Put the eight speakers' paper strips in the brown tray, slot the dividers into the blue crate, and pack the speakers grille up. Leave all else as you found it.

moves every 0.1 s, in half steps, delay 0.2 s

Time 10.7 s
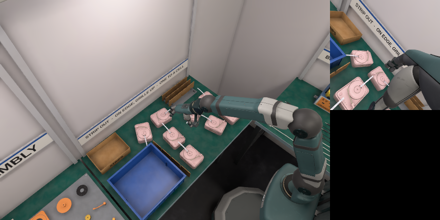C555 R519750408500600500418500557096t515488623i521606624m504606625e613663350

hold
R500498500
R500492500e500492500
R500484500e500484500
R500476500e500476500
R500470500e500470500
R500464500e500462500
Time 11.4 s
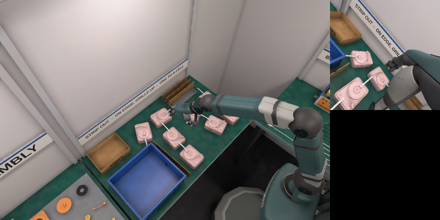C555 R519748408500600500418500557096t515488623i521606624m504606625e613662350

R500456500e500458500
R502450501e503456499
R502448501e503456499
R500452500e501456498
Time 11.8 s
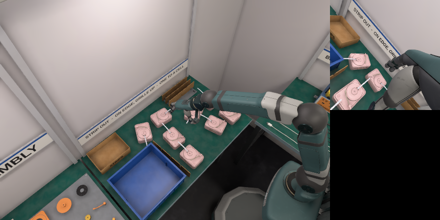C555 R519739408500600500418500557096t515488623i521606624m504606625e613652350

R500456500e500456500
R500458500e500456500
R500458500e500456500
R500456500e500456500
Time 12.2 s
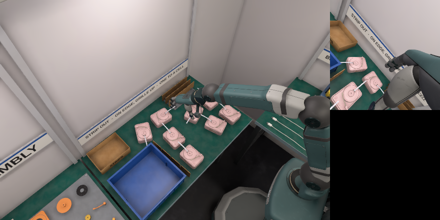C555 R519730408499600500418500557096t515488623i521606624m504606625e613645349

R500456500e500456500
R500458500e500456500
R500456500e500456500
R500456500e500456500
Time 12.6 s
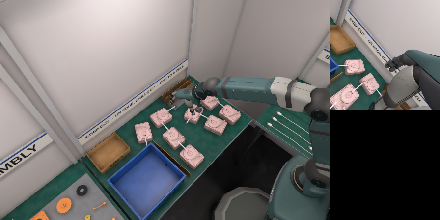C555 R519720408500600500418500557096t515488623i521606624m504606625e613633349

R500454500e500456500
R500458500e500456500
R500456500e500456500
R500456500e500456500
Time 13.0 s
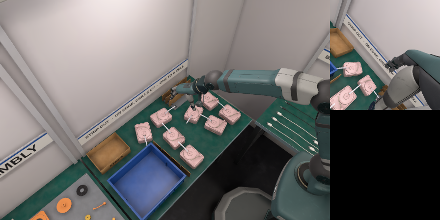C555 R519712408500600500418500557096t515488623i521606624m504606625e613627349

R500458500e500456500
R500456500e500456500
R502458501e500456500
R500454500e500456500
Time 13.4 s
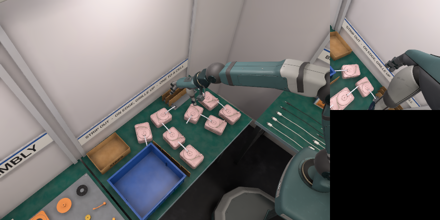C555 R519703408499600500418500557096t515488623i521606624m504606625e613617349

R500458500e500456500
R500456500e500456500
R500456500e500456500
R500454500e500456500
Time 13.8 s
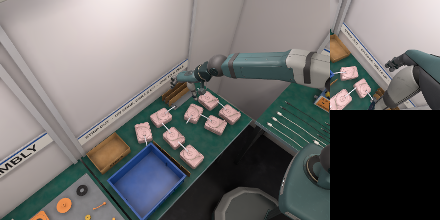C555 R519693408500600500418500557096t515488623i521606624m504606625e613606349

R500456500e500456500
R500456500e500456500
R500456500e500456500
R500456500e500456500
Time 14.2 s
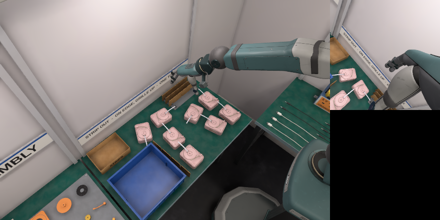C555 R519684408500600500418500557096t515488623i521606624m504606625e613599349

R502458501e500458500
R502458501e500458500
R500458500e500458500
R500458500e500458500
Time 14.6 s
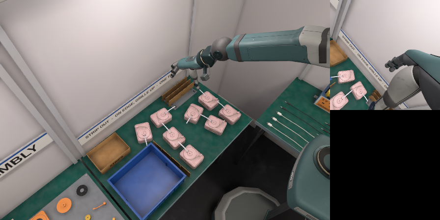C555 R519674408500600500418500557096t515488623i521606624m504606625e613588349

R500462500e497460501
R500468500e497460503
R500478500e497468503
R500484500e497480501
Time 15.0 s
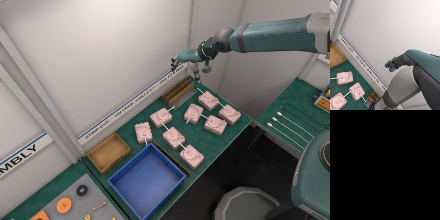C555 R519667408500600500418500557096t515488623i521606624m504606625e613581349

hold
hold
hold
hold
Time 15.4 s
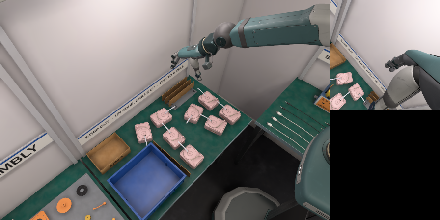C555 R519664408500600499418500557096t515488623i521606624m504606625e613576350

hold
R521484488
R544472472t500505501i500495501m500494500
R572484454t500512501i500488501m500488500
R589508444i500486501m500488500
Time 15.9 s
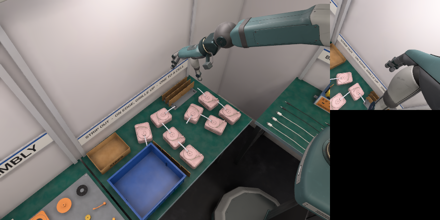C555 R522662407500600500418500557096t515488623i521605624m504606625e617574347

R580518451t500513500i500489500m500488500
R559514463t500512500i500489500m500488500
R531508479t500513500i500489500m500488500
Rt500513500i500489500m500488500
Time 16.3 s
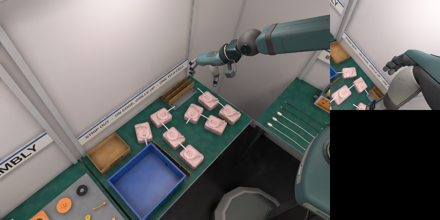C555 R536662397499600500418499557076t515501624i521591626m504593625e627570340

Rt500511500i500489500m500488500
Rt500510500i500488500m500488500
Rt500509500i500487500m500488500
Rt500509500i500494500m500495500
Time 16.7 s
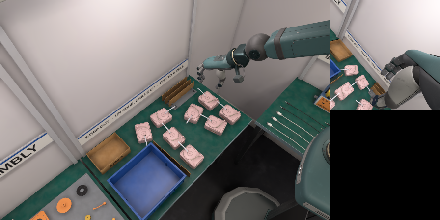C555 R540663395499600500418500557047t515516624i521577626m504578625e631569338

Rt500505500i500495500m500495500 B506500494
Rt500503500m500496500 B519500481
R498502505t500500499m500499500 B535499464
R493506510498502499500t500506499i500495499m500498499 B547498450
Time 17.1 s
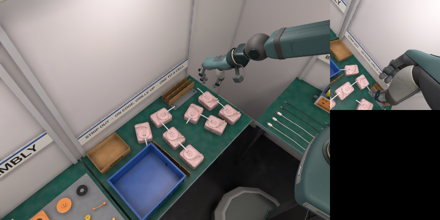C555 R541663396499600500418500558025t515526624i521566626m504567626e628569340

Rt500501500i500499500m500499500 B553497444
R498500504t500505499i500497499m500497499 B554497446
Rt500500501i500502500m500499500 B547498453
B534499466
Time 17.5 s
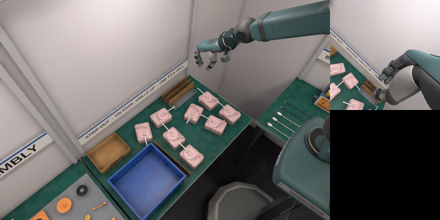C555 R537664426500600499428500569019t515529624i521563625m504564625e616569358

Rm500501501 B517499482
R504496491 B507500500
B508500516
B515500531
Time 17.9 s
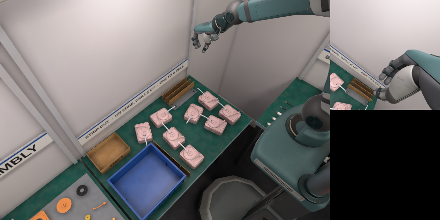C555 R536664444500600499434501575020t515529625i521564625m504564625e610569366

B524501544
R492506507500498500500 B530501556
B536502566
R500498496 B539502573
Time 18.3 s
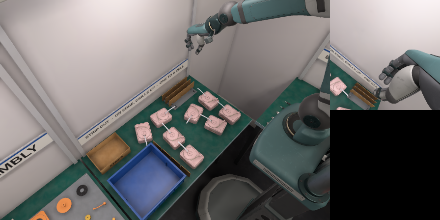C555 R526663439499600499429500570020t515529625i521564625m504564626e605569368

B541503577
B541503577
B541503575
B538502570
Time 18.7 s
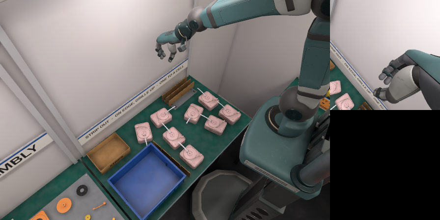C555 R496663425499600500415499553020t515529625i521564625m504564626e589569373

R501498498500500500500 B534502563
B529502554
B523501542
B515501527
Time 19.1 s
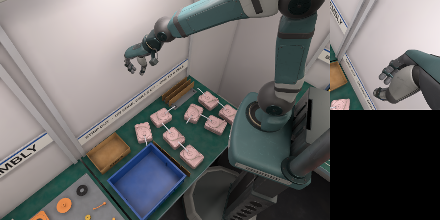C555 R469663407500600499406500535020t515529625i521564625m504564626e571569374

R504500502 B507500513
R505498502
hold
hold
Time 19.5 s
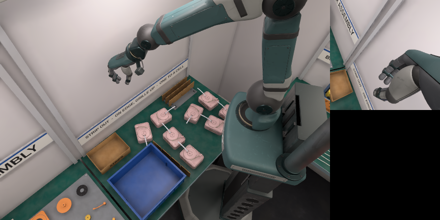C555 R459663397500600500404500526020t515529625i521564625m504564626e564569373

hold
R512534517502504501500
R530570536501508503500
R543598550503512503500
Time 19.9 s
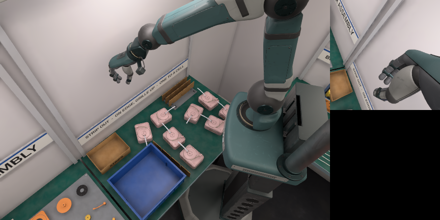C555 R460663397500600500404500527020t515529625i521564625m504564626e564569373

R549608557503514503500
R552616559505516504500
R551616561505516504500
R551616561505516504500
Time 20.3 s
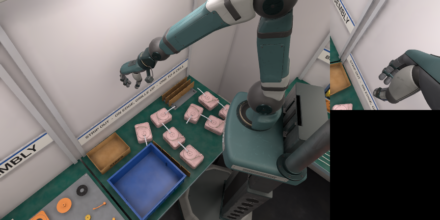C555 R469684407497600501406497535020t515529625i521564625m504564626e556571379

R553616562505516504500
R552616564505516504500
R552616564505516504500
R553616562505518502500
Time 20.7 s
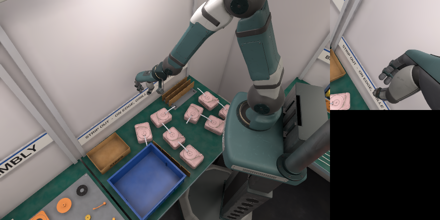C555 R479709420494600505411493546020t515529625i521564625m504564626e541580391

R553616562505518502500
R552618564505518502500
R553618562507518503500
R551616561507518503500
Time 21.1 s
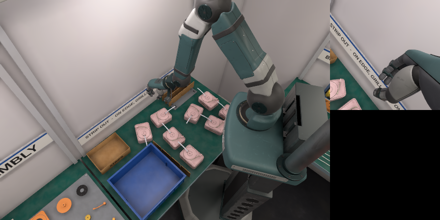C555 R488730430493599508417490555020t515529625i521564625m504564626e531594404

R551616561505518502500
R551616561505518502500
R551616561505518502500
R550616560505516502500
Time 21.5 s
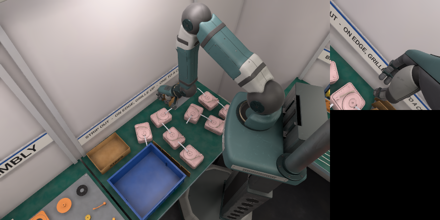C555 R498754443492599512425486565020t515529625i521564625m504564626e525618422

R545614556506516501500
R529602542
R514582528504506502500
R502546514
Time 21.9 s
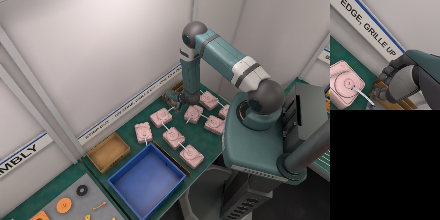C555 R508779455493598517433482573020t515529625i521564625m504564626e528644435

R502516505
hold
hold
R497516503
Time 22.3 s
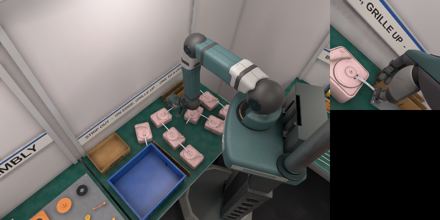C555 R510790458492598519436481574020t515529625i521564625m504564626e530656436

R493536506
R493542506
R495536506t500507500i500495500m500494500
R497522503
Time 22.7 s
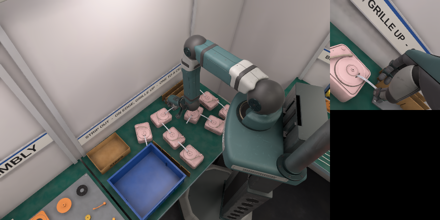C555 R509794459492598519436481574020t515529625i521564625m504564626e530659436

R500510500i500495500m500494499
R500502500t500506499i500495500m500494499
Rt500506500i500495500m500494500
Rt500505500i500495500
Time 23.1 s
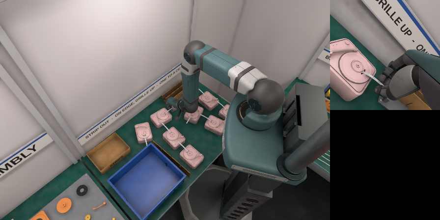C555 R508799460492598519435481574009t515536625i521560625m504559626e530664436

Rt500504500i500494500m500495500
Rt500506500i500494500m500494500
Ri500494499m500494500
Rt500506499i500494498
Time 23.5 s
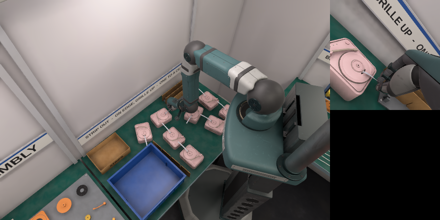C555 R508799460492598519435481574000t515541625i521554626m504553626e531664436

Rt500507497i499492497m500496498
Rt501514495i499490496m500495497
Rt502518494i498488496m501494497
hold
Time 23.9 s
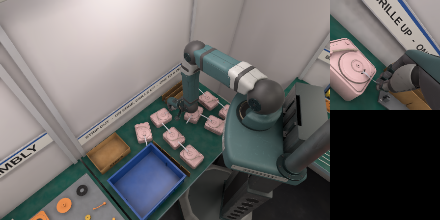C555 R508799460492598519435481574000t515542625i521550625m504548626e531664436

R502498501
R508496506500502500500
R515490511500504500500
R519478511500504500500
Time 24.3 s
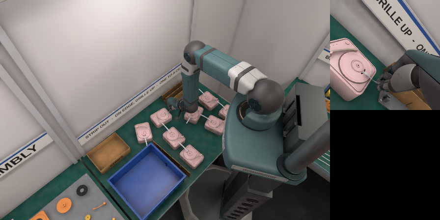C555 R509799460492598519436481574000t514543625i521550625m505548626e531664436

R518466508500504500500
R516456503500504500500
R513452500
R508468497
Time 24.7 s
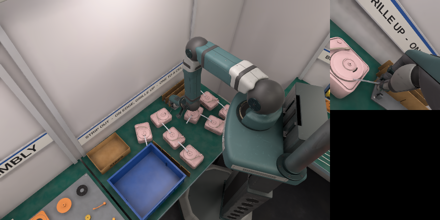C555 R512795462493598519438481576000t514543625i520550625m505548626e532660438

R503488499
hold
hold
R475482482498492499500
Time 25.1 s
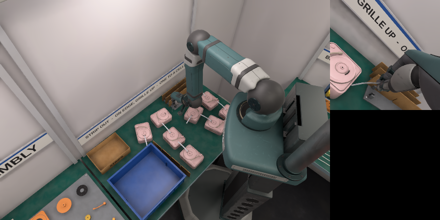C555 R514788461493598519439481577000t514543625i520550625m505548626e533654439

R446468460498484499500
R412474438497476501500
R392494424496470500500
R382506416496468500500
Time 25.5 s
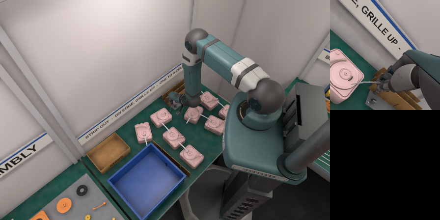C555 R509785458493598518434482573000t514543625i520550625m505548626e529650436

R379506414496468500500
R378506411496468500500
R378506411496470500500
R378506411496472500500
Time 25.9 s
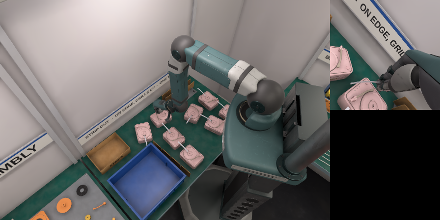C555 R482784440489599513418484555000t514543625i520549625m505548626e512649418

R378506411496472500500
R380504412497474501500
R380504412497476501500
R380504412496478498500
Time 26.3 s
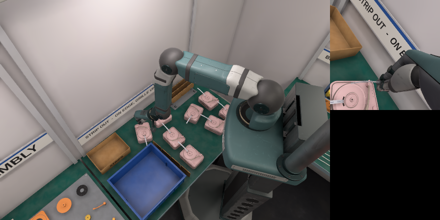C555 R457786422488599508409486538000t514543625i520549625m505548626e503651402

R381508410496480498500
R383514414496482498500
R392528420498484499500
R423550443497488501500
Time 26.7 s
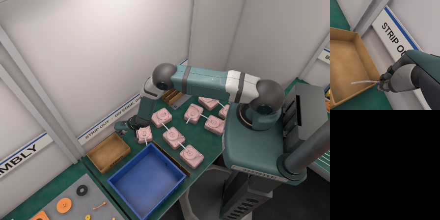C555 R433788404488599504404487524000t513543625i520549625m505548626e499658388

R460566468
R485550489
hold
hold
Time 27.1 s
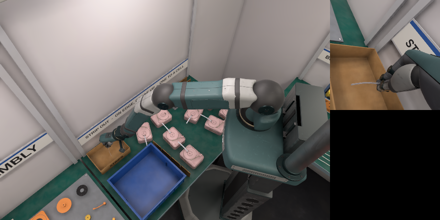C555 R419798393489599502402488517000t513543625i520549625m505548626e501676383

hold
hold
Rt503517494
Rt503510496i500495498m500500498
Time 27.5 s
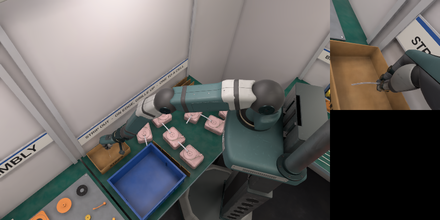C555 R419799393488599502402488517000t513543625i520549625m505548626e501676383

Rt502496499i501507501m499509500
Rt502489500i501515502m499514500
Rt502488499i501516501m500512500
R504492502t501489500i500513500m500509500
R513460506499502497500i500505499
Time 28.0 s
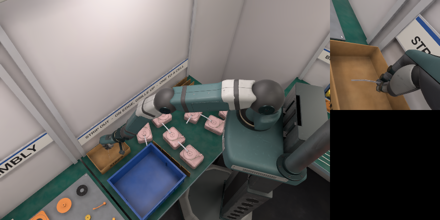C555 R419799393488599502402488517000t514539625i521553626m504555625e501676383

R527428512497506497500t500498500m500503500
R564434527492514494500
R604460543487524490500
R625482555485530489500
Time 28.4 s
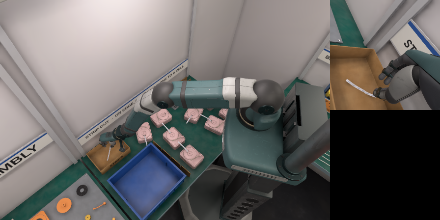C555 R423789395489599501403489520020t516529625i521564626m504564625e498660385

R630492557483532488500
R632498558484534486500
R632498558484536486500
R633500561485538489500
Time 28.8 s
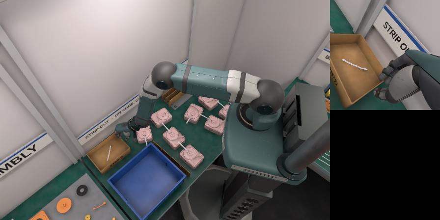C555 R448786405495600492409499541020t516529624i521564626m504564625e501648395

R633500561484540491500
R633500561484544491500
R634500559484546491500
R635500560484548491500
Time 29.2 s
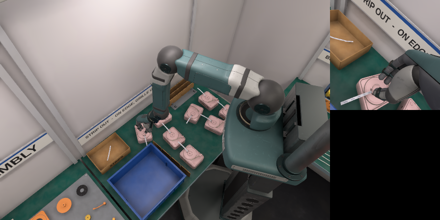C555 R475785416499598482424511564020t516529624i521564626m504564625e507643409

R637500561484552491500
R639500561484554493500
R637500561484558493500
R639498561483560494500
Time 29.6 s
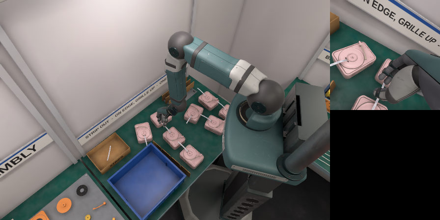C555 R502785427496596471452523585020t516529624i521564626m504564625e519640426

R640498560485562495500
R640500560484564497500
R643500559484566497500
R643500559486566498500
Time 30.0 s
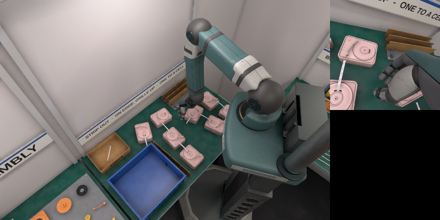C555 R526784437486593465486533593020t516529624i521564626m504564625e534639438

R637506552485562500500
R601526529489546499500
R559544505494526499500
R528538495
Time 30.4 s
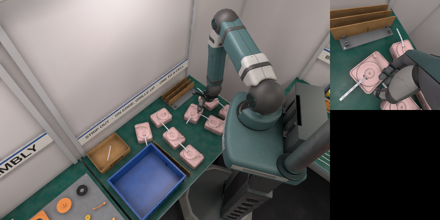C555 R555785449469588465533544583020t516530624i521564626m504564625e564640451

hold
R506502501500500500500
hold
R500502500
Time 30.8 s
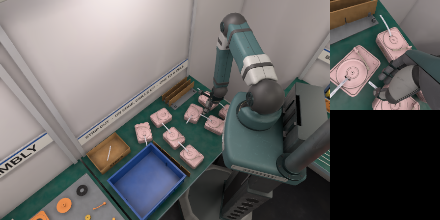C555 R560791449466588466539546580020t516530624i521564626m504564625e568644452

R496516494
R492532488500498500500
R493538486500496500500
R494534489t500506500i500493500m500495500
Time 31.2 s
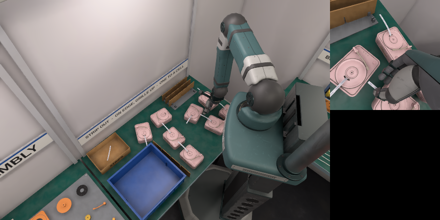C555 R560793448466588466539546580020t516530624i521564626m504564625e567648452

R495522491500498500500
Ri500493499m500495500
Rt499505500i500493499m500495500
Rt499505500i500494500m500495500
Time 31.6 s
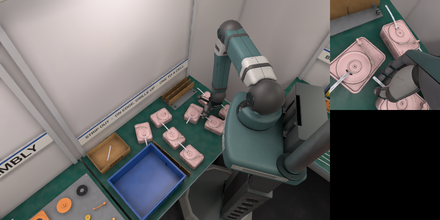C555 R558799446467588465537546581012t516533625i521560626m504561625e566653452

Rt500505500i500495500m500495500
Rt500505500i500495500m500495500
Rt500505500i500494499m500495500
Rt500506500m500494500
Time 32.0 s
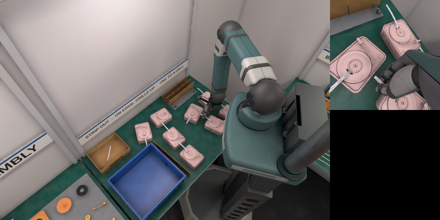C555 R558799446467588465537546581000t515539625i522552626m504555626e566653452

Rt500506500m500494500
Rt501505498i499496499m500498499
Rt501512496i499493497m500496498
Rt502518494i498490496m500494497
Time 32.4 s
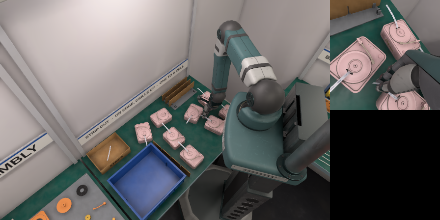C555 R558799446467588465537546581000t514541626i522549625m504549626e566653452

Rt502518494
hold
R491496505500498500500i498489495
R484490510500496500500
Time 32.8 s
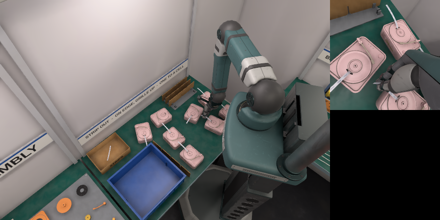C555 R558799446467588465537546581000t513544625i521549625m503548626e566653452

R484480517500496500500
R489470519
R496460523
R501456522
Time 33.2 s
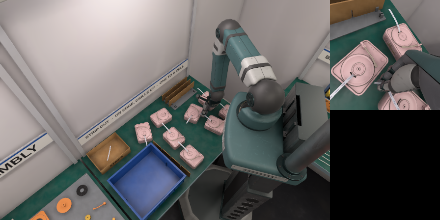C555 R556797448468588464535546581000t512544625i519549625m503548626e564650452

R501470516
hold
hold
hold
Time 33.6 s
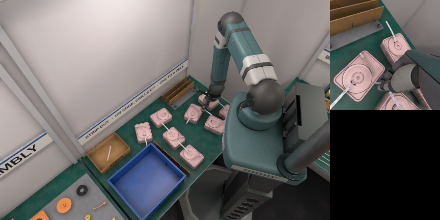C555 R556789452468588464535546581000t512543625i519549625m503548626e564642451

R473478488502490501500
R442456473506476501500
R405460457511460501500
R381476443514450504500
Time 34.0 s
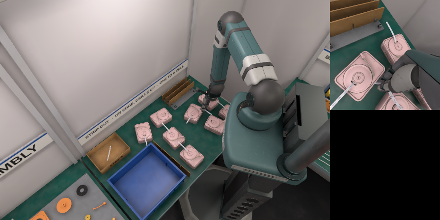C555 R552786451470588464531545584000t512544625i519549625m503548626e559638449

R368486437514446504500
R366488437513446506500
R365492434513446506500
R363496433514448508500
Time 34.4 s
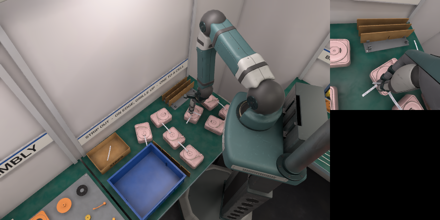C555 R533781441480591463503538592000t512544625i519549625m503548626e541635442

R363500433514450508500
R363502433513452510500
R364502431513454510500
R366502432510458511500
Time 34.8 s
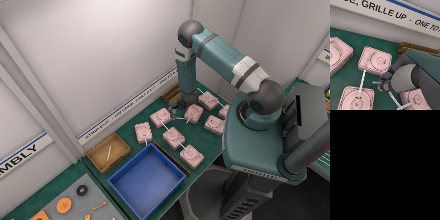C555 R506780429489594466467528590000t512544625i519549625m503548626e521636426

R366504432510460511500
R368504433510462511500
R368506433509466513500
R368508433509468513500
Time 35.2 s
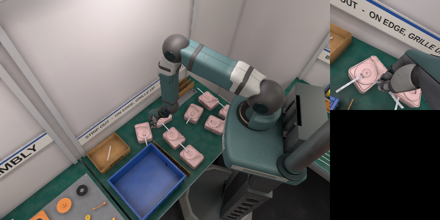C555 R476781414493596472436517575000t512544625i519549625m503548626e506639405

R370514434509470513500
R372518435509472513500
R373524436509474515500
R374530438509476515500
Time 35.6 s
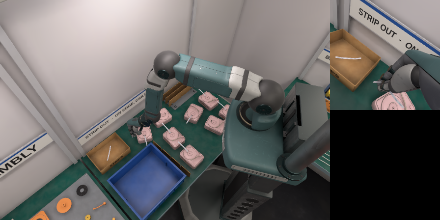C555 R449783401491597477420506559000t512544625i519549625m503548626e500647392

R380544441509478515500
R389556445507480514500
R424570463505488509500
R462572483504494506500
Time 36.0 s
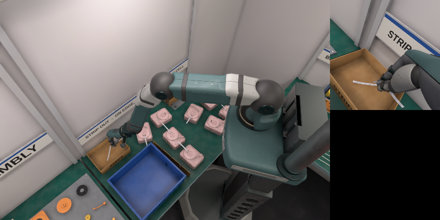C555 R424790389485597481411495544000t512544625i519549625m503548626e498666382

R489550495
R497520501
hold
hold
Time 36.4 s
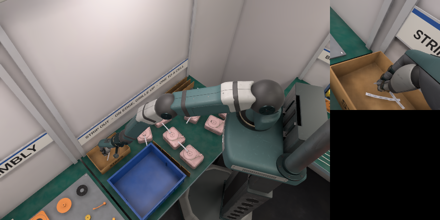C555 R416802385483597482409492540000t512544625i519549625m503548626e502682379

hold
hold
R500498500t504509497i501495498m501499498
R500498500500500500500t504496499i502509501m500507499
Rt504490500i501514501m501514500
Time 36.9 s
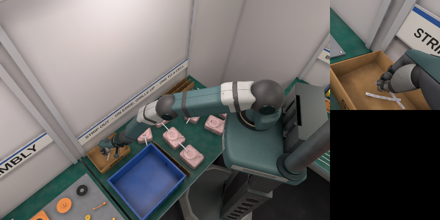C555 R416802385483597482409491540000t512544625i520549625m503549626e502682379

Rt502485500i500514500m500511500
R502494501i500509500m501510500
R511460509498502499500t500494500
R525428522496508498500
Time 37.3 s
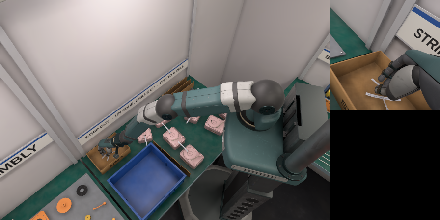C555 R416802385483597482409491540013t515533625i521562625m504561625e502682379

R557432548494516493500
R590458572492524490500
R608480587488530488500
R613492594488534488500
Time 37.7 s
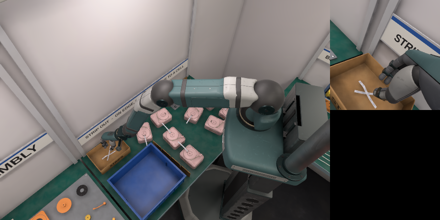C555 R424790392484597480412495547020t515530625i521564626m504564625e499665383

R615498594488536488500
R615498594488536488500
R617498595488538488500
R616498597487540490500
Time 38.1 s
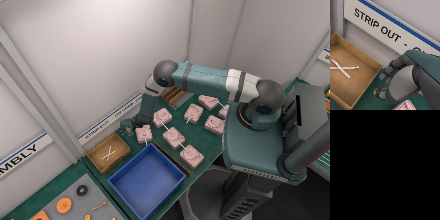C555 R447788410485596475426506567020t515530625i521564626m504564625e501654396

R616498597487542490500
R619498596487544490500
R619498596486544492500
R620498599486546492500
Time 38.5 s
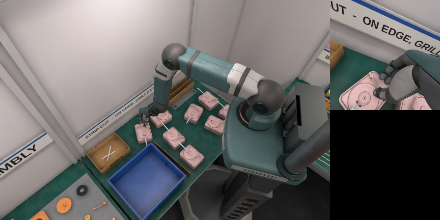C555 R470788429484594471449517584020t515530625i521564626m504564625e508648412

R619498596486548492500
R621496597485548493500
R621498597485548493500
R621498597486548496500
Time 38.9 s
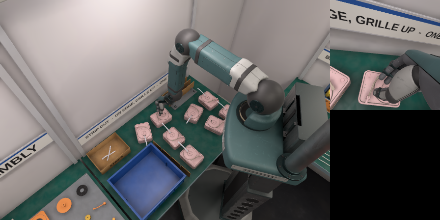C555 R493787448479592467480528594020t515530625i521564626m504564625e521644428

R621498595486548496500
R621498595486548496500
R623498596486548498500
R621496595486546498500
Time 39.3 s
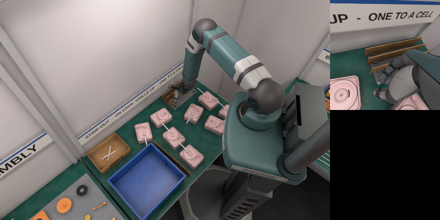C555 R520786469469589467517539590020t515530625i521564626m504564625e543643444

R620496592486546498500
R620498592486544498500
R621498591487542500500
R615502585487540500500
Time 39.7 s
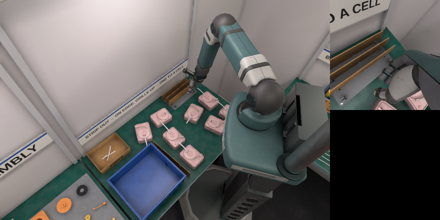C555 R543786488459586470545548575020t515530625i521564626m504565625e562644451

R580522556491528500500
R541542525494514499500
R513534506497506501500
R503514499500502500500
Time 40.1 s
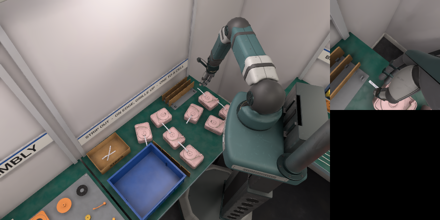C555 R560788501453584472559553561020t515530625i521564626m504565625e573650453

hold
hold
R494516493500498500500
R486530487500496500500
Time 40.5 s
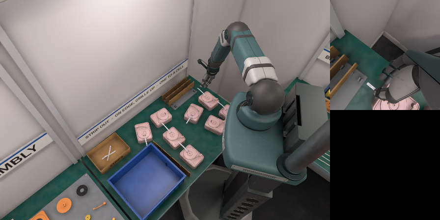C555 R560791501453584473560553560020t515530625i521564626m504565625e574655453

R481536483
R484530486500496500500t500506500i500494500m500495500
R491520491
R495510496t500506500i500494500m500495500
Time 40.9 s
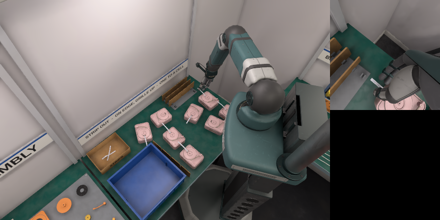C555 R558797498454584471559553561020t515530625i521564626m504564625e572659453

Rt500506500i500494500m500495500
Rt499505500i500494500m500495500
Rt499505500i500493500m500495500
Rt500505499m500495500
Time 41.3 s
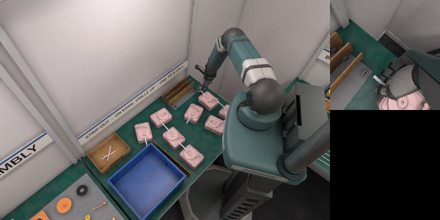C555 R557799497454584471558553561003t515538625i521555626m504557625e571661453

Rt500506500i500493498m500495500
Rt500506500m500495500
Rm500495500
Rt501504498m500499499
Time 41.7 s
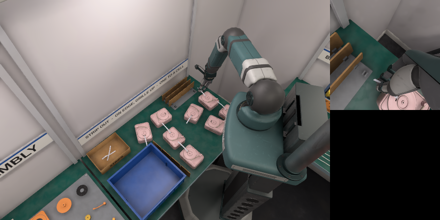C555 R557799497454584471558553561000t515542626i521550625m504551626e571661453

Rt501511496i499493497m500496498
Rt502516494i498489496m500495497
Rt502517494i498489495
R499498502m501495498
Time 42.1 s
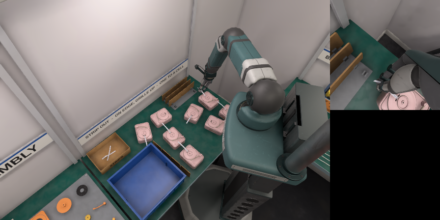C555 R557799497454584471558553561000t513544625i521550625m504549625e571661453

R494496508m501495498
R489490515500498500500
R491480520
R496470523
R504460526500502500500
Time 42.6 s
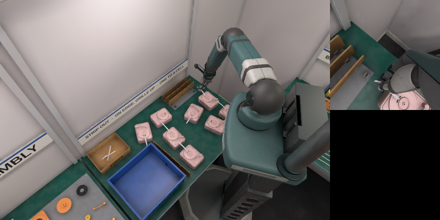C555 R556798499454584471558553562000t513543625i520550625m504549626e571661453

R512458523
R510472516500502500500
R505490504
hold
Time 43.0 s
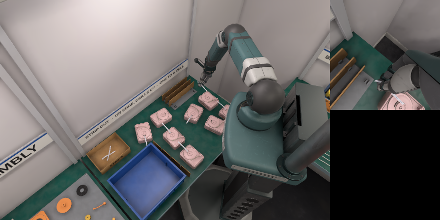C555 R556791504454584471558553561000t513543625i520550625m504549626e571656453

hold
R476480480504494500500
R450464460506488501500
R421470437510480502500
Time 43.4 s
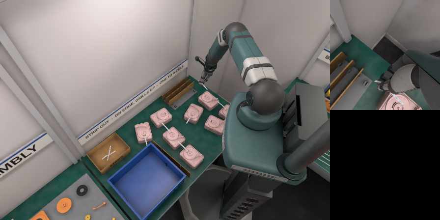C555 R556789504454584471559553561000t513543625i520550625m504549626e572655453

R402490420513474501500
R392500413512470503500
R389500412512470503500
R389500412512468503500
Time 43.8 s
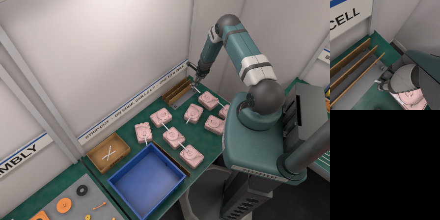C555 R540784490457586471547548574000t513543625i520550625m504549626e562645451

R387500411513468506500
R388500409513468506500
R388500409512466508500
R388500409512466508500
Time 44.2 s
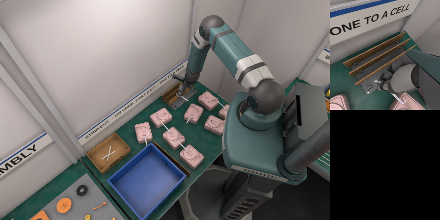C555 R515784470462587469524541588000t513543625i520550625m504549626e540642442

R386500408512466508500
R386500408509466509500
R387500406509466509500
R388500407510466511500
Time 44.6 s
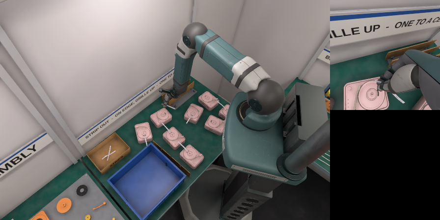C555 R492784452465588467499535594000t513543625i520550625m504549626e524643431

R388500407510466511500
R388500409508468510500
R388500409508470512500
R388500409508470512500
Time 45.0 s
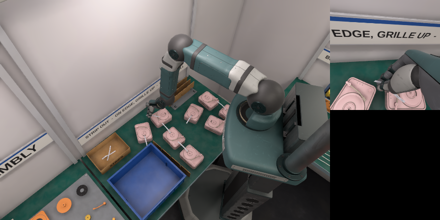C555 R470785433467588465474527593000t513543625i520550625m504549626e511645416

R390502408508472512500
R390500408507472514500
R390500408505474513500
R391500411505476513500
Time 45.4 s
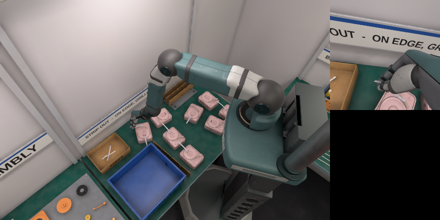C555 R450785417468587463456520587000t513543625i520550625m504549626e504649405

R391502411505476513500
R395512412505478513500
R402526420503482512500
R433548445502488510500
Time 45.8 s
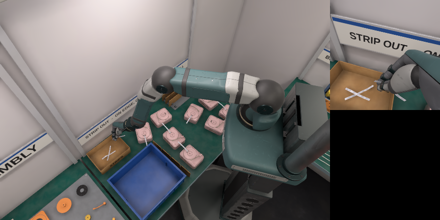C555 R427785398467586461439512578000t513543625i520550625m504549626e499656391

R464562473
R489546491501498503500
R499518502
hold
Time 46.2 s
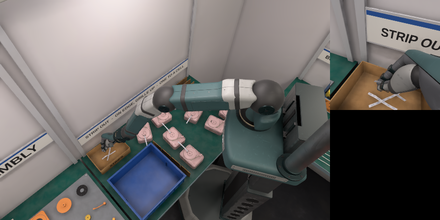C555 R415795388466585459433508573000t513543625i520550625m504549626e500673382

hold
hold
hold
R500500500t503514496i500490497m500496498
R500498500t503503498i501500499m500504499
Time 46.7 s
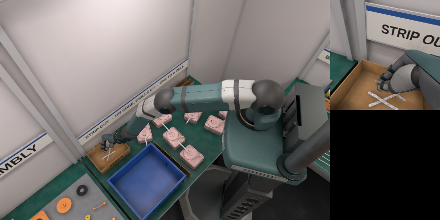C555 R415796388465585460432507573000t513543625i520550625m504549626e501676382

Rt502490500i501511501m500511501
Rt501484500i500513501m500514500
Rt501487500i500513501
R502494501i500507500
R511462505500502500500
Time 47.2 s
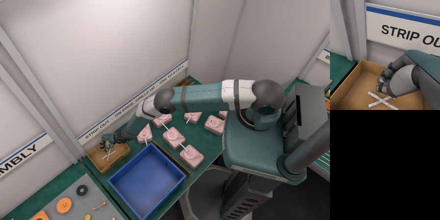C555 R415796388465585459432507573007t515537625i521558626m504559626e501676382

R525430513499504497500
R562432533499506493500
R599460548500510491500
R619484557499514488500
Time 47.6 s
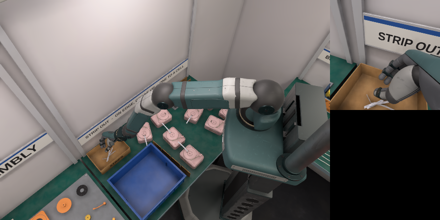C555 R418789389465585460433508574020t515530624i521565626m504564626e499666384

R625494559500514487500
R626500562500516487500
R626502562499518488500
R627502563497520488500
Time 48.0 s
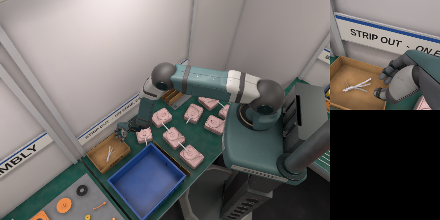C555 R440783400468587462441513580020t515530624i521565626m504564626e500651392

R627500563497520488500
R627500563497522488500
R627500564497524488500
R627502564494528489500
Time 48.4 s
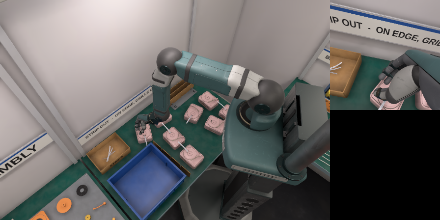C555 R466783413470589465454518587020t515530624i521565626m504564626e505645405

R628502565494530489500
R628500565494532489500
R628500565494534489500
R630502566493536490500
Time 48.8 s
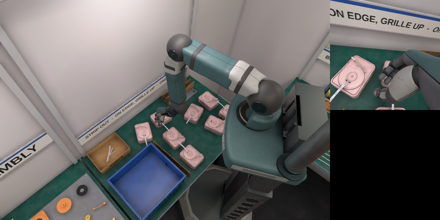C555 R492784426470590468473524593020t515530624i521565626m504564626e514643420

R631502564493536490500
R631502564491538491500
R633502565491540491500
R632502567490540493500
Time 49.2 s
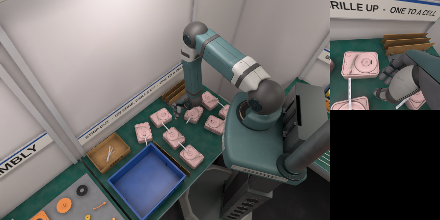C555 R518784439469591471499530595020t515530624i521565626m504564626e531641436

R633500565490540493500
R633500565489540495500
R635502566489540495500
R635502566489538495500
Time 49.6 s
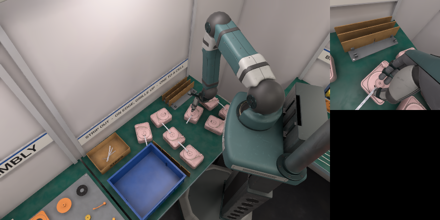C555 R544784452465590474527536589020t515530624i521565626m504564626e554639448

R636502564490534498500
R636502564490532498500
R627506558489530499500
R591526537491520500500
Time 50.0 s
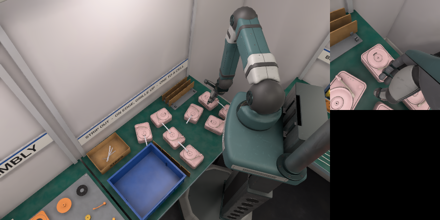C555 R573784466460589477553543574020t515530624i521565626m504564626e584638452

R550544512496510500500
R518536499
hold
hold
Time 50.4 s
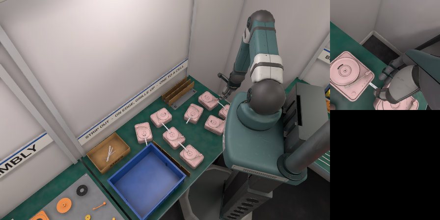C555 R589790473457588478562546564020t515530624i521565626m504564626e594644452

R503500499500500500500
R501502498
R494516495500498500500
R490530489
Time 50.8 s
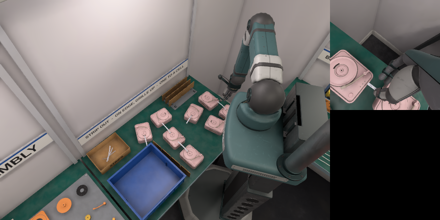C555 R589791473457588478562546564020t515530624i521565626m504564626e594644452

R489536486500498500500
R491534487500498500500t500506500i500494500m500494500
R493522492
Ri500493500m500494500
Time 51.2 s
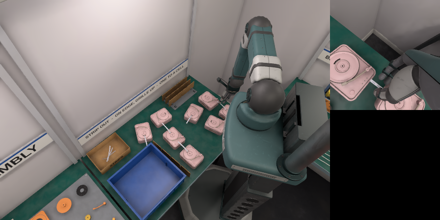C555 R587796471458588477561546564020t515530624i521565626m504564626e593649453

Rt500505500i500493500m500494500
Rt500505500i500493500m500494500
R500500500t500505500i500493499m500494499
Rt500505500i500494499m500494499
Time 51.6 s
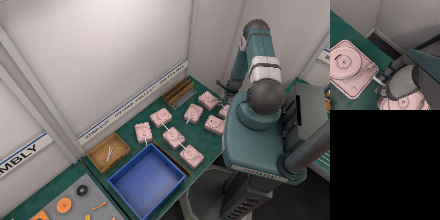C555 R586799470458588477560546565007t515536625i521557626m504557626e593652453

Rt500506500i500494499m500494500
Rt500506500m500495500
Rt500506500
Rt501506498i499496499
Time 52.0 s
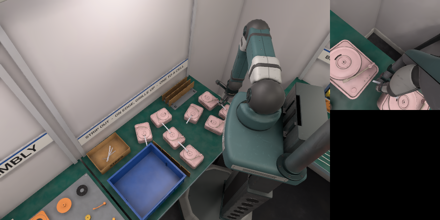C555 R586799470458588477560546565000t515541625i522550626m504549626e593652453

Rt501512496i499491497m500496498
Rt502517494i498488495m501494497
Rt502517494i498488495
R499500502
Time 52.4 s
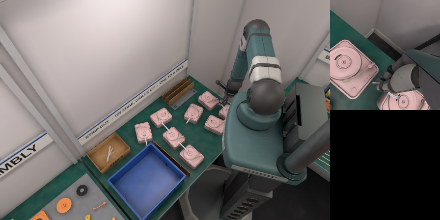C555 R586799470458588477560546565000t514542625i522550625m504548626e593652453

R492496507500496500500
R487490514
R489480519500496500500
R494470522
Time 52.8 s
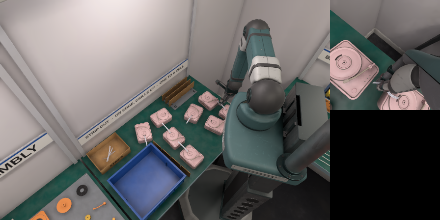C555 R585798471458588476560546566000t514543625i521550625m505547625e591651453

R503458523
R508456521
R507470514500502500500
R502488505
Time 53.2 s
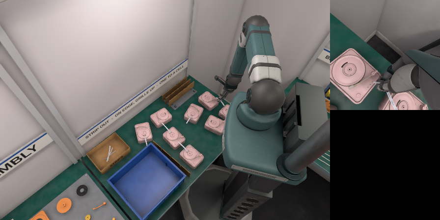C555 R585791475459588476559546566000t514543625i521550625m505547625e591644453

hold
hold
hold
hold
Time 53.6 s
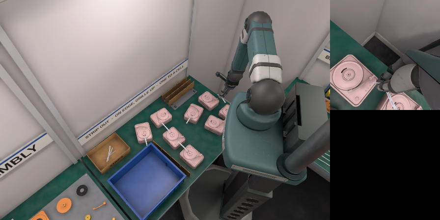C555 R586789476458588476559546566000t514543625i521550625m505547625e591643453

R471480487503492499500
R439464470506486501500
R403472451509478500500
R381490439511470501500
R368500433510466502500
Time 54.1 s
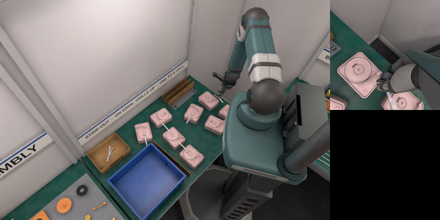C555 R578784473460588476555544571000t514543625i521550625m505547625e587639453

R366500432512464503500
R366500432511462505500
R364500431511460505500
R362502431510460507500
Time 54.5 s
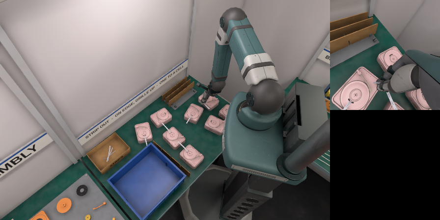C555 R549784457466590474531537587000t514543625i521550625m505547625e559638450

R362502431510460507500
R362502431509460509500
R362500431508460510500
R362500431508462510500
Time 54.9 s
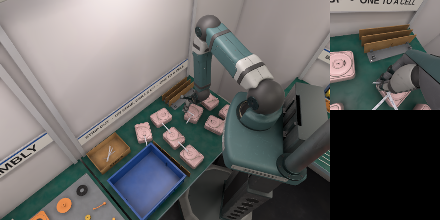C555 R525784445470591471506532594000t514543625i521550625m505547625e541640442

R363502429508464512500
R365502430506466511500
R365502430506468511500
R365500430505470513500
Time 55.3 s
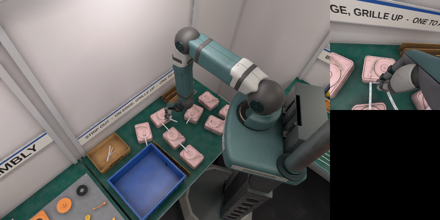C555 R498784431472591469478526594000t514543625i521549625m505547625e520642427

R365500430505472513500
R365500430503474512500
R367502430503476512500
R367500430502478514500
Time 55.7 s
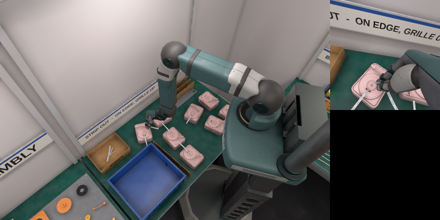C555 R468784415471589465455519587000t514543625i521549625m505547625e505645406

R370502429502480514500
R371500432500482513500
R372502433500484513500
R372510435500486513500
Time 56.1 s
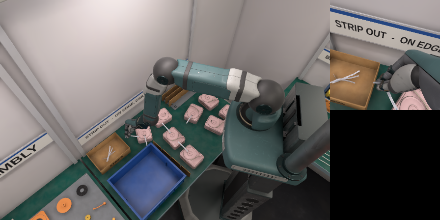C555 R444785402469588463442514580000t514543625i521549625m505547625e501650396

R381524439501486512500
R415548459500492509500
R456564480499496506500
R485548495
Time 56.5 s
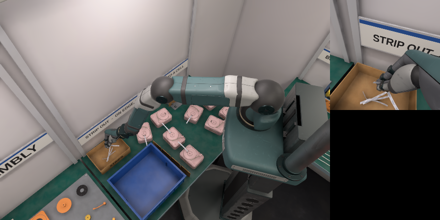C555 R417790388466585460433508574000t514543625i521549625m505547625e499667383

R497518503
R500502504
hold
hold
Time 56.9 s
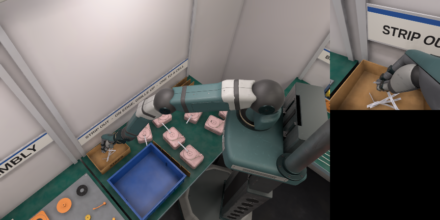C555 R415796387465584459432507573000t514543625i521549625m505547625e501676382

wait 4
Rt502514495i499491496m500497498
Rt502503498i500500499m499506500
R500498500t501491499i500511500m499514500
Rt502490499i500514500
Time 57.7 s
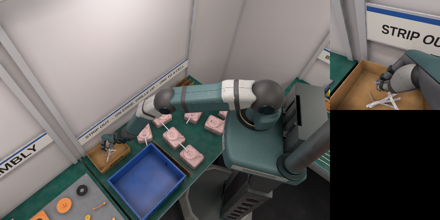C555 R415796388465584459432507573000t514543625i521550625m505547625e501676382

Rt501486500i500511500m500512500
R504494502t500491500i500507500
R514460508496504498500i500502500
R531426519494510495500
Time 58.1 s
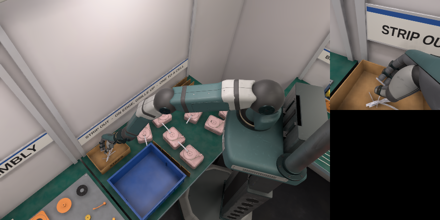C555 R415796388465584459432507573015t516532624i521563625m504562625e501676382

R568434540485522489500
R608466558478534481500
R628492567474544479500
R630500571474546479500
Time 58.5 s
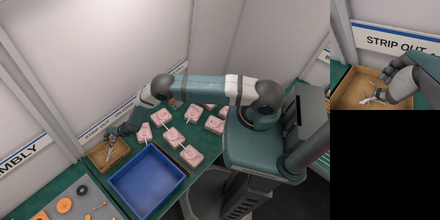C555 R426784394465583457442516580020t515529624i521564625m504564625e498659386

R632504571474550479500
R634504572474552479500
R636506573476554480500
R636506573476556480500
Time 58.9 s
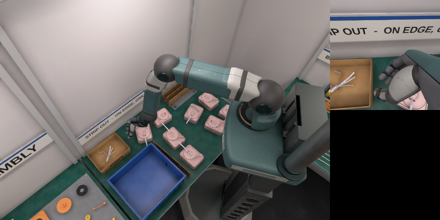C555 R455784409460580455480540589020t515529624i521564625m504564625e503646400

R636504573476560480500
R636504573475564482500
R636504573477566483500
R632510567477564483500
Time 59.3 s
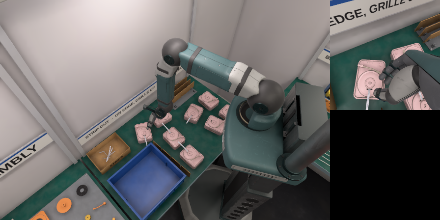C555 R482785424452578460523555580020t515529624i521564625m504564625e511641415

R595528541482546487500
R552542515489526491500
R522534501494512495500
hold
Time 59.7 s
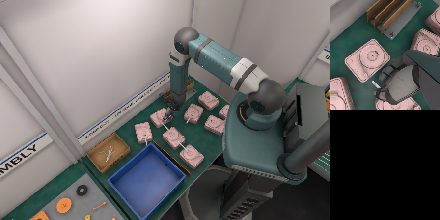C555 R502790433447578468552560560020t515529624i521564625m504564625e520644427

hold
R503500503
R500502500
R493516492500496500500
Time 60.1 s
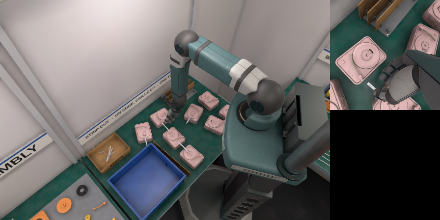C555 R502792433447578468554561559020t515529624i521564625m504564625e520645427

R484528486500494500500
R483532484500494500500
R482528485500494500500t500504500i500495500m500495500
R490520489
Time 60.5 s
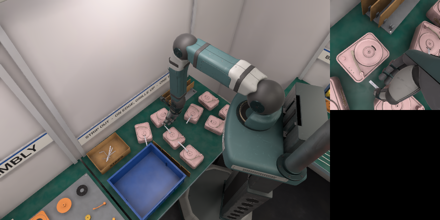C555 R500795431448578466552561560020t515529624i521564625m504564625e519649426

Rt500504500i500495500m500495500
Rt500504500i500495500m500495500
Ri500495500m500495500
Rt500503500i500495500m500495500
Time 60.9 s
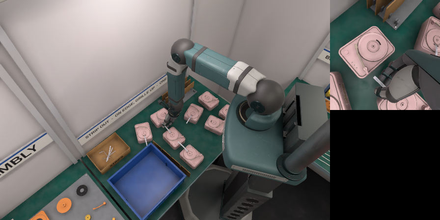C555 R499799429448578465551561561011t515533624i521559625m504559625e517653424

Rt500504500i500494500m500495500
Rm500496500
Rt500504500i500496499m500496500
Rt500504500i500494498m500495500
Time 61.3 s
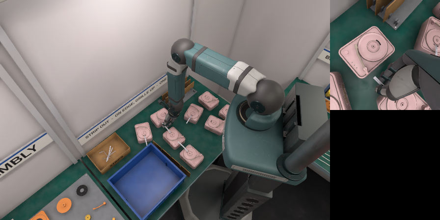C555 R499799429448578465551561561000t515537624i521553626m504553625e517653424

Rt500504500m500495500
Rt500505500
Rt500506500
Rt500507499
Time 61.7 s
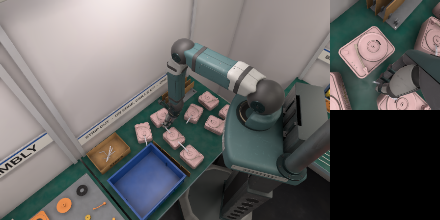C555 R499799429448578465551561561000t515539625i521549625m504548626e517653424

R499500502t500505499i499500500
R494496508t501509497i499496499m500497499
R489490515t502513495i499493497m500496497
R490480522500502500500t502515494i499490496m501495497
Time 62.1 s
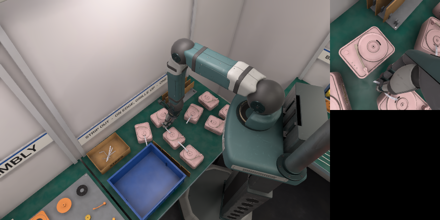C555 R499799429448578465551561561000t514541625i521550625m504547626e517653424

R497472525500504500500
R507464527500506500500
R514460528500508500500
R510472518
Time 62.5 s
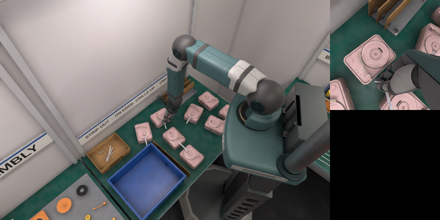C555 R498793435448578467553560560000t515545624i522551626m505546625e519647426

R504490506
R500500500
hold
hold
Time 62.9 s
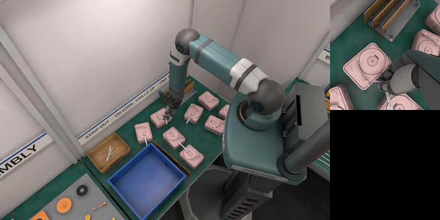C555 R499790437447578468554560559000t515545624i522551626m505546625e520644427

hold
hold
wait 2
R474480484505486504500
R444464468510472507500
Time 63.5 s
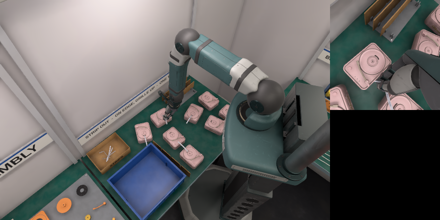C555 R499790437447578468554560559000t515545624i522551626m505546625e520644427

R411470450517454512500
R390490437520444514500
R376498430521438516500
R374500429523440517500
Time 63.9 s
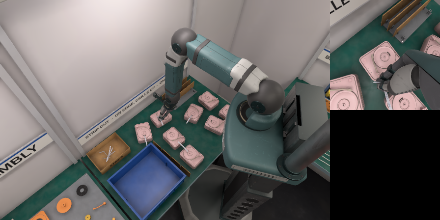C555 R486785429451578462534558574000t515545624i522551626m505546625e512641417

R375500427522442519500
R374500425524444520500
R374500425524446520500
R374498425524448520500
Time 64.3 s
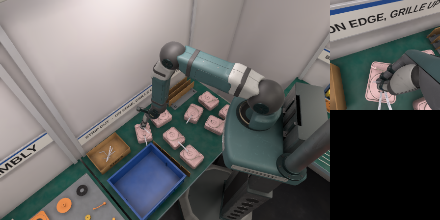C555 R461785415459580455492546588000t515545624i522551626m505546625e504646403

R378498426524452520500
R378502426525454522500
R379510427525456522500
R389524434524460520500
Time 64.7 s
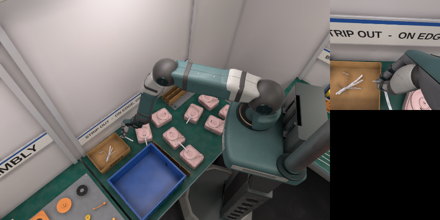C555 R438784402465582455459530586000t515545624i522551626m505546625e500651393

R422548453518474515500
R461564475509488509500
R486546492502496505500
R498518499
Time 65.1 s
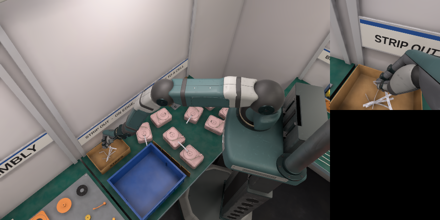C555 R416792388466585459433509574000t515545624i522551626m505545625e500673382

R501502503
R502502501500500500500
R501502503
Rt501505497i499495497m500502499
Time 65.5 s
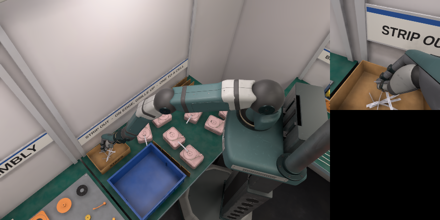C555 R415796388465584459433508574000t515545624i522551626m505545625e501676382

R502498501t500493500i500505500m499511501
R500498500t500485501i499507499m499520503
Rt500485501i500512500m500515501
Ri500509500m500509500
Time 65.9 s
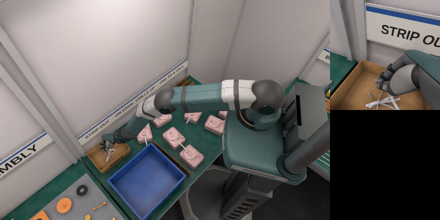C555 R415796388465584459433508574000t515544623i522553626m505548624e501676382

R502494501
R511460505496504498500
R528430511491512496500
R567436526480526491500
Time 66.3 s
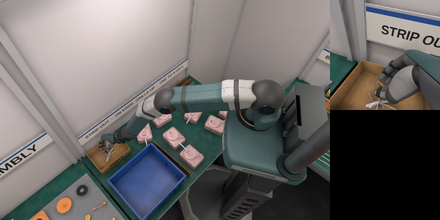C555 R416795388465584459433508574019t515530624i522564625m504564626e500672383

R605462539470542484500
R625486548464552482500
R631498549464558482500
R636502549464560482500
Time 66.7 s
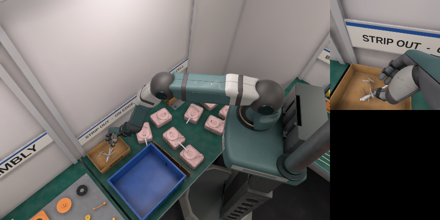C555 R428784393462581455448521582019t515530624i522564625m504564626e498656387

R634502548467562481500
R635502551467566481500
R635504551469568481500
R636504549471570482500
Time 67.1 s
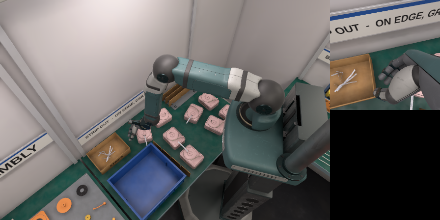C555 R455783403452575454489547587019t515530624i522564625m504564626e501646396

R635502546473574483500
R636502549473576481500
R636502549473578481500
R634502548475582482500
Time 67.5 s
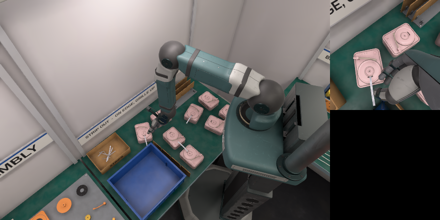C555 R485784414439572468541564565019t515530624i522564625m504564626e509640411

R633500545477584483500
R631500545480586482500
R628500543480586482500
R621502542480586482500
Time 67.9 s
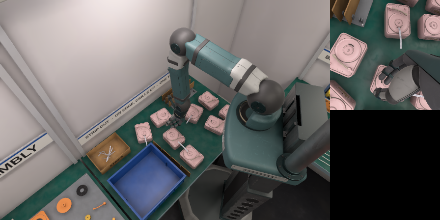C555 R512784424436577492575564519019t515530624i522564625m504564626e521638426

R611506542481582483500
R571526537486560487500
R528544530491536491500
R501536516495516496500
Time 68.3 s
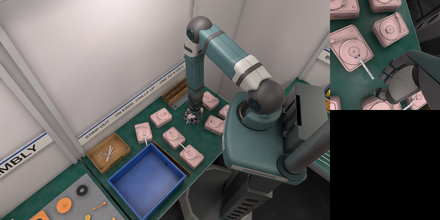C555 R537785434449584516577553465019t515530624i522564625m504564626e537639440

hold
hold
hold
R491516505
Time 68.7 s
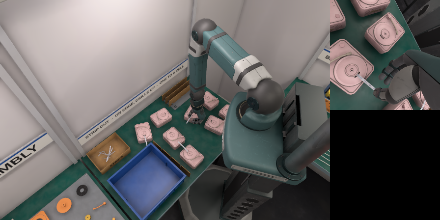C555 R538791437453586519574550455019t515530624i522564625m504564626e537643441

R482532510500498500500
R480538511500496500500
R484532510t500505500i500495500m500494500
R490520507
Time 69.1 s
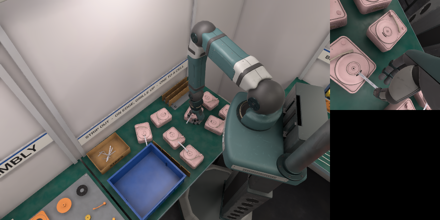C555 R537794438453586519575550456019t515530624i522564625m504564626e536646440

R497508503i500495500m500494499
Rt500504500i500495500m500494499
Rt500503500i500495500m500494500
Rt500504500i500494500
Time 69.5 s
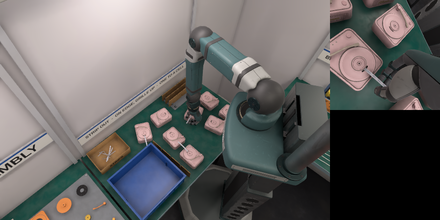C555 R534799439453586518575550457010t516534624i522559625m504558626e535651440

Rt500504500i500494500m500496500
Rt499504500m500497500
Rt499504500i499493498m500494500
Rt500504500
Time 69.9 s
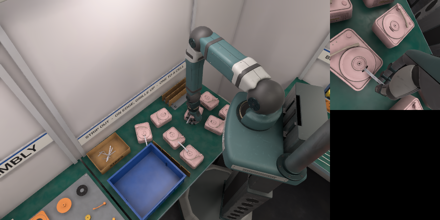C555 R535799439453586518575550457000t516539624i522552626m504552625e535651440

Rt500505500
Rt500506499
Rt500507499
Rt501505499i500499500m500498499
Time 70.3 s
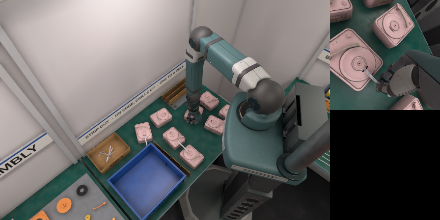C555 R535799439453586518575550457000t515540625i521549625m504548626e535651440

R498498499500498500500t501510497i499495499m500496498
R495496491500496500500t502514495i499491497m501494497
R492490483500494500500t502515494i499490496
R495480478500494500500
R501470478
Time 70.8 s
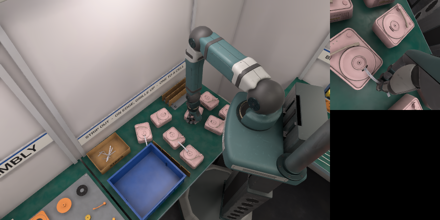C555 R534799439453586517576550458000t514543625i521550625m504547626e535650440

R512460479
R517458481
R512472488
hold
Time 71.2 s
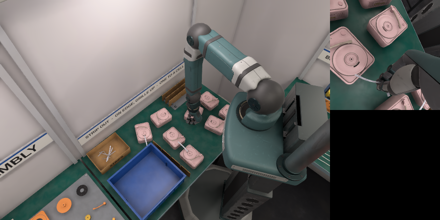C555 R534793434452586516577550460000t515543624i522550625m505546626e533645438

R500498500
hold
R498498499500498500500
R483484494503480503500
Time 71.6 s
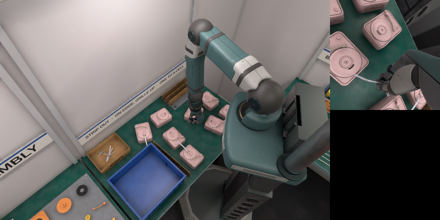C555 R536789433452586516577550460000t515543624i522550625m505546626e533641438

R461470489503458508500
R439476485506438511500
R426494479508424512500
R419504480509416513500
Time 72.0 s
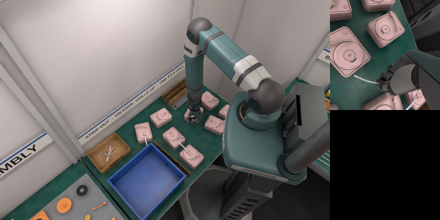C555 R532786432448585510580553472000t515543624i522550625m505546626e531638436

R417506480511414514500
R415506479512414512500
R414504476513414510500
R412504475515414511500
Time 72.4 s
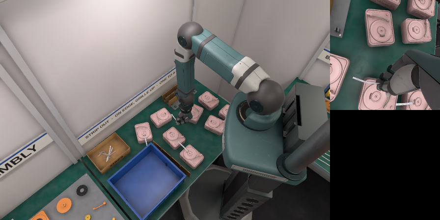C555 R515785426443580483577560523000t515544624i522550625m505546626e522638427

R411506474516416509500
R409504474516416509500
R407502473518416508500
R405504472520416509500
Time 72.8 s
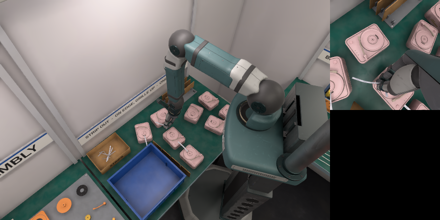C555 R497786420456579458543560567000t515544624i522550625m505546626e514640419

R404504469521416507500
R405504468523416508500
R406502466524418509500
R407502464525418507500
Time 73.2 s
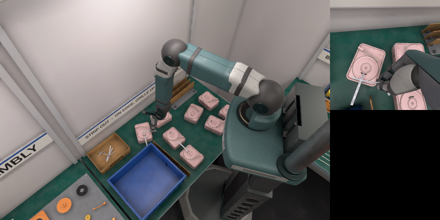C555 R479787414481584449492550586000t515544624i522550625m505546626e507643409

R405502463528418506500
R403504462529420509500
R406504461532420508500
R406504461533420509500
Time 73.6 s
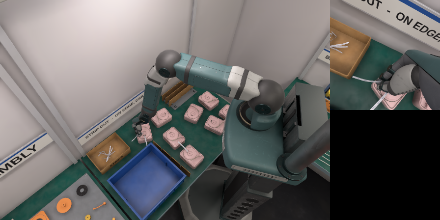C555 R457788407507593464435531569000t515544624i522550625m505546626e501648397

R406504459535422510500
R407506458537424510500
R407508458540424509500
R407518458542424510500
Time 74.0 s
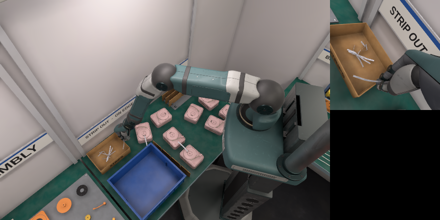C555 R438789400513599494405514527000t515544624i522550625m505546626e499656388

R415532461539432511500
R440554473529452509500
R469566486515474505500
R490548493
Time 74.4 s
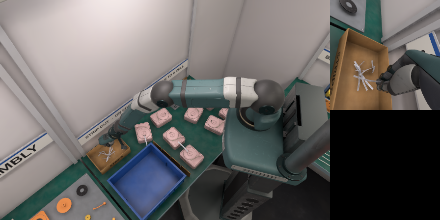C555 R419794393502596527402507479000t515544624i522550625m505546626e500674380

R499520497501498503500
R500502500
hold
Rt502513495i498491496m500496497
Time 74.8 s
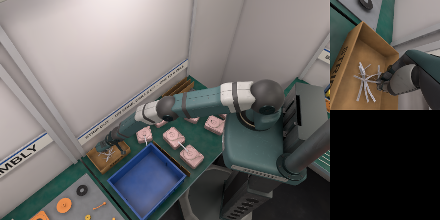C555 R416802392498595531404507473000t515544624i522550625m505546626e503684379

Rt501506497i499496498m500501498
R502498501t501495499i500508501m499510499
Rt501486500i500513500m500515500
Ri500512500m500511501
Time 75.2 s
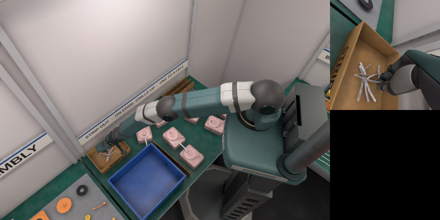C555 R417802392498595531404507473000t514544624i521550625m504547625e503684379

Rm500509501
R500494500m500505500
R508462502500500496500
R523432504500500487500
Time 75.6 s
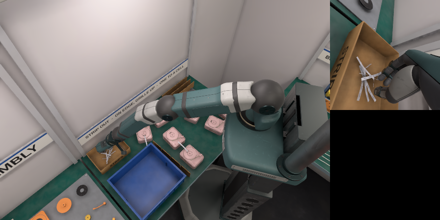C555 R417802392498595531404507473016t515531624i521563626m504561625e503683379

R558432509497500468500
R594452515494500447500
R615474517492500435500
R623486519490500431500
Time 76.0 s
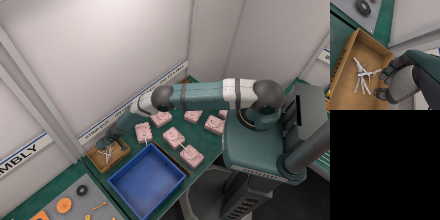C555 R425791393512595530406521472020t515530624i521564626m504564625e498662382

R625498520489502433500
R621504520487504437500
R600520522490504456500
R570532519494504475500
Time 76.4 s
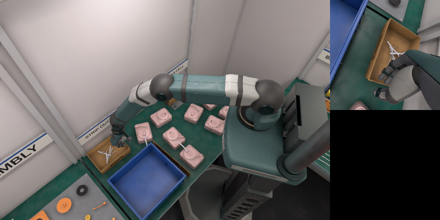C555 R449788396549584524422554470020t515530624i521564626m504564625e498659385

R539524511
R514510502500502496500
hold
hold
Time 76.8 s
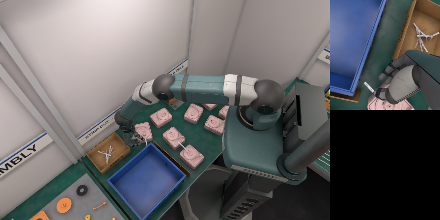C555 R465792400566572519434568469020t515530624i521564626m504564625e500664389

R511512505500502500500
R524526511500504500500
R530532511500504500500
R526528510500504500500t500505500i500494499m500495500
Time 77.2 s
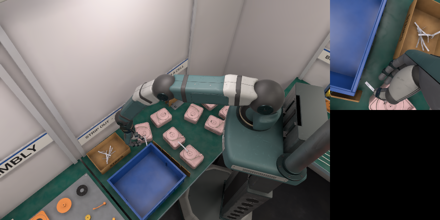C555 R467794400567572518434569470020t515530624i521564626m504564625e500666390

R517516506
R507506503i500494500m500495500
Rt500504500i500496500m500495500
Rt500503500i500496500m500495500
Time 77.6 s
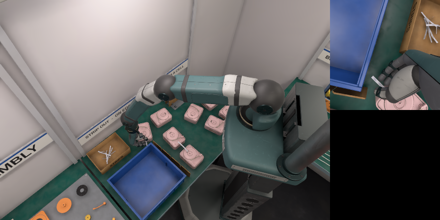C555 R471799402567572517433569471011t516534624i521559625m504560625e501668392

Rt500504500i500495500m500495500
Rt500504500i500496500m500495500
Rt499504500i500496500m500495500
Rt499504500i500495499m500495500
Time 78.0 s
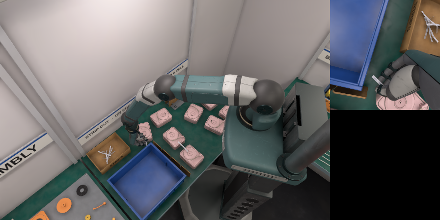C555 R471799402567572517433569471003t516537624i521555625m504555625e501668392

Rt500504500i500495499m500495500
Rt500505500i500495499m500496500
Rt500506500
Rt500507499i499496499
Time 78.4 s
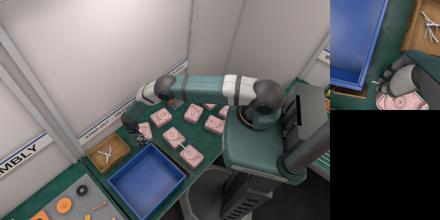C555 R471799402567572517433569471000t515540625i522551625m504550626e501668392

Rt501506498m500497499
R501500498t501512495i498492497m501495497
R502496490500498500500t502517494i498489496m501493497
R505490480500496500500t502517494m501494497
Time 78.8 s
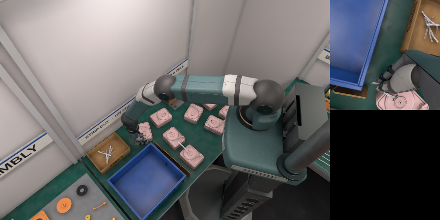C555 R471799402567572517433569471000t515541626i522550626m504548626e501668392

R498482475500494500500
R489474475500494500500i499490496
R480466476500494500500
R472462479500494500500
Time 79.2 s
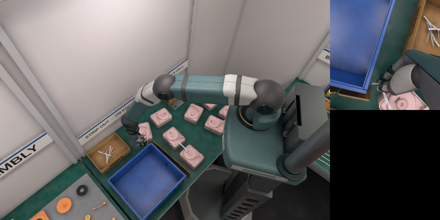C555 R471796398567572519434569469000t514541625i521549625m505548626e499663389

R482474487
hold
hold
hold
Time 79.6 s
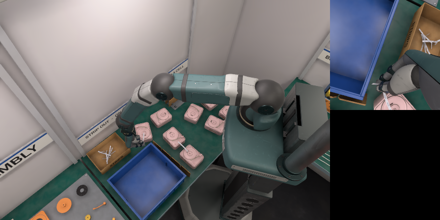C555 R467790395566572521435569467000t514541625i521549625m505548626e498660386

R500500500
R492496498501500503500
R467480491504504515500
R437470484506512529500
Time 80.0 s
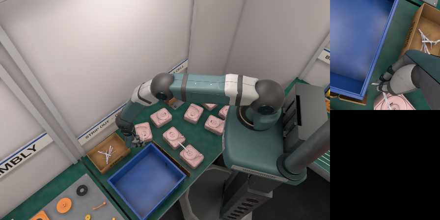C555 R467790395566572521435569467000t514541625i521549625m505548626e498660386

R404482478508518545500
R385502474507522556500
R375512469503524561500
R375516469500524562500
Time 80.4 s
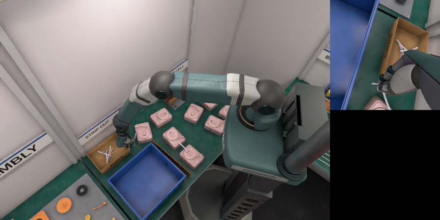C555 R448787390545587519415548479000t514541625i521549625m505547626e497655382

R382526470496522562500
R397542475493520554500
R433562483494512537500
R468566492498506519500
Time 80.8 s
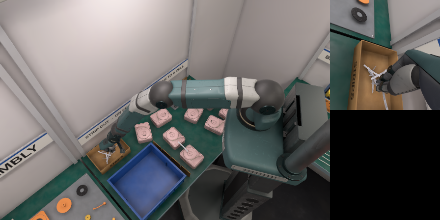C555 R422793384509599512401510494000t514541625i521549625m505547626e498667378

R491544496498502508500
R498516499
hold
hold
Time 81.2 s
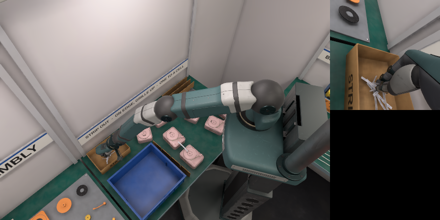C555 R418802383501599510400501496000t514541625i521549625m505547626e502681377

hold
Rt502516494m500496497
R500498500t502508497i500499499m499502499
Rt501496499i500509501m499512501
Rt501489499i500515501m500513500
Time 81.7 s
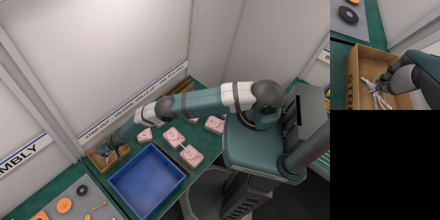C555 R418802383501599511400501496000t514541625i521549625m505547626e502681377

Rt501488500i500517501m500514500
R502494501i500509498
R511462501501498498500t500496500i500505499
R522428501503496497500
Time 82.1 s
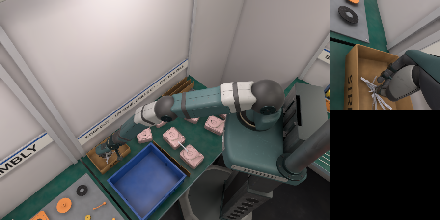C555 R417802383501599511400501496012t515533624i521560627m504560625e502681377

R556416503508488493500i500501500
R592428507513482486500
R618446508515478482500
R626464507514476480500
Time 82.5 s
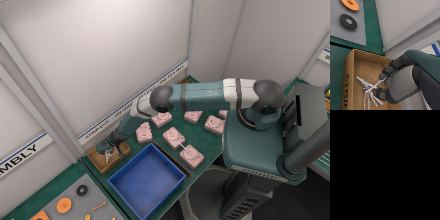C555 R426788384503599515401505491020t515529624i521565625m504564625e497655378

R632480510514474478500
R634488511514474478500
R634494511513474477500
R634498511512474479500
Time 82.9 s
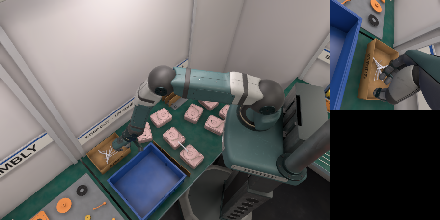C555 R452782386512596527405519475020t515529624i521564625m504564625e498639380

R636500511512472479500
R636502510510474478500
R634506511507476479500
R633512512507476479500
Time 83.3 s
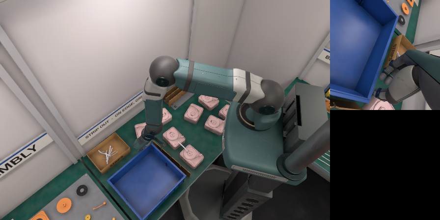C555 R480781388519591538415534460020t515529624i521564625m504564625e499634382

R632522514506478481500
R623530514504482482500
R594542516501492487500
R562546518501502494500
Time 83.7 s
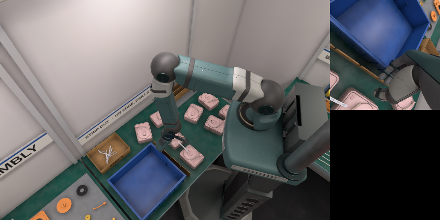C555 R504783390523586545426546450020t515529624i521564625m504564625e500636387

R531532514
R510512507
hold
hold
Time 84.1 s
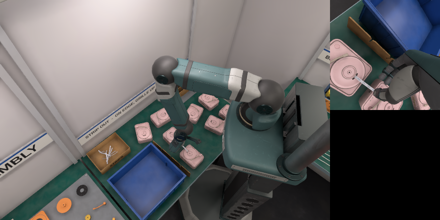C555 R519791393527584546430550449020t515529624i521564625m504564625e500646393

R506516505500504500500
R516532509500506500500
R519538511500506500500
R515532511500506500500t500505500i500496500m500495500
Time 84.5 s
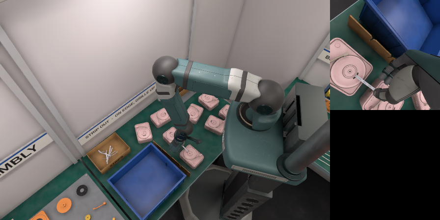C555 R520792394528584546430551450020t515529624i521564625m504564625e500648394

R510520507
R504508502500502500500t500505500i500495500m500495500
R502502501t500504500i500495500m500495500
Rt500504500i500495500m500495500
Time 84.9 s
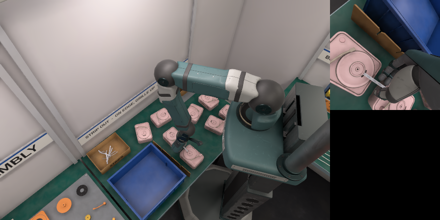C555 R523799396530584545428551453014t515532624i521562625m504561625e501655398

Rt500504500i500495500m500495500
Rt500504500i500495500m500494500
Rt500504500i500495500
Rt500505500i500494500m500494500
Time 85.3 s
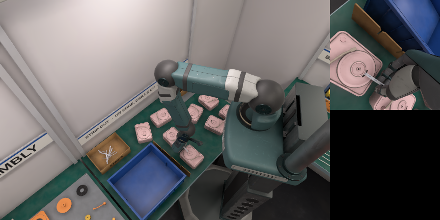C555 R523799396530584545428551453004t515537624i521556625m504555626e502655398

Rt500505500i500494499m500495500
Rt500506500i500494499
hold
Ri499496499m500498499
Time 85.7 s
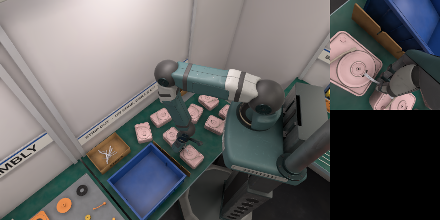C555 R523799396530584545428551453000t515540625i521552626m504549626e502655398

Rt501510496i499493497m500497498
R499498502t502517494i498489495m501495497
R492494507500502500500t502518494i498488495
R485490513500504500500
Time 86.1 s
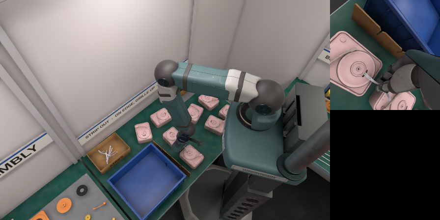C555 R523799396530584545428551453000t514541626i522550626m504547626e502655398

R480482511
R477470507500498500500
R474460499500496500500
R475456493500494500500
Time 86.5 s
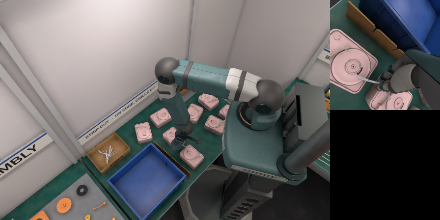C555 R520797398531584544427551454000t514543625i520551626m505547625e502652399

R485472495
hold
R500500500
hold
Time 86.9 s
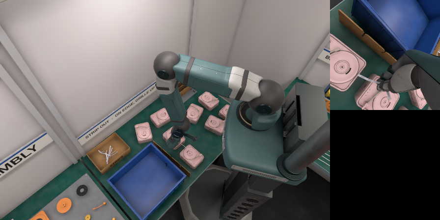C555 R516789397529584545429551452000t514543625i520551626m505547625e501644396

hold
hold
R476470500501498503500
R449442496503494508500
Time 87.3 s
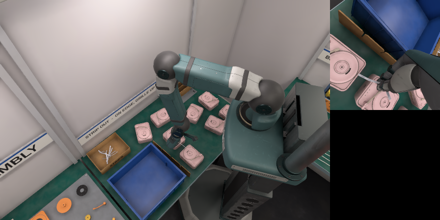C555 R516789397529584545429551452000t514543625i520551626m505547625e501643396

R415436494502492514500
R392448490503492517500
R374460491503494521500
R370474491503494521500
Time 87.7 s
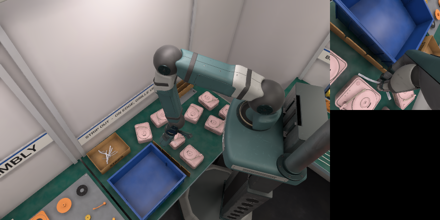C555 R503779396521585547427546450000t514543625i520551626m505547625e502634392

R368488490503496523500
R367498488501496522500
R367504488501498522500
R367506488501498522500
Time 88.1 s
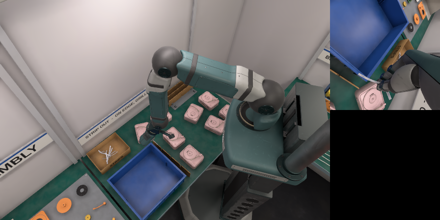C555 R471775394505587550422534447000t514543625i520551626m505547625e500630384

R369514488500500524500
R372524487500500524500
R374540486499500522500
R381556487499500522500
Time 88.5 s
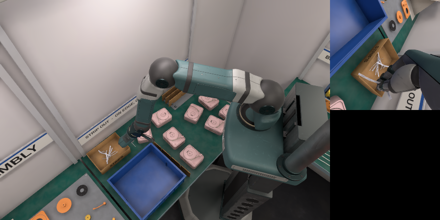C555 R443777392491586550418522447000t514543625i520551626m505547625e498640380

R390576490500500520500
R407588491499500517500
R440590492499500513500
R472582494
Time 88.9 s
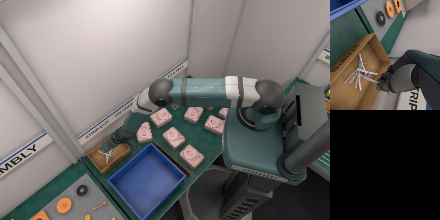C555 R420791391480585549416511447000t514543625i520551626m505547625e498666378

R494552495500500504500
hold
R503504499
hold
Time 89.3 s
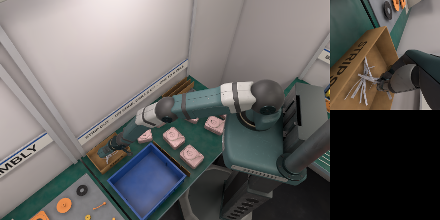C555 R416802390478584549415508447000t514543625i520551626m505547625e502682377

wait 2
Rt502513495i500489496m500497498
R500498500t501503498i501501499m499506500
Rt501491499i500509500m499515500
Rt501490499i500510500m500514501
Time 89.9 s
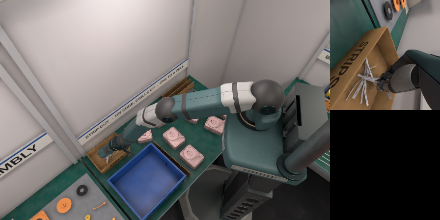C555 R416802390477584549415508447000t515543625i522551626m504547625e502682377

Rt500485500i500514500m500512501
R502494501t500491500i500509499
R507460499496504498500i500504500
R516426499489512495500t500502500i500497499m500498499
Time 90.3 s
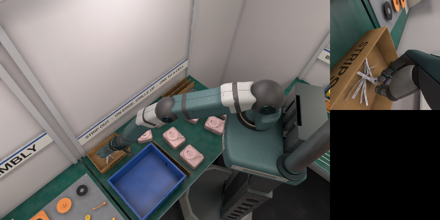C555 R416802390477584549415508447015t515532624i522562626m504562626e502682377

R539416496473532488500i500497500
R566430495457552478500m500498500
R580446493450564475500
R585462493453568474500
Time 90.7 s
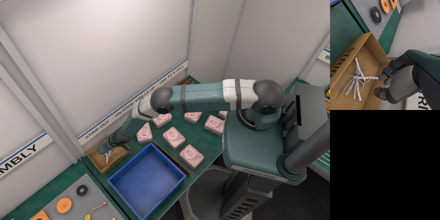C555 R422789389489591540409506459015t515532624i521562625m504561625e497659378

R587474493455572473500
R586480495460574473500
R586488495461576474500
R587492493466578473500
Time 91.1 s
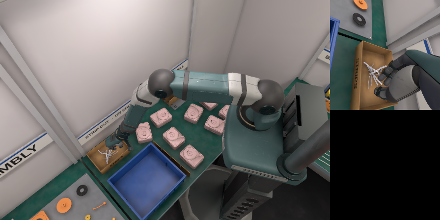C555 R438782386514598510401515497014t515532624i521561625m504561626e497647380

R587496492470578473500
R589498492475578473500
R591500493478578472500
R591500493483580470500
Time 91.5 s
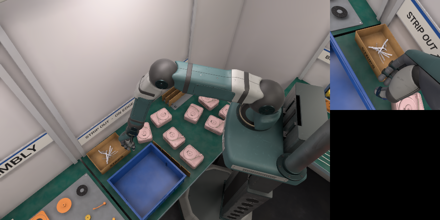C555 R459780383527591470421539548014t515532624i521561625m504561626e499637383

R590500491485580469500
R594500488490580469500
R594502486494580469500
R596504487499580469500
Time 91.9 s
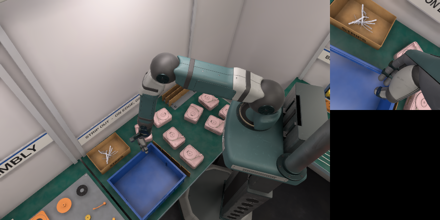C555 R475780380522582447461557572014t515532624i521561625m504561626e500635384

R597508485502580466500
R596510482508578464500
R598516479512576464500
R593522479518570464500
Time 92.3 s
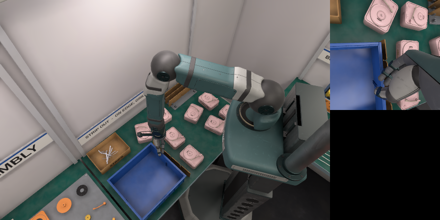C555 R497781377503578438527559576014t515532624i521561625m504561626e500634385

R569540483515550472500
R540554490509528484500
R515540496505512494500
hold
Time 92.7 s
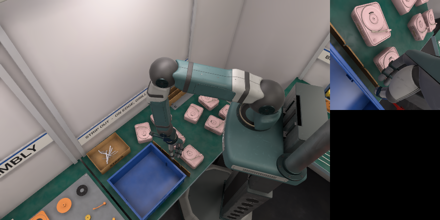C555 R513786374496584446566543561014t515532624i521561625m504561626e498640382

hold
hold
hold
R500518500t500499500i500501500m500501500
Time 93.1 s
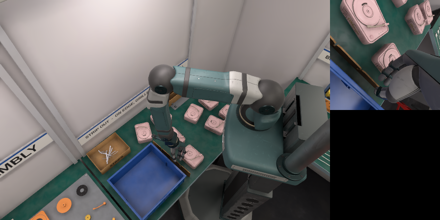C555 R515791373495585448571539558014t515532624i521561625m504561626e497645381

R500536500
R500544500
R498540499t500499500
R498524499
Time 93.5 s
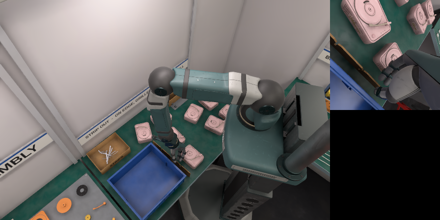C555 R515794373495585448571539559015t515532624i521562625m504562626e497649381

R500508500
hold
Rt500505500i500495500m500494500
hold
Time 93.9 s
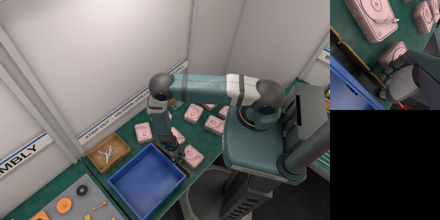C555 R514800373495585448571539559016t515531624i521562625m504562626e497654381

Ri500495500m500494500
Rt500504500i500495500m500494500
Rt500504500i500495500m500494500
Rt500504500i500494500
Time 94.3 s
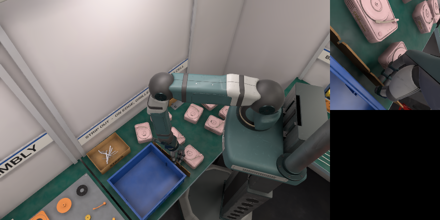C555 R514800373495585448571539559007t515535624i521558625m504557626e497654381

Rt500505498i499497498m500497498
Rt502516494i499491496m501495497
Rt503525489i498486493m501492495
R500500500t503526488i499485493m501491495
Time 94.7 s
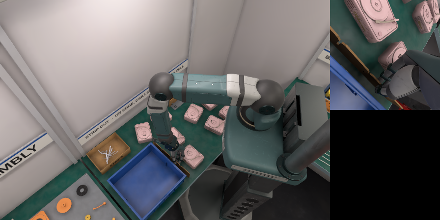C555 R514800373495585448571539559001t515537625i521553626m504553626e497654381

Ri499483492m500490494
hold
hold
Ri498484492m502490495
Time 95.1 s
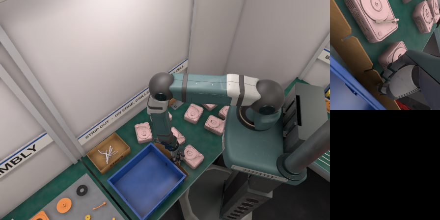C555 R514800373495586448571539559000t516540623i522552625m504552625e497654381

hold
hold
hold
hold
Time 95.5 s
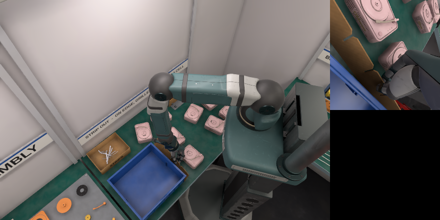C555 R514800373495586448571539559000t514540623i517552624m504552625e497654381

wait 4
R500498500
R500486500
R500470500
R499454502
R501450503
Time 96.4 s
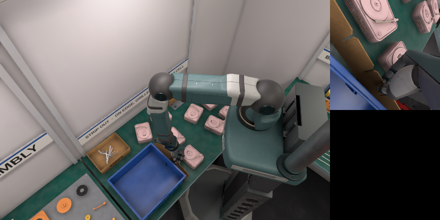C555 R514798373495586448571539559000t514540623i517552624m505552625e497651381

R502466501
hold
R500498500
Rt503525489i503483492
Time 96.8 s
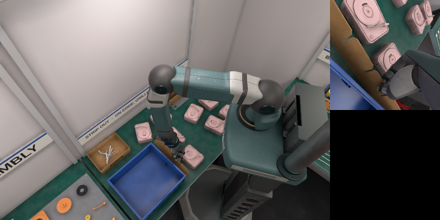C555 R515790373495586448571539559000t514540623i517552624m505552625e498644381

R503496503t503522490i503484493m500491495
R513482515500506500500t502519492i503486494m500492496
R523462526500512504500t502517494i503487495m500493497
R518444528498502519500t502515494i503489495m501495497
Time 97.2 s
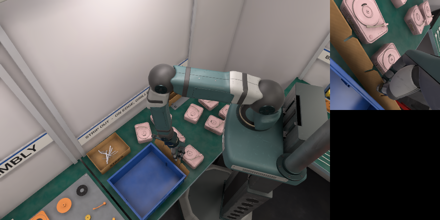C555 R515789373495585448571539558000t514540623i517552624m504552625e498643383

R506436525499484537500t501514495i500492497
R490444517504466554500t500513495i500493497m501495497
R479454517511454567500i499494497
R474464514519448568500t500512496i499494498
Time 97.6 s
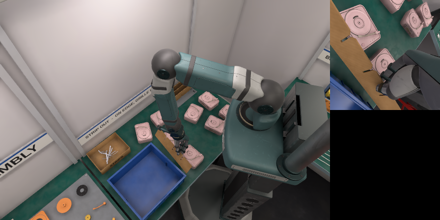C555 R517779379484584447564549559000t515540624i522552625m504552625e501633389

R470468513528446568500t500511496
R467474509534444564500
R466476507541446560500
R465480504545450556500i499493497m500495498
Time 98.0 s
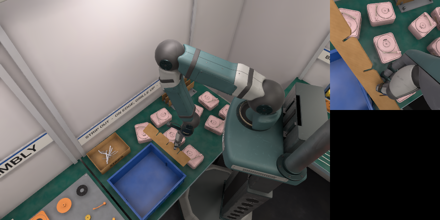C555 R511771382465578448512559580000t515540624i521553625m505552625e503630393

R467482500546458549500
R470490493533468535500
R473498483518480519500
R472504479507486510500
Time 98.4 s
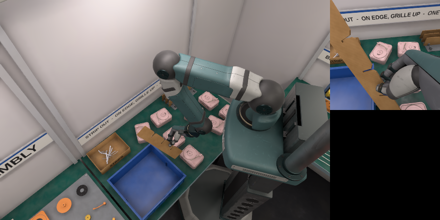C555 R504766383452576457463527589000t515540624i521553625m504552625e501643394

R472504479502490505500
R473504481499492502500
R473504481500492500500
R473506481500492500500
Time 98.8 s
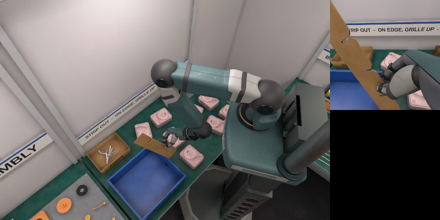C555 R498766380450575457451516586000t515540624i521553625m504552625e499646389

R476508480500492500500
R484506486
R494502495
hold
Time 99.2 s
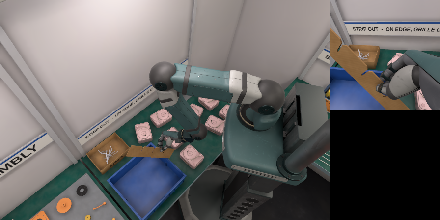C555 R493767376453575455446516583000t515540624i521553625m504552625e498645384

hold
R491504491500496500500
R482510481500494500500
R478514477500492500500
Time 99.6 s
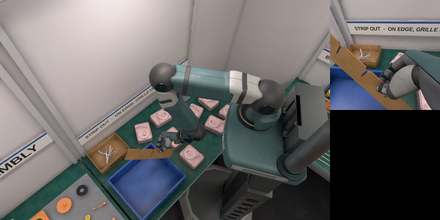C555 R492767375453575454445516582000t515540624i521553625m504552625e498645383

R480516477500492500500
R482518476500492500500
R485520475500492500500
R487520476500492500500
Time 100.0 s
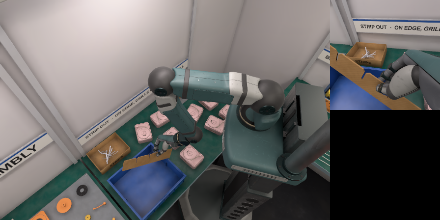C555 R488770371456576452441516579000t515540624i521553625m504552625e497646379

R487522476500494500500
R490524478499494502500
R492526479499494502500t501510496
R494526480500494500500
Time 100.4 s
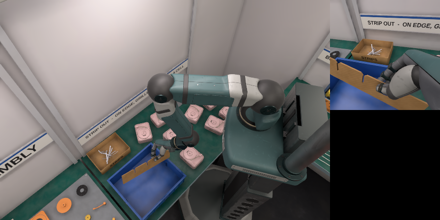C555 R485775365459576449436516575000t515540624i521553625m504552625e496651374

R496526480500494500500
R497516488
R500500496
R500472500
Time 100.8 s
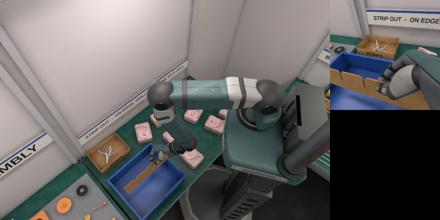C555 R484780361461575447433516573000t515539623i521553625m504552625e496655370

R501448498501498503500
R499450488510488518500
R498466479520478533500
R498484475525474538500
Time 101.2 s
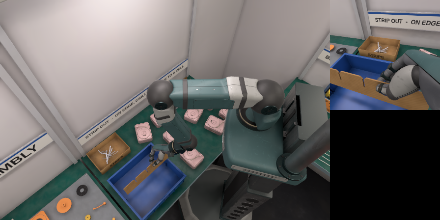C555 R484773361460575448432514572000t515539623i521553625m504552625e496649370

R497490477523478537500
R500496485513486524500
hold
hold
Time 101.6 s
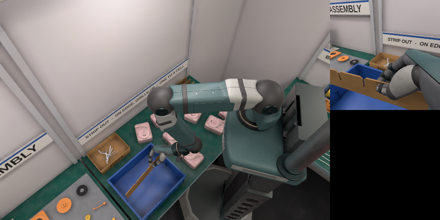C555 R483770357451573452422487561000t515539623i521553625m504552625e496657366

R500500500499500502500
hold
hold
R498512499499500497500t502513495i499491496m500495497
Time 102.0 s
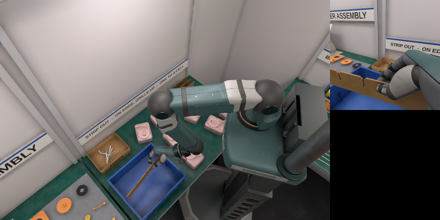C555 R483770356449571452421482559000t515539623i521553625m504552625e497659366

R496522500500500496500t503522491i499485494m500492496
R496518500t504525489i499484492m500491495
hold
Ri496487493
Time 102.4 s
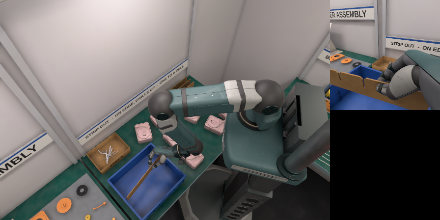C555 R483772356450572452421484559000t515540623i522552625m504552625e497661366

Rt503526488i493491496
R499500502499500497500m502490495
R497498503494504489500i497485493
R493496506490508478500t504523489i499481491
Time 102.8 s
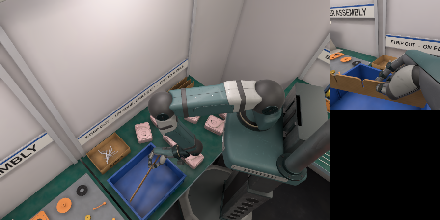C555 R483773356450572452421484559000t515540623i523552625m503553625e497661366

R492496507487510474500
R492496507489510475500i495485493m500488493
R496498505494506484500i499482491
hold
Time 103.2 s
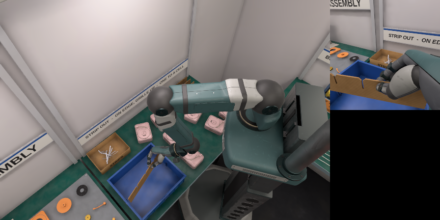C555 R482772357457575450422497563000t515541623i520553625m505553626e496653366

Rm501490495
Rt504524489i497485493
R500500500501500503500
R501500498503498512500
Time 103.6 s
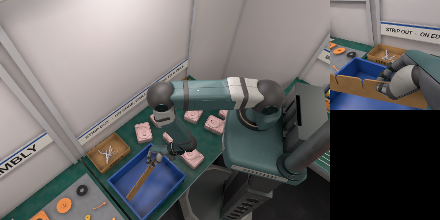C555 R481772358461577449424504565000t515540623i524552625m503552625e496649367

R503502497506494520500
R503502497506494525500
R503502497507494523500
R503500497504496515500
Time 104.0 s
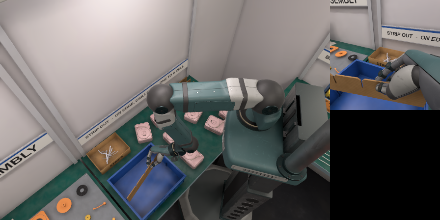C555 R481772357455574450423495563000t516540623i526551625m503553626e496656367

R503500499
hold
hold
R498508504494504489500t504525489m502489494
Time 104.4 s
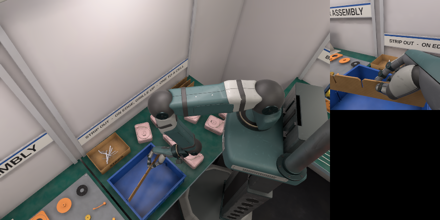C555 R482772357449571451422486561000t516540623i526551625m503553626e497660366

R498518505490508478500
R496530505493506481500
R499538502
R502540501t503525488i493485492m501488493
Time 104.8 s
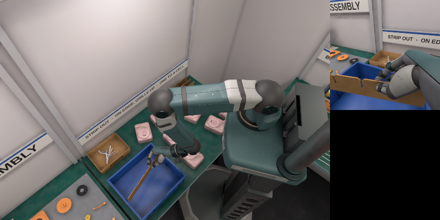C555 R482774357453573450423494564000t517540624i526551625m504553626e496658367

R500536500499500497500
R497524503495506491500
R498510505490510484500
R495502506487514481500
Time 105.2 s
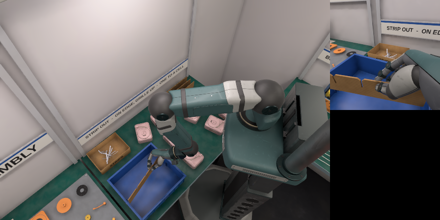C555 R481782357456574450424498565000t516539624i527550624m503552626e497663367

R496502505485514480500
R496502505486514483500
R498502505488514483500
R499502506489512486500t504526488i493485492m502488493
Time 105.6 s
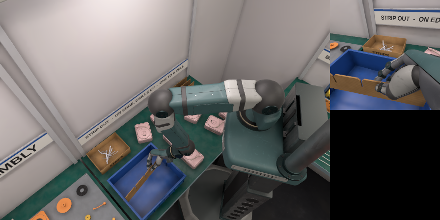C555 R481784358460575446430514570000t516539624i527550624m503552625e496659368

R500502504491512487500
R500502504492510490500
R501502503493510490500i499484493m501490495
R501502503496506494500
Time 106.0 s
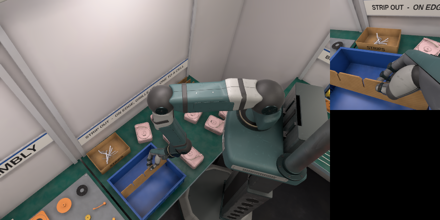C555 R481784359463574444439526575000t516540624i520552625m504551625e496655368

hold
Rt502526488i496482491
R500500500500500500500
R498498499
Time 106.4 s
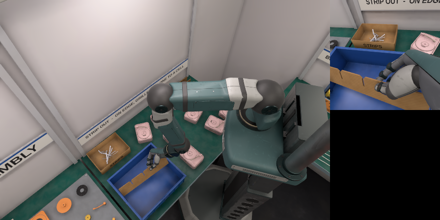C555 R481785360464574443444532576000t518539624i524552625m502550624e496654369

R499488497
R497480497
hold
hold
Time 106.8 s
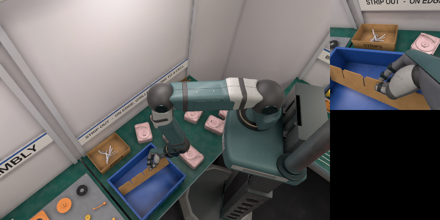C555 R480783359464574443444532576000t518539624i521552625m502549624e496651368

R500498500t501526488i498483491
R500498500
R500496500
R500486500
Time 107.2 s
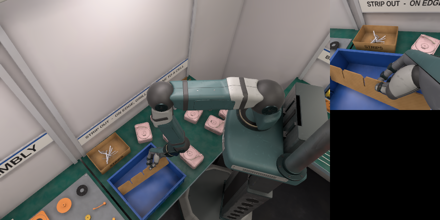C555 R480782359464574443444532576000t517539624i522552625m502549624e496651368

R500474500
R500468500t500526488
R501466498
R501466498
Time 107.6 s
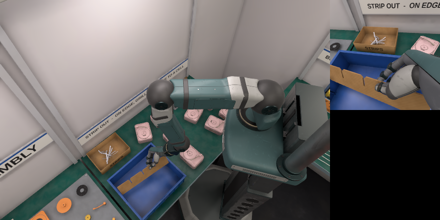C555 R480779359464574443444532576000t517539624i522552625m502549624e496648368

R500466500
R500466500
R501468498
R499480497
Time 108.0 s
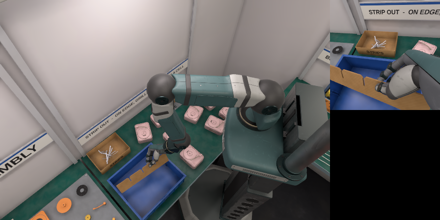C555 R480772359464574443444532576000t517539624i522552625m502549624e497641368

Rt499526488
R500500500
hold
R503504499499500502500
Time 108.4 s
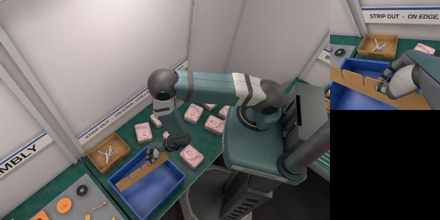C555 R480768359464574443444532576000t517539624i522552625m502550624e498636368

R510528498495504511500
R518552499492508518500
R516560499493508515500
R509554500496504509500
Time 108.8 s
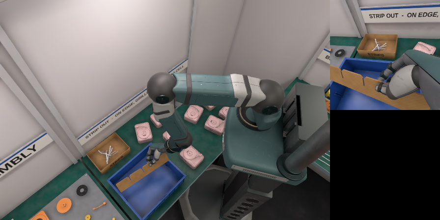C555 R481772359459571442444531577000t517539624i522552625m502550624e497640368

R504548500t498526487m503490494
R502542501
R498526499506492505500t498526488m501492496
R498508499516486509500m497497499
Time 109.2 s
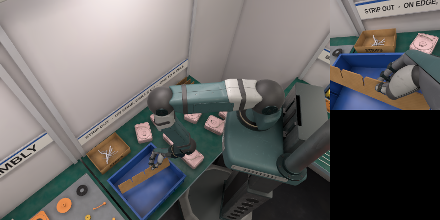C555 R483783359454566441444529577000t517539624i522552625m506550625e496657368

R501498498518482513500
R499496497518484513500m499492495
R500496496515486511500m500489494
R500498496513488510500
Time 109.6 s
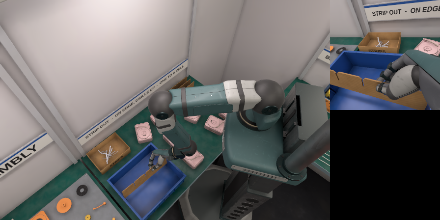C555 R483785358455570444434516573000t515540623i522552624m504552626e497663368

R502498496511490509500m502488493
R502498496510490511500
R502500496510492511500i498484492m501489494
R502500496509492509500m498492497
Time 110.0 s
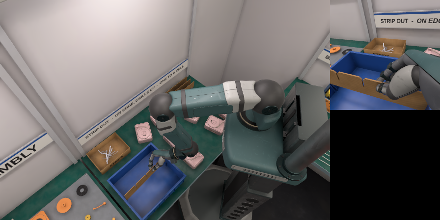C555 R483784358454571447427504569000t515539624i522551624m507552625e497665367

R501500498506494505500
Rt502526488i502486494m500490495
R502500501
hold
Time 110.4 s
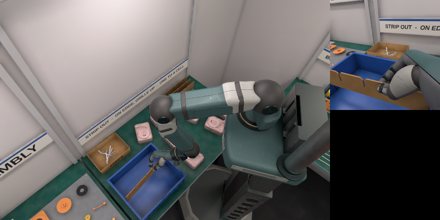C555 R483784357453572449425498566000t513540623i518552624m504552626e498668367

Ri499484492m502488493
R498500499
R497500497
Rt502526488m498490495
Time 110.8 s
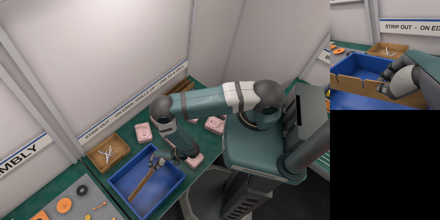C555 R483784357453572448425498566000t514540623i523551624m506552626e498668367

hold
hold
R498482499t504526488i496485493m500488493
R498466499
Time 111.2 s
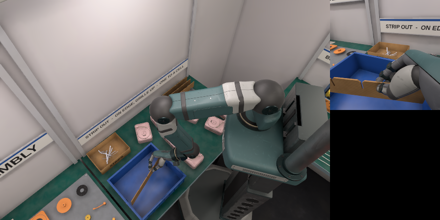C555 R482784357453572448424498566000t513540623i523550624m505553626e498667366

R500460500
R500460500
R500460500
R498462499
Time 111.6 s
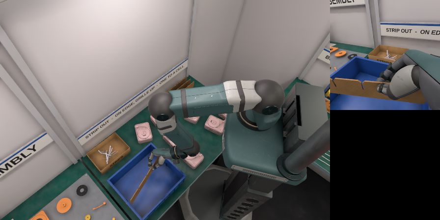C555 R482778357453572448424498566000t513540623i522551625m505553626e497662366

R499476497
hold
Rt506526488i498485493m500488493
R500500500
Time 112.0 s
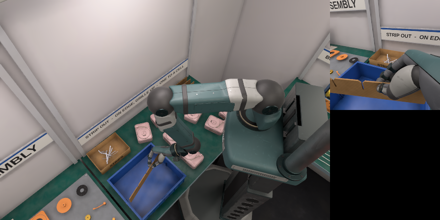C555 R482772357453572448424498565000t513540623i522551625m505553626e496655366

R499502502
R494514504495504491500i502486493m499489494
R489528506492508483500
R489534506495506487500
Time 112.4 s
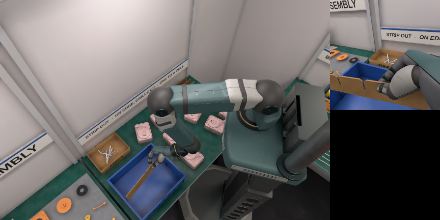C555 R482772357453572448425499566000t513540623i518552625m506552625e496655366

R497538503i497485493
R499538502
R499534502498500499500
R498522504494506493500t505526487i494485492
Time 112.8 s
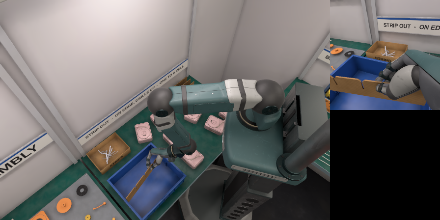C555 R480780357457573447427506568000t515540624i525550624m506553626e496657367

R498510504490510484500
R496502505487514481500
R498502505487514481500t506527487
R498504505488514483500
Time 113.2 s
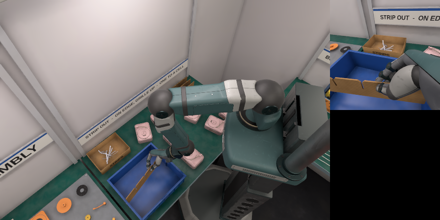C555 R480784358460573445431515571000t515539623i524550624m506553626e497660367

R499504506489514486500
R498502504490512489500t507527487
R498502504492510490500
R500502504492510490500
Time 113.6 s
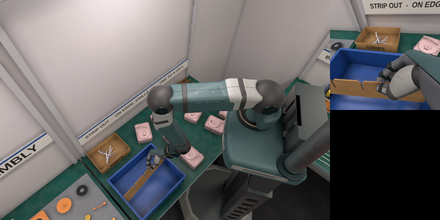C555 R480785359462573443442530576000t515539623i524550624m506553626e496655368

R500502504493510490500
R501502503496506494500t508527488m499487493
hold
hold
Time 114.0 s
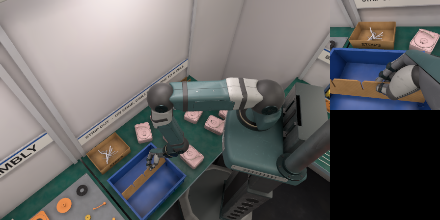C555 R480785359463572441449537578000t515539623i524550624m507553626e496653368

hold
R499502502497504497500t508527487m496488493
R499504502495506496500
R500504500497506497500
R502502501
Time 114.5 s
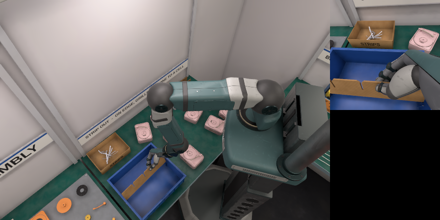C555 R480785359463572441451539578000t516539624i524550624m508553626e496652368

hold
R500498500500500500500
Rt509527487m498487493
R500496500
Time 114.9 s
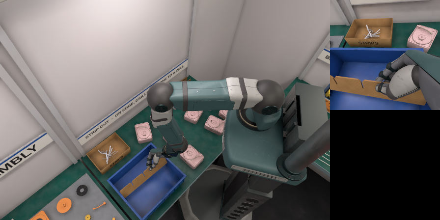C555 R480786360463572441453540578000t516539624i524550624m507553625e496652368

R502492501
hold
Rt506528486i495482491m503492495
hold
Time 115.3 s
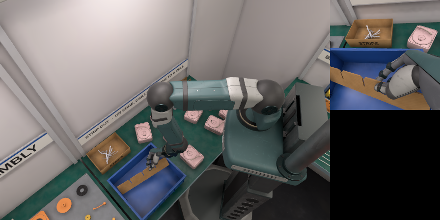C555 R480785359463572441453540578000t519539624i525552625m502549624e496651369

hold
R500482500t504527487i499484492
R500466500t501526488i500484493m500496498
R500458500t499525488i500483492
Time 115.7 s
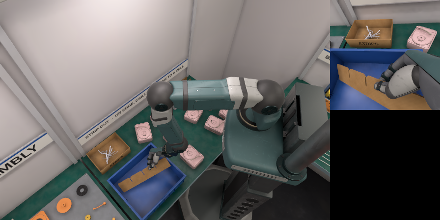C555 R480784360463572441453540578000t522541623i519553625m504546622e496650369

R500460500
R500460500t497521490i503480492m501497499
R498460499t495520490i503479491
R499460497i502477490
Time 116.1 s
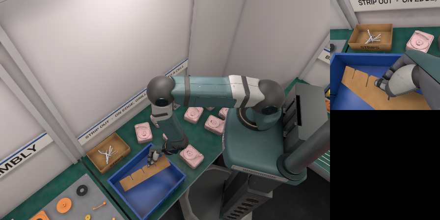C555 R480777360463572441453540578000t524546622i516555625m504545622e497643369

R501462498t492520490i498477489m500497498
R501476498
Rt490520490
Ri498479490
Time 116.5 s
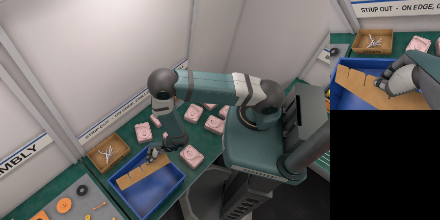C555 R480769360463572441453540578000t525545622i521555626m505546623e498635369

R500500500t489521489
R500500500501498503500
R502504501508490517500t488521489i498478489
R506508501515482533500
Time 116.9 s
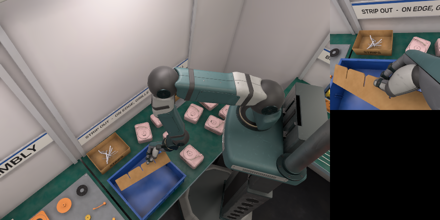C555 R480768360463572441453540578000t525545622i521555626m504546623e498634368

R508512502524476548500t487521489i498479490m500497498
R509514500530476555500
R511518501528480550500t485521489
R509522500522486539500m501494497
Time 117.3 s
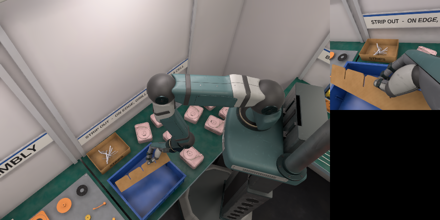C555 R481769360453569445435515574000t524544623i523555626m504548624e496651369

R504516500512492523500
R503506499505498509500
hold
R500500500500500500500
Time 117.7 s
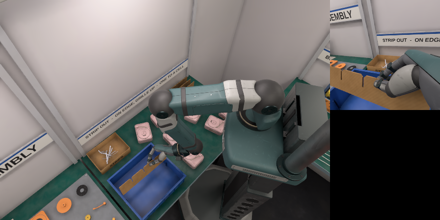C555 R482773360442564449428490569000t524543623i523555626m505549624e497664369

R500500500503498503500
R505492494520488518500
R511486485540480534500
R514490480546478539500t485522489m500494497
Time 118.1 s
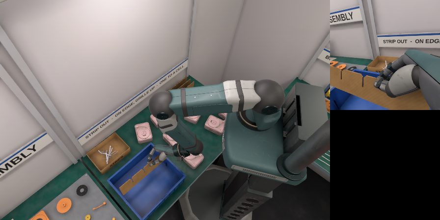C555 R482772360442564449428488568000t524543623i523555626m505549625e497665369

R513498482544482538500
R508500488529490524500
Ri496478489m500493496
hold
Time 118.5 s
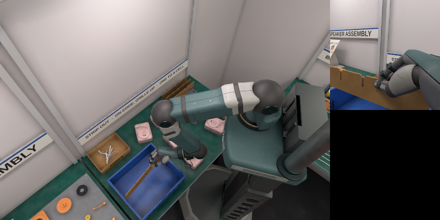C555 R484771357431561461428449547000t523543623i523554626m504550625e500677366

hold
R497516501490502489500t486522489i498477489m501491495
R495530502484504477500
R495540502487504481500
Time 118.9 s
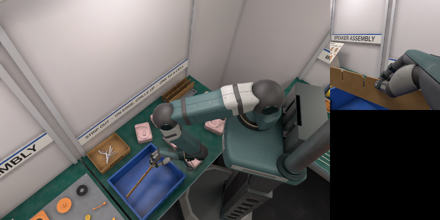C555 R484770357431561461428447545000t521543623i521555626m503549625e500677365

R499542502m502490494
R501542503
R499538502499500497500
R497524503493504490500
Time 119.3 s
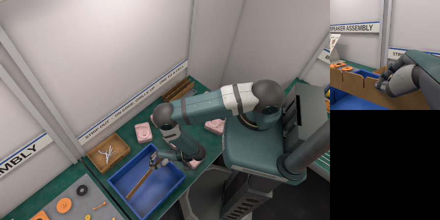C555 R483778357437565458424459551000t521543623i521554626m502549625e500678366

R495510506486506483500
R492502507483508479500
R492500507481510478500
R494500508483510479500
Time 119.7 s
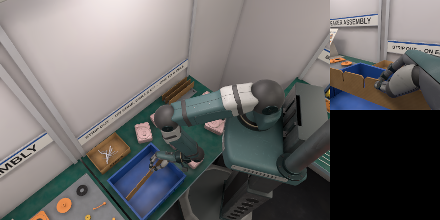C555 R483784357441567455423469556000t521542623i521554626m502549624e500678367

R495502506485510480500
R495502506486508483500
R498502505489508486500
R498502505490508489500
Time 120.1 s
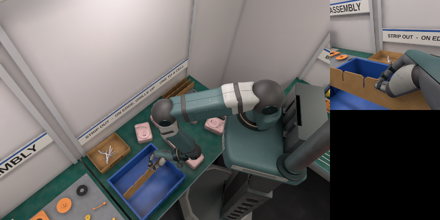C555 R482784358447569451424485563000t521542623i521554626m502549624e499673368

R500502504490508489500
hold
R499500502
hold
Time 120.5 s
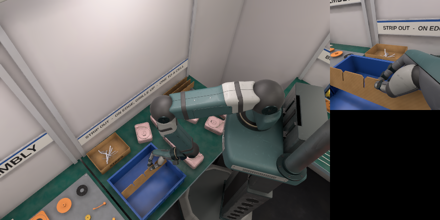C555 R481785359450570449427498568000t521542623i521554626m502549624e498669368

hold
R500494500
R500488500
R499490497
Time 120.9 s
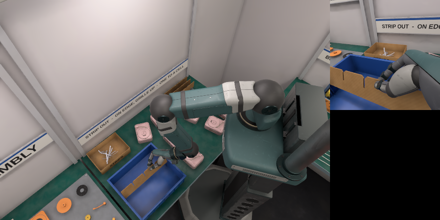C555 R481785359451570449427499569000t521542623i521554626m502549624e498668368

hold
hold
hold
R503502499502498505500
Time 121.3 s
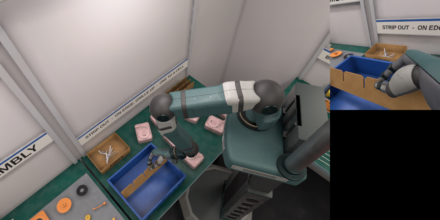C555 R481783359451570448427499568000t521542623i521554626m502549624e497667368

R503506497506496511500
R506508496506496516500
R506506496504496515500
R503504497502498510500
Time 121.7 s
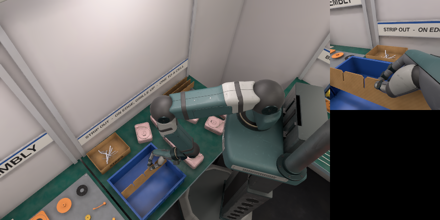C555 R481784359447568449426492567000t521542623i521554626m502549624e498671368

hold
hold
hold
R502506501
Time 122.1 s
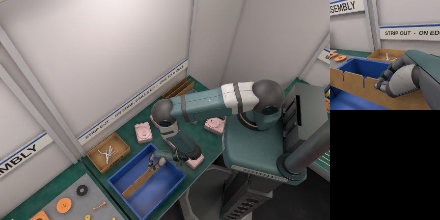C555 R482785358445566449426488566000t521542623i521554626m502549624e499674368

R502512501
R502514501
R500514500
R500510500
Rt487523488i498477488m503492495
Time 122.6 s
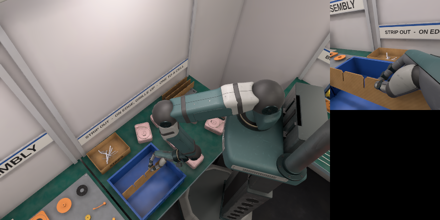C555 R482787358445566449426488566000t521542623i521554626m502549624e500676368

R500502500
Ri498478489m502492496
Rt487521489i498480490m501495497
R503502497t487518491i498482492m500496498
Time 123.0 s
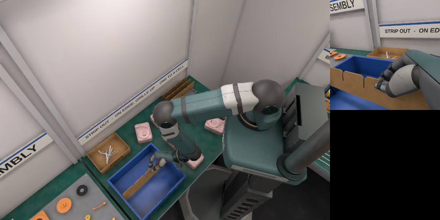C555 R482788358445566449426488566000t521543623i521554626m504549624e500677368

R505502494500498500500t488516493i498484493
R508504493t488514493i498485493
R509506491502496501500t488514494i498486494
R509512491t489512494i500485493
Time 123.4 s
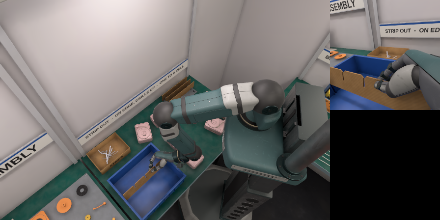C555 R483788358445566449425488565000t521542623i521555626m504550625e500677367

R508516493501498498500i499486494
R504512495t491513494i499486494
Rt495511496i499491496m501496498
Rt499504499i500497499m500499499
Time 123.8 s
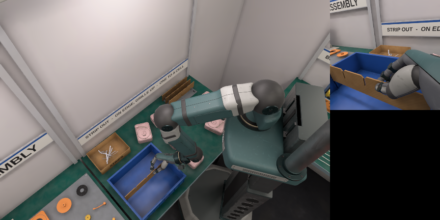C555 R484790356446567448424488564000t516539624i521553625m504551625e501680366

Rt501500500i500502500m500501500
Rt501498500i500504500m500503500
Rt501496500i500506500m500505500
Rt499494500i500506500m500510500
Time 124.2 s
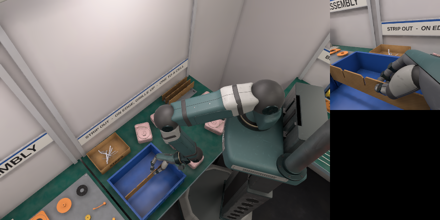C555 R484790356446567448424488564000t517538624i521554625m504552626e501680366

Rt498496500m500507500
Rt498499500i500502500
R500494500500500500500t499499500i500501500m500501500
R498470499503498499500t499499500
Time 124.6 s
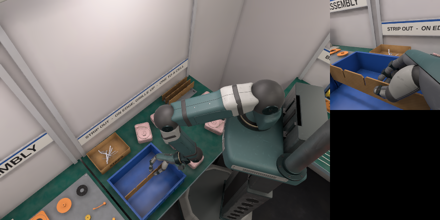C555 R484790356446567448424488564013t516533624i521560625m504561625e501680366

R494448495508494497500
R476456485526482486500
R461478475544466476500
R451490469555456472500
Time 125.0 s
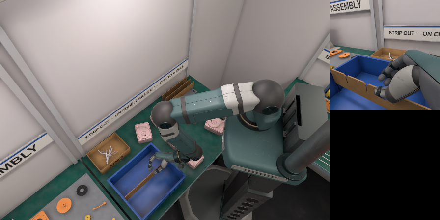C555 R482783355452573451420486558014t515532624i521561625m504561625e498669364

R452496469553452471500
R460504473545456474500
R470512480533466480500
R483510488518480490500
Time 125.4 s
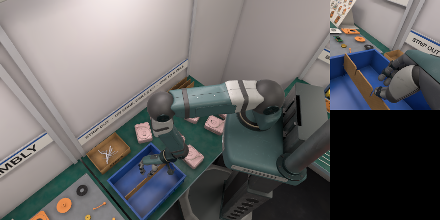C555 R474783350481594472404488525014t515532624i521561625m504561625e497651359

R494506495
R500516500
R502528501
R500534500
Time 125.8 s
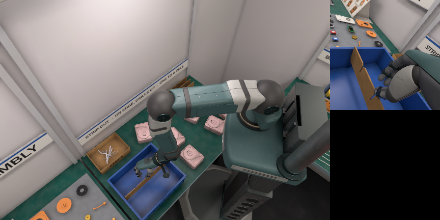C555 R472786348488597478402491515014t515532624i521561625m504561625e497651358

R500538500
R500538500
R501534503
R501522503
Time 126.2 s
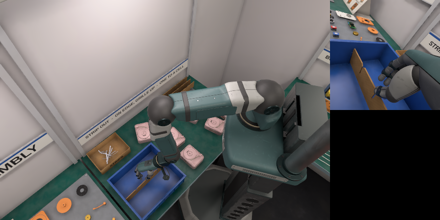C555 R472793348487597478402491515013t516533624i521561625m504561625e497658358

Rt499498501
R500508500t498497501
hold
Rt497496501
Rt497495501
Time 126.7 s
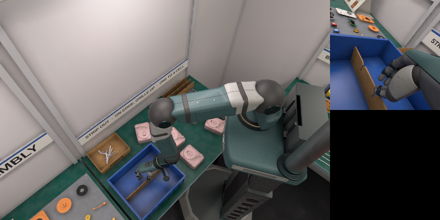C555 R472795348487597478402491515012t516534624i521561625m504561625e497660358

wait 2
Rt497494501
hold
Rt496494501
Rt496494502
Rt496493502
R501508503501500498500
hold
R501506503
R506478511502500501500
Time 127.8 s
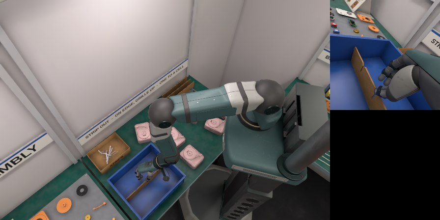C555 R472795348488597478402491515013t515533625i521561625m504561625e497660358

R511442525504502502500i500499500m500499500
R524432559507506503500t498497500
R540452595511512505500t502504499
R549478619515516505500t503506499
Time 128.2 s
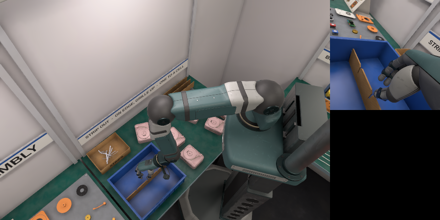C555 R473787352487597480402491516018t512528626i521561625m504561625e496651362

R550492626518518504500
R553498630519520502500
R553500630520522500500
R552500632518522499500
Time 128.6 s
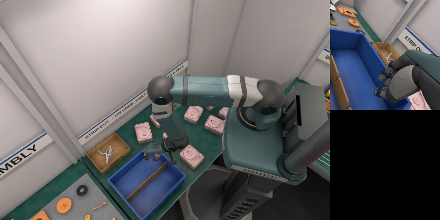C555 R482783373483598490404486525013t515532625i521560625m504560625e497650377

R552500632519524498500
R552500632520524496500
R552498632520524496500
R552498632519522493500
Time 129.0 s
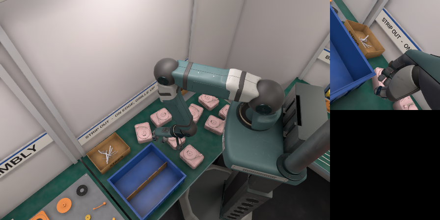C555 R492783400483598506409482537012t515533625i521560625m504560625e502652400

R552498632519522491500
R552500632518520490500
R552500632518520490500
R552498632516518490500
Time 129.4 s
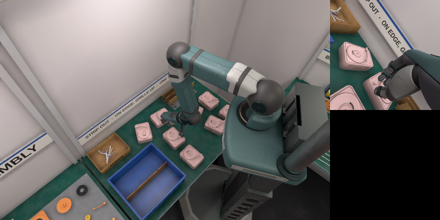C555 R503783427490597521415480549012t515533625i521560625m504560625e514652421

R552498632517516488500
R552498632517514488500
R553498630516512485500
R551500629514510484500
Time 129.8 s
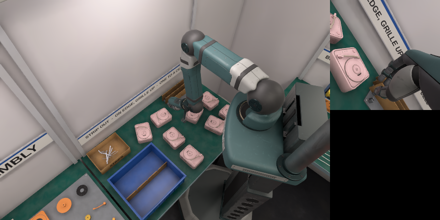C555 R515782457502594534421480558012t515533625i521560625m504560625e532650438

R550504626514508484500
R536524600509506489500
R517546565505502494500
R504540530503500497500
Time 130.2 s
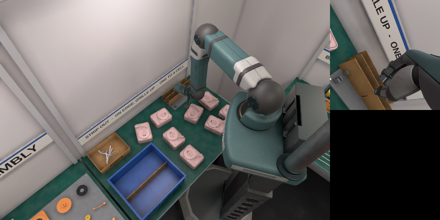C555 R524783481512590542423482561012t515533625i521560625m504560625e542650444

R500518509
hold
hold
R497518501
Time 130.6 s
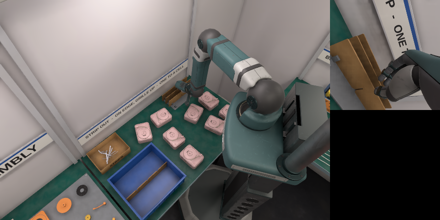C555 R526789490516588544423483562012t515533625i521560625m504560625e545658445

R494536504
R493542506
R493536506500498500500
R497524503
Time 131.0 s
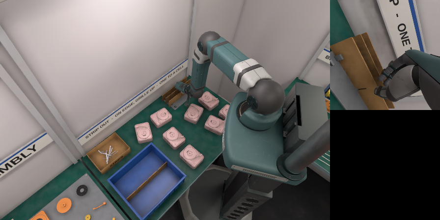C555 R525794491516589544423483562012t515533625i521560625m504560625e546664445

hold
hold
Rt500506500i500496500m500495500
hold
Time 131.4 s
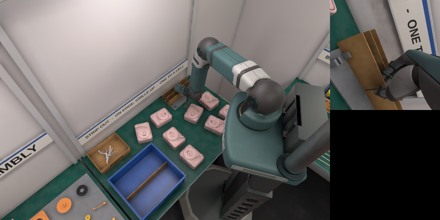C555 R525798491516588544423483561012t515533625i521560625m504560625e546667444

Rt500506500i500495500m500495500
Rt500506500i500495500m500494500
Ri500495500
R499500502t500503499i500498500m500499499
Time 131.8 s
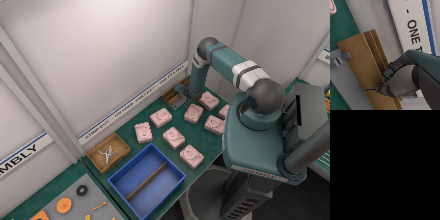C555 R525798491516588544423483561001t515539625i522555626m504555626e546667444

Rt501510496i499496498m501498498
Rt502516494i499493496m501496497
R497500501t502518493i499490496m501494497
Ri499490496
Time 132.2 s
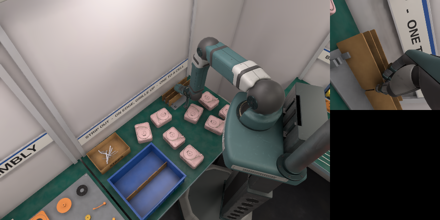C555 R525798492516588544423483561000t515541625i521554625m504554626e546667444

hold
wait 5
R499496502
R500484500
R500470500
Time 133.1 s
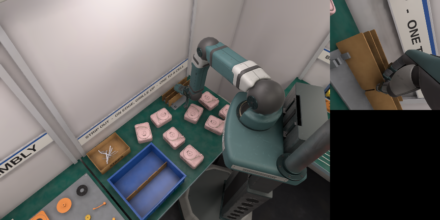C555 R524798492516589544423483561000t515541625i521554625m505554626e545667444

R500456500
R500450500
R500466500
hold
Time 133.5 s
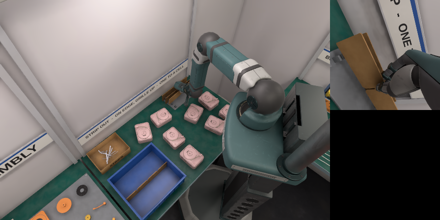C555 R524791492515588544423483561000t515541624i521554625m505554625e545661445

hold
hold
hold
R497464488500498500500
R489430471501494498500
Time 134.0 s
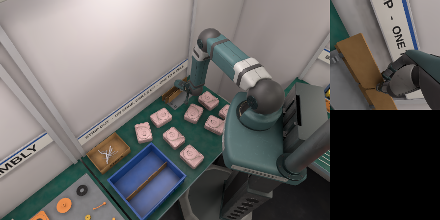C555 R524788492515588544423483561000t515541624i521554625m505554625e545657445

R476430441499488497500
R467452413499484497500
R462468395499480497500
R460476391497476497500
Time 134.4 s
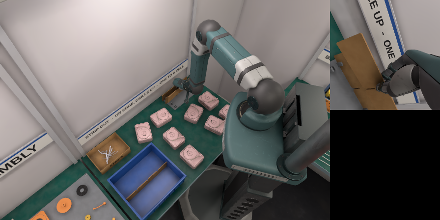C555 R521777483514588545419484556000t515541624i521554625m505554625e542646444

R458480391497474497500
R457484388497474497500
R457486388499472497500
R457488388499470497500
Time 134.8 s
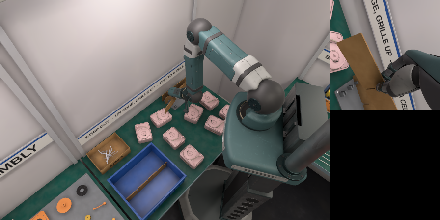C555 R513772461508589546410487542000t515541624i521554625m505554625e532640436

R457492388499468497500
R457494388497468497500
R457496388497466497500
R457498388499466497500
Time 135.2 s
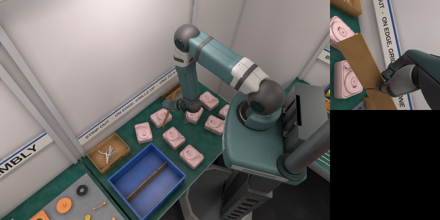C555 R504769438500589546403489522000t515541624i521554625m505554625e519638425

R458500386499464497500
R458500386500464496500
R458498386500462496500
R458498386499462497500
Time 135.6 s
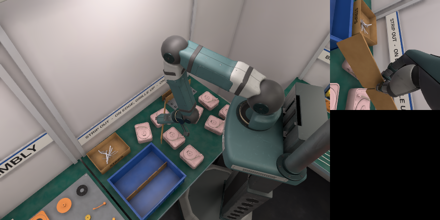C555 R495769415492589545400492497000t515541624i521554625m505554625e508638409

R458498386499464497500
R458498386499464497500
R458500386502464496500
R458502386502464496500
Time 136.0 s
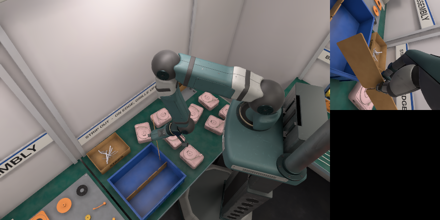C555 R486768392482589542404495471000t515541624i521554625m505554625e500636389

R458504386501466498500
R458504384499468497500
R458506384500470496500
R459508387502470496500
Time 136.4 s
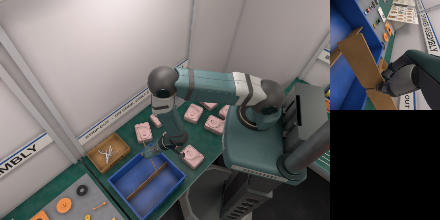C555 R477769369474589538415497448000t515541624i521554625m505554625e498634369

R459510387501472498500
R461512388501474498500
R466518401501478498500
R474522422501482498500
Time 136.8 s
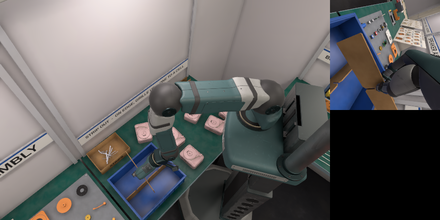C555 R468771346469589533427500431000t515541624i521554625m505554625e500634352

R486514454
R497504483500496500500
hold
hold
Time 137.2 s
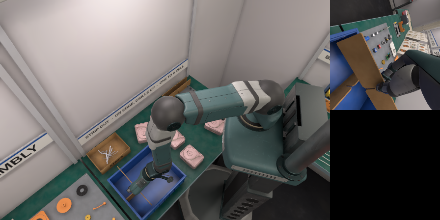C555 R464774332467589530435502424000t515541624i521554625m505554625e502637342

R503504497498502499500t502518492i499489495m500493496
R505506498t503522491i499486494m500491496
R504504500498502499500t503523490
R503504499
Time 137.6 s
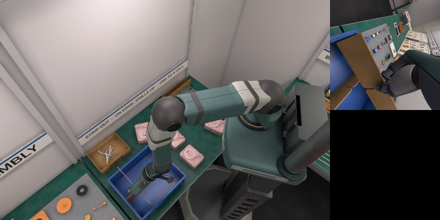C555 R464775332467590530435501424000t515541624i521554625m504554625e502637342

R501518498
R500534500
R502540501
R503538499
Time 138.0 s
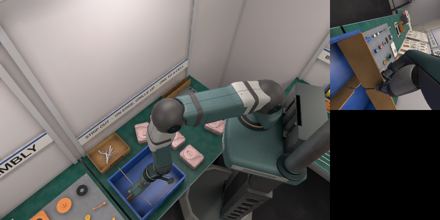C555 R464779332468590529434501425000t515541624i521554625m504553625e501641342

R503530499
R502524501
R500516500
R502512501
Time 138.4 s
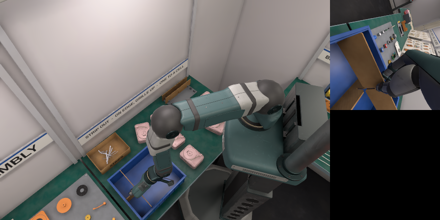C555 R465785332468590529434501425000t515541624i521554625m504553625e501647341

R504508502
R505508504
R505510504
R505512502
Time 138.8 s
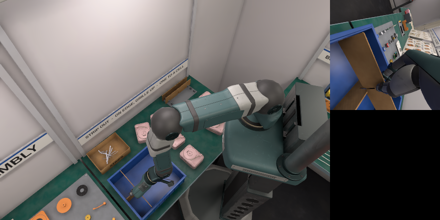C555 R465787332468590529434501425000t515541624i521554625m504553625e501650341

R504514502
R504516502
R504518502
R502520501
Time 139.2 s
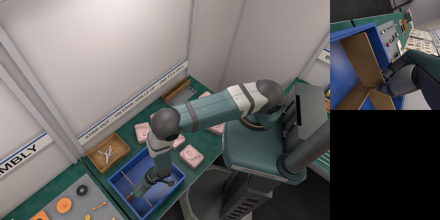C555 R465790333467590530434501425000t515541624i521554625m504553625e500652342

R502520501
R502518501
R502514501
hold
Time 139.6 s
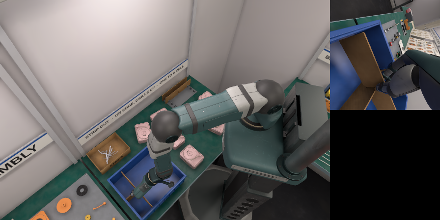C555 R465793333467590530434501425000t515541624i521554625m504553625e501656342

hold
hold
R499504502
R501506503
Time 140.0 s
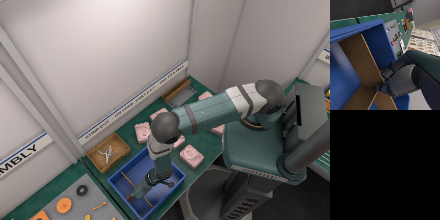C555 R465794333468590530434501425000t515541624i521554625m504553625e501657342

hold
Rt502518493i499490496m500494497
Rt501506498i500496499m500498499
Rt500499500i500501500m500501500
Rt500497500i500503500m500503500
Rt500495500i500505500m500505500
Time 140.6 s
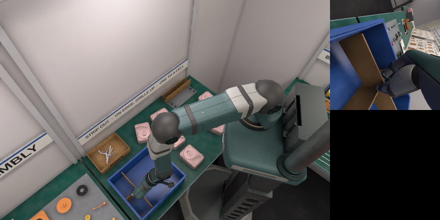C555 R465795333467590530434501425000t515540625i522554625m503553625e501657342

Rt500492500i500507500m500507500
Rt500492500i500505500m501505500
Rt500492500i500501500
R499498502t500492500i499500500
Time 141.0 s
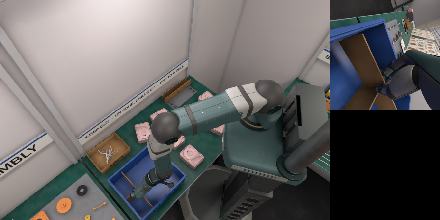C555 R465795333468590530434501425008t515537624i522560625m504560625e501657342

R499476502m500501500
R497454501498504499500
R491452500487516499500t500502501
R485468504474530499500t500504501
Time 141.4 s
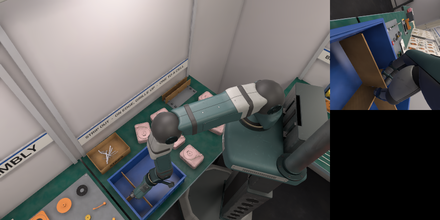C555 R465792333468590530434501425018t515528624i521561625m504561625e500653342

R479484508463542499500
R476494509458546496500
R480508506462540496500
R486516507472530498500
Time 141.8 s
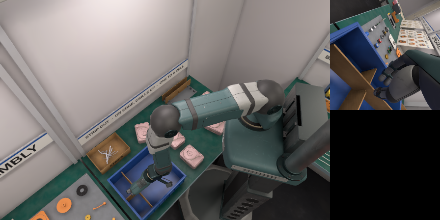C555 R463786334474594520421491439015t515531625i521561625m504562625e500650344

R493514506485516500500
R497508503
R500512500
R500522500
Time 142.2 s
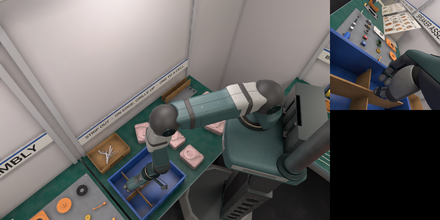C555 R460788334479598506409482461014t515532625i521561625m504562625e499653347

R500528500
R500528500
R500518500t501500500
Rt501500499
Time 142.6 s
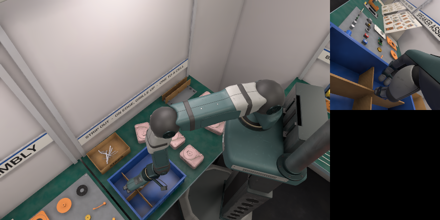C555 R460793334478597505409482462014t514532625i521561625m504562625e499658347

R500508500
Rt501498500
R499498502
R503464512500502500500t502497501
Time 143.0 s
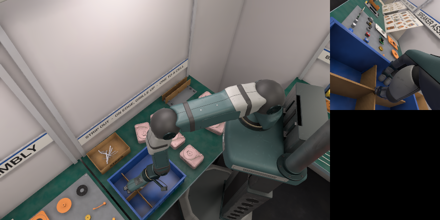C555 R460794334478597505409482461012t515534623i521561625m504562625e499659347

R510432531501504503500t501498501i500499500m500499500
R527436572504510506500t500503499i500497499m500498499
R542462609506516507500t499500500i501500500m500499500
R549486633508522506500t499501500
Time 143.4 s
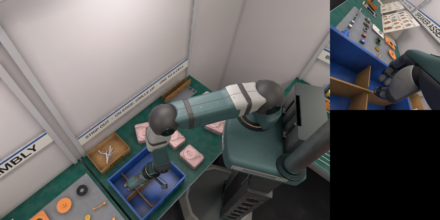C555 R461785338477597507409481463014t516532624i521561625m504561625e498649351

R550498637508524506500
R551502638510526507500
R552502640511528505500
R551502640511530505500
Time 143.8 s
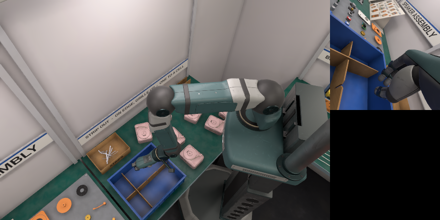C555 R471782365474595515405478477013t515533624i521561625m504561625e496651369

R550502641511532505500
R551502640512532503500
R549500639513532501500
R551500640513532501500
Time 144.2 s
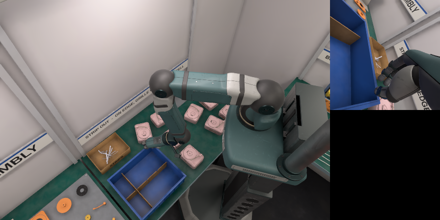C555 R480782390475593526403476494013t515533624i522561625m504561625e498653387

R550502641513534501500
R550502641513532501500
R551502640513530500500
R551500640514530498500
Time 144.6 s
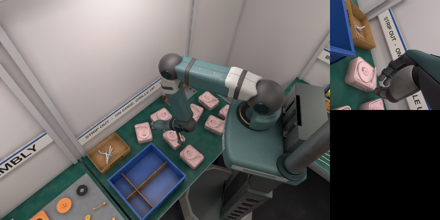C555 R491782422483590540405474517013t515533624i522561625m504561625e510656414

R550500641514528498500
R550500641512526497500
R551502640512526497500
R551500640512524497500
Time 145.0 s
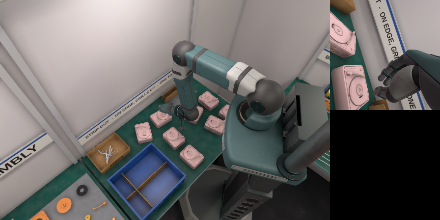C555 R500782447491586550409473532013t515533624i522561625m504561625e520656427

R551500638511522494500
R551502640511520494500
R548508632511516494500
R535530597509512495500
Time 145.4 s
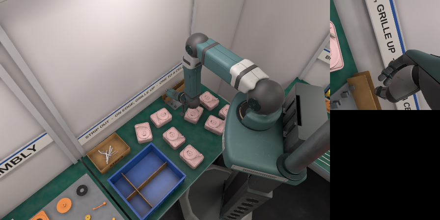C555 R512782479504582558416472546013t515533624i522561625m504561625e537657441

R522548558504506495500
R511538525
hold
R500502500
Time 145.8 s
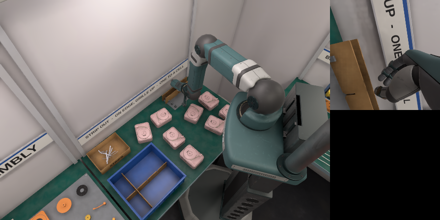C555 R519789497511579561418473550013t515533624i522561625m504561625e543666443

hold
R500504500
R500518500
R500534500
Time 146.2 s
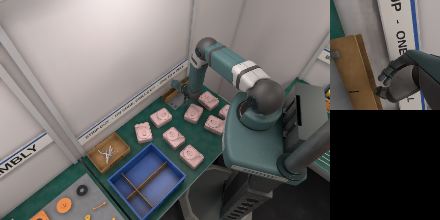C555 R519790497512578561418473550013t515533624i522561625m504561625e544667443

R498542499
R498538499
R500524500
hold
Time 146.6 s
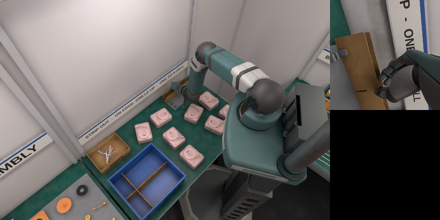C555 R519797497512578561418473550013t515533624i522561625m504561625e544675442

R501502498
Rt500504500i500495500m500495500
hold
Rt500504500i500495500m500495500
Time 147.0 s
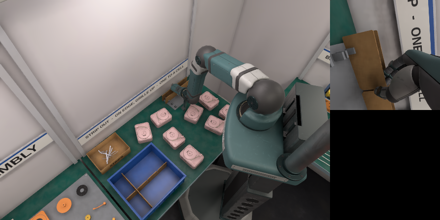C555 R519799497512578561418473550013t515533624i522561625m504561625e545676441

Rt500504500i500495500m500495500
Rt500504500i500495500m500495500
Rt500501500m500498500
Rt501505498i499496498m500499499
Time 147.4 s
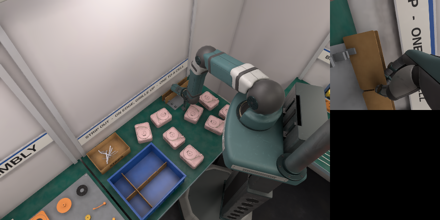C555 R519799497512578561418473550003t515537624i522555626m504555626e544676441

Rt501512496i499494497m500498498
Rt502516494i499492496m500496497
hold
Ri499490496m500495498
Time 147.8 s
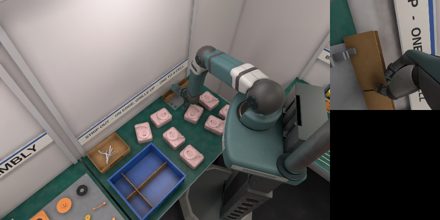C555 R519799497512578561418473550000t515538624i521553625m504553625e544676441

hold
Rt501514495
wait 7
R498496499
R498484499
R499470502
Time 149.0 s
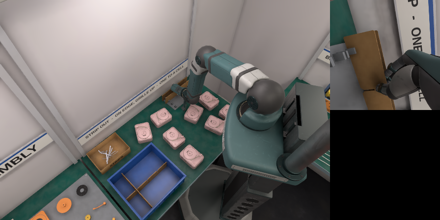C555 R519799497512578561418473551000t515539624i521553625m504553625e545676441

R499454502
R500450500
R500466500
R500488500
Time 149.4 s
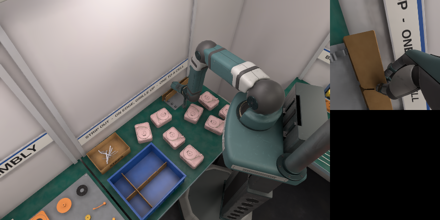C555 R519792497511578561418473550000t515539624i521552625m504553625e544670443

R500498500
hold
R502494496
R511470476
R517444448500498500500
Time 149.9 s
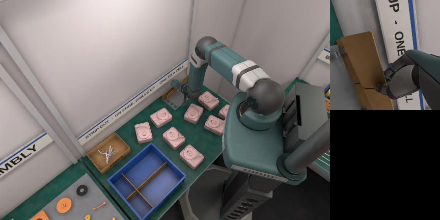C555 R519789497511578561418473550000t515539624i521552625m504553625e543665444

R504446418501492498500
R486464395499484497500
R473482382498480495500
R465492379498476495500
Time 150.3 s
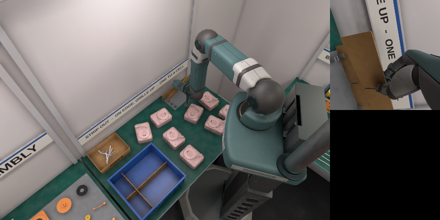C555 R521780487510578561417473548000t515539624i521552625m504553625e541656443

R464496378497474497500
R464496378497472497500
R463496380498470495500
R461496379498468495500
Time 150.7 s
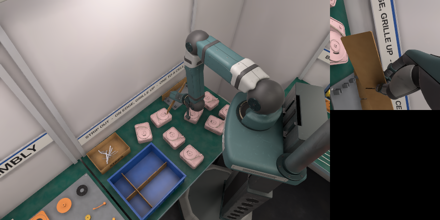C555 R514777463503579561409476535000t515539624i521552625m504553625e530653437

R461496379499468497500
R464496378499466497500
R464496378498464495500
R464496378498462495500
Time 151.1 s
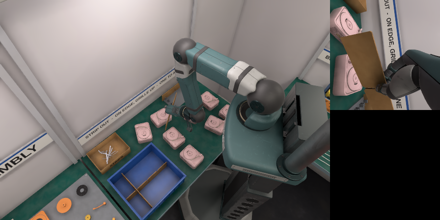C555 R505776435490580560403480511000t515539624i521552625m504553625e514655421

R464496378500460496500
R465498379500460496500
R463496380500460496500
R464496378500458496500
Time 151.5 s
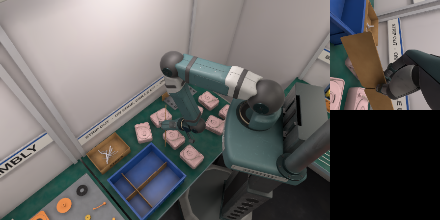C555 R498775410478580555403484484000t515539624i521552625m504553625e503655401

R464496378500458496500
R464496378500460496500
R463494380502460496500
R464494378502462496500
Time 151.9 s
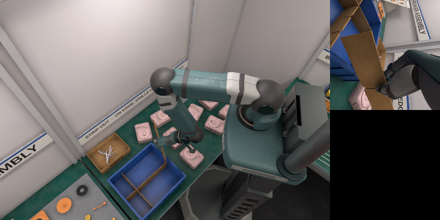C555 R490775385465581548411487457000t515539624i521552625m504553625e497652378

R464496378502462496500
R464498380502466496500
R468502393501470498500
R476508414501478498500
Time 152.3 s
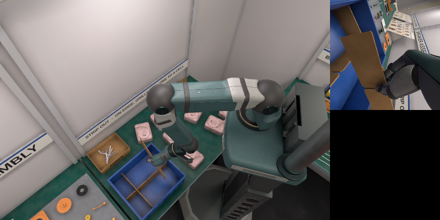C555 R483774363457581539424490436000t515539624i521552625m504553625e497648361

R487508448501486498500
hold
hold
hold
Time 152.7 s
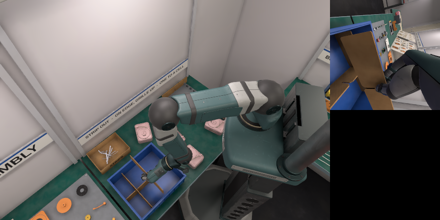C555 R478775346452581533435492424000t515539624i521552625m504553625e499646348

R501504498498500499500t501520491i499488495m501493496
R500506496t501522491m501492496
Ri498487495
R500504500i498487494
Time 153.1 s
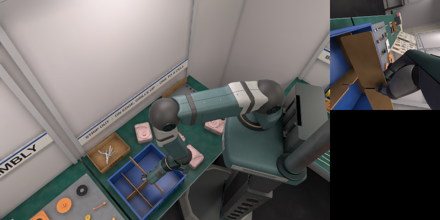C555 R478775345452582532435492424000t515539624i522552625m504553625e499646347

R500518500
R500534500
R501540498
R503538499
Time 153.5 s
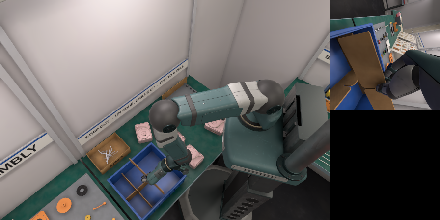C555 R478777345452582532435492424000t515540624i522551625m504553625e499648347

R502532501t502523490
R502526501
R501524503
R503524503
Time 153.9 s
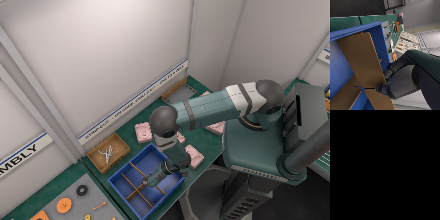C555 R478786345452582532435492424000t515539624i523551625m504553625e499657347

R503524503
R504524502
R500524500
R500524500
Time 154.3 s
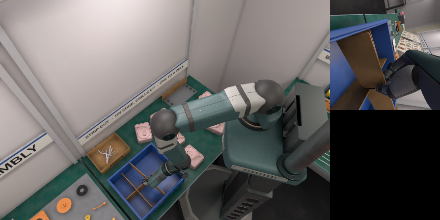C555 R478790345452582532435492424000t515539624i523551625m504553625e499661347

R500516500
R502508501498502499500t504522490m500491495
R501508503
R499504502500500500500
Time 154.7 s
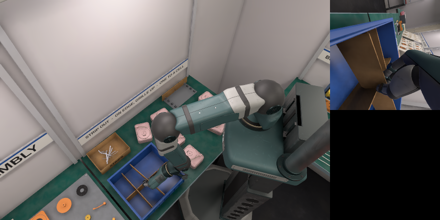C555 R478794345452582532435492424000t514540624i523551625m504553625e500665347

hold
hold
R499500502492506503500
R499502502487510505500
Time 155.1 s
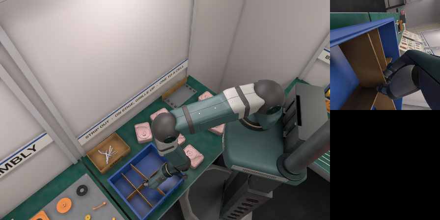C555 R478795345452582532435492424000t515540624i523551625m503553625e500666347

R497502501489508504500
R497502501t503517493i498491496m501493496
Rt501506498i499497499m500497499
Rt500499500i500501500m500501500
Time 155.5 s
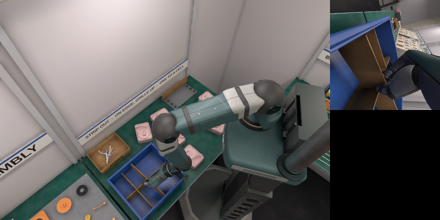C555 R478795345452583529432486428000t514540624i523551625m503553625e500667348

Rt500497500i500503500m500503500
Rt500495500i501505500m500504500
Rt501493501i500507500m500506500
Rt501491501i499506500m501505500
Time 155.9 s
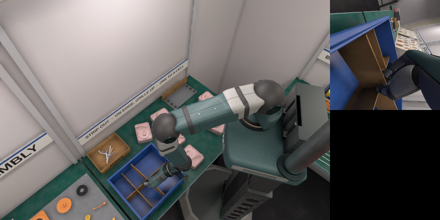C555 R478795345452583529432486428000t514539623i523553625m503555625e500667348

Rt501490502i498504500m501502500
R499498502t501489502i498502500m501501500
R499472502t501489502
R497448501498502499500t501490502
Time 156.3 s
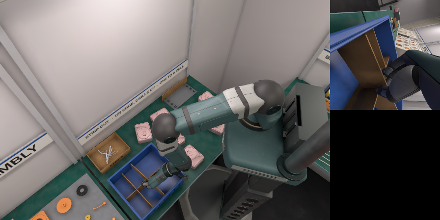C555 R478795345452583529432485428009t515536623i522560625m504561625e500667348

R486448502481516494500t500500501
R476466504466532487500t499505500
R473492505462536483500
R476510504467532485500
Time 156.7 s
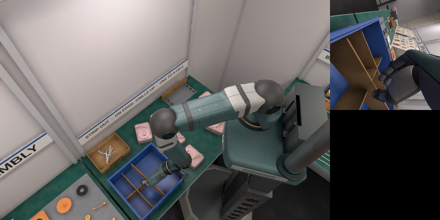C555 R477787345455585527428483432020t516526625i521561625m504561625e499659348

R485512504480520491500t500502500
R495506502
R500512500
R500524500
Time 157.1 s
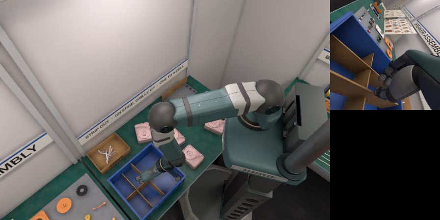C555 R473788346468594515414479454015t515531625i521561625m504561625e498656351

R500532500
R500532500t501499500
R502522501
hold
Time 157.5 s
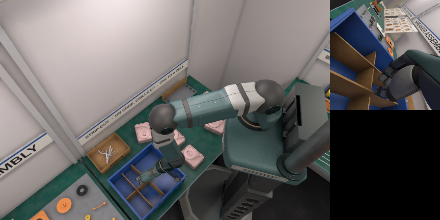C555 R473792346469594515414479454013t514533625i521561625m504561625e498661352

Rt501495501
Rt501494501
R503500497t501493501
R516490490505492498500
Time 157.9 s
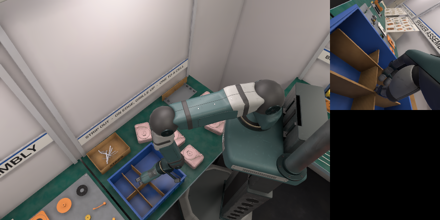C555 R473794346469594515414479454010t515536623i521561625m504561625e498662352

R531480481510484492500t501493501
R548484467517476488500t501495501
R560496459520468485500t500500501
R560508459523466484500t500503500
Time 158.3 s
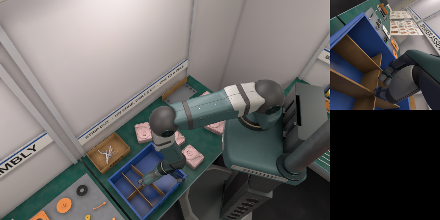C555 R477791343471594518417484447016t516530624i521561625m504561625e499659349

R552516464519470487500t499503500
R531528477510482492500
R513536491
R503526497
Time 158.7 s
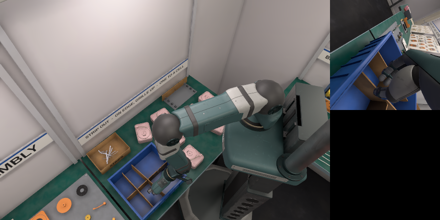C555 R488794336475593525430500429015t515531625i521561625m504561625e501656340

R499508497500500500500
R495500496
R493500492500498500500
R491500491
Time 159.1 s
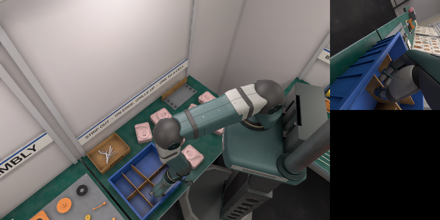C555 R489798335476594526431502428014t515532625i521561625m504561625e502660339

R491500491
Rt500502499
hold
R503500503
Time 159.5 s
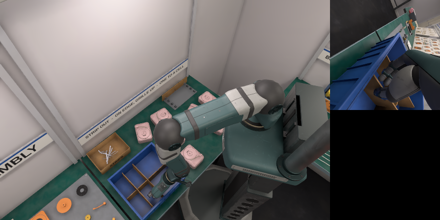C555 R487798334475594525431502427015t515531625i521561625m504561625e502660338

R507500508
hold
hold
Rt500499501
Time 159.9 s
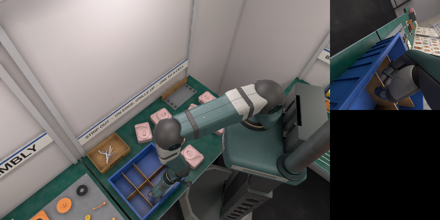C555 R488798334475593526431502428013t515533624i521561625m504561625e502660338

hold
R502500501
R505498504
R507498508500502500500
R506500507
R504498502
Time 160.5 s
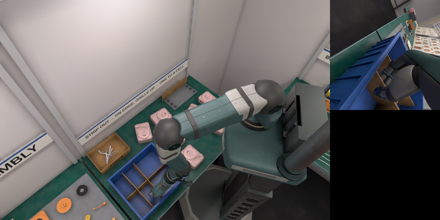C555 R489798335475593526431502428014t515532625i521561625m504561625e502660338

R497482497
R494464495
R494450495
R499446497500500500500
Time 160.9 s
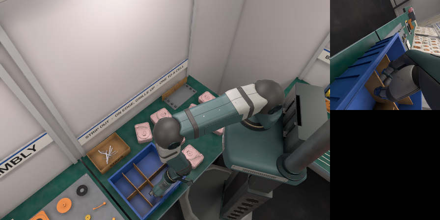C555 R489794335476594525431501428014t515532625i521561625m504561625e502657338

R500462500
hold
hold
hold
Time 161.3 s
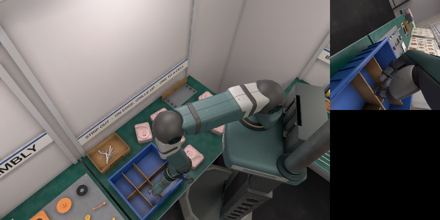C555 R488786334475594525431501428014t515532625i521561625m504561625e502649338

hold
R506486531501506503500t500501500m500499500
R511474567499516506500
R515478601500526509500
R519492623499532511500
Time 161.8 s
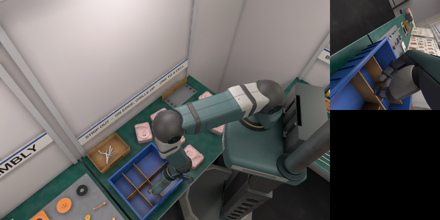C555 R489786337475593526430501429014t515532625i521561625m504561625e501649340

R521500633501536512500
R522502635503538512500
R523500638505540513500
R523500638506542511500
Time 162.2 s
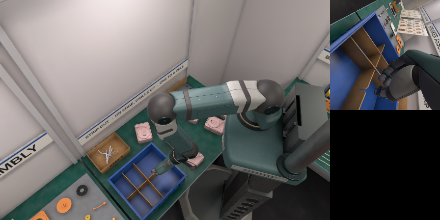C555 R492783360475592531416495446013t515533625i521561625m504560625e497652359

R521502637506542511500
R518502638508542510500
R520502639508542510500
R523500638509540509500
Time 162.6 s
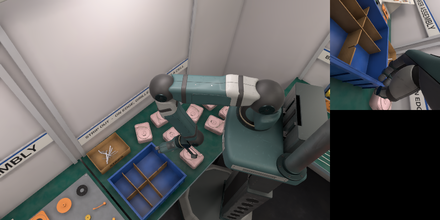C555 R497783387478589540405489472013t515533625i521561625m504560625e498657385

R523500638509538509500
R523502638512536508500
R521502637512534508500
R523502638510532507500
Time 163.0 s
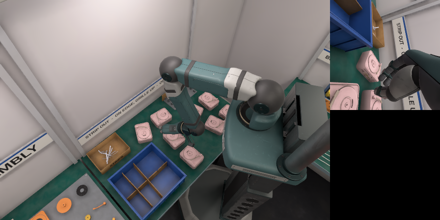C555 R502783419486585551402482502013t515533625i521561625m504560625e510660415

R523500638511530505500
R523500638513528506500
R523500638513526506500
R522502635512524503500
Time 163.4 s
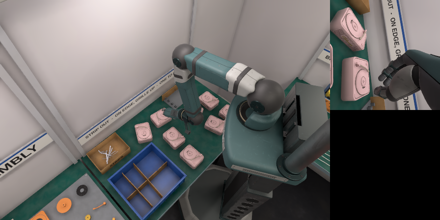C555 R506783447495580560405477522013t515533625i521561625m504560625e523660430

R522502635512522503500
R522500635512520503500
R522502635512518503500
R519510627513516501500
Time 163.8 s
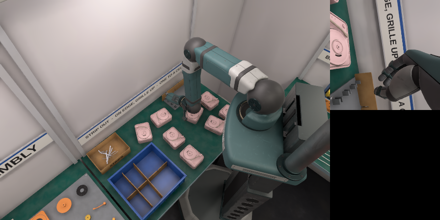C555 R510783472502575566410472534013t515533625i521561625m504560625e532661437

R511530595510510502500
R500544557506504501500
R496536523
R498514505500500500500
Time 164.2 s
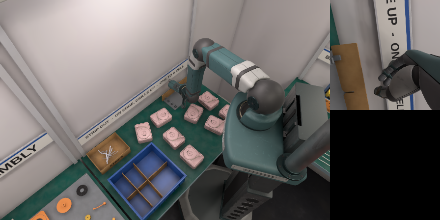C555 R514786497508570571415468542013t515533625i521561625m504560625e541668442

hold
hold
R497520501t500499500i500501501m500502500
R495536502499500502500
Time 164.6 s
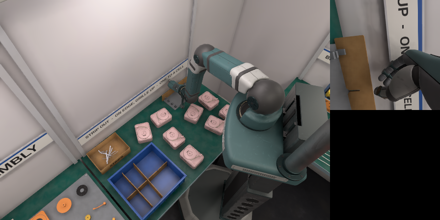C555 R514790500508569571415467542013t515533625i521561625m504560625e542673441

R494542504
R490536507
R493524506
hold
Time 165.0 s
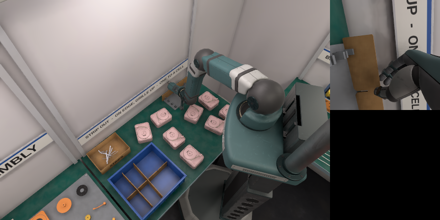C555 R513796501508570571416467542015t515532625i521562626m504562625e543680439

hold
Rt500507500i500493500m500495500
hold
Rt500507499i500492499m500495500
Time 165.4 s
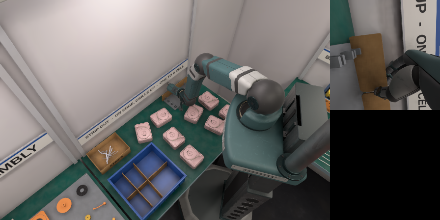C555 R512799502508570571416467542013t515533625i521561626m504561625e544683438

Rt500505499i500493499m500495500
Rt500501499i500498499m500495500
Rm500495499
Rt501506498i500496498m500499499
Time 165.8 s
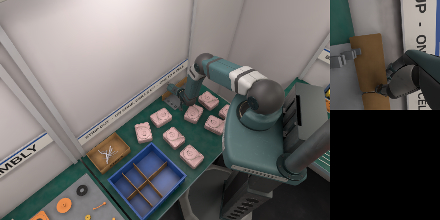C555 R512799502508570571416467542003t515536625i521554626m504555626e544683438

Rt501513497i499492498m500499499
Rt502518494i499489497m500497498
Rt501518494i499489496m500496498
hold
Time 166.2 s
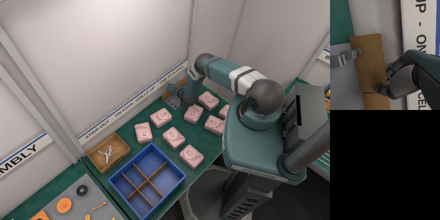C555 R513799502508570571416467542000t515538625i521553626m504553625e544683438

hold
hold
hold
R493500501
hold
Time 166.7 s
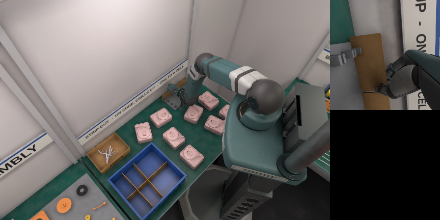C555 R513799502508570571416467542000t515538625i521553625m504552624e544683438

hold
hold
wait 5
R496496500
R496484500
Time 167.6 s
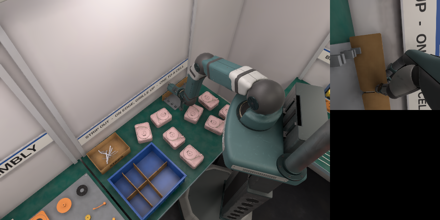C555 R513799502508570571416467542000t515538625i521552625m504552624e544683438

R494470499
R493454501
R494448499
R496464500
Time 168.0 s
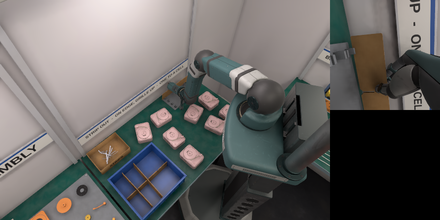C555 R513795502508570571416467542000t515538625i521552625m504552624e543680439

R498486499
hold
hold
R512468475
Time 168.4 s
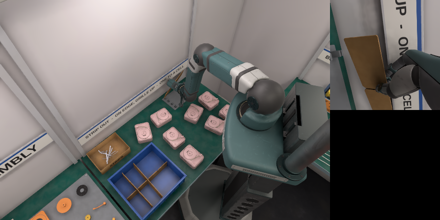C555 R512789502508570571416467542000t515539625i521552625m504553625e542673441

R520440446498498499500
R510442415497492497500
R497464391498486495500
R487482380498482495500
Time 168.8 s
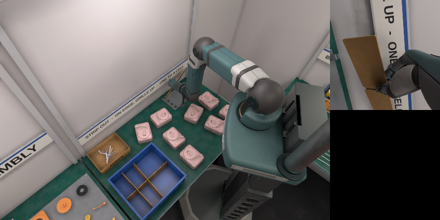C555 R514781492507571570414468540000t515539625i521552625m504553625e539662442

R482492375498480495500
R480496374496478494500
R479496374496476494500
R477496373498474495500
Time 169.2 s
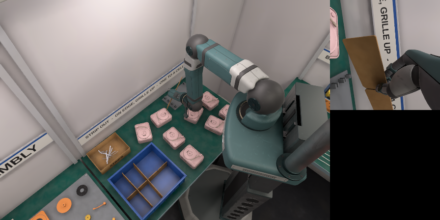C555 R511778466500572570408472529000t515539625i521552625m504553625e530658436

R477496373498472495500
R479496374499470493500
R478494375499468493500
R479496374498466495500
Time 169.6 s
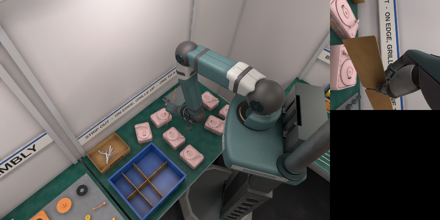C555 R507777444491573568404476513000t515539625i521552625m504553625e521659428

R479496374498464495500
R479496374499462493500
R478494375499460493500
R479496374501458494500
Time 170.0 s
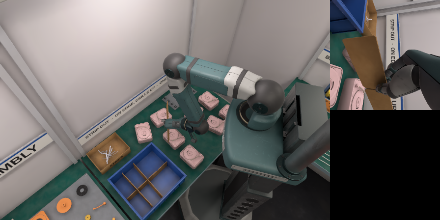C555 R503776418478574563403480489000t515539625i521552625m504553625e509661413

R479496374501456494500
R479496374501456494500
R480494376501456494500
R480494374501456494500
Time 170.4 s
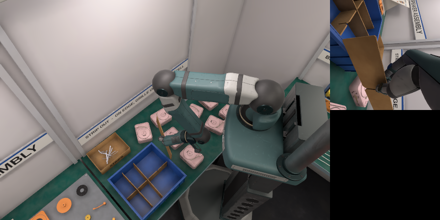C555 R498775392463575555410486460000t515539625i521552625m504553625e500661391

R480496376501458494500
R480504390502462496500
R484510409502470496500
R491508448501482498500
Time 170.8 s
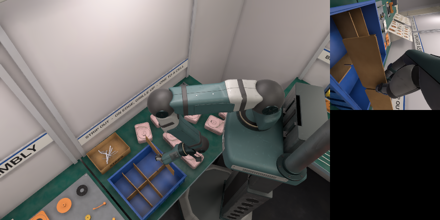C555 R493774366452576543426490434000t515539625i521552625m504553625e496657366

R498504479
hold
hold
R499502497496502500500t502520492i499489496
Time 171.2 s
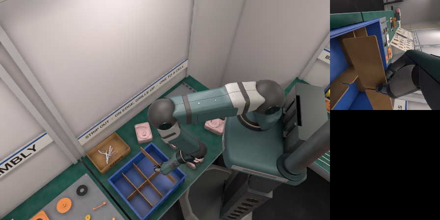C555 R492776357448577538433491426000t515539625i521552625m504553625e497656354

R499504497494504499500t503523489i498487494m500495497
R500504500494504499500t503524489
R500504500t503524489i499485493m501493497
R500518500t503524490
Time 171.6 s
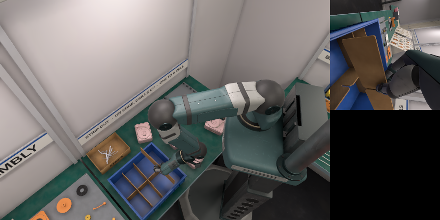C555 R492776357449578537431489428000t514540624i519552625m504553624e498657354

R501534498
R503540499i493488495m500492496
R503538499
R500532500t504525489
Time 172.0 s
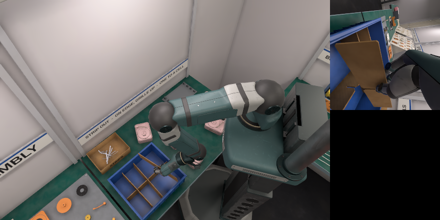C555 R492781356449578536431489428000t514539624i527548624m505554625e498660354

R500526500
R502524501
R499524502t508524490
R499524502
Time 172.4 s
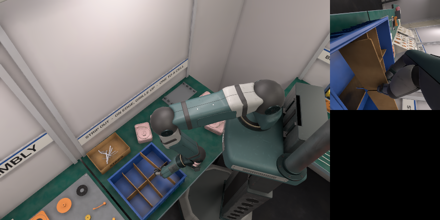C555 R492787356449578536431489428000t512540624i518551625m505554625e499667354

R497526503
R495528502500500500500
R495530502
R496528500t506523491i502484493m500493497
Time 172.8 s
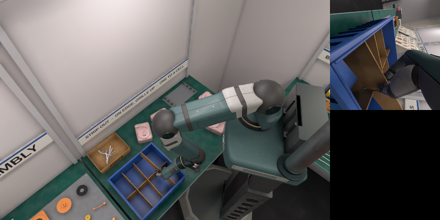C555 R493792357448578537432488428000t511541624i518552625m505554625e500672354

R496518500
hold
hold
R496504500
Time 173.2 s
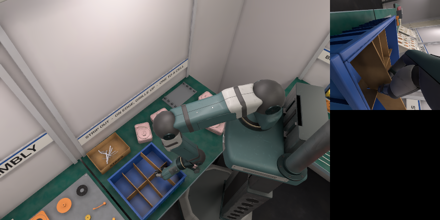C555 R492794357448577537431488428000t510541624i517552625m504554625e500674354

R496500500
R499502497
hold
R500504500
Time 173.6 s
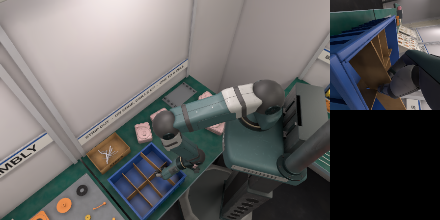C555 R492794357449578536431489428000t510540624i517551625m504554625e500673354

R500504504
R498506505
R494506504
R494506499
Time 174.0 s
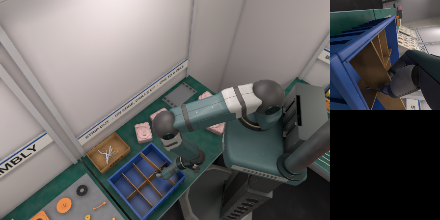C555 R492794357449578537431489428000t510541624i517552625m504554625e500673355

R494506495
R498508495500498500500
R502508496
R502508501
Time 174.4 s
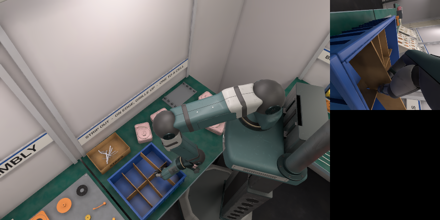C555 R492794357449578536432488428000t510540624i517551625m504554625e500673354

R500508504501502498500
R496508505
R494510504
R495510502
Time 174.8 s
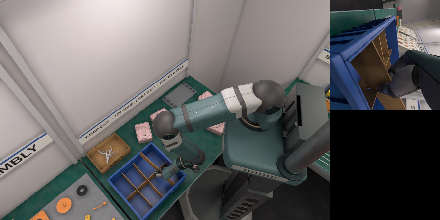C555 R492794357448577537431489428000t510541624i517552625m504554625e500674355

R496512498
hold
hold
R496500498
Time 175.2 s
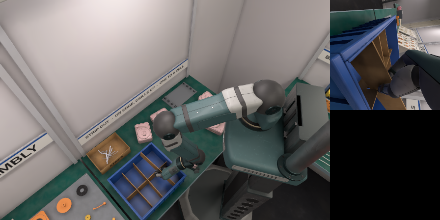C555 R492794357448577537432488428000t510541624i517552625m504554625e500674355

R496492500
R496484500
R498478499500500500500
R501480498
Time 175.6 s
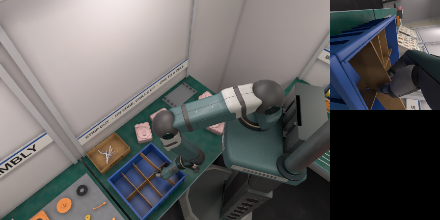C555 R492793357449578537431489428000t511541624i517552625m504554625e500672355

hold
hold
hold
R501502503492504512500
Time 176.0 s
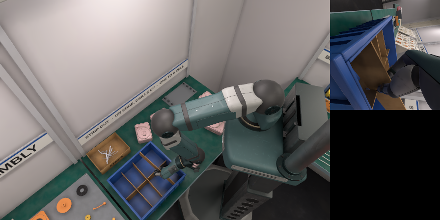C555 R492791357449578537431489428000t511541624i517552625m504554625e499670354

R501506503487508523500
R502512501489506519500
R500514500
R500514500
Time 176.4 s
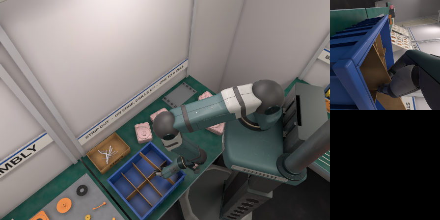C555 R492792357442575534431477431000t510541624i517551625m504555626e501677355

R499514502
hold
R502506501
Rt507522490i503485493m500491495
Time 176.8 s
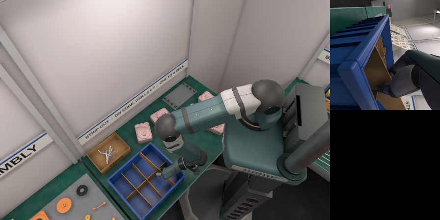C555 R492794357441574534431476432000t510541624i517552625m504555626e502680355

hold
R500504500
R502498501
R502494501
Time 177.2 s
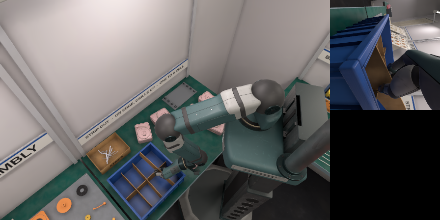C555 R492794357441574534431476432000t510541623i524550625m503555625e502680355

R503494499
R505496498
R506500501t507522491i495485493m501490495
R503500503
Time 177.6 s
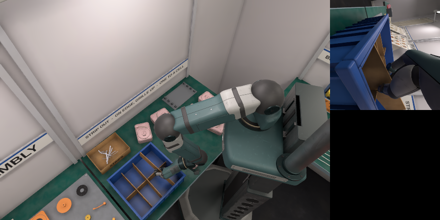C555 R492793357442574533431477432000t511541623i525550625m503555625e502679355

R498500505500502500500
R494500504t508522491i501486494
R495500498500500500500i503488495
R496500494500498500500
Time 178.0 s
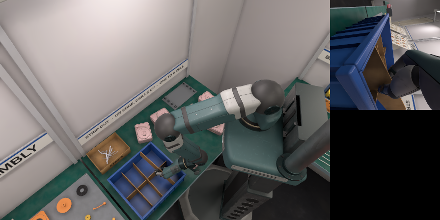C555 R492794358442574534430477432000t509540624i517551625m504555625e502679356

R501500494
R506502496t509523490i499486493
R506504501
R504504506500502500500
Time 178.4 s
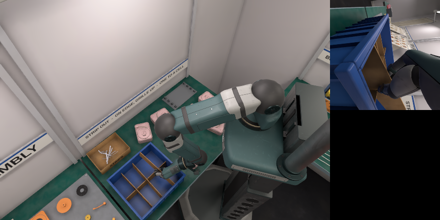C555 R492794357442574533431476432000t510541624i521551625m504555625e502679355

R499504506i501486494m501490495
R496504505
R497504501
R501506498i499485493
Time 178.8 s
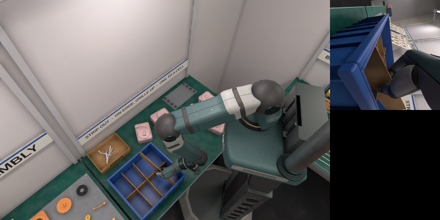C555 R492794358442574534430476432000t510541623i521551625m504555625e502680356

hold
R501506498
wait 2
R501496498
R501486498
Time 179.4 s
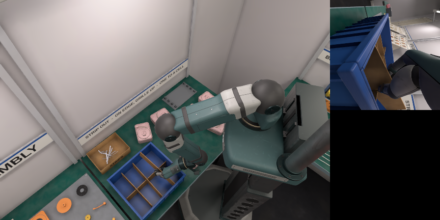C555 R492794357442574534431476432000t510541623i521551625m504555625e502680356

R501478498
R500474500
R502482501
hold
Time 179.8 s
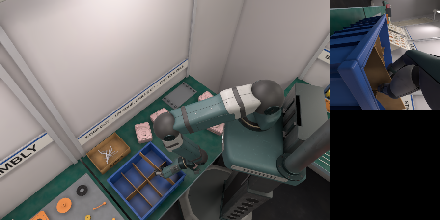C555 R492791357442574533431477432000t511541624i521551625m504555626e501678355

Rt509522491i498485493m500489494
hold
Ri497484493m501488494
Rt506523490i493483491
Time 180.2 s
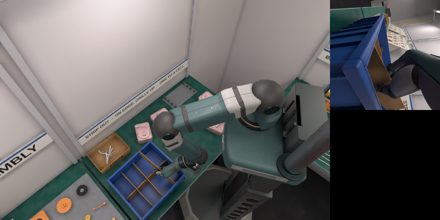C555 R492790357442574534431477432000t513541624i525550625m504555626e501676355

hold
Ri499486494m499490495
R502498501
hold
Ri502489495m500490494
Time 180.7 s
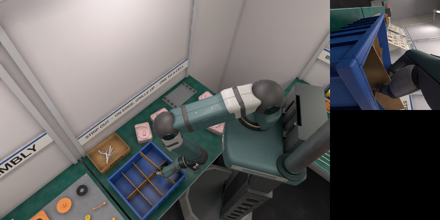C555 R492790357442574534431477432000t513540624i518551625m505555626e501676355

hold
R505496504495504506500
R514496513487510514500t506524490i500487494m501489494
R514496513486510516500
R504500502491504509500
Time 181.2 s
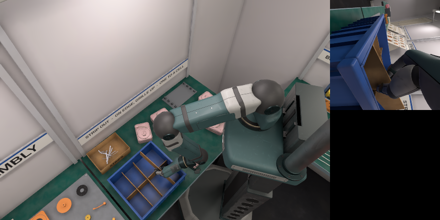C555 R492790358441574533430473434000t513540624i520551625m504555626e501679356

R494502493t506523490i501488495m500489494
R493506492499498502500
R495508496
R498510499
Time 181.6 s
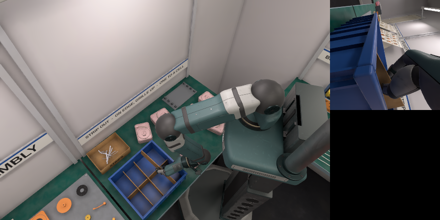C555 R493790358438572530430466437000t512540624i519551625m506555626e502682357

R499512502
R500514500
R500516500
R499518502
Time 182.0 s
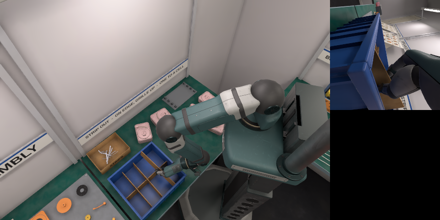C555 R492793358437572530430465437000t513540624i519551625m506555625e503684357

R499518502
R497516501
Rt508520492i501486494
Rt508521492i501484493m499490496
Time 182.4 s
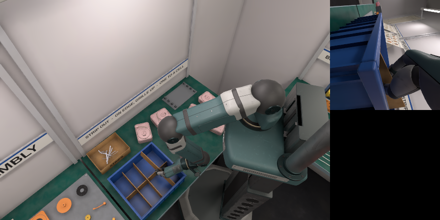C555 R492794358436571530431465437000t510542623i519552625m506556626e504686357

hold
R496508500
R494502499
R496500498
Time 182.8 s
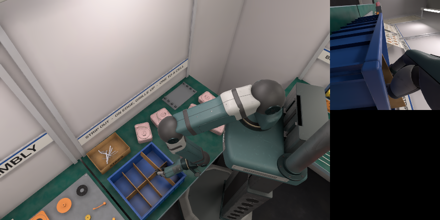C555 R493795358436571530431465437000t509543623i519552625m505557626e504686357

R497502497
R501504498
R501504503
R499504506501502498500
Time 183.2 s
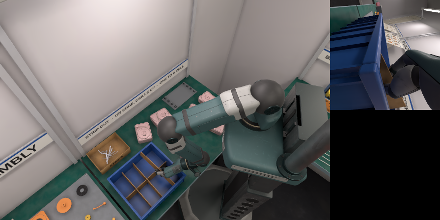C555 R492794357437571530431465437000t509542623i518552625m504557626e504685356

R496504505
R493506501
R493506497500498500500
R496506494
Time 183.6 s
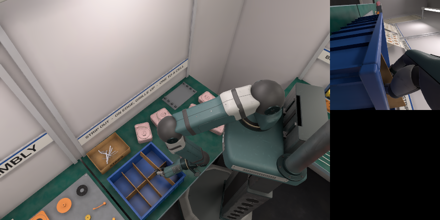C555 R492794358437572530430465437000t509543623i518552626m504557626e504685357

R500508496
R503508499
R503508503501502498500
R499508506
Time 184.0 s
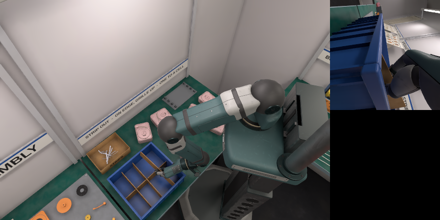C555 R492795357436571530431465437000t508543623i518552625m504556626e504686356

R496508505
R495510502
R496510498
hold
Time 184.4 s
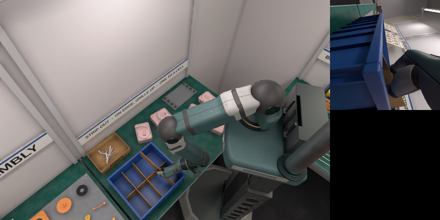C555 R492795358437571531431465437000t508543623i518552626m504557627e504686357

R498510499
hold
Rt509519491m500489494
hold
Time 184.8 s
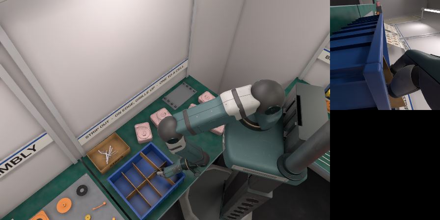C555 R492795358436571530431465437000t508543623i518552626m504557627e504686357

R498504499
R498494499
R498486499
R498478499
R500478500
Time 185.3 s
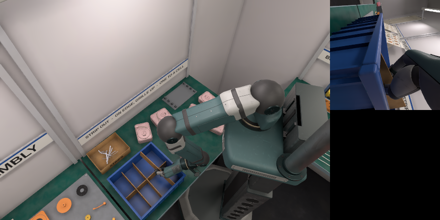C555 R492794357437572530431466437000t509542623i518551625m503557626e504685357

hold
hold
Rt507520492
R502496501
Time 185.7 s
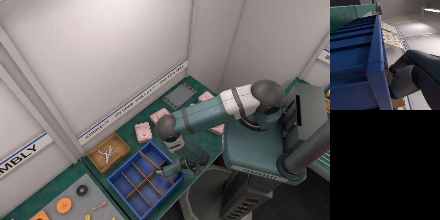C555 R492791357437572530430466437000t509542623i518551625m503557626e503682356

hold
R503496499499500502500
R503500499
R502506501
R502512501
R500514500
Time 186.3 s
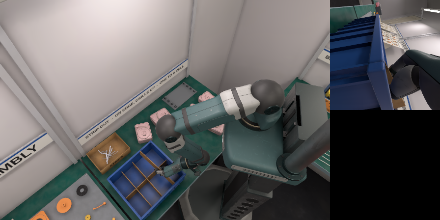C555 R492791357437572530431465437000t508542623i518551625m503556626e503682356

R500516500
R499516502
R499512502
hold
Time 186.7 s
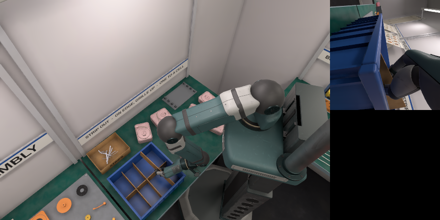C555 R492795357437571530431465437000t508542623i518551625m503556626e504685356

hold
R500502500
R500498500
R501500498
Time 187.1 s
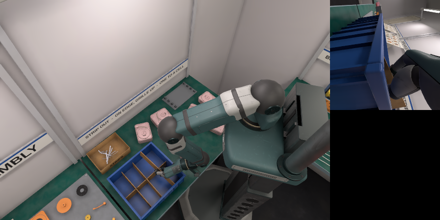C555 R492795357436571530431465437000t507543622i518551625m503557626e504686357

R503502497
R504502502
R502502505501502498500
R499504506
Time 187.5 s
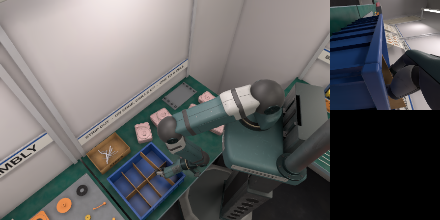C555 R492795357436571530431465437000t508542622i518551625m503556626e504686356

R494504504
R494504499500500500500
R496504494500498500500
R500506496
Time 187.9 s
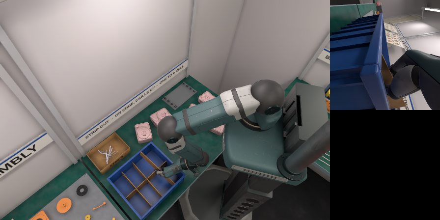C555 R492795358437572530430465437000t508542622i518551625m503556626e504685357

R503506497
R504506502
R502506505500502500500
R499508506
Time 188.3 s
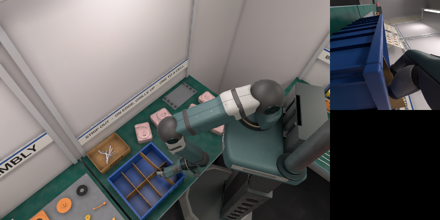C555 R492795357436571530431465437000t507542622i518551625m503556626e504686356

R497508503
R497508501
R500508500
hold
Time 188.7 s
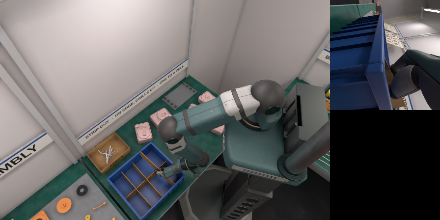C555 R492795358436571530431465437000t507543622i518552625m503557626e504686357

hold
R500498500
R500488500
R498482499501500498500
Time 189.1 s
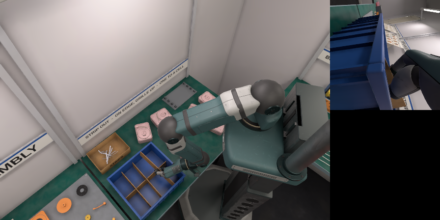C555 R492795358436571530431464437000t507543622i518552625m503557626e504686357

R500476500
R502482501
R502490501
hold
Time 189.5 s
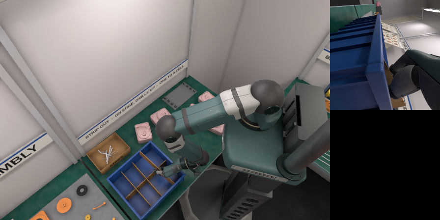C555 R492792357437572530431466437000t508542623i518551625m503557626e503683356

hold
R502504501
R502512501
R500516500
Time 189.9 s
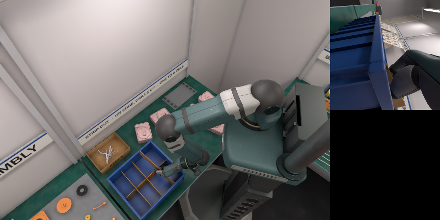C555 R492791357437572530431466437000t508542623i518551625m503557626e503682356

R500514500
R500508500
R500504500t505515494i501488494m501492496
Rt502505499i501496499m501497499
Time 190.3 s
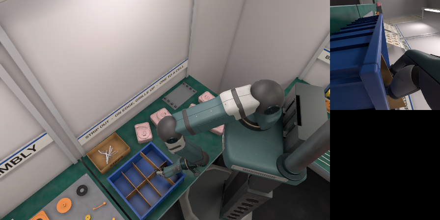C555 R492794358437571530431465437000t508542623i518551625m503557626e504685357

Rt500499500i500501500m500501500
Rt501497500i500503500m500503500
Rt501495500i499506500m499505499
Rt505488501i500514501m500510499
Rt506489501i502511500m501506500
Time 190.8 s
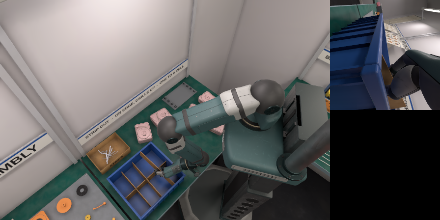C555 R492795358437571530431465437002t507540623i518554625m503559626e504685357

Rt505493501i503506499m501502500
Rt503498501i502501499
Ri501500500
R500496500t501500500
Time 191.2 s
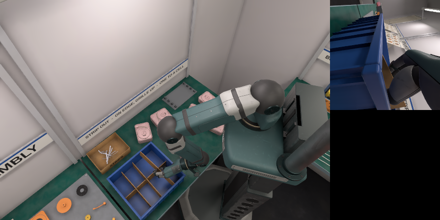C555 R492795358437571530431465437021t513529624i520564625m504565625e504685357

R500478500t501500500
R500458500499500497500
R497446503495504491500
R491446505493508481500
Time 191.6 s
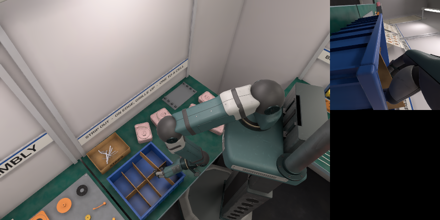C555 R492793358437571530431465437021t514529624i521565625m504565625e503684357

R485454509487514466500
R482464510483518455500
R485470509483520455500
R490476508486518463500
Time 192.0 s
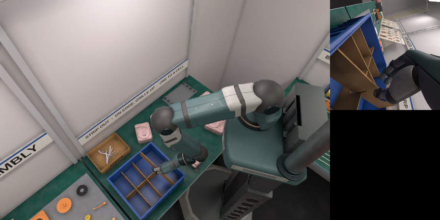C555 R490782359453584529421475444021t515529624i521565625m504565625e497660358

R493486506492510479500
R497496503497504492500
hold
hold
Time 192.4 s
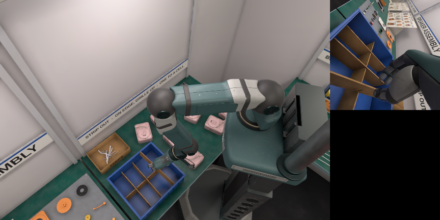C555 R489779360475594525412489454021t515529624i521565625m504565625e497648360

R487500509516486503500t500501500
R475502521531474503500t501505499i500497499m500498499
R465504528542466504500t501500500i501500500m501500500
R464506532544464505500t501503499i500498499m500499499
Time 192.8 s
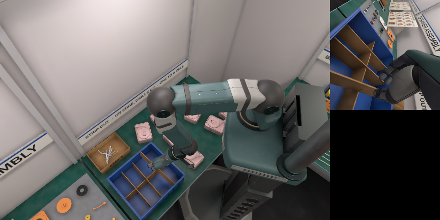C555 R488779360474592528413491451021t515529624i521565625m504565625e497648360

R467506529540468505500t500499500i500500501m500500501
R475504521531476503500
R485500513517486501500
hold
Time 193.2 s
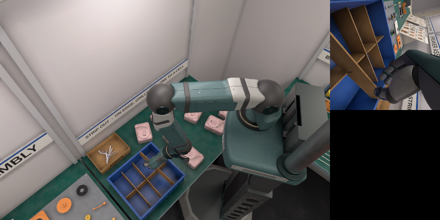C555 R481779367462580546428506431016t516532624i521563625m504564625e496648363

R499500502
R500500500500500500500
R500502500
R500514500
R500528500
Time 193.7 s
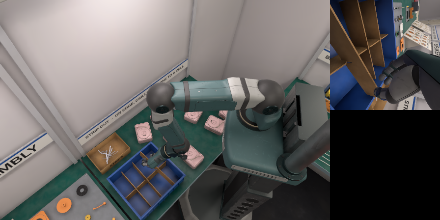C555 R479779369459576550432511427018t515531624i521563626m504564626e496648364

R500534500
R501532498
R501520498
hold
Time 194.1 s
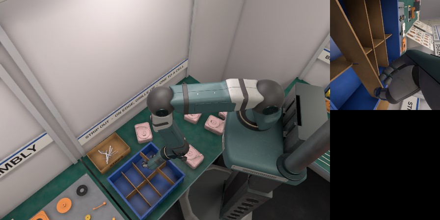C555 R478785369459576550432511427018t515531624i521563626m504564626e496652364

hold
Rt500503501i500493500m500494500
hold
Rt500504500i500493499m500494499
Rt500506499i500492499m500493499
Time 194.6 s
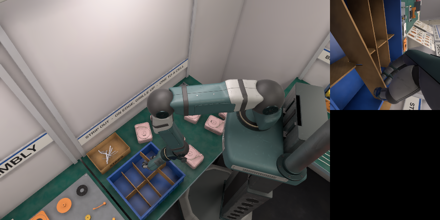C555 R479786369459576550432511427016t515531624i521562626m504563626e496655364

Rt500506500
Rm500495500
Rt500502500i500500499m500496500
Rt500506497i500494498m500498499
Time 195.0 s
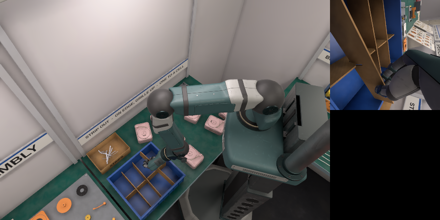C555 R478786368459576550432511427002t516537624i521554626m504554625e496655364

Rt501514494i499489495m501496497
Rt502520491i499485494m501495496
Rt502519492
Ri498486494m500494497
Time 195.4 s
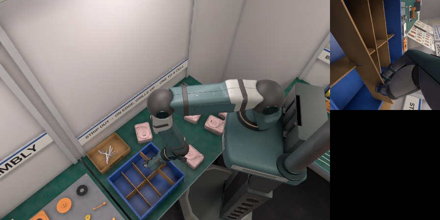C555 R478786368459576550432511427000t516538624i521552625m504552625e496655364

hold
hold
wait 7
R501504503496504494500
R500510504494508489500
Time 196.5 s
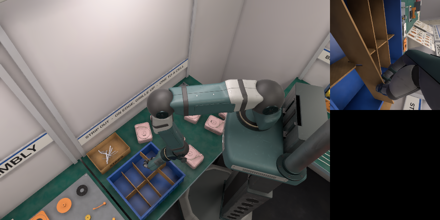C555 R478787368459576550432511427000t515539624i519552625m504552625e496655364

R499514506493510486500
R499514506494510484500
R499512506494508484500
R499512506495508487500
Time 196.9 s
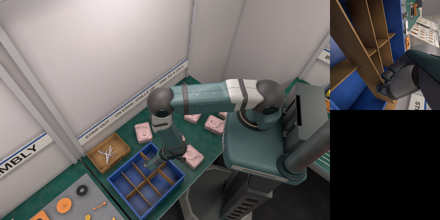C555 R479789369467581549429513431000t515539624i519552625m504552624e496653365

R498508504497506492500
hold
hold
hold
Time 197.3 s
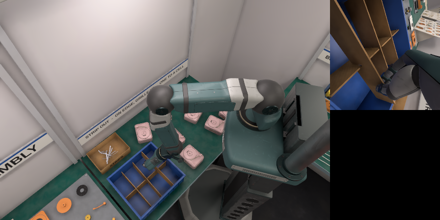C555 R479791370476585548427517433000t515539624i519552625m504552624e496652366

R501504503501502494500
R500508504499502488500
R499510502500502491500
R499510502m500496498
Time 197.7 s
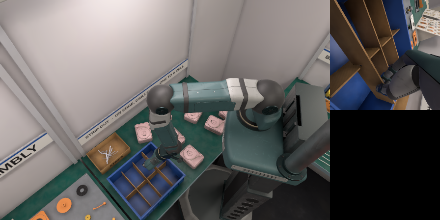C555 R479791370479585548427519434000t515539624i519552625m504552624e496652366

R502508501
R502508501
R500510500
R500512500
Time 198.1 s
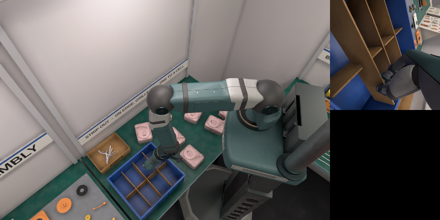C555 R479793370481586548428520434000t515539624i519552625m504552624e496653366

hold
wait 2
R503500499t502510497i500493497m500498499
R505498498t501500500i500499500m500499500
R518494484498498508500t500498500i500502500m500502500
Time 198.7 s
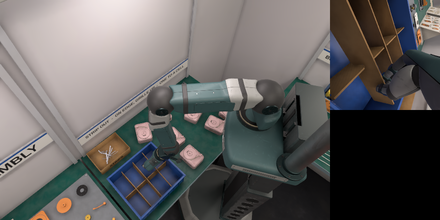C555 R478795370481586548428520434000t514539624i519552625m504552624e496654366

R532490468497494516500t500496500i500504500m500504500
R541492459495492520500t500492500i500513501m500509500
R541496459495492520500t501492500i501511499m500509500
R538502460494492519500t501496500i501506499
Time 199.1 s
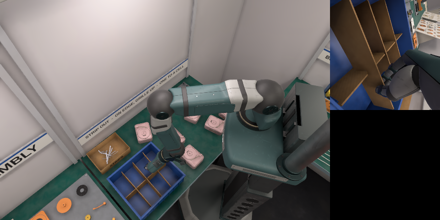C555 R484793365472585545428513431008t514534624i519557626m504557625e497657361

R535504463494492519500i501501499
R524504476
R509502489498498504500t500505501i501498501m501496501
Rt500504501i501497501
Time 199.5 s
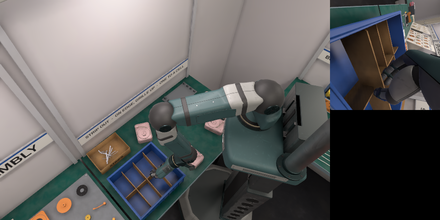C555 R490794358460582540431502428018t515530624i520563625m504563625e498664355

Rt500504500i501496500m500495500
Rt500506500i500494500m500494500
Ri500494500m500494500
Rt500500499i500495500m500495500
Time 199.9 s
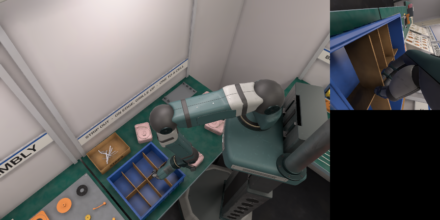C555 R490794357460583540431501427009t515535625i521559625m504557625e498665355

Rt500499500i500494500m500495500
Rt500505499i500498499m500499499
Rt501512497i499495497m500498498
R502500501t502520493i499491495m500496497
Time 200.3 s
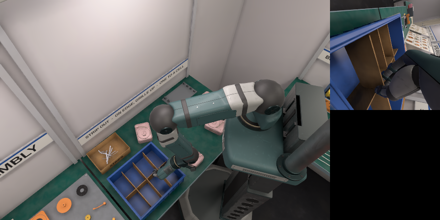C555 R490794357460583540431501427002t515536625i521553626m504552626e498664355

Rt503525490i499487494m500493496
R501498503
Rt503522491
R502500501t502521491i498486494
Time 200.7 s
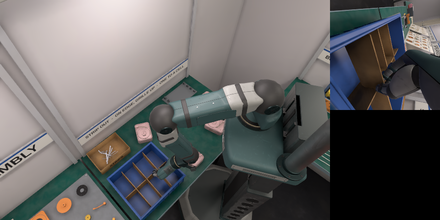C555 R490794358460583540431501428000t515540624i522553625m503552625e498665355

hold
R502500501
hold
hold
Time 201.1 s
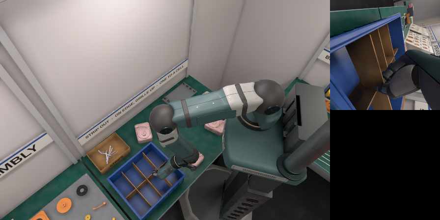C555 R490794358460582540431501428000t515540624i521553625m503552625e498665355

R501502503
R501504503
R500508500
R500510500
R500510500
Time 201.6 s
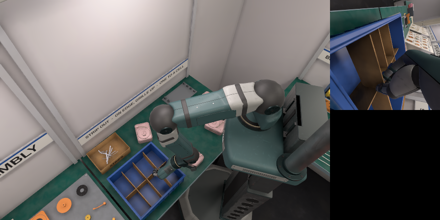C555 R490794358460582540431501428000t515540624i520553625m503552624e498665355

hold
hold
hold
R499500502503496499500
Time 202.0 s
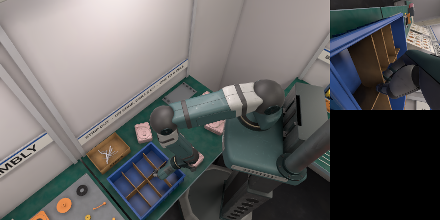C555 R490796358460583540431501428000t515540624i520553625m503552624e498667355

R499502502508494497500
hold
R500500500503498499500t501516493i500489495m501494497
Rt500506498i500496498m500498499
Rt500499500i500501500m500501500
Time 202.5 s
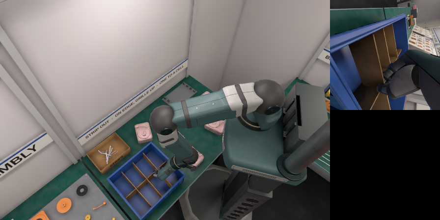C555 R490796358460582541433505426000t515540624i520553625m503552624e498666355

Rt500497500i500503500m500504500
Rt500495500i500505500m500505500
Rt500495500i500506500m500507500
hold
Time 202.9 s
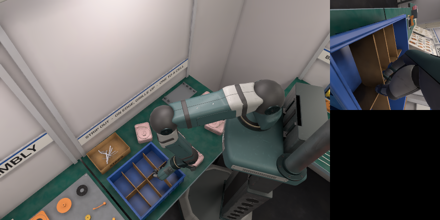C555 R490796358460582541433505426004t515537624i521556625m503555624e498666355

Rm501505501
R500496500t500497500m501503501
R500472500t500498500
R497450501496504498500t500499500
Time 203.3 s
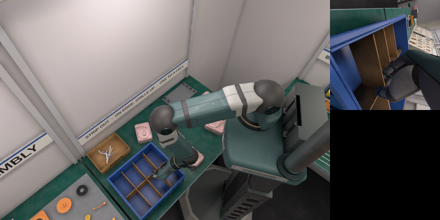C555 R490795358460582541433505426013t515533624i521561625m504561625e498666355

R489452504481522498500
R482470510464540497500
R476486513453552496500
R474496514451554497500
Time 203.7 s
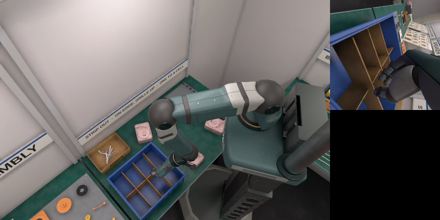C555 R489787358465586538426499433014t515532624i521561625m504561625e497658356

R477508512457548498500
R485516509466536498500
R491512505480520500500
R497506503
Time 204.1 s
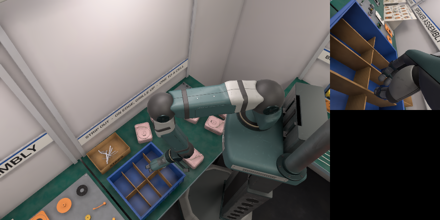C555 R485788360477596518407485466014t515532624i521561625m504561625e497656361

R499512502500500500500
R502520501
R500524500500500500500
R500524500
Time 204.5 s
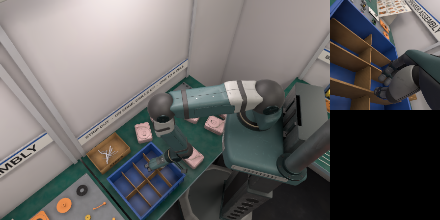C555 R484791360478597515405483472014t515532624i521561625m504561625e497659362

R500516500
hold
hold
Rt501496502
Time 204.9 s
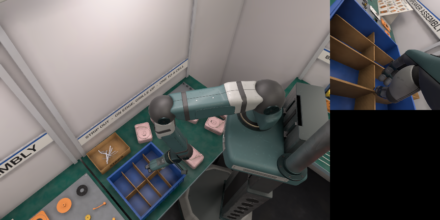C555 R485793360479597514405483472011t514535623i521561625m504561625e497662362

R497504501
R497482501t501495502
R498456499t501495502
R498442499t500498500
R500446500t500501499
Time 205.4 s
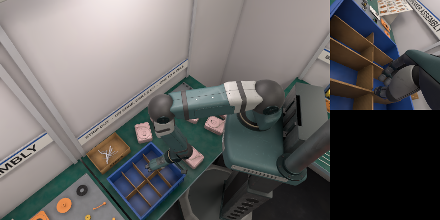C555 R484789360479597514405483472015t515531625i521561625m504561625e497658362

R500468500
hold
hold
R500500500
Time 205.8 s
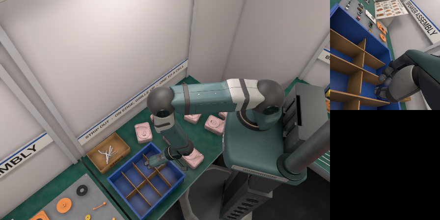C555 R484782360478597514405483472014t516532624i521561625m504561625e496651362

Ri500501500
Rt499492502i500512502m500504501
Rt498471502i501535499m500523501
Rt498450495i500554490m500548495
Rt500444483i500554482m500558485
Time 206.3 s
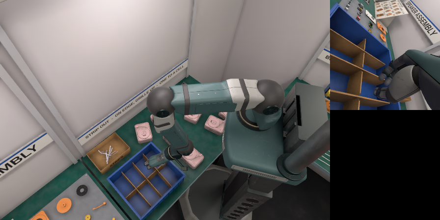C555 R484782360478597514405483472034t514523626i521574627m504568626e496651362

Rt501459481
Rt499478486i500517489
Rt501492493m500510493
Rt501497497
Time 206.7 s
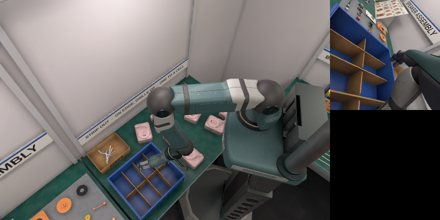C555 R484782360478597514405483472096t514467610i521627609m504625612e496651362

R499494506498504499500t501502502i500495505m500497503
R492470527488520501500t500505505i500495505m500496504
R483444556475540502500i500494504m500495504
R478434582463558503500t500502501m500499500
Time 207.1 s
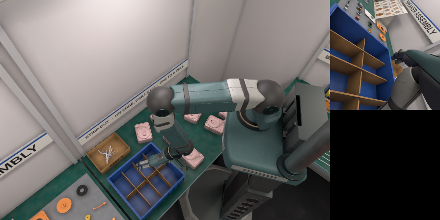C555 R484781361479597514405483475096t515466609i521627610m504627611e496650363

R475438598455570506500t500505502i500495502m500498500
R473458607454572510500t500501500i500501500m500500501
R473478611453572511500t500503501i500498501m500498501
R474500614454572514500t500506504i500495503m500496502
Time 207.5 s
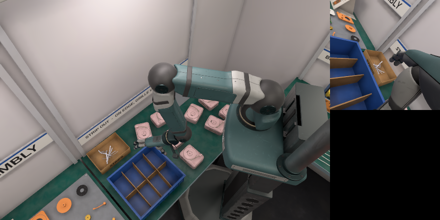C555 R478768380477597493407479529096t515471613i521621613m504624613e499637382

R476518614452572518500t500499500i500501500m500500501
R476546614453570520500t500498499i500501499m500501500
R476570610455566521500t500502501i500498501m500499501
R481594599462556520500t500498499i500501499m500501499
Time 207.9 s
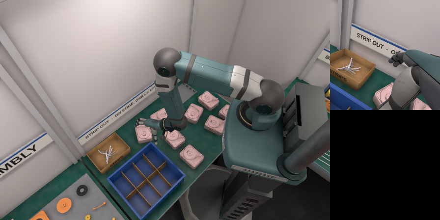C555 R473769399460589478432487572096t515473614i521621614m504622615e501639395

R486606584469546519500
R491598564475534515500
R494576546483524512500
R500544529493514506500i500501500
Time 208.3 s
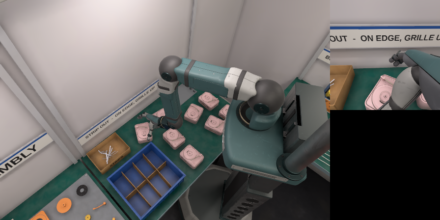C555 R468787417440576475464503593096t515471613i521622613m504623614e506658407

R503518512
hold
R502500501500500500500
hold
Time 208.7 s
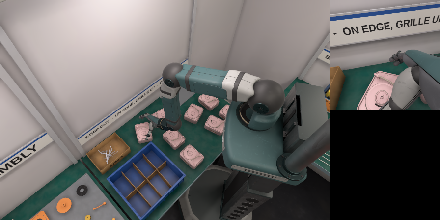C555 R467795422435572476472507596096t515470613i521623613m504624614e509670409

hold
R500526500
R497550501
R500558500
R499548502
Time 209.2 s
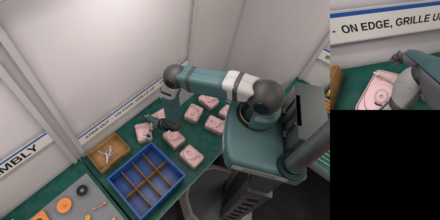C555 R467800422435572476472507596096t515470613i521623613m504624614e510675408

R502530501
R502512501
hold
Rt500504503i500494505m500494505
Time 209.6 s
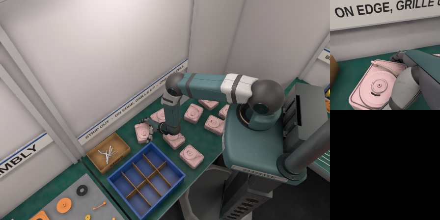C555 R467807422435572476472507596096t515470613i521623613m504624614e511681407

Rt500501500i500488508m500488508
Ri500487508m500488508
Rt500499499i500489507m500488507
Rt499505503i499497501m500501499
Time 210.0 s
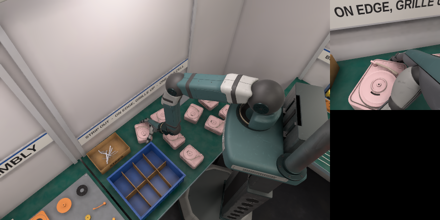C555 R467807422435572476472507596096t516471613i521616618m504616620e511681407

Rt499514507i499490503m500499498
Rt500523510i499483504m500496498
Rt500524509i499482504m500493500
Rt500524507i499479505m500491502
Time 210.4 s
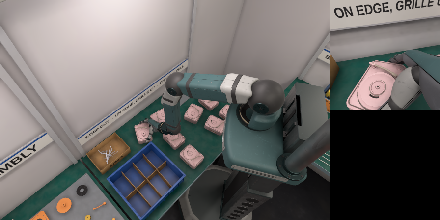C555 R466807422435572476472507596096t517476616i522610621m504611621e511681407

Rt500524506m500492503
Rm500492503
Ri498479505
Rt499521505m500490502
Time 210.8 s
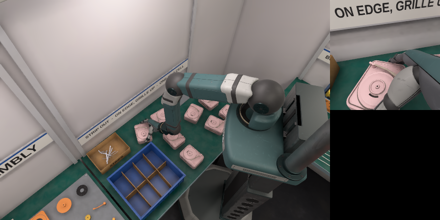C555 R467806422435572476472507596096t517482619i522609621m504609622e511681407

hold
R498500499
R498492499501498498500
R496466498518484490500
R495442498534468483500t498520504i499477505
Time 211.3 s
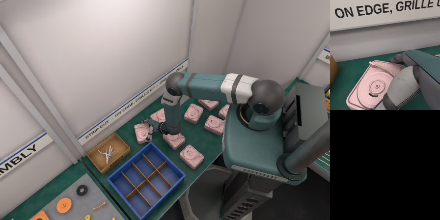C555 R467806422435572476472506596096t517482620i522609621m504609622e511680408

R493442497546458477500
R493460497551454475500
R490478498554450474500
R490490498555450472500
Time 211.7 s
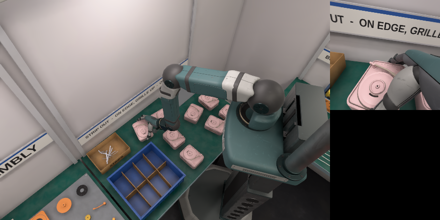C555 R466797422450585483450488586096t516482620i522609621m503609623e509671409

R492496494556450473500t499518504i499476506
R492498494556450475500
R494500495556450475500
R494500495556450475500
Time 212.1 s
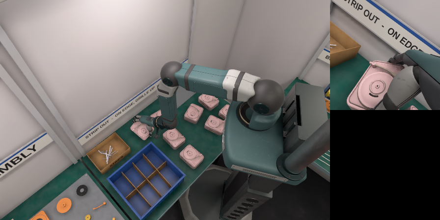C555 R465796422472596509418471549096t516482620i522609622m503609623e506666406

R495500496556450475500
R495500496556452475500
R497504497555452477500t498517504i497475505m502490501
R498508495554454478500
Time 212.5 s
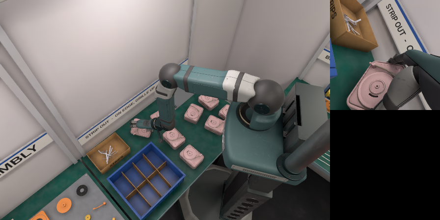C555 R465796423480591535404475510096t517482620i522609622m504609623e505665404

R500516496553456480500
R502522496548462482500
R503528497532474488500
R501528498516486494500
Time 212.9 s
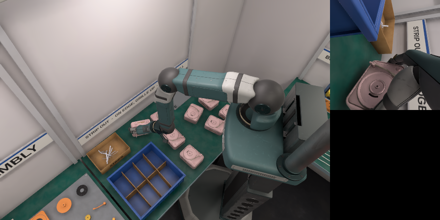C555 R464799423476574563405496469096t517481620i521608622m505608623e505670401

R500518500
R500508500501498498500t502514504i499482505m500493501
Rt498504501i500494502m501498500
Rt500499499i501501499m501501499
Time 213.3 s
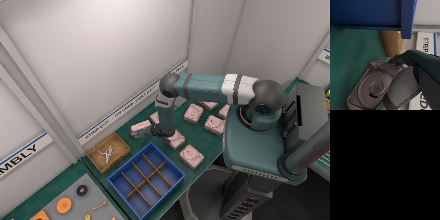C555 R464802423474569567407501463096t517481620i521609622m504608623e505674400

Rt500498498i501503498m501504498
Rt500496497i501504497m500505497
Rt500491494i500512492m500511493
Rt498492494i500510494m500510494
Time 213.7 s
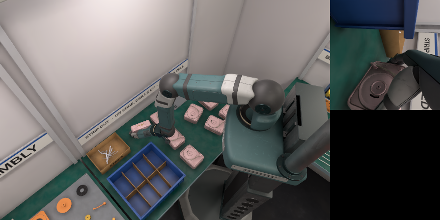C555 R464802423474569567407502463096t516477617i521612620m505612621e505674400

Rt497494494
R502500501500500500500
Rt498499498
R500500500t499500499
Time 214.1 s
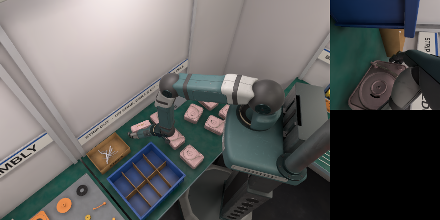C555 R464802423475569567407502463096t514468610i521622614m505621615e505674400

Rt500501500m499501500
Rt501502503
hold
Rt501502503
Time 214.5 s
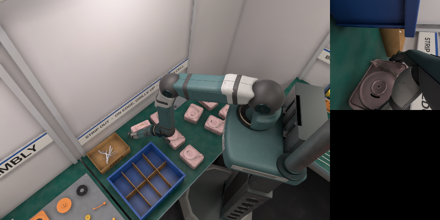C555 R464802423475569567407502463096t514468609i521622614m504622615e505674400

hold
R502478495495502502500t500501501
R506438483489506504500
R506422481472518509500t500506504i500489508m500488508
R505438494451538515500t500512507
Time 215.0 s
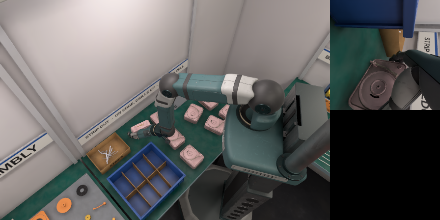C555 R464799422475571566407500464096t515471613i521622614m504622615e504668400

R501462507436552519500i500487508m500488507
R497480516434558520500i500485506m500488504
R496488518435560521500i500486504m500489503
R499490517435562523500t500504502i500490502m500490502
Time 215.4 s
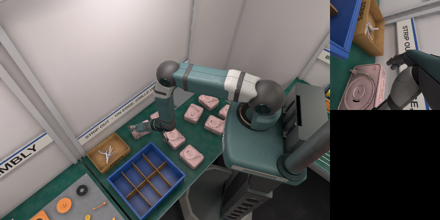C555 R465789420481586548402484489096t515480619i521611621m504611623e503658402

R499490517436562524500t500509504i500493501m500488501
R501492516438562525500t500511503i500495500m500495500
R501492516438562525500t500511502i500495500m500495500
R501494516438562525500t500507501m500497500
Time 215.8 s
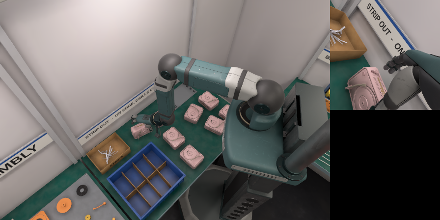C555 R465787422478597508415477547093t515488623i521596626m504595626e506654407

R502494514445558523500t500505500
R504496511456548519500t500505500
R503498508470532513500t501500500
R500500504486516507500t500504501i500497501m500498500
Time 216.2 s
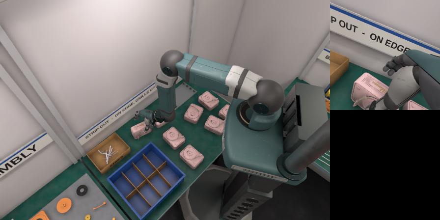C555 R464785424461591483443491582080t515497624i521592625m504592625e507654409

Rt500501500i499500500m500500499
Rt500505500i500498500m500499500
Rt500508500i500496500m500498500
R501508503502496495500t500507500i500492500m500495501
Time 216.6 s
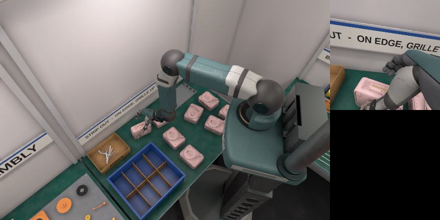C555 R464785424453585477456499590074t515501625i521591626m504591625e507654410

R500522504506490487500t500503500i500497500m500495500
R498534505506488487500t500502500i500497500m500495500
R499540502t500503500i500498500m500495500
R502532501501498498500t500510500i500490500m500488500
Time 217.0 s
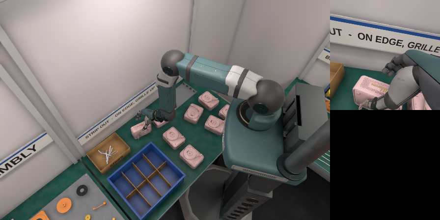C555 R464787425457587478453499588063t515508625i521585626m504587626e507655410

R502516501i500489500m500488500
Rt500510500i500488500m500488500
Rt500510500i500493500m500494500
Rt500499499i500498499m500500499
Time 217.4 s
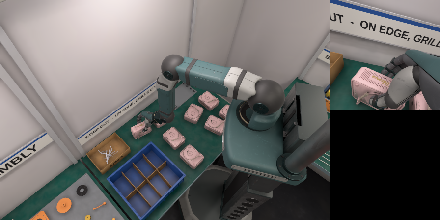C555 R464793425460589478451500587044t515516625i521575626m504574626e508660410

Rt500503499i500497499m500499499
Rt500508498i500494498m500497498
Rt501512498i500493499m500496499
R498500499506490492500i500494499
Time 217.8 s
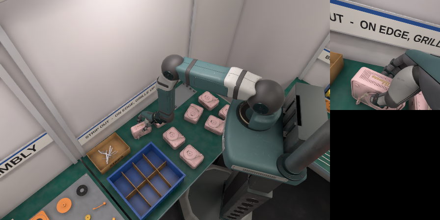C555 R464793425460589478451500587040t515517624i521571625m504572625e508660410

R496498498514474480500t501512498i500492499m500495499
R493496497523460469500
R493498497529448465500
R492498494533442467500
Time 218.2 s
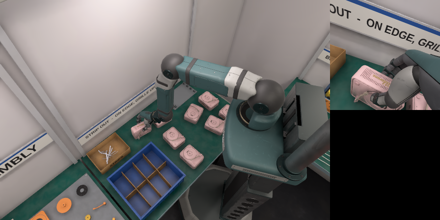C555 R464793425475595481437499578038t516518624i521571625m504571625e507657410

R494498493535440472500
R495500491537438477500t497512498
R498500490540438481500
R498502490540440485500
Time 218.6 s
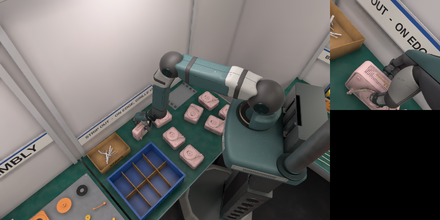C555 R464793425500600502410499544038t518518624i521571626m504570625e506654408

R501502489544440490500
R502504490547442493500
R505506489549444498500
R504506491549450503500
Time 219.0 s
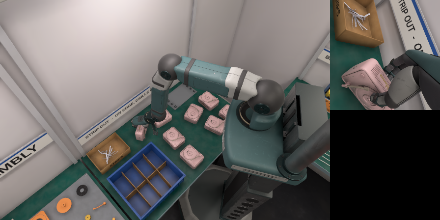C555 R464793425500594533400499503038t517518624i521572626m504570625e504655405

R506506492544460505500
R504504495531474505500
R502502496514488502500
hold
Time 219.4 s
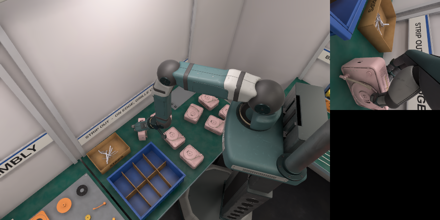C555 R464794424486581556403500476038t516518624i521572626m504570625e504660403

hold
hold
R502462495t500517497i500488497m501495499
R508422488500498500500t500518497i499487497m501494499
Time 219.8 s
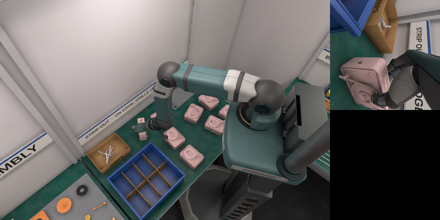C555 R464794424484579559404501473038t514518624i521571626m504570625e504661402

R519398469500496500500i499487497
R533396447496494498500t501519496m500494498
R541404429494492499500
R548416419494490499500
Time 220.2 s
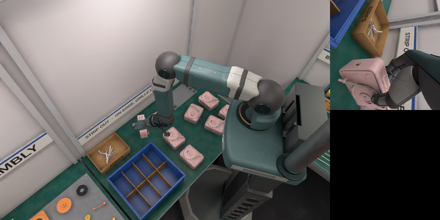C555 R468776417483580557405501470038t514518624i521571626m505570625e503643399

R555436409495488498500
R559454399493484497500
R562472394493482497500
R563486390493480497500
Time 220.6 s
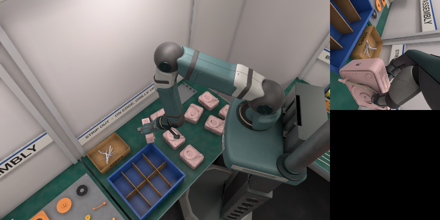C555 R479762398479583552408500462038t514518624i521571626m504570625e502628389

R563498390493478497500t503519496
R566508389493474497500
R563520390493472497500
R562528394493472497500
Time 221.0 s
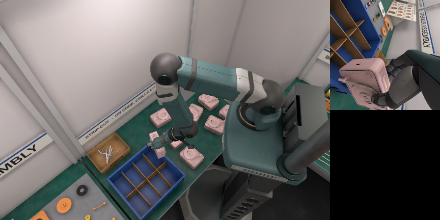C555 R490760379474585545414500450038t515518624i521571626m504570625e500628377

R552532410494474495500
R541530429495478496500
R523520460
R509508484498496499500
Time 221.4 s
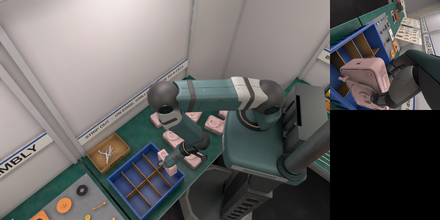C555 R502766359468588536425500434038t516518624i521571626m504570625e498638357

R502500496
hold
hold
hold
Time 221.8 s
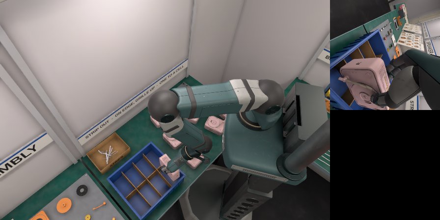C555 R504768355468588534427500431038t516518624i521571626m504570625e499641352

R501522494506488505500
R502548490513480510500
R502572492509484509500
R498582495
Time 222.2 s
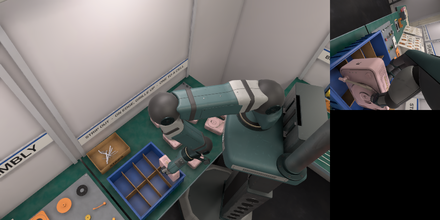C555 R504771354464586535431500428038t516518624i521571626m504570625e498643351

R499572497
R501554498
R501542498
R501538498
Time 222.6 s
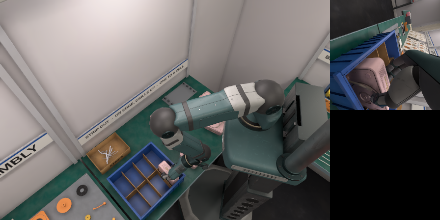C555 R503787354460584536434500425038t516518624i521571626m504570625e499663349

R500522500
R500508500t501514498i500490498m500496499
R499500497500498500500t500505500i500497500m500499500
R497500497t500499500i500501500m500501500
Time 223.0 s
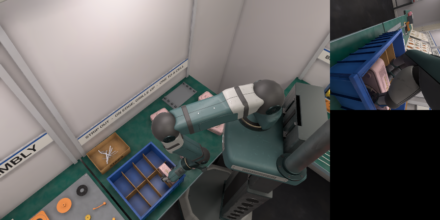C555 R503792353460584535434500425038t516518624i521571626m504570625e500668349

R497500497t500497500i500503500m500503500
Rt500496500i500505500m500505500
Rt500496500i500508500m500508500
Ri500505499m500506500
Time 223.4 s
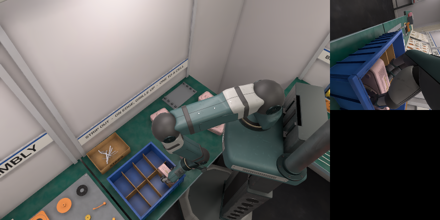C555 R503792353459584535435500424043t515515625i521573626m504572625e500668349

Rt500501499
R501494503500502500500t500502500
R504462515496510500500
R510434531487522499500t500495500i500506500m500507500
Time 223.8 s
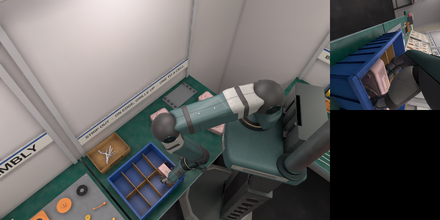C555 R503792353459584535435500424051t515513624i521579625m504579625e500668348

R520438562477546498500t500483500i500518500m500518500
R530460588468566498500t500475498i500528498m500524500
R533478601462576500500t500470493i500533491m500534492
R533488601463578503500t502472489i500526488m500524492
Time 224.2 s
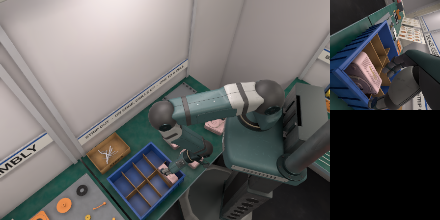C555 R507781364471590532415491448081t515499625i521596625m504595626e497660362

R536494600464578506500t500481490i500516490m500514493
R535496597465578508500t499490493m500509494
R537500598466580513500
R537504596469578515500m500504497
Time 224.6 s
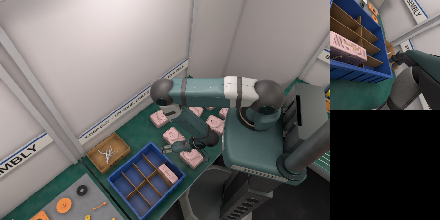C555 R514779381482596521402482497096t516472614i521621614m504618618e498662382

R539506597470578517500
R541506598471578520500
R541508598472578522500
R542510601472578527500
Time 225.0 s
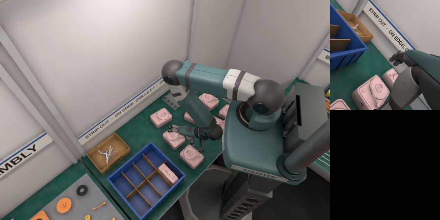C555 R521780400479597508419478555096t515471612i521623613m504623614e508666409

R544516601473578530500
R547520603477576531500
R548526606478574534500
R551532609479574537500
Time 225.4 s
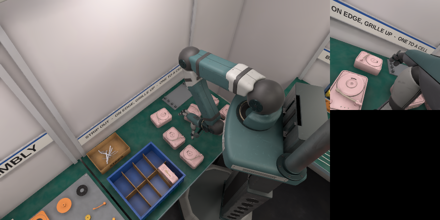C555 R530783423461592505473483595096t515471612i521623613m504623614e530668434

R553540614479574541500
R552546612484570541500
R546544596488558536500
R537536574492542527500
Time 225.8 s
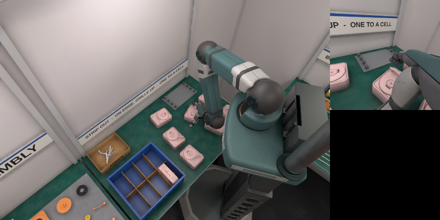C555 R538789443443581515522497598096t515471612i521623613m504623614e545671443

R521520540496522514500
R510506516500508504500
hold
hold
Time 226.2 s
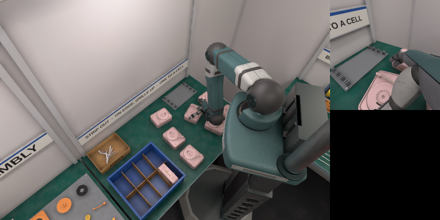C555 R543795456436572527545507589096t515471612i521623613m504623614e556675446

R502526501
R500550500
R500558500
R502548501
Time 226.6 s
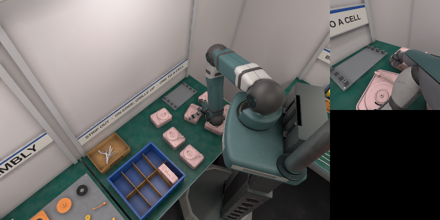C555 R544799456436572527545507589096t515471612i521623613m504623614e557677446

R502530501
hold
hold
Rt499498499i500495504m500494504
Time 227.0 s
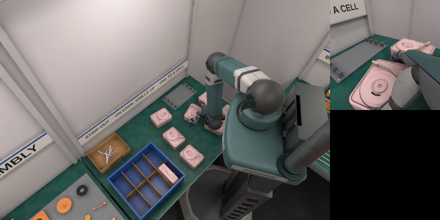C555 R544807456436572527545507589096t516470612i521623613m504623614e558686443

Ri500489508m500488508
R502500501500500500500i500488508m500489508
Ri500487507m500489507
Rt500505503i499498501m500501499
Rt500515508i499493501m500499498
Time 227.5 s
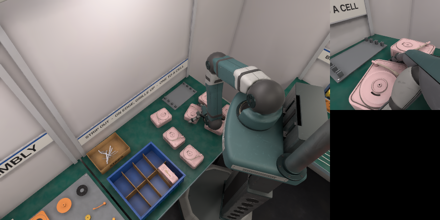C555 R544807456436572527545507589096t515468611i522615619m504614621e558686443

Rt500524511i499485504m500496499
Rt500524509i499482504m500493500
Rt500521507i499479506m500490503
Rt501522506i499478506m500490503
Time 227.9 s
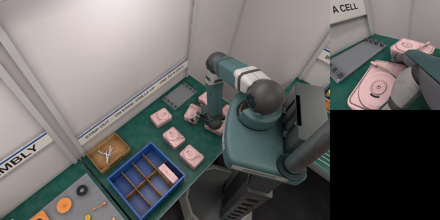C555 R544807456436572527545507589096t516478617i522610621m504610621e558686443

hold
Rt500522506
Rt499521505
hold
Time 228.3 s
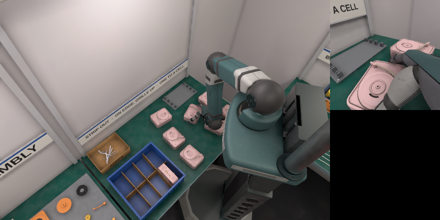C555 R544807456436572527545507589096t517481619i523609622m504608623e558686443

R497498501
R497490501499498497500t498520504
R497468501506486483500
R494446499513470466500t498518504i498476505m501490501
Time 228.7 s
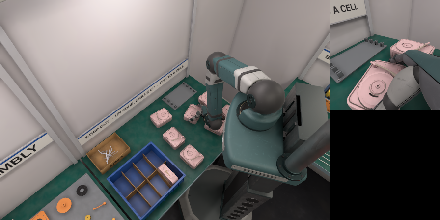C555 R544806456436572527545507589096t517482620i522610621m504609623e558686443

R488444492516458455500
R484458486519452449500
R481476480521448448500
R477490474521446450500
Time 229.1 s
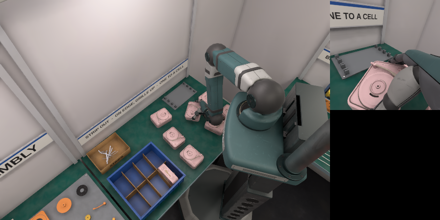C555 R543797455451584521523490597096t516482620i522609621m503609623e556677446

R477496469521446450500
R477498469522446451500t498517504m501489502
R478500470524446452500
R478500470523446454500
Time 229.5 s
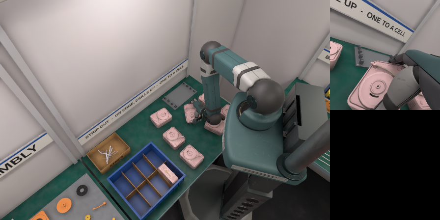C555 R540796449480595522473473592096t516482620i522609622m504609623e548672444

R478500470525446454500t498516503i498476505
R479500469527446455500
R482500468527446455500
R484502468529446456500
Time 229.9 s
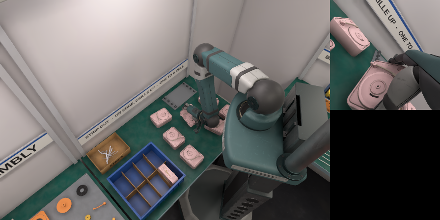C555 R537796444499594534436473572096t516482620i522609622m504609623e542672441

R485506471531446457500
R487510474530450459500t497514503i498477505m502489501
R492516483531454461500
R496522489527460466500i498475505
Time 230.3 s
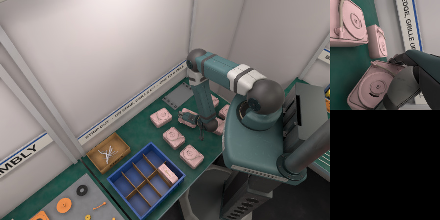C555 R534797439510581558406489532096t516482620i522609621m504609623e533676434

R500526496519474478500
R501526498509488489500
R500518500
R500508500501498498500t502512504i499481505m500492501
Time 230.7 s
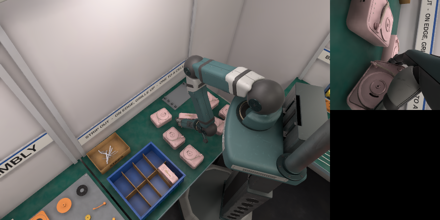C555 R533801438511570571401503512096t516482620i522609622m505608623e531680431

Rt498504501i500494502m501497500
Rt500499499i500501499m501501499
R501502503t499498498i500503498m501504498
Rt500496498i500504497m500505497
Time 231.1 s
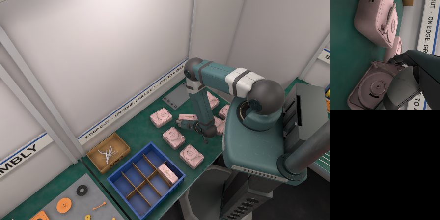C555 R533802438510569572401504511096t516480619i521610621m504609623e532683430

Rt499492495i500511493m500512493
Rt498492494i500512493
Rt498495496i500507496
Rt498499497
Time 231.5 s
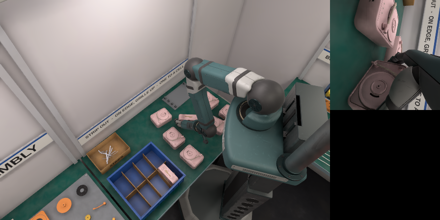C555 R533802438511569572401504511096t516473615i521618616m505618618e532683431

Rt499500499m499501499
hold
Rt500502501
hold
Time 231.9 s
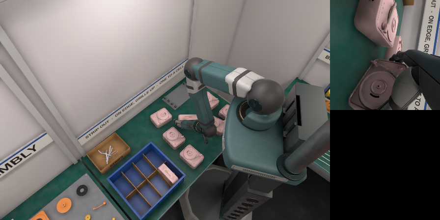C555 R533802438511569572401504511096t514469611i521622614m504622615e532683431

Rt501502502
hold
hold
R497458488493502506500
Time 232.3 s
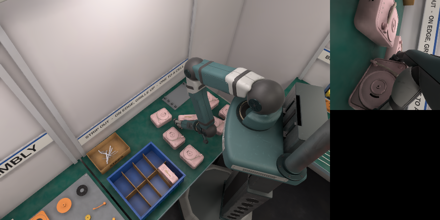C555 R533802438511569571401504511096t515471613i521622614m504622615e532682431

R497422479487508514500t500502501i500494504m500495504
R498424486472528527500t500508506i500488508m500489508
R500452500460548539500t500509506i500489508m500488508
R504472511453558545500i500489507m500488507
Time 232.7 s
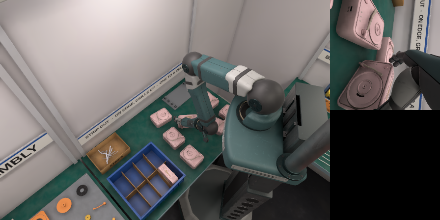C555 R533791435510577563402496520096t515474615i521617617m504618618e529672432

R504484515454562547500t500505502i500488505m500488504
R506488516456564548500t500505503i500486503m500488502
R507490514459564547500t500507504i500489502m500489501
R507490514459564547500t500511504i500494500m500489500
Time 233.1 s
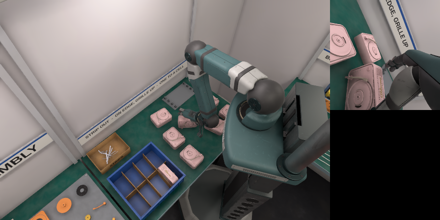C555 R533788436503594535421481558096t515482620i521604625m504604625e532665436

R509492515461566548500t500513503i500495500m500495500
R509494513461566548500t500510502i500496500m500496500
R509494513463564547500t500506500
R508494510469556539500t500504500
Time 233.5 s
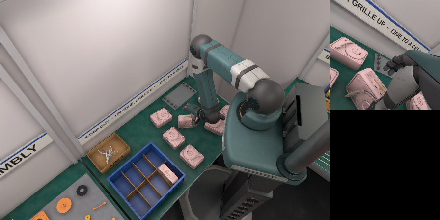C555 R533786438480597510464483592084t515494624i521594625m504593625e537661441

R507496508477544531500t500503500
R505498504487524518500t500501500i500499500m500499500
R502500501t500506501i500495501m500497500
Rt500502500i500499500m500499500
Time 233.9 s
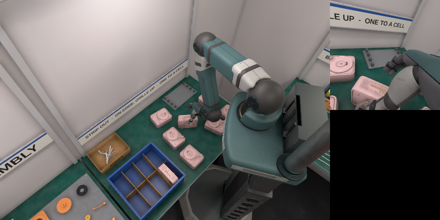C555 R534785439456590502503499600077t515500625i521592625m504592626e541660443

R500500500500500500500t500506500i500496500m500498499
Rt500499499i500502499m500502499
R500502500499498497500t500502500i500497500m500495500
R500514500501490489500t500503500i500496500
R499526502501482483500
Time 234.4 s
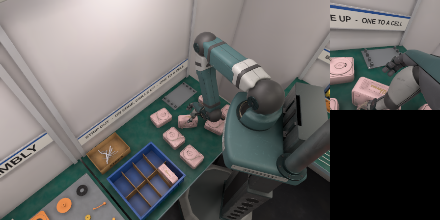C555 R534785439456590502503500600071t515504625i521589625m504590625e541660443

R499538502500486485500i500496500m500495500
R500540500t500508500i500491500m500491500
R500526500t500510500i500489500m500488500
R500508500500500500500t500510500i500488500m500488500
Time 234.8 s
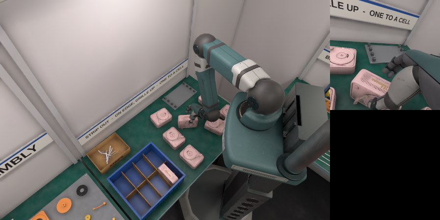C555 R534792439465593498494500600059t516508625i521582626m504582625e541663443

Rt500510500i500494500m500495500
Rt500510500i500494500m500495500
R500500500t500501499i500498499m500499499
Rt500505499i500495499m500497499
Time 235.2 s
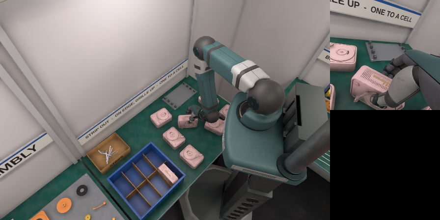C555 R534793439465593498494500600040t516518625i521572626m504573626e541664442

Rt500509498i500493498m500496498
R500500500501496498500m500497499
R496498500503480484500t501512498i499491498m500494499
R493498501506458468500
R491498500511442457500t500512498
R493498497516434455500
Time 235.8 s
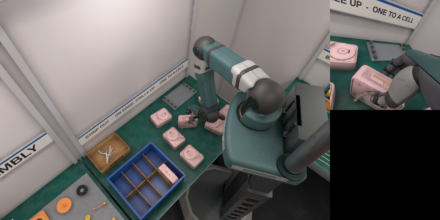C555 R534793439469595497488499599038t516518624i521571625m504571625e541663442

R492500494520432456500
R493500492525432461500
R493502490530430463500t496512498m500497499
R496504489537432466500
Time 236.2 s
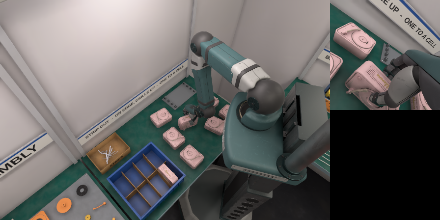C555 R534793439504600504441499581038t518518625i520571625m504570625e536657440

R498504490543434469500
R499506488548438471500
R501508489556442477500
R501508487561448482500
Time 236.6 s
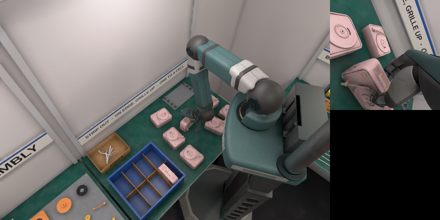C555 R534793439517593532413499549038t516518625i520571625m504570625e533661438

R503508488559458485500
R504508491551470490500
R502506495530484496500
R501502498512494499500
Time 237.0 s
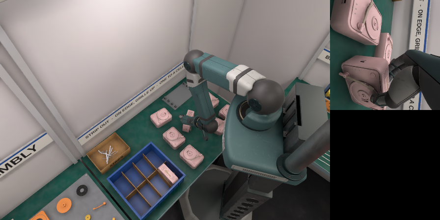C555 R534794438509566575401500512038t516518624i520571625m504570625e531680431

hold
hold
hold
hold
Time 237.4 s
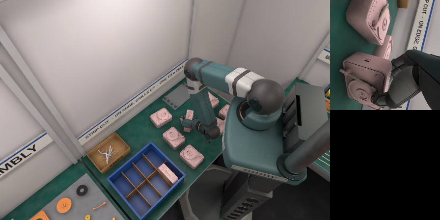C555 R534794438506559581400501507038t514518624i520571625m504570625e532683430

R493458492500496500500t501518497i501489498m501494498
R484416482498492499500t502519496i501488498m501493498
R464398459496482500500t502520496i500487497
R447404434494474499500m500493498
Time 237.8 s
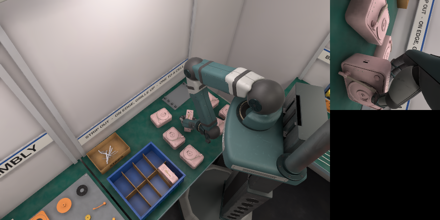C555 R533791437505559580400501506038t514518624i521571625m504570625e531680431

R433422416492466498500
R423440408490462498500
R417462403488460497500
R415476397489458495500
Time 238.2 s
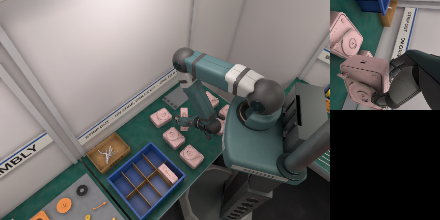C555 R521771422490564576401501485038t514518624i522570625m504570625e512659417

R412486394489458495500
R410492393489462495500t503520496
R410498395490464493500
R411504396491468491500
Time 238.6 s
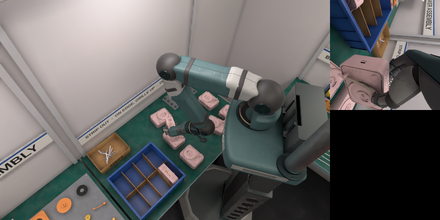C555 R503766401471570565410503457038t514518624i522570625m504570625e500647393

R420508406493472492500
R436508423494480495500
R464506453495490498500
R487502481498496499500
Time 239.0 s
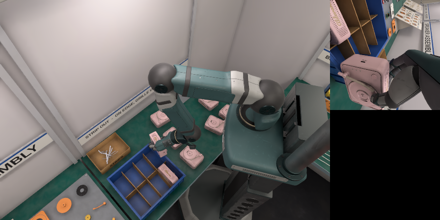C555 R487767384463575555420505440038t515518624i522570625m504570625e497641377

hold
hold
hold
hold
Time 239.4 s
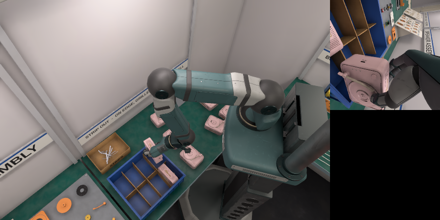C555 R482768378461576552423505436038t516518624i521570625m504570625e497639372

R498498499
hold
hold
hold
R504518495510490511500
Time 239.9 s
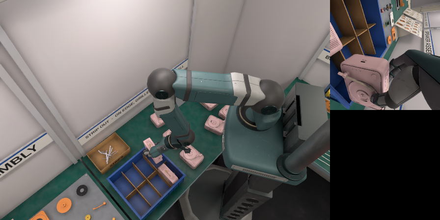C555 R482768377461576552423504436038t516518624i521570625m504570625e497639372

R505540489519480520500
R504568491517484516500
R502582496
R503576499
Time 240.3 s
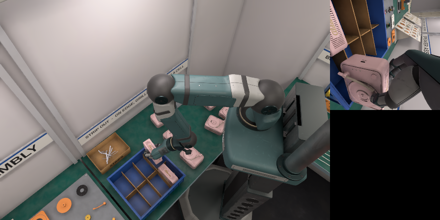C555 R482772376453570554427504432038t516517624i521570625m504570625e496648370

R502560501
R500548500
R501540498
R501524498
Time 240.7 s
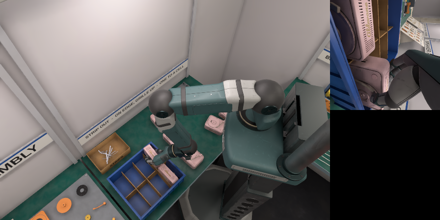C555 R482787376449566555429504430038t516517625i521570625m504570625e497665370

R500508500t501516497i499490498m500495498
R498500499t501505499i500497499m500498499
R497500497500498500500t500499500i500501500m500501500
Rt500496500i500503500m500503500
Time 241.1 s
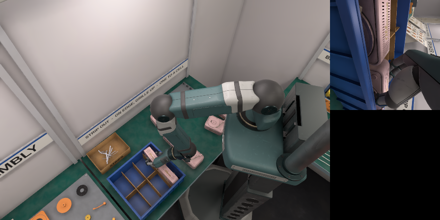C555 R482792376449566555429504430038t515518624i521570625m504570625e498670370

Rt500495500i500505500m500505500
Ri500508500m500508500
Rt500496500i500506500
Ri500503500
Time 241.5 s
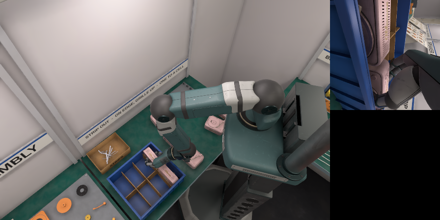C555 R482792376449566555429504429045t515514625i521575625m504574625e498670369

R504492502
R510462511496508500500
R521434527487518500500t500491499i500505500m500505500
R543438555472538503500t500480499i500517500m500517500
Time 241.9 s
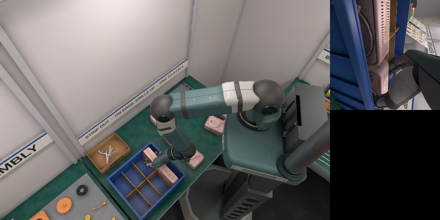C555 R482791376449566555429504430052t515513625i521579625m504579625e498667370

R564460582460558506500t500476498i500523500m500524500
R576476598454570510500t500485499m500521499
R577484601455572512500t500493499m500512499
R576490598458574516500i500504499m500504500
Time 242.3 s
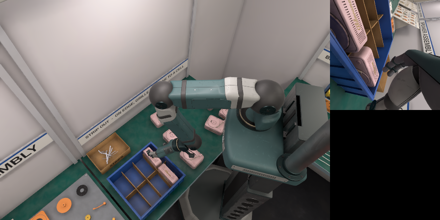C555 R490781385461576553414491450084t515495624i522595626m504594626e497661380

R574494598459574518500t500499500
R575498596462574520500
R575502596465574524500
R578504595466576526500
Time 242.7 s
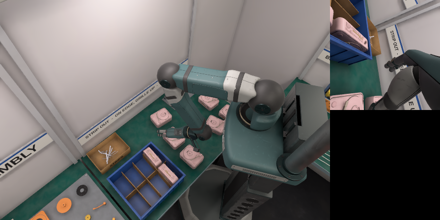C555 R506779405478588541404473505096t515488623i522604625m504606625e505662405

R577504592469574530500
R578504593472574531500
R580506594473574534500
R582510595476574538500
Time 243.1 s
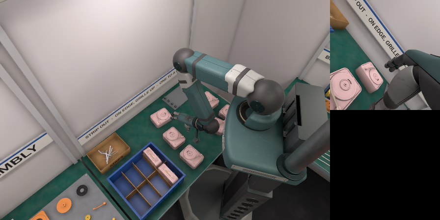C555 R523780426479594528433465565096t515488623i522604625m504606625e527666432

R584514596477574540500
R588518597481572542500
R589520598485570543500
R593526600487570547500
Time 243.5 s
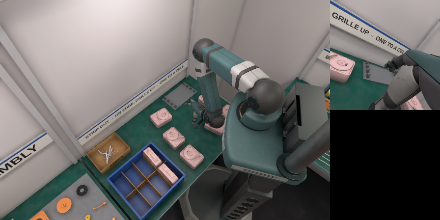C555 R537781442468591525479467592096t515488623i522604625m504606625e543667443

R593532600489568548500
R594538598493564549500
R589538594496558547500
R576536579498548539500
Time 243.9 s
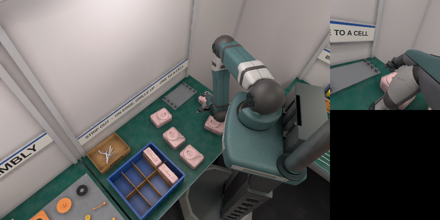C555 R557787465452579537541483590096t515488623i522604625m504606625e570671451

R558528560497534530500
R536516532500520515500
hold
R505500502500502500500
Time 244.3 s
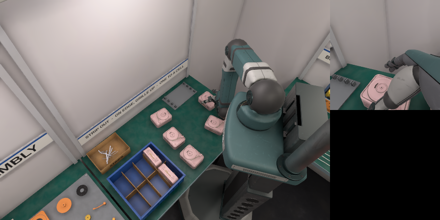C555 R569793480446567551567498574096t515488623i522604625m504606625e579675451

R502500501
hold
R500504500
R500524500
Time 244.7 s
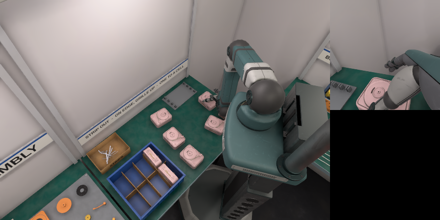C555 R571793481446566553570500572096t515488623i522604625m504606625e580675450

R499546502
R500556500
R500552500t500504501i499494501m500494500
R500532500t500510502i499488501m500488500
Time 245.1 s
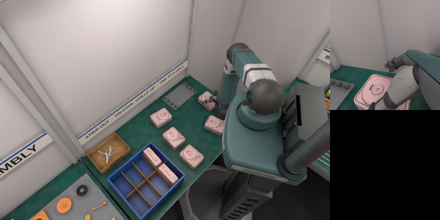C555 R571800482446566553570500572096t515488623i522604625m504606625e580683448

Rt500509501m500488500
Rt499504501i500504499m500502500
Rt498506502i500503500m500505500
Rt498509502i500500501m500503500
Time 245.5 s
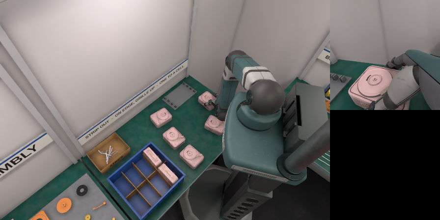C555 R571805482446566553570500572088t516494624i521597626m504596625e580686447

R500500500497498497500t499511502i500496501
R494496499486486483500t499513501i500494501m500497500
R486494496474472466500t498510501i499493502
R481492494468460455500i499491502m500496500
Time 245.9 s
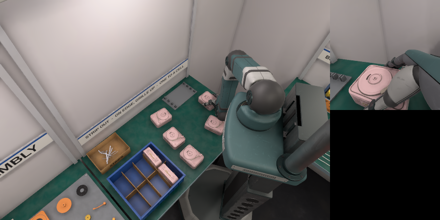C555 R571805481446566552569500572090t517496625i521601626m504600625e580686447

R479492488468450450500i500490502
R477494487473444448500
R476494489479440449500
R478496490487436452500t501508501i500494502
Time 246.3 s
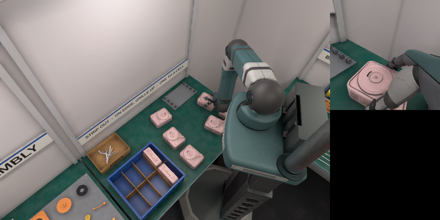C555 R568805479460588524548498588086t515499625i521600626m504599625e578673451

R479498488491434452500
R478498486497434454500
R478500481502434457500
R480502482509434456500
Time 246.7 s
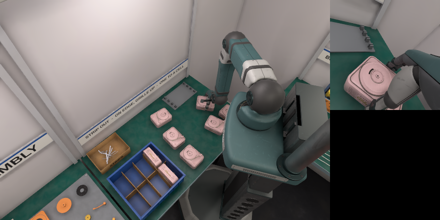C555 R566804476489599502505498600086t516498625i521601626m504598625e573665452

R481504483514434456500
R484506482518434456500
R488508483524438456500t498508501i502493502
R494510484532440455500
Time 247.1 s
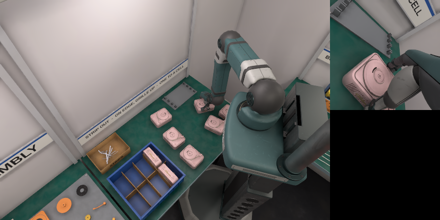C555 R563804473521597513453498588086t517498625i519601626m504597625e566666451

R496512485538446456500
R498514486538456460500t496508500i505492502m499500500
R500514487535466467500
R500512491520480481500
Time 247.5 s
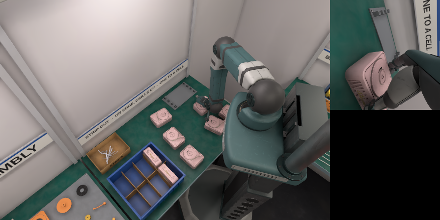C555 R562804472536583543425498566087t517498625i517602625m504597625e563672449

R501508494507492490500t497506501i502493502
R501506494t499502501i502497501
Rt500499500i500501500m500501500
Rt501497500i501502500m500503500
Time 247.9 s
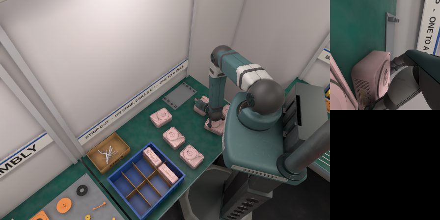C555 R562804472539569562416499554088t516497625i517603625m503598625e563680447

Rt501495499i501503499m500505500
Rt500489497i504505497m501510499
Rt499491497i504506496
Ri505506496
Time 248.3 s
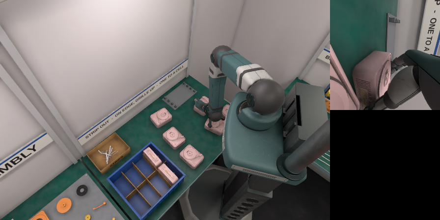C555 R562805471539568562415500553096t517494624i515608623m503602625e562680447

Ri506503496
Rt499499500i504500500
R499500502500500500500i501495504
hold
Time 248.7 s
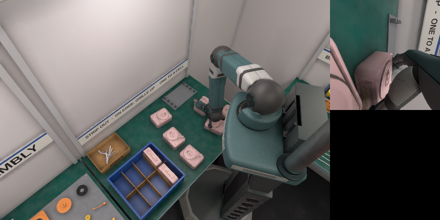C555 R562805471539569562415500553096t516486622i520614619m504609624e562680447

R500500500i499495503
Ri500495502
hold
Ri500497502
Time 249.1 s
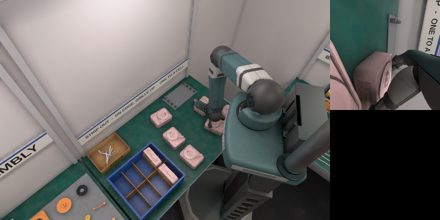C555 R562805471539569562415500553096t515485622i521610622m504609624e562680447

R500500500
R500474500498506505500i500498501
R501440503495512515500t500498499i500499500m500502499
R502438505490528533500t500491495i500510493m500514491
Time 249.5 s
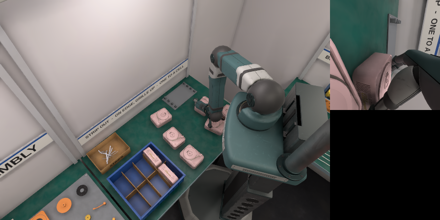C555 R562805471539569561415500553096t515486622i521608623m504609624e562680447

R504462506484542550500t500485491i500516489
R506484507482550560500t502487492i500514491m500511492
R506494505480554563500t499493495
R507498503482554562500t500498497
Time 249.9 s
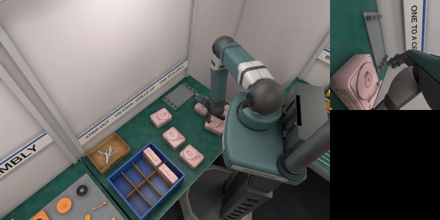C555 R562795471532581549428487568096t515478618i521615618m504619618e563669450

R505498502482556562500t499499499
R507500503484556563500
R507500503485556561500
R508502502485556561500
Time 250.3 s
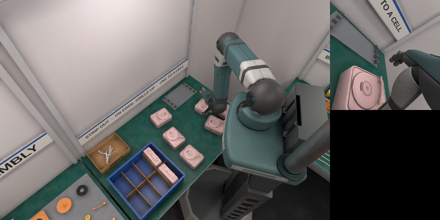C555 R562795471507595529469474592096t515470612i521622614m504624614e568666451

R508502502485556561500
R507502499487558562500
R507502499488558560500
R507504499489550552500
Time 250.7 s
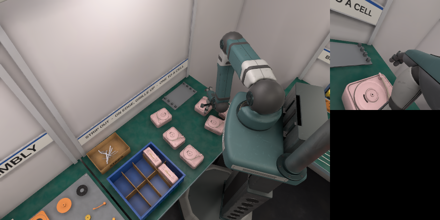C555 R562795471474594522519482597096t515470613i521622613m504624614e571666452

R504504500492540541500
R503502499495524526500
R503500499498510510500
hold
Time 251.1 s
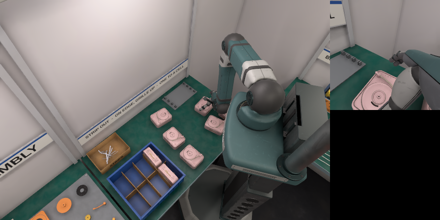C555 R562795471450581529555504584096t515470613i521622613m504624614e573668452

R500500500500500500500
hold
hold
R501516498506506507500
R500538496512512517500
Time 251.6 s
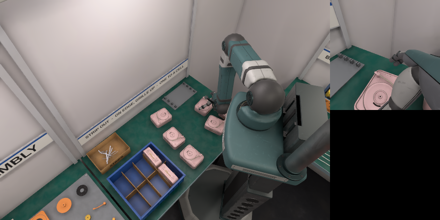C555 R563795471447579531558507581096t515470613i521622613m504624614e574668452

R498554495513512515500
R499556497507506508500
R501540498
hold
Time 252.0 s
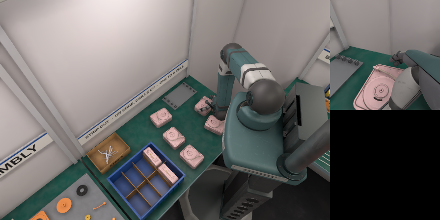C555 R562803471443572540563507577096t515470613i521622613m504624614e574678449

hold
Rt500502501i500497502m500497502
R500500500t500509506i500488509m500488509
Rt500512507i500488508m500488508
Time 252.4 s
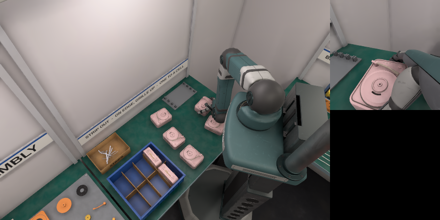C555 R562807471443572540563507577096t515470613i521622614m504623615e574684447

Rt500508505i500488507m500487507
Rt499503501i500488505m500499499
Rt499501499
Rt499502500m500502498
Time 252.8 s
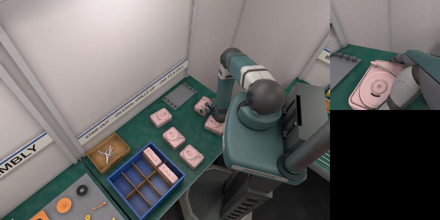C555 R562806471443571540563507577096t516476617i522616619m504611623e574683447

Rt499504501i499494502
Rt499505502m500499500
Rt499505502i499494502
Rt500508503i498489504m500495502
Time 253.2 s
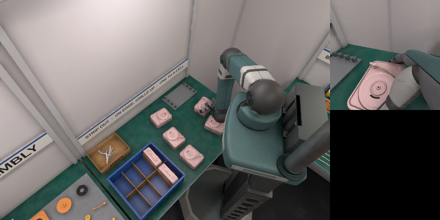C555 R562807471443572540563507577096t516478617i522612621m504613621e574684447

Rt500509504i498488505
Rt500509503m500495502
Rt499510503i498486505
hold
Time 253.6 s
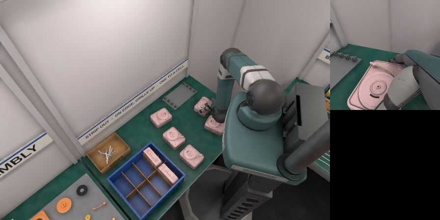C555 R562806471443572540563507577096t517480619i522614621m504609622e574684447

Rt499512503i498483506
hold
Rt499513504i498481506m500496501
hold
Rt499514504i497479507m501495501
Rt499517504
hold
R497502501t498519505i497477507m500495501
R497498501
R496476500499494493500t499520505i497475507m500493501
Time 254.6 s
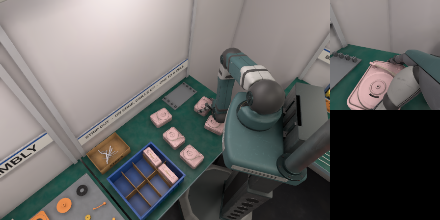C555 R563806471443572540563506577096t517481619i523614620m504609623e574684447

R496444500501482478500
R493426501504470462500t501522504m501492501
R493426501507458451500t502522504m501491501
R493446497509452442500t501523505i499480505
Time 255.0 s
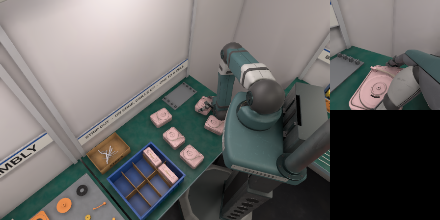C555 R562797471450579535554497584096t516484620i521608623m504608623e573673451

R492472494510448439500
R492490494511448437500
R493498492511446437500
R493500490510448439500
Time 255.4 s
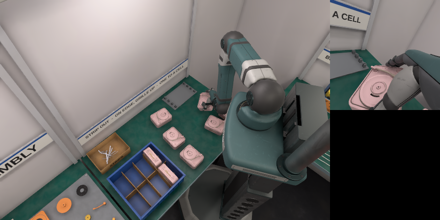C555 R562791470473592528520477595096t517484621i521609623m504609623e572665452

R492500490510448439500t499522504m501489502
R493500490513448438500
R494500489513446438500
R495504487513448438500
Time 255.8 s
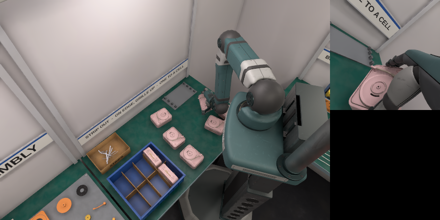C555 R562791468508594533466472590096t517485621i521610623m504610623e567664452

R497508488515448439500t498520503
R496524489516452441500
R497544492515456448500t498518503i498479505
R498552495510466458500t497516502i498479505m502487501
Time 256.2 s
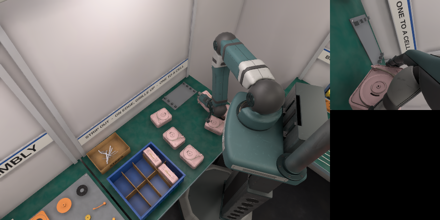C555 R562793466532580550426488567096t517486622i522610622m504610623e563668450

R499548497507480475500
R501532498503492488500t497515502i498480505
R501514498t497514502
Rt499508502i499489504m501493501
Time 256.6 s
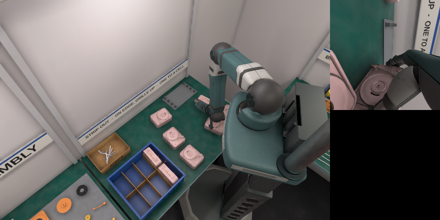C555 R562802466539569561415501553096t517487622i521611622m504611623e562678447

R500504500498500499500t501500500i501500500m501500500
Rt501498499i501502499m501502499
R500502500t501495497i501504497m501504497
Rt501492496i500510493m501509493
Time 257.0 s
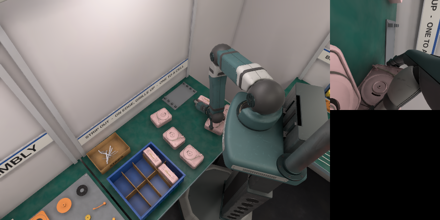C555 R563802466539569561415501552096t516486622i521612621m503612623e562678447

Rt499486492i500510492m500511492
Rt498491494m500507495
Rt498495496i500502498m500502498
hold
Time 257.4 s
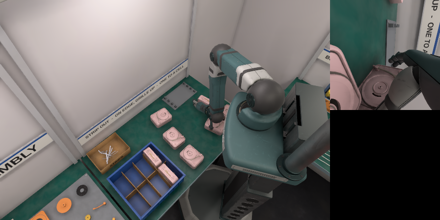C555 R562802466539569561415502552096t517474616i522621614m504622615e562678447

hold
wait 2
R493458490498504508500
R487422481494510517500t500503502i500494504m500495504
R491424487485528537500t500512507i500488508m500489508
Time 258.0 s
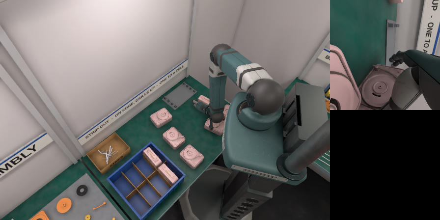C555 R562800465538570560415500553096t515472614i522622614m504622615e561676448

R501452498480546554500i500488508m500489508
R508472510478558563500i500488507m500488507
R512484512477560564500i499488505m500488504
R510488511477562564500t500503502i500487503m500488502
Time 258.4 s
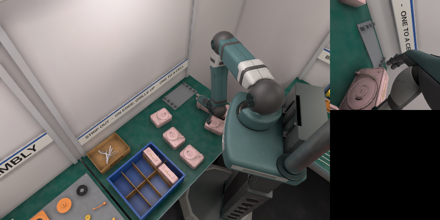C555 R561789464525588541437483576096t515483620i522610622m504611623e562662451

R510490511480562563500t500504503m500489501
R513490510482562562500t500510503i500494500m500489500
R516492509482564562500t500512502i500495500m500495500
R515494507482564562500t500514501i500495500m500496500
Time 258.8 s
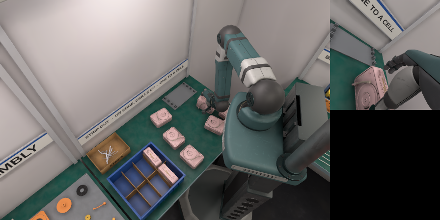C555 R562787465499597523480477595096t515486622i521597625m504598625e567658452

R515494507484562559500t500504501m500499500
R511494505488554550500t500511502i500489501m500494500
R509496504491542540500t500502500i500498500m500499500
R505498502494524522500t501513500i500493500m500497500
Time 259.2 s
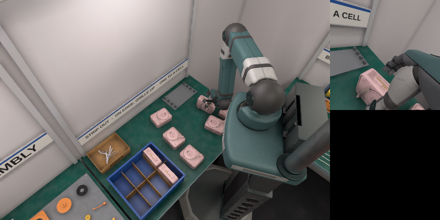C555 R563785466464591520535493593077t515499626i521590625m504592625e573656453

R504500502498508508500t500495498i500505499m500502500
R502500501t500495499i500504500
Rt500495499i500506500
R501502503501502503500t500504499i500494500m500495500
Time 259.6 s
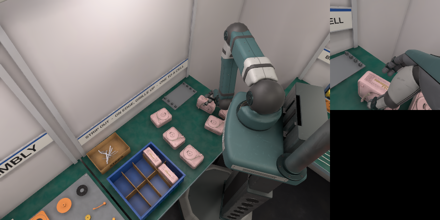C555 R564785467457588522546500589073t515503625i521589625m504591625e574656453

R507512508509514513500t500510500i500495500m500495500
R512526512515524525500t500504500i500495500m500495500
R511540509512520521500t500505500i500496500m500495500
R506546505t500501500i500498500m500499500
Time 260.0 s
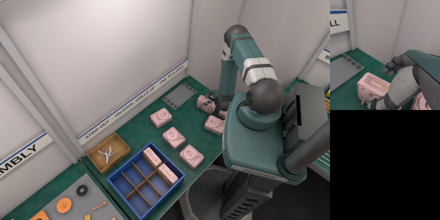C555 R565787469452582531554499584063t515508625i521586625m504587625e575662453

R502530501502502501500t500506500i500496500m500499500
Rt500508500i500490500m500490500
R502500501t500511500i500488500m500488500
Rt500511500i500488500m500488500
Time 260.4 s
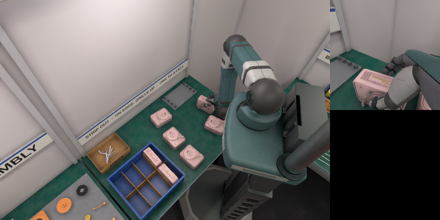C555 R565793469450579535557499582054t515513625i521580625m504583625e575670452

R500500500t500509500i500495500m500495500
Rt500498500i500500499
Rt500503499i500496499
Rt500508498i499492499m500497499
Rt501512498i499491499m500496499
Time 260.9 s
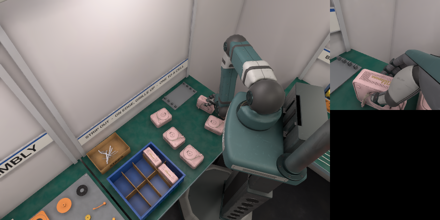C555 R565793469450579535557499582041t515518625i521573625m505573626e576669452

R500500500499498497500
R497498503490486482500t501512498i500490498m500495499
R496496505480470467500
R492496507477456454500
R491496505479446451500
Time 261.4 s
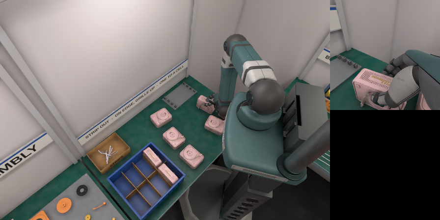C555 R565793470453582531554499584038t516519624i521572626m504572625e575668452

R489498504486440449500
R490498502491438452500t498513498
R488500501496436452500
R489500499501434454500t496513498m500498499
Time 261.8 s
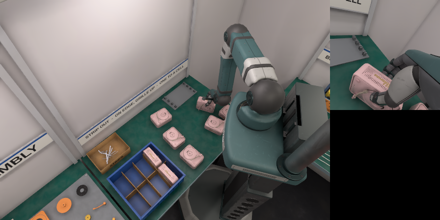C555 R565793470481598504514498599038t518519625i521572626m504571625e572655453

R488502497507434455500
R489502495512436455500
R492504494518436456500
R493504492524440458500
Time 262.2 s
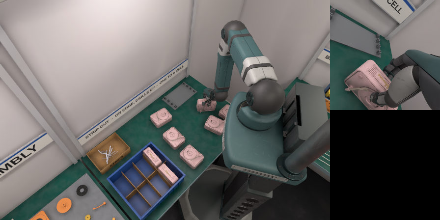C555 R565793470509600504473499596038t517519625i521572626m504571625e569653453

R493504490524448462500
R495504491522460471500
R498504495515478482500
hold
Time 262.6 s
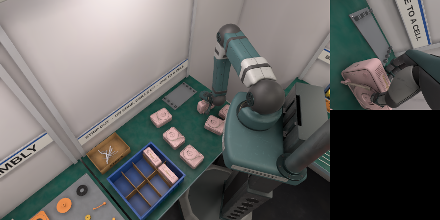C555 R564793469533589530433500574038t515519625i521572626m504571625e565659452

R500502500501498498500
hold
hold
R493462490498498499500t499516497i500489498m500496499
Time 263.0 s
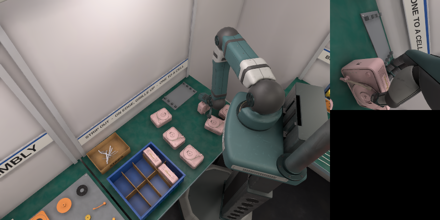C555 R564793469536586536428500570038t515519625i521572626m504571625e564660452

R485424475497496501500t499519496i500486497m500495499
R469412448499490502500t501520496
R454426417499482502500
R443440399499476502500
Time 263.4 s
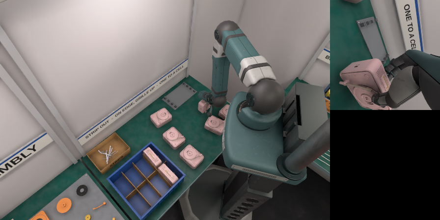C555 R561782464534587537426500567038t513519625i522572626m504571625e561649451

R439452393497474503500
R438460390497470503500
R437468388497464503500
R435476387497460503500
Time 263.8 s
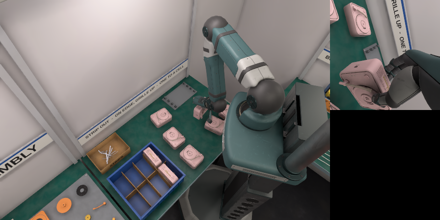C555 R550772445526588540416500555038t513519625i522572626m504571625e549644447

R434482384497458503500t504520496
R434488384497454503500
R435492382497450503500
R435494382496448500500
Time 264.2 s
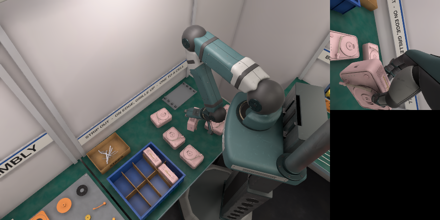C555 R535767419511589544403500524038t515519625i522572626m504571625e522646429

R435496382496446500500
R432496383496446500500
R433498382496448500500
R433498382496450500500
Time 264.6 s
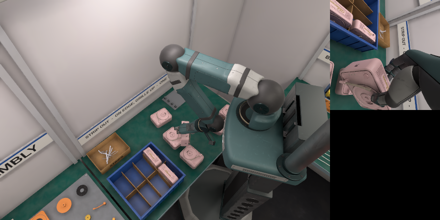C555 R523766398496590544400500491038t515519625i522572626m504571625e506647408

R433500382496452500500
R433502382494456499500
R431504381494460499500
R433506382496464498500
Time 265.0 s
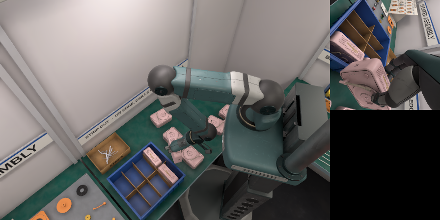C555 R509765375482591537410500457038t515519625i522572626m504571625e497641377

R434506384496468498500
R443506399496474498500
R455504420496482498500
R478502452
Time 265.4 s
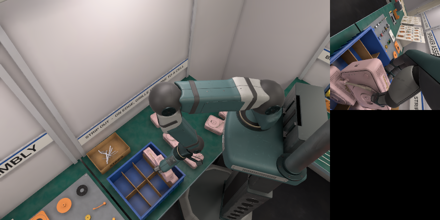C555 R494767349475592529424500435038t515519625i522572626m504571625e501633349

hold
R500498496
hold
R501504498501498503500
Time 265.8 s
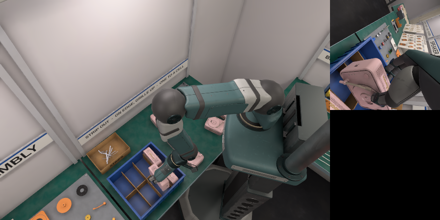C555 R491767343474593527426499432038t515519625i522572626m504571625e502632345

R502524495505490509500
R506548492509482513500
R505570494508486510500
R502580496
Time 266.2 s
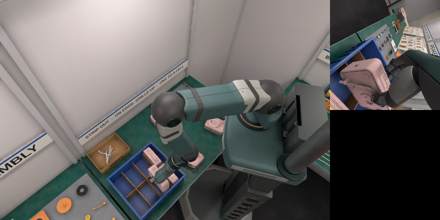C555 R491772342468590528431498427038t515519625i522572626m504571625e501639343

R500570500
R502552501
R502542501
R501538498
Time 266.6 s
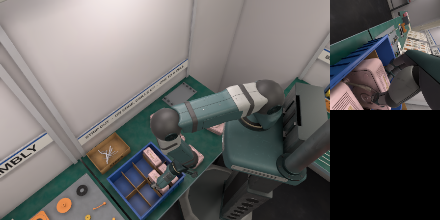C555 R491787342465589529433498426038t515519625i522572626m504571625e500655342

R501524498
R500508500t502515497i499490498m500496499
R498500499t501505499i500496499m500499499
R497500497t500499500i500501500m500501500
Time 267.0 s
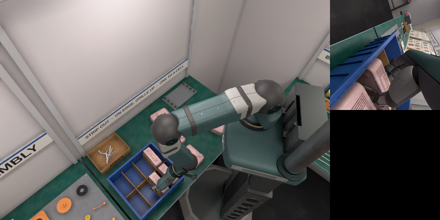C555 R491792342465589529433498426038t515519625i522572626m504571625e501660342

R497500497t500497500i500503500m500504500
R499500497500500500500t500496500i500505500m500506500
Rt500496500i500507500m500507500
Ri500505500
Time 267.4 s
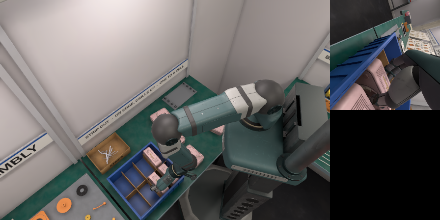C555 R491792341465589529433498426045t515515625i522575626m504575625e501660342

R501494503t500500499m500502500
R500460513498506499500t500501500i499500500
R502422534495516498500t500496500i499505500m500506500
R503414574488536497500t500483500i500517500m500518500
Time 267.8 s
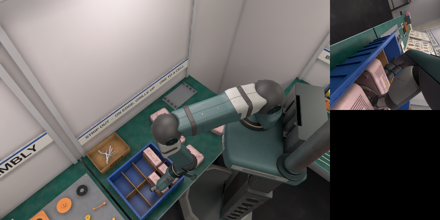C555 R491789342466589529432498427050t515514624i521579626m504579625e500657343

R507426611482552496500t501478499i500523499m500524500
R510438632477564496500t501482499m500520500
R517444640477570498500t500488498i500508499
R533454640476574500500t500494499i500504499
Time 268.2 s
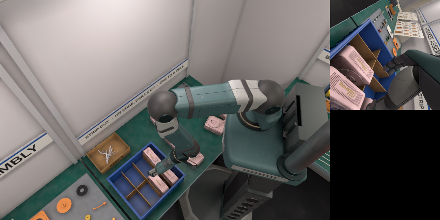C555 R492775358476593528415493448087t515496624i521599626m504599626e498645354

R550466637475576502500
R568480635474580504500t500499500
R581490630474584508500i500501500
R593500624475586511500
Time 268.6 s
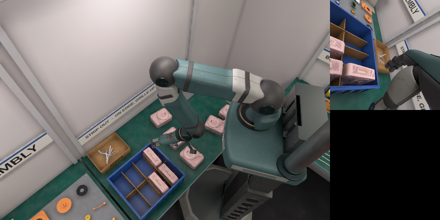C555 R500766385488597519401488500096t515488623i521605624m504605626e499637383

R600506618477588512500
R608512611478588514500
R611518604479588517500
R615530594480590519500
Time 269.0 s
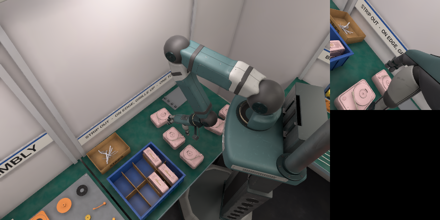C555 R519766408489599507420487559096t515488623i521606624m504606626e510641414

R618540587484590521500
R624552574486588522500
R627562563489588524500
R628572547491584524500
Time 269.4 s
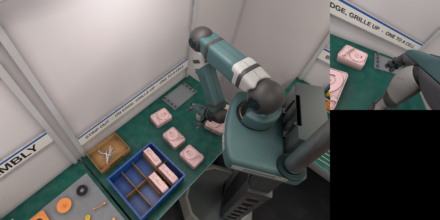C555 R544774428476597504480491598096t515488623i521605624m504606626e543654444

R623578534494580523500
R605572521496566518500
R581558511499550513500
R547534504499528506500
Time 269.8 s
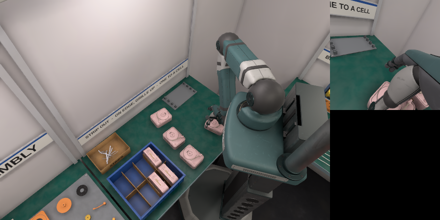C555 R565787436465593514531497595096t515488623i521605624m504606626e567666451

hold
hold
hold
R502500501
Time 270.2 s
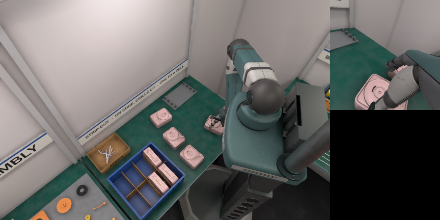C555 R572793437464591519546500589096t515488623i521605624m504606626e580674451

hold
hold
R501500503
hold
hold
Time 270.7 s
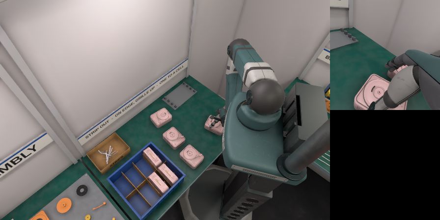C555 R573793437464591519546500589096t515488623i521605624m504606626e581674451

hold
R499524497
R499548497
R499558497
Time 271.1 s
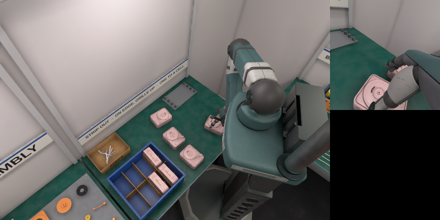C555 R573793438464591519546499589096t515488623i521605624m504606626e581674451

R498550499t500505501i500495501m500495500
R498530499t500511501i500488501m500489500
Ri500488501m500489500
Ri500501500m500496500
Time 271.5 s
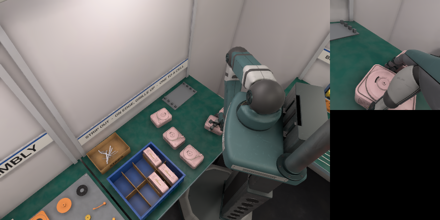C555 R572805437464591519546499589092t515493624i521599626m504601626e580684448

Rt500502500i500500501
Rt500506502i500496501
Rt500510502i500491501m500497500
R500500500t500513502m500496500
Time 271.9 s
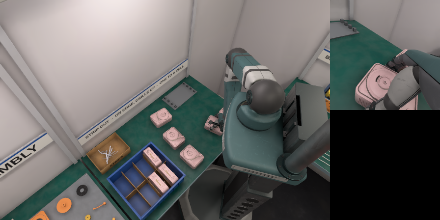C555 R572805437464591519546500589087t515496624i521599626m504597626e580684448

R497500503500500500500
R476498518500492500500m500496500
R456498535500482500500t501511501i500492501
R441498543501478498500
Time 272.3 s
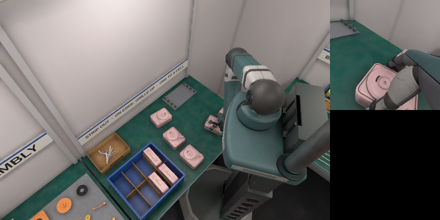C555 R571805438463591518544500590084t514498625i521597626m504597625e578683448

R438498544500476496500
R441498541497462483500
R445496539494448469500
R447496535497438459500
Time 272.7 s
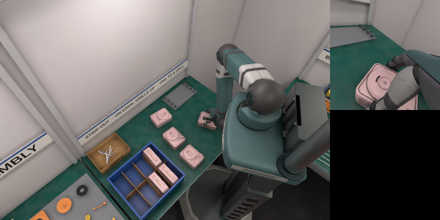C555 R560805446463592512530499596084t515498625i521597626m504597625e569679448

R448498531500432456500
R456498524505430456500
R464498516511430457500
R474500508517430457500
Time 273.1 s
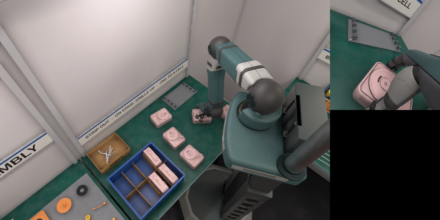C555 R550805453494600500478499597084t515498625i521597626m504596625e556668448

R483500499522430457500
R491502491527432460500
R494504489535434461500
R497506488543440463500
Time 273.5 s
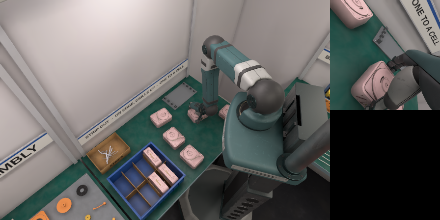C555 R547804454518597515438499578084t516498625i521597626m504596626e551667447

R500508487547444464500
R501508487547454469500
R502508490543466478500
R502508492526480487500t498511501
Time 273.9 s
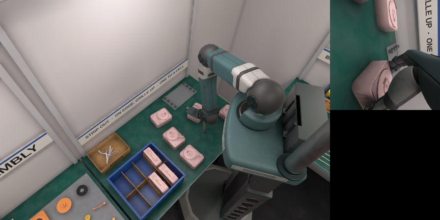C555 R547805454527577557409500542084t517498625i520598625m504596626e547678442

R502506495510492493500t498508501i501493501m500498500
R502504496t500503500i501498500m500499500
Rt501499500i501501500m500501500
Rt501497500i501503500m500503500
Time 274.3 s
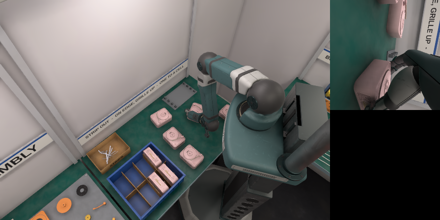C555 R547805454525569568406500535085t516497625i519598625m504596625e547683440

Rt501496500i500504500m500505500
Rt500489497i501510498m500512499
Rt499491497i502509497
Ri503507498
Rm500502499
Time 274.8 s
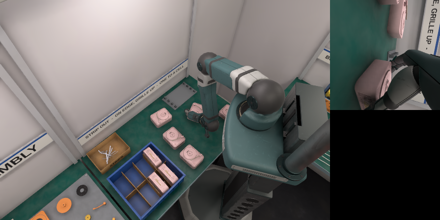C555 R547805453526569568406501535096t517489623i519608623m504605625e547684440

Ri502501499
hold
hold
R502464501497506507500i501502499
R503432503490516517500t500495497i501506494m500506496
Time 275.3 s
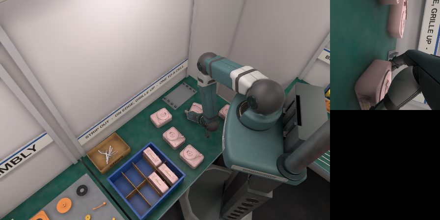C555 R547805453526569568406500535096t516485621i521611622m504609624e547684440

R502440510480532535500t499488493i500515489m500511492
R503472512471546548500t499486492i499512491m500511492
R505490513469554554500t499491495m500509494
R506494511469554554500t500496497
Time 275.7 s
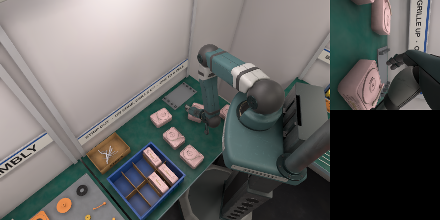C555 R547795454523579556414489550096t515477618i522619616m504616619e548672444

R506496511471556555500
R506498511471556555500
R508500510472558556500
R509500509473558554500
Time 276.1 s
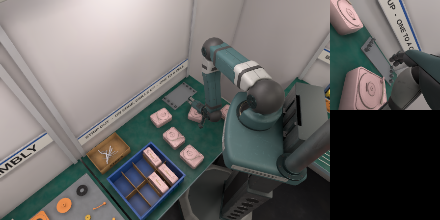C555 R547795455504595530448476582096t515471613i521623613m504623615e553668447

R509502509475558555500
R507502508476558553500
R508502506476558553500
R508502506477558551500
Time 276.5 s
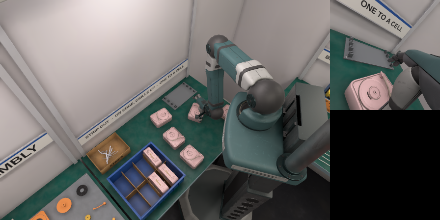C555 R548795456475596516496483598096t515471613i521623613m504623614e557668449

R509504504480550544500
R507502503487538534500
R504502502494520519500
hold
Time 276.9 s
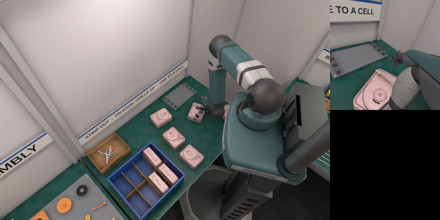C555 R548795457452586515532501595096t515471613i521623613m504623614e559668449

hold
R500498500500500500500
hold
R500500500
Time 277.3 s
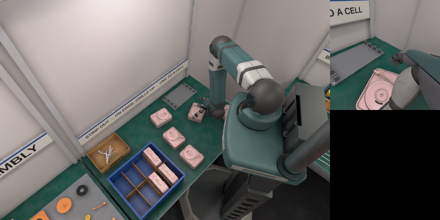C555 R548796458446583517540507591096t515471613i521623613m504623614e560669449

hold
hold
hold
R501500498
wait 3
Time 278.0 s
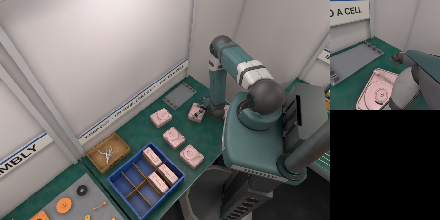C555 R548796458446583517541507591096t515471613i521623613m504623614e560669449

R501524503498496495500
R502548505495494491500
R502556505
R503550503499498497500
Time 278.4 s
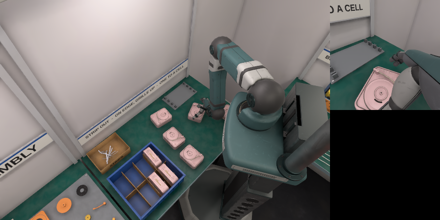C555 R549799458448584516539507592096t515471613i521623613m504623614e560670449

R502532501
hold
hold
Rt500504502i500493505m500494504
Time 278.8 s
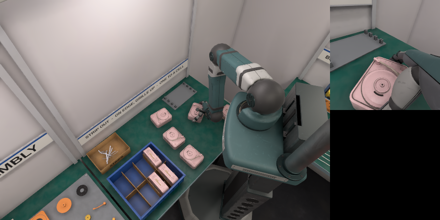C555 R549807458449585514538507592096t515471613i521623613m504623614e561678447

Rt500512507i500487508m500488508
Ri500487508m500488508
Rt500505504i500491506m500488507
Rt500499499i500496502m500501499
Rt499500499i499494501m500503497
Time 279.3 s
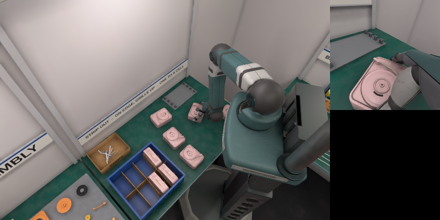C555 R549807458449585514538507592096t515477617i521616619m504613622e561677447

Ri499494501m500503497
Ri499497500m500501499
Rt499509504i499495502m500495503
Rt499509504
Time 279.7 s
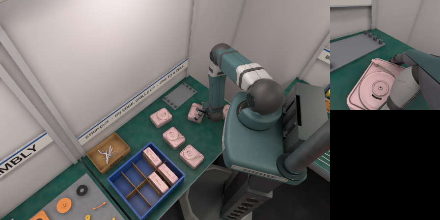C555 R549807459450585514538507592096t516476616i522612620m504614620e561677447

Rt500509503i499493503m500495502
Rt500508503m500497501
Rt500509503i499491504m500497501
Ri499490504m500496501
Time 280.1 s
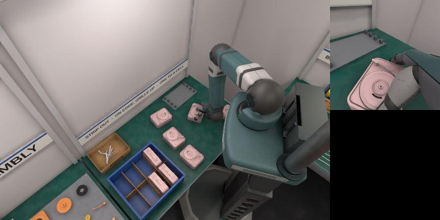C555 R549807458450585514538507592096t515481619i521612620m504610623e561677447

Rt499509503i499489504m500495501
Ri499486505
Rt498510503m500494501
hold
Rt498512503i499486505m500493501
Rt499513504i499485505
Rt499514504i499484505
Rt499515504m500492502
R498500499
R498494499t498517504i499484505m500491501
R498470499506486487500t498518504i498483505
R497442501515468472500t499519504m501490501
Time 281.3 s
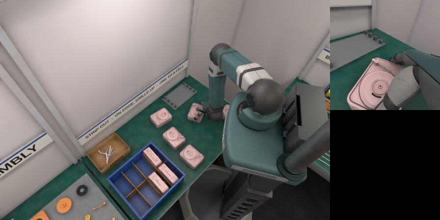C555 R549807458450585514538507592096t516482619i522612621m504609624e561677447

R497440501521454459500t500519504i499482505m501489501
R498456499523448454500t500520505i499481506m501488502
R499476497525446450500
R500490496526446448500t499522505i498480506m501487502
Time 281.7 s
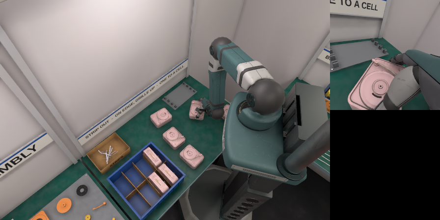C555 R550797458466593514514491599096t515483620i522612621m504610623e559668449

R502498495526448448500
R503502493528450449500t500525505i498479506
R503502493529450447500
R503502493529450447500
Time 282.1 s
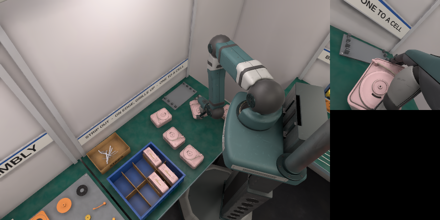C555 R551796458491597522475476594096t515482620i521612621m504609624e558668449

R505502494529452447500
R506504492529454445500
R505506494529456445500t498523505i499478506
R505510494529458447500
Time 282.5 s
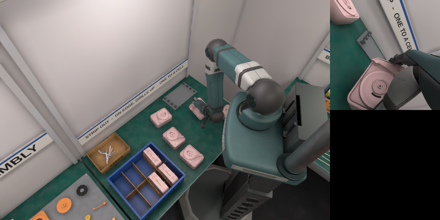C555 R553796457516589543435476573096t516482620i521612621m504609624e555672447

R502518495526464453500
R501526494524468458500
R501528494517480473500
R499524493508490488500t497524504m501487501
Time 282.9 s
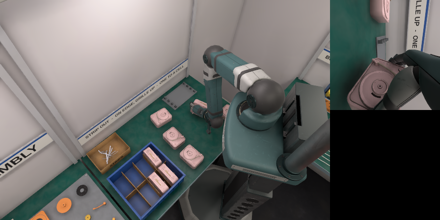C555 R554798457529568567411493546096t516482620i522612621m504609624e553679444

R498516495
Rt503519505i499482505m501488502
R500504500t499507502i499493503m501495501
Rt500499500i500501500m501500500
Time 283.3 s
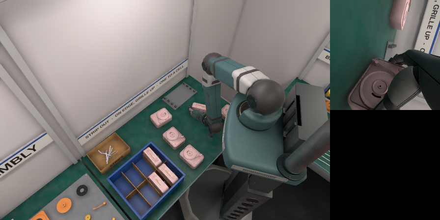C555 R554802456530559575407501536096t516483620i522612621m504609624e553686441

Rt499497498i500502498m501503498
Rt500496497i500503497m501505497
Rt501490493i499509493m500509493
Rt504490493i499510493m500511493
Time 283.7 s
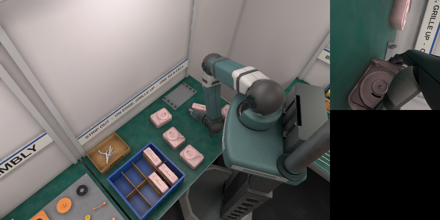C555 R554802456530559575407502536096t516479619i522615619m504612622e553686441

Rt496494495i499505497m500508495
Rt497500499
Rt497502501i500498501m500501499
hold
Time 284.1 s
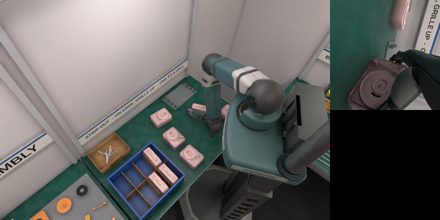C555 R554802456530559575407502537096t518469612i521623613m505622616e553686441

hold
hold
R495458487495502506500
R491420476488508517500t500503502i500495504m500494504
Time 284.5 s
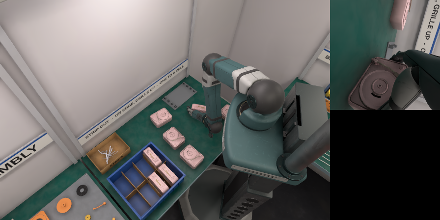C555 R554802456530559575407501537096t516470613i521621614m504623615e553686441

R491424485477524536500t500510506i500489508m500488508
R498450499467542553500t500511507i500488508m500488508
R505470509463554562500t500509506i500487508m500488507
R509482515463558562500t500505503i500486505m500488504
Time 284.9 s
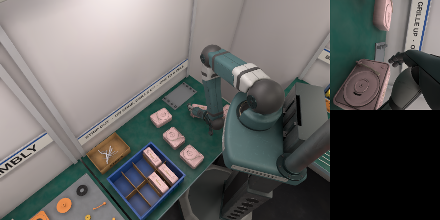C555 R552790453526573563413490548096t515476616i521615619m505615620e551671446

R509488515465560561500t500503501i500487503m500488502
R509488513466562559500t500510504i500488501m500488500
R511490514468562560500t500511504i500495499m500490500
R512492512469564558500t500510503i500497498m500495500
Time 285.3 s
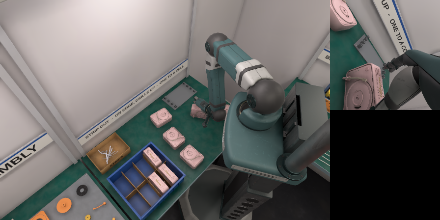C555 R553787454508594533449476582096t515484621i521596627m505600625e557662449

R512492512471566559500t500509501i500500499m499497500
R511492509472564556500t500505500
R511494509477556546500t500504500m500499500
R508496506483544536500t500504500
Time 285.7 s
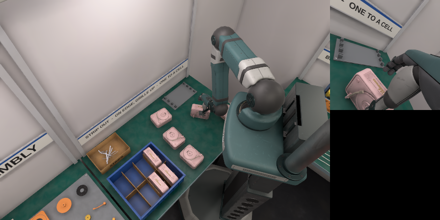C555 R554786456477596515502485599081t515497625i521592626m504593625e562657451

R505498502491526520500t500502500i500498500m500498500
R504500502497510507500t500508501i500494500m500496500
R502500501t500502500i500499500m500499500
Rt500500499i500502500m500501500
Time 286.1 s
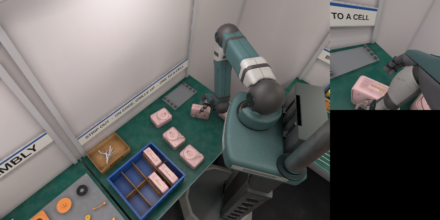C555 R555785457460591512529500596076t515501625i521591626m504591625e564656452

R500502500501498498500t500502499i500496500m500495500
R498516499499492493500t500504500i500496500m500495500
R498530499496488489500t500506500m500495500
R498538499497490492500t500505500i500496500m500496500
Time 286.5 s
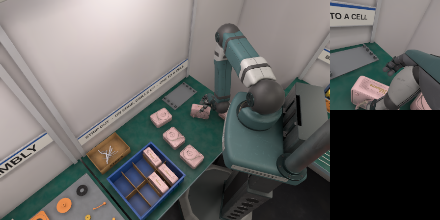C555 R555785457460591513529499596072t516503624i521590626m504590625e564656452

R500538500t500510500i500490500m500491500
R500524500t499511500i500489500m500488500
Rt500511500i500489500m500488500
Rt500510500i500494500m500495500
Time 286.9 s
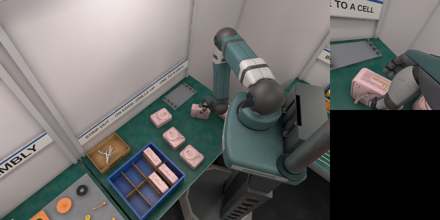C555 R555793456465593509523499597053t516512624i521580626m504580625e564662451

Rt500501500i500494500m500495500
Ri500498499m500498499
Rt500505499i500495499m500497499
Rt501512498i500494499m500497499
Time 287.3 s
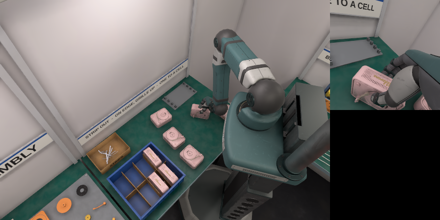C555 R555793456465593509523499597040t515519625i521573626m504573626e564662451

R501500498499496497500i500494499
R497500501498478481500t501513498i500492499m500495499
R495498502496458465500i500491498m500494499
R492498503498444457500t499512498
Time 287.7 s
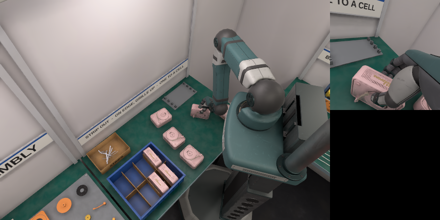C555 R555793456469595507518499598038t516519624i521572626m504572625e563661451

R489500499502436452500
R490500498508432453500
R489500495513430453500
R489502495518430456500t496512498m500497499
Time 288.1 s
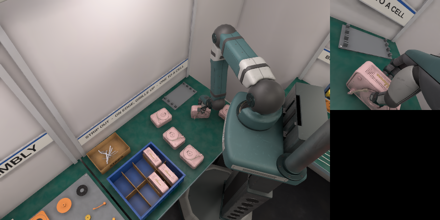C555 R555793456500600502474499597038t518519625i521572625m504570625e560656451

R492504494524432456500
R493504490532436460500
R494506489538438460500
R497508488546442462500
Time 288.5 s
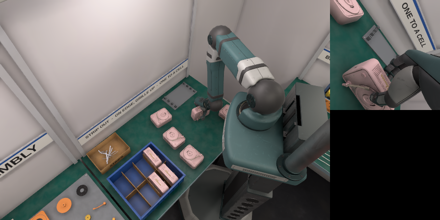C555 R554793456525593525432499573038t517519625i521572625m504571626e555659449

R499510488552448462500
R501508489552458469500
R501508489546470477500
R501506494528484486500
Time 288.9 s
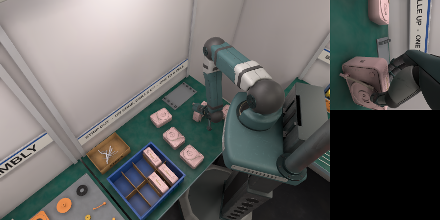C555 R554794456531573560411500546038t516519625i521572625m504571626e552669447

R500502496511494494500t497513498
hold
hold
R494464495500498500500t500515497i500490498m501495498
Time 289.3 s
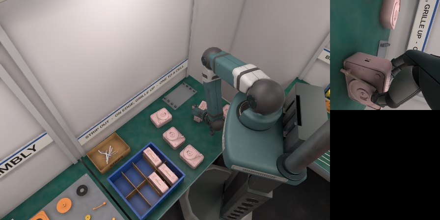C555 R554794455530559575407500537038t514518625i521572625m504571626e552680443

R485426484498494499500t501519496i500488498m501493498
R465414462497486501500
R445422437497478503500t502520496
R432434423495470502500i499488497
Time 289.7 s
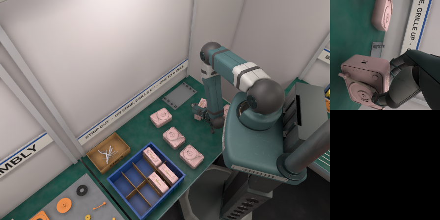C555 R550783451526561575405501532038t513519624i522571626m505571625e547670444

R426446418495466502500
R423458414495464502500
R421466413492462503500
R420476411493460501500
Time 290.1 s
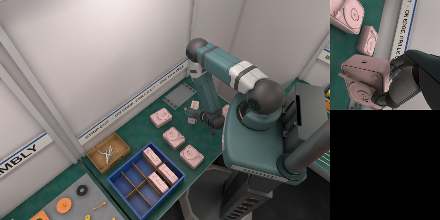C555 R537772437510563577401500512038t514519625i521571625m505571626e533663438

R418484410493458501500
R416488409491460500500
R414490408491460500500t503520496
R414492408492460498500
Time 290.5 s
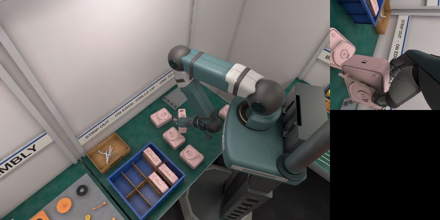C555 R518767416486568572402500481038t514519625i521571625m505571626e510656415

R415494406492462498500
R414496408492466498500
R414498408492468498500
R414500408493470497500
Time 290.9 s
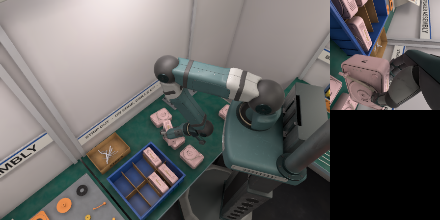C555 R500766397469572562410499456038t515518625i521571625m505571625e500648392

R414502408493472497500
R415504406494476495500
R416506409494478495500
R428506421495482496500
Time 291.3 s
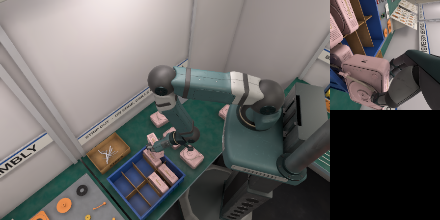C555 R482767379460576552421499439038t515518625i521571625m505571625e497640373

R446504436495488498500
R471502463496494498500
R490498484
hold
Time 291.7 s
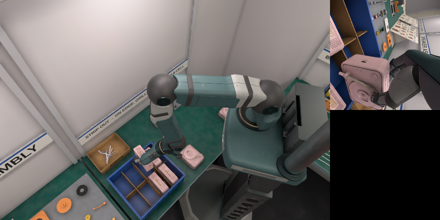C555 R470768366457578545427499432038t515518625i521571625m505571625e498637363

R501498498
R501502498501498503500
R504510495510488511500
R507524490519480520500
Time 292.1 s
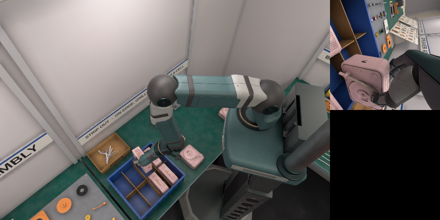C555 R470768365456578545427499431038t515518625i521571625m505571625e498638363

R506548492516484518500
R502568495508492510500
R501570498
R500564500
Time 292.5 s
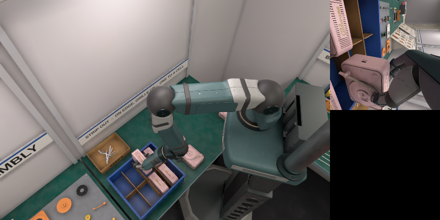C555 R470775364444568548434499425038t515518625i521571625m505571625e497648361

R500550500
R503540499
R503536499
R501532498
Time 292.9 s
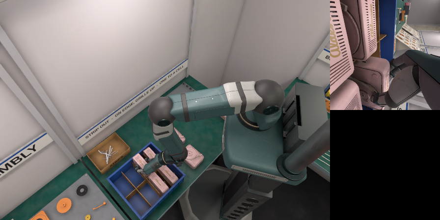C555 R470788364443567548435499424038t515518625i521571625m505571625e497664361

R500520500
Rt502515497i499491498m500495498
R499500497t501505499i500497499m500498499
R497500497500498500500t500499500i500501500m500501500
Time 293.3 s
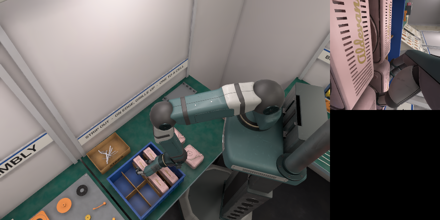C555 R470793364443567548435499424038t515518625i521571625m505571625e498668361

R497500497t500497500i500503500m500503500
Rt500496500i500505500m500506500
Rt500496500i500507500m500508500
Ri500505500m500505500
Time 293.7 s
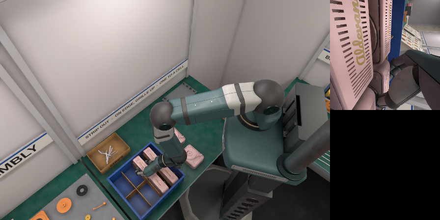C555 R469793363443567547435499424043t515515625i521573625m505573625e498668361

R502494501t500501500i500502500
R512462508496504498500
R528430521491510496500t500496500i500506500m499506500
R557426544482524496500t500483500i500518500m499518500
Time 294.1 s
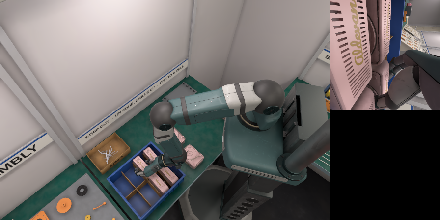C555 R470792363443567547435499424051t515513625i521579625m505579625e498668360

R586442566471538496500t500478499i500524499m500524500
R603458578467548496500t500481499i500517500m500521500
R608468582467552496500t500488498
R610474586466558498500t500495499i500503499
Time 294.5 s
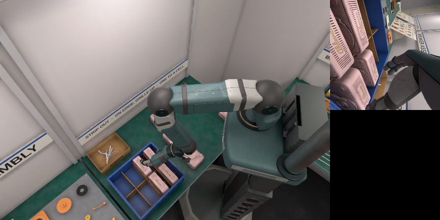C555 R487778375457578546418489443094t515493624i521602625m504602626e496656371

R612480586465564499500
R612488586466570502500
R612494586467574505500
R613498585468580507500
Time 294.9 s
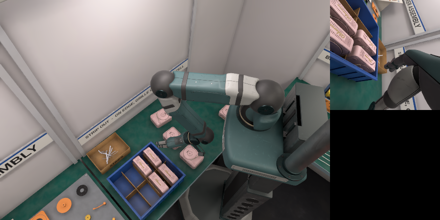C555 R510774391477589539403480487096t515488623i521601626m504606626e500659393

R609502583469584510500
R607504580472584514500
R604506576475584515500
R603508573479584517500
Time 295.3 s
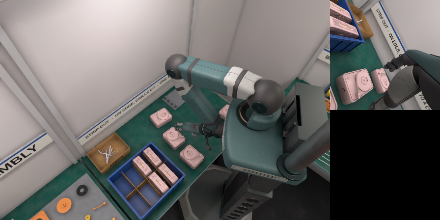C555 R530774405489595528411478540096t515488623i521601626m504606626e511664415

R603510573481586518500
R603514573482586520500
R605518572484586521500
R607524573487586525500
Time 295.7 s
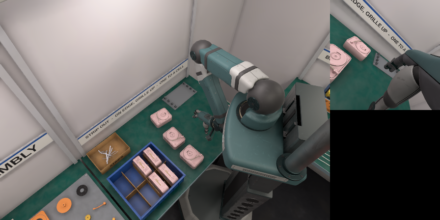C555 R550775420491598519453479586096t515488623i521601626m504606626e538667440

R611528575490584526500
R616534577492582527500
R619540576494578528500
R618546574496574527500
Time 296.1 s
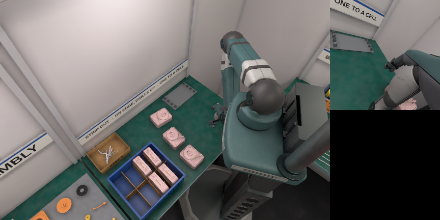C555 R571781435483597517514485598096t515488623i521601626m504606626e571665452

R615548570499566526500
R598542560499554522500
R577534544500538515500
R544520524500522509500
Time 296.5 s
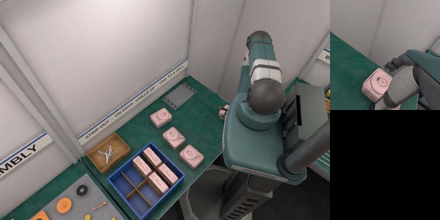C555 R595791451473593526565497576096t515488623i521601626m504606626e603664450

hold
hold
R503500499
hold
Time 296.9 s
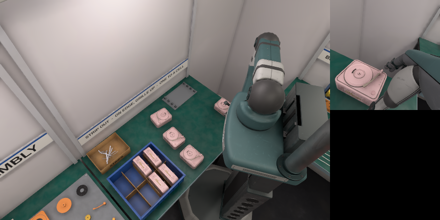C555 R600793455472591529572500570096t515488623i521601626m504606626e607665449

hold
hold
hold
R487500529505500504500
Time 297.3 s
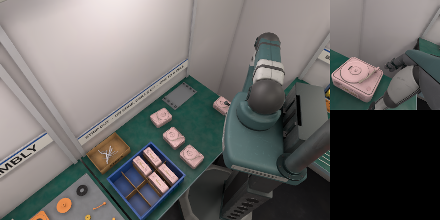C555 R601793455472592529572500570096t515488623i521601626m504606626e607665449

R474500561511500509500
R469500572513500510500
R474500561511500509500
R486500535
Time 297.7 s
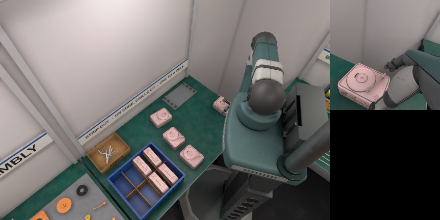C555 R597793463468589533572499570096t515488623i521601626m504606626e604664450

hold
R499500502
hold
R497504501
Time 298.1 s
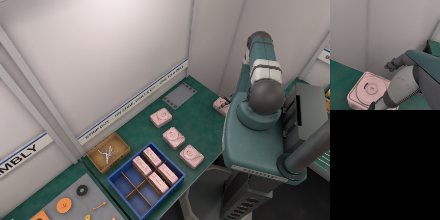C555 R595793469465586536572499570096t515488623i521601626m504606626e599665451

R498524505501500503500
R496544509503502503500
R497554507
R498550504t500505501i500498500m500494500
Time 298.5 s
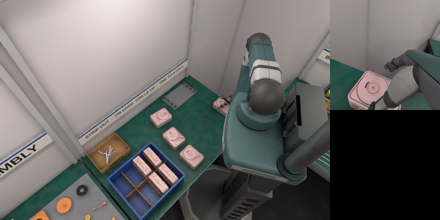C555 R594797470465586537572500570096t515488623i521601626m504606626e599666451

R500532500t500511501i500491500m500488500
Rt500508501
Rt500505500i500505498m500496499
Rt500502500i500507499
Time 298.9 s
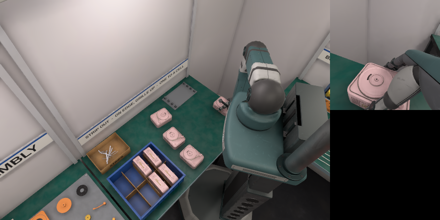C555 R594805471464585538572500569086t515495624i521596626m504596626e598676449

Rt500506501i500499500m500499500
Rt500509501i500491501m500496500
Rt500511502i500490502m500495501
R497500497
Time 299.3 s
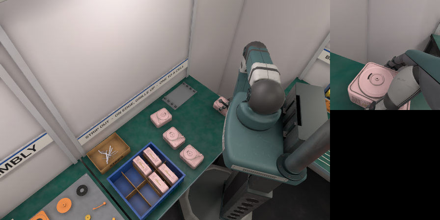C555 R594805471464585538572500569085t515497624i521597625m504597625e598676449

R484498477500496500500t500512501i500493501m500494500
R471498458499490497500
R464496453489478486500t500511501m500493500
R464496459480462476500
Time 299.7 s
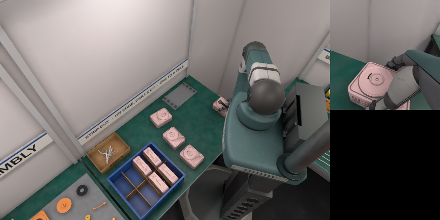C555 R591805467464586536570499571084t515498625i521597626m504597625e596677449

R466496469476448465500
R468496474477440459500
R471496478482436459500
R474498479486434458500
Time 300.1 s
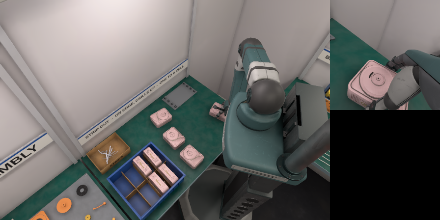C555 R585805459474595516547498588084t516498625i521596626m504596625e592673450

R480500486491434456500
R484500491496434456500
R487500494502436457500
R491502496507436455500
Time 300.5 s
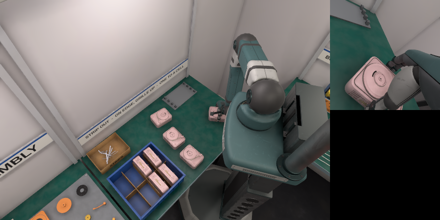C555 R582805455502600501501499600084t516498625i521597626m504596626e586668452

R492502494513436453500
R493504492519440454500t497512501m501495500
R493506490526444453500
R494508489531448452500
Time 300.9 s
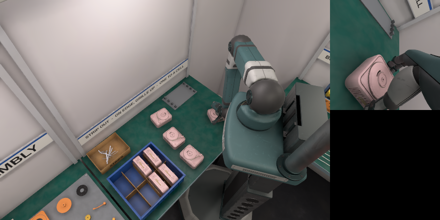C555 R581805455534592520452499588084t517498625i521597625m504596626e580672451

R496508489533456458500
R497508492529468465500
R498506495518482480500
Rt498509501i501494501m500496500
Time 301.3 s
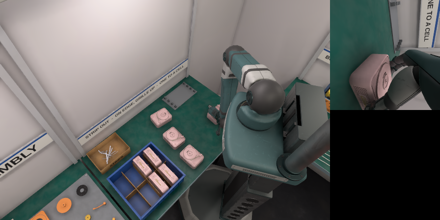C555 R581805454548572550428500569084t516497624i520598625m505596626e576684447

R499502497t499503501i501498501m500499500
Rt500499500i501501500m500501500
Rt500497500i501503500m500503500
R499502497t500496500i501500501m500505500
Rt500489497i501510497m500512498
Ri502509497
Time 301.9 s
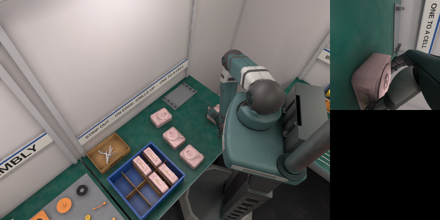C555 R581805454549569554426500567089t516495624i519601625m505597626e576686447

Ri503508497m499507499
Rt500498499i501502500
Ri500498501
hold
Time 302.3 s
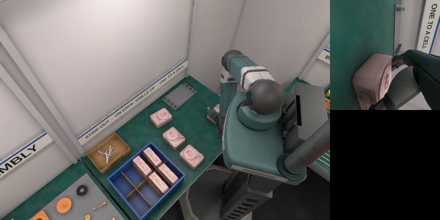C555 R581805454549569554425500567096t516485622i521611622m505609624e576686446

hold
R499464502498508510500i500499500
R501432503497516521500t500495497i500505497m500505496
R503440503493532539500t500488493i500511492m500513490
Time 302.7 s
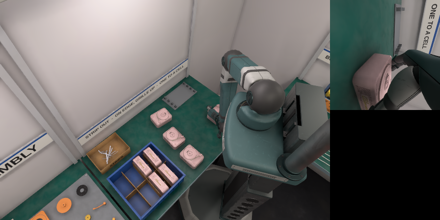C555 R581805454549569554426500567096t516485622i521609623m504609624e576684447

R505472504490546555500t499486492i500513491m500513491
R506490505491552562500m500509494
R506496505493554563500
R507498503493556563500
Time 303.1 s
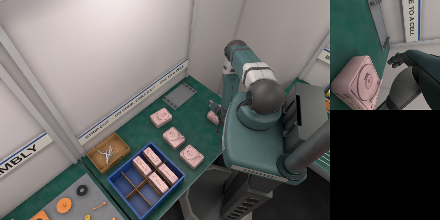C555 R581795454539582541443487581096t516475616i521618616m504620617e578674451

R507498503493556563500
R508498502494556561500
R508500502494556561500
R508502502497558560500
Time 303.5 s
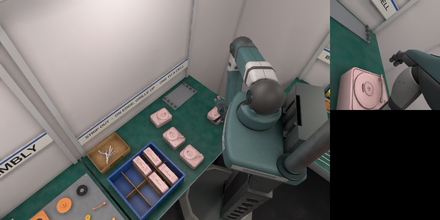C555 R581795454507597525495475597096t515471613i521622613m504623614e585671452

R509502500497558560500
R508502497497558560500
R506504496498558558500
R505504498500548548500
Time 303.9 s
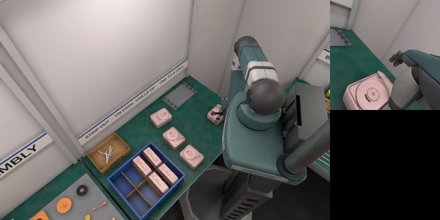C555 R581795454475593526543487589096t515471613i521622613m504623614e589671451

R505502498499536537500
R503500499500520520500
R503500499499508506500
hold
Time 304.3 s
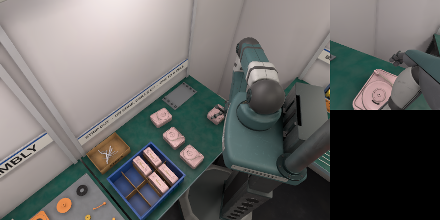C555 R581796454457583535569505572096t515471613i521622613m504623614e590673451

R500500500500500500500
hold
R500504500
R499524502
R499546502
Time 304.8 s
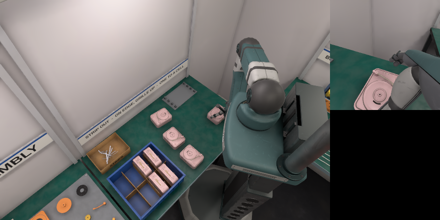C555 R582796454456582537571507570096t515471613i521622613m504623614e590673451

R499554502
R499550502498498499500
R500530500
hold
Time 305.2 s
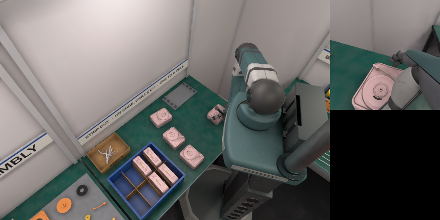C555 R581803455456582537571507570096t515471613i521622613m504623614e590679449

R502500501
Rt500504502i500494504m500494504
Rt500512507i500488508m500488508
Ri500489508m500488508
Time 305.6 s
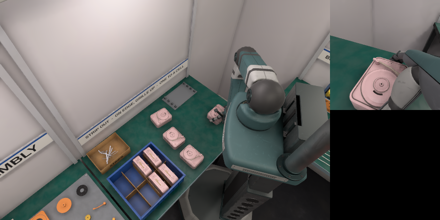C555 R581807455456582536571507570096t515471614i521621614m504622615e590682448

Rm500488507
R500502500500500500500t500501500i500495502m500501499
Rt499499498i499494501
Rt499501499
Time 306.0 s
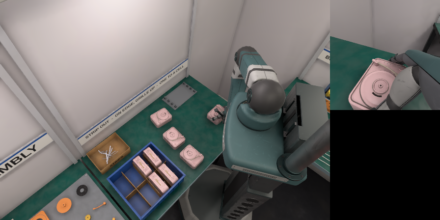C555 R582807455456582536571507570096t515478618i522617619m504612623e590682448

Rt499508503i499492504m500494502
Rt500509504i500491504
Rt501508503
Rt501508503i499489504
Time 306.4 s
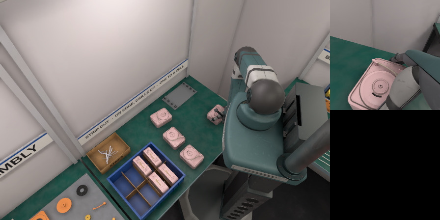C555 R582807455456582536571507570096t514480618i522613620m504611622e590682448

Rt501510503m500497501
Rt500510503m500496501
Rt499510503i498488504
hold
Rt499511503i498486505m500494501
hold
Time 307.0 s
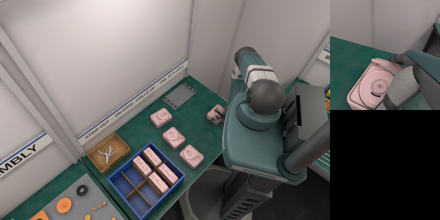C555 R582807455456582536571507570096t516483620i522613620m504610623e590682448

Rt499513503i498484505m500493501
hold
Rt499514504i498482506m500492502
Rt498515504i498482506
Rt498517504i498481506m500491502
R498500499
R498494499500498500500t499520504i498480505
R496472500501486487500t499520504i498479505m501491501
R495444502503468469500t500521504i499479505m501490501
R494440504504454453500t500522504i499479505m501489501
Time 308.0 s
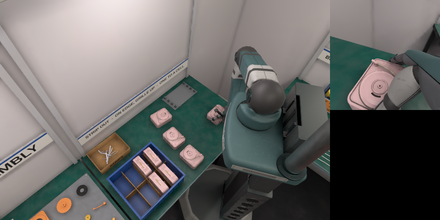C555 R582806455457583536570506571096t515483620i522611621m503610623e590682448

R493456501504448447500
R492476498506446443500t500524505i498478506m501488502
R490490498507446442500
R492498498507448442500
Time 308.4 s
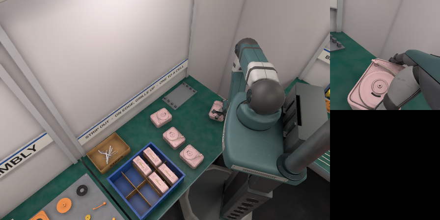C555 R582796455477593527541484590096t515484620i522610621m504610623e589673451

R493500497507448442500
R492500494508448440500
R492502494510450441500
R492502494510450439500
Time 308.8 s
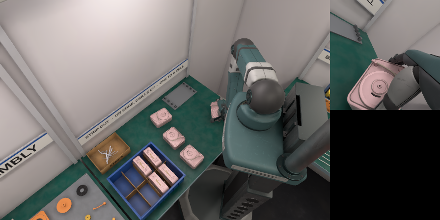C555 R581796454511595530488471595096t515483620i522611621m504610624e583674451

R494502493510452439500
R494504493513454438500t498524504
R496508494513456438500
R497516492511458441500
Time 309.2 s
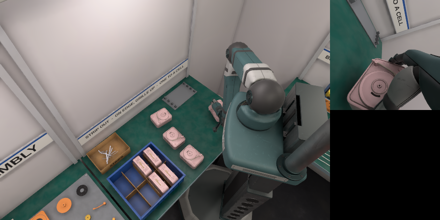C555 R581796453537580546445479581096t516483620i522611621m504610624e579679449

R496524494512464446500
R497528497509474460500
R499530497506486478500t497522504m501487501
R501522498502494490500
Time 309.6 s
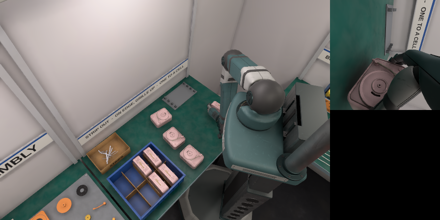C555 R581800453550559563422498563096t516484621i522612620m504611624e575688446

Rt502518504i499480506m501489501
Rt500508502i499492503m501495501
Rt502500500i500501500m500501500
R500502500t501498498i500502498m500503498
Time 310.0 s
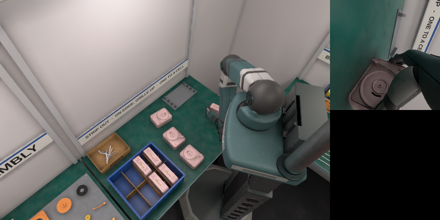C555 R581802453551556566420501561096t515483621i522613620m504611623e575691444

Rt500496497i500503497m500504497
Rt501490494i499509493m500510492
Rt501490494i499510493
Rt499493495i499504497
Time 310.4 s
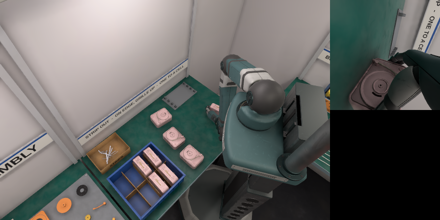C555 R581802453551556565421501561096t515480618i522616617m504615621e575691444

Rt499498498
hold
Ri500499501
hold
hold
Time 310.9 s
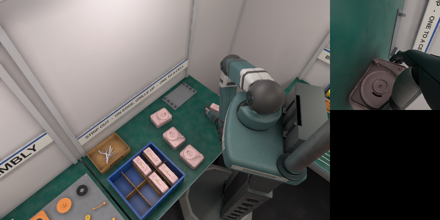C555 R581802453551556565421501561096t515472613i521622613m504623615e575691444

R492458490496502509500
R485420480493506521500t500503502i500494505m500494505
R489422486488522541500t500509506i500488508m500488508
R498450499483542561500t500510506i500487509m500487508
R507470508481554570500t500508505i500486507m500487506
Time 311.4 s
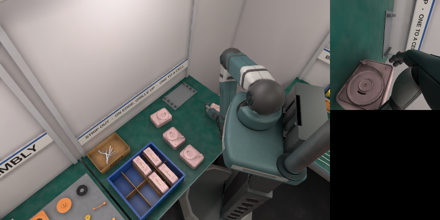C555 R579791450546567559425493566096t515475615i521617618m504618619e574680449

R512482512481558570500t500505503i500486505m500487504
R512488512482560569500t500505503i500487503m500488502
R512488512483562567500t500506503i500492501m500488501
R515488511485562566500t500512503i500496500m500496500
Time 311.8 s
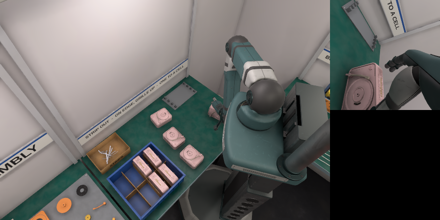C555 R579788451527589536460476589096t515483621i521601625m504603625e578671452

R516490509486564564500t500513503i500497500m500496500
R516492509486566564500t500510501i500496500m500496500
R514494508487566562500t500505500
R513494506491558553500t500504500
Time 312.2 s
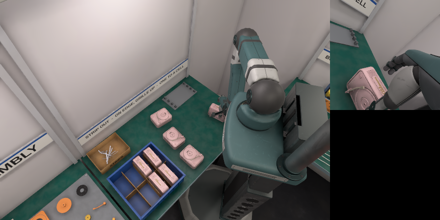C555 R581786452489597520521483596082t515497625i521594626m504594626e586661453

R510496502493546539500t500502500
R506498501496526523500t500507501i500496501m500497500
Rt500502500i500499500m500499499
Rt500506500i500497500m500498499
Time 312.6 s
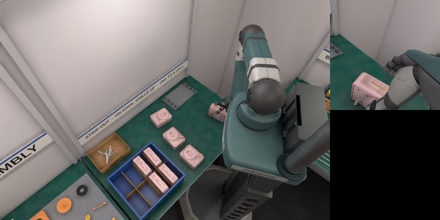C555 R582785453468592522553499585077t515500625i521592626m504592626e590658453

Rt500499500i500502500m500501500
R500502500t500503499i500497499m500495500
R499516502t500503499i500496499
R501532503i500492499m500495500
R501540503t500505500m500496500
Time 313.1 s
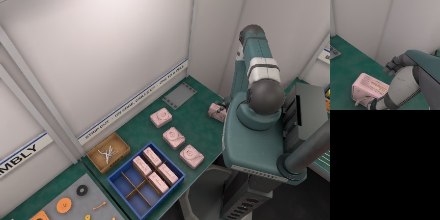C555 R582785453467592522555500584068t515505624i521588626m504588625e590658453

R502538501t500505500i500497500m500498500
R502522501t500505500i500495500m500496500
R502508501t500512500i500488500m500488500
Rt500512500i500488500m500488500
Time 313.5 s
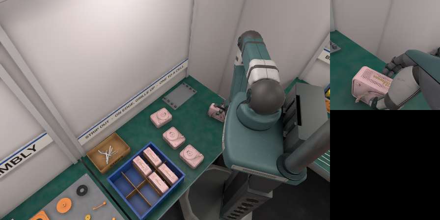C555 R582793454467592522555499584056t515512624i521581625m504583625e590666452

Rt500511500i500491500m500489500
Rt500497500i500502500m500498500
Rt500502500i500498500
Rt501507499i500495499m500499499
R498500499499498497500t501512498i500492499m500497499
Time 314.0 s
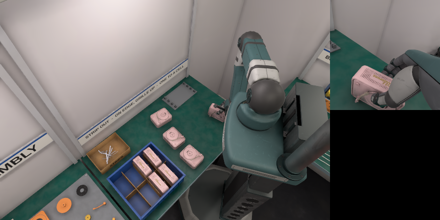C555 R582793454467592522555499584041t515518624i521574625m504573626e590666452

R497498501493482486500
R496498505487466474500t501512498i500491499m500495499
R493498506485452465500t500511498
R491498505485444460500i500491498m500495499
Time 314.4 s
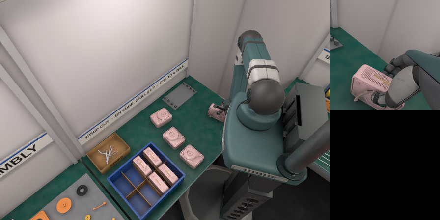C555 R582793454474596514544499590038t516520624i521573625m504573625e589663453

R490498502488440459500
R491500500492440459500
R492500498499440460500
R490502498504438458500t497512498m500497499
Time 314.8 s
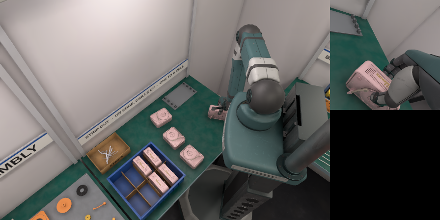C555 R582793454497600501510499599038t517519624i521572625m504572625e587658453

R491502496508440458500
R492504494510442458500
R492504494512452464500
R494504495513462471500
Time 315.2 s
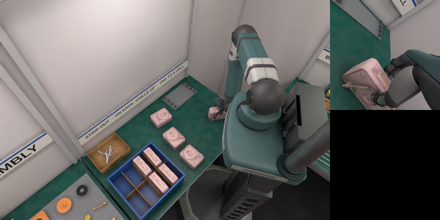C555 R582793454525596510467499594038t516519624i521573625m504572625e582658453

R497502497507478484500
hold
hold
R487460499500496500500t499514497i500490498m501496499
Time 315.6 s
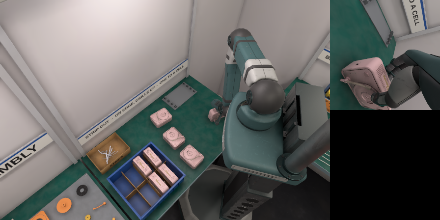C555 R581793454537590523447500585038t516519624i521573625m504572625e579663453

R469422497500490500500t500518496i500488498m501495498
R434416494499480502500t500519496m500494498
R402430488499470502500t501519496i499487497
R382444484499462502500
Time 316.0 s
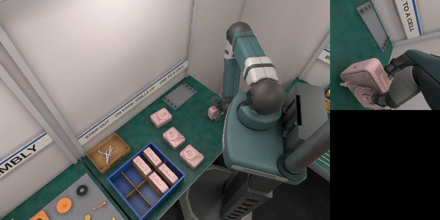C555 R577784453536590525443500582038t514520624i521572625m505572625e576655453

R375454480499460502500
R374462469498460504500
R376468454497460503500
R381474437497460503500
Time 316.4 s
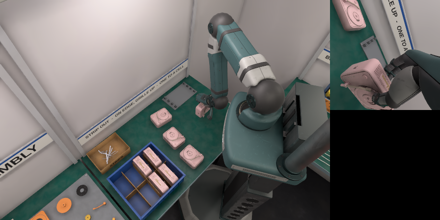C555 R553772450527591533423500564037t513520624i521572625m504572625e554642449

R387480424497460503500t503519496
R396486411497458503500
R403490400497458503500
R406494398497458503500
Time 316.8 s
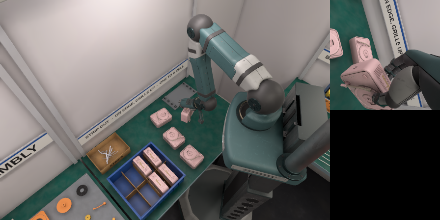C555 R529767437516592537408500539037t514520624i521572625m504572625e532635436

R407494396497458501500
R410496393497458501500
R412496389497458501500
R417496387497460501500
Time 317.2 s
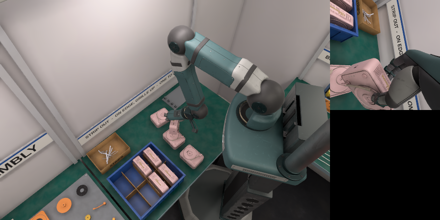C555 R507766414503592538400500506037t514519624i521572625m504572625e510632410

R423496384496462500500
R431498376496462500500
R437500372496462500500
R445500369497464501500
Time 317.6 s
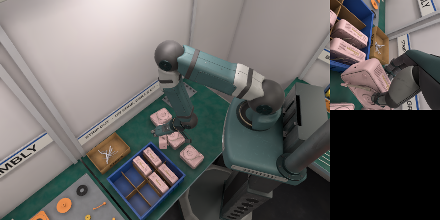C555 R493765394494593536402501481037t514519624i521572625m504572625e503630393

R452500368496464500500
R463502364496464500500
R472504364496466498500
R480506361496466498500
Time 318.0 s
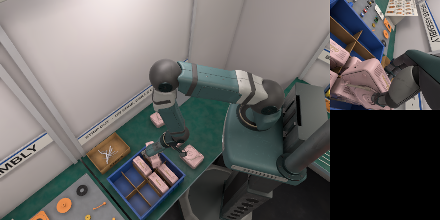C555 R482766364484594531411500454037t514519624i521572625m504572625e500628364

R487506364496468498500
R493506380497472501500
R499504407497480501500
R501502445498488499500
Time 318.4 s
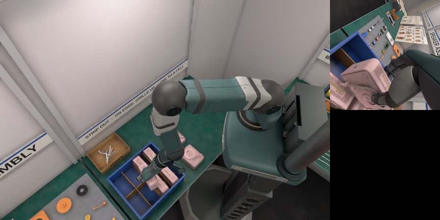C555 R478767338478594525424500435037t515519624i521572625m504571625e503628345

R502500477
hold
hold
R504528495503494503500
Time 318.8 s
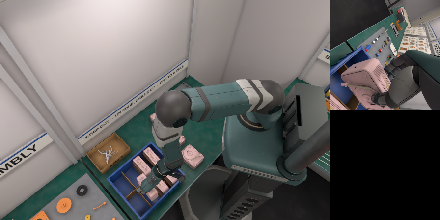C555 R478767331478595524428500431037t515519624i521572625m504571625e505628340

R505558494505490504500
R504576495505492504500
R501576498
R502566501
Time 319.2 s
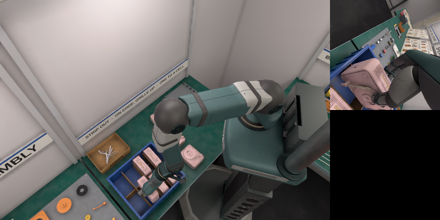C555 R479775330475594525431500428037t515519624i521572625m504571625e504635338

R502550501
R503540499
R501534498
R500520500
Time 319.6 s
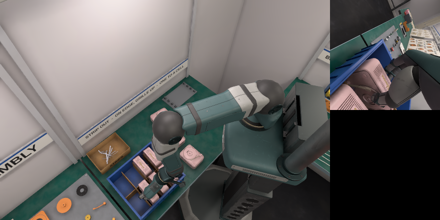C555 R479788330474593525431500427037t515519624i521572625m504571625e502649338

R500508500t502515497i500490498m500496499
R499500497t501505500i500497500m500499500
Rt500499500i500501500m500501500
R497500497t500497500i500503500m500503500
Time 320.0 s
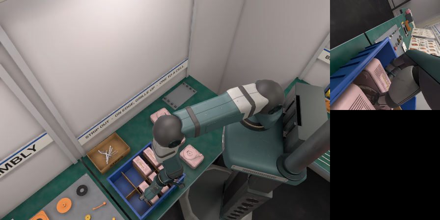C555 R479792330474593525431500427038t515519624i521572625m504572625e502654337

R498500499t500496500i500505500m500505500
Rt500496500i500506500m500506500
Rt500498500i500504500
hold
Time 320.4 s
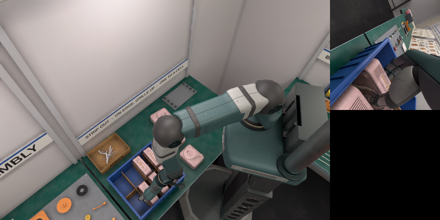C555 R479792330474593525431500427046t515515625i521576625m504575625e502654337

Rt501501500
R500476504
R501436512500504500500
R502404529496512498500t500489500i500512500m500512500
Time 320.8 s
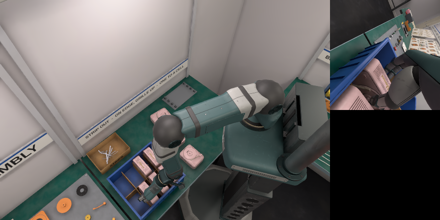C555 R479792330474593525431500427050t515514625i521579625m504579625e502654337

R506390555493522497500t500477500i500523500m500523501
R507386576491530496500t500477499i500524499m500524500
R507388587491534496500t500484498m500516499
R506396597491538496500
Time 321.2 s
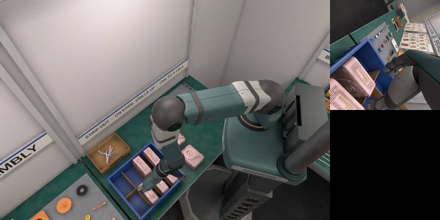C555 R480772337478594524424499435082t515499625i521597626m504595626e502637342

R509406610489544495500
R512424622486552496500
R512442633484556497500
R512464642484560497500
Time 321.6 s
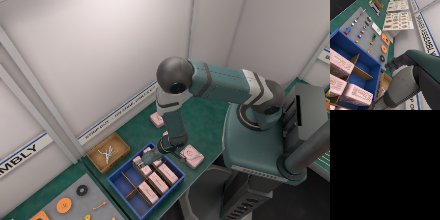C555 R482750360489597520407496465096t515489623i521604625m504606625e507611363

R514484647483564499500
R515500650485564500500
R517512651484564501500
R518528649486562502500
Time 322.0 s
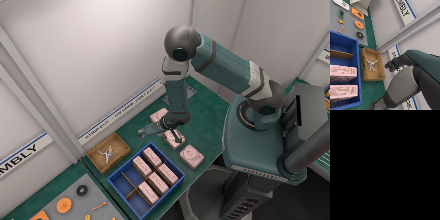C555 R485745388497599511400496509096t515489623i521604625m504606625e512605384

R518544644487558505500
R516562637487554505500
R517578626489550506500
R518592614491542505500
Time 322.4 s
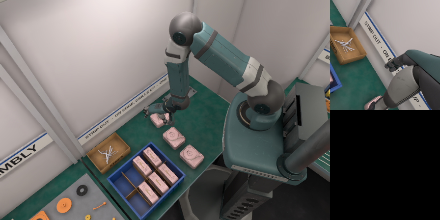C555 R488751412497600502411496545096t515489623i521604625m504606625e514610400

R517606602491536505500
R515614593491534505500
R514620585493530506500
R514610575496526505500
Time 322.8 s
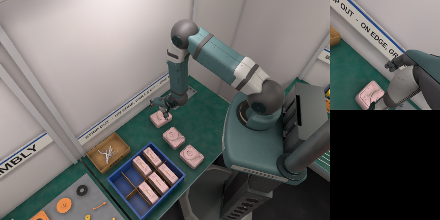C555 R490774436493600495430499571096t515489623i521604625m504606625e517634421

R513590559496520505500
R510558540498514504500
R506528520
hold
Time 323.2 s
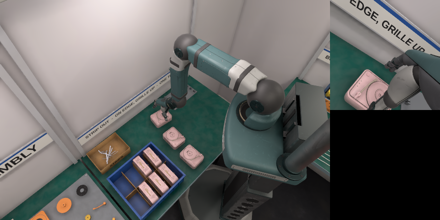C555 R492791447490599493440500580096t515489623i521604625m504606625e520650427

hold
hold
R500524500
R500548500
R501558498
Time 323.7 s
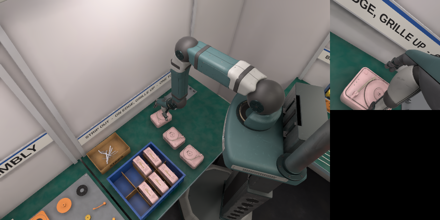C555 R492793449489599493441499581096t515489623i521604625m504606625e521654428

R500550500t500504501i500495500m500493500
R500530500t500511501i500488500m500487500
Rt500510501i500490500m500488500
Rt500501500i500505498m500494500
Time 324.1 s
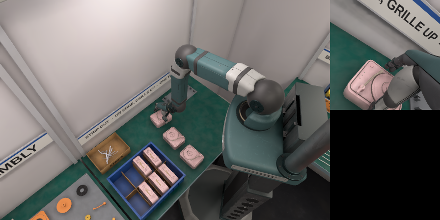C555 R492804449489599493441499581095t515491624i521600626m504602625e521665428

Rt500503501i500504500m500500501
Rt500508502i500500501m500499501
Rt500513502i500493502m500497500
hold
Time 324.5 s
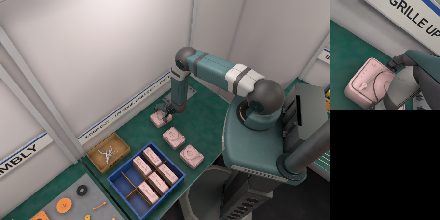C555 R492805449489599493441499581089t515494624i521600625m504596625e522665428

R500500500497504501500i500495501m500495500
R502500501492520512500
R505500502486538526500m500494500
R508500502483550538500
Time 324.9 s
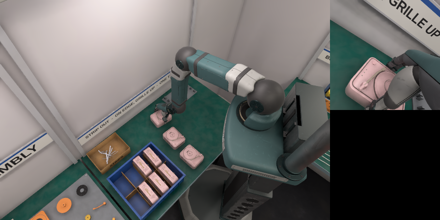C555 R492805449489599493442499582085t515497625i521598626m504596625e522665428

R511502501484554545500
R513504500485552552500
R512506497488548556500
R511506496494538552500
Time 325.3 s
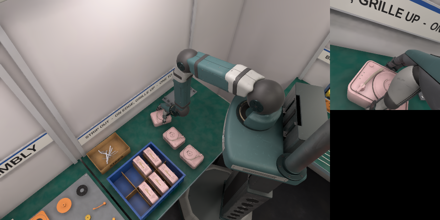C555 R492804449457590491475498597085t514497625i521597626m504597625e524672428

R510506498497528545500t503509501
R507504499499516526500
Rt502507501i499497500m500495500
Rt500502500i500499500m500498500
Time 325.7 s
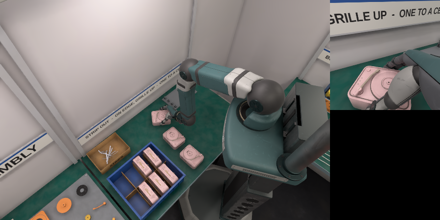C555 R493805449430571500499499600085t514497625i521597626m504597625e527682427

Rt499499500i500501500m500501500
Rt499497500m500504500
Rt499496500i500503500m500506500
Rt500490497i500511496m500512499
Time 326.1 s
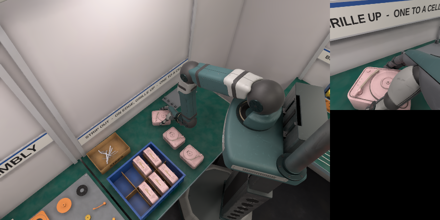C555 R493805449427569501501499600088t515495624i521598626m504597625e527684426

Rt501490497m500509499
R500500500500500500500t501493497i500506497
Rt501498499
Rt500501500i500501500
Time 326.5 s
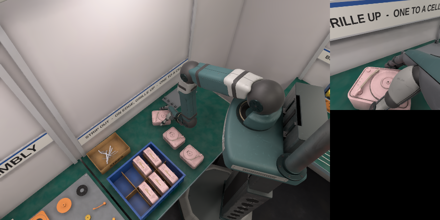C555 R493805449427569501501499600096t515486622i521606624m504608625e527683426

hold
hold
R497460501505494494500
R497424501514486484500t500495497i500505497m500506496
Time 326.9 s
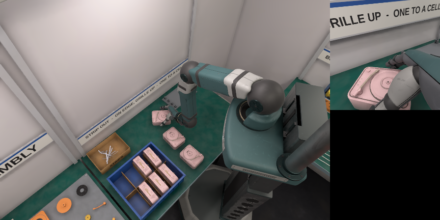C555 R493805449427569501501499600096t515485622i522609623m504609624e527684426

R494422499528472469500t500489494i500511493m500511493
R493446497538458456500t499489494m500510493
R490466498543452449500
R488478497546448448500t498498498
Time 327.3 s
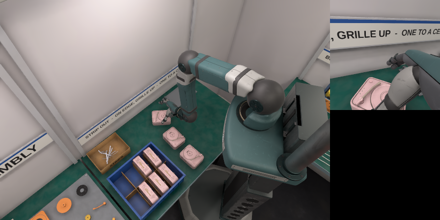C555 R493792449443582503481483597096t515476617i522617617m504618618e524668429

R490490493546448448500t501499499
R492496494545448450500
R492500494545446450500
R492502494547446451500
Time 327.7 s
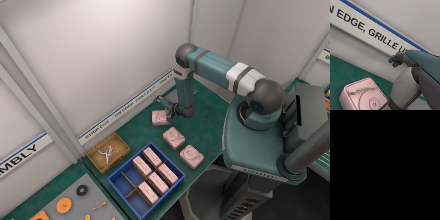C555 R493789449469594514444470577096t514474615i522620616m504620617e522662428

R494506493546444453500
R495510491546446453500
R495516491546444453500
R496520494545446455500
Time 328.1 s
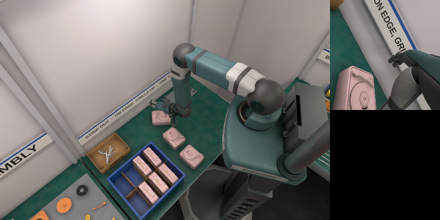C555 R492790449492592538411476539096t515474615i522620616m504620616e519659426

R498522495539454463500
R500518496530464472500
R501510498518480484500
R501504498507492494500
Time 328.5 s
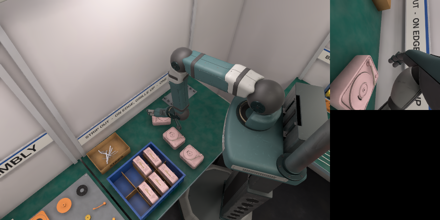C555 R492794448499576565400501497096t515474615i522620616m504620616e516663422

hold
hold
R500524500500500500500
R500548500502498501500
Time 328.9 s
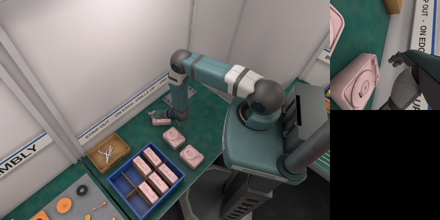C555 R492794448499574567400504494096t515474615i522620616m504620616e516664422

R503556499503498499500
R503550499503498499500t500503502i500494504m500495504
R501530498t500512507i500488508m500489508
R501512498t500512507i500487508m500488508
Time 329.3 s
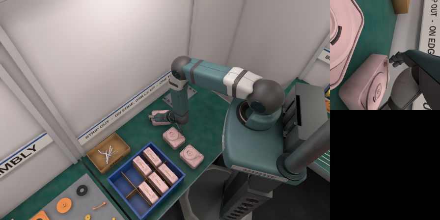C555 R492803448498573568400504493096t515474615i522619616m504620617e517672421

Rt500507504i500496501m500495502
R502504501500500500500t502502500i500493502m500503497
Rt504507501i501492502m500503496
R502502501497502501500t504509502i501493502m500501498
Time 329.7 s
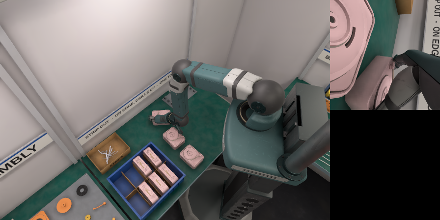C555 R492806448498573569400504493096t513476618i520616619m504609623e518675420

R501498503480514500500
R498494505461528500500t501507502i500493503m500498501
R496492509450542504500t502505502
R498494510448552509500t500504502
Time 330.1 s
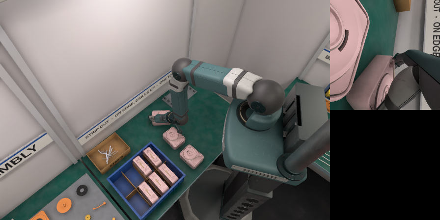C555 R492806448502579562400503499096t515481618i522613619m504612621e518674421

R499494511450556512500
R500496509454560514500
R502496510459562518500
R503498508461564522500
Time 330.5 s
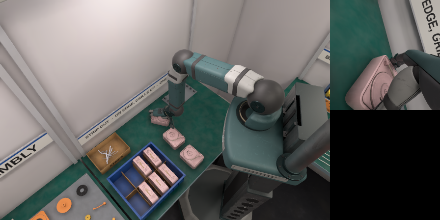C555 R492805448512596527406502534096t516483620i521612620m504611621e518666424

R506498507466564526500
R506500507469564530500t499502500m500497501
R508500506473564534500
R507500503476562538500
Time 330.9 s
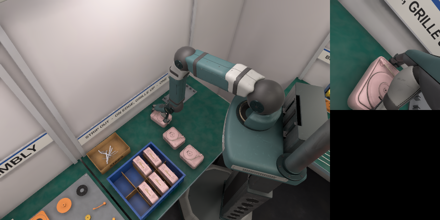C555 R492805449497600494435502576096t516483620i522611621m504611621e521665427

R511502501479560541500
R510502502482558544500
R508502502486548544500
R507502499491536538500
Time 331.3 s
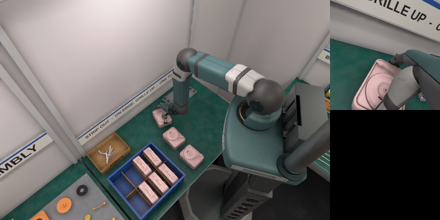C555 R492805449468594487467502594096t515483619i521610621m504611621e523667428

R505502498496520523500
R503500499498508508500t502501501i499497501
Rt500501500i500499500m500499500
Rt500499499i500501499m500501499
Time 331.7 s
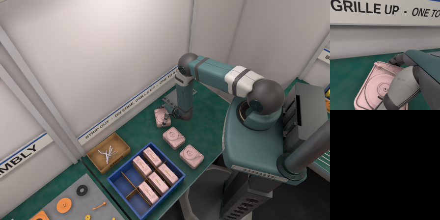C555 R493805449446584491488503599096t515483619i521610621m504611622e525674428

Rt501497499i500504498m500504498
Rt504495498i500506497m500506497
Rt504491496i500508495m500508495
Rt500494497i500507496m500507496
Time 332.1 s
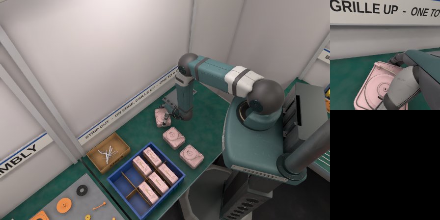C555 R493805449446584491488503599096t516479618i521614619m504614620e525674428

Rt496496497
Rt497499498
Ri500501499
Rt500499499
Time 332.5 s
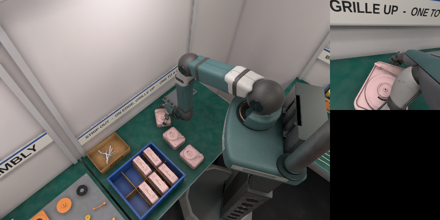C555 R493805449446584491488503599096t515473614i522621615m504621616e525674428

hold
Rm500501500
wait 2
R506508501497494488500t500498499i500502499m500502499
R513514500496488476500t500502501i500494504m500493504
R511510501496490480500t500512507i500488508m500487508
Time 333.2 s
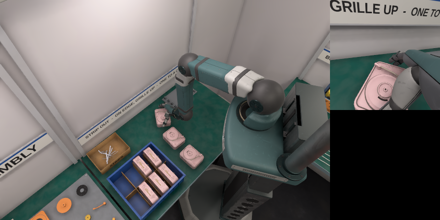C555 R493805449447584491488503599096t515472614i522621614m504622616e525674428

Ri500487508m500487508
Rt500510506m500489506
Rt500504502i499495501m500501498
Rt500501499
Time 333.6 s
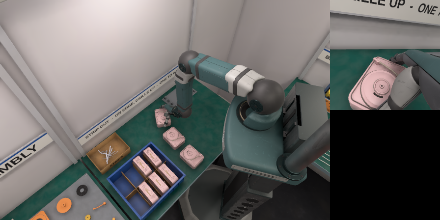C555 R495807449457589486483507598096t515477618i522615620m504611623e525672429

R499502497500500500500t500502499
Rt500506501i499493503m500497501
Rt500507503m500496503
Rt500506503i500493504m500496503
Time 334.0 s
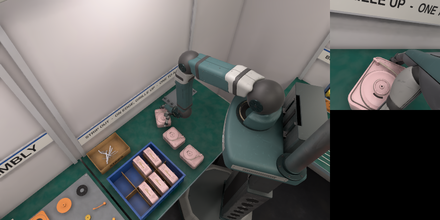C555 R495807449457589486483507598096t515479617i521612620m504613621e525672429

Rt500506502i499492503m500497501
Rt500507502i499491503
Rt500508502i499489503m500497500
Rt499508503i499489504m500496501
hold
Rt499509503i499488504m500495501
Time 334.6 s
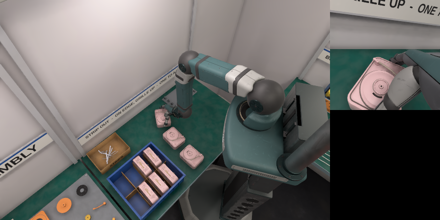C555 R495807449457589487483506598096t515482619i522612620m504610623e525672429

Rt499511503
Rt499512503i499486505m500494501
hold
Rt499513503i499485505m500493501
hold
Rt498515503i499482505m500492501
R499500502
R499496502501498498500t498516504i499482506m501491502
R498472499511486494500t498517504i499482506m501490502
R499446497526468487500
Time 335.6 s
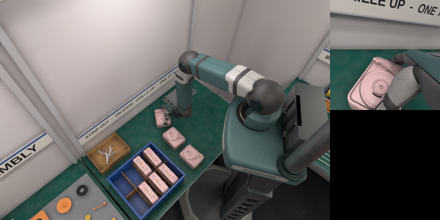C555 R495807449457589486482506598096t515483620i522612620m504610623e525671429

R503442497538456480500t500520504i498479505
R511454496545450474500
R518474495547450473500t500522504i498479505m500489501
R522490495550452472500
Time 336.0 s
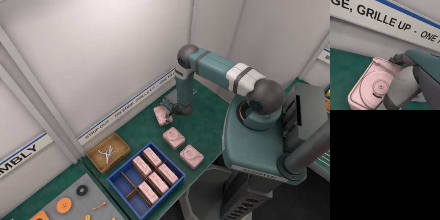C555 R497797449472596499455487588096t515483620i522611621m504610623e523663430

R526500492551454470500
R526502492551456470500
R525502494554456469500
R527504493554458468500
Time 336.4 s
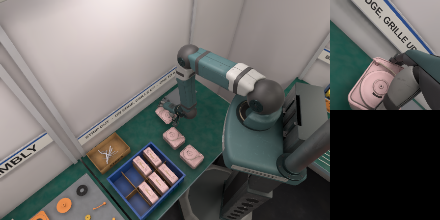C555 R501796449486596524428473564096t515484620i522611621m504610623e524664430

R528504495555460466500
R529504494555462466500
R527506495555466466500i499479506m501488502
R524510496555468466500
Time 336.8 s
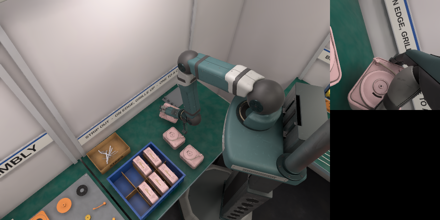C555 R507796449495582557408474529096t515484620i522611621m504610623e524671429

R517518497553470467500
R511526496549474470500
R505530498534482478500
R503530499519490487500
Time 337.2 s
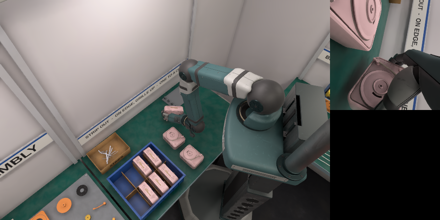C555 R512799449495552585400495497096t516484620i522612621m505610623e526684425

R500520500
R501508498503498499500t498519504i499481505m500489501
R500502500500500500500t498507502i500492503m501496501
Rt501499500i501501500m501501500
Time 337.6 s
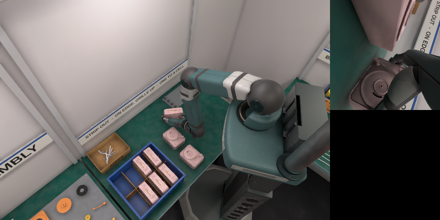C555 R512802449493545589400501492096t515484620i522612621m504610623e528689423

Rt501498498i501503498m501503498
Rt504496498i501504497m501504497
Rt501490494i500508493m500509493
Rt500490494i499509494m500510493
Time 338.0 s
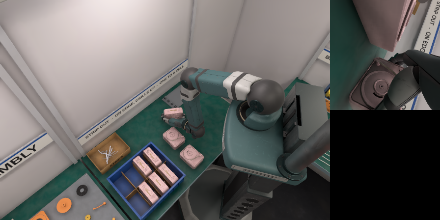C555 R512803449493545589400501492096t516481618i522615618m505613622e528690423

Rt498494496i499505497
Ri499501500
hold
hold
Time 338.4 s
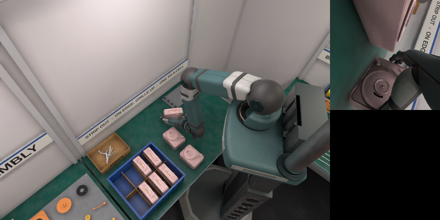C555 R512803449493545589400501492096t515472614i521623614m505623615e528690423

hold
R500464485497498501500
R502428472491500505500t500504503i500493505m499494505
R502410477470512517500t500512507i500487508m499488508
R502414492451526530500i500487509m500487508
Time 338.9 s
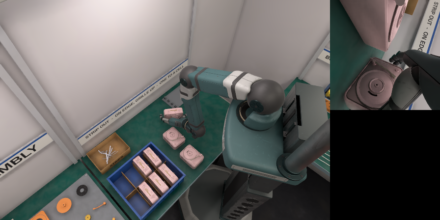C555 R512796446492547588400499492096t515472614i521621615m504622616e525683424

R500432504440538536500i500487507m500487506
R500454513439544538500i500488505m500488504
R501474516439546538500t500503502i500487503m500489502
R501486516441548537500t500505503i500490501m500488501
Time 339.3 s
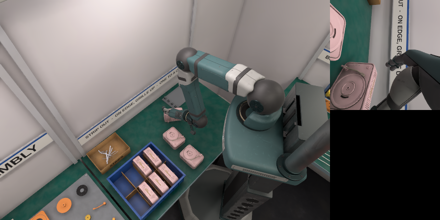C555 R512783445496573568403480515096t515483620i521607624m504607624e522667428

R503492517443550538500t500511504i500496500m500490500
R503494517446552537500t500513503i500498500m500496500
R503498517446554537500t500512501i500497499m500497499
R504504515446556537500t500502501i500498500m500499500
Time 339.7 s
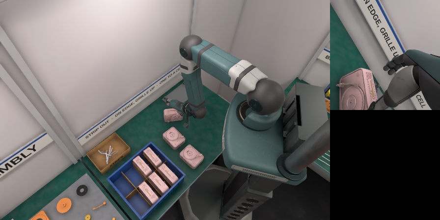C555 R512781447490595531427472562086t515493625i521595626m504593626e527653434

R506510516448558536500t500510502i500491501m500494500
R507514514452558533500t500502499i500499500m500499500
R505516513459550527500t500499499
R504514511469540521500t500496498m500502500
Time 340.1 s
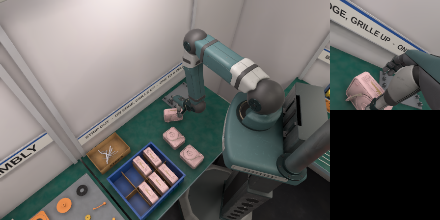C555 R513783449471596502466488593071t515503626i521588626m504590625e530651436

R503508503483524512500t500500499
R502502501t500508501i500494500m500497500
R502500501500502500500t500502500i500501500m500501500
R501500503500500500500i500502500m500501500
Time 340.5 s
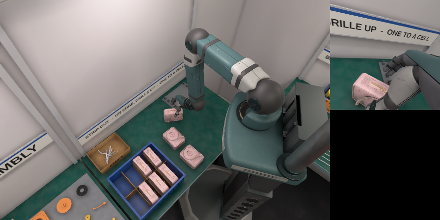C555 R512785450461592495485499599076t515500625i521591625m504591625e531651437

R499502502t500502499i500496500m500495500
R501518503500502500500t500509500i500496500m500495500
R500534504499504502500i500496500m500495500
R500540504t500504500i500496500m500495500
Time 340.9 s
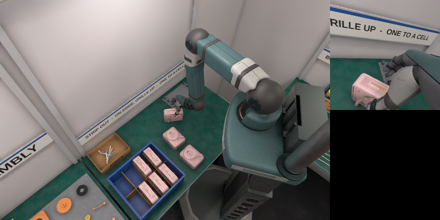C555 R513786450461592495485499599066t515506625i521587626m504587625e532652438

R501536503t500508500i500490500m500490500
R502522501t500509500i500489500m500488500
Rt500510500i500488500m500488500
Rt500510500i500494500m500495500
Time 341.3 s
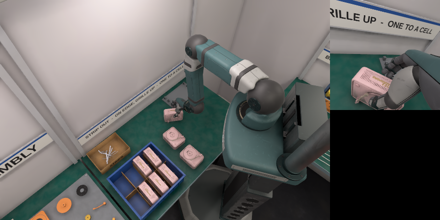C555 R513793451460592495486500599048t515515625i521578626m504578625e532660437

Rt500497500i500494500m500495500
R500500500t500501499i500498499m500499499
Rt500506498i500495499m500497499
Rt501513498i500495499m500497499
R500500500501496498500t501513498i500494499
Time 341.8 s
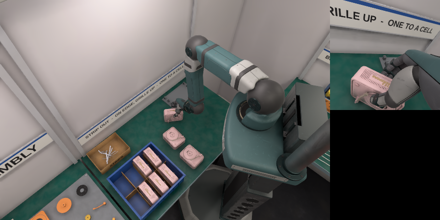C555 R513793451460592495486500599040t515517625i521572625m504572625e532660437

R496498500505482485500t501513498i500492499m500495499
R493498501508464468500
R491498500514450460500t500512498
R491498496517442457500
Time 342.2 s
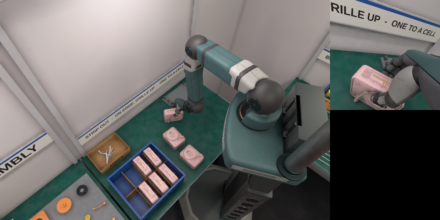C555 R512793451471596494474499597038t516519624i521572626m504572625e531657437

R492498494521438459500
R492500494524436462500
R493502492529436465500
R493502490534436469500t497512498i500491498
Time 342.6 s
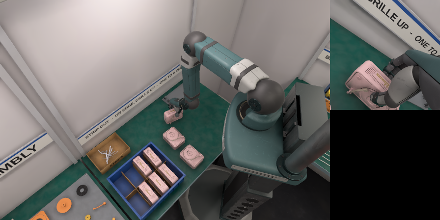C555 R512793451498600500440499580038t517519624i521572626m504571625e529653436

R496502489537438473500
R499504488542440475500
R501506489547444480500
R503508488552448482500
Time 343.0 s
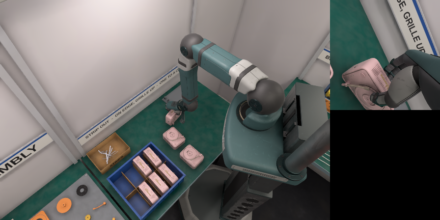C555 R512793450513595528411499545038t517519624i521572626m504571625e526654433

R502508490550456488500
R502506492542468490500
R500504496526482496500
R499502497
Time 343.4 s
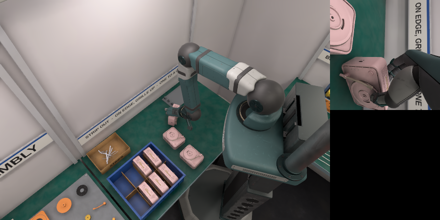C555 R512794450508578563401500513038t516519624i521572626m504571625e524663431

R498502499503498499500
hold
R501500498
R501494498t500515497i500490498
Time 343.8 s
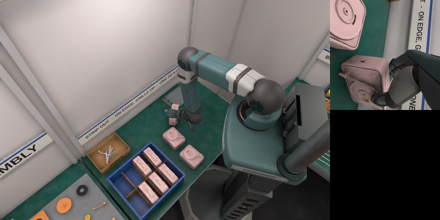C555 R512794450505572569400500507038t515518624i521572625m504571625e524667429

R496462494500498500500t500519496i500488497m500494498
R489428482498496499500
R474414455497488501500t501519496
R463418428496480500500
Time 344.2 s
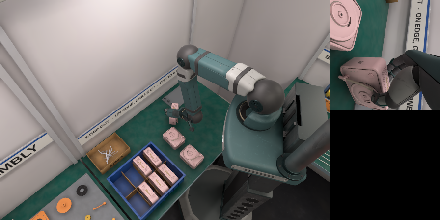C555 R511787448504573568400500505038t514519624i522571625m504571625e522660429

R451430410496476500500
R446444403496472500500
R444458397494470499500
R443468395494470499500
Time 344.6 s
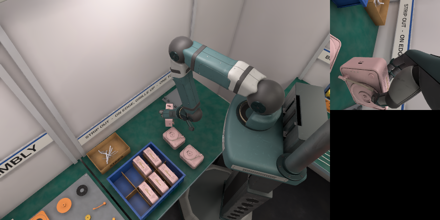C555 R501772431493575566401500489038t514519624i522571625m504571625e512645417

R440478391494470499500
R438486390494468499500
R436490389494470499500
R436492389492470498500t503520496i499488497
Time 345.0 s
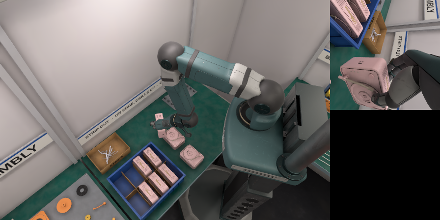C555 R489767409480578560405500468038t514519624i522571625m504571625e503638398

R437492388493472497500
R439494388495472498500
R437498388495474498500
R435502387495474498500
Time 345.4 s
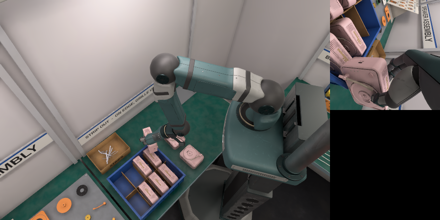C555 R477766389471580552413500451038t515519624i521571625m504571625e499635384

R438504386494476495500
R441506389494478495500
R448506406495482498500
R461506427496488498500
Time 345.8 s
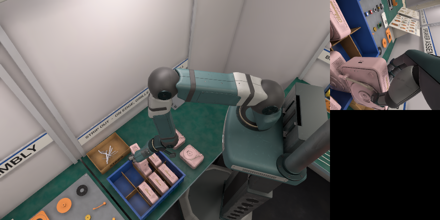C555 R464767366465583543423501436038t515519624i521571625m504571625e499632366

R478502457
R493500481498498499500
hold
hold
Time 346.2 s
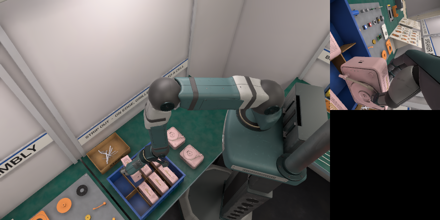C555 R457768354463584539428500431038t515519624i521572625m504571625e499633356

R504520495509488509500
R506544492519480517500
R506570496514484513500
R503582499
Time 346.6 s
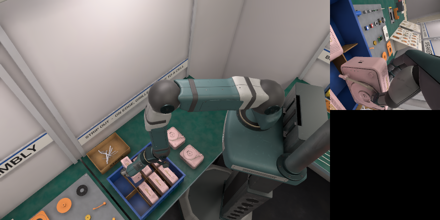C555 R457771353458581540432501427038t515519624i521572625m504571625e499635356

R502574501
R503558499
R503546499
R503540499
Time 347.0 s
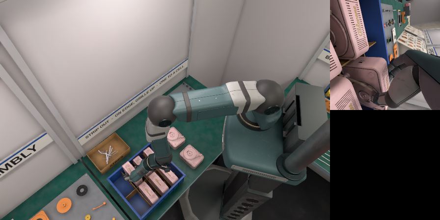C555 R457786353453578541435501424038t516519624i521572625m504571625e497652355

R502524501
R500508500t501515497i499491498m501496499
R499500497t500505500i500497500m500499500
R497500497502498501500t500499500i500501500m500501500
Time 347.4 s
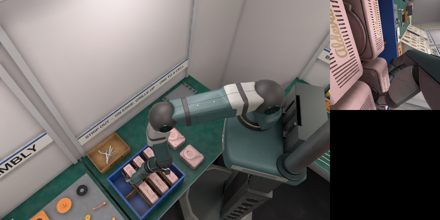C555 R458793353453578541435501424038t515519624i521572625m504570625e498661355

R497500497t500497500i500503500m500503500
R498500499500500500500t500496500i500505500m500505500
Rt500496500i500506500m500507500
Rt500498500
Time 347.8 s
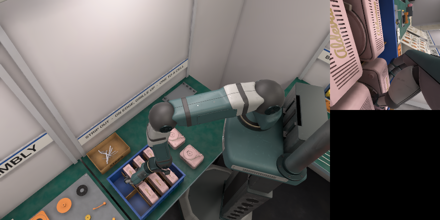C555 R457793352452577541436501424043t515515625i521574625m504573625e498661354

Rt500501500i500502500
hold
R503480503498502499500
R508444510496506498500
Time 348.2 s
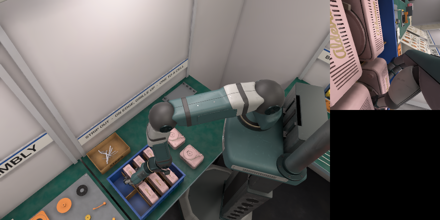C555 R457793352453578541435501424050t515514625i521579625m504579625e498661354

R525422531487518494500t500489500i500512500m500512500
R548420559476536491500t500477499i500523500m500523500
R567438584466552489500t500470496i500531495m500530497
R577456597462562487500t500472492i500529489m500526493
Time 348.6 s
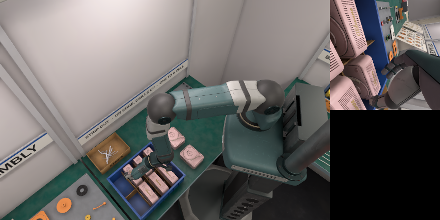C555 R463779358461583540426497433070t515505625i521590626m504590626e497646359

R581476603459568488500t502480492
R582492604460572491500t501488493i500510494m500512494
R582506604461574493500t498494496
R581516603462574496500t498498498
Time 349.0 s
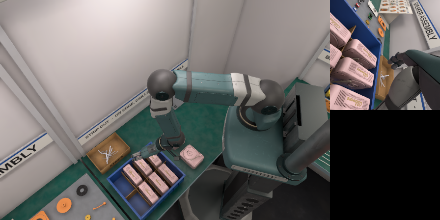C555 R480774377483595526404490475096t516476617i521618616m504616619e497639375

R580526600464576497500t499499499
R579536597465576499500
R579552596467576500500
R577566590470576504500
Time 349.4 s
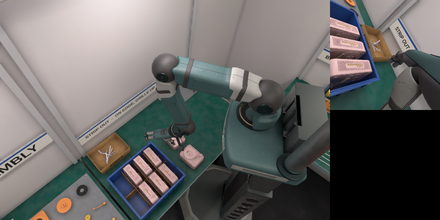C555 R494778393494600507403492524096t515474615i521620615m504620617e500642392

R569568580474568504500
R555560563480554504500
R536542541489534504500
R518520519
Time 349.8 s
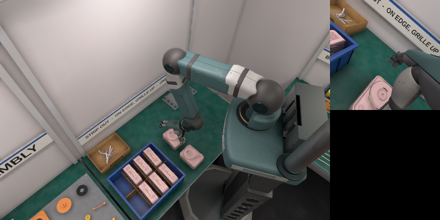C555 R508790409490599490428500569096t515474615i521620615m504620617e509655413

hold
R503500503501500498500
hold
hold
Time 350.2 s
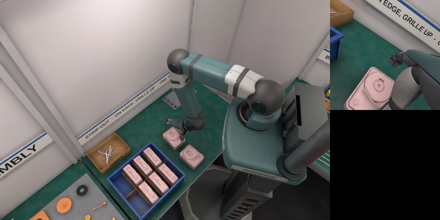C555 R511794413488599488435501576096t515474615i521620615m504620617e513660419

R500524500
R500548500
R500558500
R499548502t500503502i500494504m500493504
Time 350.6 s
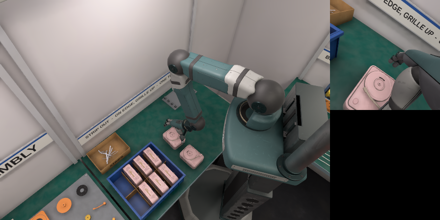C555 R511797413488599488435502576096t515474615i521620615m504620617e513661419

R500530500t500512507i500488508m500487508
Ri500488507m500488507
Ri500493504m500495503
Rt501497498i500496502
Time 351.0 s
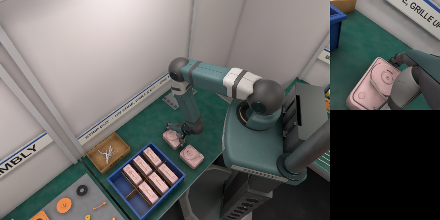C555 R511806413488599488435502576096t515479618i521613621m504612622e515671418

Rt501499498i500494503m500499500
Rt501502499i500491503m500497500
Rt500504501i499493502
R500502500501496498500
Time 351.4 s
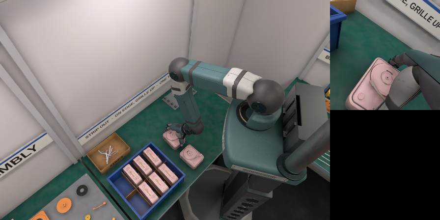C555 R511805413488599488435501576096t515477617i522612622m504609624e515671418

R489500499509478489500t499503501
R479498497520456481500t499504501
R470498497530440478500t498507502i501494503m500497501
R467498496534434478500
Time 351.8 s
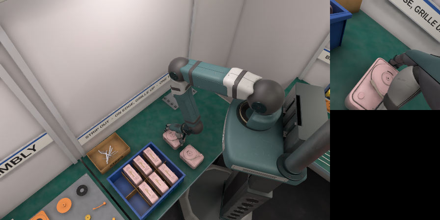C555 R510805413496600494424501565096t516480618i520609622m504608624e513669417

R468500494538432480500t499507503i502491504
R470504493541432483500
R471506491545432488500
R474508490550436492500t499505501i503490504m500498501
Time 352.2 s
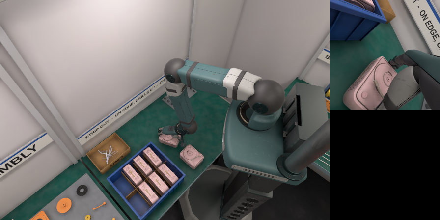C555 R505805414506598518404500529096t515481619i519612622m504607624e510667413

R482510492554438498500
R493512492558444502500
R503512493555454505500
R508514493546466506500t501505502i505489505
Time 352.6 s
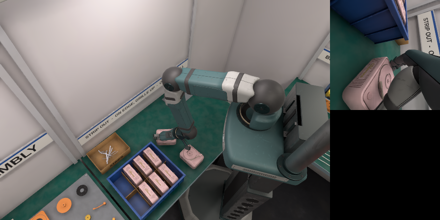C555 R499804414492585553401499485096t514480618i517612621m504606625e508672406

R509514495529480500500
Rt502504502i503492504
Rt500502500i503498501m501500500
R510510498t499499499i502501499m501501500
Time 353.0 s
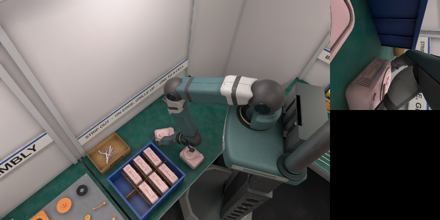C555 R498804414475567570406500467096t515479618i513612621m503606625e509683402

Rt503497498i503503498m501504499
Rt500496497i503507496m502505497
Rt501489492i505513491m502512492
Rt496492493i507511490
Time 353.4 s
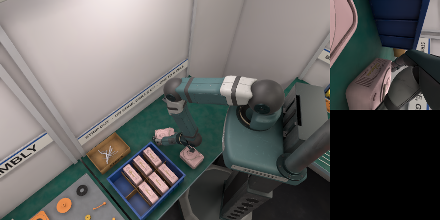C555 R498805413475567570406500466096t516477617i511614619m501608624e509683402

Rt499497498i509508492m503508495
Rt500503502i506501498m502505497
R499500502500500500500t501503502i503497503
Rt500502501
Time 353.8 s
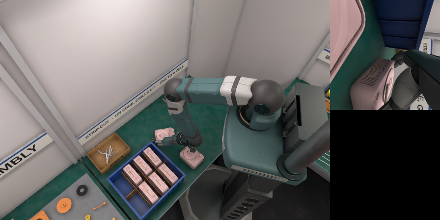C555 R499806413476567570406503466096t515470612i521626610m504621616e510683402

Ri500497503
hold
hold
hold
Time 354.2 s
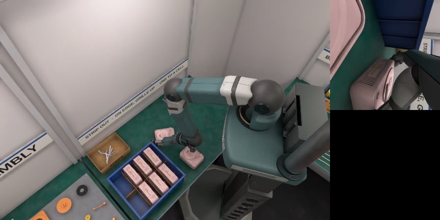C555 R499806414476567570406503466096t515472613i521622614m504622615e510683402

hold
R500460500492506503500
R499424502481516507500t500502502i500493505m500494505
R498420505464530516500t500508505i500487508m500488508
R499442506450544523500t500509506i500487508m500487508
R500462509442552526500t500509505m500489506
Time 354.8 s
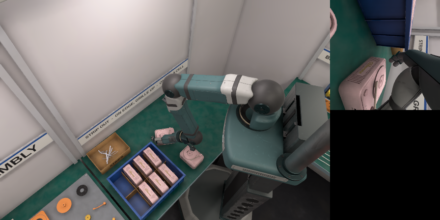C555 R499796413479573565404496473096t515473615i521618617m504620618e507672405

R500474509441554528500i500495503m500495503
R503486508441554528500t500505503i500497502m500497502
R503492508443554529500i500499500m500499500
R503498508442554531500t500501499i500495501m500497500
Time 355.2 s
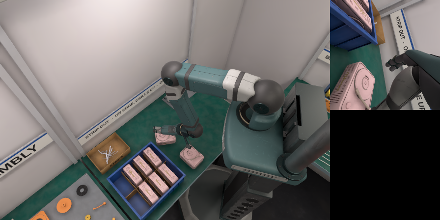C555 R499789414482591538404475516096t515483621i521608623m504607625e508665410

R503500508444554531500t500501500i500499500m500499500
R506506507444554531500t500503501i500502499
R506510507444554531500i500499501
R506514507444556531500
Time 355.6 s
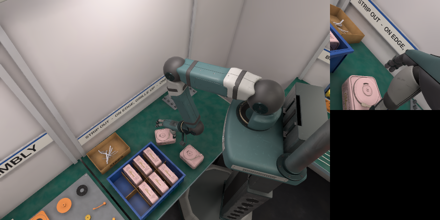C555 R499789414473596511422472556096t515486621i521604624m504605625e510665413

R506518507446554532500i500499501
R507520503454546528500i500501500
R505518502466536522500
R504510502481520513500
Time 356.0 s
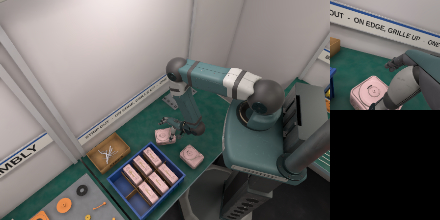C555 R499791414451587488456488589096t515488623i521604625m504606625e512669415

R501504503
hold
hold
R502520505496512518500
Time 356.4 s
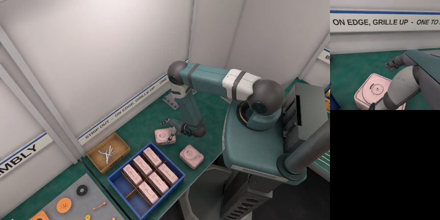C555 R500793414440578484473499596096t515488623i521605624m504606625e514673416

R502542510492520532500
R503558508495516526500
R500558504t500510501i500496501m500494500
R501538503499502502500i500490501m500488500
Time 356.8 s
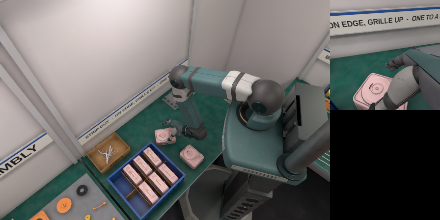C555 R499799416429569487481499598096t515488623i521605624m504606625e518685414

R502514501i500490501m500488500
Rt500501501i500495500m500495500
Rt500504501i500501500m499500500
Rt500510501i500498501m500499500
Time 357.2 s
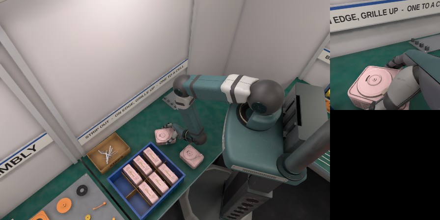C555 R499805416427567488483500599086t516496624i521597625m504596625e519690413

Rt499514501i500495501m500497500
Rt499513501i500492501m500495500
R497500501502498496500
R496496500506488478500
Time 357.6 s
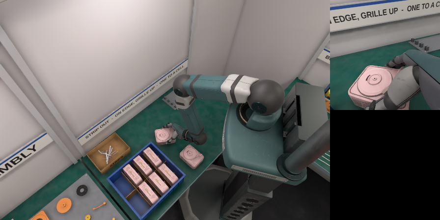C555 R499805416427567488483499599084t516498624i521597625m504597625e519690413

R491492500512474459500
R489492499517462448500
R489492499520454446500
R492494498524446447500
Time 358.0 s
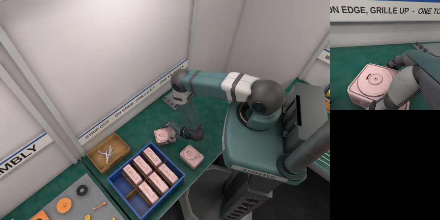C555 R499805416443581484471498596084t516499624i521597625m504597625e517683414

R491496496528442453500
R492496494531440461500
R492498494534436465500
R493498492536436470500
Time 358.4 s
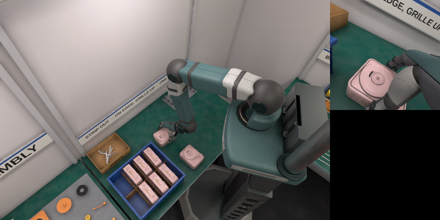C555 R499805416485598489432498573084t516498624i521597625m504597625e512668415

R495500491536436475500
R498500490540436479500
R498502490542436484500
R501504489547438489500
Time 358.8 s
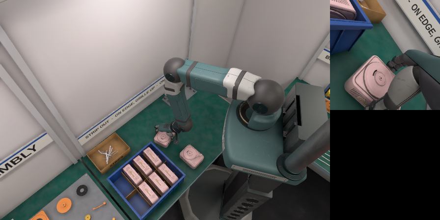C555 R498805416503600509409499541084t516498624i521597625m504597625e510666412

R503504488549440494500t497511501m501496500
R505506489555442499500
R507508490557448504500
R509508491552458506500
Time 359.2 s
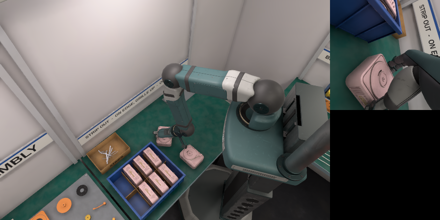C555 R498805415498590543400499497084t516498624i520597625m504596625e508669408

R506506492545468507500
R504506495526482505500
R503504497510492502500t499509501i501494501m500497500
R503502499503498499500t500503500i501498500m500499500
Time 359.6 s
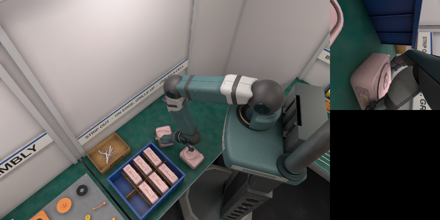C555 R498805415478570568405500470084t515498624i520598625m505596625e509681404

Rt500499500i500501500m500501500
Rt500497500i500503500m500504500
Rt500495500i500505500m500505500
Rt500489497i502510497m500512498
Ri503509497m500509498
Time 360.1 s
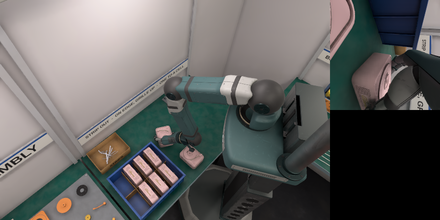C555 R499805415477569569405500469090t515495624i519602624m505599625e510683403

Rt500494498i503507498
Ri501501500
Ri500497501
hold
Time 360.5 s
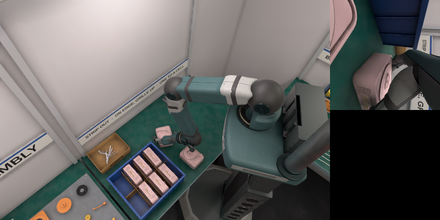C555 R499805415478569569405501469096t515486622i522613621m505609624e510683403

hold
hold
R499464502491508505500
R499432502479516508500t500495497i500506496m499507496
R498440504463532514500t500488493i500513491m499512492
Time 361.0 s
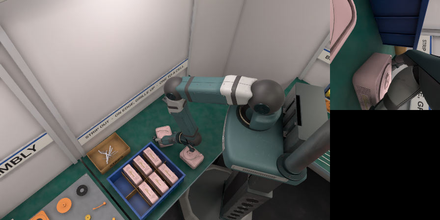C555 R499803415478570568404499470096t515485622i521609622m505609624e509680404

R498470505447544520500t503486492i500513491m500512492
R498490508441552524500t501490494m500509494
R498496508440554525500t499495496
R501498507442556526500m500502499
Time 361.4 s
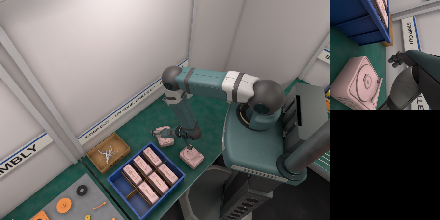C555 R499795415484587547402481502096t517472614i522622614m504622615e508670408

R501498507442556526500
R503500508444556527500
R503502508444556527500
R503502508444558527500
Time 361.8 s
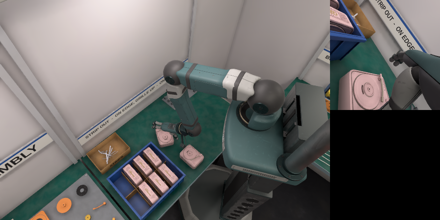C555 R498795415480596518414474544096t515470612i522623613m504624614e509668411

R504502506445558528500
R506502507445558528500
R506502505448556527500
R505502504456548524500
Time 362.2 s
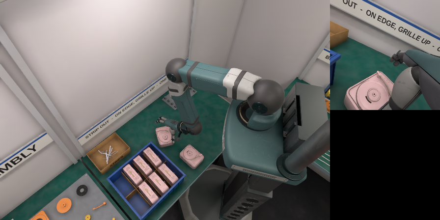C555 R499795415460591488450489586096t515470612i522623613m504624614e512669415

R505502504468536518500
R504502502482520510500
hold
hold
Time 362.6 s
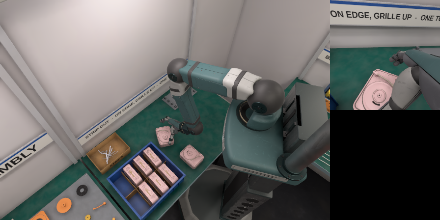C555 R499795415444581480474507596096t515470612i522623613m504624614e513670416

R500500500500500500500
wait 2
R497524501501498498500
R493548501502496496500
R496556500
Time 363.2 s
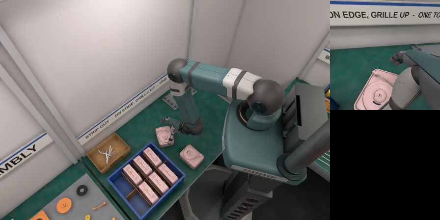C555 R499797415444581480475507596096t515470612i522623613m504624614e513672416

R499548502
R502530501
hold
hold
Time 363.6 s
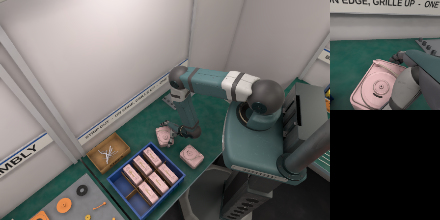C555 R498807415446581479473507596096t515470612i522623613m504624614e515679414

R499500502t500504503i500495504m500494505
Rt500511507i500489508m500488508
R500500500t500511507i500489508m500487508
Rt500502502i500488508m500487507
Rt500500499i499496501m500500499
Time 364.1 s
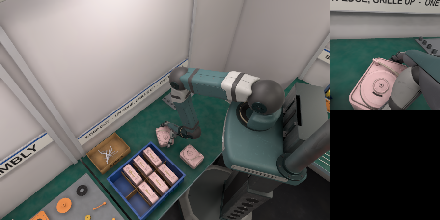C555 R498807415446581479473507596096t515474616i522617618m504616620e515680414

Rt500500499i499495501
Rt499503501m500504497
Rt500509503i500493503m500496502
Ri500492504
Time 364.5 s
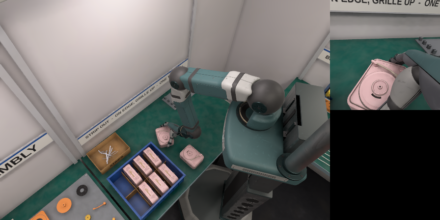C555 R498807416446581479473507596096t516475616i521613620m504613621e515680414

Rt500507503m500495503
Rt500506502i499490504m500496501
Ri498489504
Rt500508503
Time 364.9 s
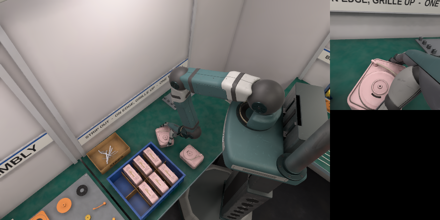C555 R498807415446581480473506596096t515481618i522612621m504609623e515680414

Rt500508503i498488504m500496501
Rt499509503i498487504
Rt499510503i498486504m500495501
Rt498511503m500494501
Rt498511503i498485505
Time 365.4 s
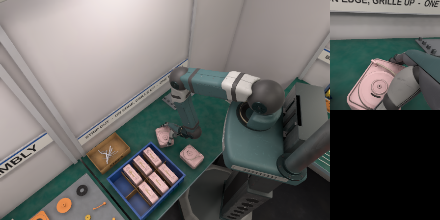C555 R498807415446581480473506596096t516482619i522612621m504610623e515680414

Rt498512503i498485505m500493501
Rt498513503i498484505
Rt498514503i498482505m501492501
hold
R498500499t498515503i498481505m501491501
R498494499t498516504i498481506
R496470498512486492500t498517504i498480506m500490502
R495444498528468486500
R495442498544456481500t499520504i499478505m501489501
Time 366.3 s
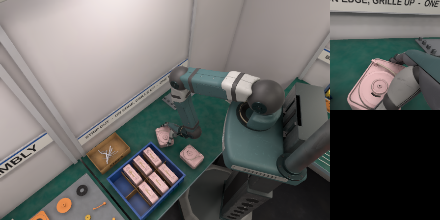C555 R498807415446581479473507596096t516483620i522611621m504610623e515680414

R497456497549450479500
R495476496553448476500t499522504i499477505m501489501
R495490496553446476500
R495498496555448477500
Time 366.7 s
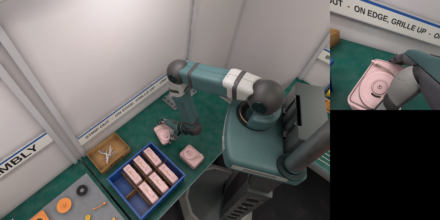C555 R498796416464593493443484580096t515483620i522610621m504610623e512669415

R496500494555448477500
R498500495556450477500
R498500495556450477500
R500502496556452477500
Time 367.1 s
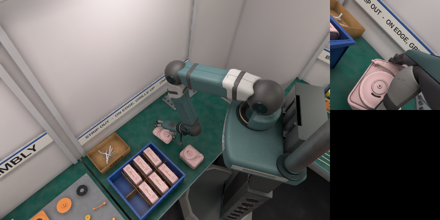C555 R498796416477596516417472549096t515483620i522610621m504610623e511670412

R500502496558452478500
R502504495558454478500i498478506m501488502
R504508495558456478500
R502516496556460479500
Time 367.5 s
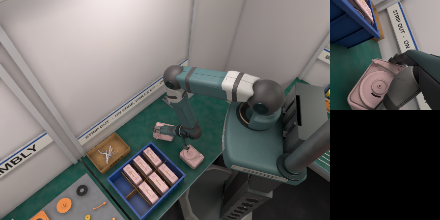C555 R498796416481586547403475505096t515483620i522610621m504610623e509673408

R502524496552464482500
R503528497536476488500
R503530497520486494500
R501520498508494497500i498475506
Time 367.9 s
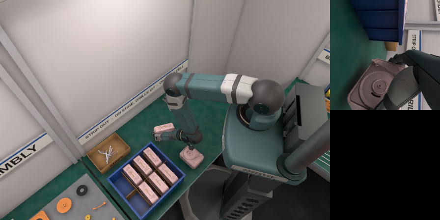C555 R498799416473562573405497468096t516483620i522611621m505610624e510682404

R501510498t499520504i498479505m500490501
Rt498507502i499492503m501496501
Rt500499500i500501500m501501500
R499500502t500497498i500503498m501503498
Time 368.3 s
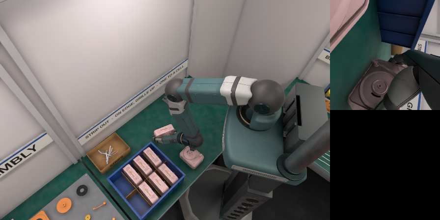C555 R498802416471558576407501464096t515483620i521611621m504610624e511685403

Rt504496498i500503498m501504497
Rt501490493i500508493m500509492
Rt501490494i500510492m500510492
Rt500495496i500506496m499508495
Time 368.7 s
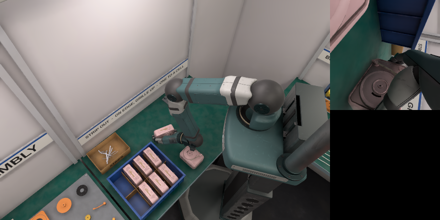C555 R498802416471559576407501464096t517479618i522615618m505613621e511685403

Rt498499499i500501500
hold
R500500500t498500500
Rt499500500
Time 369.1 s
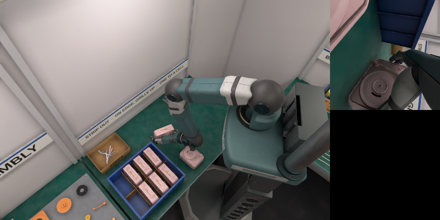C555 R498802416471559576407501464096t516471613i522622614m504623615e511685403

hold
R501498498
R505466489493502501500
R508428477485506504500t500503502i500496503m500496503
R506424483463520509500t500510506i500488508m500487508
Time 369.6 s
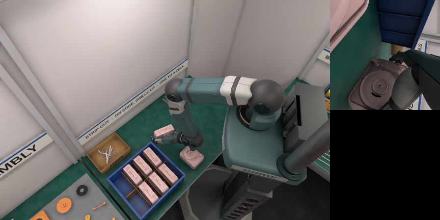C555 R498802416471559575407501464096t515471613i522622614m504623615e510683403

R502444496442538515500t500512507i500488508m500487508
R498468510432552519500i500487507m500487507
R497480516429558520500i500487505m500488504
R497486516431560521500t500504502i500488503m500489502
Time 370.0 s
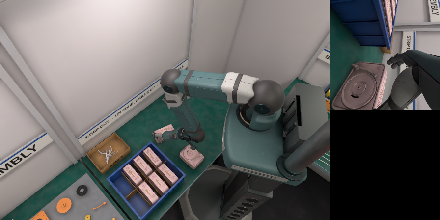C555 R499789413478578559402485484096t515481619i522611621m504611622e507668406

R499488517433560522500t500505503m500489501
R499490517435562523500t500510503i500494500m500490500
R499492517437564522500t500511502i500495500m500495500
R501492518437564522500t500514501i500495500m500496500
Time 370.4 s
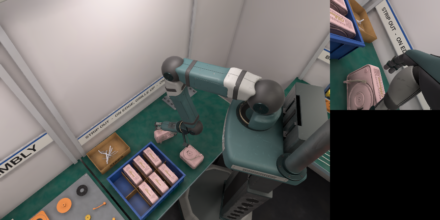C555 R499787414483595527408475530096t515486622i521598625m504599625e508661411

R501492516441564524500t500506502i500496501m500499500
R502494514449558521500t500497499i500498500m500498500
R503496512459548517500t500498499m500499500
R503498508476528509500
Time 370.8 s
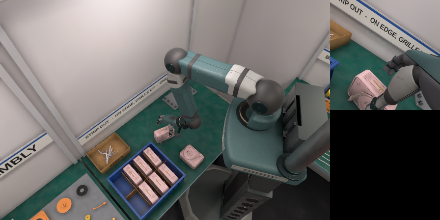C555 R498785416469595490442489580078t515499626i521592626m504593625e511656417

R501500503490512502500t500503500
Rt500503500
hold
Rt500506499i500497500m500496500
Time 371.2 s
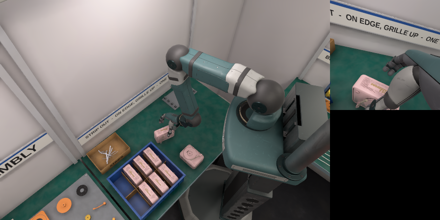C555 R498785417462591482457499590079t515498625i521591625m504592625e512655418

R502514501t500509499i500494500m500495500
R502530501501498498500t500510500m500495500
R500540500t500505500i500495500m500495500
R499538502501498498500t500507500i500492500m500492500
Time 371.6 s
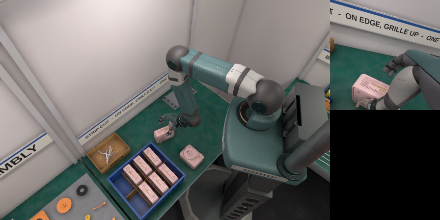C555 R499787417462591482457500590066t515506624i521587625m504588625e512655418

R499526502t500510500i500488500m500488500
Rt500511500i500488500m500488500
Rt500510500i500489500m500488500
Rt500501500i500495500m500495500
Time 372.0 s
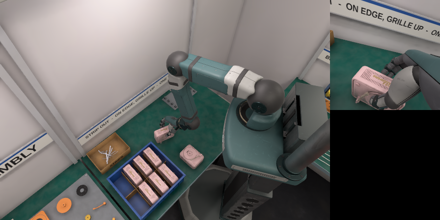C555 R498793418463591482456500590043t515517625i521575625m504576626e512662417

Rt500502499i500498499m500499499
Rt501507499i500497499m500499499
Rt501513498i499494499m500498499
R501498498501498498500m500497499
R498498499508484488500t501513498i499492499m500495499
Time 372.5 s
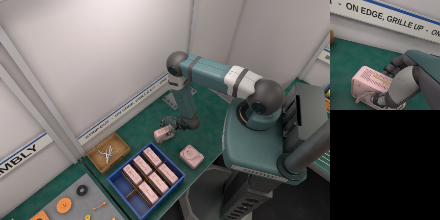C555 R498793418463591482456500590039t515518624i521572625m504573625e513662417

R494498499519464473500i500491498
R490498498527446466500t500512498
R492498494532436464500
R493498492535434466500
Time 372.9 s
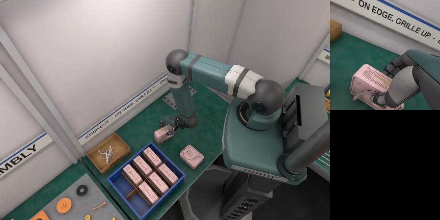C555 R498793418478596486441498581038t516519624i521572625m504572625e512660417

R495500491537432471500
R496502489541430477500
R499502488546432481500
R501504489543440487500t496512498
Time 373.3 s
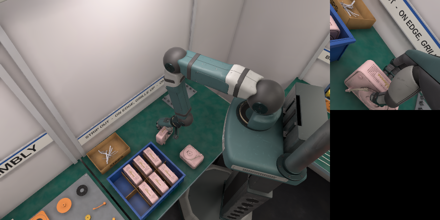C555 R498793417503599512408499538038t517519625i521572625m504571625e509655413

R502504490537450491500
R501502494524468496500
hold
hold
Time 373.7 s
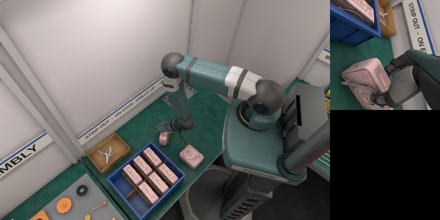C555 R498793417502593537400500505038t515519625i521572625m504571625e507657410

R500500500500500500500
R500498500t500514498
R501470494500498500500t501519496i500488498m500494498
R502432486500496500500t502520496
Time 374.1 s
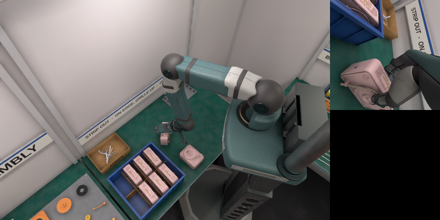C555 R498793416501592539400500503038t513519624i521572625m504571625e507658409

R505408460498492499500t502520495i500487497m500493498
R508406433498484499500i499487497
R508414411498478499500
R506424401497474501500
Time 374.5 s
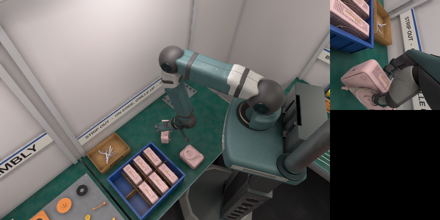C555 R499780411499592538400500498037t513519624i522571625m504571625e506647407

R498436394496472500500
R490448388496468498500
R478464384496466498500t503520496
R469476380496464498500
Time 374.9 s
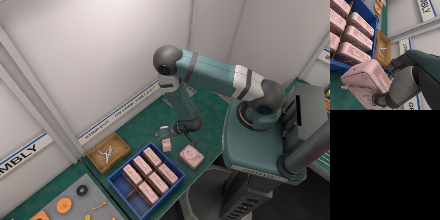C555 R499764390492593536402500479037t513519624i521571625m504571625e502632391

R461486379495466498500
R455490378495468498500
R451496381495470498500
R447502381496472498500
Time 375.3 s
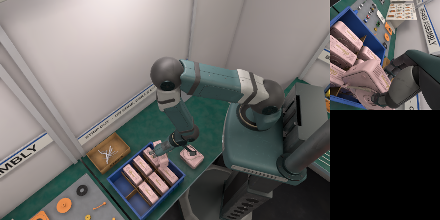C555 R492760366485594530410501455037t514519624i521571625m504571625e501624368

R443510384496476498500
R440516387496478498500
R436522389496482498500
R435526393496484498500
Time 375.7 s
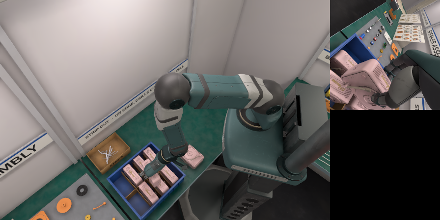C555 R481761342482595525421501439037t514519624i521571625m504571625e504621350

R443524408496488498500
R454520426498492499500
R472512456497496501500
hold
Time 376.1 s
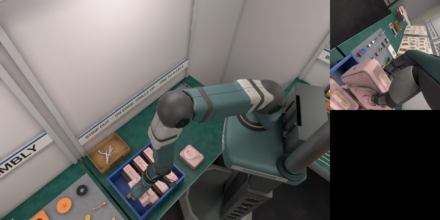C555 R467767321481596521428501431037t514519624i521571625m504571625e506628337

R500500496
hold
R501500498
R503520497501496503500
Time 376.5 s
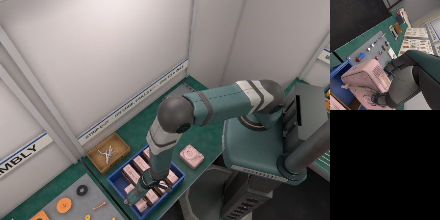C555 R466768319480596520428500430037t514519624i521571625m504571625e506629336

R506546496504492506500
R505568498502492505500
R504576500500498504500
R505568502498500505500
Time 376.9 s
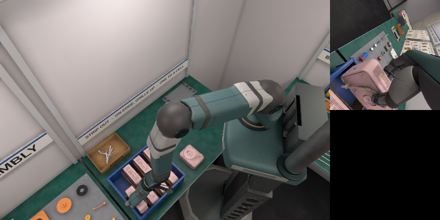C555 R466774318477595521431499428037t514519624i521571625m504571625e505634335

R505552502495502506500
R505540504494502508500
R505536504494502508500
R505524502495502506500
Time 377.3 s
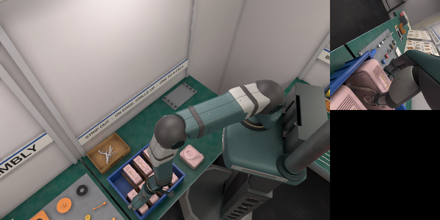C555 R467788318473594519430494428037t514519624i521571625m504571625e503651334

R502510501t503517497i500489498m500495499
R499508502t501508499i500496499m500498500
R501506503t499500500i500501500m500501500
R502506505t499498500i500503500m500504500
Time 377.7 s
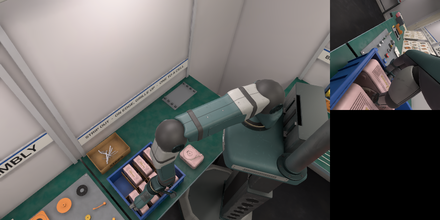C555 R468791319470594516430490429037t515518624i521571625m504570625e504655334

Rt500496500i500505500m500506500
hold
hold
Ri501504500m501504501
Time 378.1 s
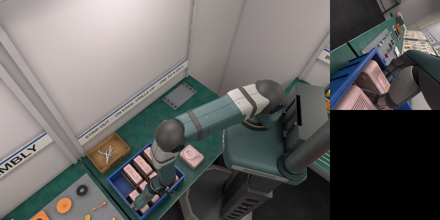C555 R468791319470594517430490429043t514515625i520574625m503573625e503655334

R498504499501500498500t501498500m501504501
Ri501504500m501505501
Rt501498499
Ri500505500m500506501
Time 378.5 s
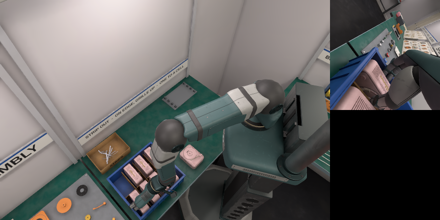C555 R468791319470594517430490430045t514514625i521574625m504574625e503655334

hold
R502484505501502498500
R511448514497506497500i501505500m501506501
R536432536493516492500t500489500i500514500m501515499
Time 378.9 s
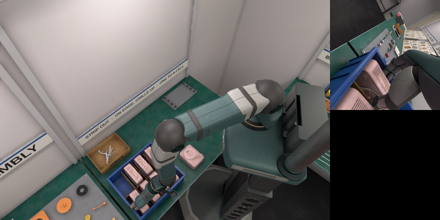C555 R468790320470594517429490430050t515513624i521578625m504578626e503654334

R568444568485528489500t500478500i500522500m500522499
R588470591480538486500t500472496i500527496m500526497
R594486598478544486500t501474493i500526492m500528492
R596498599478548486500t501482492i500519491
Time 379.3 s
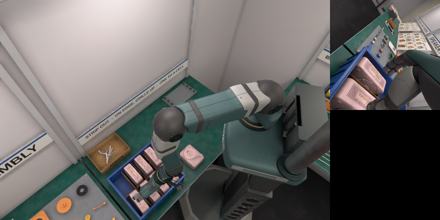C555 R481779331479597512417489445093t515492624i521600625m504600625e502643340

R597504600477552487500t499489494i500512493m500512494
R598510602476556489500
R598514602476560491500t500498498
R597522600477564492500
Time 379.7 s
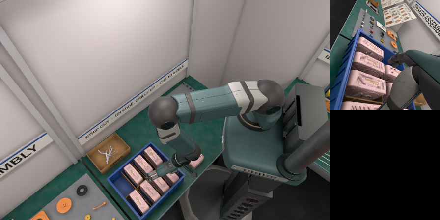C555 R499779348489599502404490475096t515475616i521619616m504619617e499647349

R597530600477570494500
R596538597477576496500
R595546594478580499500
R582546581482574501500
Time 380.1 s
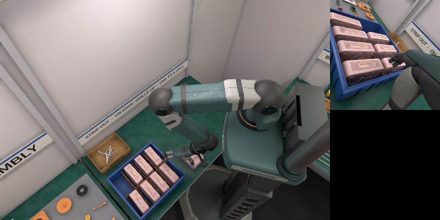C555 R521785370491599487405496531096t516474615i521620615m504620617e498667379

R566542563487562500500
R544530542491542500500
R521514521498520499500
R506504507500506500500
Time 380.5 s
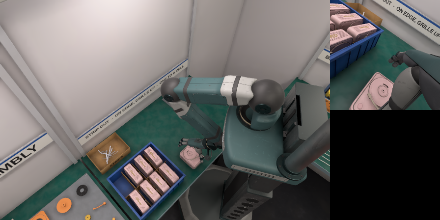C555 R534793382484597481426501567096t516474615i521620615m504620617e507680399

hold
hold
R499524502
R498548499
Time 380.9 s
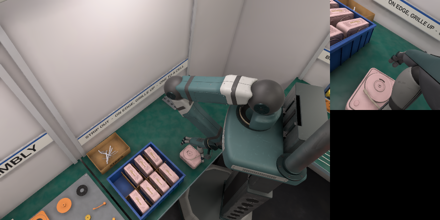C555 R536794383483597481430501571096t516474615i521620615m504620617e510682404

R499556497
R499548497500498500500t500502502i500494504m500494504
R500530500t500512508i500488508m500488508
Rm500488507
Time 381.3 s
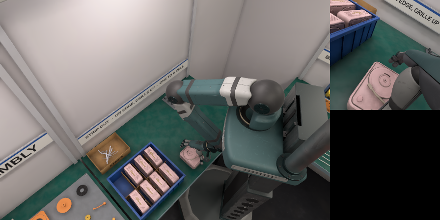C555 R535804383483597481429501571096t515474615i521619616m504619618e513689402

Ri500491505m500495503
Rt500500499i500496501
Rt500512504i500494502m500499500
R500502500t500516506i500492503m500497501
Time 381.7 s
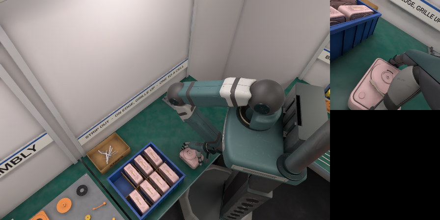C555 R535805383483597481429501570096t515479619i521612621m504610624e513690402

Rt500519506i499492503m500496501
R497500503t500517506i499490504
R477500516500502500500
R457500531500504500500m500495501
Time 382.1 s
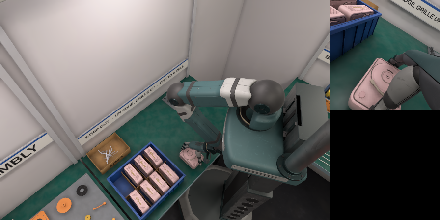C555 R535805383483597481429502570096t515481620i521612621m504610624e513690402

R444500540502506501500
R441500541502502501500
R443500538507490494500
R444500536517476488500
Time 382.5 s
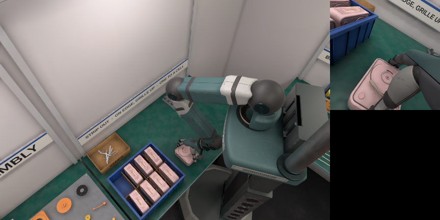C555 R527805389483597481431502572096t515479620i521611622m504609624e511685404

R445502534526458481500
R446500531532444477500
R453502525538438480500
R464502516541436483500
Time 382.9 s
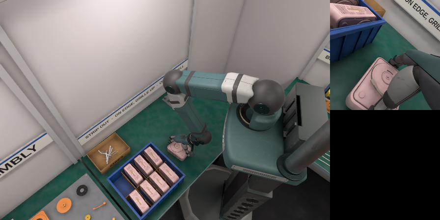C555 R516805397498600495414501551096t516479620i520612622m504609624e508673406

R477504507542436486500t499518506i501492503m499498500
R487506500544436491500t498515505i502493502m499499499
R495506496548438496500
R502508492550438501500t496513504i503492503m500498500
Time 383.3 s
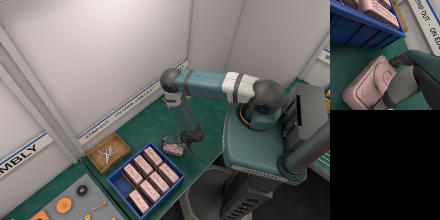C555 R511805400503597525400501510096t517480620i519613621m504609624e506672403

R504510491554442507500
R507510490555446510500t495513504i504491504m500496501
R507512490550456512500
R507512490543466511500i507489505
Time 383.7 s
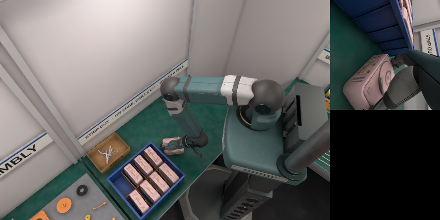C555 R511805401487584553403500475096t516482621i517614620m504610623e506678399

R509510491526480505500t501514505i505489505
R506510492512490499500t501510504i503491504m501497501
Rt500503501i502497501m500499500
Rt500499499i501500499m501501499
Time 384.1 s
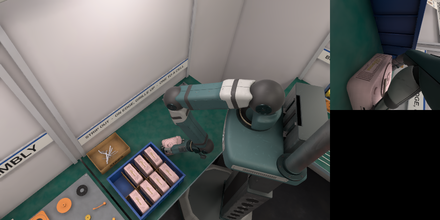C555 R511804401470568567409500459096t514482621i514616619m503611623e510689395

R503508493t500496498i502503499m501503498
Rt501495496i502504498m502505497
Rt501490493i505508494m502507495
Rt500492494i508506494m502507495
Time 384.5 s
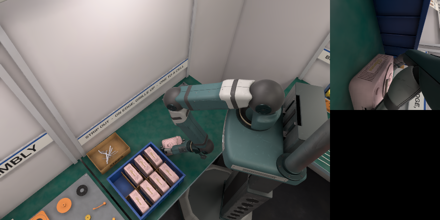C555 R511805400470568567409501458096t514479619i513620616m502614621e510690395

Rt498495497i506504495m502505496
Rt501499499i505500499
Ri501497503
Ri500496504
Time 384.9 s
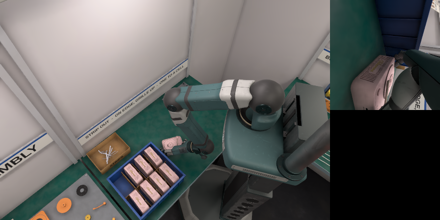C555 R511806400470567567410502457096t513471614i520625610m504621616e510690394

hold
hold
Rt500501500i500498501
hold
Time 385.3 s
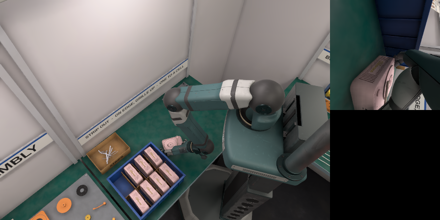C555 R511806400470567568410503457096t515471613i521622614m504622616e509690394

hold
R499500502i500499501
hold
hold
Ri501500500
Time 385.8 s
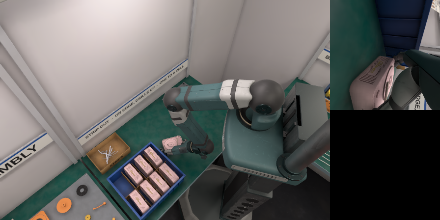C555 R511806400470567568410503457096t515472613i521621614m504622616e509690394

hold
R500480500497504501500
R500442500489510504500
R499424502474522508500t500504503i499488508m500488508
R498432505457538513500t500508506
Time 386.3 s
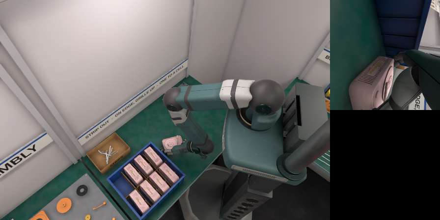C555 R511803400471568567409501459096t515472613i522621615m504622616e508685395

R498452508443550518500t500508505i499486508m500488507
R498468508440554521500t500506504i500492504
R500480509442554522500t500505502m500496502
R500488509442554522500t500506503
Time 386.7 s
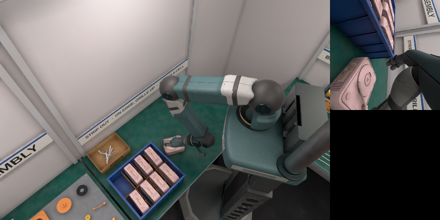C555 R511791400479585548402483488096t515480619i521608623m504609624e506673401

R503496508441556524500t500502501i500498501m500498501
R503500508443556524500t500502500i500496501m500497501
R503502508443556524500t500503502i500501500m500499500
R503506508444556525500i500499500m500499500
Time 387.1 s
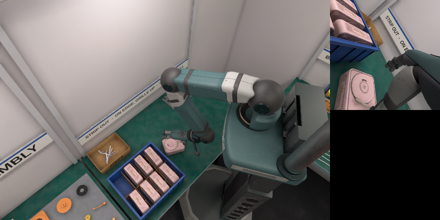C555 R511789400478596517411473537096t515485622i521605625m504606625e508671406

R506512507444556525500t500500501i500503499m500501500
R506516507444556525500t500501501
R506518505449552525500
R505518504460542521500
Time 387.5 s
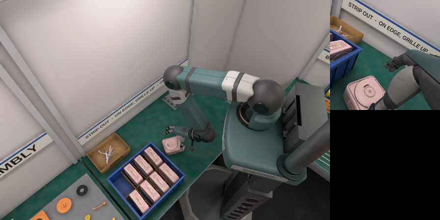C555 R511790401464593493435480573096t515487623i521604625m504605625e510673409

R503514503472528514500
R501508503486514507500
R502502501
hold
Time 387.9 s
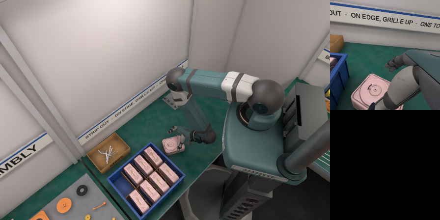C555 R511793401447582480462498592096t515488623i521606624m504606626e512678411

hold
hold
R498522504496510514500
R499544506492518527500
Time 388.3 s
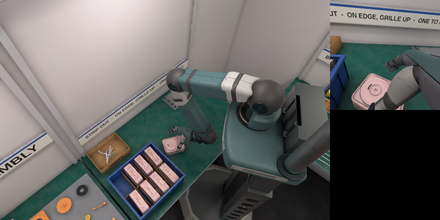C555 R511793401446582480464499593096t515488623i521606624m504606626e512678411

R501558503493514521500
R502554501t500510501i500496501m500495499
R502536501i500490501m500489499
R502514501500500500500m500488500
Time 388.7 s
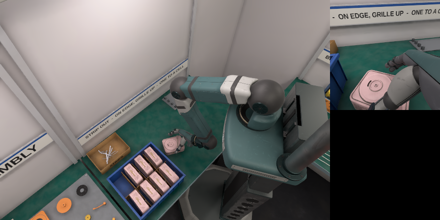C555 R511802402434573481472499596096t515488623i521606624m504606626e516689409

Rt500501500i500494500m500494500
Rt499504501i500499501m500499501
Rt499508501i500497501m500498500
Rt500514501i500495501m500497500
Rt500514501i500493501m500495500
R499500502502498496500i500493501
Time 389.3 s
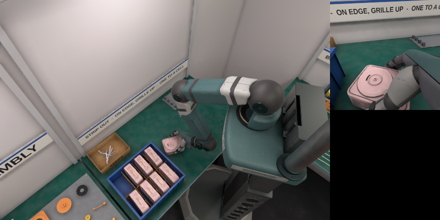C555 R511805402434573482472499596085t515497624i521597626m504597625e518693408

R496496500508486482500t500512501i500492501
R491492500514474465500
R489492499521460455500
R490494498524452452500
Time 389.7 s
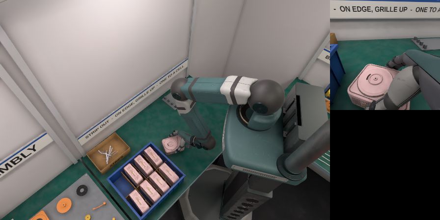C555 R510805402446582480463498593084t516498624i521597625m504597625e515687409

R491494496528444453500
R491496496532442460500
R494498495533438467500
R494498493535438472500
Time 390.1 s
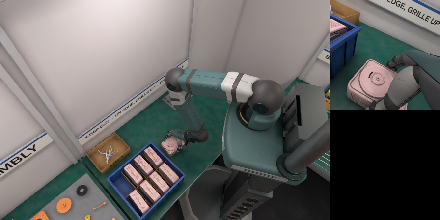C555 R510805402478596484435498576084t516498624i521597625m504597625e511677410

R495498491536436475500
R496500489538436480500
R500502491540436485500
R502502490544438490500
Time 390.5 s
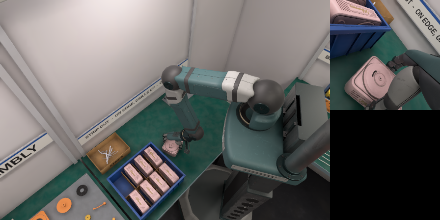C555 R510804401502600508406499534083t516498624i521597625m504597625e507670405

R502502490546440495500
R503504488549442498500
R507506490553444504500
R506508492555450510500t497512501
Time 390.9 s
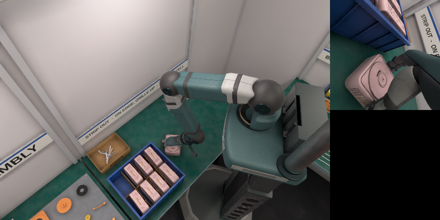C555 R510805401495591541400499491084t517498624i520597625m504596625e506675400

R508508493550458512500
R507508494541468512500
R504506495523482506500
R503502497510494502500t498510501i501494501m500497500
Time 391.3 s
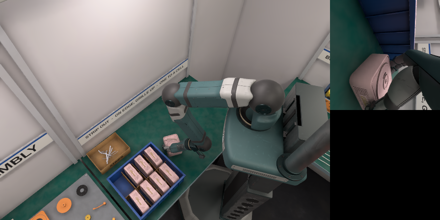C555 R510805400475574563407500464084t516498624i520597625m504596625e508685396

R503502499t499503501i501498501m500499500
Rt500499500i500501500m500501500
Rt501497500i500503500m500503500
Rt501496500i500501501m500505500
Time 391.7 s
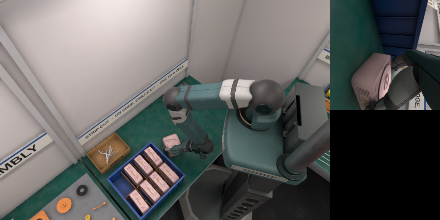C555 R510805400470568567409500459087t515496624i519599625m504597625e509689395

R500500500500500500500t500487497i502511497m500513498
Rt499490497i502511496m500510498
Rt499494498i503509496m500506499
Ri501501500
Ri500497501
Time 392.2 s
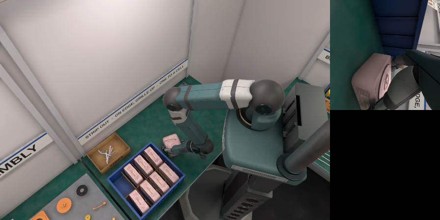C555 R511805400470568567409500459096t515485622i521611622m504608624e509689395

Ri500496502
Rt500501500
hold
R500494500498502499500
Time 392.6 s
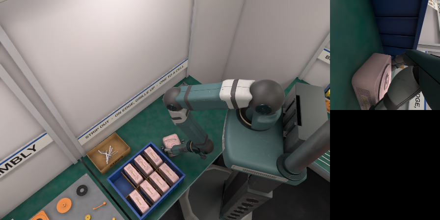C555 R511805400470568567409501459096t515484622i521609623m504609624e509689395

R499464502490508502500
R499436502480516504500t500494497i500506496m500506496
R498446504463530509500t500487493i500515490m500511492
R498470505447546515500t500486491m500511492
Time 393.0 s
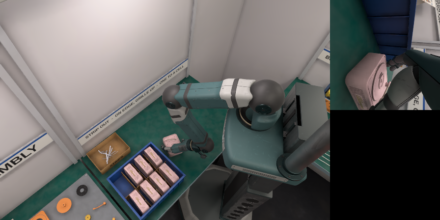C555 R511800400472571564407498462096t515486622i521609623m504609624e508686395

R497490507440554516500t500490494i500509494m500510494
R498496508440554516500t499496497
R498498508441556519500t500499499
R500498509443556520500
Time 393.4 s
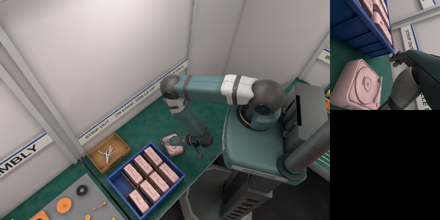C555 R510795400482589541402481498096t515471613i522623614m504622615e506677400

R500500509443556520500
R501500507443558520500
R503502508444558521500
R503502508446558522500
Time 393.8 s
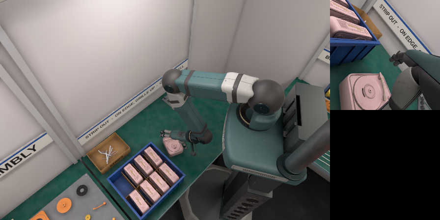C555 R510795400479597509414477546096t515470613i522623613m504624615e508674405

R504502506446558522500
R506502507447558520500
R505504504455550517500
R503502503467538514500
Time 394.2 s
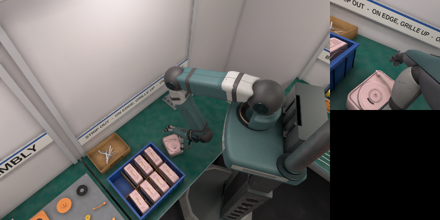C555 R510795401460590481449496586096t515470613i522623613m504624615e510674410

R504502502483520508500
R502500501
R500500500500502500500
R500500500500500500500
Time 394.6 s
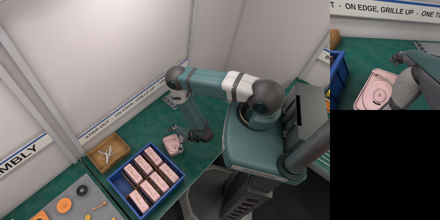C555 R510796401451583475465507593096t515470613i522623613m504624615e511675411

hold
hold
hold
R497524503502496496500
R494546504503492493500
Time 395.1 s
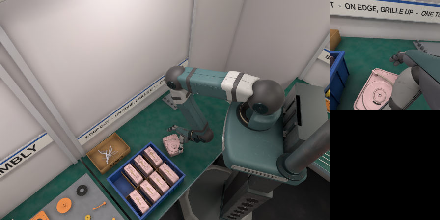C555 R510796401451583475465507593096t515470613i522623613m504624615e511675411

R495556502
R497550501
R502530501
R502510501
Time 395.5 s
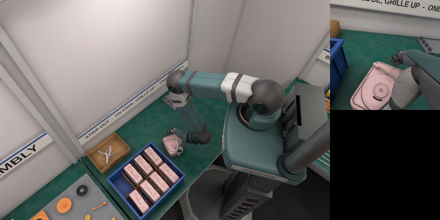C555 R509806401454585475462507592096t515470613i522623613m504624615e513682409

hold
Rt500504503i500492506m500493505
Rt500512507i500486509m500487508
Rt500512507i500485509m500487508
Rt500503502i500493503m500488506
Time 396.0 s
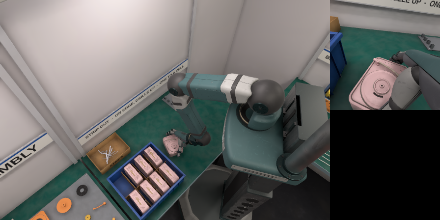C555 R510807401454585475462506592096t515471613i521622615m504622616e513683409

Rt500501499i499492502m500502498
Ri499493502
Rt499506502i499493503m500501499
Rt499508504
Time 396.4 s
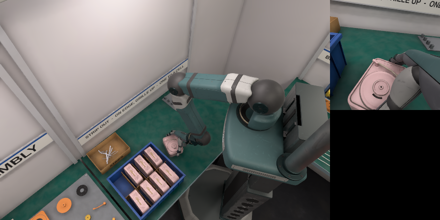C555 R510807401454585475462507592096t516475616i522611621m504611622e513683409

Rt499508504i500494503m500496502
Rt500507503i499492503
Rt500507502i499490503
Rt500507502i499489504m500498500
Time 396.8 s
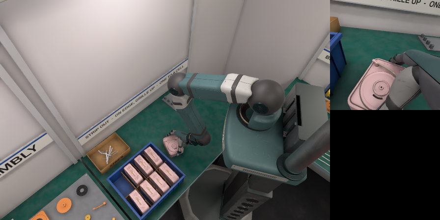C555 R510807401454585475462506592096t515479618i522612621m504610622e513683409

hold
Rt500507502i499488504m500498500
Rt500508503i498486505m500497501
hold
Rt500510503i498485505
hold
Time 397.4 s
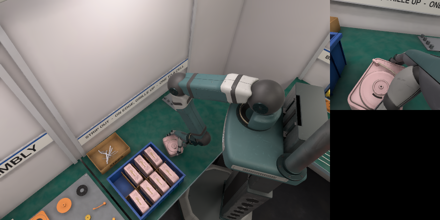C555 R510807401454585475462506592096t516481619i522612621m504609622e513683409

Rt499512503i498483505m500496501
Rt498512503i498482506m500495501
hold
Rt498514504i498481506m500494501
R499500497
R499494497501498498500t498516504i498478506m501493501
R498472499513486495500
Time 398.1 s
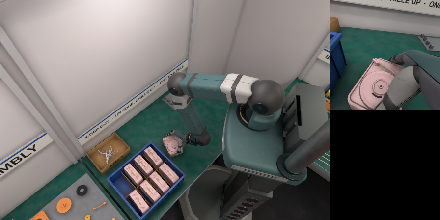C555 R510807401454585475462506592096t516482619i522613621m504609623e513683409

R496444498528468491500t499518504i499479506m501493501
R496442498543456489500t500518504i499481505m500492501
R496456500551448486500
R495478502554446483500t500519504i499478505m500490501
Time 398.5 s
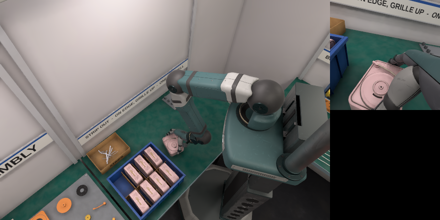C555 R510800401461590481449496586096t515483620i521610622m504609623e511676410

R497490503556448484500
R499496502556450484500t500520504
R499498502558450485500
R501502503558452485500
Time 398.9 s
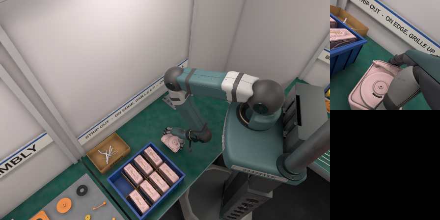C555 R510796403475597507420475554096t515483620i521610622m504609623e510675408

R501502503560454484500
R500502504560454484500
R503504503561456482500
R503506503562458484500t498520504m500490502
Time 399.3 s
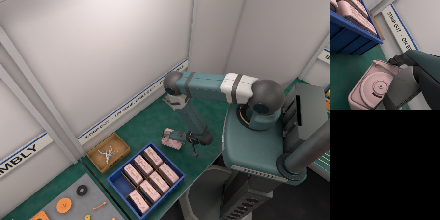C555 R510796405478589539405472511096t516484620i521610622m504609623e509680405

R503508503562460484500
R504516502559464485500
R504524500554468487500
R503530499539478491500t497519504m500489501
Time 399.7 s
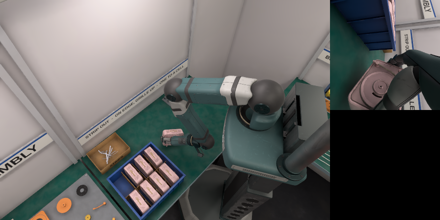C555 R510796407472571564404484477096t516483620i521610622m504609623e510685402

R501528498522488495500
R501520498510494498500
R502510501t498518504i500482505m500491501
Rt499507503i500493503m500496501
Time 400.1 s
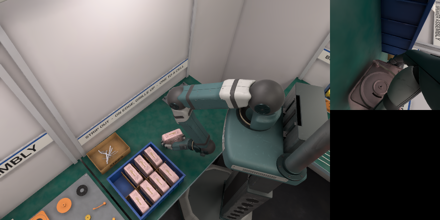C555 R510801407464552577409500458096t516483620i521610622m505609623e513694398

R500500500t501500500i500501500m500501500
Rt501498498i500502498m500503498
Rt501497498i500503497m500505497
Rt500490494i500510492m500511492
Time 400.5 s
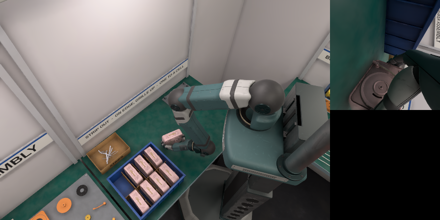C555 R510802407464551578410501457096t516481620i521612621m504610623e514695398

Rt502490494i500510493m500510493
Rt501494496i500507496
Rt498498498i500502499
Rt498500500m500501500
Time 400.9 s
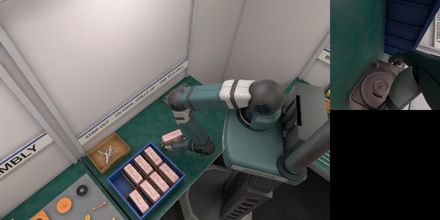C555 R510803407464551578410501457096t517472614i521621614m504620616e514695398

hold
hold
R508464488498498499500
R512430479491498500500t500504502i500494504m500494504
R508412482469512506500t500512507i500488508m500488508
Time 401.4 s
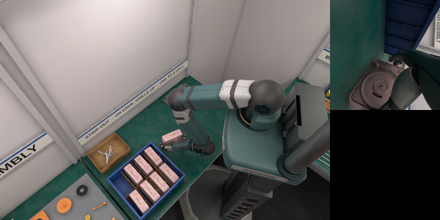C555 R510802407464551578410501457096t516471614i521622614m504622615e513693398

R503414493448528509500i500488508m500488508
R498432505435540512500i500488507m500488507
R495456511432548513500i500488505m500488503
R495474515434552514500t500504502i500488503m500488501
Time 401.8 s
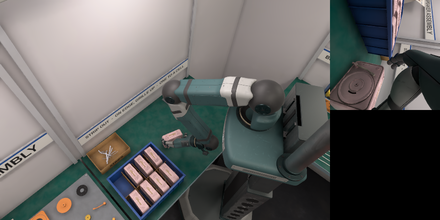C555 R512787403468565569406490466096t515480619i521612620m504612622e507680400

R495484515437552513500t500507503i500491501m500487500
R497492516439554514500t500511503i500494500m500494500
R497494516439556514500t500511502i500495500m500494500
R497500516441558515500t500508501i500495500
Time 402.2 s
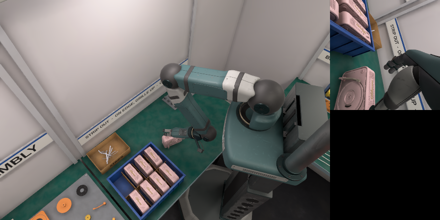C555 R511781405481590540404475510096t515486622i521598625m504597625e507666407

R497504516442558515500t500506500
R500510515444560516500t500506500
R501514516447560515500t500505501i500497501m500498501
R500516513457550513500t500502500i500500501m500500501
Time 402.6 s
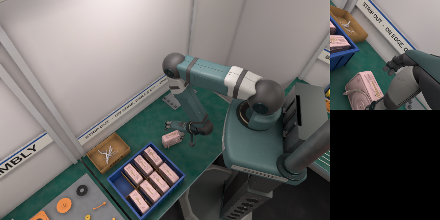C555 R511782406480598506420480557080t515497624i521592625m504592625e509659413

R500514509469538510500i500501500
R502508505482522505500m500501500
hold
hold
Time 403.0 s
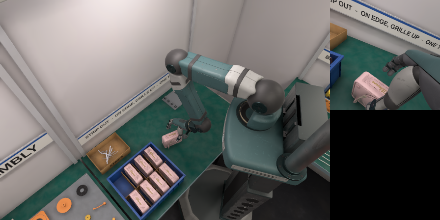C555 R510785408469594484448497585075t516502625i521591626m504591626e511659416

R500500500
R499502502500500500500t499506500i500495500m500495500
R499516506497508507500
R499532511494516513500i500495500m500495500
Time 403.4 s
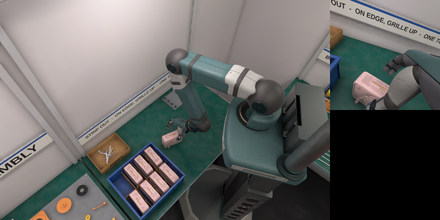C555 R510785408468593483451499587075t516502624i521592625m504592626e512659417

R498540508496512509500t500505500i500495500m500495500
R501538503t500510500i500489500m500489500
R500524500t500511500i500488500m500488500
R500510500500500500500t500511500i500488500m500487500
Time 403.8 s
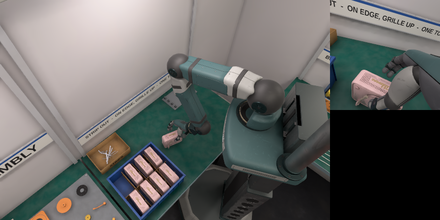C555 R510792410461590483457499590058t515510624i521583625m504583626e513667417

Rt500510500i500493500m500494499
Rt500497500i500495500m500494500
Rt500500499i500499500m500498500
Rt500505499i500496499m500497499
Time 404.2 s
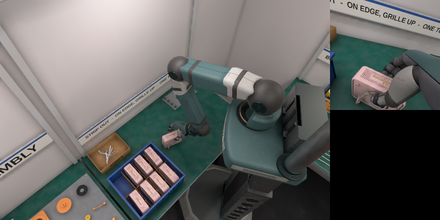C555 R510793410461590483457499590040t515518625i521573626m504573626e513668417

Rt501512498i500495498m500497498
R500500500501498498500t501513498i500494498
R498498499508484486500t501513498i500493499m500495499
R494496499516466474500
R493496497524452467500
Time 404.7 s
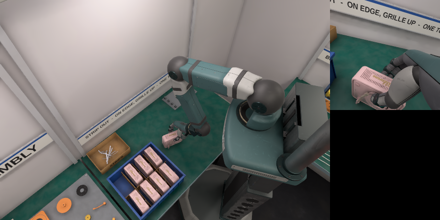C555 R510794410462591483457499590038t515518624i521571625m504572625e513668417

R491498496527444464500
R494498495530440468500
R494498493533438471500
R495500491535438476500t498512498
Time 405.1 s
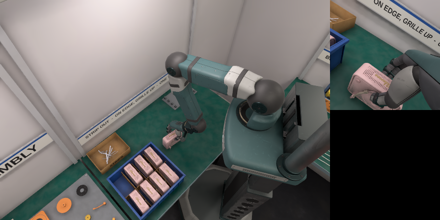C555 R509793410490599491427499569038t517518624i521572625m504571626e510660415

R495500491537438482500
R498502490540438485500
R502504490543440489500
R502504490546442495500
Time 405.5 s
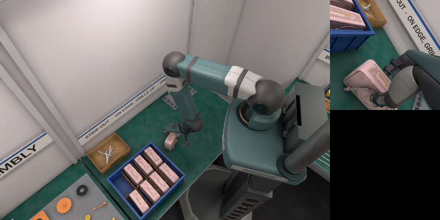C555 R509793409504598517405499530038t517518624i521572625m504571626e508659411

R505506489547446497500
R504506491544454500500t497511498
R503504493536466503500
R502504496523480504500
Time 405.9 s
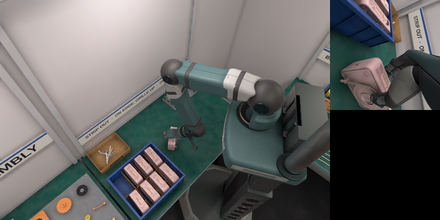C555 R510794409495587548400500490038t517518624i521572625m504570626e507667406

hold
hold
hold
R496460494500498500500t499517497i499488497m500495498
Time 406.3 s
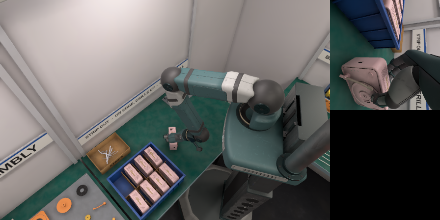C555 R510794408487580559402500478038t515518624i521572625m504571626e507671405

R489420486498494499500t499518497i499487497m500494498
R469400471498488499500t500519496i499486497m500493498
R452402452496480498500t501520496i500487497
R439410437496476498500
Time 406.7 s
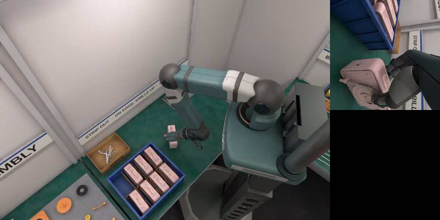C555 R508783406486580558403500476038t514518624i521571625m504570625e503658402

R431422429496474498500
R425438424496474500500
R419454417494474499500
R415468411493476497500
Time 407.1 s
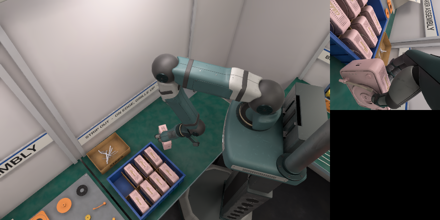C555 R495766393477582552409501459037t514518624i522571625m504570625e499636385

R414480410495478498500
R413490407495478498500
R411496406495480498500
R411502406495482496500
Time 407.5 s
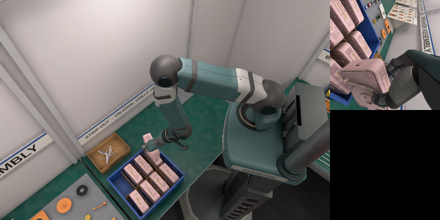C555 R479760377471584546416500446037t514518624i522571625m504570625e500627373

R413510407495486496500
R413518407495488498500
R418526410495488498500t503520496
R430528422495490496500
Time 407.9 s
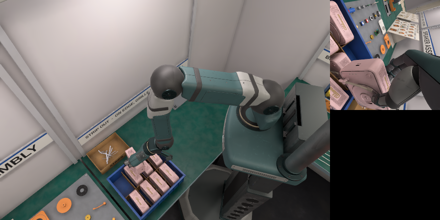C555 R460761358468586539424501435037t514518624i522571625m504570625e501625360

R449524439
R472514465498496499500
hold
R501500498
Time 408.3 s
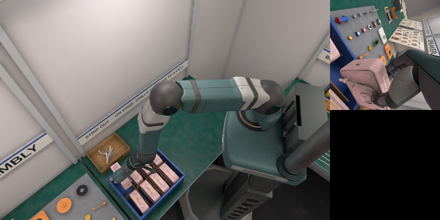C555 R444767341468589534428501430037t515518624i522571625m504570625e500633351

hold
R501502498499498502500
R502520495506492507500
R503544493510484511500
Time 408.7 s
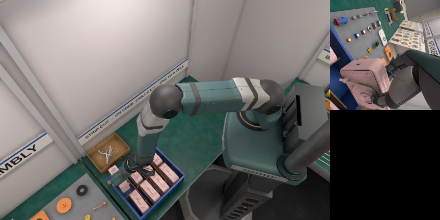C555 R444768341468588534429501430037t515518624i522571625m504570625e500634350

R502568495508488510500
R503578499
R504570502498500504500
R505552502498502505500
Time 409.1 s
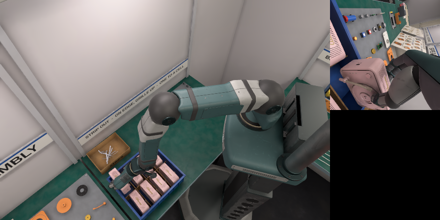C555 R444776340460585536434501425037t515518624i522571625m504570625e499643349

R505542502494504508500
R505536502494504508500
R502524501
R497516501t502516497i500493498m500497499
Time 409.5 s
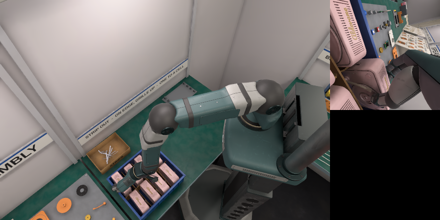C555 R445788340458584534433497426037t515518624i521570625m504569625e498656349

R498514504t501506500i501498500m500499500
Rt500499500i501502500m500502500
R499512506t500498500i501505500m500504500
Rt500498499i501507500m500506500
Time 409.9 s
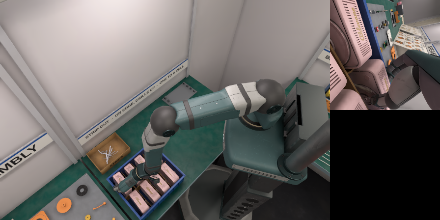C555 R445790340455583533432492427039t515514625i519568625m504568625e499660349

hold
R499510506503500497500i501508501
R498510508t500501500i503509501
Rt500502501i503510502m500502501
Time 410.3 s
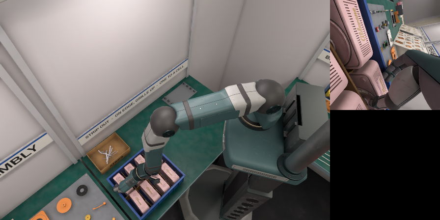C555 R445790340455583533432492427043t515512624i519568624m504572625e499660349

R498504505i504510502m500502501
R496476505t500501500i503511501
R496440505t500497500i504517501m500508500
R497404503t500485500i504530499m500519500
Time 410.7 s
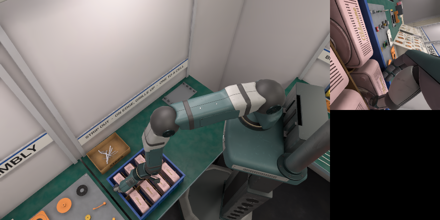C555 R446790340455583533432492427045t515513625i519571625m504574626e499659349

R500390504t501479500i500527499m500526501
R500400504t501481499i498516499m500524499
R500422504t500487498i497505499
R499458502
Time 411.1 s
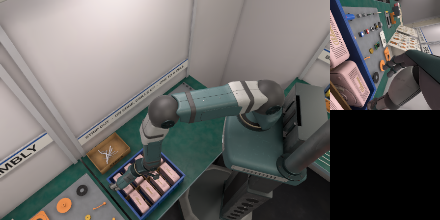C555 R445771340456583533432493427089t515496625i523604625m504596627e500637350

R499484502
Ri500503499
hold
hold
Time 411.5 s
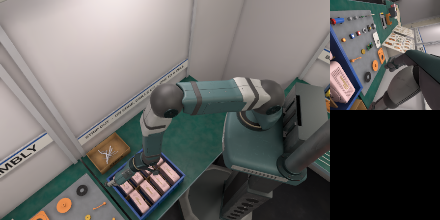C555 R445763341456583534432494427096t515488623i521602625m504606625e501632350

hold
hold
hold
hold
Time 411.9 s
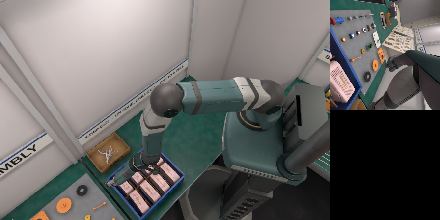C555 R445763341456583534432494427096t515488623i521605624m504606625e501632350

hold
hold
hold
hold
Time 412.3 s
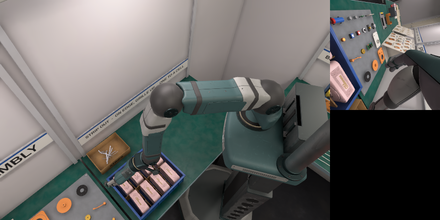C555 R445763341456583534432494427096t515488623i521605624m504606625e501632350

hold
hold
hold
hold
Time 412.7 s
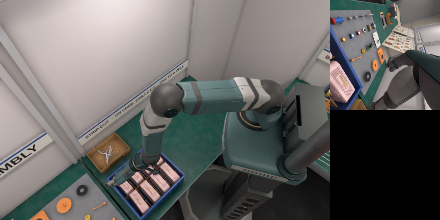C555 R445763341456583534432494427096t515488623i521605624m504606625e501632350

done
